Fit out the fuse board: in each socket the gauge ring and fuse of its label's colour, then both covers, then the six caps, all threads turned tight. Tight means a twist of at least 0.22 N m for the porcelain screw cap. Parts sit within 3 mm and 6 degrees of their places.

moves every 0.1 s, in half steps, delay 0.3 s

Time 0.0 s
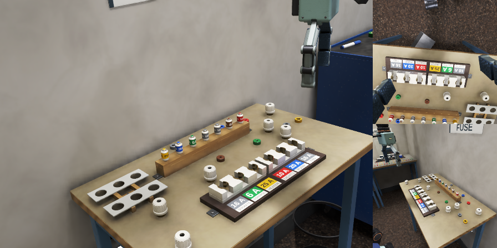C526 R566576444500600500452500412138e618509373

hold
B500499500
B502496500
B503492500
B505488500
B506484500
B508480500
B509476500
B511474500
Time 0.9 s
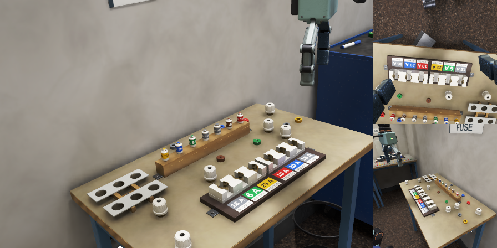C526 R567576448500600500452500412138e618509379

B512471500
B513469500
B513467500
B514464500
B514463500
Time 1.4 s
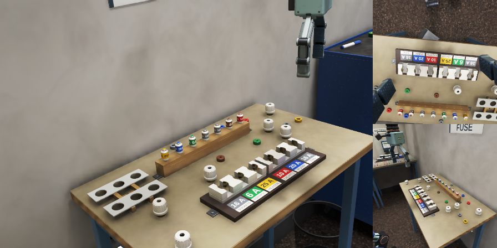C526 R569576464500600500452500412138e620509395

B515463500
B515462500
B515462500
B515463500
B514464500
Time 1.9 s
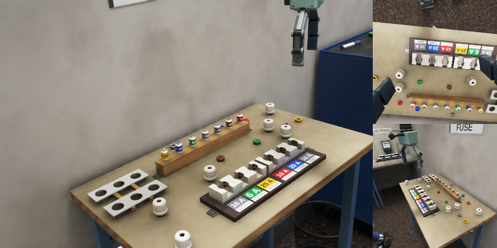C526 R572576485500600500452500412138e623509416

B514465500
B513467500
B512469500
B511472500
B511474500
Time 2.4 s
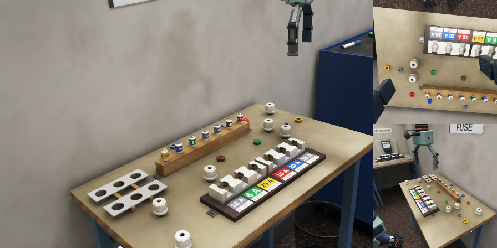C526 R575576507500600500452500412138e626509437

B509478500
B507481500
B506485500
B505488500
B503492500
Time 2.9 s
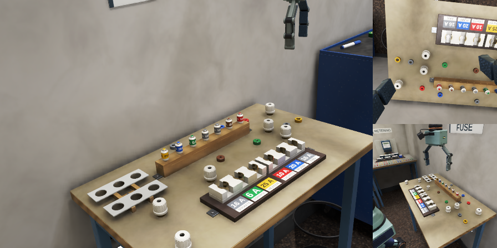C526 R576576521500600500452500412138e627509450

hold
hold
hold
hold
R501510506500498500460
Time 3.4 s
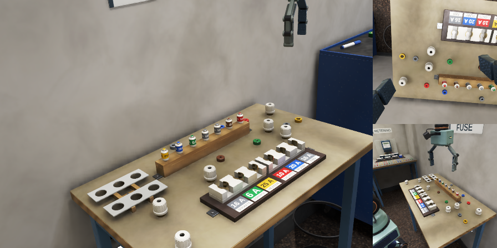C526 R577576527500600500452500412138e628509456

R501524513500496500460
R501548524500494500460
R501568534500490500460
R501584542500488500460
R503592547500486500460
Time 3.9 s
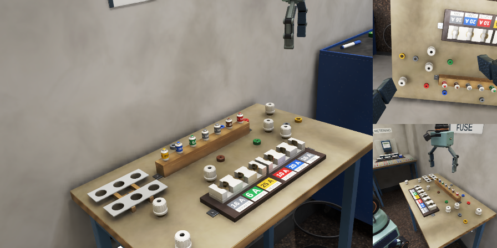C526 R577580529500600500454500411125e626510457

R504596548502484501460
R504596548502486501464
R504594548502486501500
R503596547503484499500
R503594547503486499500
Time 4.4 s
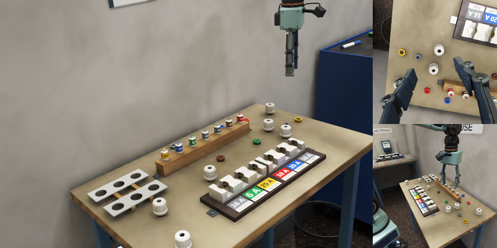C526 R578604541500600499466499406054e616514467

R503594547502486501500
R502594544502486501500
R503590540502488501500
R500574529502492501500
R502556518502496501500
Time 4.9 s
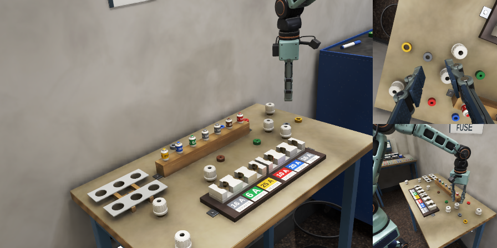C526 R579628552500600499477499403040e608520479

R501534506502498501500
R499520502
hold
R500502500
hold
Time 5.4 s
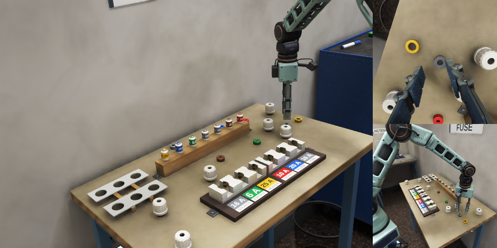C526 R579647559500600499484499401040e603528490

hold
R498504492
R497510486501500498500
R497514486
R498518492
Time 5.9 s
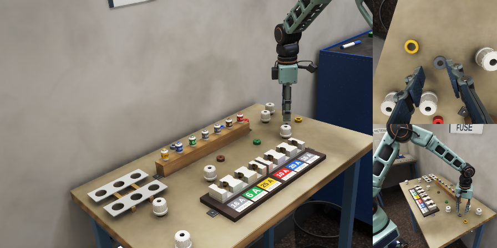C526 R579648559500600500484500401040e603528490

R501520496
R501518498
R500512500
R500506500
R500502500
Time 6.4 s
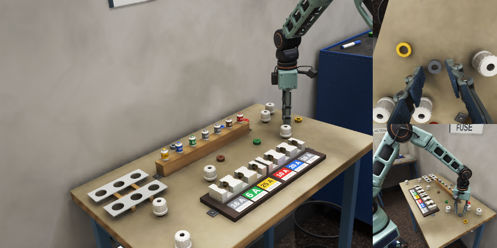C526 R579652556501600500484500401040e601529490

R500502500500500500479
hold
R500500500
hold
hold
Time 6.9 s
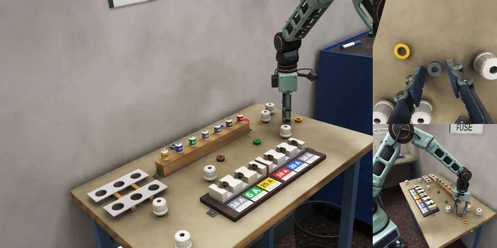C526 R579654556501600500484500401037e601529491

hold
R500500500500500500492
hold
hold
hold
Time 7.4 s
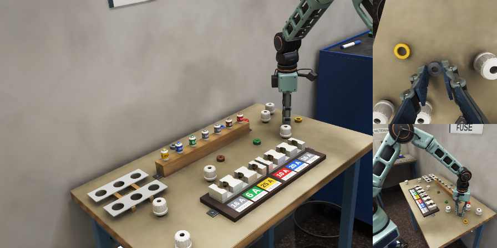C526 R579654556501600500484500401025e601529491

hold
R500488500
R499474497
R492456487
R483444475500504500500
R469446453498510499500
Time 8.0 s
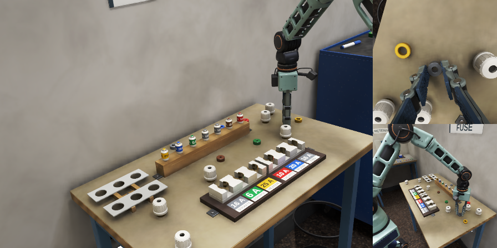C526 R579652556501600500484500401025e601529491

R456454433498514499500
R447466420500516500500
R444476413500516500500
R443484415497516501500
R442488414497518501500e493488452
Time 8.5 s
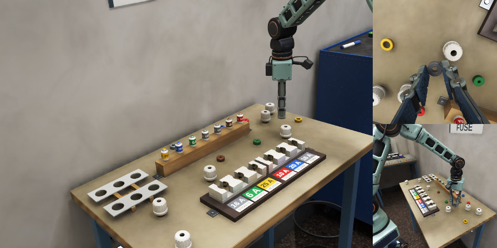C526 R571639544501600501476501403025e604522480

R443490412497518501500
R443492412500518500500
R443496412500518500500
R443496412497518501500
R443496412497518501500
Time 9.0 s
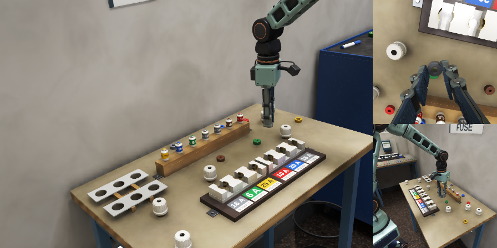C526 R555635520501600500461500408025e603517465

R442498414499518502500
R443500412499518502500
R443500412499518502500
R443500412500516500500
R443502412500516500500
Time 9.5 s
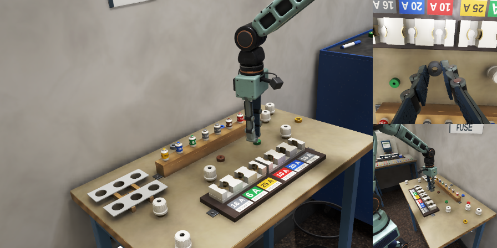C526 R538634493501600500444500417025e601517455

R443504415499518502500
R443504412499518502500
R447508417499516502500
R451512425499516502500
R462516444497512501500
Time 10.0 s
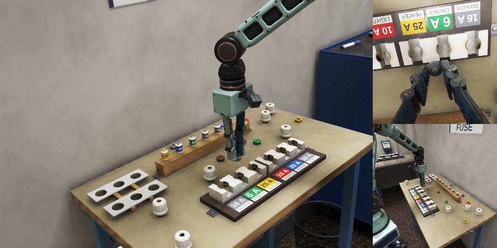C526 R522634469501600500431501428025e594520446

R476520463
R489518483499502502500
R498514496
hold
R501502503
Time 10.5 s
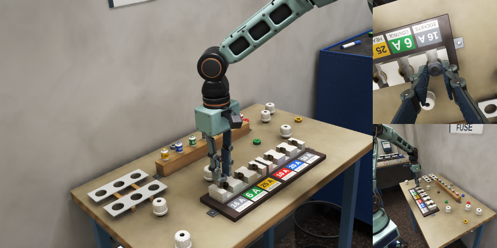C526 R514639456501600499425500434025e587524442

hold
R500500500
hold
R503502502
R504506505
R502506504
R501506503
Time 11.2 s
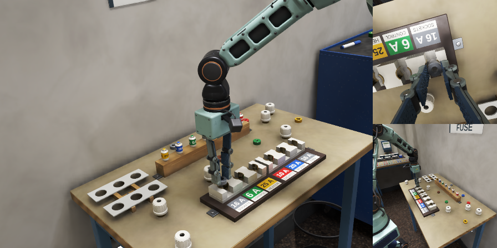C526 R514640456500600499425500434025e587524442

R500506500
R500506500
R500506500
R500506500
R501506498
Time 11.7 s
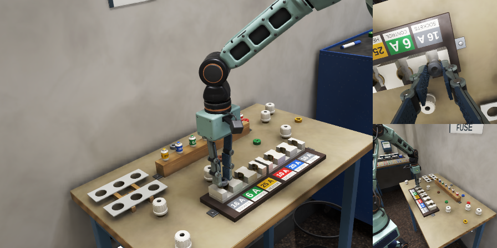C526 R514642457500600499425500434025e586524442

R501506498
hold
hold
hold
R499500502500500500510
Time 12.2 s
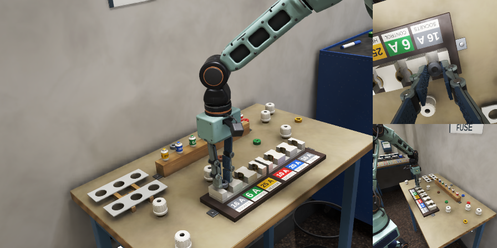C526 R514643456500600499425500434025e586525442

R499500502500500500509
R500500500
hold
hold
hold
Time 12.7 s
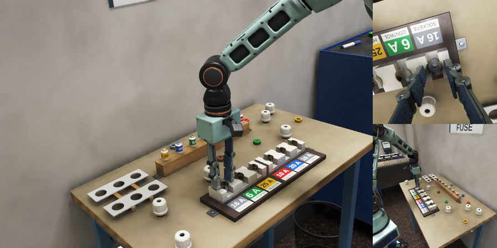C526 R514643457500600499425500434034e586525442

R501492503
R503482509500500500506
R512480529
R524484551e517490511
R533488574
R541494587
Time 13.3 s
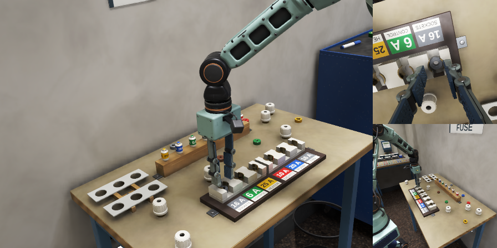C526 R515641458500600499425500434034e587524442

R545498596
R545502596
R544502598
R545502596503500499500
R545504596
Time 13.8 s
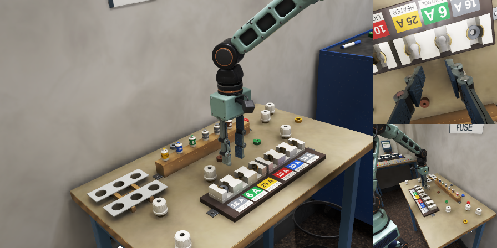C526 R526639483500600499425499434040e592521451

R543506595
R542508597
R542508597
R540512588501502498500
R537516579
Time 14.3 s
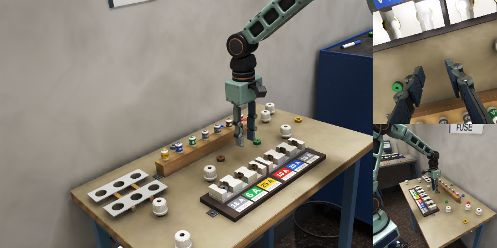C526 R537640507500600500425500434040e593521459

R528522556
R516524534
R505522515
R499516504
hold
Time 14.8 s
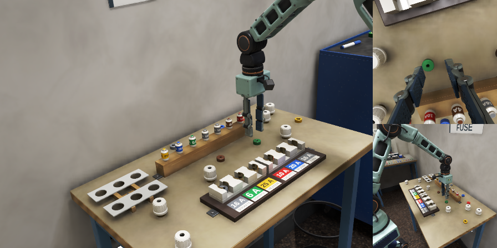C526 R546644527500600499424500435040e592525471

R501502498
hold
hold
R502504504
R507510507
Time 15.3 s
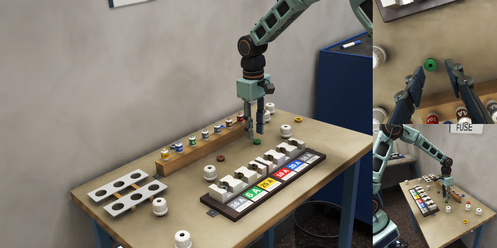C526 R547647529500600500424500435040e590527472

R509518508
R506522506
R503522502
R502518501
R500512500
R500508500
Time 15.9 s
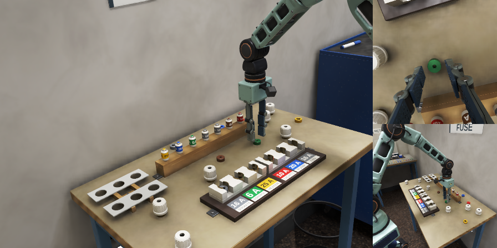C526 R548651530500600500424500435040e590528474

hold
hold
R500500500499500502479
hold
hold
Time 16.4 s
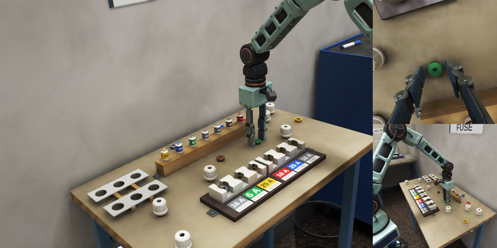C526 R548654530500600500424500435040e588529475

hold
hold
hold
R500498500500500500492
hold
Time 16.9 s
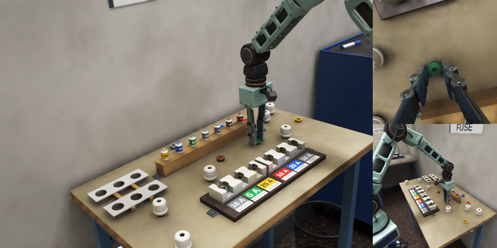C526 R548654530500600499424499435025e589529475

R500500500
hold
hold
R499488497
R498476492
R490468472
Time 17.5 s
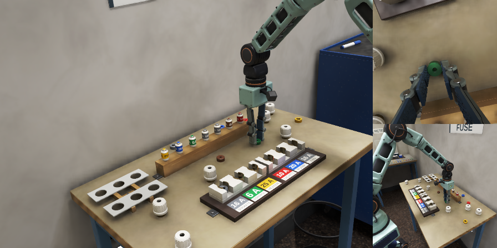C526 R548654530500600499424499435025e589529475

R480464446501500498500
R471464424
R465468408
R465474400
R463476399e511482447
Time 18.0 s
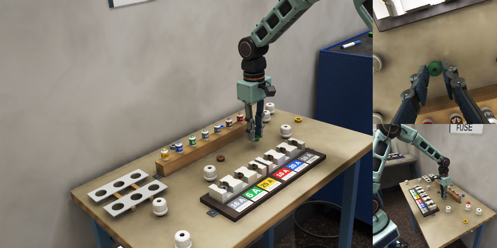C526 R544645519500600501424500435025e592524467

R463478399
R463480399
R463482399
R463484399
R466490406
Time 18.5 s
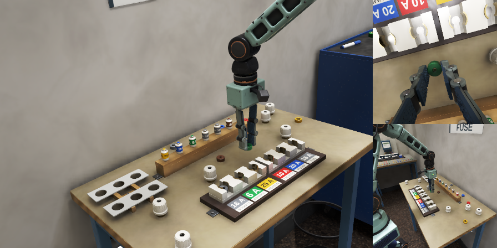C526 R534639492500600501424501435025e596519453

R468498414
R477510437
R486520462
R494522484
R498516496
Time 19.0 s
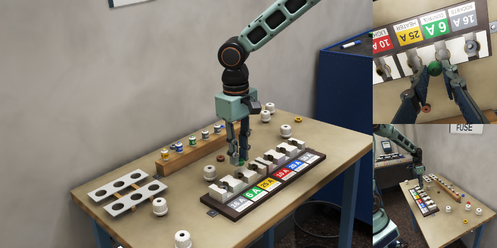C526 R526637469501600501424501435025e596519446

R500508500
hold
hold
hold
R500502500
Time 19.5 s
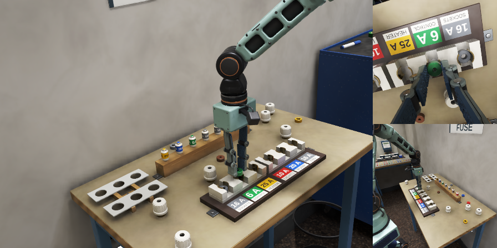C526 R525641466500600500424500435025e593520445

R500504500
R502506501
R502506501
R500506500
R500506500
R500504500
R500504500
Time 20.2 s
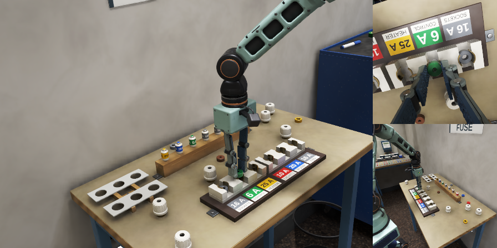C526 R525642466500600500424500435025e592520445

hold
hold
hold
R500500500500500500510
R500500500500500500509
hold
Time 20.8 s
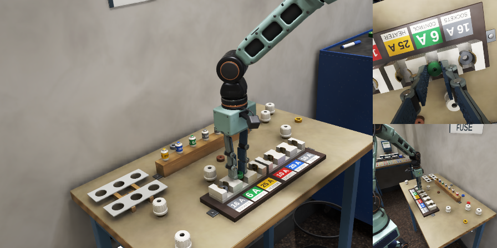C526 R525643466500600500424500435025e592521445

hold
hold
hold
R502490504
R506480509500500500506
R519478526
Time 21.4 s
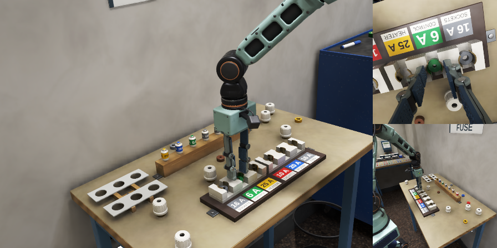C526 R525643466501600500424500435034e592521445

R533482548
R547486571
R555492584
R561496590
R561500590
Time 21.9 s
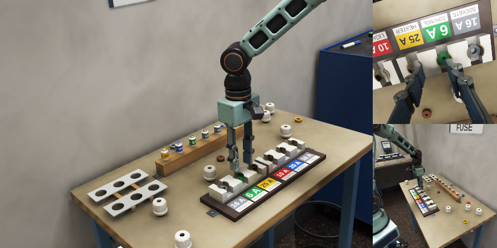C526 R530639474500600500424500435040e598518448

R561500590
R559502589
R559502589
R562502591
R562502591e500506526
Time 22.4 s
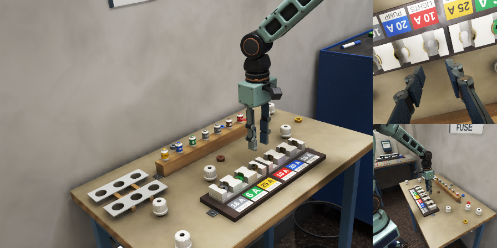C526 R547638498500600500424500435040e603516457

R561504590
R559504589
R561504590
R561506590
R561508590
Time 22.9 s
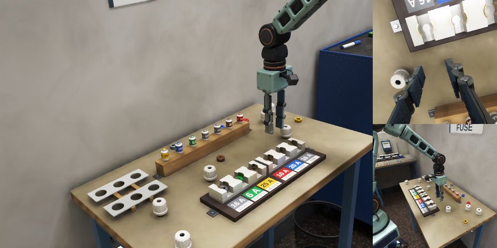C526 R563639523500600499424500435040e604518466

R559508589
R559508589
R557512585
R552514577
R539518557
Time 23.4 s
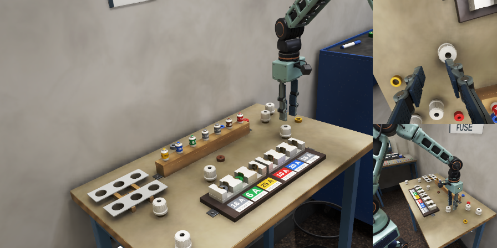C526 R580641548500600499424500435040e603523481

R525522535
R509522515
R502516504
R498508499
hold
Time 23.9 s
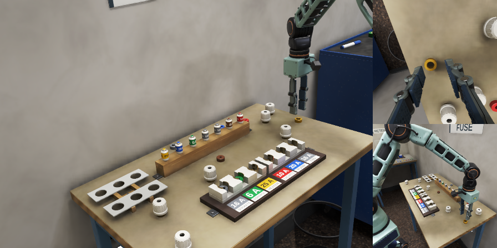C526 R591645564500600499424500435040e603529492

hold
R500500500
hold
R502504504
R504510505
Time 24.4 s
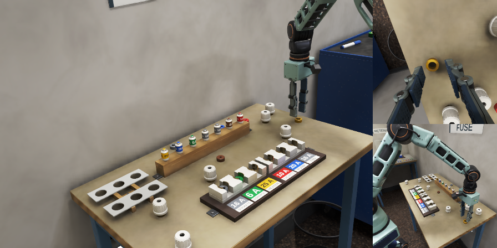C526 R591647564500600500424500435040e603529492

R504518505
R502522504
R501520503
R500518500
R501514498
R500508500
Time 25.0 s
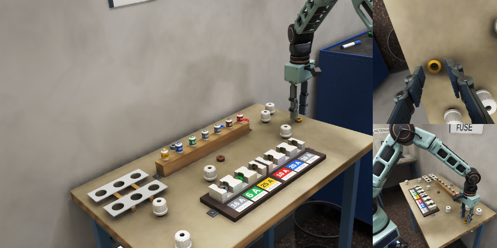C526 R591651565500600500424500435040e602531494

hold
hold
R500500500500500500479
hold
hold
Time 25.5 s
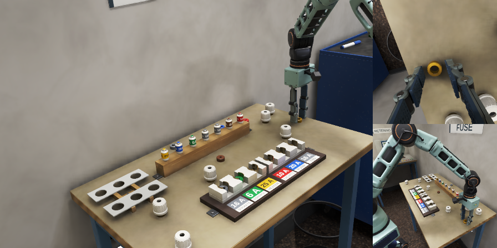C526 R591654565500600500424500435040e602532495

hold
hold
hold
R500500500500500500492
hold
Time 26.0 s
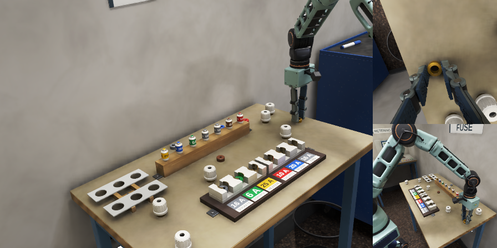C526 R591654565500600500424500435025e602532495

hold
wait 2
R500486500
R498472496
R487458480
R476452460
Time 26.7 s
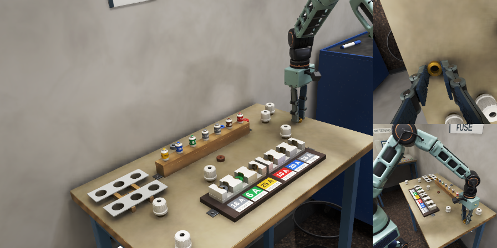C526 R591654565500600500424500435024e602532495

R461454439
R452464421
R445474409
R443482408e501472436
R442486407e501478441
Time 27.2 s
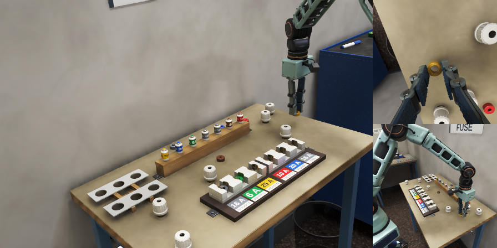C526 R586643557500600500424500435024e603525485

R442488407
R442490407
R442492407
R442494407
R443494408
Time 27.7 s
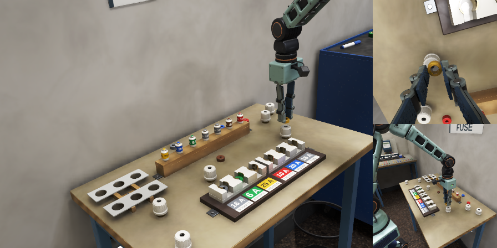C526 R571638532501600501424501435024e605518468

R443496408
R442496407
R442498407
R442498407
R445502412
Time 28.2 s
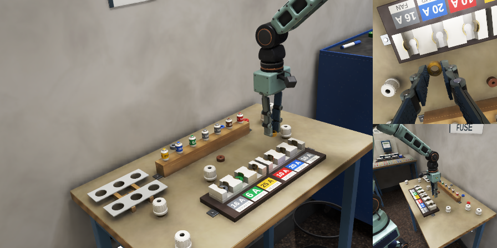C526 R553636503501600501424501435024e607515455

R449506417
R461514436
R472520458
R486518481
R497514493
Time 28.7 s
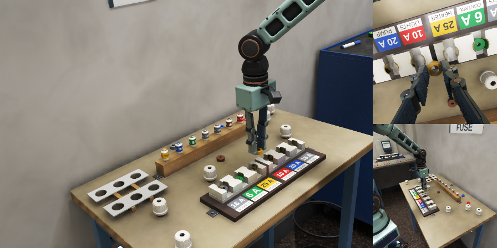C526 R540636481501600501424501435024e604515450

R502510501
hold
R500500500
hold
hold
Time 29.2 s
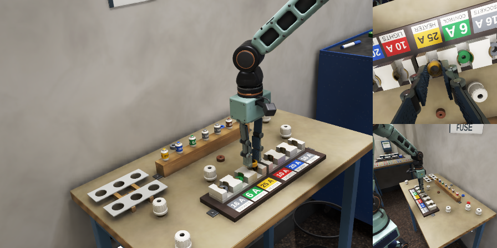C526 R536641475501600500424500435024e600517449

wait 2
R502504501
R502506501
R500506500
R500506500
R500506500
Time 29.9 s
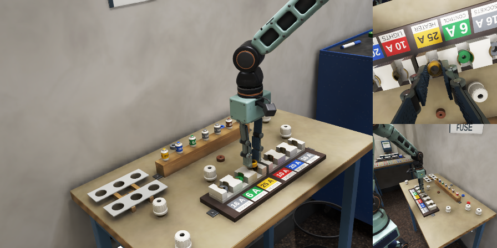C526 R536641475501600500424500435024e600517449

R500506500
R500504500
R500504500
hold
hold
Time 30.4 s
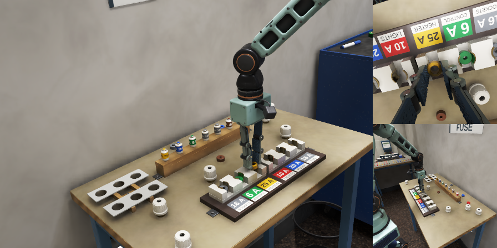C526 R536642475501600500424500435024e599517449

hold
R500500500500500500510
R500500500500500500509
hold
hold
hold
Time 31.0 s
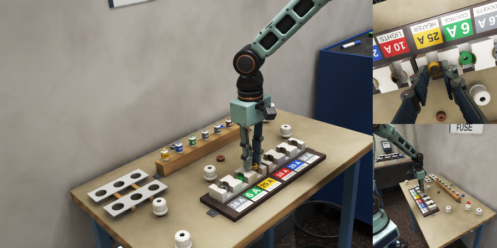C526 R536643475501600500424500435028e599517449

hold
R501490503
R501478510500500500506
R502472533
R506470561
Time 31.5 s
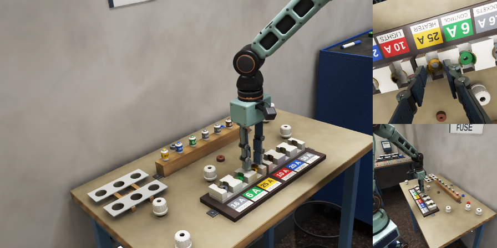C526 R536643475501600500424501435034e599517449

R506474585
R509478599
R510482605
R511482608
R511486608e478516533
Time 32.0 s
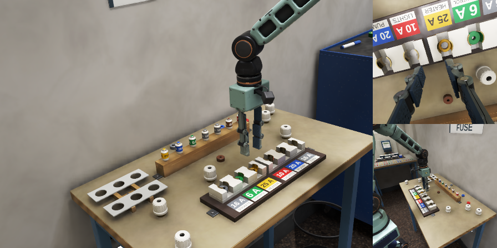C526 R537636488500600500424500435040e601517453

R509488606502500501500
R509490604
R511492608
R511494608
R509496606
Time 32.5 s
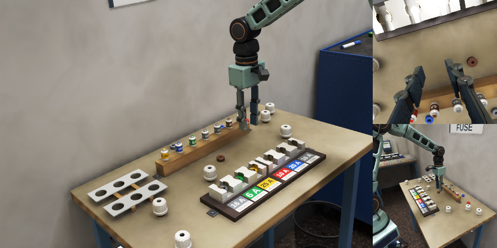C526 R540631517500600500424500435040e595521463

R509498606
R509504606
R509514606
R509524599
R507540584
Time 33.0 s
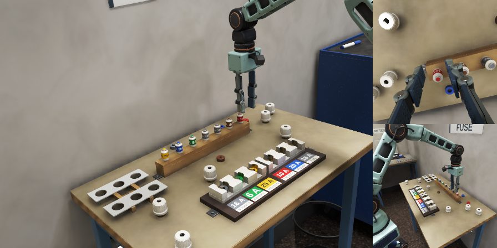C526 R543630550500600499424500435040e588533483

R506554561
R503558535
R501554517
R499538504
R500522500
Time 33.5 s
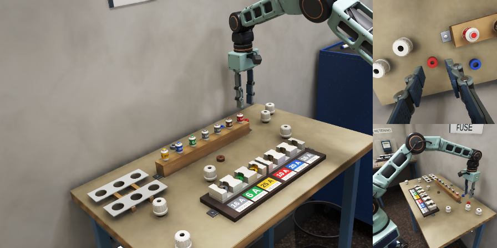C526 R545640572500600499424500435040e585548499

hold
hold
hold
hold
R498510496
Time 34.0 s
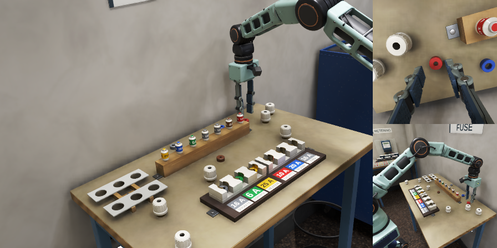C526 R545647573500600500424500435040e584550500

R498522496
R498526496498498499500
R500524500
R500518500500500500500
R500508500
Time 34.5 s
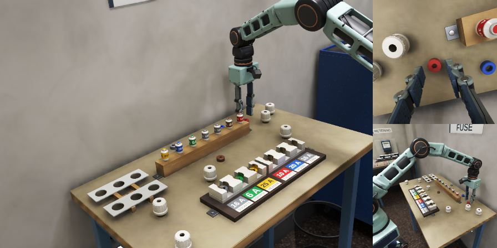C526 R544651573500600500424500435040e584551500

R500502500
R500500500500500500479
hold
hold
hold
hold
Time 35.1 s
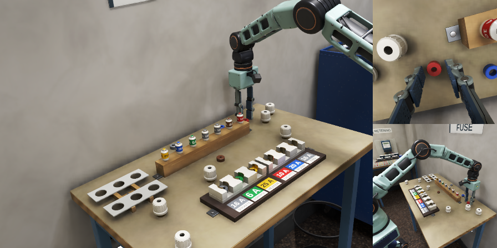C526 R544653573500600499424500435037e583552501

hold
R500500500500500500492
hold
hold
hold
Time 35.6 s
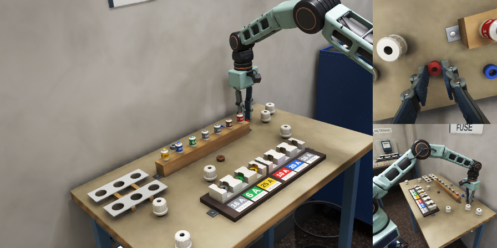C526 R544653573500600500424500434025e583552501

hold
R500488500
R500474500
R501452496
R502436487
R503426471e508456462
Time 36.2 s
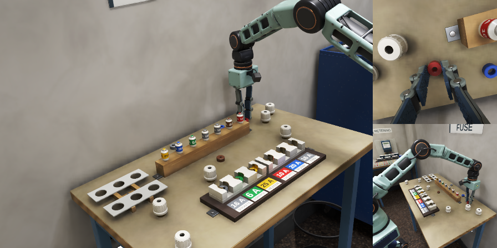C526 R544651573500600500424500435024e584551500

R503428452
R502442427
R505458412
R505476405
R504488402
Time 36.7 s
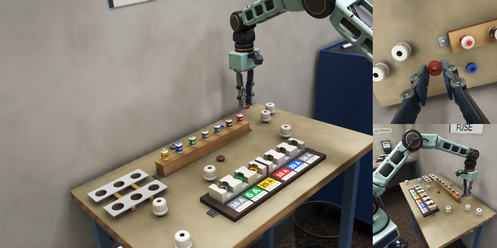C526 R545634564500600500424500434024e586541493

R505496398
R505498398
R504502400
R504506400
R504510400
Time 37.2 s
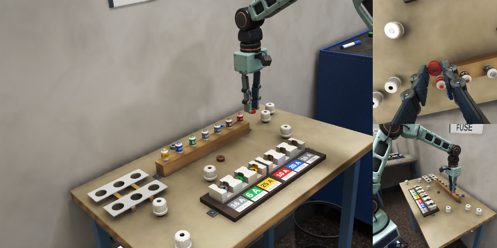C526 R546629537500600500424500434024e593525474

R505512401500502500500
R506514399
R506514399
R504516407
R503522416
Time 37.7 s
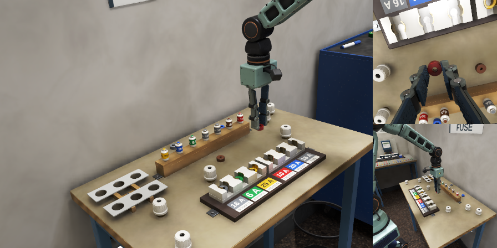C526 R548632506500600501424500435024e605515458

R503526437
R502526461
R499520483
R501514496
R500508500
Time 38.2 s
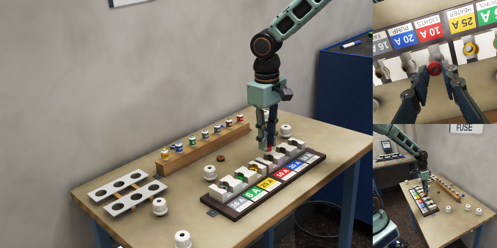C526 R549637488500600501424501435024e609513452

hold
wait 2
R502502501
R502504501
R502506501
R500506500
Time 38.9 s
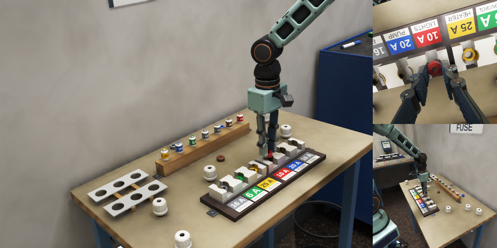C526 R549640486500600500424500435024e607514452

R500506500
R500506500
R500506500
R500506500
R500506500
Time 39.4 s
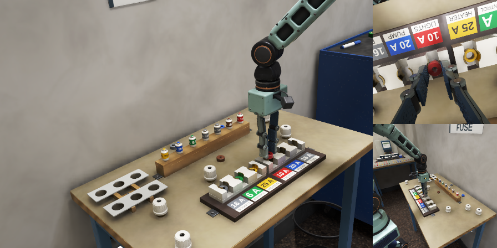C526 R549642486500600500424500435024e606514452

hold
hold
hold
R499500502500500500510
R499500502500500500509
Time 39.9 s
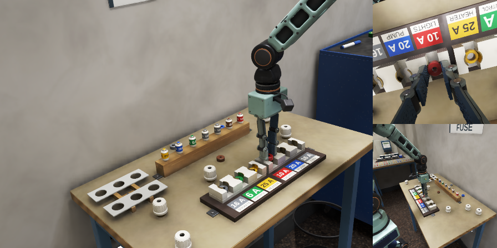C526 R549643486500600500424500435024e605515453

hold
hold
hold
hold
R499488502
R497478508500500500506
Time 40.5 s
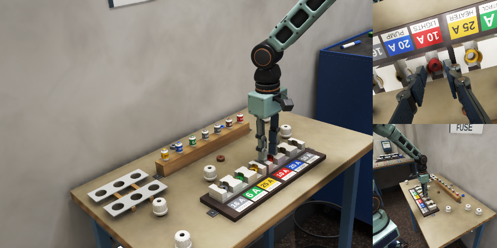C526 R549643486500600500424500435034e605515453

R491472528
R482472550
R473474573
R468476589
R465482597
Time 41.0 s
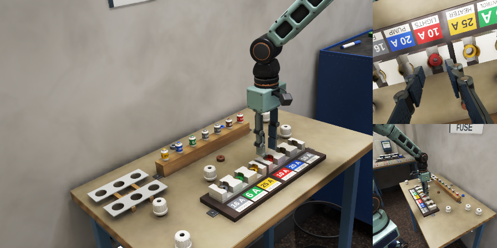C526 R548638491500600500424500435040e606515454

R465484597
R464486598
R465488597e452540545
R465492597e452544548
R465494597
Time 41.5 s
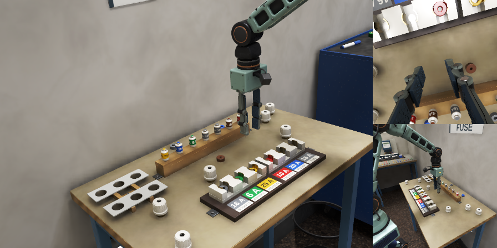C526 R538632516501600500424500435040e594522465

R464498598
R464504598
R465512594
R467522591
R473540573
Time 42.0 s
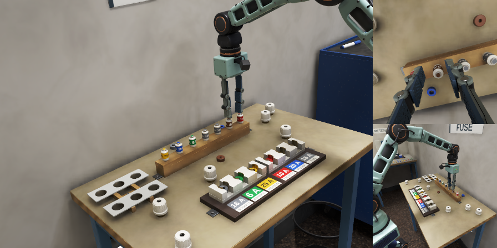C526 R529631542501600499424500435040e582537481

R480554552
R486554529502498501500
R494548513
R498534503
R500520500
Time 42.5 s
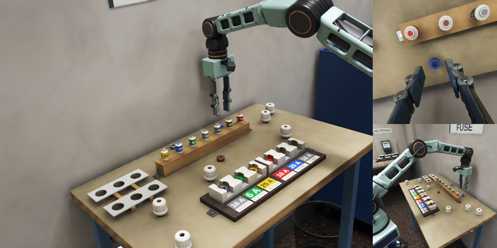C526 R522639561501600499424500435040e576554495

R498508499
hold
hold
hold
R499510502
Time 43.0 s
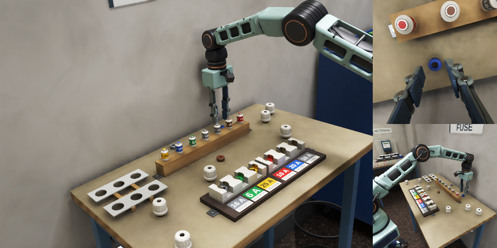C526 R521647563500600500424500435040e575558496

R501522503499502502500
R501528503
R500524500
R498516499
R500508500
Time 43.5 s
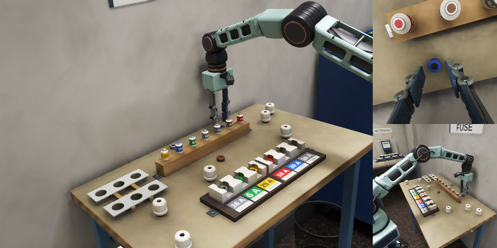C526 R521651563500600499424499435040e574560497

hold
hold
R500500500500500500479
hold
hold
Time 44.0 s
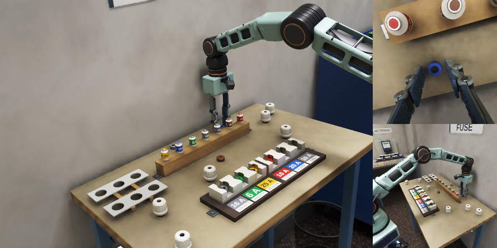C526 R521654563500600499424499435040e574560497

hold
hold
hold
R500500500500500500492
hold
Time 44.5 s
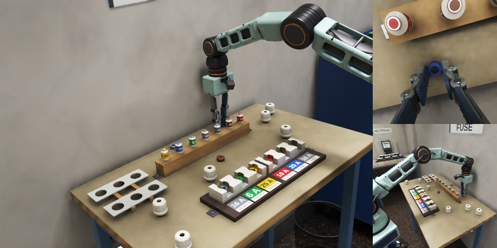C526 R521654563500600499424499435025e574560497

hold
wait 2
R500488500
R498472499
R501448496
R507428490
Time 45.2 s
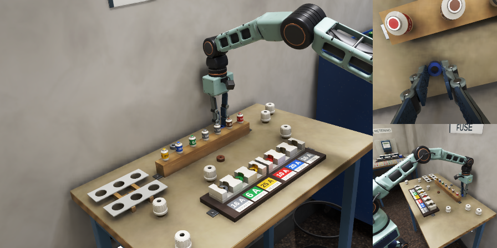C526 R521654563500600499424499435025e574560497

R516418475
R525420459
R533438438
R542458425
R549476415499500497500e535424428
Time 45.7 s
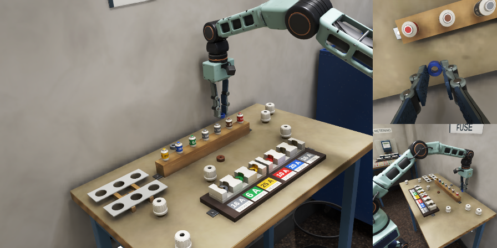C526 R523639561499600500424499435025e577552494

R553488408e540432428
R551498407e545440434
R553504408
R553510408
R552512410
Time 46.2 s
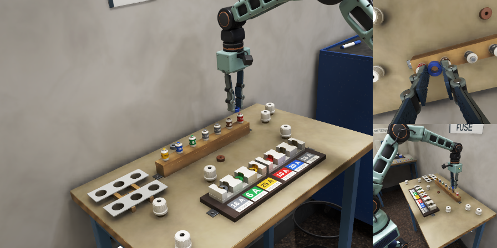C526 R536628537499600500424500435025e590526472

R552516410
R551518411
R549522415
R544524421
R532528440
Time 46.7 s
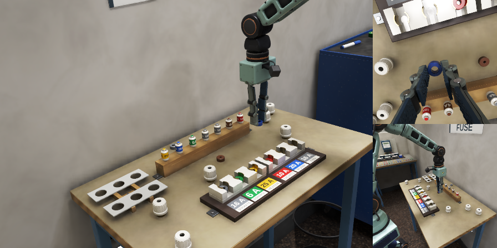C526 R549631514500600500424500435025e603517461

R521528464
R510524485
R502516497
R500508500
hold
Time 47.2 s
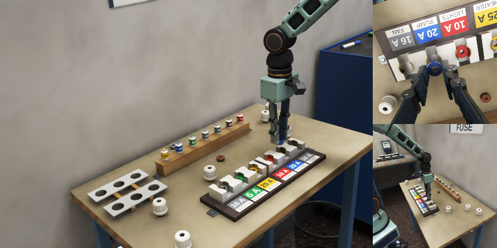C526 R560638496500600500424500435025e613512454

hold
hold
R500502500
R500504500
R500506500
R500506500
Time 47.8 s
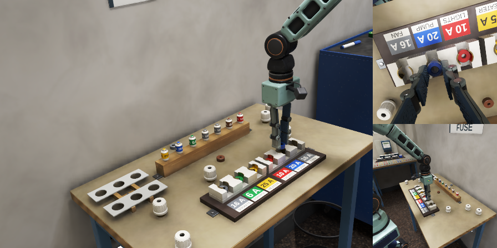C526 R560640496500600500424500435025e612513455

R500506500
R500506500
R500506500
R500506500
R500506500
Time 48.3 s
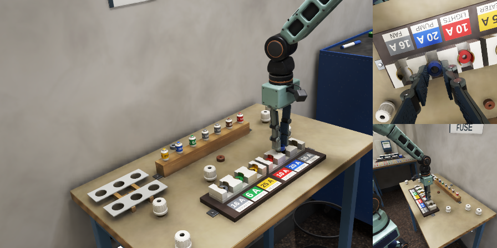C526 R560642496500600500424500435025e611513455

hold
R500502500
hold
hold
hold
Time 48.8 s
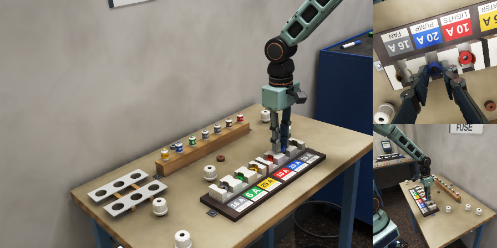C526 R560643496500600500424500435024e610513455

R500500500500500500510
R500500500500500500509
hold
hold
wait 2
R500494500
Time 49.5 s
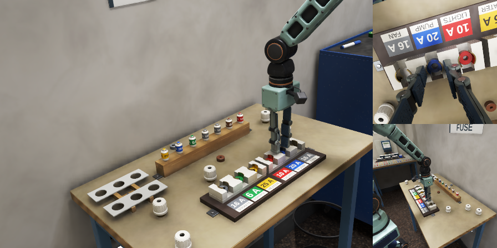C526 R560643496500600500424500435034e610513455

R500486500
R500474500
R500466500
R499464502
R500466500
R500472500
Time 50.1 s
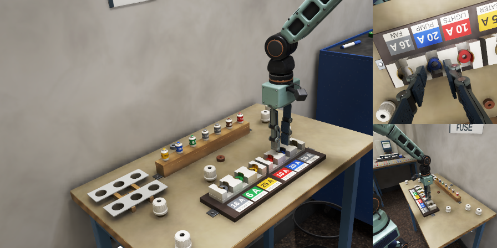C526 R560639496500600500424500435034e614512454

R500480500
hold
hold
hold
B500502500
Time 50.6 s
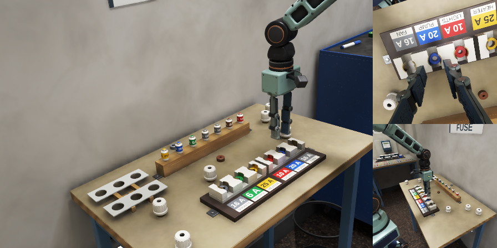C526 R560632496500600500424500435034e617511453

B500506500
B500512500
B499518500
B499524500
B499529500
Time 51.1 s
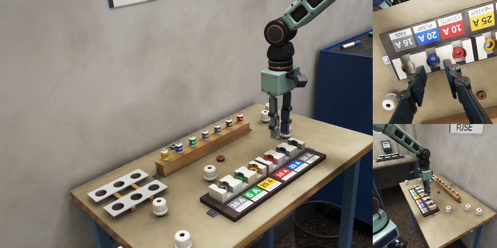C526 R559632494500600500424500435034e616511451

B500532500
B499533499
B499534499
B499534500
B500532500
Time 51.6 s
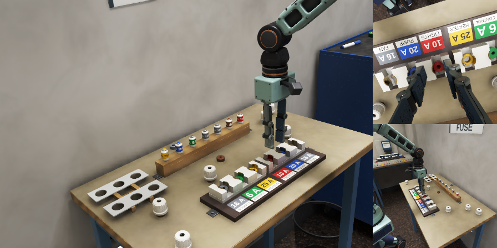C526 R551632480500600500424500435034e609511437

B499529500
B499524500
B500519500
B500514500
B500508500
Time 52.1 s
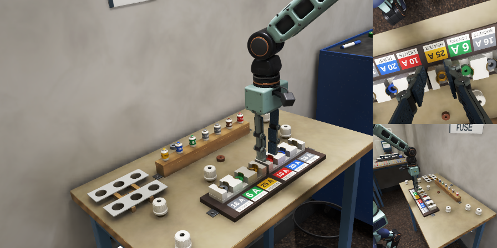C526 R544632464500600500424500435034e601511422

B501504500
B506506500
B513513500
B520521500
B526527500
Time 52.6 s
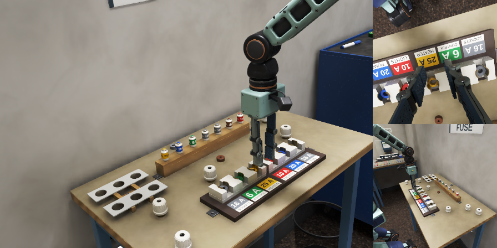C526 R541631461500600500424500435034e598511418

R498500499 B530530500
B531532500
B530532500
B528530500
B525525500
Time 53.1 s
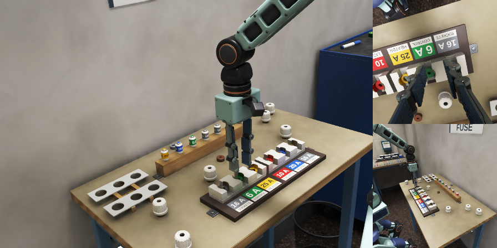C526 R523632456500600500424500435034e583511414

B519519500
B511512500
hold
hold
hold
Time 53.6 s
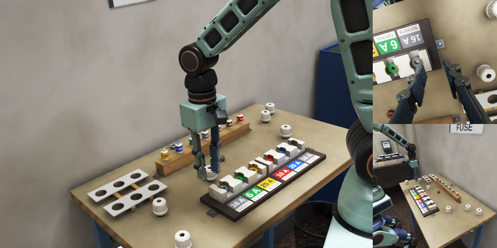C526 R504632450501600500424500435034e562511407

hold
hold
hold
R498500511500500500506
R494500524
R486498548502500501500
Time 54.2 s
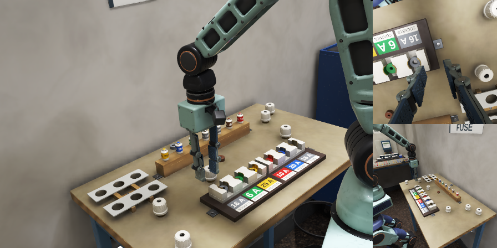C526 R505632450500600500424500435034e562511407

R478496567
R473496582502500501500
R472498594503500502500
R472498598
R470498597503500502500
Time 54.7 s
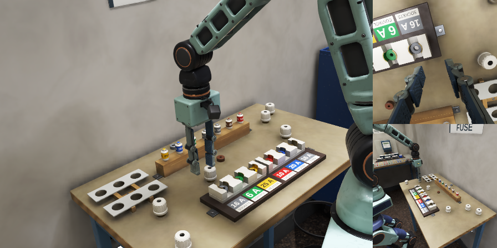C526 R501631459500600500424500435040e556513410

R470498597505500503500
R471500596
R470500597505498503500
R468502596
R470504597504500505500
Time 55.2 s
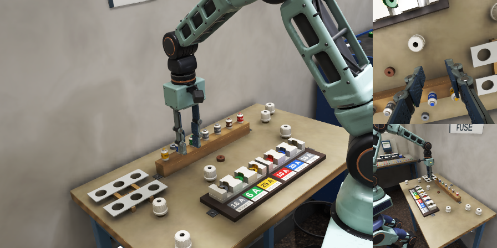C526 R493630486499600502424500435040e542521423

R469510599
R471518596505500503500
R472526591
R475538575
R482550557502500504500
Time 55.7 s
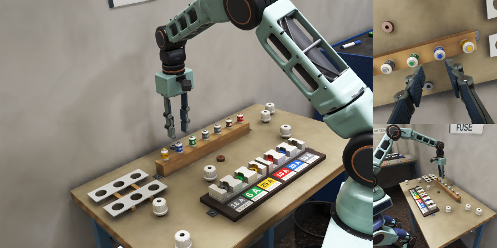C526 R484632516496600504424500435040e531539443

R488552533
R495546516503500502500
R497534505
R500520500
hold
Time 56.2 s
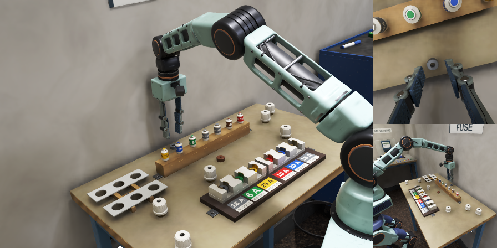C526 R479642531495600505424500435040e527552454

hold
hold
hold
R500504507502500501500
R498510513
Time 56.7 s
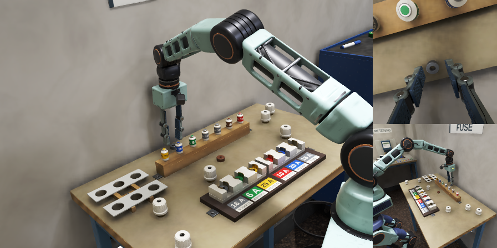C526 R479647532494600507424500435040e527553455

R498516513502500501500
R499520509
R499520504
R499518502
R500512500
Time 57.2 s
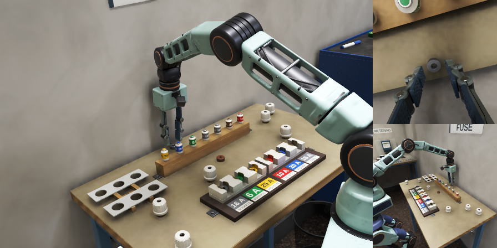C526 R478650534494599508424500435040e526555456

R500506500
hold
hold
R500500500500500500479
hold
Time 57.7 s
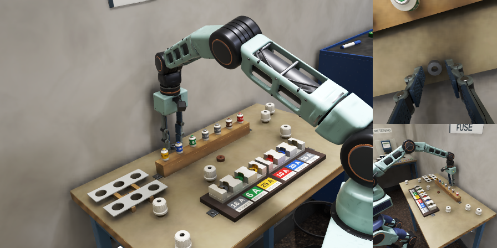C526 R478654534493599508424500435040e526557457

hold
hold
hold
hold
R500500500500500500492
hold
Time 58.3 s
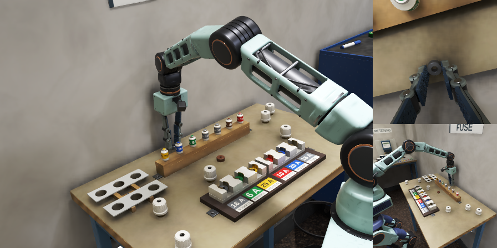C526 R478654534493599508424500435025e526557457

hold
R500486500
R501470498
R508446495
R519428493
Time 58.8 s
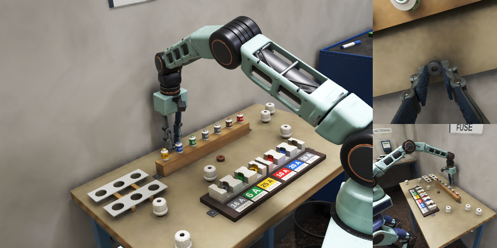C526 R478653534494599508424500435024e526557457

R539422487
R560430482500500500500e532432466
R581446474e541426460
R595462469e548430460
R602478468
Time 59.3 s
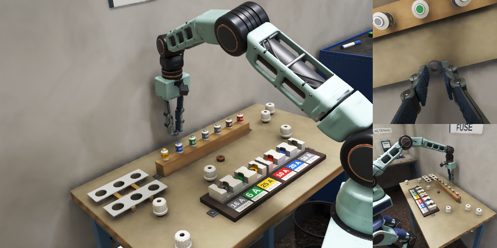C526 R485637532493599508424500435024e532543451

R603488467
R604496465
R603500467
R605502468
R605504468
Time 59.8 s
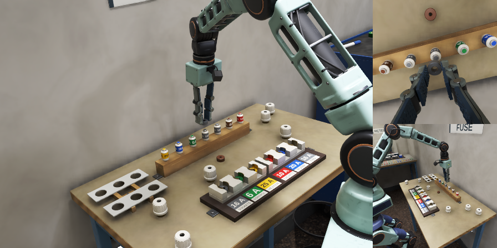C526 R511629524492599509424500435024e547526440

R604508465
R604510465
R603512467
R602514468
R597518468
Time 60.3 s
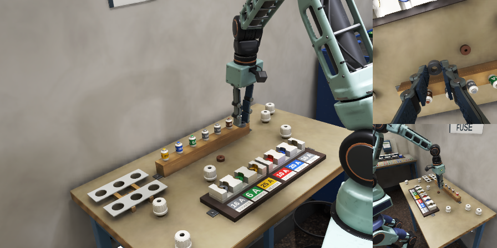C526 R540630514493599509424500435024e561517432

R589522470
R569528478
R545530486500500500500
R519526493
R504518498
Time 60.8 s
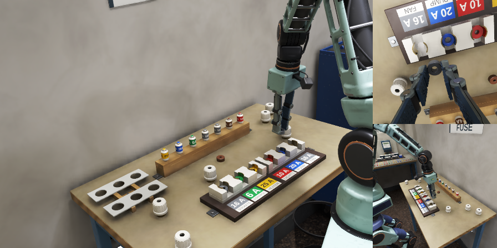C526 R566635506493599509424500434024e570514429

R500508500
hold
hold
hold
R499500502
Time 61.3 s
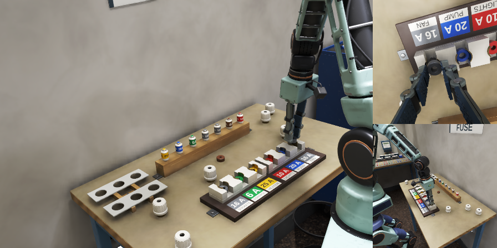C526 R570640504493599509424500434024e570515431

R501502503
R502506504
R502506504
R501504503
R500504500
R500506500
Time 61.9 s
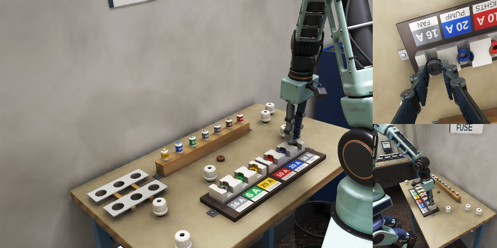C526 R571641505493599508424500434024e570515432

R500506500
R500504500
hold
hold
R498500499500500500510
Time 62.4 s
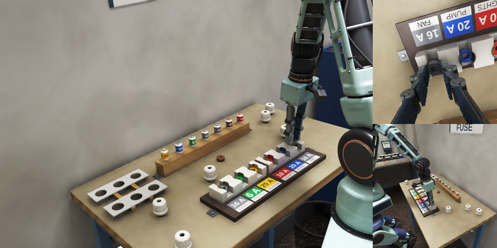C526 R571643505493599509424500435024e570516433

R498500499500500500509
R500500500
hold
hold
hold
R497490501
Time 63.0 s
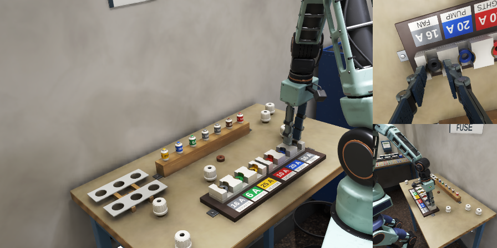C526 R571643505493599509424500435034e570516433

R491480503
R468474508498500499500
R444472516497500498500
R419474521498500496500
R404476526497500498500
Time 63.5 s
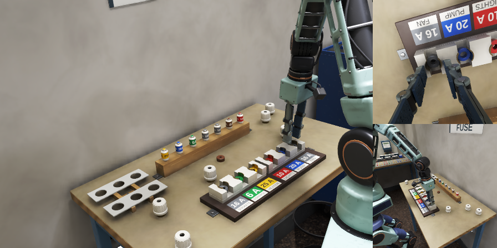C526 R569640506493599509424500435034e569515431

R398478529495500497500
R398480529495500497500
R399482527497500498500e446526520
R400484528497500498500
R398488529497500498500
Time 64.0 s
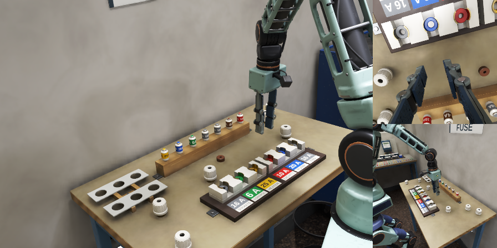C526 R545633512496600505424500435034e559519435

R398490529497500498500
R406492527
R415498524498500499500
R439508517498500499500
R462518511
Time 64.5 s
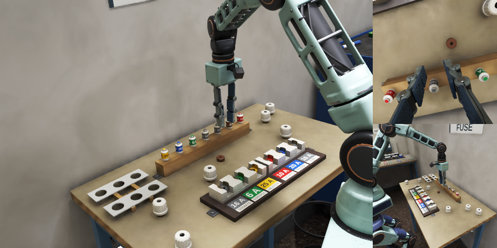C526 R517629520499600501424500435034e544529443

R485520505
R497516501
hold
R500502500500500500500
hold
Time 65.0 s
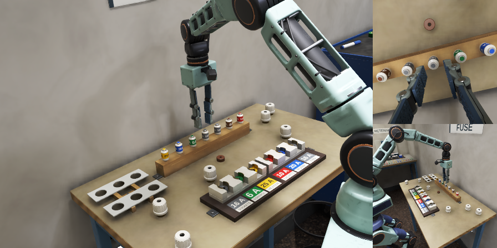C526 R505632523501600500424500435034e538535447

hold
R503514502
R505528503
R503536502
R499532502
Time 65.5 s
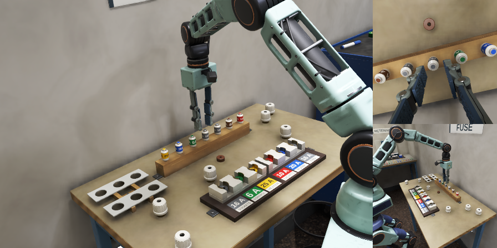C526 R505634523500600500424500435034e538536447

R500522500
R500512500
hold
hold
R502500501500500500481
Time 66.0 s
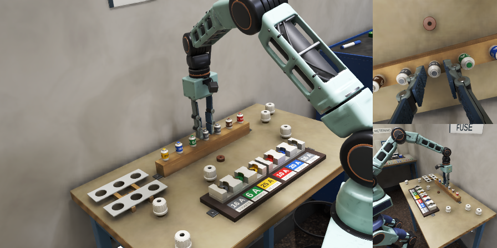C526 R505641524500600500424500435034e537538449

hold
R500500500
hold
hold
hold
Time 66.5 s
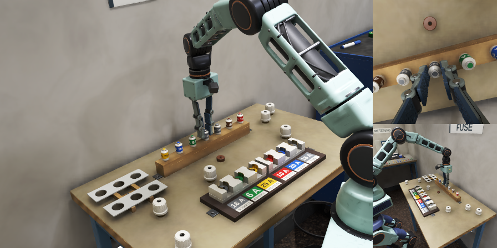C526 R506641524500600500424500435021e537538449

R500500500500500500492
hold
hold
hold
hold
R500488500
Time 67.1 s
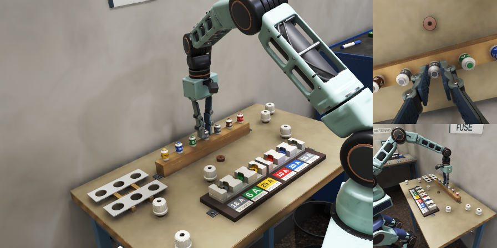C526 R506641524500600500424500435020e537538449

R501476498
R501462491
R502458482
R504462457
R507474431
R509484413
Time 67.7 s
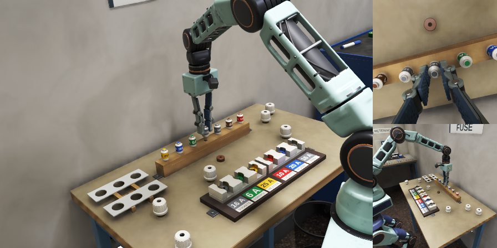C526 R506635522500600500424500435020e539534446

R510490404
R511496399
R512500398
R513502396
R512504398
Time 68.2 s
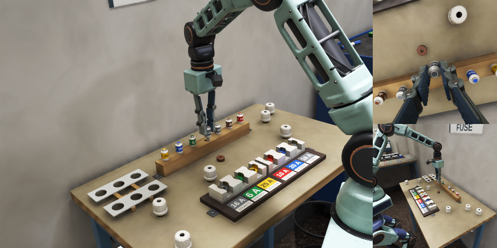C526 R508630504500600501424500435020e544523432

R511506399
R511508399497500501500
R509512406
R509516417
R504522443
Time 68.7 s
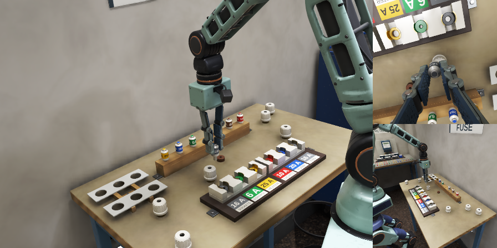C526 R511631473500600501424500435020e559513414

R504526469
R502522487
R501514496
R500508500
hold
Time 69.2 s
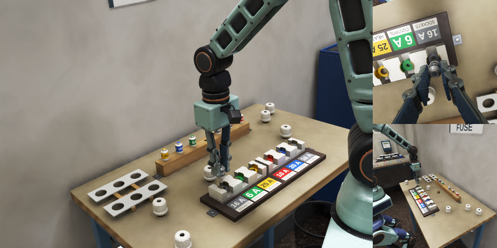C526 R513636456500600500424500435020e563511410

hold
hold
R501500503
R502502504
R503506502
R502508501
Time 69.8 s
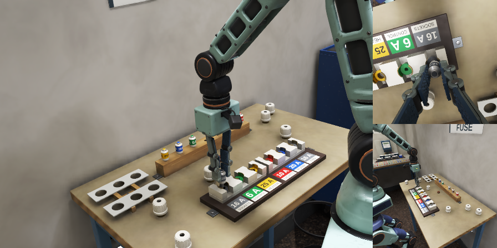C526 R513638456500600500424500435020e562511410

R500508500
R500510500
R500510500
R500508500
R500508500
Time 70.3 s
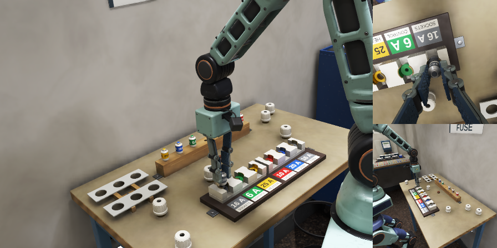C526 R514640457500600500424500435020e561512411

R500508500
R500506500
hold
hold
R500502500500502500512
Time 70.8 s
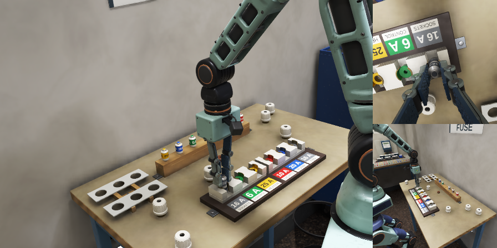C526 R514642457500600500424500435020e559512412

hold
hold
hold
hold
hold
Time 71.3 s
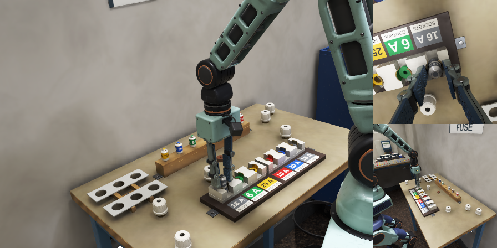C526 R514642457500600500424500435032e559512412

hold
R500490500
R500478500
R499466502
R498458506500500500503
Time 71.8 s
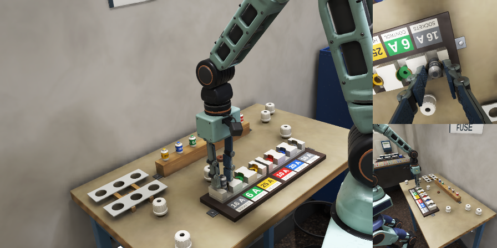C526 R514642457500600500424500435032e560512412

R492462523
R486472543
R478480567
R473482585
R469486595
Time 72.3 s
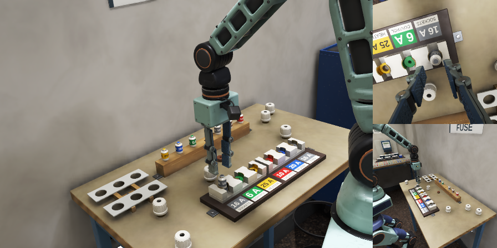C526 R512632462500600500424500435035e562511411

R469490595503498499500
R469490595e446532543
R470492593e448536547
R471494596e452540555
R470496593
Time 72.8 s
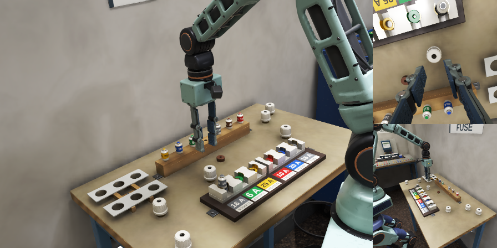C526 R504628487501600500424500435035e548518423

R471502584
R476508573
R483514551
R490520529
R497520512
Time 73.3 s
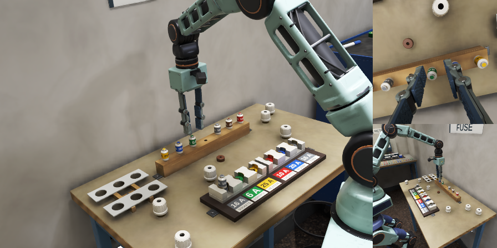C526 R497628509501600500424500435035e538528435

R499516502
hold
hold
hold
hold
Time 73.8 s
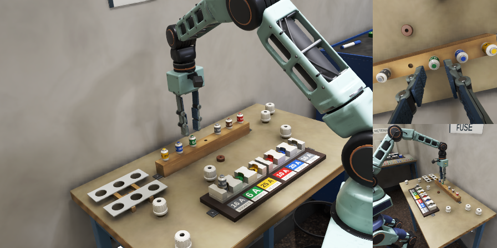C526 R495632514500600500424500435035e535534441

R502514504
R502530504498500499500
R502538504
R499534502
R500522500
R500510500
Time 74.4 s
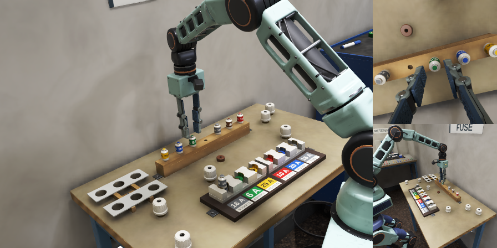C526 R495635515501600500424500435035e534535442

hold
hold
R500500500500500500479
hold
hold
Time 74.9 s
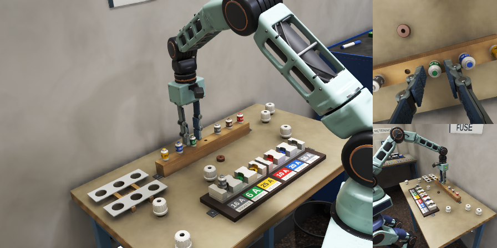C526 R495641515501600500424500435035e533537444

hold
hold
hold
R500500500500500500492
hold
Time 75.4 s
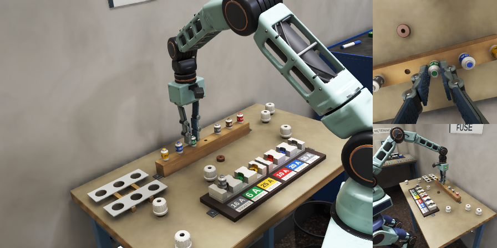C526 R495641515501600500424500435020e533537444

hold
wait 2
R500490500
R501478498
R504468493
R511466483
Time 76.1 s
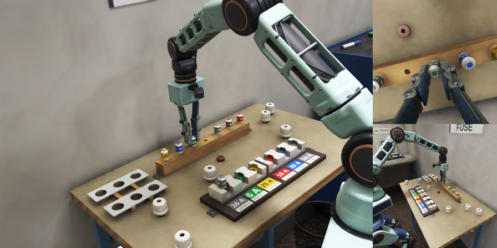C526 R495641515501600500424500435020e533537444

R523474460
R535480439
R545486424
R550492416
R555496412
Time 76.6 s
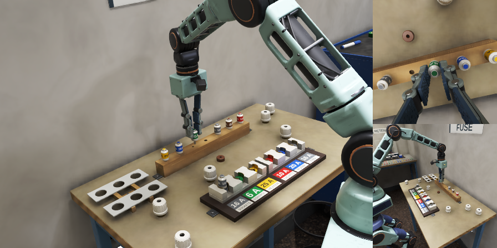C526 R499633509500600500424500435020e539528436

R555498409
R553500411
R551502414497500501500
R548506419
R544512429
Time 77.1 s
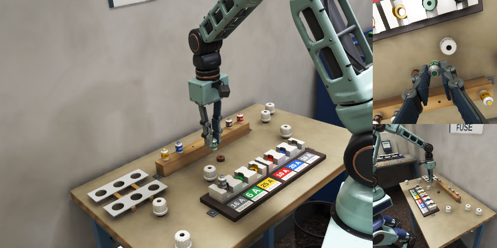C526 R512632487500600501424500435020e551517422

R530520450
R515524474
R505522489
R501516498
hold
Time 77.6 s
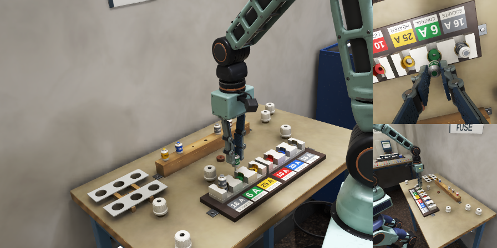C526 R524635467499600500424499435020e566511412

hold
hold
R500500500
R498502499
R498504499
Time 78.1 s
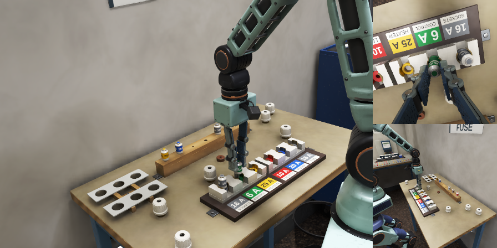C526 R525638466500600499424499435020e565511413

R499508502
R499508502
R500508500
R501508498
R500510500
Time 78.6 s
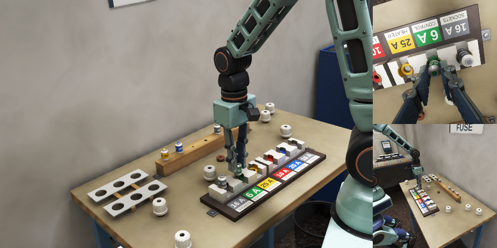C526 R524639466500600499424499435020e564511413

R500508500
R500508500
R500508500
hold
hold
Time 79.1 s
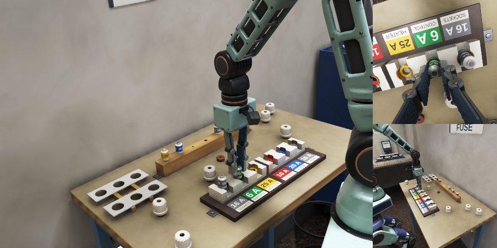C526 R525642466500600499424499435020e562512414

R500502500500500500512
hold
hold
hold
hold
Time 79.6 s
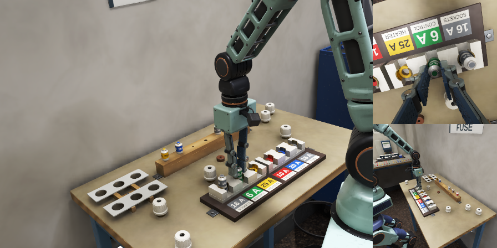C526 R525642466500600499424499435031e562512414

hold
hold
R500488500
R497474501
R496462502
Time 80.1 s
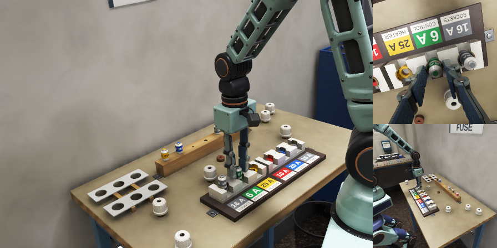C526 R525642466500600499424499435032e562512414

R491458506501500498503
R468464520
R445472533
R426482545
R413484553
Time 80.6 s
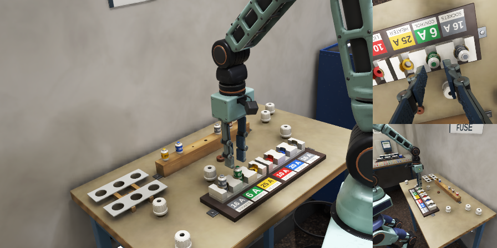C526 R521633468500600500424500435035e565511412

R408486557
R405490558e426538533
R408492557e426542533
R409494555
R412498555
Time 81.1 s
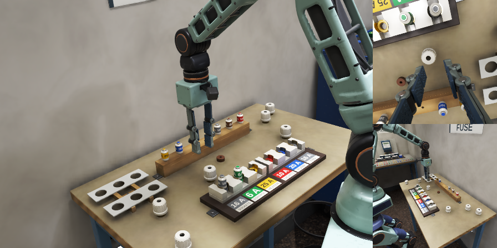C526 R498628482501600500424500435035e546519421

R422504550
R444514535
R467522521503502502500
R486520510
R495514504
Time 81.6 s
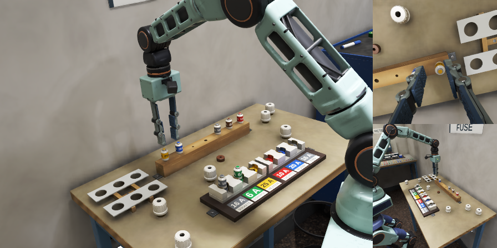C526 R477628495501600499424500435035e532530430

R500508500
hold
hold
hold
hold
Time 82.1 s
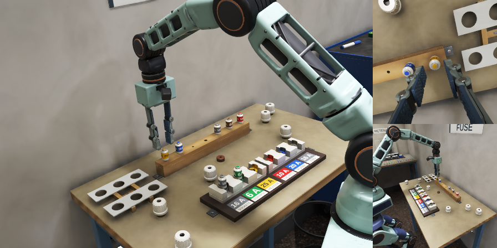C526 R474633497500600501424501435035e528534433

R499514502498498499500
R499530502497498501500
R499538502
R500534500
R500524500
R502512501
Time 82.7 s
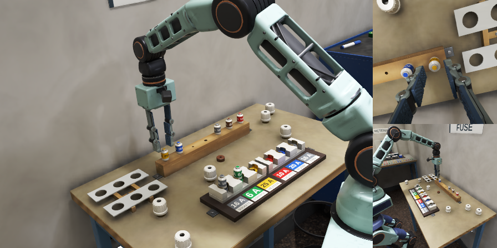C526 R474636497500600500424500435035e527536434

hold
R500500500
R500500500500500500479
R500500500
hold
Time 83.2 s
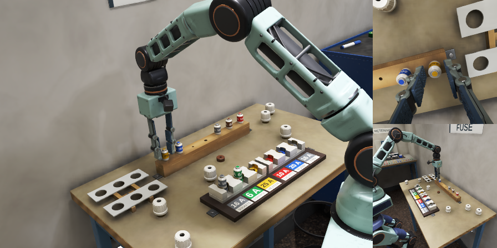C526 R474641497500600499424500435035e526537435

hold
hold
hold
R500500500500500500492
hold
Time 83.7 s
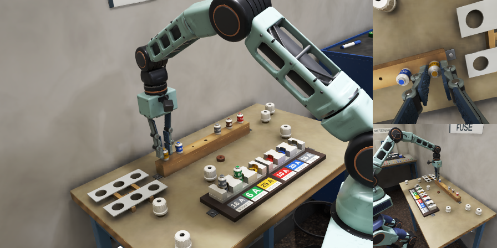C526 R474641497500600499424500435020e526537435

hold
hold
hold
R500488500
R500476500
R506464499
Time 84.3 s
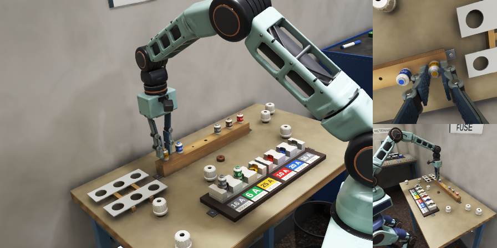C526 R474641497500600499424500435020e526537435

R515458495
R539462485
R560472477
R579482470
R590490468
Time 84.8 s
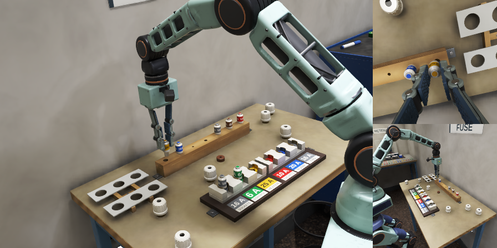C526 R478632496500600500424500435020e531532432

R594496466
R593500467499500497500
R595502469
R596504467
R594504466
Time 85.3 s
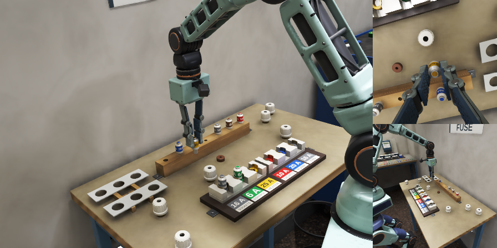C526 R500630488499600500424499435020e544521425

R593508467
R586512470
R572516473
R550522482
R528524490
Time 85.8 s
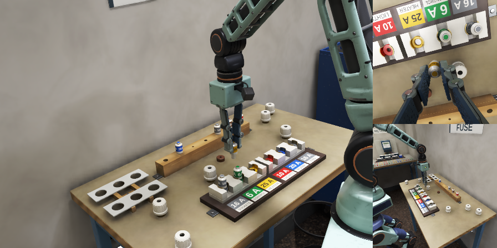C526 R526631479500600500424500434020e561512417

R511522498
R503516499
hold
hold
hold
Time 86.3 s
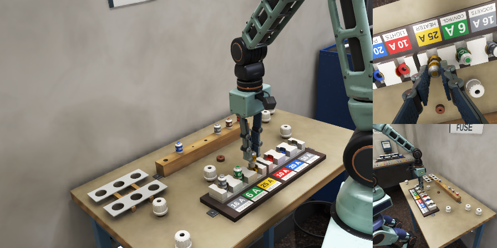C526 R536637475500600499424500434020e566511415

R500502500
R500504500
R500506500
R500508500
R500510500
R500510500502500501500
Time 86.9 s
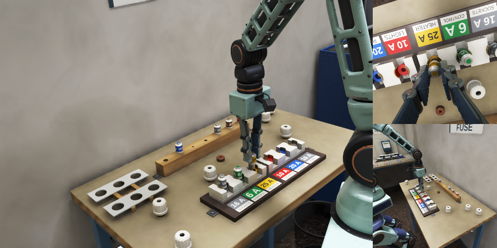C526 R536638475500600500424500435020e565511416

R500508500
R500508500
R500510500
R498510499
R498506499
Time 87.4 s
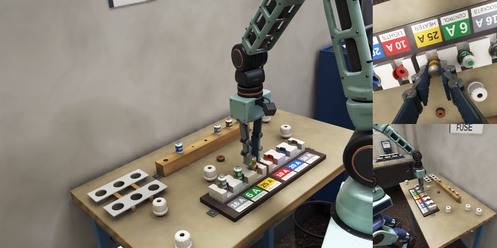C526 R536641475500600500424500435020e564512417

R500502500
hold
hold
R500500500500500500512
hold
hold
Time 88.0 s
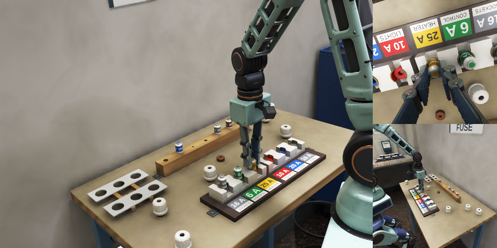C526 R535642475500600500424500435020e563512417

hold
hold
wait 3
R500490500
R500478500
R501466503
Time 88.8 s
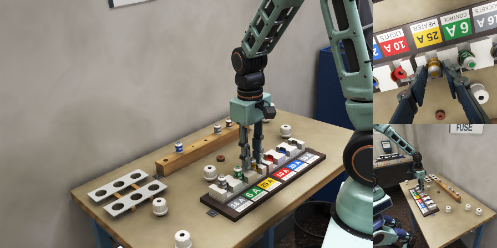C526 R535642475500600500424500435032e563512417

R500460507500500500503
R500464529
R501474553
R502482578
R502484592
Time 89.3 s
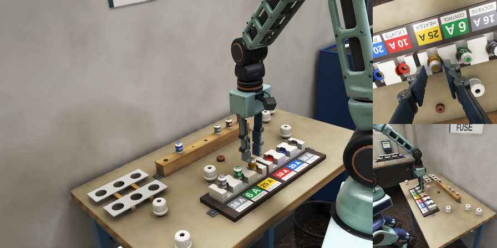C526 R535634477500600500424500434035e567511415

R502488599
R503490602501500498500e453534560
R503492602
R501492601
R503494602
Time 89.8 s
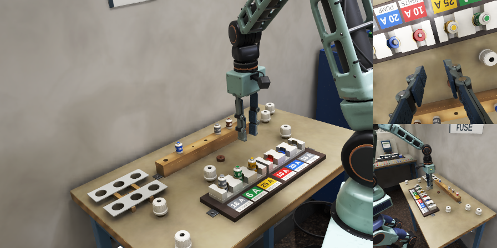C526 R536630500500600499424500435035e556517429

R503496602
R503496602
R502498599
R501502594502502501500
R500506584
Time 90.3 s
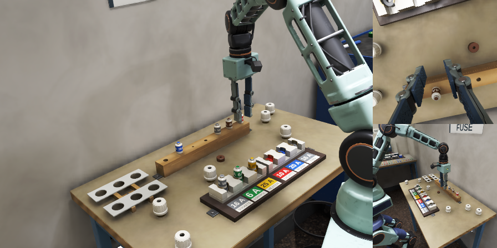C526 R536628526501600499424500435035e550527445

R499516559
R500520533
R500518514
R499514504
hold
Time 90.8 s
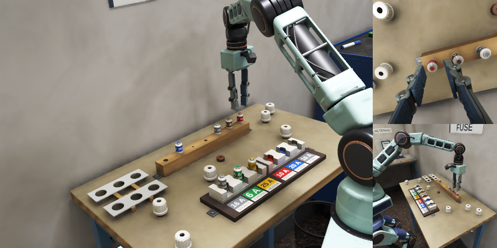C526 R537629549501600499424500435035e549544464

hold
hold
R500500500
R500502500
R500514500500498500500
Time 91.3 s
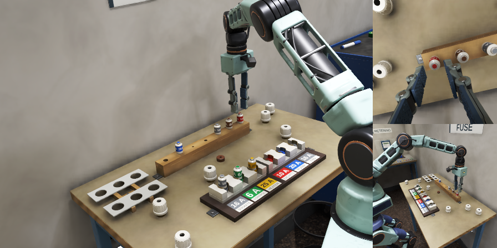C526 R537633551500600500424500435035e549546465

R502528501
R502536501
R500534500
R500522500
R500510500
hold
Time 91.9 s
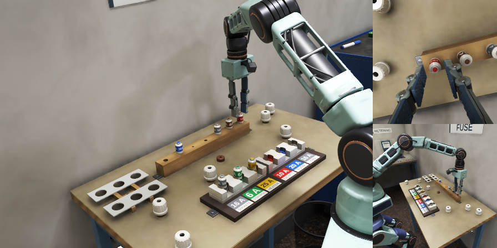C526 R537638551500600500424500435035e549547466

hold
hold
R500500500500500500479
hold
hold
hold
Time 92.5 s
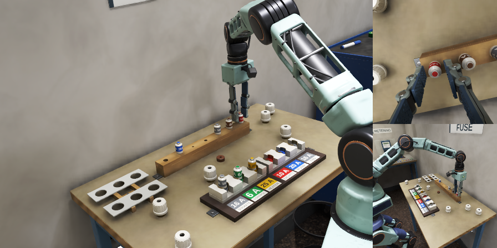C526 R537641551500600500424500435035e549548467

hold
R500500500500500500492
hold
hold
R500490500
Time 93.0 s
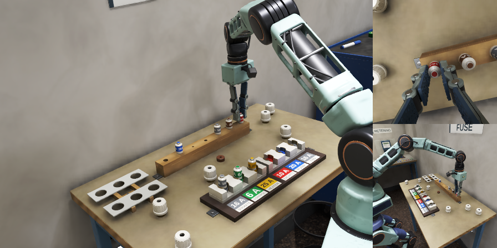C526 R537641551500600500424500435020e549548467

R500478500
R502464494
R503456485
R506462461
R511472436498500499500
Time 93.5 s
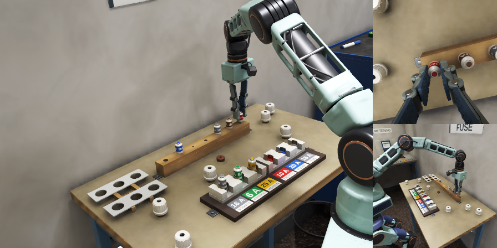C526 R537638550500600500424500435020e549546466

R514482416e500434431
R516488406e504434424
R517496401
R518500399
R520502401
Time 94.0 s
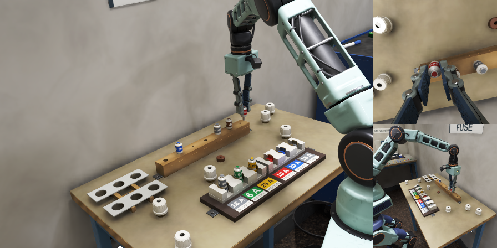C526 R540630535500600500424500435020e550530450

R518502402
R517506401
R516508403
R516512410
R514516423
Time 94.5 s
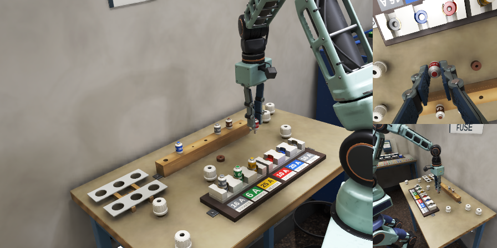C526 R545630507500600501424501435020e559517429

R509522449
R504526472
R500522488
R499514497
R500506500
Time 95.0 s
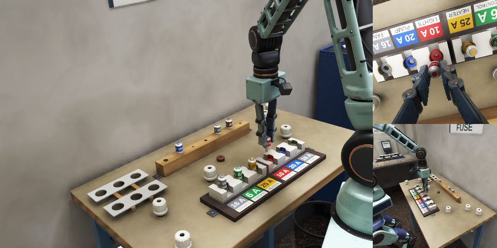C526 R548635487501600500424501435020e566512420

R502502501
hold
R500500500
hold
R500502500
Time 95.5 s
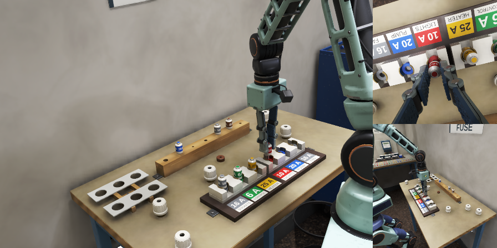C526 R548638486501600500424500435020e565512420

R500504500
R499508502
R499508502
R500508500
R501510498
R500510500
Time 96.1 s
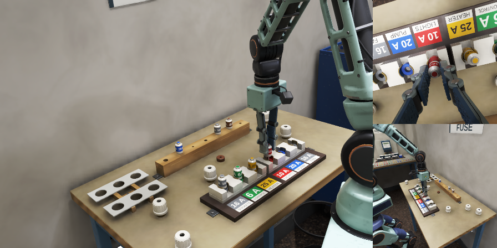C526 R548639486501600500424500435020e564513421

R500510500
R500508500
R500508500
hold
hold
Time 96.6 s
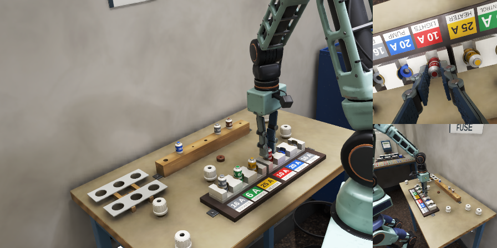C526 R548642486501600500424500435020e563513423

hold
R500500500500500500512
hold
hold
hold
hold
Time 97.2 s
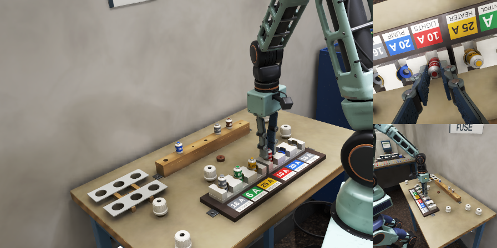C526 R548642486501600500424500435029e563514423

hold
hold
R500490500
R500476500
R497464501
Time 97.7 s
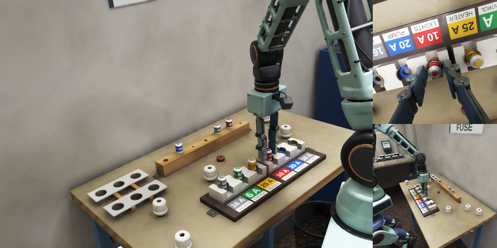C526 R548642486501600500424500435032e563514423

R492460502500502500503
R470466509
R446474517
R421480525
R407482530
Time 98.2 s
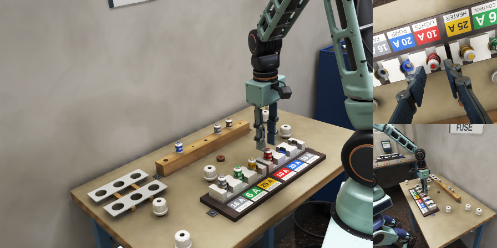C526 R546633487501600500424500435035e565512419

R401488531
R401490531501500503500
R401492531
R401492531
R398494532
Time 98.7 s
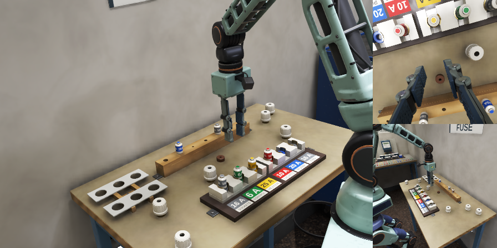C526 R521629495501600499424500435035e553517426

R401496531e440542526
R408500528
R419506526
R440516518
R465522510
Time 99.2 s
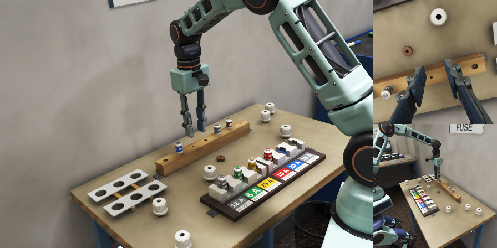C526 R494627503501600499424500435035e537528433

R487520506
R498514503
R500508500
R500502500
R500500500
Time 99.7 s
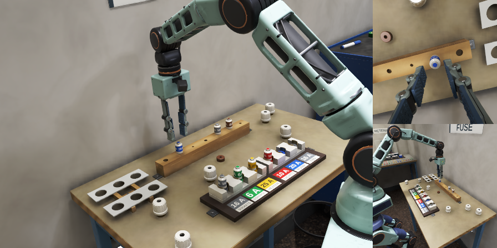C526 R485632506500600500424500435035e531534437

hold
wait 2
R501514498500498500500
R499530497
R499536497
R500534500
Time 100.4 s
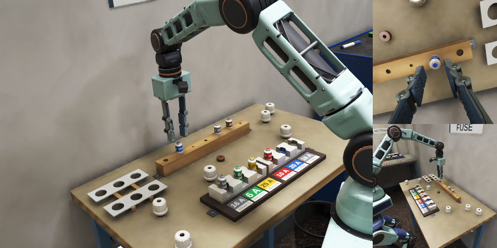C526 R485633506500600500424500435035e531534437

R502524501
R500512500
hold
hold
R500500500500500500479
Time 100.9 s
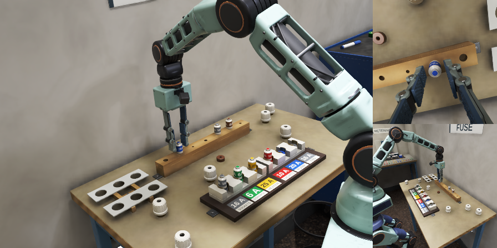C526 R485641506500600500424500435035e529537439

hold
hold
hold
hold
hold
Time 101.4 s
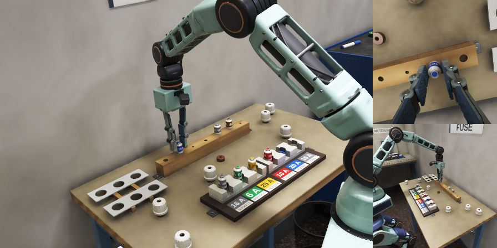C526 R485641506500600500424500435021e529537439

R500500500500500500492
hold
hold
hold
hold
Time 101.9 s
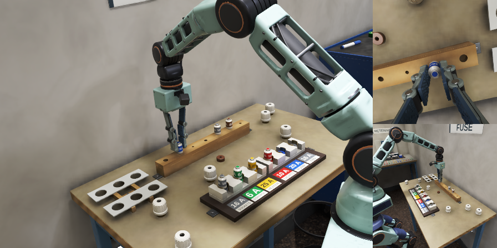C526 R485641506500600500424500435020e529537439

R500486500
R503474499
R513468499
R527470496
R552474493
R580482490
R600488486
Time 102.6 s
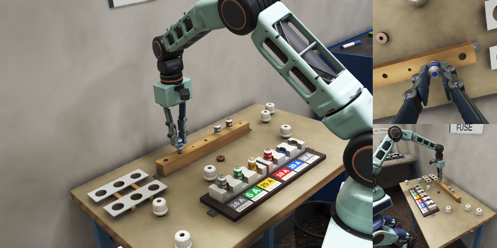C526 R487636506500600500424500435020e532533437

R607492486
R607494486
R610496486499500497500
R608498484
R608498484
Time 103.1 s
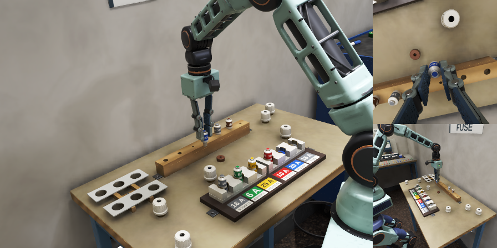C526 R511632502499600500424499435020e547522431

R610500486
R608502484
R602506486
R591510488
R568518492
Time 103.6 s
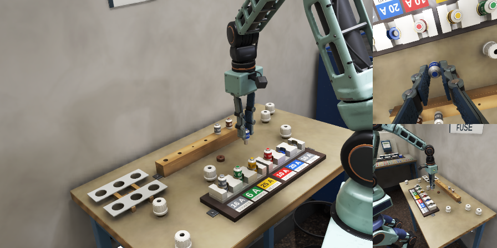C526 R541631498500600500424500435020e562515426

R539524495
R518522498
R506516499
R500508500
hold
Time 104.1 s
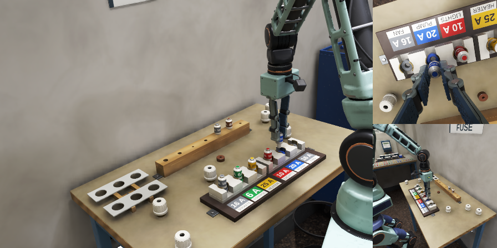C526 R559635496500600500424500435020e566514425

hold
R499500502
R499502502
R497506501
R497508501
R500508500
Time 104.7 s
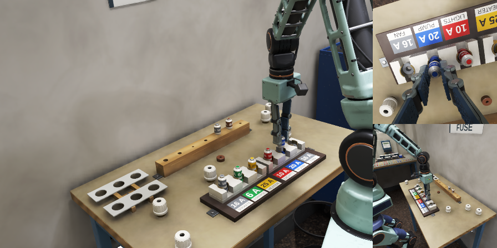C526 R560637496500600500424500435020e565514427

R500508500
R500510500
R500510500
R500510500
R500510500
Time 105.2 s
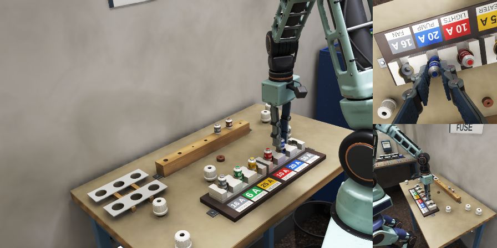C526 R559639496500600500424500435020e565515428

R500508500
R500504500
hold
hold
R500502500500500500512
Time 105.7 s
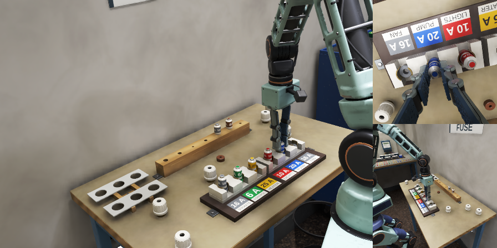C526 R559642496500600500424500435020e564515429

hold
hold
hold
hold
hold
R500488500
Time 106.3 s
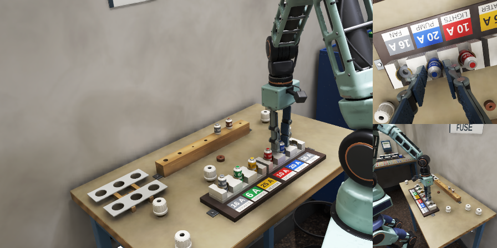C526 R559642496500600500424500435032e564515430

R500474500
R497462501
R491458506500500500503
R474462521
R456470538e472510513
R436480554
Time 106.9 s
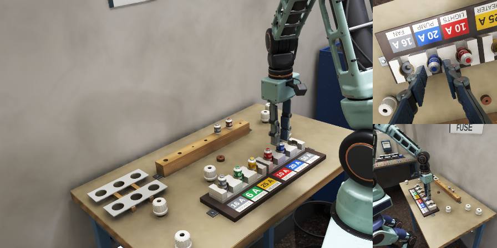C526 R559635497500600500424500435035e566514426

R424484565
R421486570
R419488569
R419492569
R419494569
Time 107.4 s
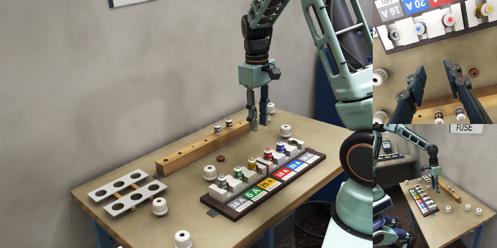C526 R541629512501600499424500435035e555520435

R424500565
R433504559
R450514544
R471522526
R488520511
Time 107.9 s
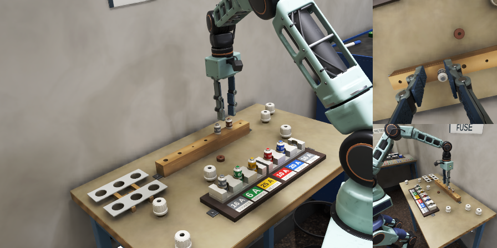C526 R522628528501600499424500435035e545531446

R498514503
R500508500
hold
hold
hold
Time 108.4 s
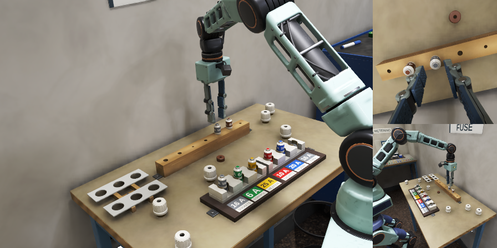C526 R516632533500600500424500435035e541538453

R498516499
R498530499502502501500
R498538499
R500534500500500500500
R500524500
R500512500
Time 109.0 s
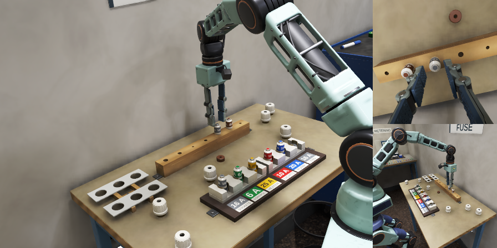C526 R516636533500600500424500435035e541538453

hold
hold
R500500500500500500479
hold
hold
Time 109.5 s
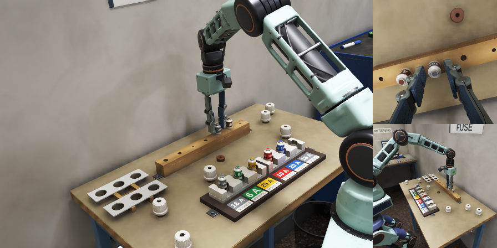C526 R516641533500600500424500435035e540540454

hold
hold
hold
R500500500500500500492
hold
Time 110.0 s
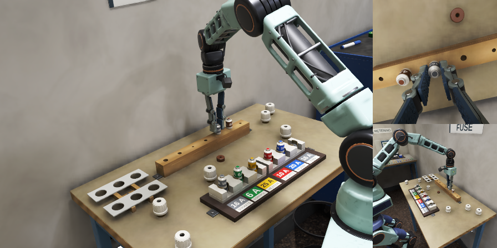C526 R516641533500600500424500435020e540540454

hold
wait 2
R500488500
R501474498
R508462495
R521460490
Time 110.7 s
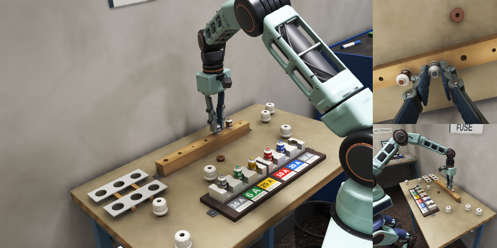C526 R516641533500600500424500435020e540540454

R546464477
R572474463
R586484456e535452458
R593490453
R595496450
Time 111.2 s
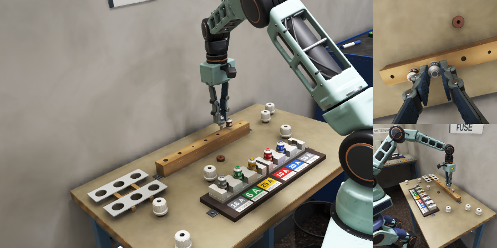C526 R521632530500600500424500435020e544534450

R598498452
R595502452
R595504452
R590510454
R581516460
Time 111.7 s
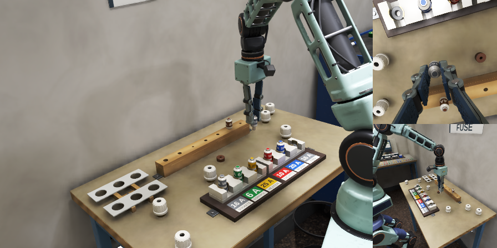C526 R549630516499600501424500435020e558520436

R556524472
R530530484
R512526493
R503518499
hold
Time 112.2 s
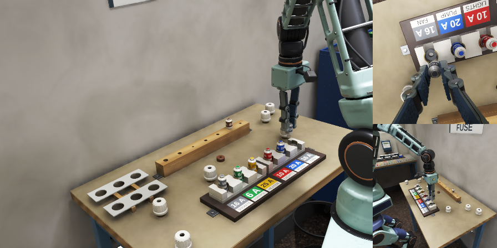C526 R569633506499600501424500435020e566516432

hold
hold
R500500500
R499502502
R499506502
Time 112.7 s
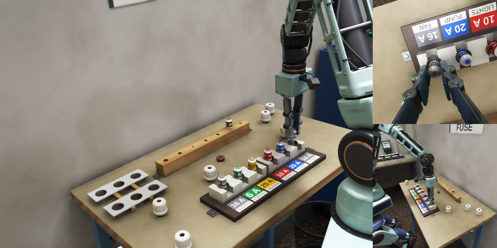C526 R570638505500600500424500435020e565517434

R499508502
R500508500
R501508498
R501510498
R500510500
R499510502
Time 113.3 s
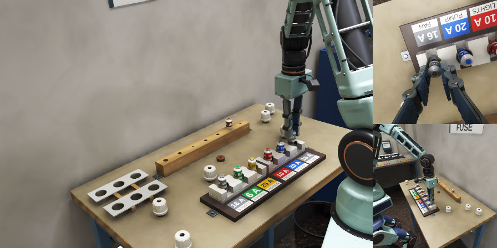C526 R570639505500600500424500435020e565517435

R500508500
R500508500
hold
hold
hold
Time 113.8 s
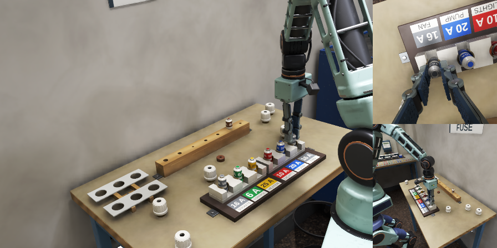C526 R570642505500600500424500435020e564518436

R500500500500500500512
hold
hold
hold
hold
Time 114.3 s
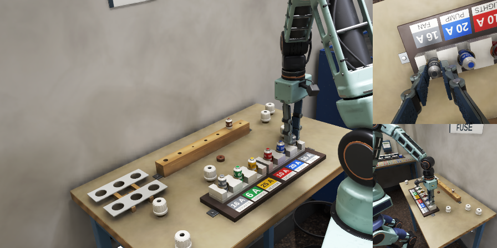C526 R570642505500600500424500435033e564518437

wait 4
R501488498
R500474500
R496464499
R487462498500498500537
R462472492500488500500
R435484486500478500500
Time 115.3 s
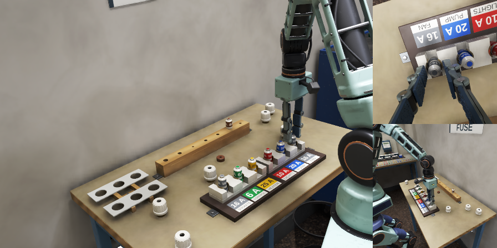C526 R570638505500600500424500435032e565517434

R412492481498470499500
R399496479498464499500
R393502478500462500500
R394504476500462500500
R392504475500462500500
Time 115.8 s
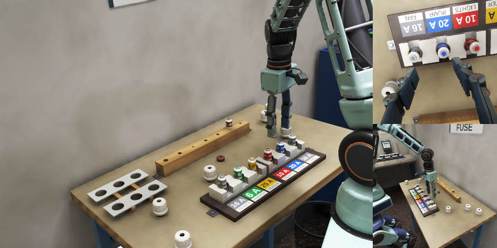C526 R554633502500600500437500422069e563515429

R394506476499462502500
R394506479499462502500
R394506479499462502500
R395508477499462502500
R394508476499462502500
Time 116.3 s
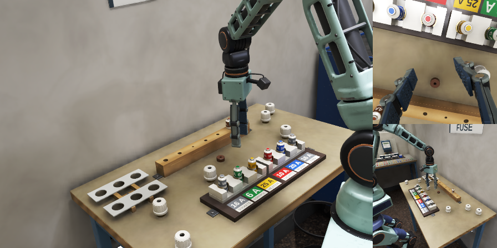C526 R528634496501600500466500406069e556517428

R393508478502462501500
R393510478502462501500e450526503
R395510477499462502500e449530505
R395510477499462502500
R395510477499464502500
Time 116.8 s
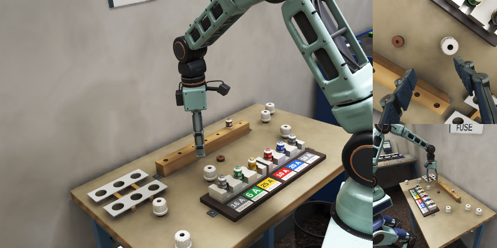C526 R498636490501600500502500400069e545522430

R394512476502462501500
R393514478502462501500
R395514477499462502500
R401516480499464502500
R408518480501468503500
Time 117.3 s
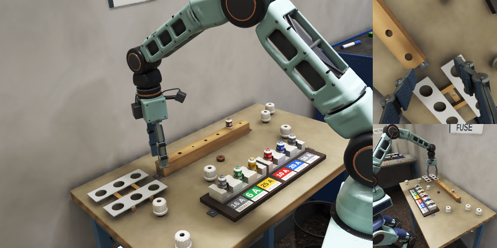C526 R466639482501600500541499409069e527536433

R430522483501478503500
R456524490502488501500
R479522499
R493516500
R500508500499500502500
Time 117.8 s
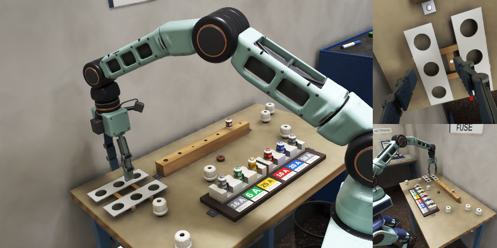C526 R443644477501600500565499424069e514551436

hold
hold
hold
hold
R502508504502502501500
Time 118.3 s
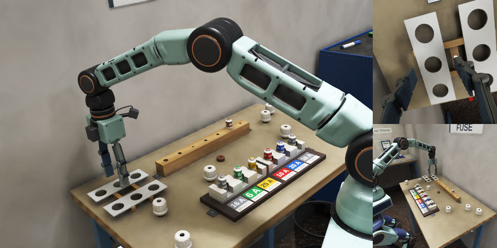C526 R441647477501600500566499425069e514552436

R501518506
R499522504
R501522503
R500514500
R500506500
hold
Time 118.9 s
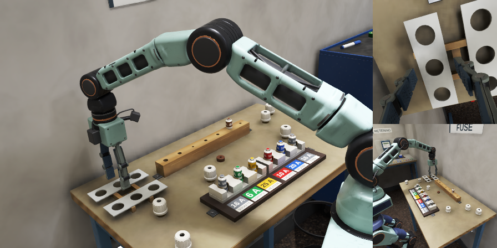C526 R441651478500600500565500424069e513553437

R500502500499502502479
hold
R500500500500500500500
hold
hold
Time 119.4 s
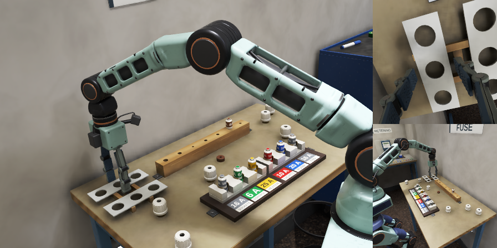C526 R441652478500600500565500424066e513554437

hold
R500500500500500500494
hold
hold
hold
hold
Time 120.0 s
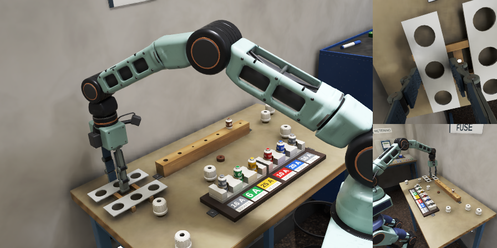C526 R441652478500600500565500424052e513554437

R500486500
R503472499
R516454498
R534444496
R560444492
R587454487
R600466486
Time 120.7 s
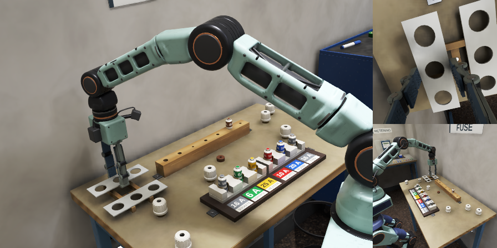C526 R442647478500600500565500424052e515550436

R602474486
R604482484
R606486483
R605488485
R605490485
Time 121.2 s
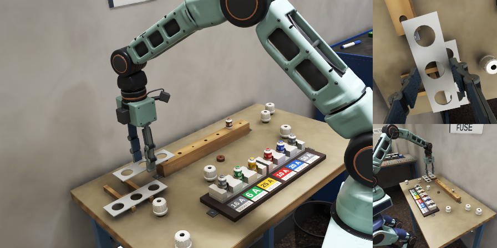C526 R465635475499600500565501424052e533529430

R608492484
R606492483
R605496485
R605500485
R593506486
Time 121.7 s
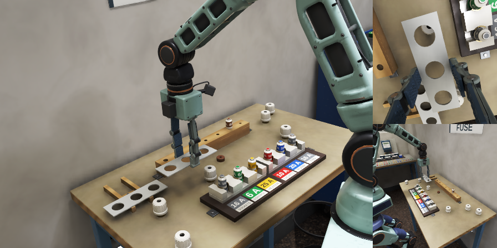C526 R498632470499600501565501424052e557514420

R577512488
R549522494
R525530498
R508528498
R500516500
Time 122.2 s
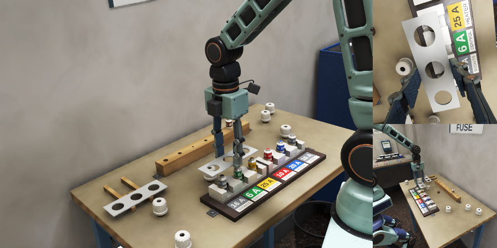C526 R521633466499600500565501424052e568510414

R500508500
hold
R500500500
hold
hold
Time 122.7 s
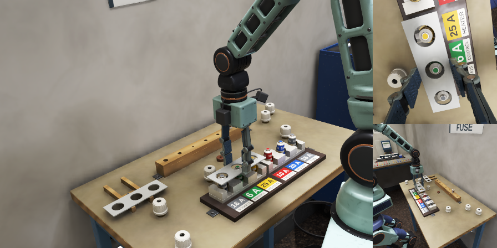C526 R525639466500600500565500424052e567511415

R501504498
R501508498500502500500
R501510498
R500510500
R500508500
R500508500
R500508500
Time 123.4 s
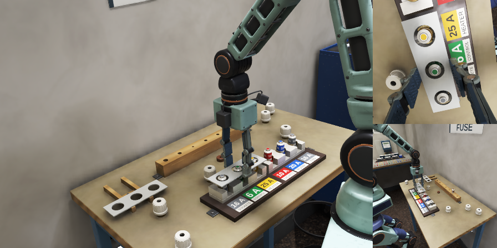C526 R525641466500600500564500423052e566511416

R500510500
R500510500
R500510500
R500508500
R500508500
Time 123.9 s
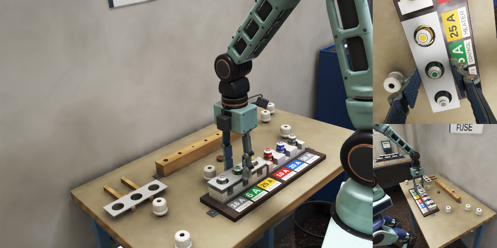C526 R525643466500600500564500423052e565512417

hold
hold
hold
R500500500500500500511
hold
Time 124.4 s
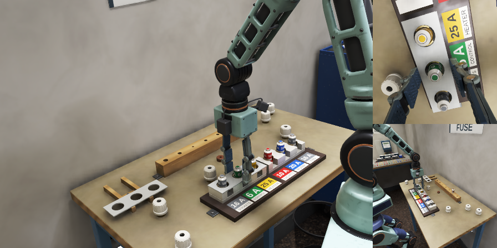C526 R525645466500600500564500423052e564512418

hold
hold
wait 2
R500490500
R500476500
R500460500
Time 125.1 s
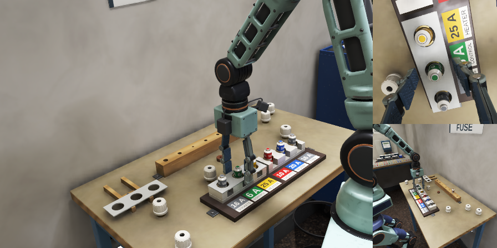C526 R525645466500600500564500423064e564512418

R497450501
R484456499
R469470496498498499505
R443484496
R422494495
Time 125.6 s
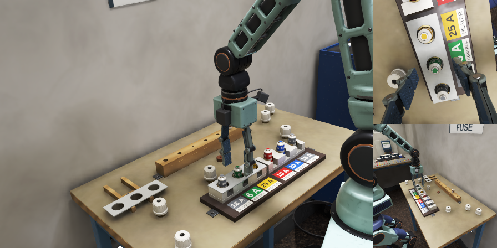C526 R524636466500600500564501423064e569510414

R406502494
R401506495
R400510492e436524518
R400512492
R400512492502498501500
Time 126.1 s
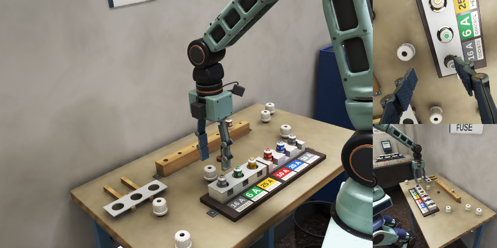C526 R505633464501600500565499424069e558514419

R401514495
R400516492
R403518492
R411522494
R420528495
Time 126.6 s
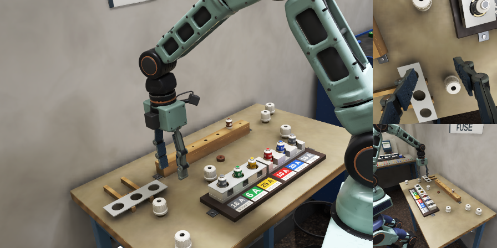C526 R477636462501600500565499424069e539523423

R444532497
R471530498
R488522500
R497516501
hold
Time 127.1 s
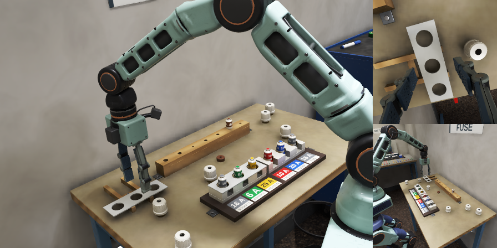C526 R457643461502600500565499424069e526533426

hold
hold
R500500500500498500500
R500502500
R500510500500500500500
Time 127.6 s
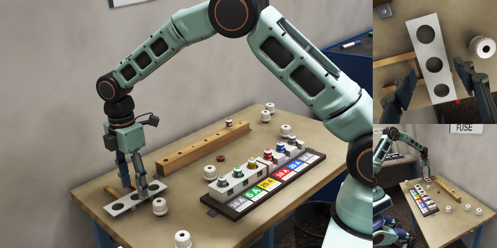C526 R456646461501600500565500424069e525534427

R501520503
R501526503500502500500
R500524500
R501516498
R500508500
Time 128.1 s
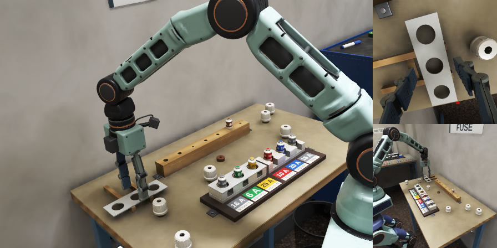C526 R456649461501600500566500425069e524536428

hold
hold
R500498500500500500480
hold
hold
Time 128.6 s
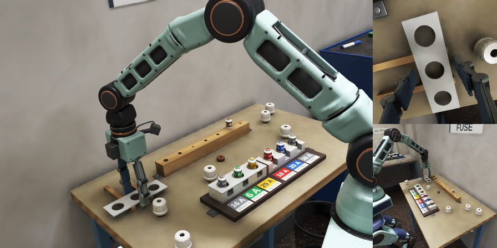C526 R456652461501600500565500424069e523537428

hold
hold
hold
R500500500500500500494
hold
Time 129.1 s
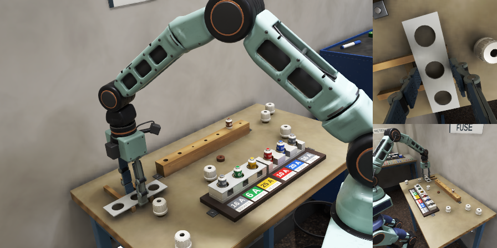C526 R456652461501600500565500424053e523537428

hold
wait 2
R500490500
R506478502
R526468508
R550464516
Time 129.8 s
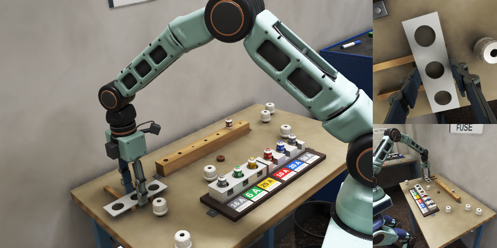C526 R456652461501600500565500424052e523536428

R573464524
R588468529
R598474533
R600476534
R600478534498500499500
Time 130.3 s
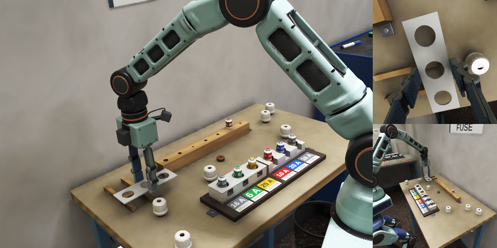C526 R466644464500600500565500424052e532529427

R601480532
R602482533
R600484534
R601484535
R600484534
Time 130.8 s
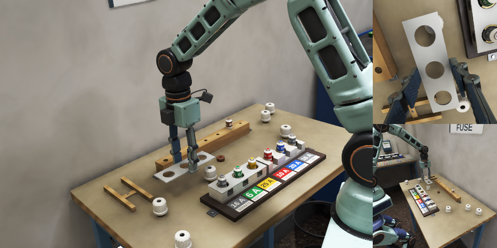C526 R496637474499600500565500424052e552518426

R601484532
R601486532
R600488534
R601490535
R601494532
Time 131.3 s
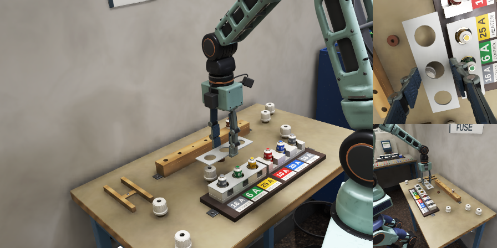C526 R523633483499600499565500424052e565513423

R601500532
R588508529
R572516525
R547528516
R522534507
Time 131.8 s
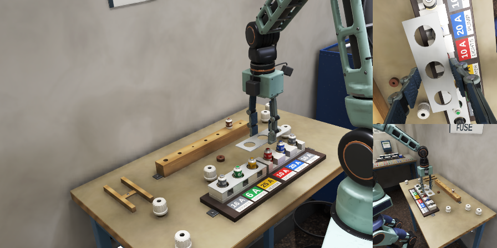C526 R551631493499600499565500424052e572512424

R506528502
R500518500
R500508500
hold
R500500500
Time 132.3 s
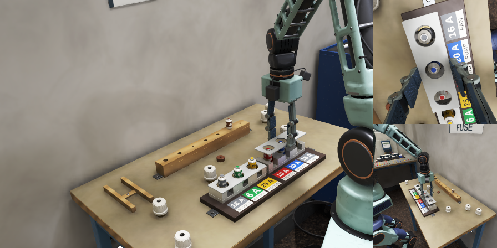C526 R560638496500600499565499424052e572514428

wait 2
R499504502
R497508501
R497510501
R498510499
R500510500
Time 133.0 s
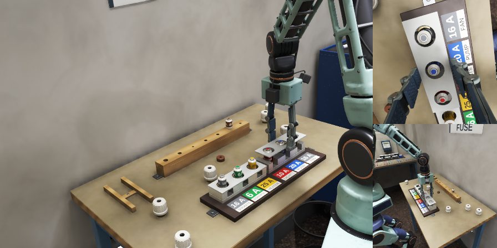C526 R560640496500600499565500424052e571514429

R500512500
R500512500
R500510500
R501510498
R501510498
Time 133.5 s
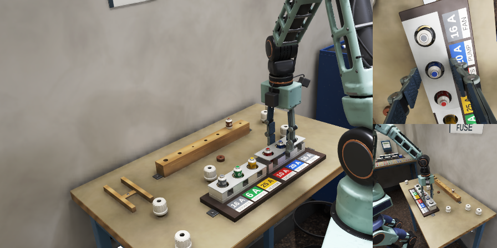C526 R559643496500600499565500424052e570515431

hold
hold
hold
R500502500500500500511
hold
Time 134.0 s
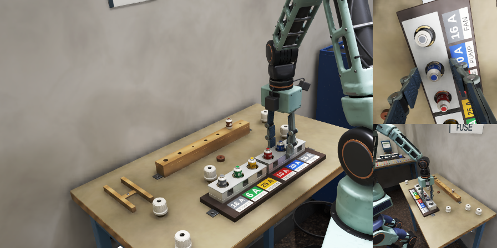C526 R560645496500600500565500424052e570515432

hold
hold
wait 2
R499486502
R500472500
R500458500
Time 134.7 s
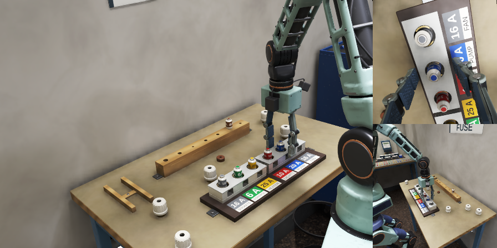C526 R560645496500600500565500424064e570515432

R497448498
R485456490500506500500
R469470482500514500486
R441482469500528500500
R420488458499540502500
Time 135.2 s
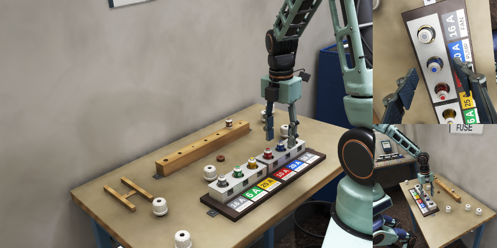C526 R559635495500600500565500424064e572513425

R411494449499546502500
R410500448500548500500
R405502448500550500500
R403502447499550502500
R406502446499550502500
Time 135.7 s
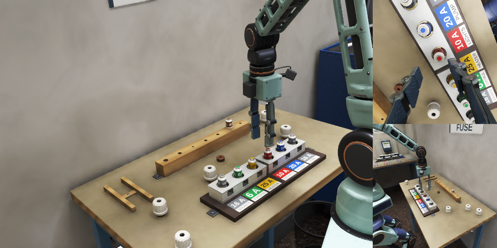C526 R540631485500600500537500407050e570511419

R408504447499550502500
R407506449499550502500
R407506449499550502500
R406506446499550502500
R408508447499550502500e451512492
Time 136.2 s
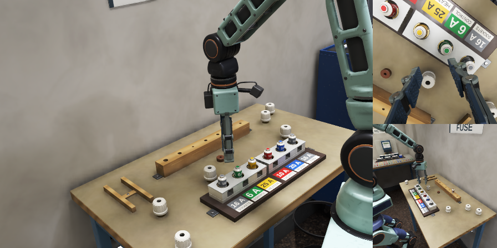C526 R517632471500600501495501400050e564512417

R407510449499550502500
R407510449499550502500
R413512450499548502500
R421516456501542503500
R443522467501530503500
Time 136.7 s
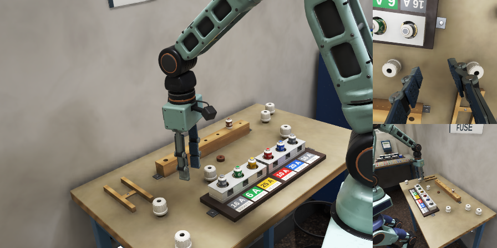C526 R491634457501600500450500413050e551515416

R465524480499516502500
R484520492499506502500
R496514499
R500508500
hold
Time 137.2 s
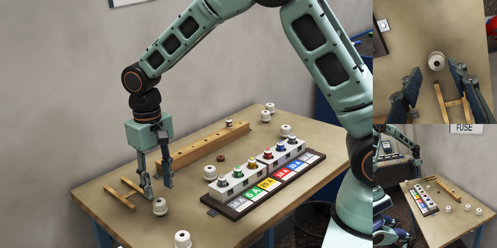C526 R473640446501600500424500435050e538521414

hold
hold
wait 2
R503514502
R505530503501500498500
R502538501
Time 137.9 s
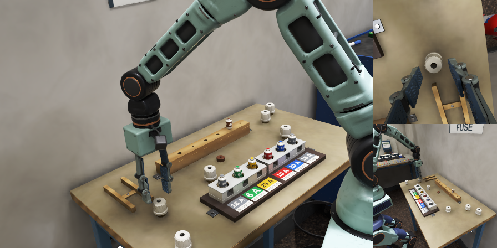C526 R472641446500600500424500435050e537522414

R500534500
R500522500
R500510500
hold
hold
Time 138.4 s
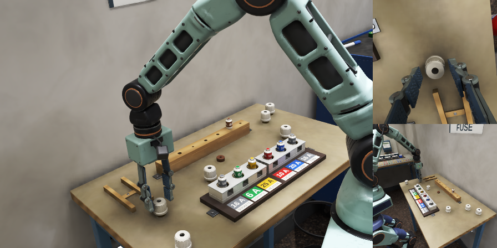C526 R473648446501600500424501435050e534524415

R500500500500500500480
hold
hold
hold
hold
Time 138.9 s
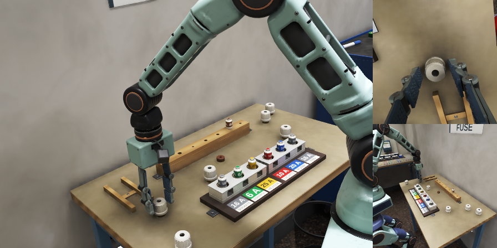C526 R473650446500600500424501435046e533524415

hold
R500500500500500500494
hold
hold
hold
hold
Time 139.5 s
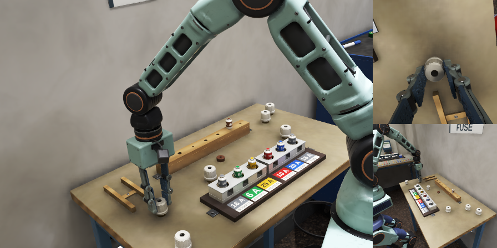C526 R473650446500600500424501435033e533524415

R502488501
R503476502500496500500
R514466504500474500500
R527460506500446500500
R539460509500422500500
R547464512498406499500
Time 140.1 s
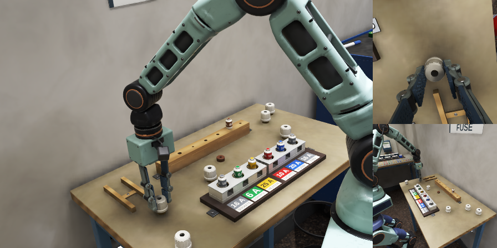C526 R473647447500600500425500434033e535523415

R549468513498400499500
R547470512498400499500
R548470510500398500500
R548472510501398498500
R548474510501398498500
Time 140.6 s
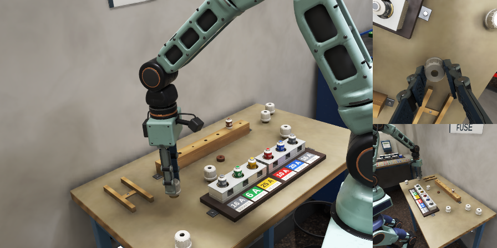C526 R485636450500600500499500400033e551516417

R547476512500400500500
R547478512500398500500
R547478512501400498500
R547480512501400498500
R547484512498400499500
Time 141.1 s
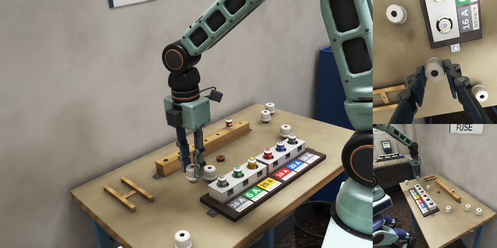C526 R498629453499600500581501442033e564512414

R541494510498412499500
R535502509501424498500
R526514505501450498500
R515524503500474500500
R506526502
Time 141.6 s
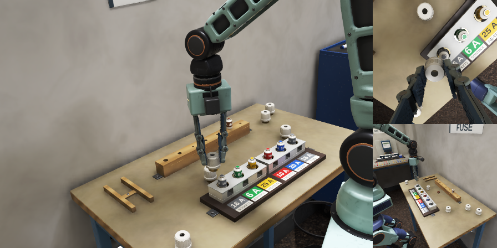C526 R510625456500600499598501520033e570510411

R502518501
hold
hold
hold
R500502500
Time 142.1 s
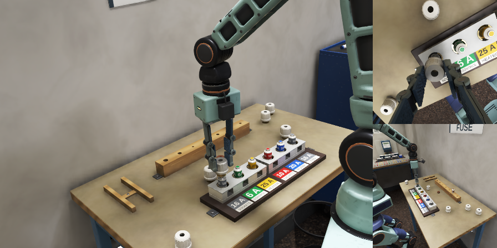C526 R514631456500600499590500544033e570510412

R503506499
R504510501
R503510502
R502510501
R500510500
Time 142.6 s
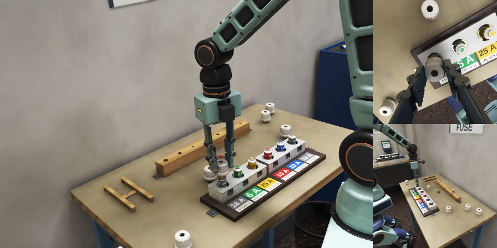C526 R514632456500600499590500544033e570510412

R500510500
R500510500
R500510500
R500510500
R500510500
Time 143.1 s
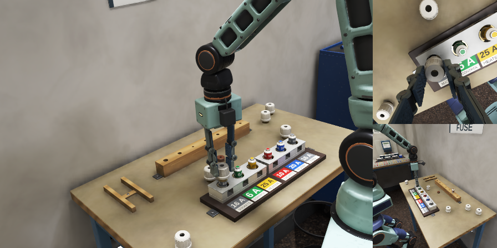C526 R514634457500600499590500544033e569510414

R500510500
R498510499
R498510499
R500500500
hold
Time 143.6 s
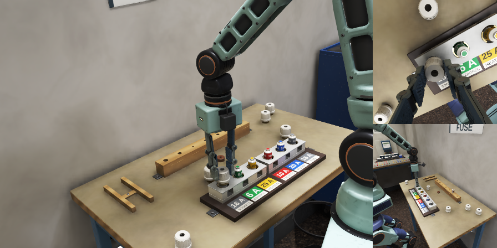C526 R514637457500600499590500544033e567511415

hold
hold
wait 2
R503500499500536500500
R503502499500574500500
R503502499500594500500
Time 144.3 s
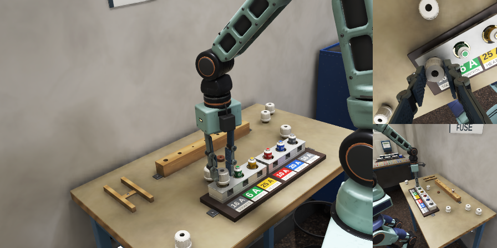C526 R514637457500600500590500544033e567511415

R503502499500604500500
R503502499500606500500
R503502499500608500500
R503502499500608500500
R501502498500606500500
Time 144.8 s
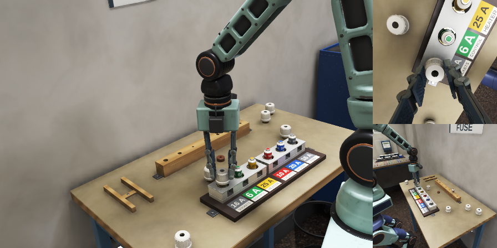C526 R514637457500600500595500470033e567511415

R501502498500608500500
R501500498500608500500
R501500498500608500500
R501500498500608500500
R501500498500608500500
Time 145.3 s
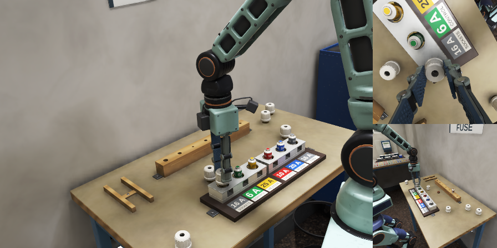C526 R514638456500600500514500401033e566511413

R501500498500608500500
R501500498500608500500
R501500498500610500500
R501500498500608500500
R500500500500606500500
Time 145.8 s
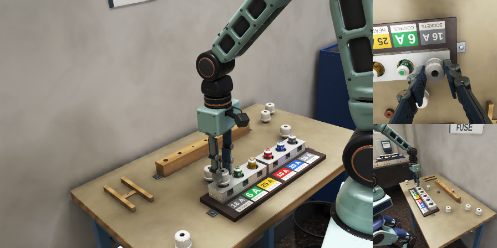C526 R514638456500600500422500437033e565511413

R500500500500608500500
R500500500500610500500
R500500500500610500500
R502500501500608500500
R502500501500608500500
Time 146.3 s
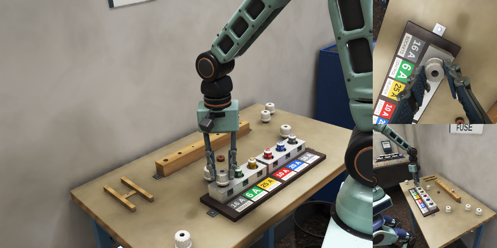C526 R514638456500600500406500534033e564511412

R502500501500606500500
R502500501500608500500
R502500501500610500500
R502500501500606500500
R503500499500602500500
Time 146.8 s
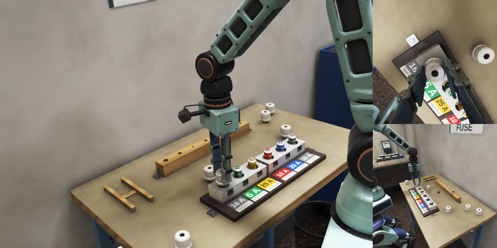C526 R514638456500600500481500598033e563511411

R503500499500574500500
R503500499500542500500
R503500499500528500500
R503500499500526500500e492500487
R503500499500524500500e477504473
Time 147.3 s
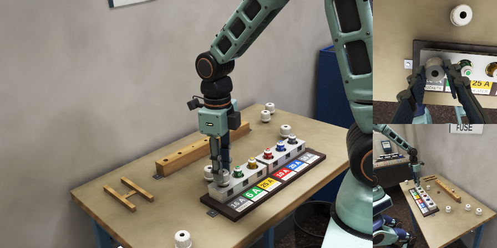C526 R514638456500600500554500584033e562511410

R503500499500524500500e466506464
R503500499500524500500e464508460
R503500499500526500500e462510459
R503500499500536500500e443520444
R506500499500552500500e412540419
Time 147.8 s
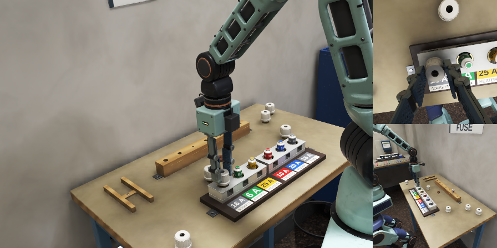C526 R514638456500600500571500570033e557512405

R503500499500548500500e416546424
R503498499501524498500
hold
hold
R500500500500500500500
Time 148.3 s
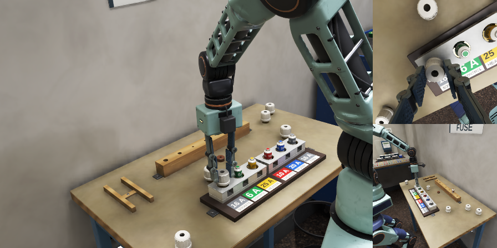C526 R514638456499600500592501539033e539520388

hold
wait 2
R500500500500500500510
R500500500500500500509
hold
hold
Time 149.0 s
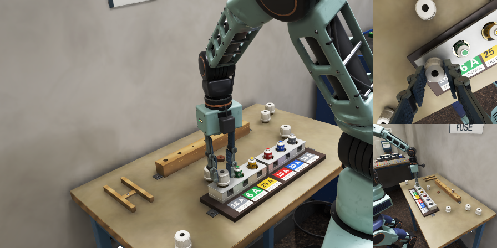C526 R514638456499600500592501539033e539520388

R500500500500496500500
R501500498501470498500e503498499
R501500498502438497500
R501500498499414497500
R502498501498402499500
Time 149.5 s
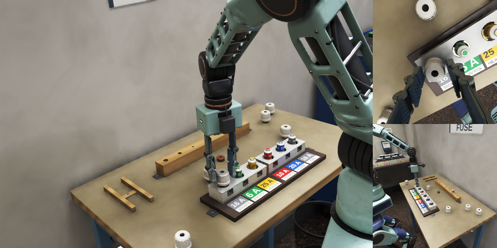C526 R514638457500600500591500542042e539520388

R499498502500398500500
R498500499500396500500
R500500500498396499500
R501500503498396499500
R500500500500398500500
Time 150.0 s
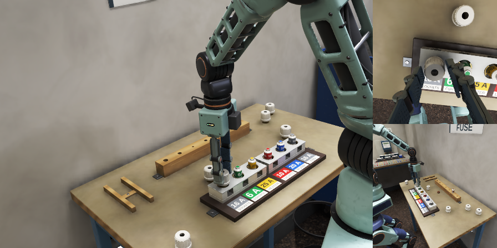C526 R514638456501600500526499597042e549515396

R500500500500396500500
R500500500498398499500
R500500500498398499500
R500500500497396501500
R500500500498396499500
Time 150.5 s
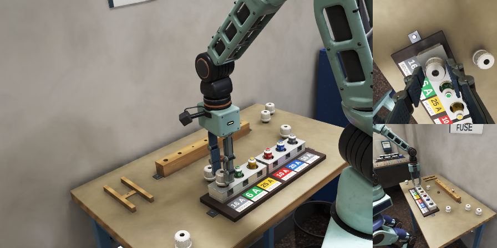C526 R514638456501600501434500575042e555512403

R500500500500396500500
R500500500500396500500
R501500498498396499500
R500500500498396499500
R500500500500396500500
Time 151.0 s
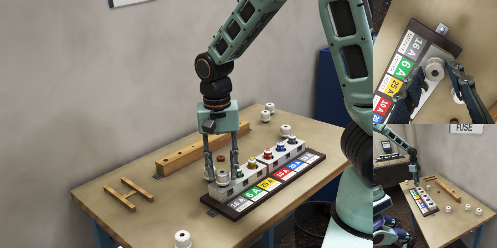C526 R514638456501600500401501485042e559512406

R500500500500398500500
R500500500498398499500
R500500500498396499500
R500500500500396500500
R500500500500394500500e500500500
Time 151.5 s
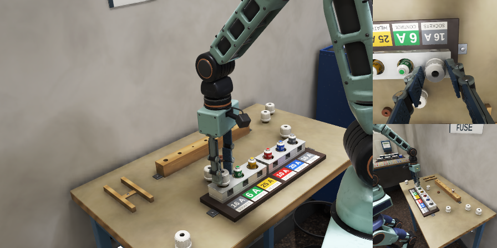C526 R514638456501600501449501414042e560511408

R500500500498394499500
R498500499498396499500
R500500500500396500500
R500500500500396500500
R500500500500396500500
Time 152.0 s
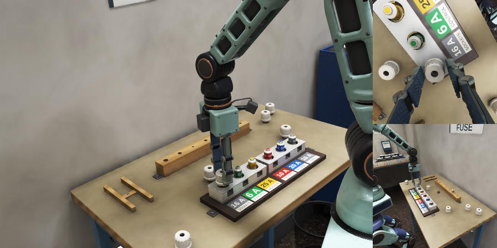C526 R514638456501600500553499415042e561511409

R500500500500396500500
R502500501500396500500
R500500500500396500500
R500500500498408499500
R500500500498426499500
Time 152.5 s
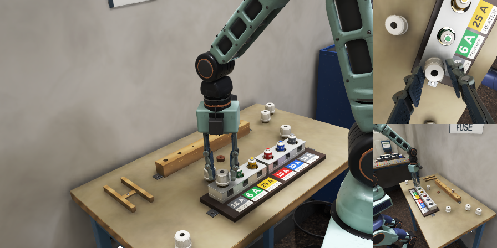C526 R514638456501600500600499498042e563511411

R500500500500454500500
R500500500
hold
R500500500500500500487
hold
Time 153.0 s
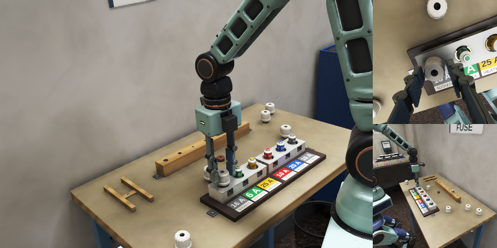C526 R514638456501600500581499559042e563511412

hold
hold
R500500500500502500500
R500500500500530500494
R500500500500566500500
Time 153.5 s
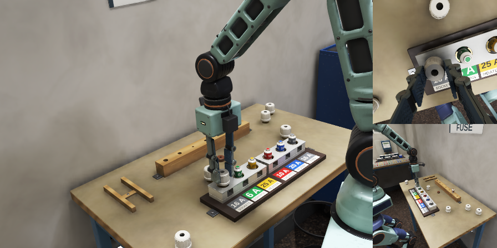C526 R514638456501600500580499560034e563511412

R502500501500590500500
R502500501502602501500
R502500501502606501500
R502500501500608500500
R502500501500608500500e492502490
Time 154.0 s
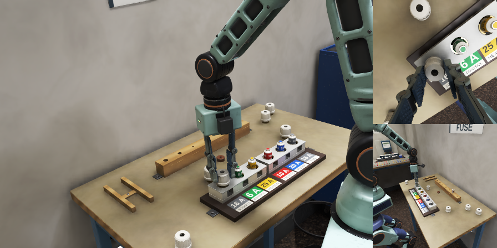C526 R514638456501600500598499521034e563511411

R502500501502608501500
R503500502502608501500
R504500501502608501500
R504500501503608499500
R504500501503608499500
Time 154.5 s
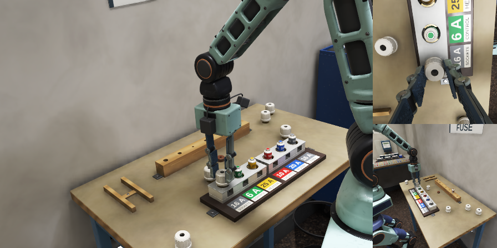C526 R514639456501600500562499421034e561511409

R504500501502608501500
R503500499500606500500
R504500498501608498500
R504500498501608498500e490500486
R504500498500608500500
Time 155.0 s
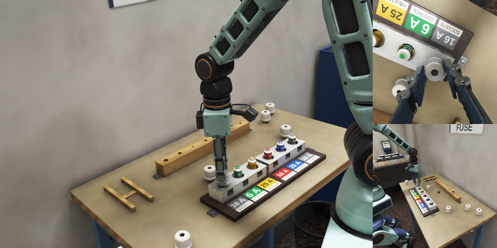C526 R514639456500600500465500406034e560512408

R504500498500608500500
R502500497500608500500
R502500497500608500500
R502500497500608500500
R502500497500608500500
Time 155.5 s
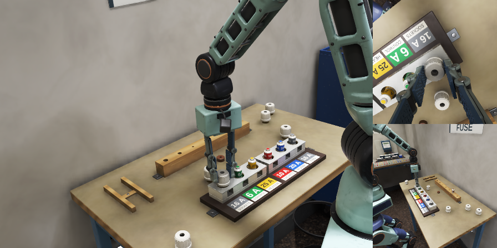C526 R514639457500600500404500471034e558512406

R501500498500608500500e483504479
R501500498500610500500
R499500497502606501500
R499500497502606501500
R499498497502608501500
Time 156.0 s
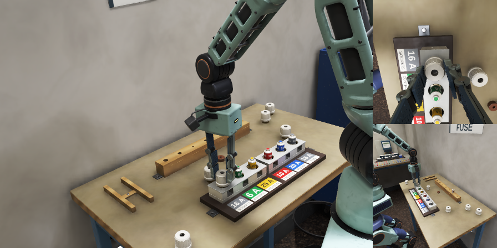C526 R514639457501600500434501575034e553513401

R498498499502606501500
R500498500503608499500e463518462
R500498500503606499500
R500498500503594499500
R500498500503578499500e450532456
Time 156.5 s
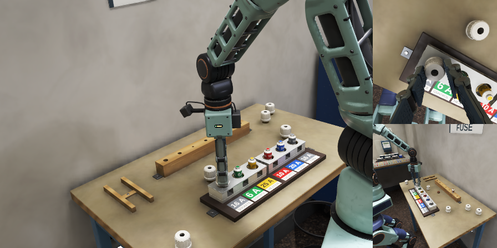C526 R514639456500600499529500596034e546516394

R500498500503548499500e456530462
R499498502501516498500
hold
hold
R500498500503500499510
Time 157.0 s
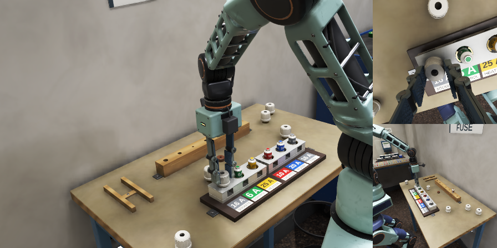C526 R514639456500600500583500556034e537522386

R500498500503500499508
hold
hold
R500500500500486500500
R500500500500454500500
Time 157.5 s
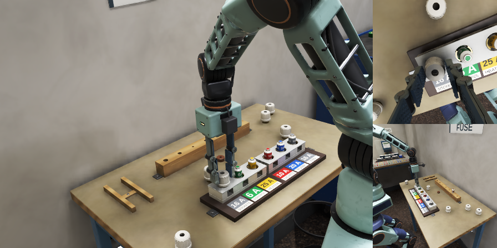C526 R514639456500600501584499555042e536522385

R502500501500424500500
R503500499498406499500
R501500498498400499500
R500500500501396498500
R500500500501396498500
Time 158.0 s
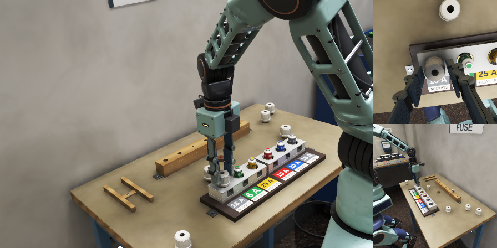C526 R514639456500600501554499584042e543518391

R500500500500396500500
R499500502498396499500
R500500500498396499500
R500500500498398499500
R500500500500396500500
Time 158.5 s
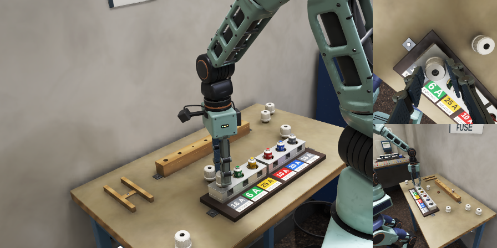C526 R514639456501600501468499595042e551514398

R500500500500396500500
R501500498498396499500
R500500500499396497500
R499500502500396500500
R500500500500396500500
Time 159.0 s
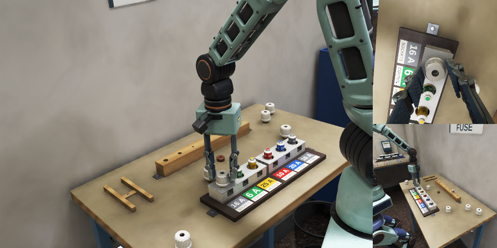C526 R514639456500600501403500525042e556512404

R501500498498396499500
R500500500499396497500
R499500502500396500500
R500500500500394500500
R501500498500396500500
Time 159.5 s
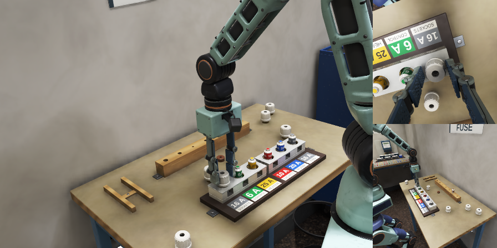C526 R514639456501600500433501425042e559512408

R500500500499396497500e500500500
R500500500499396497500
R498500499498396499500
R500500500500396500500
R500500500500396500500
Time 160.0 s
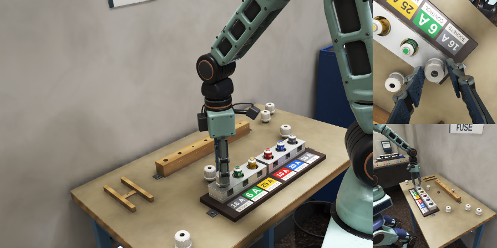C526 R514639456501600501527500404042e560511409

R500500500500396500500
R500500500500394500500
R500500500501394498500
R500500500499394497500
R500500500498396499500
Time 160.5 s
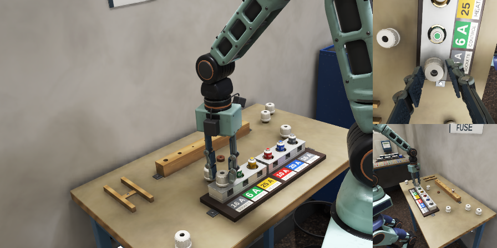C526 R514639456500600501595500469042e562511411

R500500500500410500500
R500500500500442500500
R500500500500472500500
R500500500500484500500
R501500498500484500500e510500511
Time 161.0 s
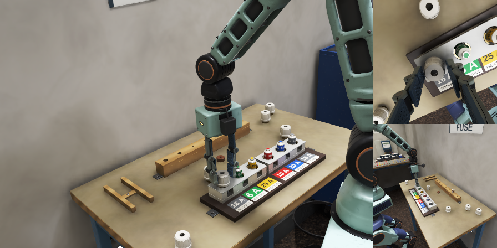C526 R514639456500600501582499557042e563511412

R501502498498484499500e516500523
R502500501500484500500e520500528
R500500500500484500500e521500526
R500498500500486500500e519502522
hold
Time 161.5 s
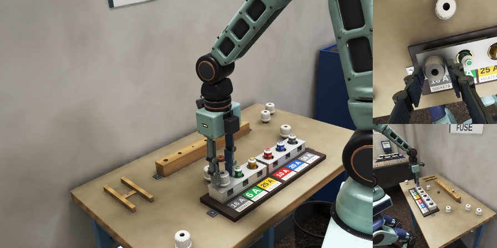C526 R514639456501600501571499570042e566511416

hold
hold
R499502502499500502487
hold
R500500500
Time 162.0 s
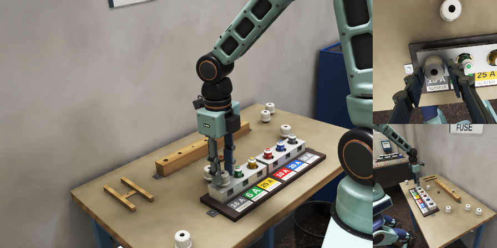C526 R514639456501600501565499576042e569511418

hold
hold
R500500500500500500495
R500500500500512500500
R500500500500546500500
R500500500500576500500
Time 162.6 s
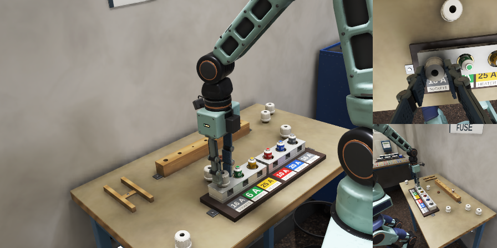C526 R514639456500600500565500576033e569511419

R500500500500592500500
R500500500500602500500
R501500498500606500500
R503500499502604501500
R503500499502604501500
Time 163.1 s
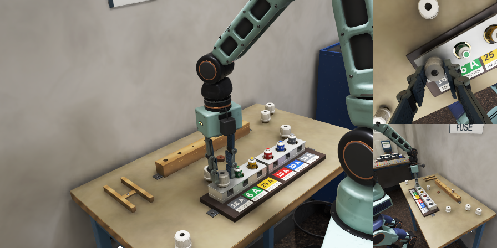C526 R514639456500600500597499526033e568511418

R503500499502606501500
R503500499500604500500
R503500499501604503500
R503500499502604501500
R503500499502604501500
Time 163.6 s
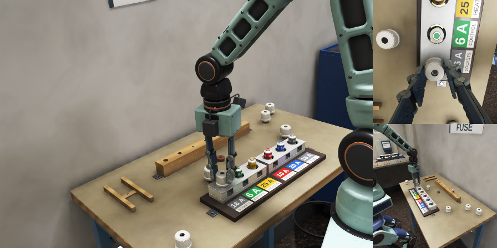C526 R514639456501600501580500440033e567511417

R503500499502604501500
R503500499502606501500
R503500499502606501500
R504500498502604501500
R504500498500604500500
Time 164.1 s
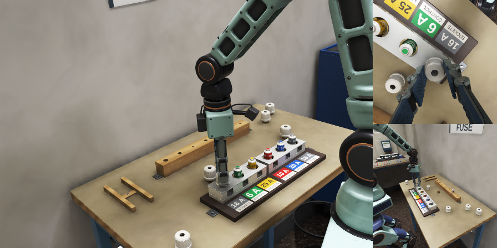C526 R514640456500600500494500400033e565511416

R504500498500604500500
R504500498500604500500
R502500497500604500500
R502500497500604500500
R502500497500604500500
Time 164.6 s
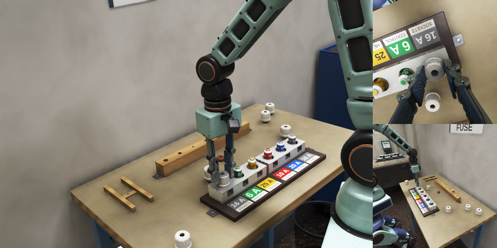C526 R514640457500600501408501460033e564511414

R501500498499604502500
R501500498501606503500
R501500498502606501500
R501500498502604501500
R501500498502604501500
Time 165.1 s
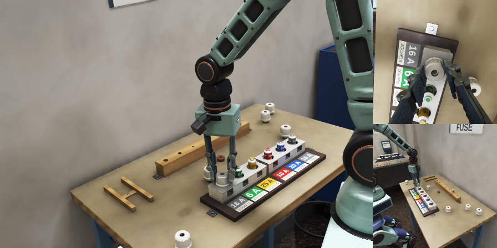C526 R514640457501600500416501555033e563511413

R501498498502606501490
R501498498502606501500
R501498498502598501500
R501498498503578502500
R501498498503558502500
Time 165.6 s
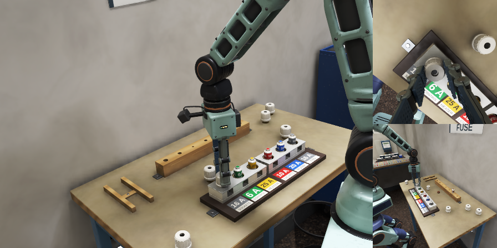C526 R514640456501600500501500600033e562512412

R501498498502538501500
R501500498501526498500
R501500498501522498500e488502482
R501500498501522498500e475502469
R500498500502526501500e471504464
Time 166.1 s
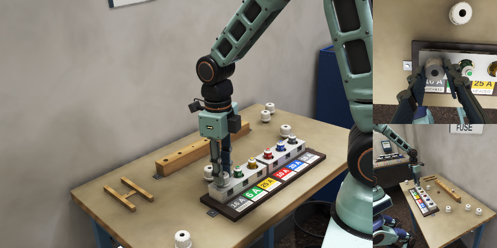C526 R514640456500600500554500584032e562511411

R500498500502524501500
hold
hold
hold
hold
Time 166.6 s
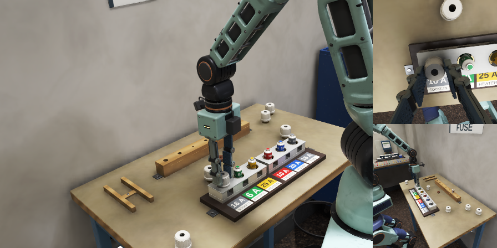C526 R514640456500600501568499574033e557512405

R499498502
hold
hold
R499496502500506500510
hold
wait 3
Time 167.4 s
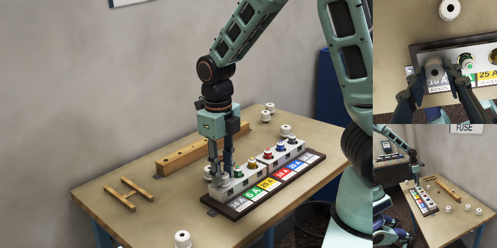C526 R514639456500600500569500572043e557512405

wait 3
R500502500
R501502498
R501502498
hold
hold
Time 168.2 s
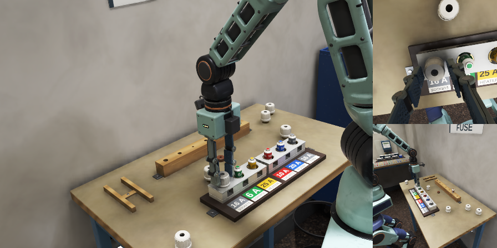C526 R514640456500600501570499572043e557512405

R500488500e500500488
R500476500e506498483
R498468496500496500500e515496484
R495466492500488500507e520494487
R488474482500466500500
R481486471501442498500
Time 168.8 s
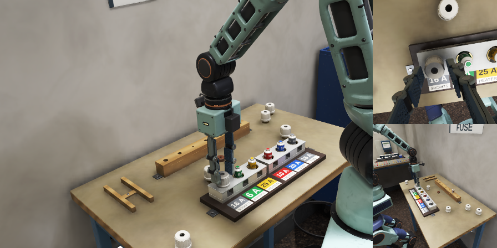C526 R514637456500600500569500572043e559512402

R476494460499420497500
R472498455498406499500
R471500453500400500500
R470502451500398500500
R470504451498398499500
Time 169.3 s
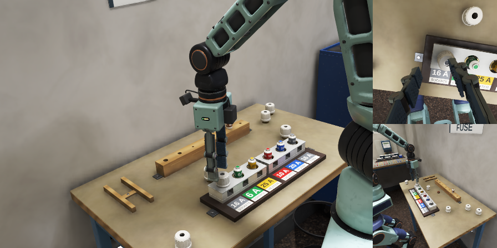C526 R510632450501600501534499594050e563510402

R470506451497398501500
R471506450497398501500
R472506451498400499500
R470506451500398500500
R470508451500398500500
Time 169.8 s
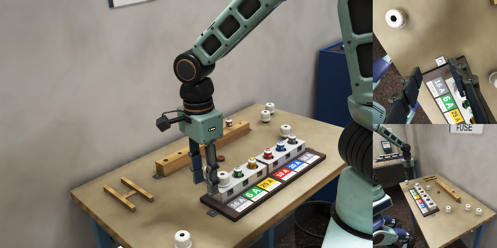C526 R502632436500600501441500581050e563510401

R470508451497398501500
R470510451497398501500
R472514455500404500500
R474516459500416500500
R482522469498442499500
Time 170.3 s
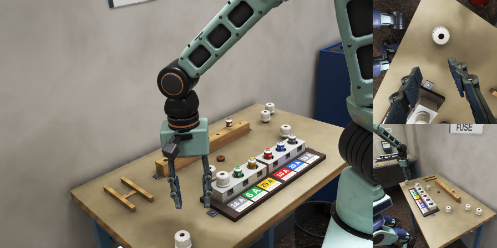C526 R494634423501600500400501497050e559511399

R490526482497466501500e476508489
R495522492499486502500
R499516497
R500508500500500500500
hold
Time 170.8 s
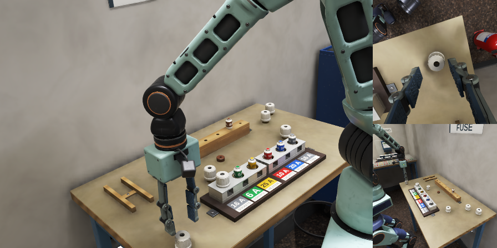C526 R488640413501600500424500435050e552513396

hold
hold
R499514502
R498528503
R498534503499500502500
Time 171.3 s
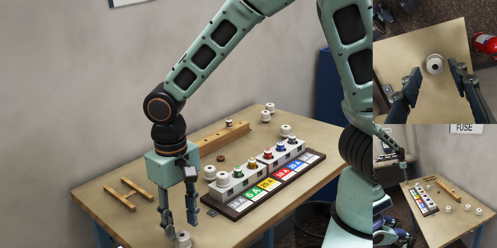C526 R488642413501600500424501435050e551514396

R499532502
R500522500
R498510499
R500502500
hold
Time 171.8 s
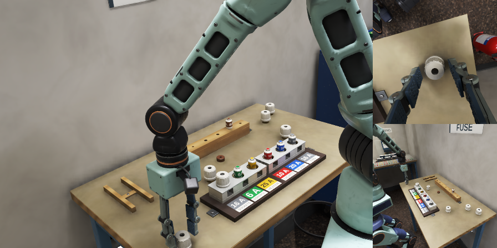C526 R488649414500600499424500435050e546516396

R500500500500502500479
hold
hold
hold
hold
hold
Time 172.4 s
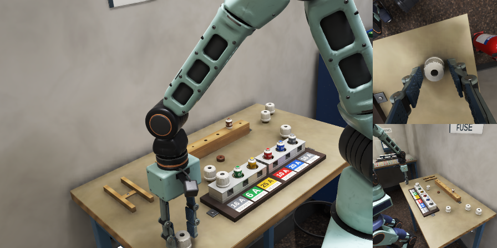C526 R488650414500600499424500435038e545516396

R500500500500498500495
hold
hold
hold
hold
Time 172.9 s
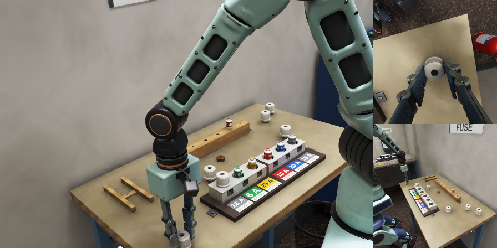C526 R488650414500600499424500435033e545516396

R502488501
R503474502
R510456511500486500500
R516444523500468500500
R530442541501440498500
R542448556501416498500
R547458564501404498500
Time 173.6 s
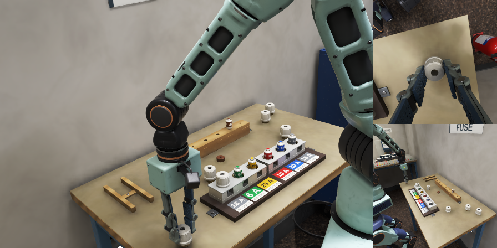C526 R489643415500600499430499429033e553513398

R547466564501400498500
R545472563501402498500
R547476564501402498500
R548478565501400498500
R548480565501398498500
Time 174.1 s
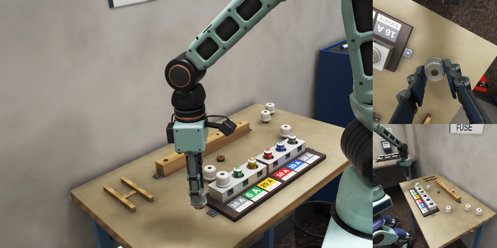C526 R500630431500600499504499400033e567509404

R547484564503400499500
R547484564503400499500
R547488564501400498500
R545492563501402498500
R540502555501412498500
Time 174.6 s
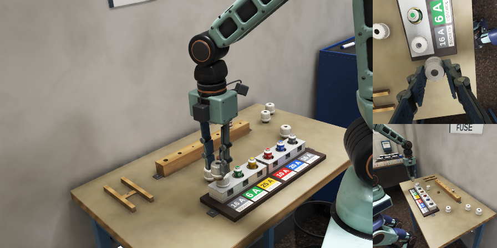C526 R512625447500600500578500438033e574509405

R534510546501426498500
R524522532500452500500
R513532520500476500500
R505528508503490499500
R502518501
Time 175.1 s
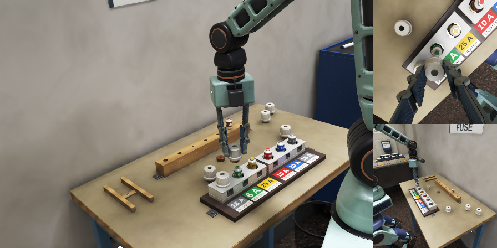C526 R524625463500600500598500518033e574509407

hold
hold
hold
hold
R497500501
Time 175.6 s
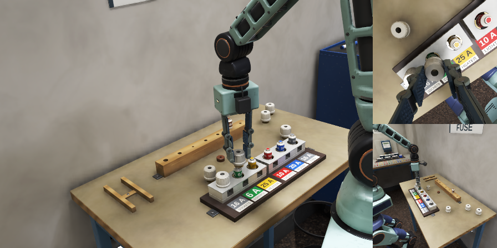C526 R526630465500600501596499529033e570509409

R497504501
R496508499
R497510501
R498510499
R500510500
R500510500
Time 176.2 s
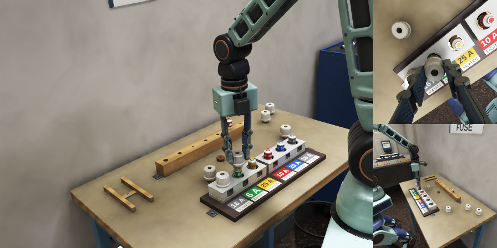C526 R525632465501600501596499529033e568510409

R500510500
R500510500
R500510500
R500510500
R500510500
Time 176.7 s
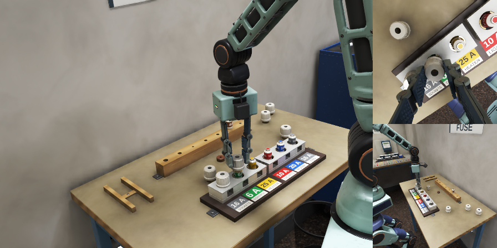C526 R525635465500600501596499529033e567510410

R500510500e487504498
R500510500
R500508500
R500500500
hold
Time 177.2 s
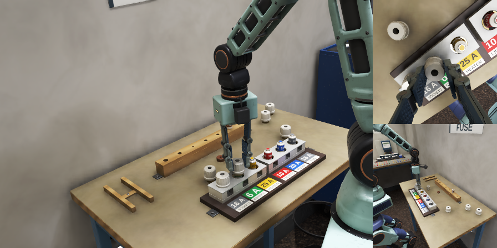C526 R525638465500600501596500529033e564511410

hold
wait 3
R500500500498536499500
R499502502497574501500
R500502500499594502500
R500502500500604500500
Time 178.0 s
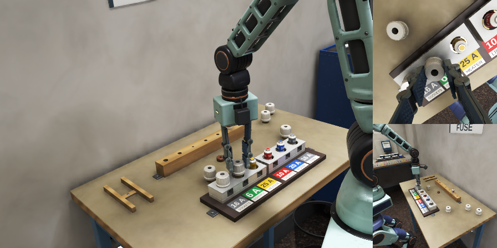C526 R525638465500600500598500518033e564511411

R500502500500606500500
R500502500500606500500
R500502500500608500500
R500502500500608500500e486502488
R501502498500608500500
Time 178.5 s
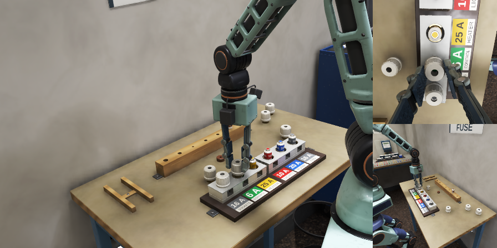C526 R525638466500600500571500429033e562511410

R501500498500608500500
R501500498500608500500
R501500498500608500500
R501500498500608500500e479504484
R501500498500608500500
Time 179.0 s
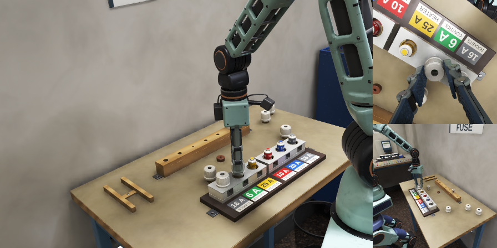C526 R525638466500600500476500403033e558512408

R499500497500606500500
R499500497500608500500
R499500497500608500500e466512475
R499500497500608500500
R499500497500608500500
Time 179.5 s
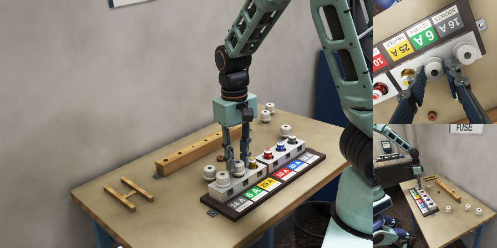C526 R525638466500600500405500470033e553513403

R498500496500608500500
R498500496500608500500e445528464
R498500496500606500500
R498500496500608500500
R497500498500608500500
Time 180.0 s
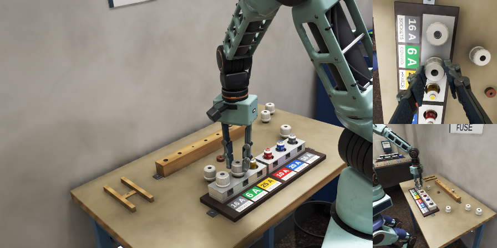C526 R525638466500600500419500558033e544517397

R497500498500608500500
R497500498500608500500
R497500498500608500500
R497500498500608500500
R497500498500608500500e445560481
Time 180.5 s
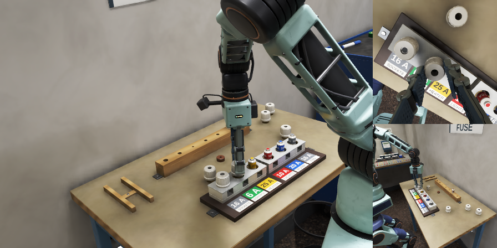C526 R525638466500600500518500598033e525530387

R498500499500604500500
R498500499500590500500
R498500499500572500500
R498498499500542500500
hold
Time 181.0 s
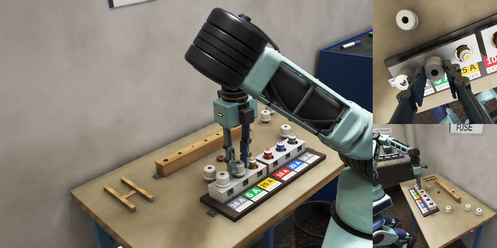C526 R525639466500600500588500548033e514542383

R498498499500502500500
hold
hold
R500500500500500500500
hold
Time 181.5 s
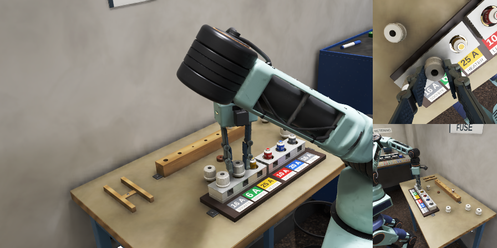C526 R525639465500600500598500522033e510547382

hold
hold
R500500500500500500510
R500500500500500500509
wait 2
R500500500500496500500
R500500500500470500500
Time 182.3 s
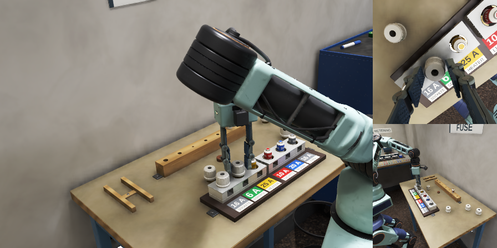C526 R525639465500600500598500522042e510547382

R500500500500436500500
R500498500500414500500
R499498502500402500500
R498500499500398500500
R500500500500398500500
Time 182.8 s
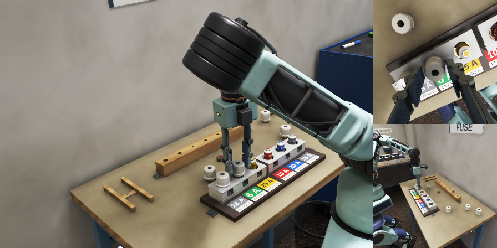C526 R525639466500600499585500553042e513543383

R500500500500398500500e545456515
R500500500500398500500
R500500500500396500500
R502498501500398500500
R502500501500398500500
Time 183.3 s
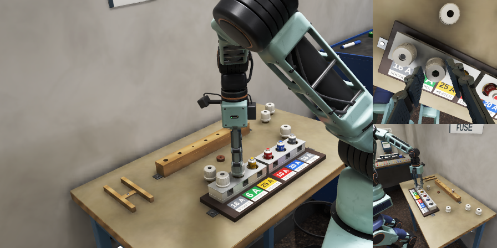C526 R525639466500600499505501600042e525530387

R500500500500396500500
R500500500500396500500
R500500500500398500500e545478527
R500500500500398500500
R500500500500398500500
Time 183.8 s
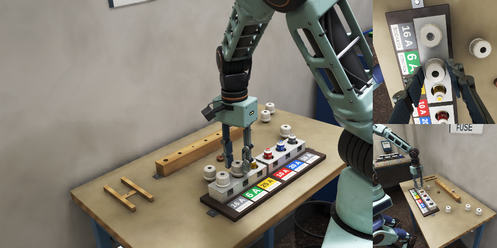C526 R525639466500600500414500550042e544517397

R500500500500398500500
R500500500500398500500e526490519
R500500500500398500500
R500500500500398500500
R500500500500398500500
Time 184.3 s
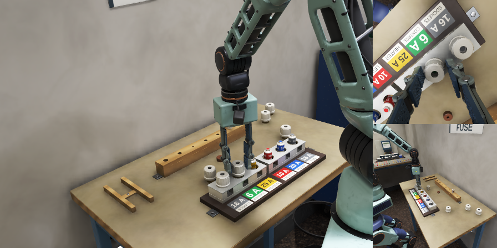C526 R525639466500600500406500465042e552513403

R500500500500396500500
R500500500500396500500
R500500500500396500500
R500500500500398500500
R500500500501398498500
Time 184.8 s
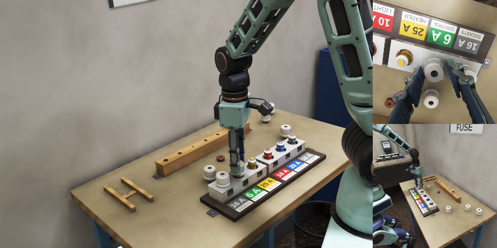C526 R525639466500600500477500403042e558512408

R500500500501398498500e503500502
R500500500500396500500
R498500499500398500500
R500500500500400500500
R500500500500410500500
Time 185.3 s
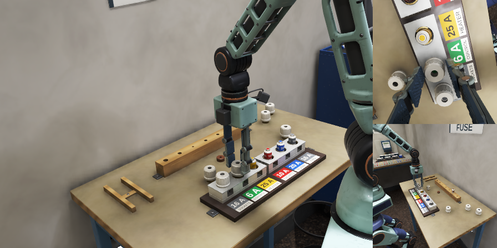C526 R525639466500600500569500427042e561511410

R500500500500424500500
R500500500500454500500
R500500500500484500500
hold
R500500500500500500487
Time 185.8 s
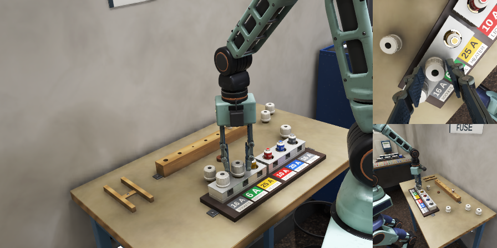C526 R525639466500600500600500503042e563511411

hold
hold
hold
R500500500500504500500
R500500500500530500494
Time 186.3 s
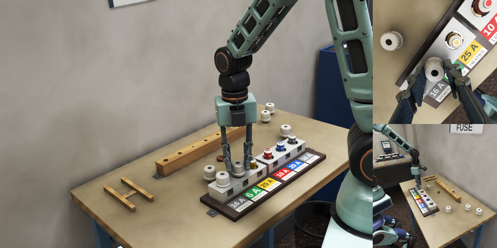C526 R525639466500600500600500504034e563511411

R500500500500564500500
R500500500500590500500
R500500500500602500500e487502491
R500500500500606500500
R500500500500606500500
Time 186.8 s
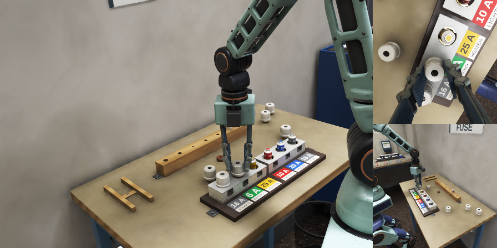C526 R525639466500600500593500462034e562511411

R500500500500608500500
R501500498500610500500
R501500498500608500500
R501500498500606500500e487502487
R501500498502608501500
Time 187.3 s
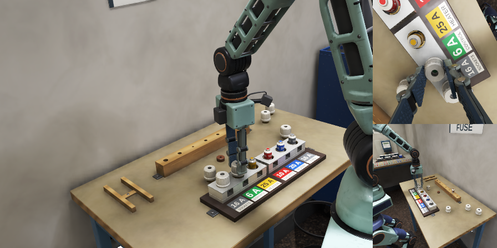C526 R525639466500600500526500403034e560512409

R501500498500606500500
R501500498500608500500e479504484
R501500498500608500500
R499500497500608500500
R499500497500608500500e469510475
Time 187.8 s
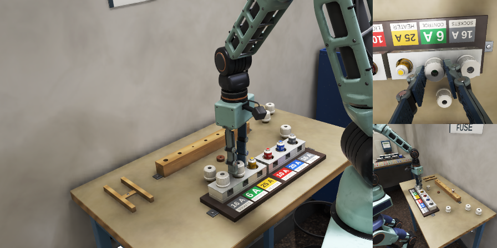C526 R525639466500600500424500435034e555513405

R499500497500608500500
R499500497500606500500
R499498497500606500500e454520468
R499498497500608500500
R498498496500608500500
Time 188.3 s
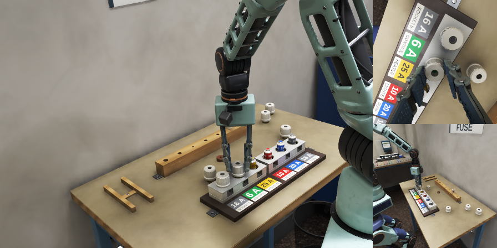C526 R525639466500600500405500531034e546516399

R498498496502608501500e443538463
R498498496502608501500
R497498498500606500500
R497498498500608500500
R497498498502608501500
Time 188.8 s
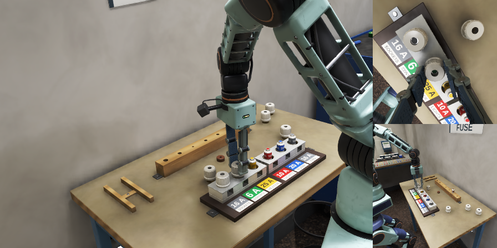C526 R525639466500600500467500594034e534522392

R497498498502608501500
R497498498500608500500
R498498499500608500500e450560482
R498498499500606500500
R498498499500594500500
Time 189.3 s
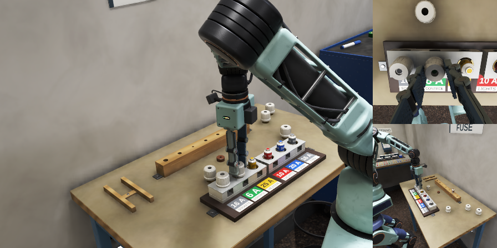C526 R525639466500600500564500577034e520535385

R498498499500576500500
R498498499500548500500
R498498499500520500500
hold
hold
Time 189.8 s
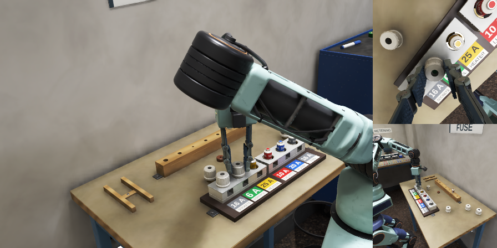C526 R525640466500600500600500500034e508550382

R500500500500500500500
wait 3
R500500500500500500510
R500500500500500500508
hold
hold
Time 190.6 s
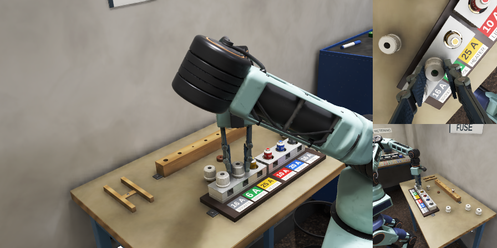C526 R525640466500600500600500498035e508550382

R500500500500490500500
R500498500500458500500
R500498500500428500500
R500498500500408500500
R498500499500398500500
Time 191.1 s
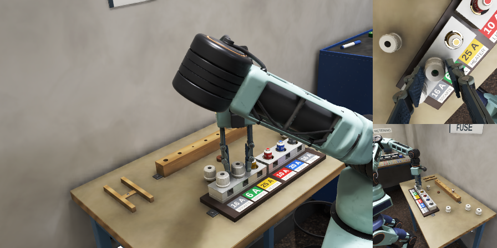C526 R525639466500600500599500512042e510548382

R500500500500396500500
R500500500501394498500e543454511
R500500500501394498500
R500500500500394500500
R502498501500394500500
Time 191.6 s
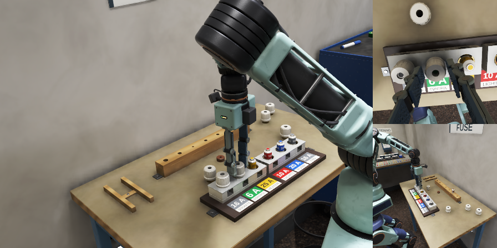C526 R525639466500600500548500588042e521534385

R500498500500396500500
R500500500500396500500
R500500500500396500500e548466529
R500500500500394500500
R500500500500394500500
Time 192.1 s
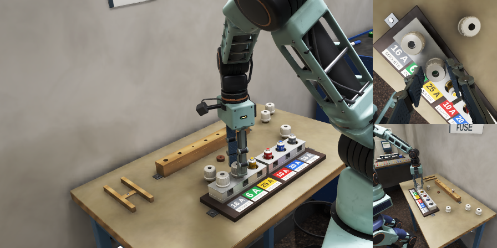C526 R525639466500600500451500587042e536521393

R500500500500394500500
R500500500501396498500
R500500500501394498500
R500500500500394500500e530492520
R500500500498396499500
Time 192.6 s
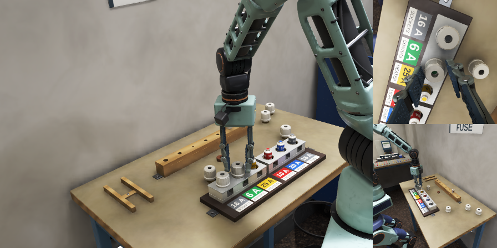C526 R525639466500600500401500515042e547515400

R501500498498394499500
R500498500500394500500
R500500500500394500500
R500500500500394500500
R500500500500394500500
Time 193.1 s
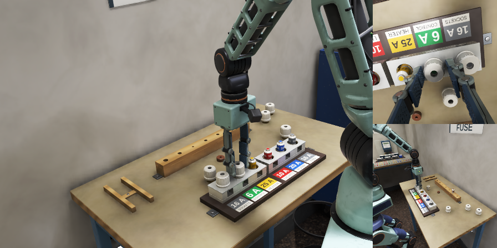C526 R525639466500600500435500424042e555513406

R500500500500396500500
R500500500500396500500
R500500500500394500500e503498502
R500500500500394500500
R498500499501392498500
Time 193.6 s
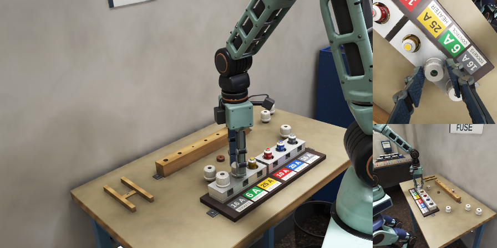C526 R525639466500600500539500408042e560512410

R502500501501394498500
R500500500500394500500
R500500500500398500500
R500500500500412500500
R501500498500430500500
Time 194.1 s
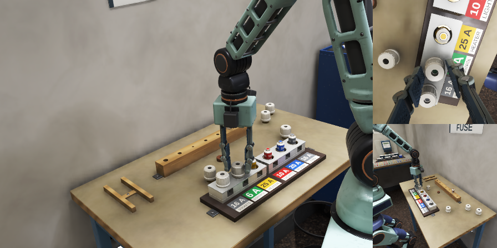C526 R525639466500600500599500485042e562511411

R500500500500462500500
hold
hold
R500500500500500500488
hold
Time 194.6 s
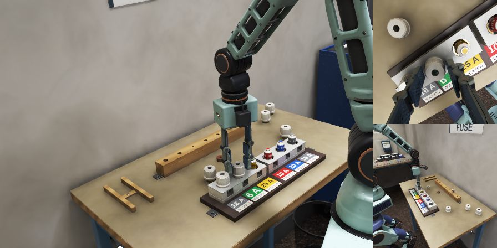C526 R525639466500600500593500536042e563511412

hold
hold
hold
R498500499500500500494
R498500499500508500500
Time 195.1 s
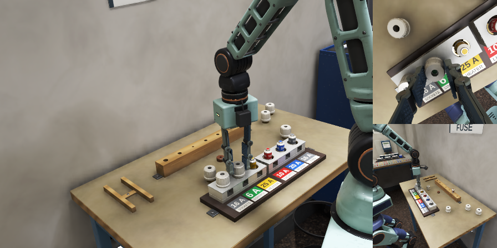C526 R525639466500600500593500536034e563511412

R498500499500540500500
R498500499500572500500
R498500499499592502500
R500500500499600502500
R500500500500604500500e488502490
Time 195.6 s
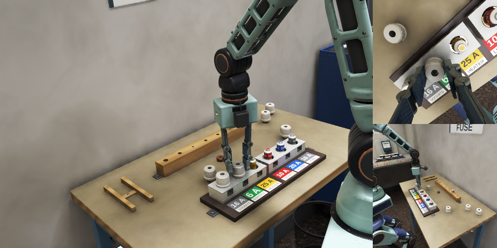C526 R525639466500600500600500508034e563511412

R500500500500604500500
R500500500500604500500
R500500500502606501500
R501500498502604501500
R501500498502606501500
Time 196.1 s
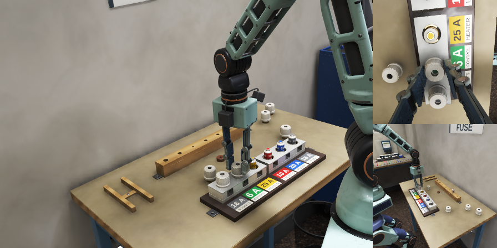C526 R525639466501600500562500422034e560512410

R501500498502604501500e486502488
R501500498502604501500
R501500498502604501500
R501500498500606500500
R499500497500606500500
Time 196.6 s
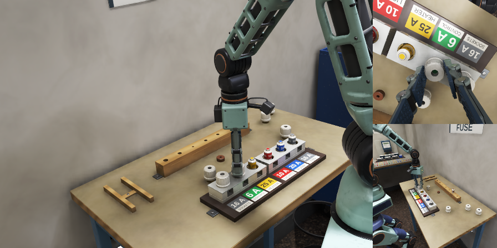C526 R525640466500600500478500402034e558512408

R499500497500604500500e475508479
R499500497500604500500
R499500497500604500500
R499500497500604500500e464512474
R499500497500604500500
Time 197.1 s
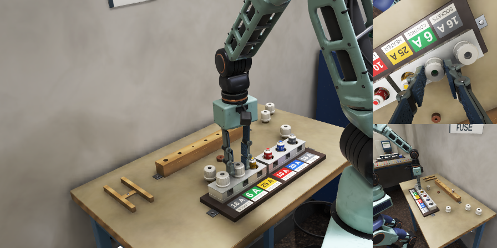C526 R525640466500600500403500475034e551514403

R499500497500604500500
R499500497500604500500e451526466
R499500497502604501500
R499500497502606501500
R499500497501606503500
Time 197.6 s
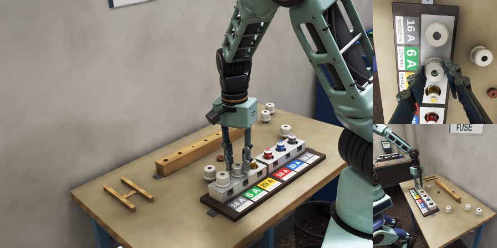C526 R525640466500600500426500567034e540519396

R499500497502604501500
R497500498500602500500e441548469
R497500498500604500490
R498500499500604500500
R498500499500598500500
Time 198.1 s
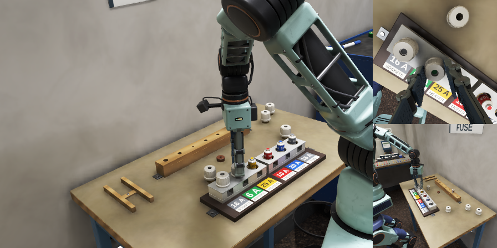C526 R525640466500600500516500599034e525529388

R498500499500584500500
R498498499500564500500
R498498499500548500500
R498498499500540500500
R498498499500530500500
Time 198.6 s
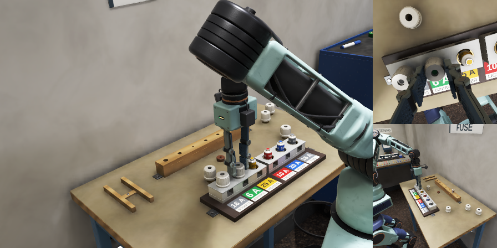C526 R525640466500600500584500554033e514541384

R498498499500524500500
R498498499500516500500
hold
hold
R500500500500500500500
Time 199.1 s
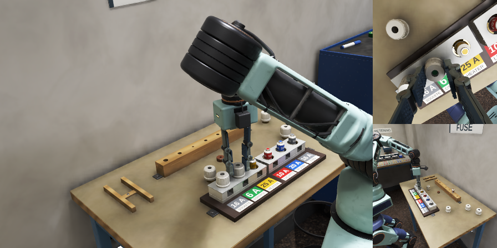C526 R525640466500600500595500531033e512545383

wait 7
R500500500500500500510
hold
hold
hold
hold
hold
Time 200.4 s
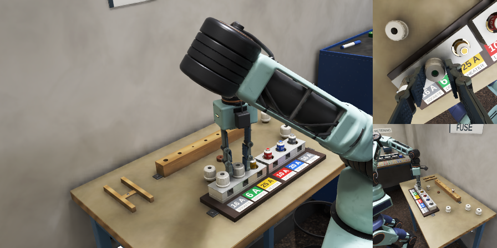C526 R525640466500600500595500531043e512545383

R501488498
R499474497
R497466501500496500500
R495468504500488500500
R493476507500464500500
R489486510500438500507
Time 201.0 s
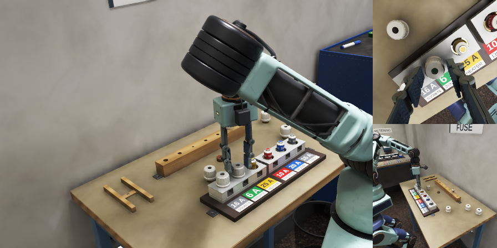C526 R525637466500600500595500531043e513544382

R485492512498416499500
R483494515500402500500
R482496517500398500500
R482498517500396500500
R482500517500394500500
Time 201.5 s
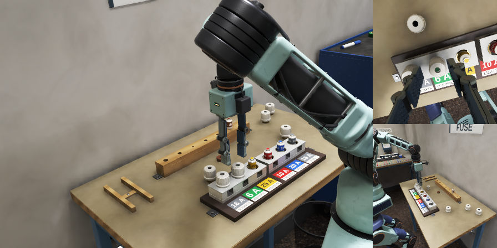C526 R522632468500600500565500576050e521533386

R481498514500394500500e538468534
R481498514500396500500e533474534
R482500517500398500500e531476537
R482502517500396500500e530480539
R483502515500396500500e526484536
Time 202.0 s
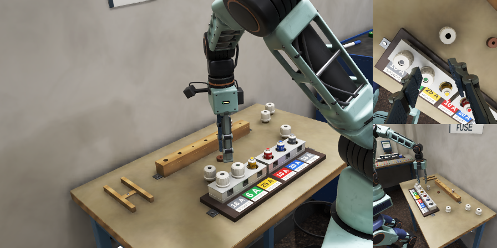C526 R517631472500600500471500596050e532524395

R483502515499396502500e521488533
R482504517499394502500
R482508517500394500500
R481510514502396501500
R483514515502404501500
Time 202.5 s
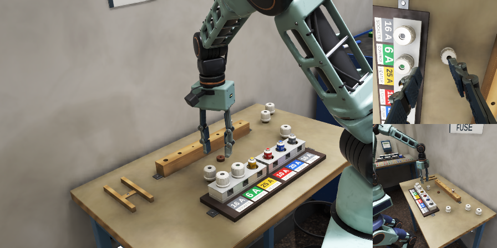C526 R512632476500600499407501538050e537520404

R485520512500414500500
R489528510500440500500
R494534506500468500500e481514514
R496530502500486500500e481512507
R499518502e490506505
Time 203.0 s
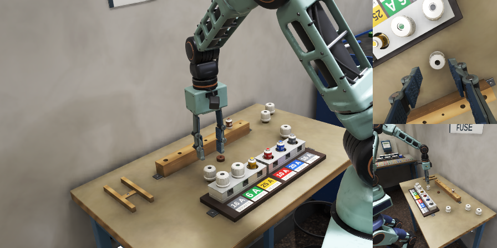C526 R507636481500600500418500443050e539520414

R503508499
hold
hold
hold
R497514501
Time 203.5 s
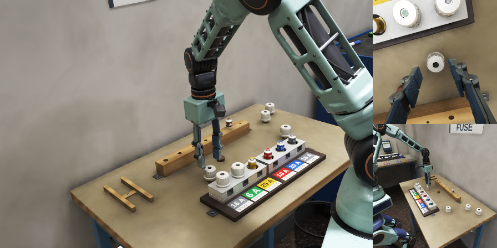C526 R507641481500600500424500435050e536522415

R496530499
R497536498
R498534499
R500522500
R500510500
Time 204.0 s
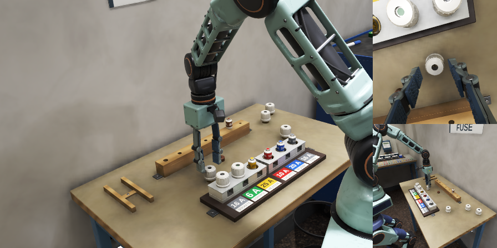C526 R506647481500600500424500435050e533524416

R501504498
hold
hold
R500498500500500500479
hold
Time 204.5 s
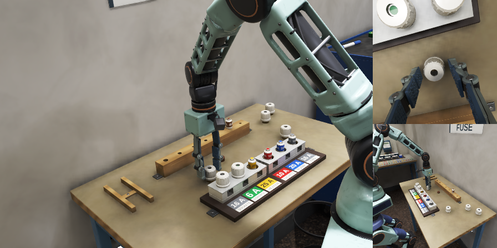C526 R506650481500600500424500435050e532525417

hold
hold
hold
hold
R500500500500500500494
hold
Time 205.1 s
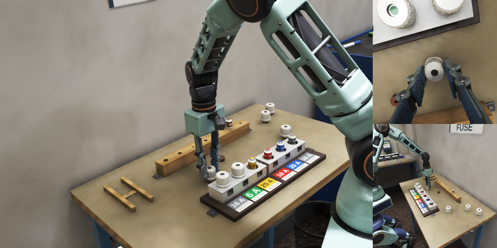C526 R506650481500600500424500435034e532525417

hold
hold
hold
R500490500
R500476500
R503452499500494500500
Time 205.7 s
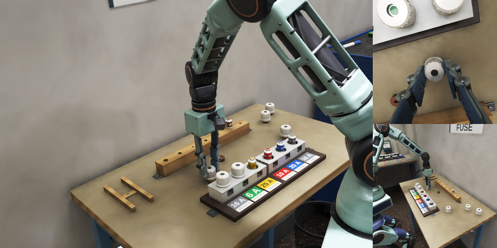C526 R506650481500600500424500435034e532525417

R508434498500486500500
R518430498500464500500
R525438495500438500500
R532452495498420499500
R538464494498410499500e553480496
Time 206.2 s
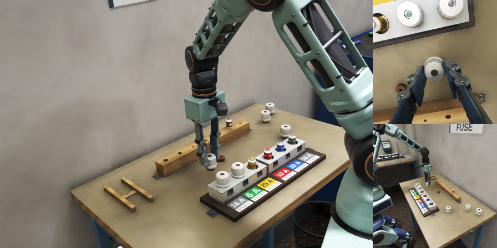C526 R508638481500600500430500429034e538521415

R539476492500404500500e548482496
R539484492500404500500
R538490494501404498500
R538492494501402498500
R539494492500400500500
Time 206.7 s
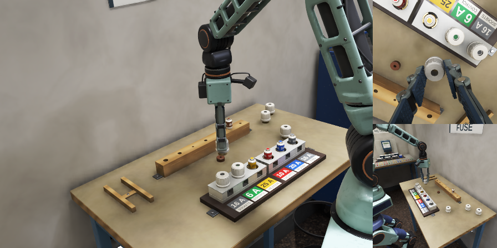C526 R518627479499600500514500401034e557513413

R539496492500402500500
R539498492501402498500
R539500492499404497500
R535504494498412499500
R529510495500424500500
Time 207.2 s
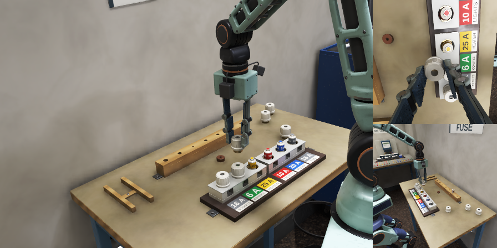C526 R529626477499600500588501452034e568510412

R522516495500446500500
R514518497500468500500
R506518499501486498500
R501514498501496498500
R500508500
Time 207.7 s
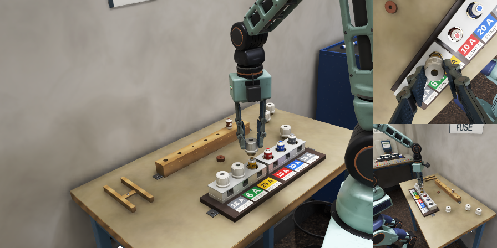C526 R536629475500600499599501511034e571510411

hold
R500500500
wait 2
R498504499
R498508499
R498510499
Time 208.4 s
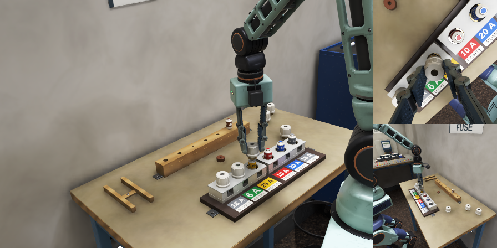C526 R536631475500600500599500513034e570510412

R501510498499498502500
R501510498
R500508500
R500508500
R500510500
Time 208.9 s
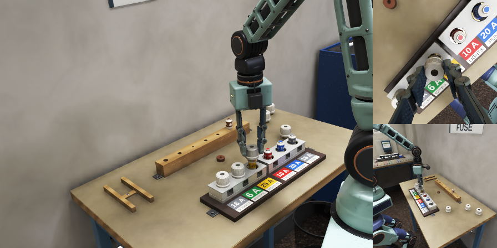C526 R536633475500600499599500514034e568510413

R500510500
R500508500
R500508500
R500510500
R500510500
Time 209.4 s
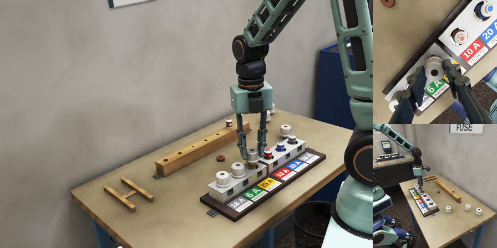C526 R536636475500600499599501514034e567511414

R500508500
R500500500
hold
hold
hold
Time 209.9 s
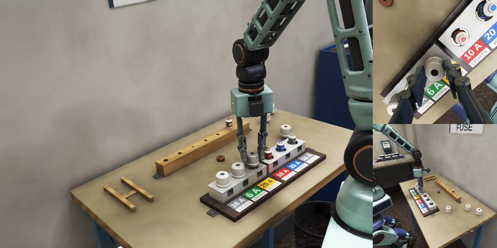C526 R536637475500600499599501514034e566511415

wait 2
R500500500500506500500
R498500499501538498500
R498502499501572498500
R498502499501592498500
R498502499500602500500
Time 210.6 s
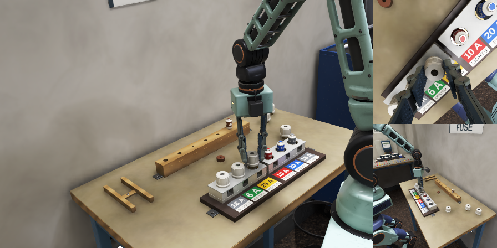C526 R536638475500600500600500501034e566511415

R500502500500606500500
R500502500500608500500
R500502500500608500500
R501502498500608500500
R501500498500608500500e487502491
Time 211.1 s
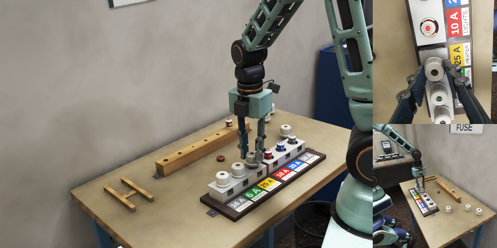C526 R536638475500600500559500419034e564511414

R501500498500608500500
R499500497502610501500
R499500497502608501500
R499500497500606500500
R499500497500608500500e479504489
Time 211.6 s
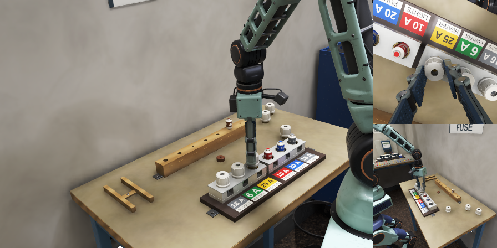C526 R536638475500600500461500408034e560512412

R501500496500610500500
R501500496500608500500
R499500494500606500500
R498500496500608500500e468508484
R498500496501608503500
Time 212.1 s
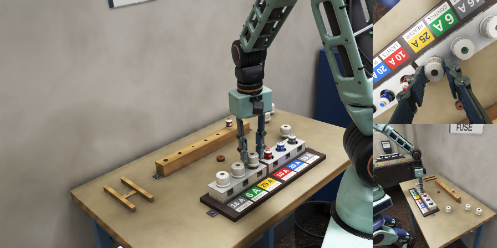C526 R536638476501600500401501485034e555513410

R498500496501608503500e458514477
R498500496501608503500
R498500496502608501500
R498500496502608501500
R497500498502608501500
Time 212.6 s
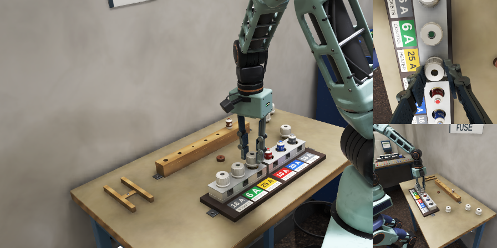C526 R536638475501600500436500577034e544516405

R497500498502608501500
R497500498502608501500
R497500498502606501500
R497500498502606501500
R497500498502608501500
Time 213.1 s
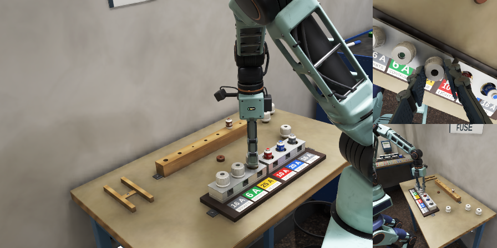C526 R536638475500600500533500594033e529525399

R497500498500604500500
R497500498500592500500
R498498499500574500500e462544489
R498498499500542500500
hold
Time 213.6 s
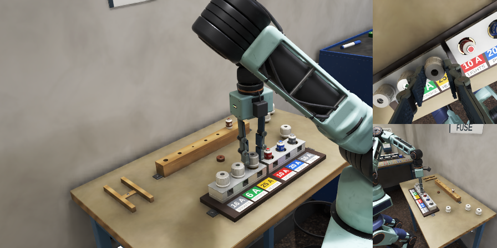C526 R536638475500600500594500533033e517536396

hold
R500500500500500500500
hold
hold
hold
R500500500500500500510
R500500500500500500508
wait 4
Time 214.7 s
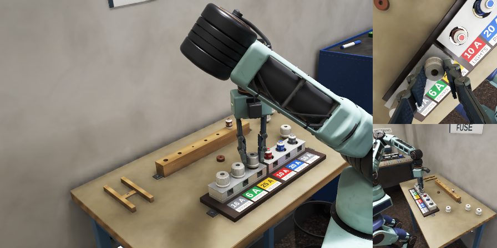C526 R536639475500600500600500507033e512542395

R500500500500496500500
R500500500500470500500
R498498499500438500500
R498498499500414500500
R499500502500400500500
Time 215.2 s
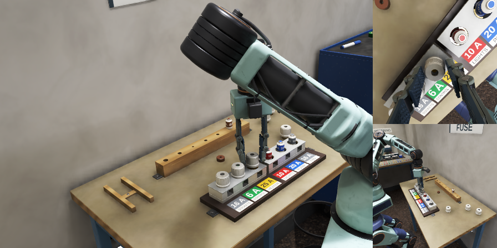C526 R536639475500600500599500517042e513540395

R499500502501398498500
R500500500501398498500
R501500498498396499500
R502500501498396499500
R499498502500396500500
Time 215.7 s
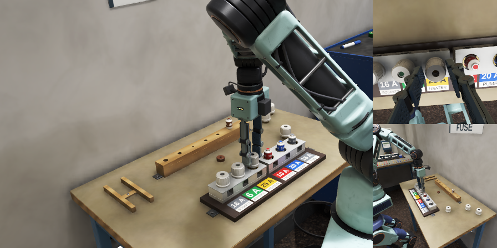C526 R536639475500600501547499588042e526528397

R500498500500396500500
R502500501500398500500
R500500500500396500500
R498500499500396500500e543482518
R500500500498396499500
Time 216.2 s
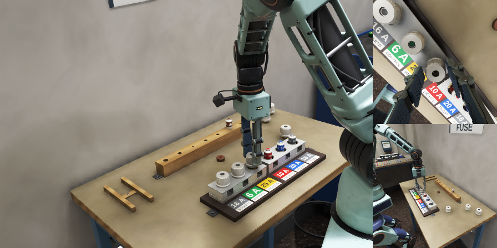C526 R536638475500600500461500592042e540519402

R500500500499396497500
R500500500500396500500
R501500498500396500500
R500500500500398500500
R500500500498396499500
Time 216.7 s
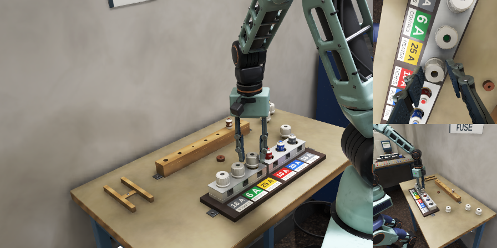C526 R536638475501600500401501516042e552514408

R500500500498398499500
R500500500500396500500
R500500500500396500500
R500500500500396500500
R500500500498396499500e505500503
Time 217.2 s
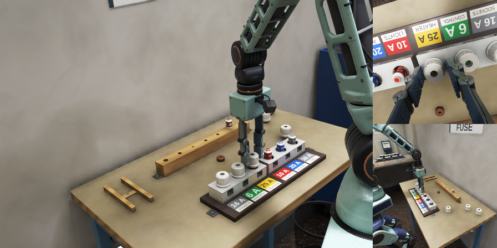C526 R536638475501600500432500427042e559512412

R501500498498396499500
R500500500500396500500
R500500500500396500500
R500500500500396500500
R500500500500396500500
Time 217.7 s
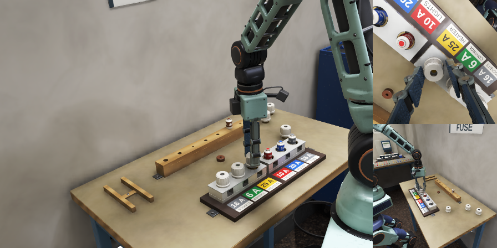C526 R536638475500600500524500403042e562512413

R500500500500396500500
R500500500500408500500
R500500500500424500500
R500500500500454500500
hold
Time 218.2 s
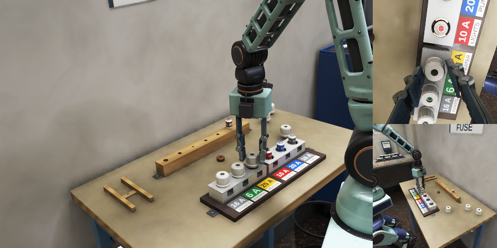C526 R536638475500600500594500466042e565511415

R500500500500498500500
R500500500500500500488
hold
hold
hold
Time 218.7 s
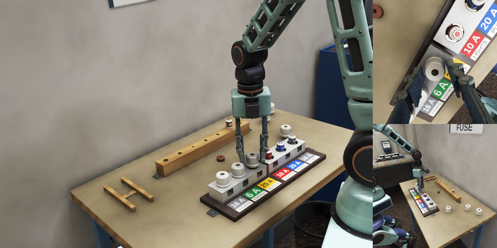C526 R536638475500600500600500494039e566511415

R500500500500502500500
R500500500500530500494
R500500500500566500500
R500500500500590500500
R500500500500600500500e486500493
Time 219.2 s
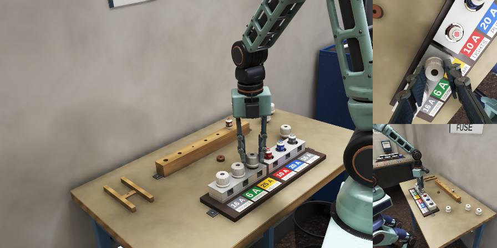C526 R536638475500600500599500485034e566511415

R500500500500606500500
R500500500500608500500
R500500500502608501500
R501500498502606501500
R501500498500608500500
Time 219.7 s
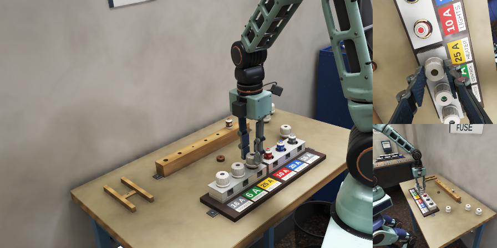C526 R536638475500600500545500411034e562512414

R501500498500608500500
R502500497500608500500
R502500497500608500500e483504486
R501500496500608500500
R501500496500606500500
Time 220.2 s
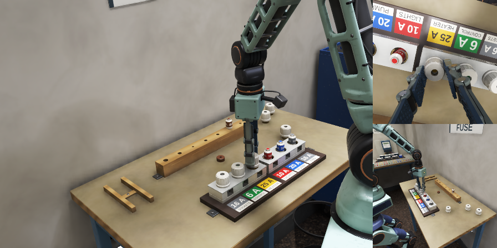C526 R536639475500600500457500410034e560512413

R501500496500608500500
R501500496500610500500
R499500494500608500500e468508484
R499500494500606500500
R499500494500606500500
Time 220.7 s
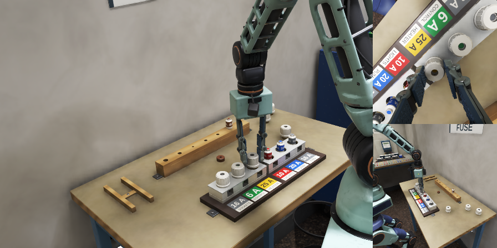C526 R536639476500600500400500501034e554513410

R498500496499606502500
R498500496499608502500e449522476
R496500495500608500500
R496500495502608501500
R495500497502608501500
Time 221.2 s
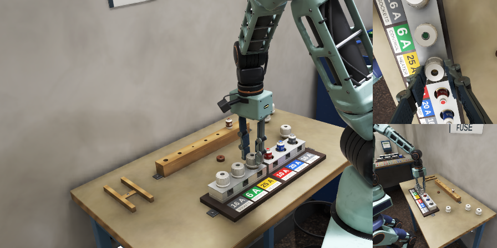C526 R536639475500600500449500586034e543518404

R497500498502606501500
R497500498502606501500
R497500498502608501500
R496500499500608500500
R496498499500608500500
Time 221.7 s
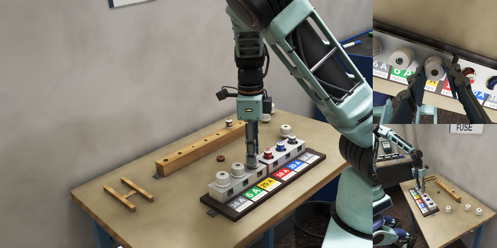C526 R536639475500600500547500588034e527527398

R496498499502608501500
R497498501502594501500
R497498501500576500500
R497498501500546500500
R498498499500518500500
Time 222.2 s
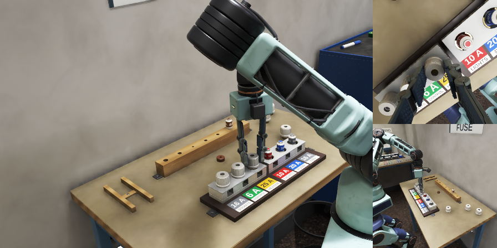C526 R536639475500600500599500517034e515538395

R498498499500504500500
hold
R498498499500500500510
R498498499500500500508
hold
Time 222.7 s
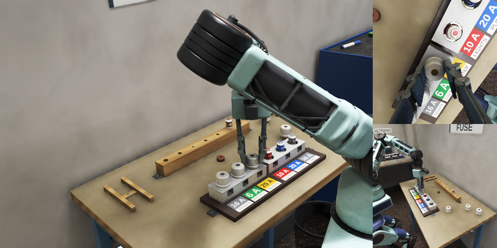C526 R536639475500600500599500488034e511544395

hold
R502502501500496500500
R502502501500470500500e506492502
R500500500500436500500
R500500500500412500500
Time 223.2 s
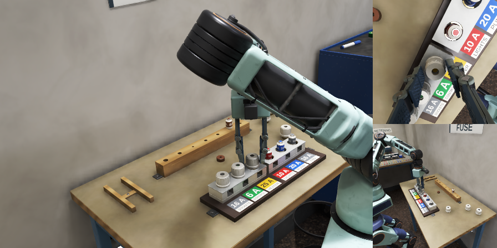C526 R536639475500600500599500489042e511544395

R500500500500400500500
R500500500500394500500
R500498500501394498500
R502498501501394498500
R500500500498394499500
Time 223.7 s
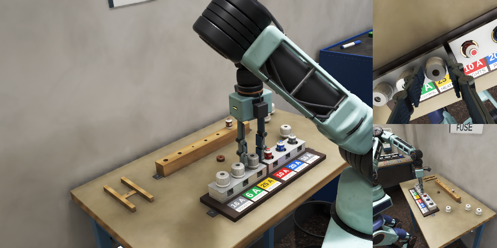C526 R536639475500600500576500564042e521533397

R500500500498394499500
R500500500500396500500
R500500500500394500500
R500500500500394500500
R500498500500394500500e549476520
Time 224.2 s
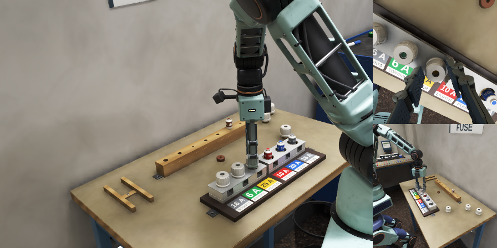C526 R536639475500600500496500600042e533523401

R502498501500394500500
R500500500500396500500
R500500500500394500500
R501500498498394499500
R500500500500396500500
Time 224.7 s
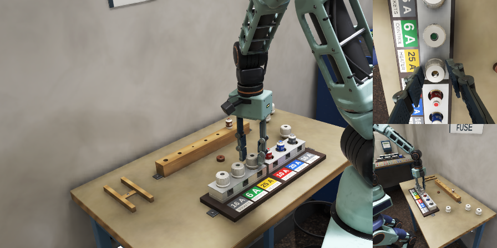C526 R536639475500600500409500541042e550514408

R499500502500396500500
R501500498501394498500
R500500500500394500500
R500500500498396499500e507500507
R500500500498396499500
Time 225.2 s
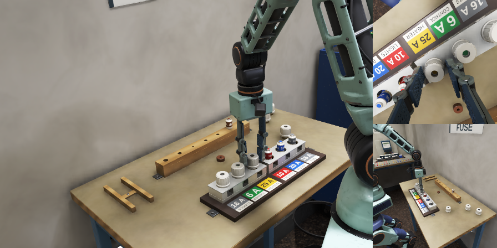C526 R536639475500600500412500452042e557513411

R498500499500394500500
R500500500500394500500
R500502500500394500500
R500500500500394500500
R502500501500394500500
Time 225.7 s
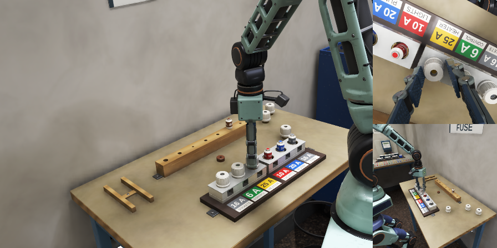C526 R536639475500600500503500400042e562512414

R500500500500394500500
R500500500500392500500
R500500500500394500500
R500500500500396500500
R500500500501408498500
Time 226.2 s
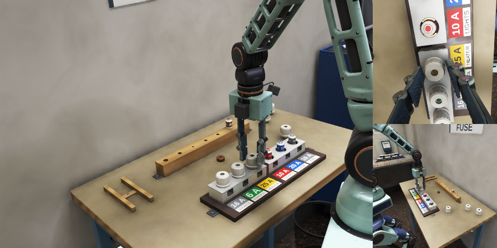C526 R536639475500600500587500450042e565511415

R500500500500424500500
R500500500500454500500
R500500500500482500500
hold
R500500500500500500487
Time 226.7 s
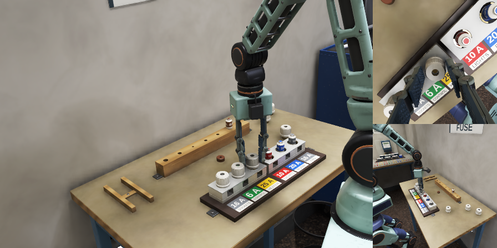C526 R536639475500600500598500522042e566511416

hold
hold
R498500499
R498500499500504500500
R498500499500530500494
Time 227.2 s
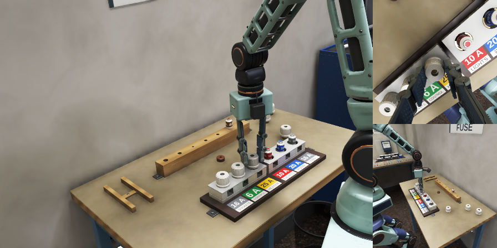C526 R536639475500600500597500526033e566511416

R498500499500562500500e489500495
R498500499500586500500
R498500499500600500500
R498500499500604500500
R500500500500604500500
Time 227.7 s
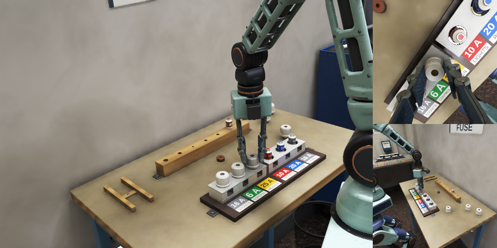C526 R536639475501600500599499485033e564511416

R500500500502604501500
R501500498502606501500
R501500498501604503500
R501500498501604503500e487502491
R501500498500604500500
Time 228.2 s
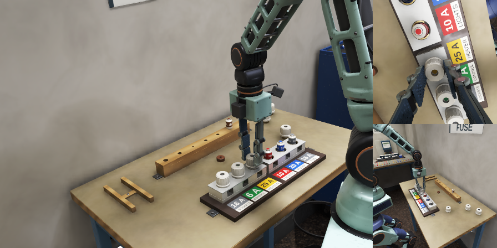C526 R536639475501600500550500413033e563512415

R499500497500604500500
R499500497500606500500
R499500497500604500500
R499500497500604500500
R499500497500604500500
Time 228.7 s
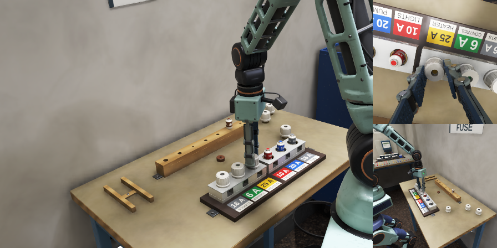C526 R536640475500600500446500416033e559512413

R501500496502604501500
R501500496502604501500e476506482
R499500497500604500500
R498500496497602501500
R498500496499604502500
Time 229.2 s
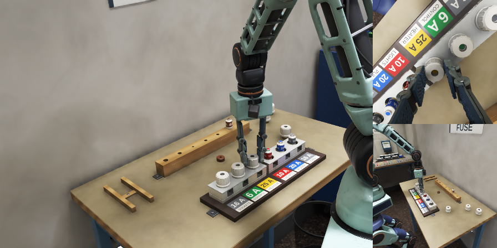C526 R536640475500600501400500500033e554513410

R498500496500606500500
R498500496500604500500
R498500496502604501500e448524473
R498500496502604501500
R498500496502606501500
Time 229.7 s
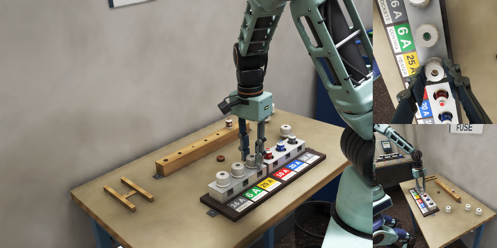C526 R536640475501600500445500584033e543517405

R497498498502604501500
R497498498502604501490
R497498498502604501500
R497498498502602501500
R497498498502588501500
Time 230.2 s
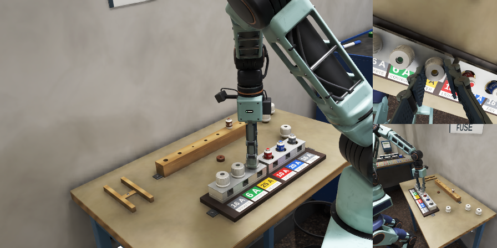C526 R536640475501600499540500591033e527527399

R497498498502568501500e462538485
R497498498503552499500
R498498499503542499500
R498498499500534500500
R498498499500528500500
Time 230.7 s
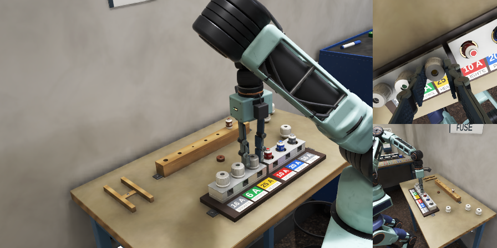C526 R536640475500600500592500539033e516537396

R499498497500520500500
hold
hold
R500500500500500500500
hold
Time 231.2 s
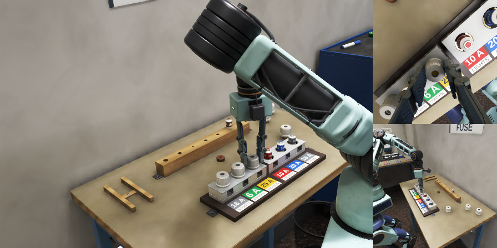C526 R536640475500600501597500523033e514539396

hold
hold
R500500500500500500510
hold
hold
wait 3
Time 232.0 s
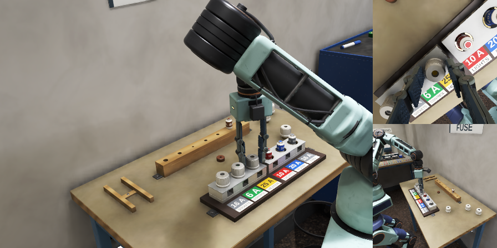C526 R536640475500600501597500523043e514539396

R499486497500506500500
R499472497
R501464503
R505464515498492499507
R512472536498464499500
R520482561500434500500
R526490581499412502500
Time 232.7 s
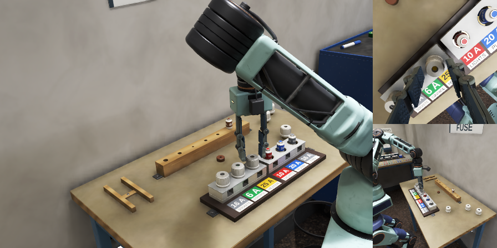C526 R536635475500600501598500520043e515538394

R529496591500400500500
R531500595500394500500
R533502593500394500500e541494594
R531502595502394501500e536504591
R530504593502394501500
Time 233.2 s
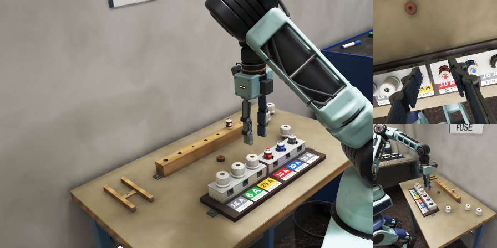C526 R542631495500600499558501581050e527529418

R531506592502394501500
R531506595502394501500
R530508593502396501500
R529508591502396501500
R531510592502394501500e539540576
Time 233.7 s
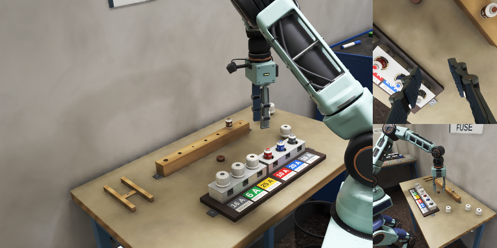C526 R551631521500600499461501592050e538533443

R531510595502394501500
R528512592500396500500
R531512592502396501500
R529514588502398501500
R527518582502406501500
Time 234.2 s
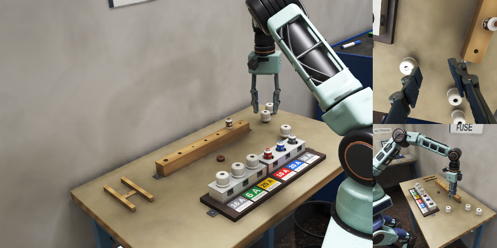C526 R558633545500600498404500526050e548542461

R519524562502432501500
R512526541502462501500
R504520519503482499500
R500516507
hold
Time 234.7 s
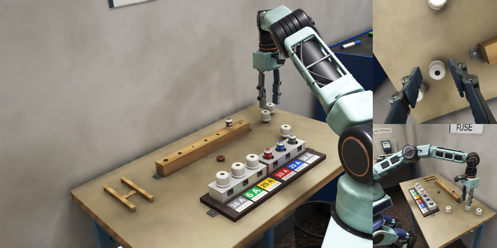C526 R566639568500600498419499441050e565565482

hold
R500500500
hold
hold
B500499500
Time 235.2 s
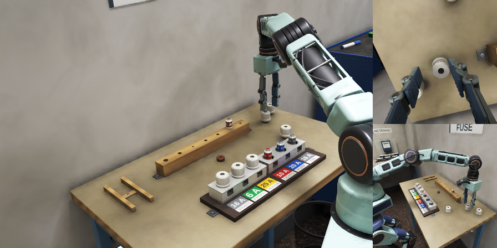C526 R566641570501600499422500437050e565566482

R496500499 B499498500
R492500497 B497497500
R489500495 B496496500
R486500496 B495495500
R484500495 B494494500
R481500492 B494492500
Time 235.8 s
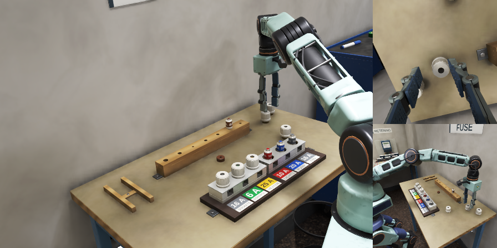C526 R566641570501600499422500437050e565565482

R478498493 B493491500
R477500492 B492491500
R475500491 B491490501
R473500490 B491489501
R472502491 B490489500
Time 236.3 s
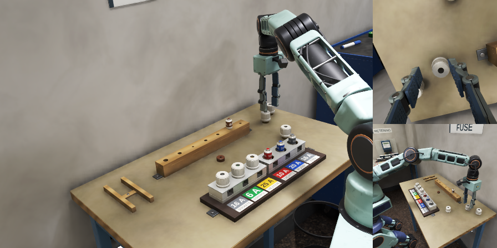C526 R566642570501600499422500437050e567563483

R471500490 B490488500
R472498489 B490488500
R471500490 B489488500
R469500489 B489488500
R472500489 B490488500
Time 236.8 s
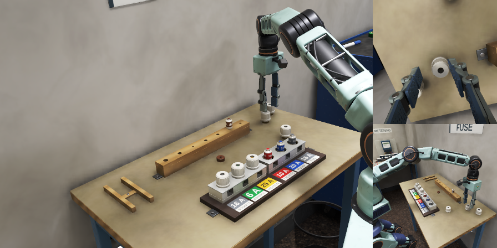C526 R566642570501600499422500437050e570561483

R472500489 B490488500
R471500490 B490488501
R473498490e479498491 B490488501
R473500490 B491489500
R475502491 B491490500
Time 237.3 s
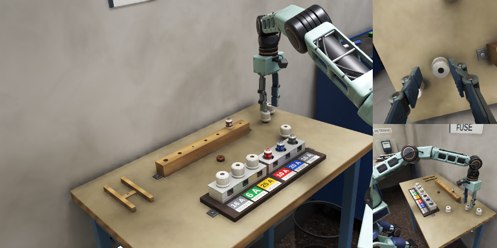C526 R566642570501600499422500437050e575559484

R478500493 B492491500
R480500494 B493492500
R481500492 B494493500
R483500493 B494494500
R486498496 B495495500
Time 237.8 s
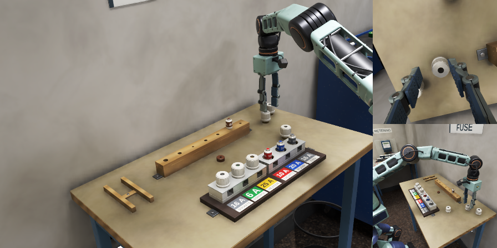C526 R566642570501600499422500437050e576559484

R492500497 B497496500
R494500498 B498497500
R496500499 B498498500
R499500497
R501500496 B500499500
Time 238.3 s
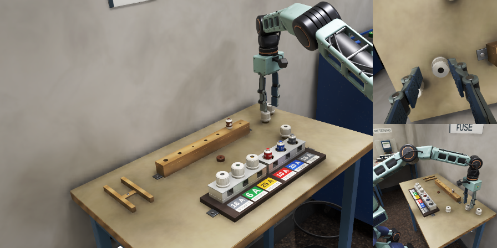C526 R566642570501600499422500437050e579558484

R496500495 B500497500
R494500494500502500500 B500495500
R494500491 B499494500
R490500486 B499492500
R489500483 B499491500
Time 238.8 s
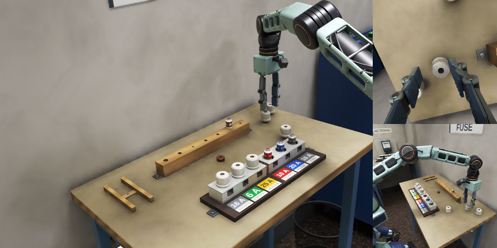C526 R566641570501600499422500437050e579557484

R489500483 B499490500
R486500481 B498488500
R483500479 B498487500
R484500477 B498486500
R482500476 B498485500
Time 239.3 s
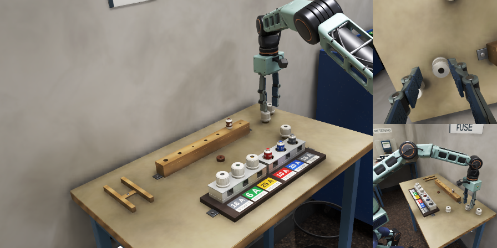C526 R566642569501600499422500438050e579554485

R482500476 B498485500
R482500473 B498485500
R480500472 B498484500
R482498474 B498484500
R482500476 B498484500
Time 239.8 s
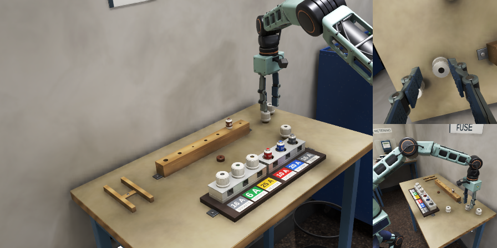C526 R566642569501600500422500438050e582549486

R480500475 B498484500
R480500475 B499485500
R485500476 B499486500
R484500477 B498486500
R484500480 B498487500
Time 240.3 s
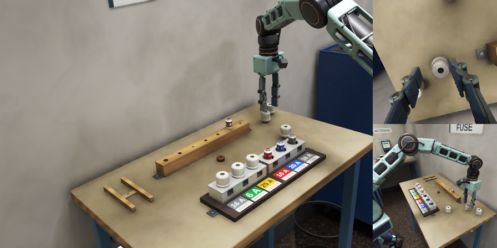C526 R566641569501600500422500438050e584545488

R486500481 B498488500
R486500481 B499490500
R488498485 B499491500
R490500489 B499492500
R494500491 B499494500
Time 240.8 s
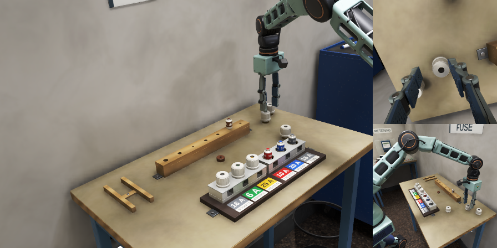C526 R566642569501600499422500438050e586543490

R497500493 B500496500
R496500495 B500498500
hold
hold
hold
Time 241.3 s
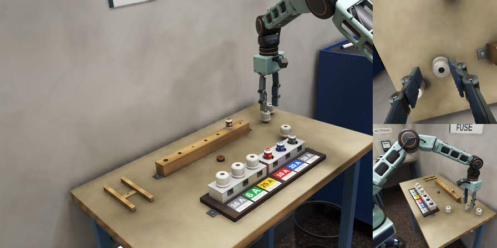C526 R566641569501600499422500438050e588541491

hold
R492506502500498500500
R482514505502494501500
R482522505502494501500
R488524504
R493526503500498500500
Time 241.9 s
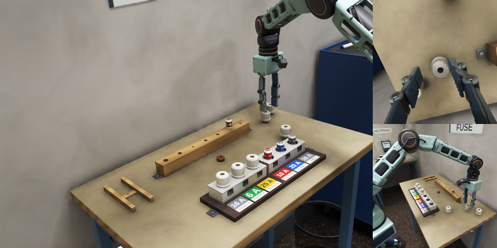C526 R565642569501600499422500437050e587542491

R499526502
R500518500
R501508498
hold
R500500500
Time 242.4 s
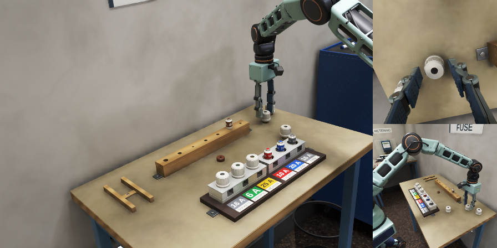C526 R562649570501600500424500435050e585545493

R500500500500500500480
hold
hold
hold
hold
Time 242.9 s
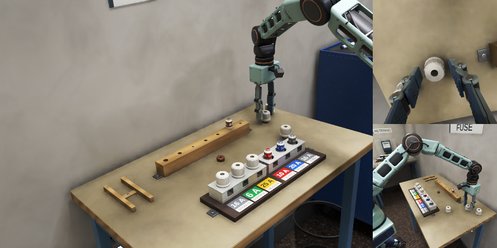C526 R562650570500600500424500435048e585545493

hold
R501490498
R498478492500496500500
R494468470500472500500
R489466445500444500500
R487464422500420500500
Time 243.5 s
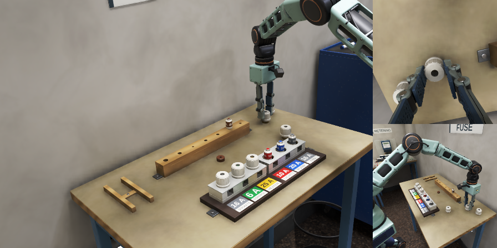C526 R563649570501600500424500435033e586545493

R485466409498402499500
R484468404498396499500
R482470404498396499500
R483472402498396499500
R484474404498398499500
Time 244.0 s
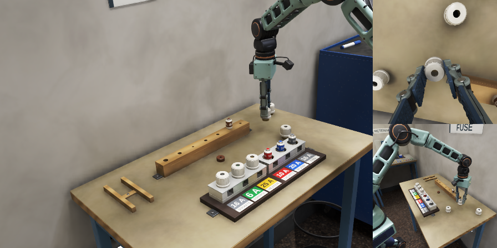C526 R560640554500600501474501404033e592531481

R483474405498398499500
R483474402498394499500
R483476402498394499500
R483478405498398499500
R483480405498398499500
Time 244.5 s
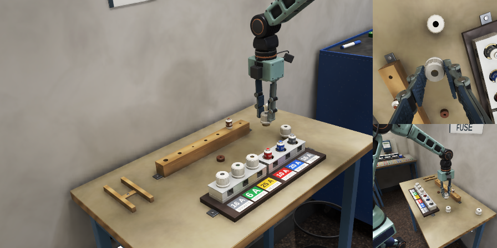C526 R555632524500600501574501433033e606517465

R483482402498396499500
R484488408498402499500
R486498419498414499500
R490510443497440501500
R494520465497466501500
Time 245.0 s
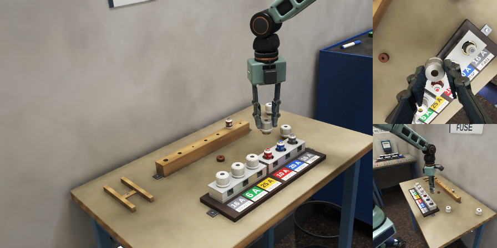C526 R550626498500600501597500525033e614512455

R497522483
R499518494
R500508500500500500500
hold
hold
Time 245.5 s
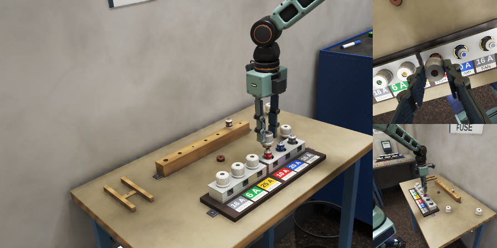C526 R548629486500600500580500561033e614512453

hold
R502504501
R504508501
R504508501
R503508499
R502510501
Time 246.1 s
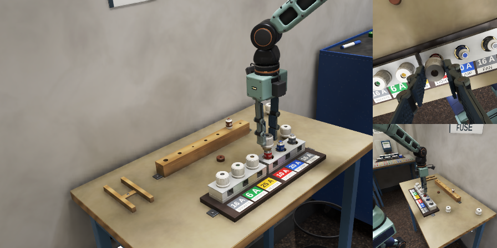C526 R549631486500600500579500561033e614512454

R500510500
R500510500
R500510500
R500510500
R500510500
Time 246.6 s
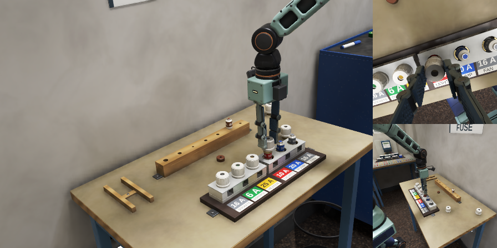C526 R549634486500600500580500561033e613512455

R500510500e493502496
R500508500
R500508500
R502510501
R500508500
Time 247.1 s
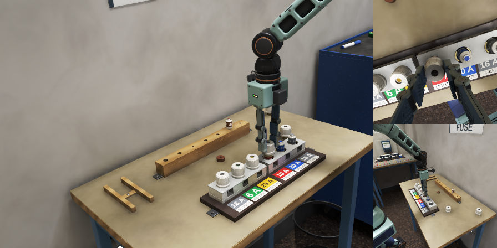C526 R549637486500600500579500561033e611513455

R500500500
hold
hold
hold
hold
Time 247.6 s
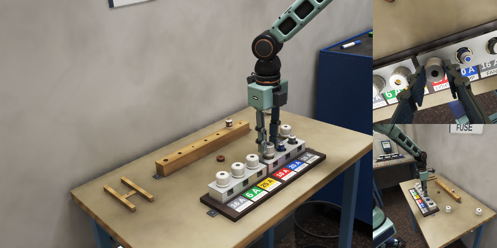C526 R549638486500600500579500561033e610513455

hold
R500500500500536500500
R500502500500574500500
R500502500500594500500
R500502500500602500500
R500502500500608500500
R500502500500608500500
R500502500500608500500
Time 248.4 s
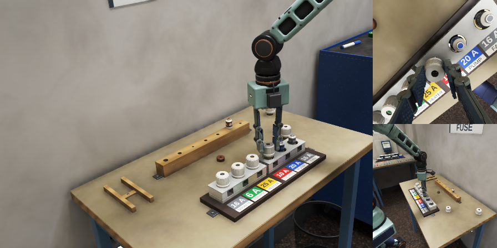C526 R549638486500600500600500499033e610513454

R500502500500608500500
R500502500500608500500
R500500500500608500500
R500500500500606500500
R500500500500608500500
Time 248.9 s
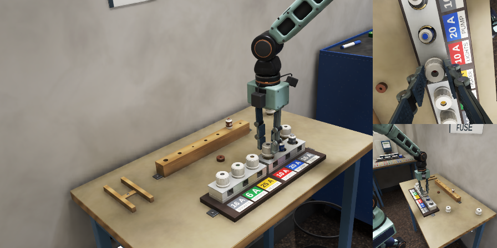C526 R549638486500600500550500414033e608513451

R500500500500608500500
R500500500500608500500
R500500500500606500500
R500500500500608500500
R500500500500608500500
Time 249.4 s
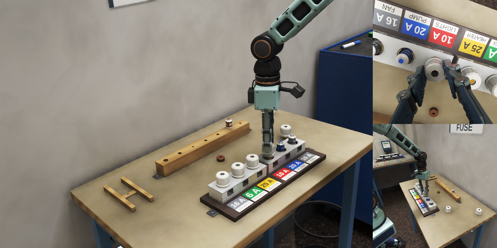C526 R549638486500600500462500408033e607513450

R500500500502608501500
R500500500502608501500e492502483
R500500500500608500500
R500500500500606500500
R500500500500608500500
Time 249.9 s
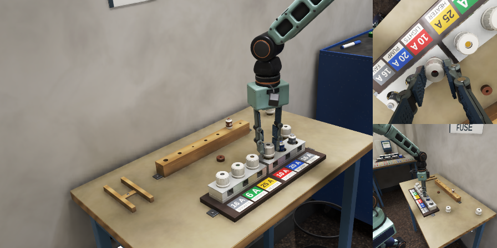C526 R549638486500600500401500485033e606513447

R500500500500608500500
R500500500502608501500
R500500500502606501500
R500500500500608500500
R500500500502608501500
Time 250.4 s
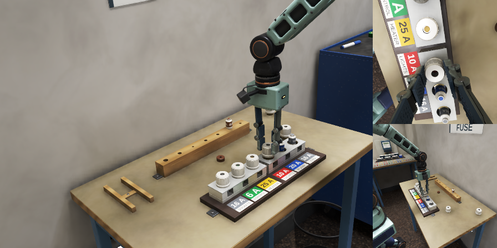C526 R549638486500600500443500582033e602514442

R500500500502608501500
R500500500500608500500e482508474
R502500501500606500500e469516456
R502502501500592500500e452528435
R502500501501572498500e431548412
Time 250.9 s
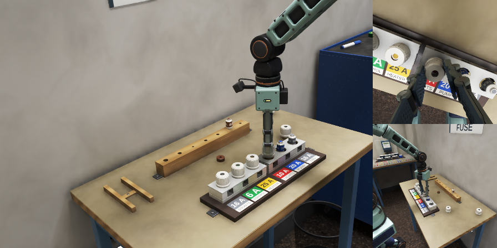C526 R549638486500600500541500591033e599516437

R500500500501540498500e447542432
R500500500503512499500
hold
hold
R499500502500500500510
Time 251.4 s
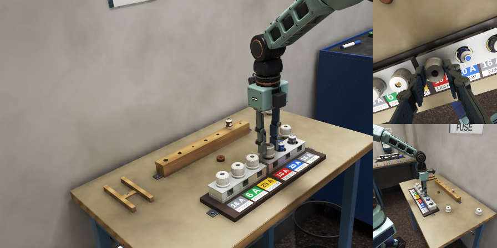C526 R549639486500600500583500556033e588523422

R500500500500500500509
hold
hold
R500500500501494498500e493504496
R500500500499466497500e490506493
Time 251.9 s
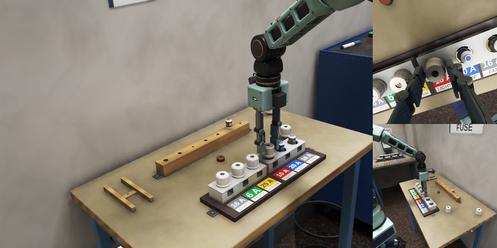C526 R549639486500600500583500556042e588523422

R500500500498432499500
R500500500500410500500
R502500501500402500500
R500500500500398500500
R499500502500396500500
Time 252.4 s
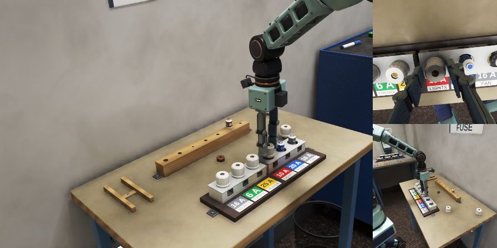C526 R549639486500600500550500587042e590522424

R500498500500396500500
R500498500498396499500
R500500500498396499500
R500500500500398500500
R500500500500398500500
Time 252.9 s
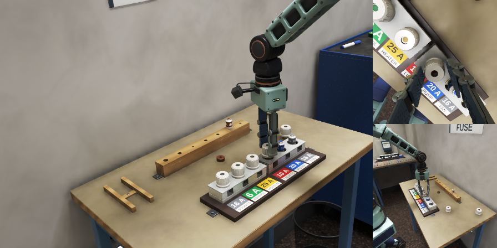C526 R549638486501600500455500589042e597517434

R501500498500396500500
R500500500498396499500
R500500500498398499500
R499500502500396500500
R500500500499398502500
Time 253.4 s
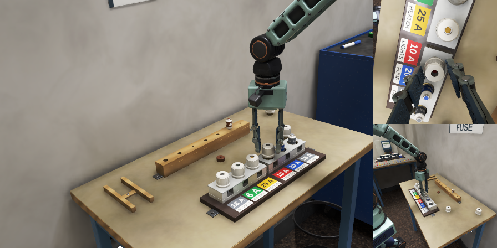C526 R549638486501600500401501511042e601515440

R501500498498398499500
R500500500498396499500
R500500500500394500500
R500500500500396500500
R500500500500396500500
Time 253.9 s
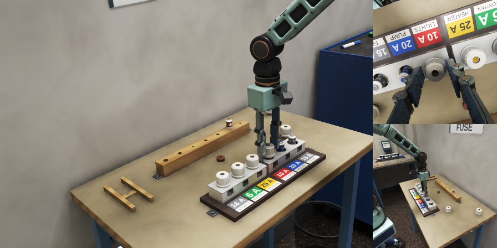C526 R549638486501600500428501430042e603514444

R500500500500396500500
R500500500498396499500e502500504
R500500500498396499500
R500500500500396500500
R502500501500396500500
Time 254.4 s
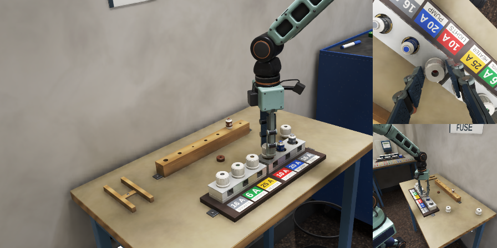C526 R549638486501600500520500402042e606513448

R500500500500398500500
R498500499500396500500
R500500500500396500500
R500500500500396500500
R500500500498396499500
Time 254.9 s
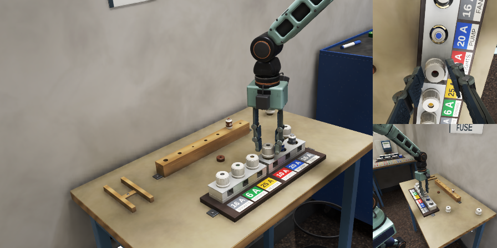C526 R549638486501600500596499472042e607513451

R500500500498400499500
R500500500499412502500
R500500500499430502500
R500500500500458500500
hold
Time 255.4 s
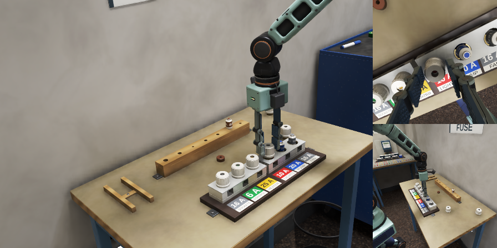C526 R549638486501600500579500561042e609513453

hold
R500500500500502500488
hold
R500500500500500500500
hold
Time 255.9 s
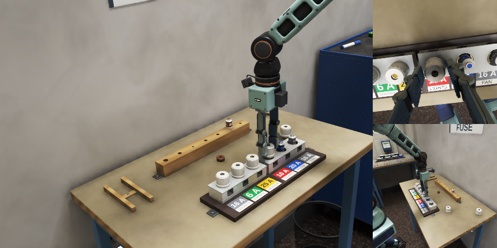C526 R549638486501600500567500574042e609513454

R500500500500506500500
R500500500500536500495
R500500500500570500500
R500500500500594500500
R500500500500604500500e491500485
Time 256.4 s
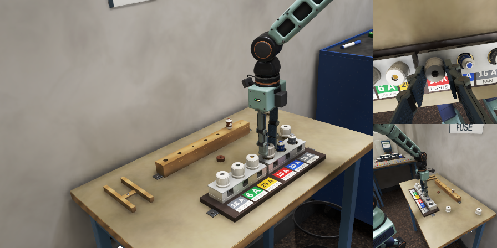C526 R549638486501600500571500571034e609513454

R500500500500606500500
R500500500500606500500
R500500500500608500500
R500500500501608498500
R500500500501608498500
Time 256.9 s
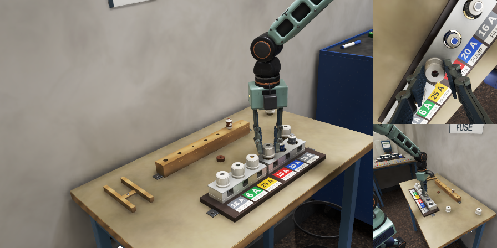C526 R549639486501600499599499487034e607513451

R500500500502608501500
R500500500502608501500
R500500500500608500500
R500500500500610500500
R500500500502608501500
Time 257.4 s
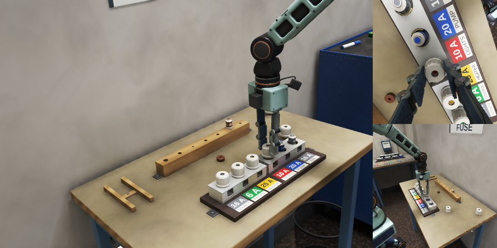C526 R549639486500600500540499409034e606514449

R500500500500608500500e489502483
R499500502501608498500
R499500502501608498500
R499500502502608501500
R500500500503608499500
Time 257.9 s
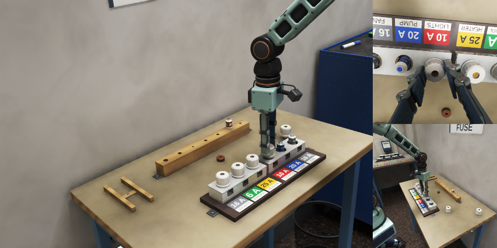C526 R549639486501600499434500425034e603514444

R499500502501608498500
R499500502500608500500
R499500502501606498500
R500500500501606498500e483508472
R500500500503608499500
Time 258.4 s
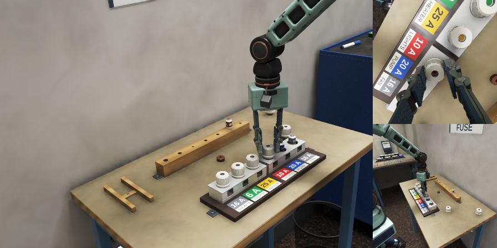C526 R549639486500600499400500508034e601515441

R500500500501608498500
R500498500500608500500
R500498500502608501500
R500498500500608500500
R500498500500608500500
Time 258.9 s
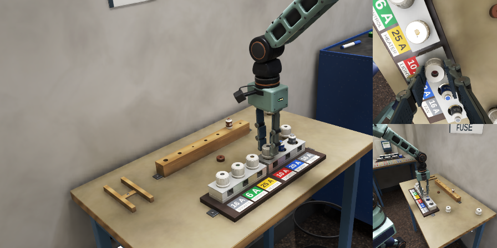C526 R549639486501600500454501589034e597517435

R500498500503604499500e470522459
R500498500501592498500
R500498500501572498500
R500498500503542499500
hold
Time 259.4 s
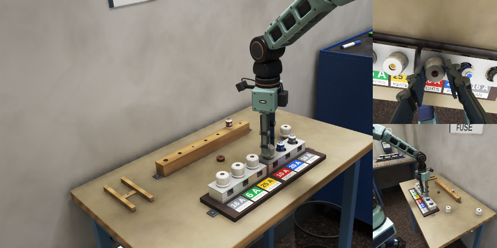C526 R549639486500600499551500586034e590521426

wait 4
R500496500
hold
hold
R500496500500500500510
R500496500500500500508
hold
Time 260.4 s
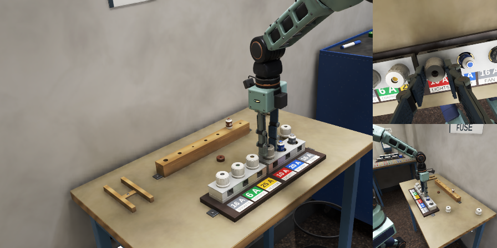C526 R549640486500600500571500570034e588523422

hold
R500500500501480498500
R500500500501446498500
R502500501500418500500
R502500501498404499500
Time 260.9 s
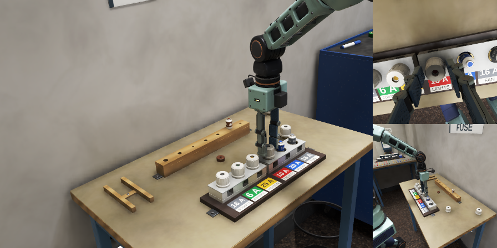C526 R549639486500600500570500572042e588523423

R500500500498398499500
R498500499500394500500
R500500500500396500500
R500500500500394500500
R500500500500394500500
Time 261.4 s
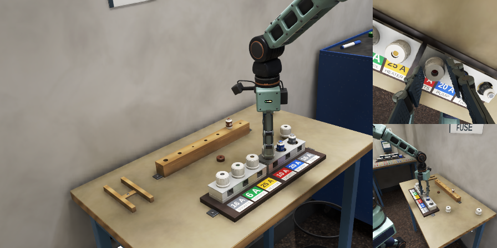C526 R549639486501600500494500600042e595518432

R502500501498396499500
R500500500498396499500
R500500500498396499500
R500500500500396500500
R500500500499396502500
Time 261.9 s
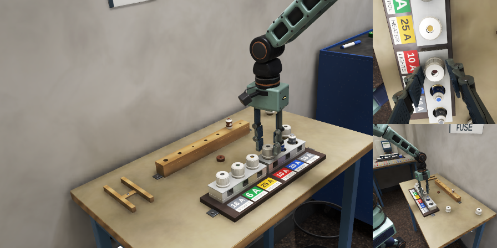C526 R549639486501600500412501548042e600515439

R500500500498394499500e507498512
R500500500498394499500
R498500499500394500500
R502500501500396500500
R502500501500396500500
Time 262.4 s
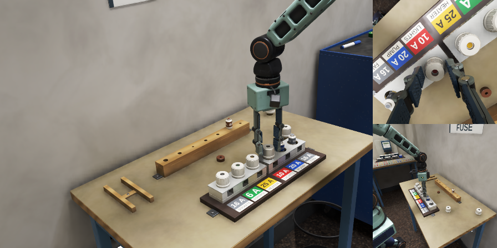C526 R549639486501600500408501461042e602514443

R500500500500394500500
R500500500500394500500
R500500500498394499500
R500500500498396499500
R500500500500396500500
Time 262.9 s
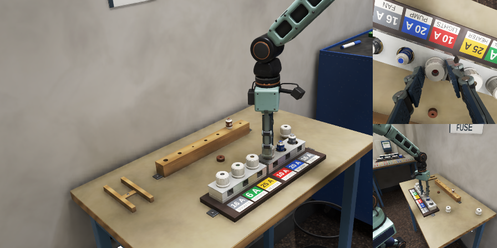C526 R549639486500600500494500400042e605514448

R500500500500394500500
R500500500500394500500
R500500500500396500500e503500502
R500500500500396500500
R498500499500394500500
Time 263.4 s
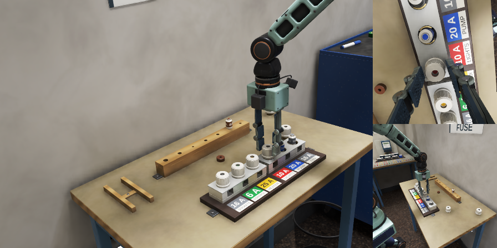C526 R549639486501600500581499441042e607513451

R500500500500394500500
R500500500500394500500
R500500500498396499500
R500500500498414499500
R500500500500444500500
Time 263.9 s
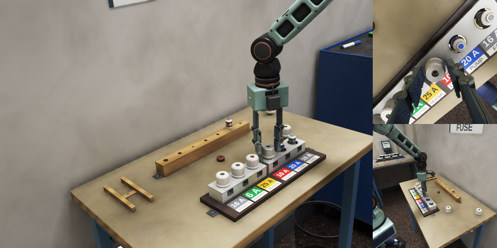C526 R549639486501600500596499527042e608513452

R500500500500464500500e510498514
R500500500500472500500e519500534
R502500501500474500500e524502547
R502500501499480502500e522504539
R498500499
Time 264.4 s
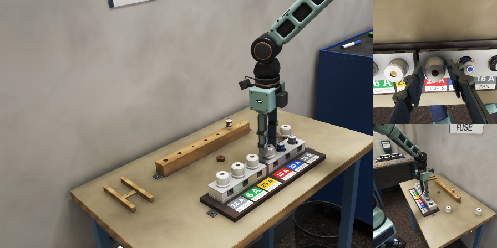C526 R549639486501600500555499584042e610514457

hold
hold
R500500500500500500489
hold
hold
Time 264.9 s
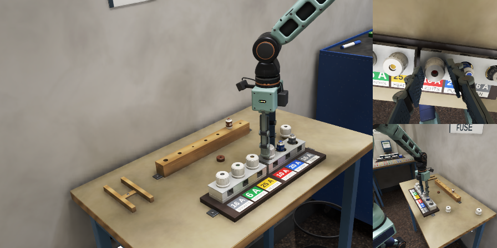C526 R549639486500600500545500589042e613514462

hold
hold
hold
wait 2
R500500500500518500496
R500500500500552500500
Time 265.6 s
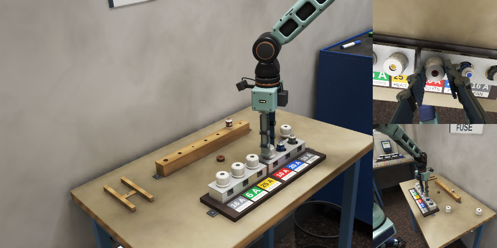C526 R549639486500600500545500589033e613514462

R500500500500580500500
R500500500500596500500
R500500500500602500500
R500500500500606500500
R500500500500606500500
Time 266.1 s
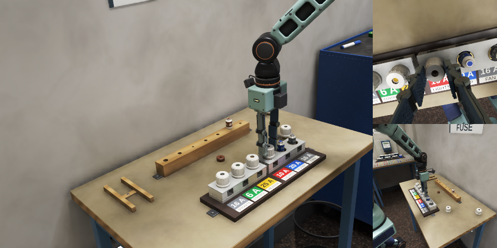C526 R549639486500600500579500561033e612514461

R500500500500604500500
R500500500500604500500
R500500500500604500500
R500500500500604500500
R500500500500604500500
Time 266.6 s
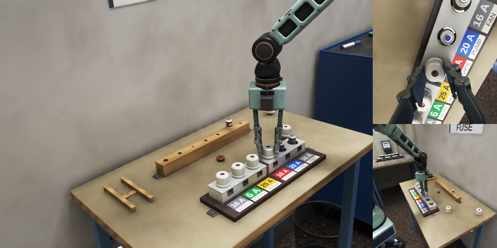C526 R549639486500600500594500467033e611514458

R500500500500604500500
R500500500500606500500
R500500500500604500500
R499500502500604500500
R499500502500604500500
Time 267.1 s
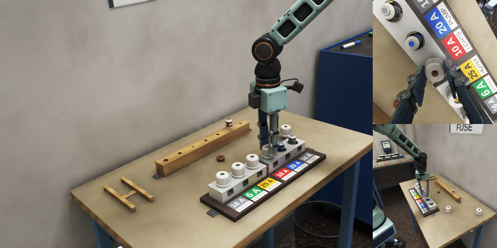C526 R549639486500600500524500403033e609513455

R499500502500606500500
R499500502500606500500
R499500502500604500500
R499500502500604500500
R499500502501604498500
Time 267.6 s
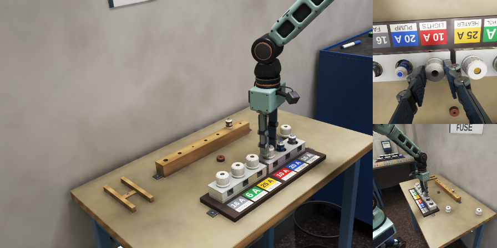C526 R549640486500600500432500427033e608513453

R499500502501604498500
R499500502502606501500
R499500502503604499500
R499500502500604500500
R501500503500604500500
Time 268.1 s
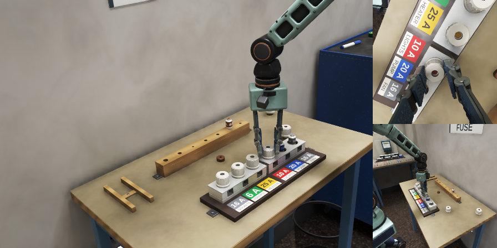C526 R549640486500600500404500528033e606514450

R501500503500604500500
R502500501501604498492
R500498500501604498500
R502498501500594500500
R502498501500574500500
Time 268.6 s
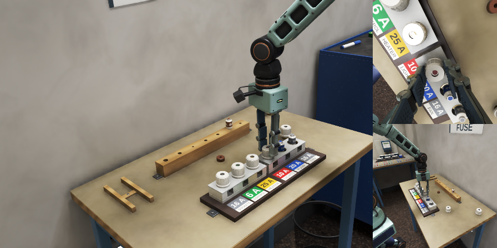C526 R549640486500600500470500595033e604514447

R502498501500558500500
R500498500500546500500
R500498500500536500500
R500498500500530500500
R502498501500524500500
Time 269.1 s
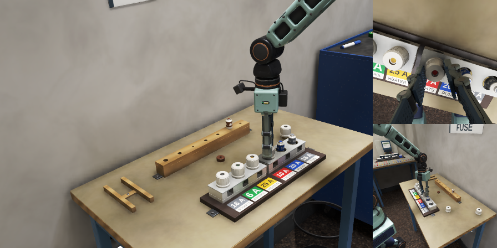C526 R549640486500600499532500595033e603514445

hold
hold
R499498502500506500510
hold
R500500500
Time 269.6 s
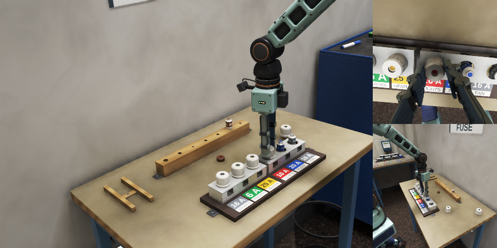C526 R549640486500600500548500588033e602514444

hold
hold
hold
hold
hold
R500502500
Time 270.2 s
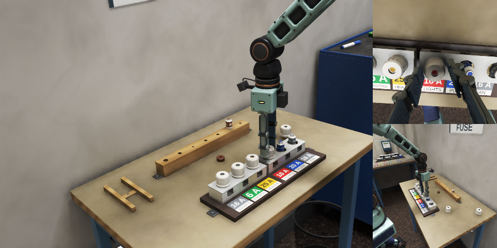C526 R549640486500600500550500587043e602514444

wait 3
R500488500
R500476500
R502466504
R503464514500494500507
R506472535500474500500
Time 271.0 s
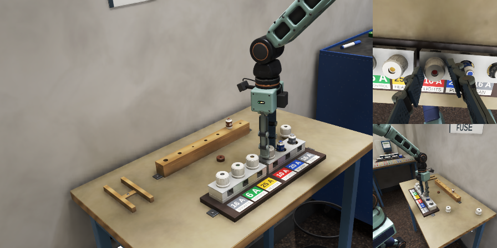C526 R549638486500600500550500587043e603514444

R511480560501452498500
R516488582501434498500
R518496596500424500500
R521500602500416500500
R520502604500414500500
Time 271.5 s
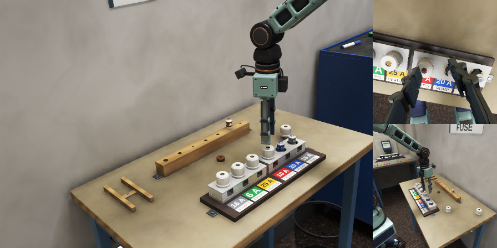C526 R551631494501600500532500595050e606513446

R520502601500416500500
R520504601502416501500
R521504600503416499500
R521506602503414499500
R520506604500414500500
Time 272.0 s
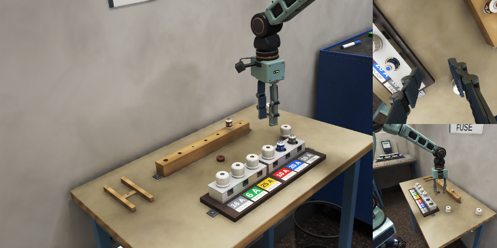C526 R556631524501600499450501587050e599519463

R520506601500416500500
R520508601500416500500
R520510601502414501500
R520510601502416501500
R521510600502418501500
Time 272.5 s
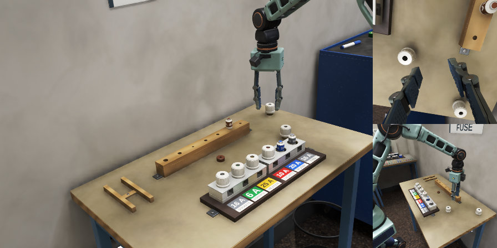C526 R561632550501600500405501532050e598526479

R518514596502422501500
R516518585502430501500
R511522560503452499500
R506524538503474499500
R502520516
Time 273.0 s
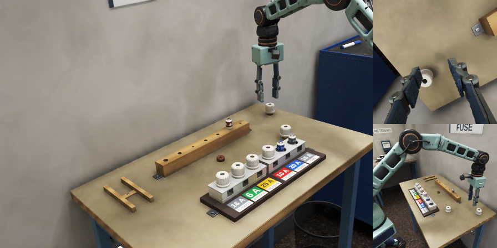C526 R567636580500600499414500449050e601545504

R499516504500496500500
hold
hold
hold
R504506501502502501500
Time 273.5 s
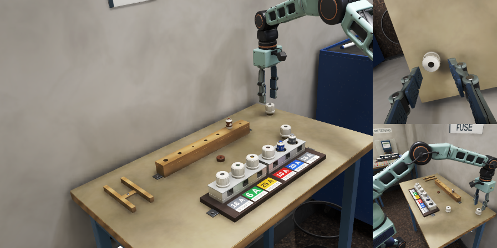C526 R568641587500600500425500434050e601551508

R508516503
R509522504500502500500
R507528504
R503530502
R500526500
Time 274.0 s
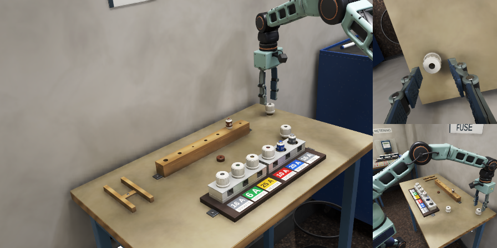C526 R569643587500600501424500435050e602551508

R500516500
R500510500
hold
hold
R500498500500500500480
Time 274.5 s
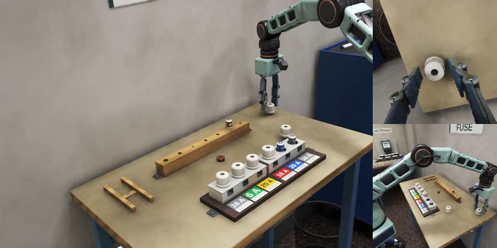C526 R570649587500600500424500435050e602553510

hold
R500500500
hold
hold
hold
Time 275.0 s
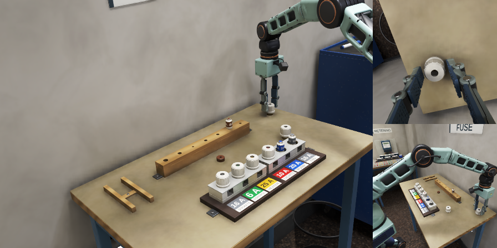C526 R570650587500600500424500435034e602553510

R499490497500500500496
R498478492500496500500
R496466469500476500500
R494464443500452500500
R492464421500428500500
R489466404498410499500
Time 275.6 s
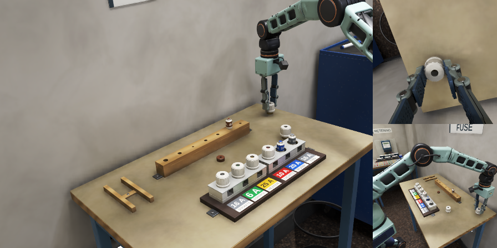C526 R570647586500600500426500432033e602549507

R489468397498402499500
R489472397498402499500
R489474397498402499500
R487476393498400499500
R488476394498402499500
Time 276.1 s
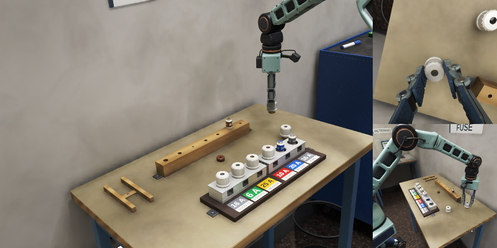C526 R567637562500600501495501400033e610529491

R488478394498402499500
R487478396497400498500
R487480396497400498500
R487480396498400499500
R487482396498402499500
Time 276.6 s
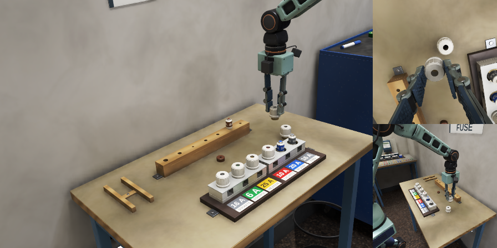C526 R564632535500600501572501431033e617519478

R488488399498404499500
R488496409497414501500
R492506432497440501500
R495516456497466501500
R496520481497484501500
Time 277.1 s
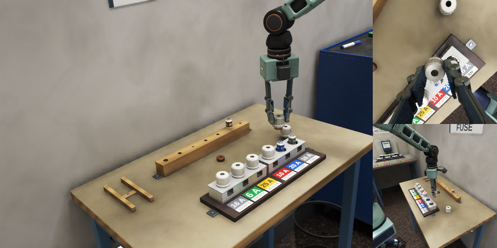C526 R561627504500600501597499526033e623511459

R499516494
hold
hold
hold
hold
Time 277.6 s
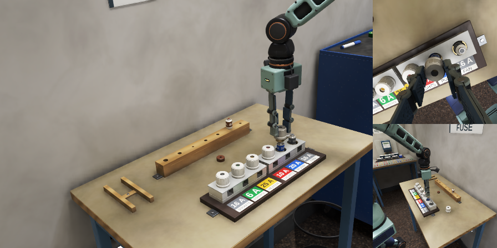C526 R560630496500600500588500548033e622511459

R499500502
hold
hold
R502500501
hold
hold
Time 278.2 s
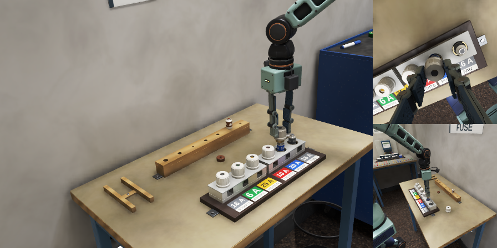C526 R560631496500600500588500548033e622511459

hold
R501504498
R502508497
R504510498
R503508499
R500508500
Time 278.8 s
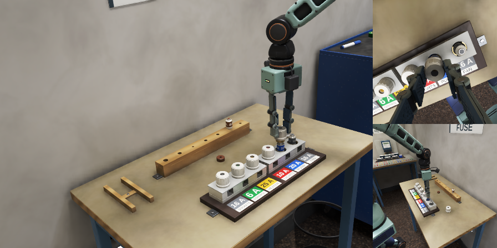C526 R560631496500600500588500548033e622511459

R500510500
R500512500
R500510500
R500510500
R500510500
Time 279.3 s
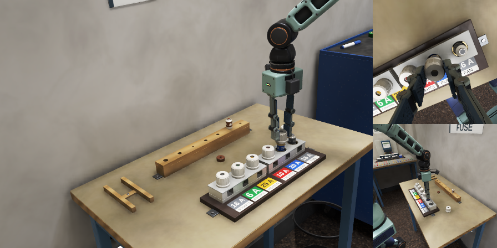C526 R561634496500600500588500548033e622512461

R500508500
R500508500
R500508500
R500510500
R500500500
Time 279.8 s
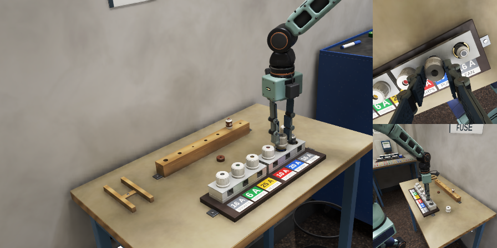C526 R561637496500600500588500548033e621512462

hold
R502500501
hold
hold
hold
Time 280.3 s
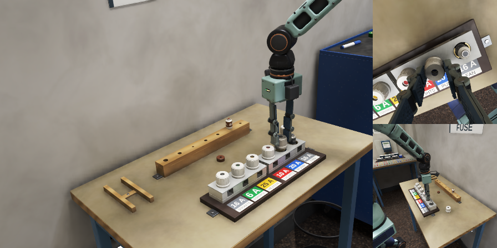C526 R560637495500600500588500548033e621512462

R502500501501536498500
R502502501501574498500
R502502501501596498500
R502502501501604498500
R502502501500608500500
R502502501500608500500
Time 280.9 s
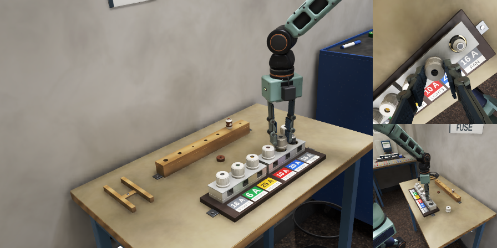C526 R560637495500600500599500514033e620512462

R502502501500610500500
R503502499500610500500
R503502499500608500500
R503500499500608500500
R503500499500610500500
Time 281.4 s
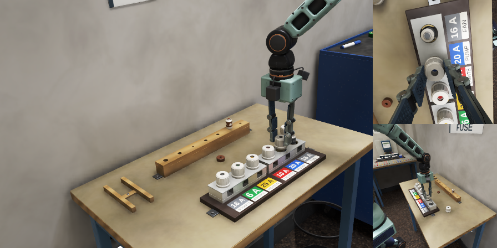C526 R560637495500600500564500423033e618512459

R503500499500610500500
R503500499500608500500
R503500499500608500500
R503500499500610500500
R503500499500608500500
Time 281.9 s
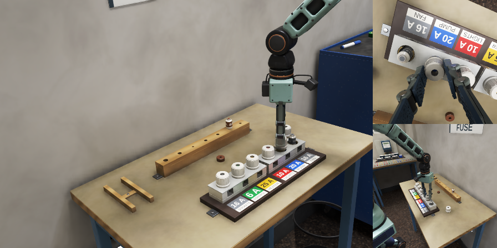C526 R560637496500600500467500406033e617512457

R503500499500608500500
R501500498500608500500
R501500498500610500500
R501500498500608500500
R501500498500608500500
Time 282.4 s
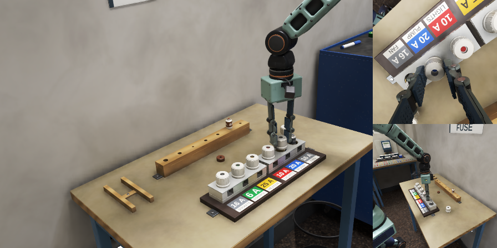C526 R560638496501600500401501489033e615512456

R501500498502608501500
R501500498502608501500
R501500498502608501500
R501500498502608501500
R500500500502610501500
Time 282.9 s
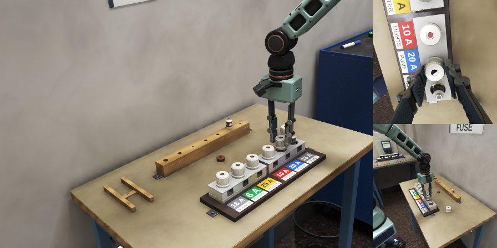C526 R560638496501600500440500580033e613512454

R500500500502608501500
R500500500502602501500
R500500500502574501500
R500500500503542499500
R500500500503526499500
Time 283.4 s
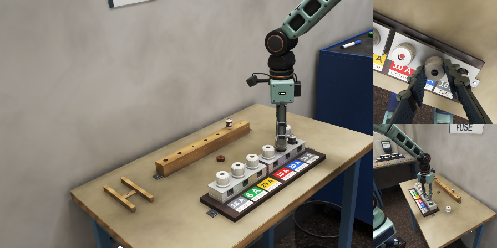C526 R560638496501600500526500597033e612512452

R502500501501524498500e483502479
R502500501501524498500e468506462
R502500501501522498500e465506458
R502500501501522498500e463508459
R502500501503524499500e464512460
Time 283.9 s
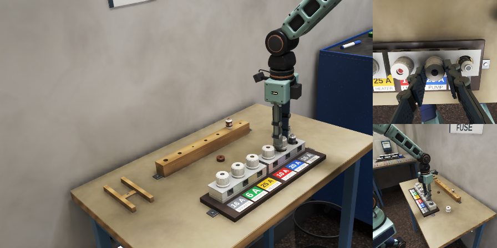C526 R560638495500600500562500578033e609513448

R502500501501528498500e457516453
R503502499501542498500e431532431
R503500499501554498500e409552409
R502498501503538499500e432546432
hold
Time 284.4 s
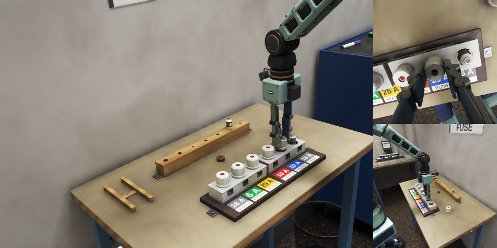C526 R560638495500600500582500558033e596517434

hold
R500500500
hold
hold
hold
R502500501500500500510
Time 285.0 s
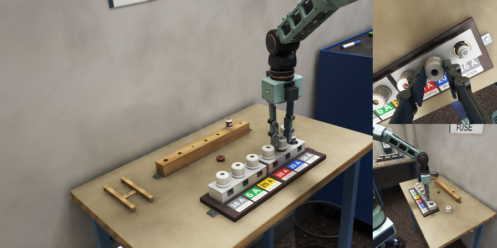C526 R560638495500600500590500543033e588522426

R502500501500500500509
hold
hold
hold
R500500500499476497500e492506495
R500498500499442497500e499500504
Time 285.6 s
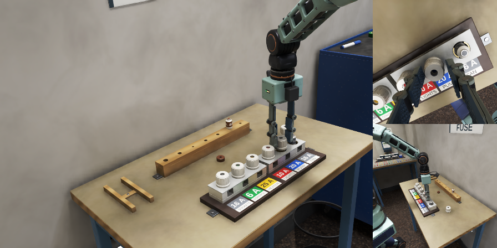C526 R560638495500600500590500543042e588522426

R497500501498416499500
R499500502498402499500
R500500500500396500500
R500500500499398502500
R502500501497398501500
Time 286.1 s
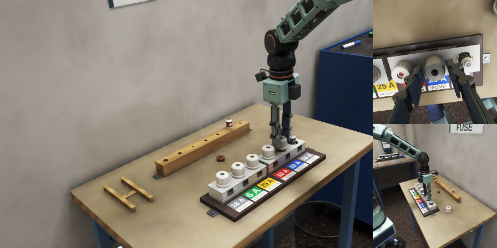C526 R560638496501600500551500586042e591520430

R500500500500396500500
R500498500500396500500
R501498498500396500500
R499500502500396500500
R500500500498398499500
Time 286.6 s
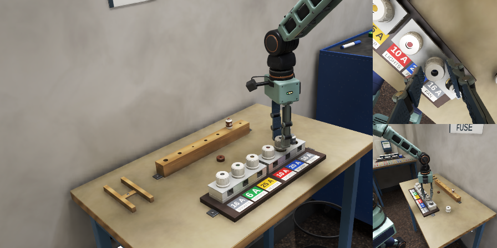C526 R560638495501600500457500590042e600515439

R500500500498396499500
R500500500500396500500
R500500500500398500500
R500500500498398499500
R500500500498398499500
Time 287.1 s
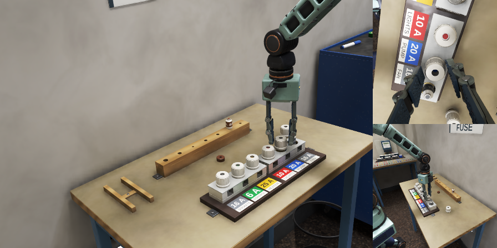C526 R560638496501600500401501513042e605513444

R500500500498396499500
R500500500499396502500
R500500500499396502500
R501500498498396499500
R500500500498398499500
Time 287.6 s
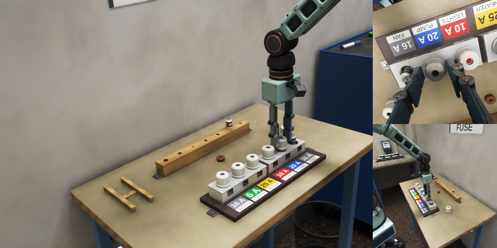C526 R560638496501600500427501431042e607513447

R499500502500396500500
R500500500500396500500
R501500498500396500500
R500500500500396500500
R500500500500396500500
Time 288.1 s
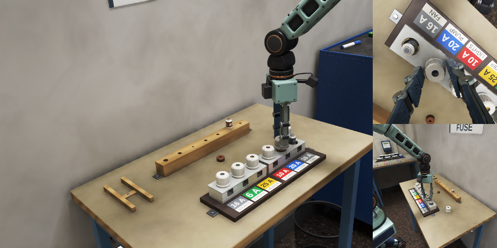C526 R560638496501600500517500402042e610512450

R500500500498396499500e499500502
R500500500498396499500
R498502499500396500500
R500500500500396500500
R500500500498398499500
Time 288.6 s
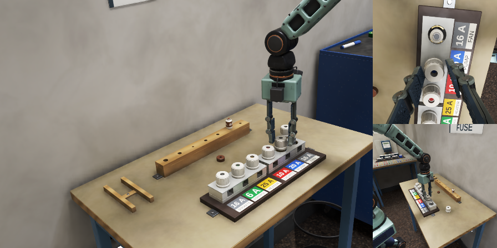C526 R560638495501600500595499470042e611512451

R500500500497408501500
R500500500499422502500
R502500501500450500500
hold
R500500500500498500500
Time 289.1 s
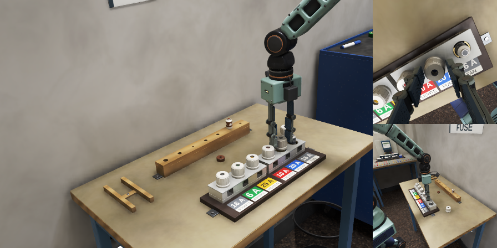C526 R560638495501600500583500556042e613512453

R498500499500500500488
hold
hold
hold
hold
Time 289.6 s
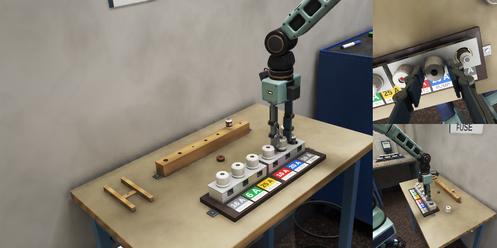C526 R560638495501600500578499563040e613512454

R502500501500526500500
R502500501502562501495
R502500501502588501500
R502500501500602500500
R502500501500608500500
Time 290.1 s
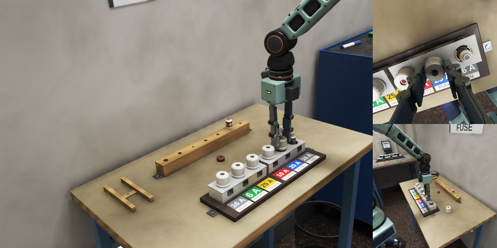C526 R560638495501600500590499544034e612512453

R502500501500608500500
R502500501500608500500
R502500501503608499500
R502500501503608499500e493502486
R504500501500606500500
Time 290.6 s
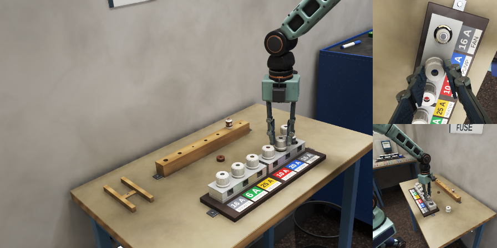C526 R560638495501600499590499457034e611512452

R504500501500608500500
R503500499503608499500
R503500499501608498500
R503500499500608500500
R503500499501608498500
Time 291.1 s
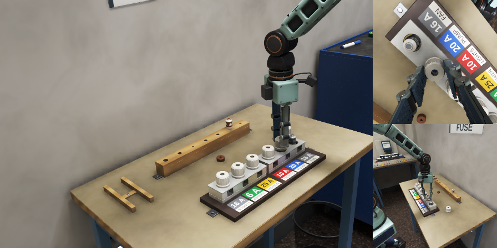C526 R560638496501600499510499401034e609513450

R503500499501608498500
R504500498501608498500e489500483
R504500498501608498500
R504500498501608498500
R501500498501608498500
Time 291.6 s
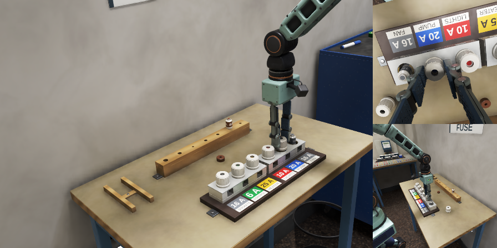C526 R560639496500600499415500448034e607513447

R501500498501608498500
R501498498501608498500
R501498498501608498500e482506476
R501498498500608500500
R501498498500608500500
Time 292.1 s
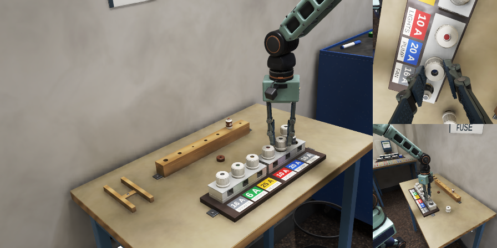C526 R560639496501600500412501547034e604514443

R501498498500606500500
R501498498501606498500
R500498500501608498500e467516466
R500498500500608500500
R500498500503606499500
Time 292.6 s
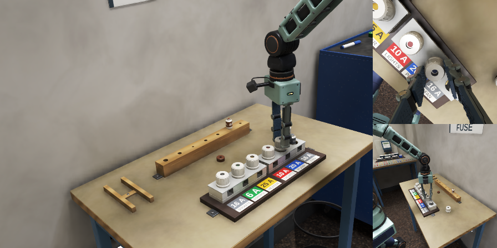C526 R560639496500600500483501599034e599516438

R500498500503596499500
R500498500501580498500e464526464
R500498500501550498500e469522470
R500498500503520499500
hold
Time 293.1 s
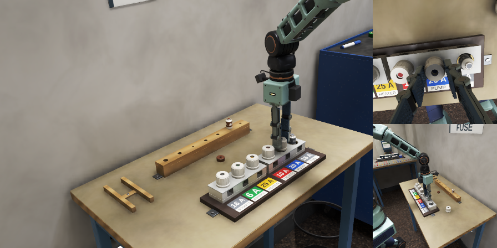C526 R560639495501600499576500565034e588522428

hold
R500498500500500500510
R500498500500500500508
hold
hold
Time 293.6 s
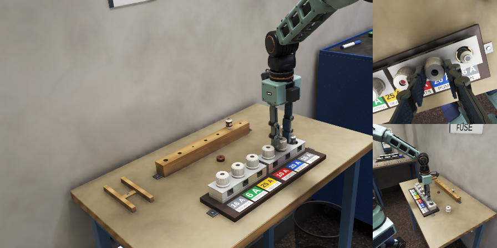C526 R560639495500600500582500558034e587523426

R502500501501488498500
R502500501500458500500
R500500500500426500500
R502500501500408500500
R500500500500400500500
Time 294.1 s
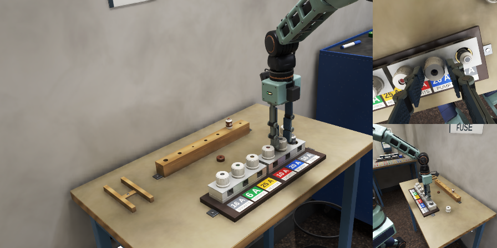C526 R560639495501600500573500569042e589522427

R500500500500396500500
R500500500498394499500
R500500500498396499500
R500500500500396500500
R500500500500396500500
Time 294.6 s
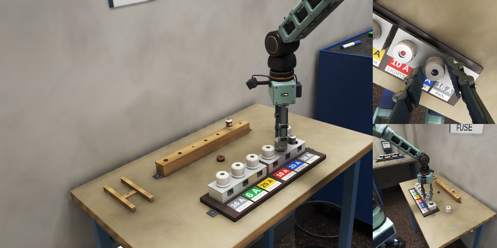C526 R560639496501600500486500599042e598516436

R500498500500396500500
R500500500498396499500
R501500498498394499500
R500500500500396500500
R500500500500396500500
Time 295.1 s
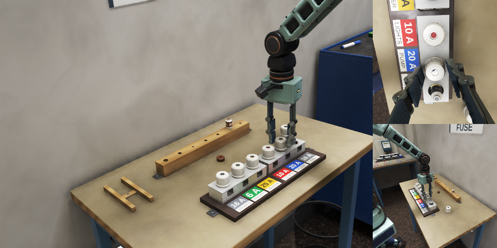C526 R560639496501600500414500551042e603514442

R500500500498394499500
R500500500498394499500e504498508
R500500500500394500500
R500500500500396500500
R500500500498396499500
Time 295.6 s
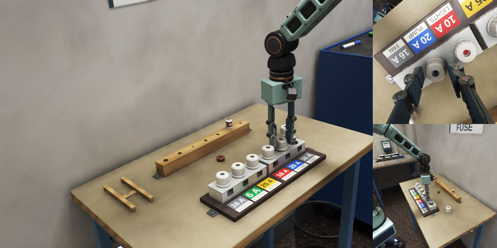C526 R560639495501600500411501454042e606513446

R500500500498396499500
R500500500500396500500
R500500500500394500500
R500500500500396500500
R500500500500396500500
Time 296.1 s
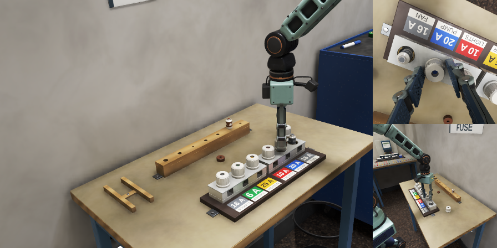C526 R560639496501600500500500400042e609512449

R500500500498396499500
R500500500498394499500
R500500500500394500500
R500500500500396500500
R500500500500396500500
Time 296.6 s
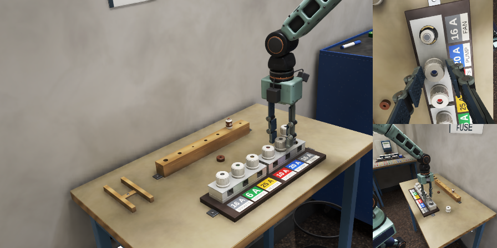C526 R560639496501600500584499446042e611512452

R500500500500394500500e502500501
R500500500500396500500
R498500499500406500500
R500500500498436499500
R500500500498464499500
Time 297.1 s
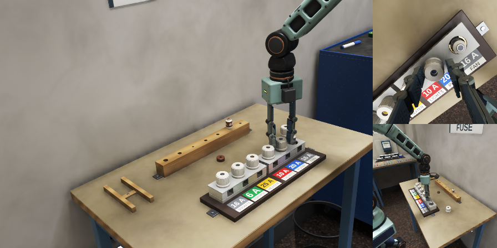C526 R560639495500600500591500542042e612512453

R500502500500476500500e512500515
R501500498500478500500e525500528
R502500501500480500500e529502536
R499500502500482500500e526502534
R500498500499488502500
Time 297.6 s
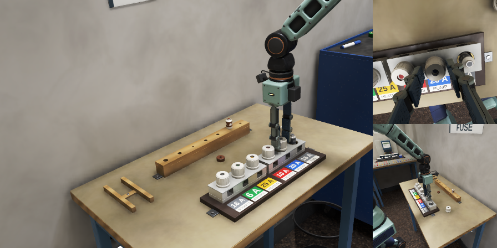C526 R560639495501600500569499573042e613512455

hold
R498500499500500500500
R500502500500502500489
R500500500
R500500500500500500500
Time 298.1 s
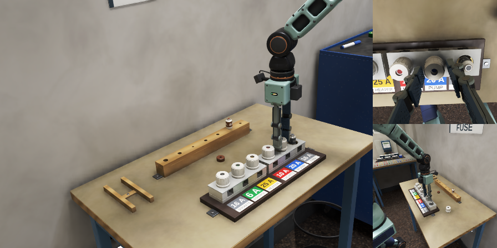C526 R561639495500600500560500580042e618512461

hold
R500500500500510500500
R500500500500542500500
R500500500500574500496
R500500500500592500500
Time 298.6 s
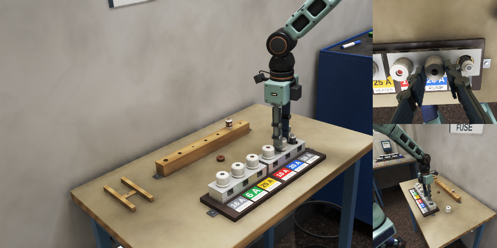C526 R560639495500600500563500578033e618512461

R502500501500600500500
R502500501500604500500
R502500501500606500500
R502500501500604500500
R502500501501604498500
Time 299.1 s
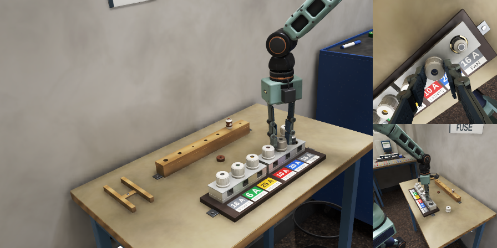C526 R560639495500600500600500504033e617512459

R503500502501604498500
R503500502500606500500
R504500501500606500500
R504500501501604498500
R504500501501604498500
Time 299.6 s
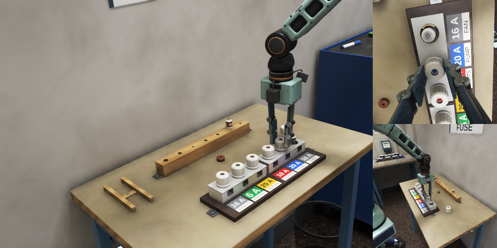C526 R560639495500600500558500418033e615512457

R504500501501604498500
R506500499501604498500
R506500499501606498500
R506500499501604498500
R504500498501604498500
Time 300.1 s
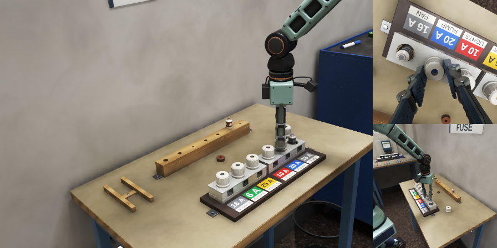C526 R560639496500600500473500404033e614512456

R504500498500604500500
R504500498500606500500
R502500497500606500500
R502500497500604500500
R502500497500604500500
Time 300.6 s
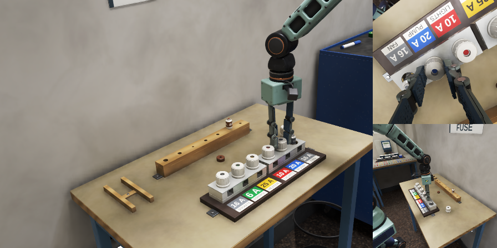C526 R560639496500600500402500480033e612512454

R502500497500606500500
R502500497500604500500
R499500497500604500500
R499500497500604500500
R499500497500604500492
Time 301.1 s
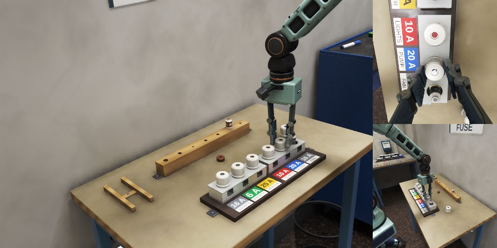C526 R560640496500600500430500572033e610512452

R499500497500604500500
R500500500500598500500
R500500500502582501500
R500500500502562501500
R500500500500548500500
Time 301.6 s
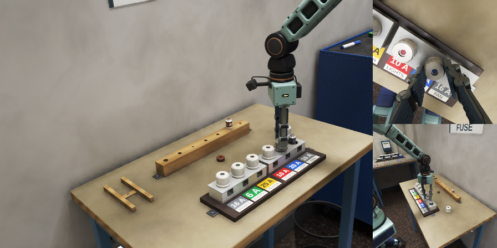C526 R560640496501600500520500598033e609513450

R500500500500538500500
R500500500500530500500
R500500500500522500500e490502486
R500500500500514500500
hold
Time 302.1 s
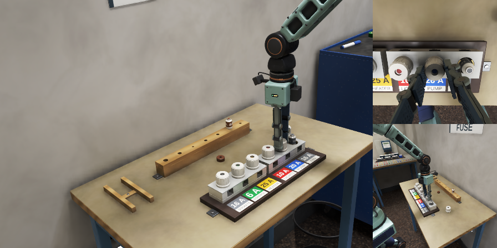C526 R560640495501600500558500582033e608513449

hold
R500500500502506501510
hold
hold
hold
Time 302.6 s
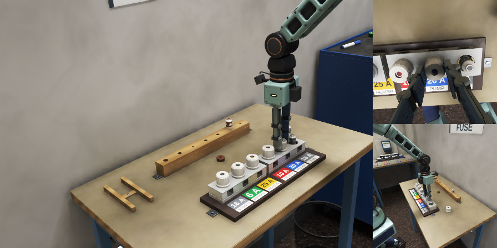C526 R560640495500600500562500578033e606513447

hold
hold
R500488500
R500476500e507496490
R502468504498496499500e512494489
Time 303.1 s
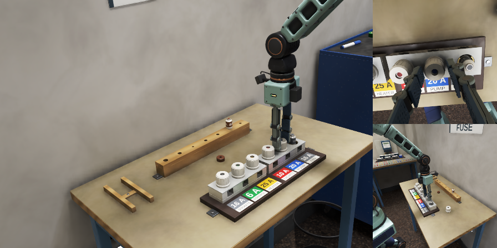C526 R560640495500600500564500577043e607513447

R502466508500488500500
R504474519500468500500
R509486527501444498507
R511494538501422498500
R515498543498408499500
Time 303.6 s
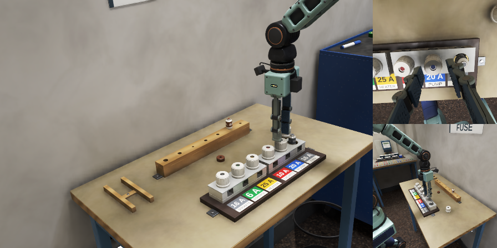C526 R561632497500600500554500584043e611512446

R517500547498402499500
R514502548500400500500
R515504546500398500500
R514506548500398500500
R514506548500398500500
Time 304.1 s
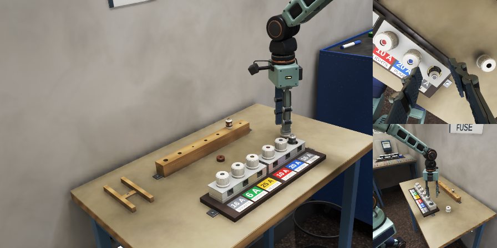C526 R564631508501600500483501598050e609513450

R517506547500398500500
R515506546500400500500
R515506546500398500500
R514508548500398500500
R515512546500402500500
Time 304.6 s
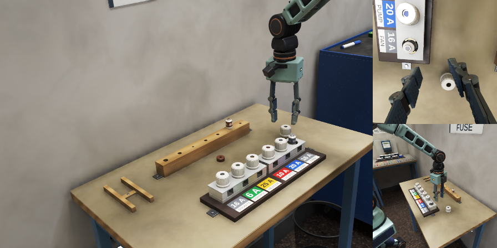C526 R569633522501600499406501533050e607515460

R515514543500408500500
R514516538500418500500
R509520527500444500500
R505524518502468501500
R503522507502486501500
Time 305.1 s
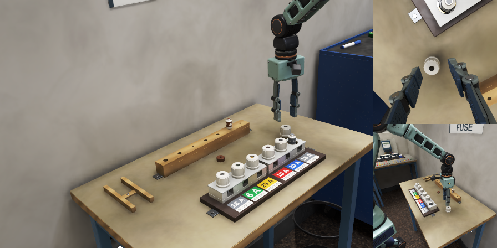C526 R573636534501600499415500447050e607518470

R502516501
R500508500
hold
hold
R498514499
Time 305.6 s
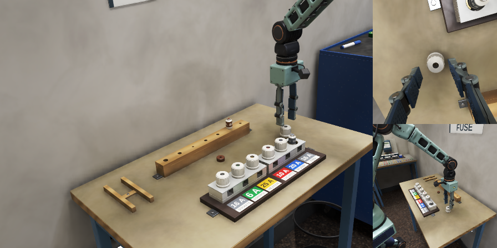C526 R573641536500600500424500435050e606520473

R497530501500498500500
R497536501
R500534500
R501524498
R500510500
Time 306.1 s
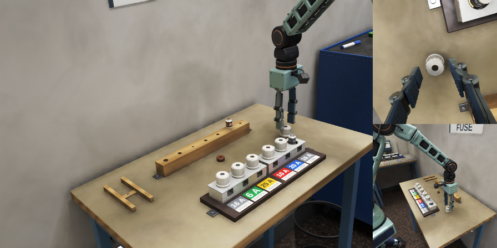C526 R573646537501600500424500435050e604522476

hold
R500502500500500500481
hold
R500500500
hold
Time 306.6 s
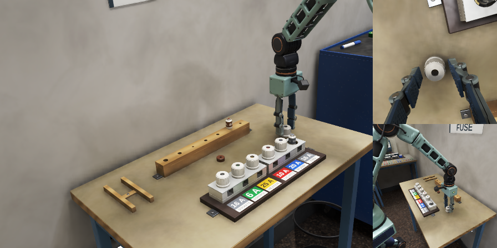C526 R573650536500600500424500435050e603523477

hold
hold
R500488500500500500496
R499474497500498500500
R500454493500486500500
R500440486500468500500
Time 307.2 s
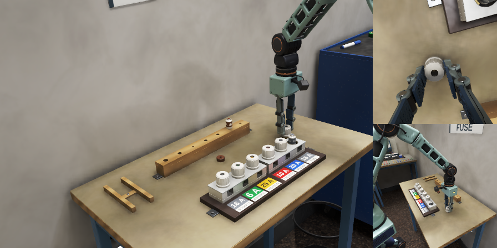C526 R573649536500600500424500435033e604523477

R499444476500442500500
R498454467498420499500
R497464465498406499500
R498472463498404499500
R498478460500400500500
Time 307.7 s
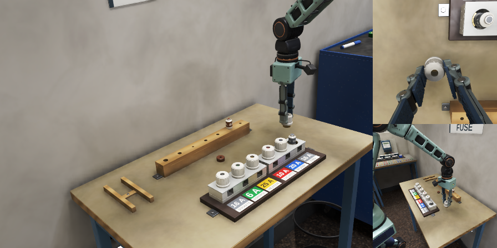C526 R573635531500600500458500409033e611517469

R498480463500400500500
R498482463498400499500
R498484463498400499500
R496488462500400500500
R498488460500398500500
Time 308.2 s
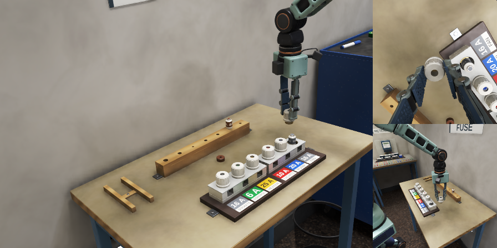C526 R572629521500600500549500413033e618513462

R498490460498400499500
R498494463498402499500
R498498467498410499500
R498504470497420501500
R498512477499446502500
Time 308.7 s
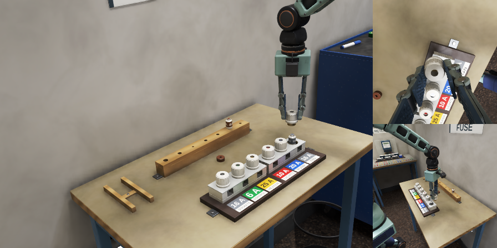C526 R572626510501600500599500489033e623510455

R500520486500470500500
R500520493500486500500
R498514499
R500508500
hold
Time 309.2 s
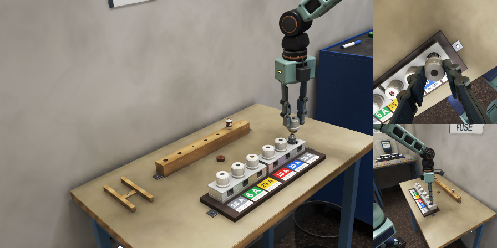C526 R571629505501600500594500533033e623510454

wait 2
R500502500
R500506500
R500508500
R500510500
R500510500
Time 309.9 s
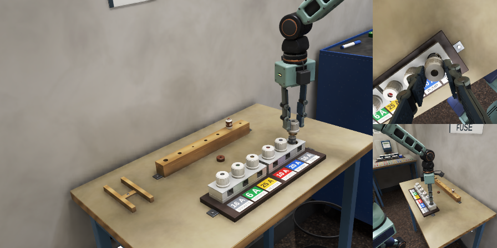C526 R571631505500600500594500534033e623510455

R500510500
R500510500
R500510500
R500510500
R500510500
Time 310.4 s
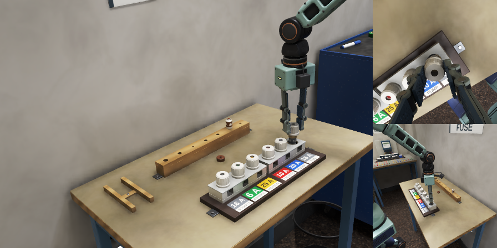C526 R571634505500600500594500534033e622511457

R501510498
R501510498
R500510500
R499510502
R502506501
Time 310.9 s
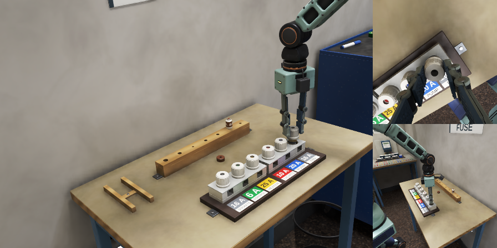C526 R571637505500600500594500534033e621511458

R500500500
hold
hold
hold
hold
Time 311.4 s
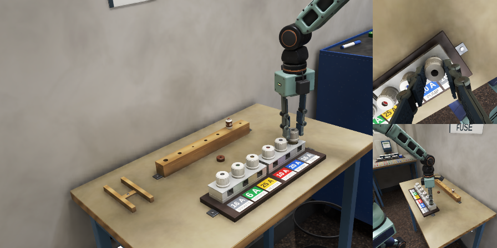C526 R571638505500600500594500534033e620512459

hold
R502500501500536500500
R502502501500574500500
R502502501500594500500
R502502501500604500500
R502502501500610500500
R502502501500610500500
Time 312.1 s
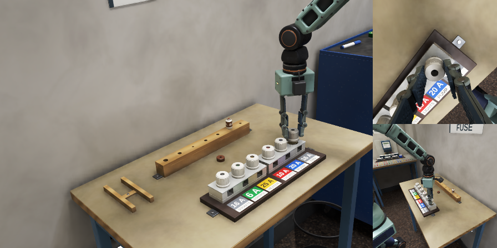C526 R571638505500600500600500499033e620511458

R502502501500610500500
R503502499500610500500
R503502499500608500500
R503500499500608500500
R503500499500608500500
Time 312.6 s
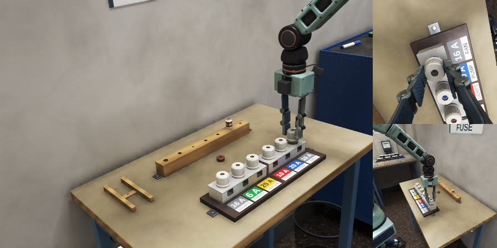C526 R571638505500600500551500414033e618512457

R503500499500610500500
R503500499500610500500
R503500499500610500500
R503500499500608500500
R503500499500608500500
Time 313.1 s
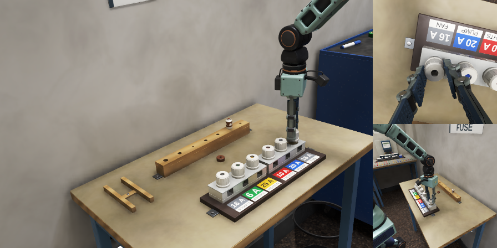C526 R571638505500600500444500417033e617512456

R503500499500610500500
R501500498500610500500
R501500498500608500500
R501500498500608500500
R501500498500608500500
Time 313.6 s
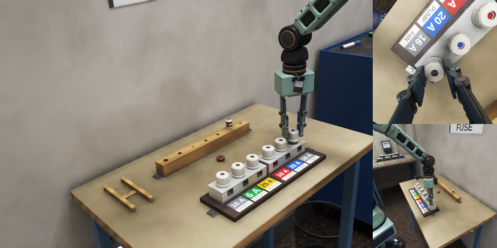C526 R571638505500600500400500505033e615512455

R501500498499606502500
R501500498500608500500
R501500498500610500500
R501500498502608501500
R500500500502608501500
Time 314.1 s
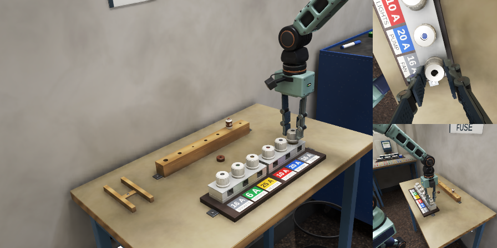C526 R571638505500600500444500583033e614512454

R500500500500608500500
R500500500500602500500
R500500500500574500500
R500500500500544500500
R502500501500530500500
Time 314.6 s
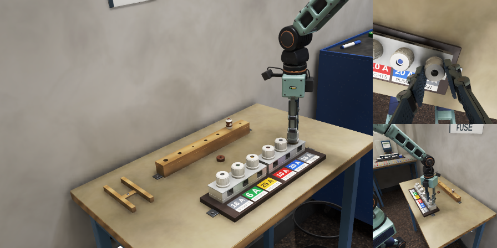C526 R571638505500600500541500591033e612512452

R502500501500528500500
R502500501500528500500e475504479
R502500501500528500500e458508463
R502500501501530498500e451512458
R503500499501538498500e436522448
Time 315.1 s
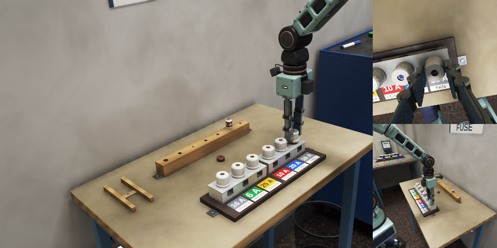C526 R571639505500600499576501565033e609512449

R503502499501550498500e407540430
R502500501501548498500e402550426
R502498501501528498500
hold
hold
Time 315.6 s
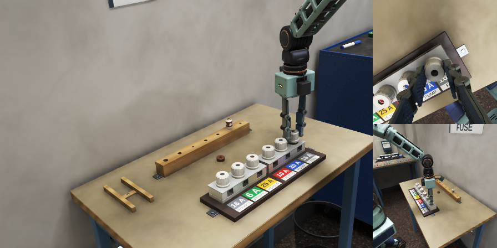C526 R571639505500600499595501532033e590520435

R502500501500500500500
hold
hold
hold
R500500500
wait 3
R500500500500500500510
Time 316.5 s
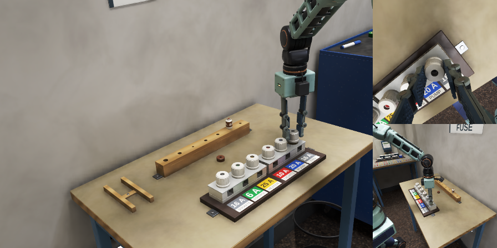C526 R571639505500600499596501528033e588521433

R500500500500500500509
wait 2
R500500500500496500500
R500500500501468498500e502498497
R502498501502434497500
R500498500501412498500
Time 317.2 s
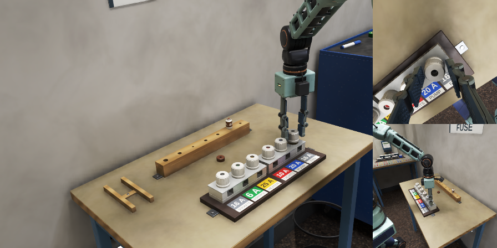C526 R571639505500600499596501528042e589521433

R500500500500400500500
R500500500500396500500
R500500500500396500500
R500500500498398499500
R500500500499398497500
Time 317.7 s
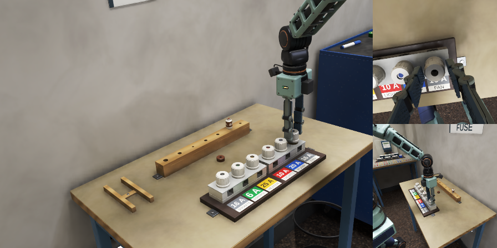C526 R571639505501600500553499585042e597517439

R499500502500396500500
R500500500500396500500
R500500500498396499500
R500500500498396499500
R500500500498398499500
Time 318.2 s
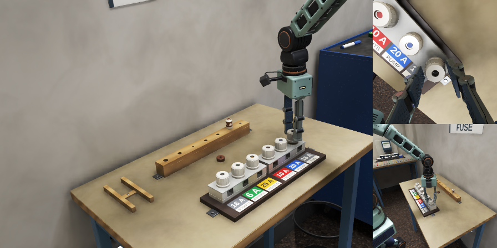C526 R571639505501600501458500591042e605514445

R500500500500396500500
R500500500500396500500
R501500498499396497500
R500500500499396497500
R500500500498396499500
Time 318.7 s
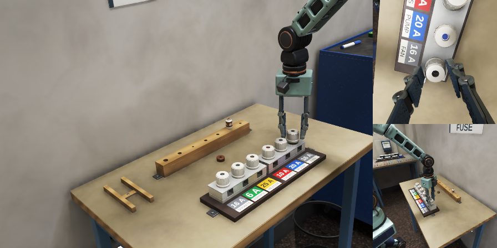C526 R571639505500600501401500515042e609512449

R500500500498398499500
R500500500498398499500
R500500500500396500500
R500500500500396500500
R500500500498396499500
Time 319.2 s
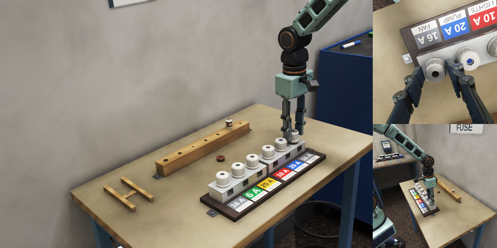C526 R571639505501600501434501425042e612512451

R499500502498398499500
R500500500500398500500
R500500500500396500500
R500500500499396497500
R500500500499396497500e500500500
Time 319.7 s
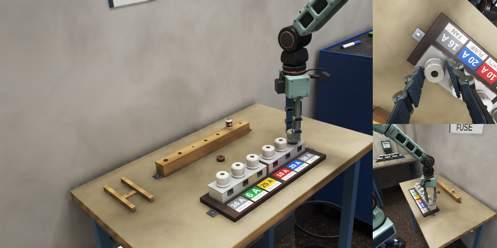C526 R571639505501600500526500403042e614512453

R500500500500396500500
R501500498500396500500
R500500500498396499500
R500500500498398499500
R500500500500410500500
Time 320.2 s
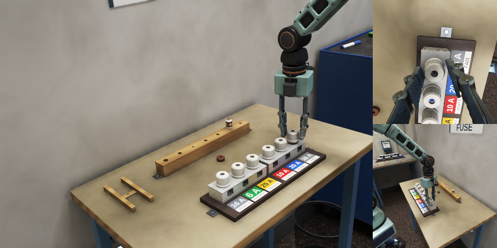C526 R571639505501600501595500469042e615512454

R500500500500428500500
R500500500500458500500
R500500500500484500500
hold
R500500500500500500488
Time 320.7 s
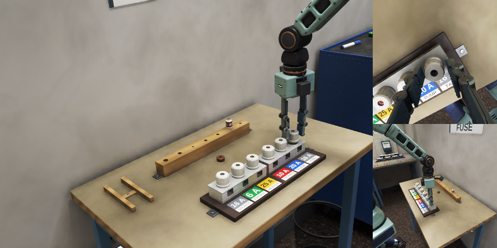C526 R571639505501600501588499548042e616512455

hold
hold
hold
hold
hold
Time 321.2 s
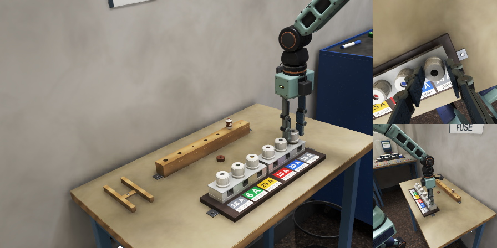C526 R571639505501600501586499551036e616512455

R500500500500506500495
R500500500500534500500
R502500501500568500500
R502500501500590500500
R502500501502602501500
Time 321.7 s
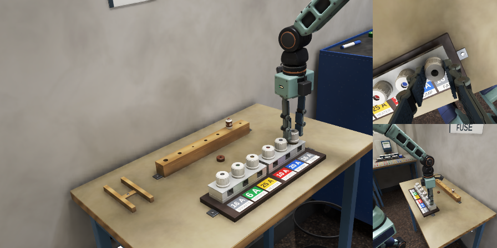C526 R571639505501600501589499546034e616512455

R502500501502608501500
R502500501502610501500
R502500501502608501500
R503500502502608501500
R504500501501608503500e490500489
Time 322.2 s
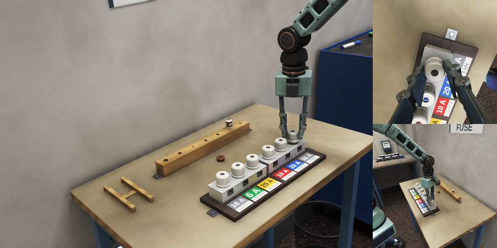C526 R571639505501600501587499450034e614512454

R504500501502608501500
R504500501503610499500
R504500501503608499500
R503500499502608501500
R504500498502608501500
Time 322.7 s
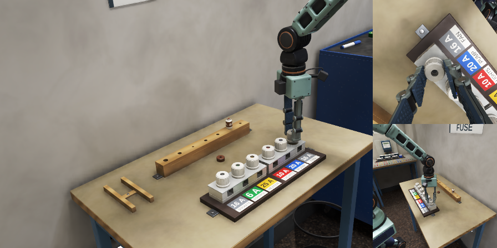C526 R571639505501600500512500401034e612512452

R504500498503608499500
R504500498501608498500
R504500498500608500500
R504500498500608500500
R502500497500608500500
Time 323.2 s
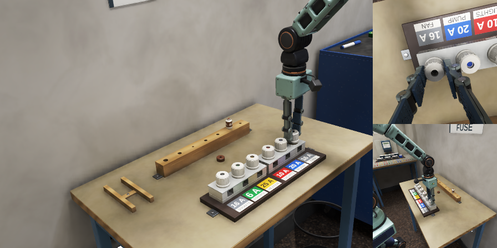C526 R571639505500600501422501438034e611512451

R502500497500610500500
R502500497500610500500
R501500498502608501500e483504482
R501500498502608501500
R501500498502608501500
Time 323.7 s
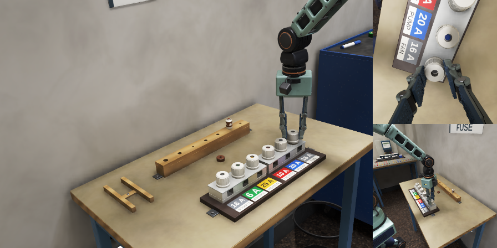C526 R571639505501600501411501545034e607513448

R501500498502606501500
R501500498503608502500
R501498498503608502500e475510472
R500498500502608501500
R500498500503608499500
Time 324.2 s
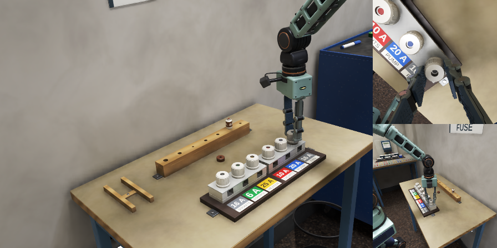C526 R571639505501600500492500600034e601515443

R500498500503606499500
R500498500503592499500
R500498500503574499500e460524469
R500498500503546499500
hold
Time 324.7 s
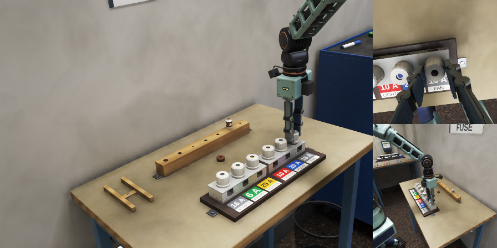C526 R571640505501600500573500568034e593519437

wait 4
R502496501
hold
hold
R502496501500500500510
R502496501501500498508
R500498500
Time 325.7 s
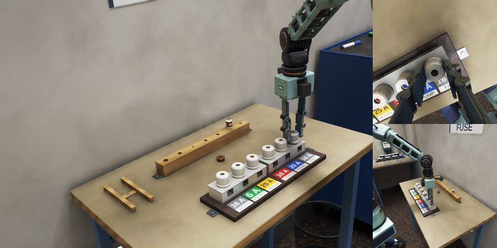C526 R571640505500600501589499545034e588522433

hold
R500502500500484500500
R500500500497450501500
R500500500497422501500
R500500500500404500500
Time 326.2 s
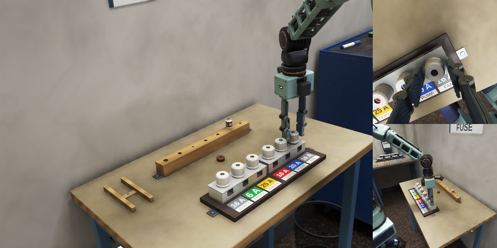C526 R571639505501600501588499547042e588521433

R501500498500396500500
R500500500498396499500
R500500500498396499500
R500500500500394500500
R500500500500396500500
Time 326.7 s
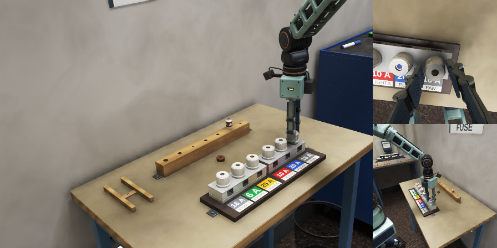C526 R571639505500600500535500594042e597517439

R500500500500394500500
R500498500500396500500
R500498500498396499500
R500500500498396499500
R500502500498396499500
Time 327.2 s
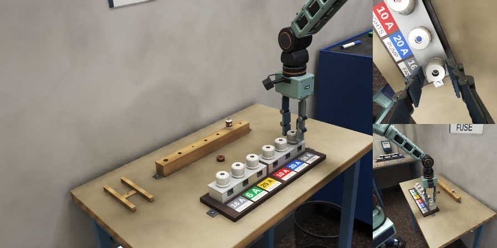C526 R571639505500600501432500574042e606513446

R500500500500394500500
R500500500500394500500
R501500498498396499500
R500500500498396499500
R499500502500396500500
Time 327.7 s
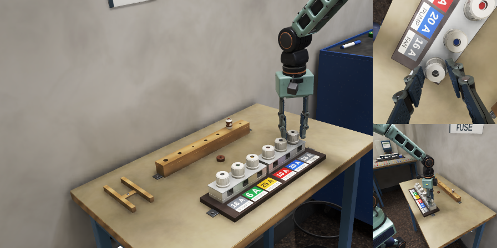C526 R571639505500600501402501482042e610512450

R500500500500396500500
R500500500500394500500
R500500500498394499500e501500503
R500500500498394499500
R498500499500396500500
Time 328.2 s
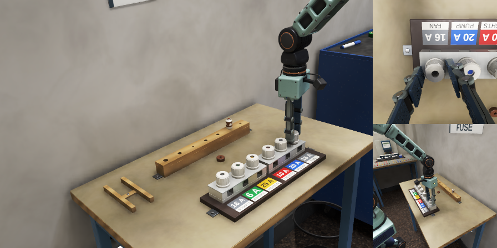C526 R571639505501600500461501408042e612512452

R502500501500394500500
R502500501500394500500
R500500500500394500500
R500500500500396500500
R500500500500396500500
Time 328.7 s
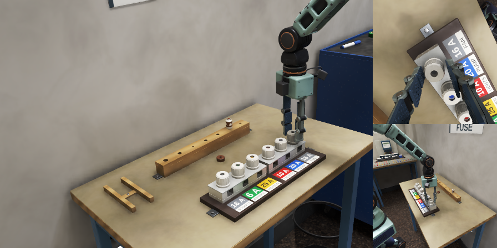C526 R571639505501600500549500413042e613512453

R500500500500394500500
R500500500498394499500
R500500500498394499500
R500500500500412500500
R500500500500444500500
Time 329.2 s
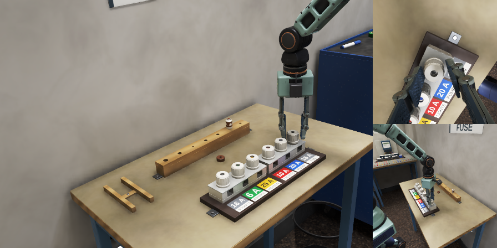C526 R571639505500600500600500505042e615512455

R498500499500470500500e507500507
R500502500500478500500e521500519
R502500501500478500500e530500527
R502500501500480500500e532502531
R498500499500482500500e531502530
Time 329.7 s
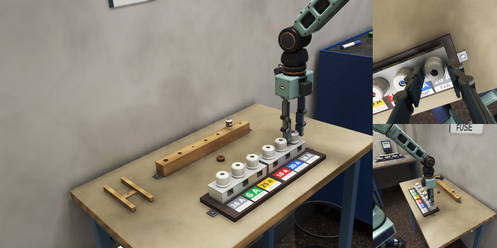C526 R571639505501600500581499558042e616512457

R498500499499488502500
hold
hold
R500500500500500500489
hold
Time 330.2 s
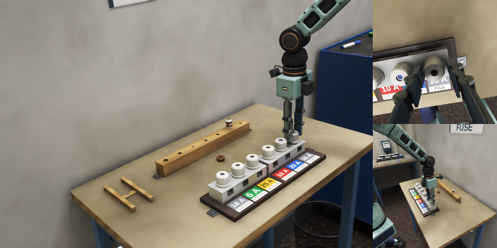C526 R571639505500600500570500572042e624512463

hold
hold
R500498500500506500500
R500500500500536500500
R500500500500568500496
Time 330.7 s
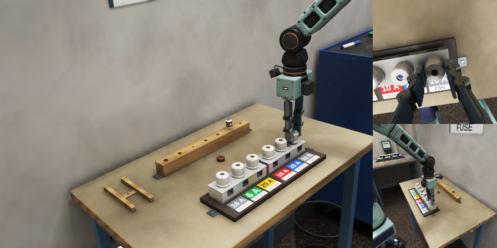C526 R571639505500600500570500572033e624512463

R500500500500590500500
R502500501500600500500
R502500501500604500500
R502500501500606500500
R502500501500604500500
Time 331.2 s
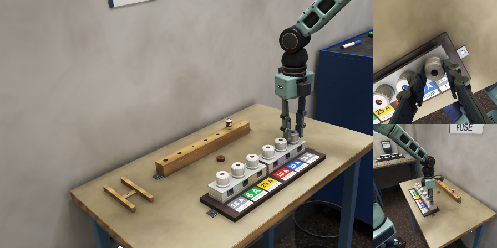C526 R571639505500600500597500525033e622512462

R502500501501604498500
R504500501501604498500
R504500501500606500500
R504500501500604500500
R504500501501604498500
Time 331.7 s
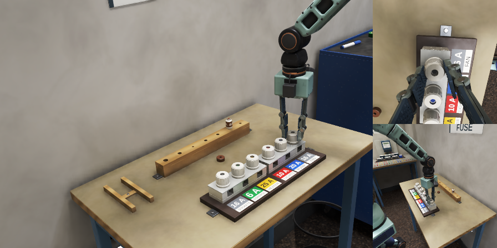C526 R571640505501600500574500433033e620512460

R504500501501606498500
R506500499501606498500
R506500499501604498500
R504500498500604500500
R504500498500604500500
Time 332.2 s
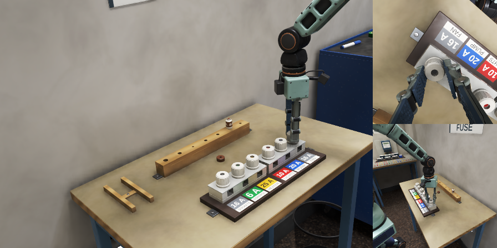C526 R571640505500600500483500401033e618512459

R504500498501604498500
R504498498500606500500
R504498498500604500500
R502498497500604500500
R502498497500604500500
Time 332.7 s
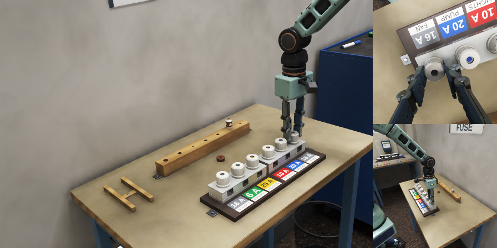C526 R571640505500600500408500460033e617512457

R502498497500606500500
R502498497500604500500
R502498497500604500500
R501498498500604500500e500500500
R501498498500604500500
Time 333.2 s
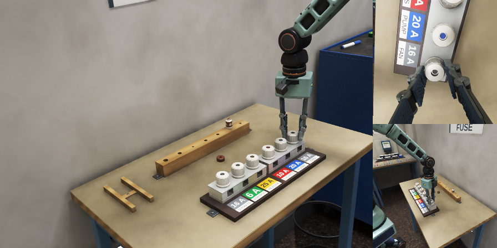C526 R571640505501600501417500555033e615512456

R501498498502604501492
R501498498502606501500
R501498498502602501500
R500498500502584501500
R500498500502566501500
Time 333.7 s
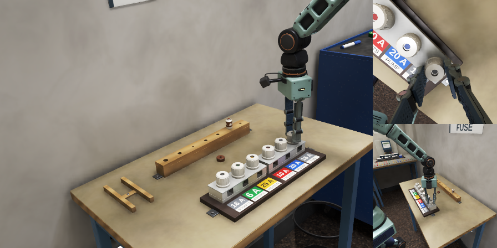C526 R571640505501600500501500600033e614512455

R500498500502552501500
R500498500502542501500
R500498500502534501500e487500487
R502498501500528500500e475502476
R501498498501520498500
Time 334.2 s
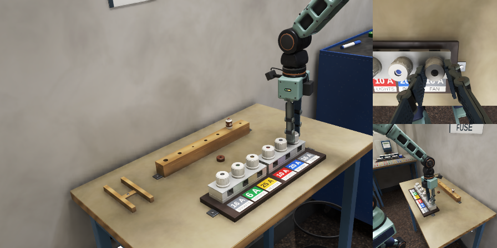C526 R571640505501600500559500581033e613512454

R500498500
hold
hold
R502498501500504500510
hold
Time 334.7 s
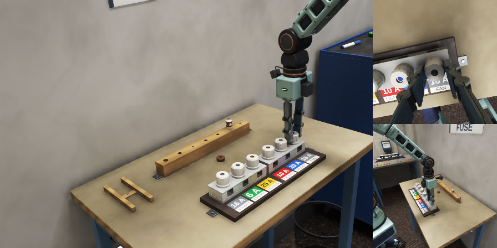C526 R571640505501600500573500569033e610513451

hold
hold
hold
hold
hold
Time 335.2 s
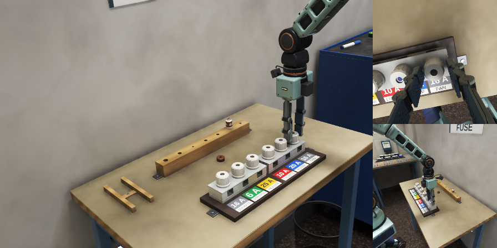C526 R571640505500600500574500567043e610512451

hold
R498502499
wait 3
R500492500
R500482500e506496487
R500464500e511494476
R501446498500500500537e520492470
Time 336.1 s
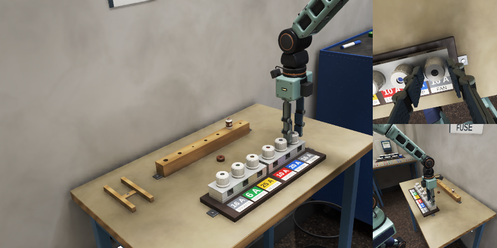C526 R571640505501600500574500567043e610513451

R502438497e524492468
R502438497e521492468
R505442496e518494469
R506446494e517496470
R505450492e517498470
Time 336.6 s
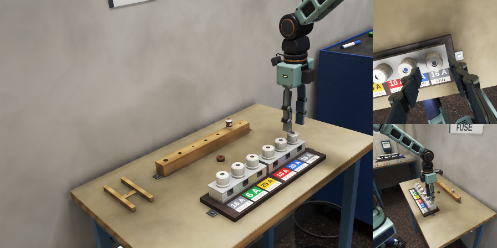C526 R572629504500600500574500567057e615511445

R508454491e508498467
R513452487e487504446
R517448482e466512425
R514458483e466514435
R508474491e476510460
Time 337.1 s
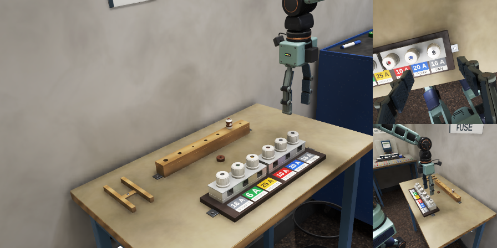C526 R573613503500600500574500567080e618510433

R506488499
R503496499
hold
hold
hold
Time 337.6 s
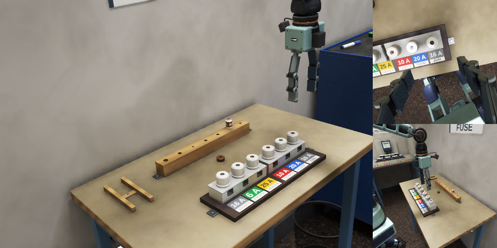C526 R576605500500600500574500567080e613512423

hold
hold
hold
hold
hold
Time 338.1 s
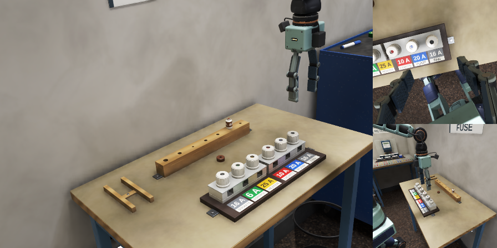C526 R576605500501600500574500567080e613512424

hold
hold
hold
hold
hold
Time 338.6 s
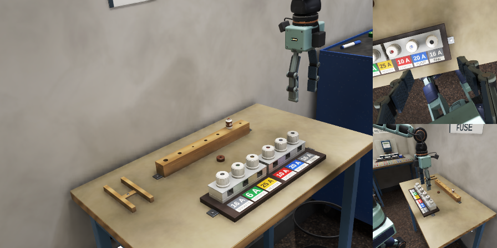C526 R576605500501600500574500567080e613512424

done
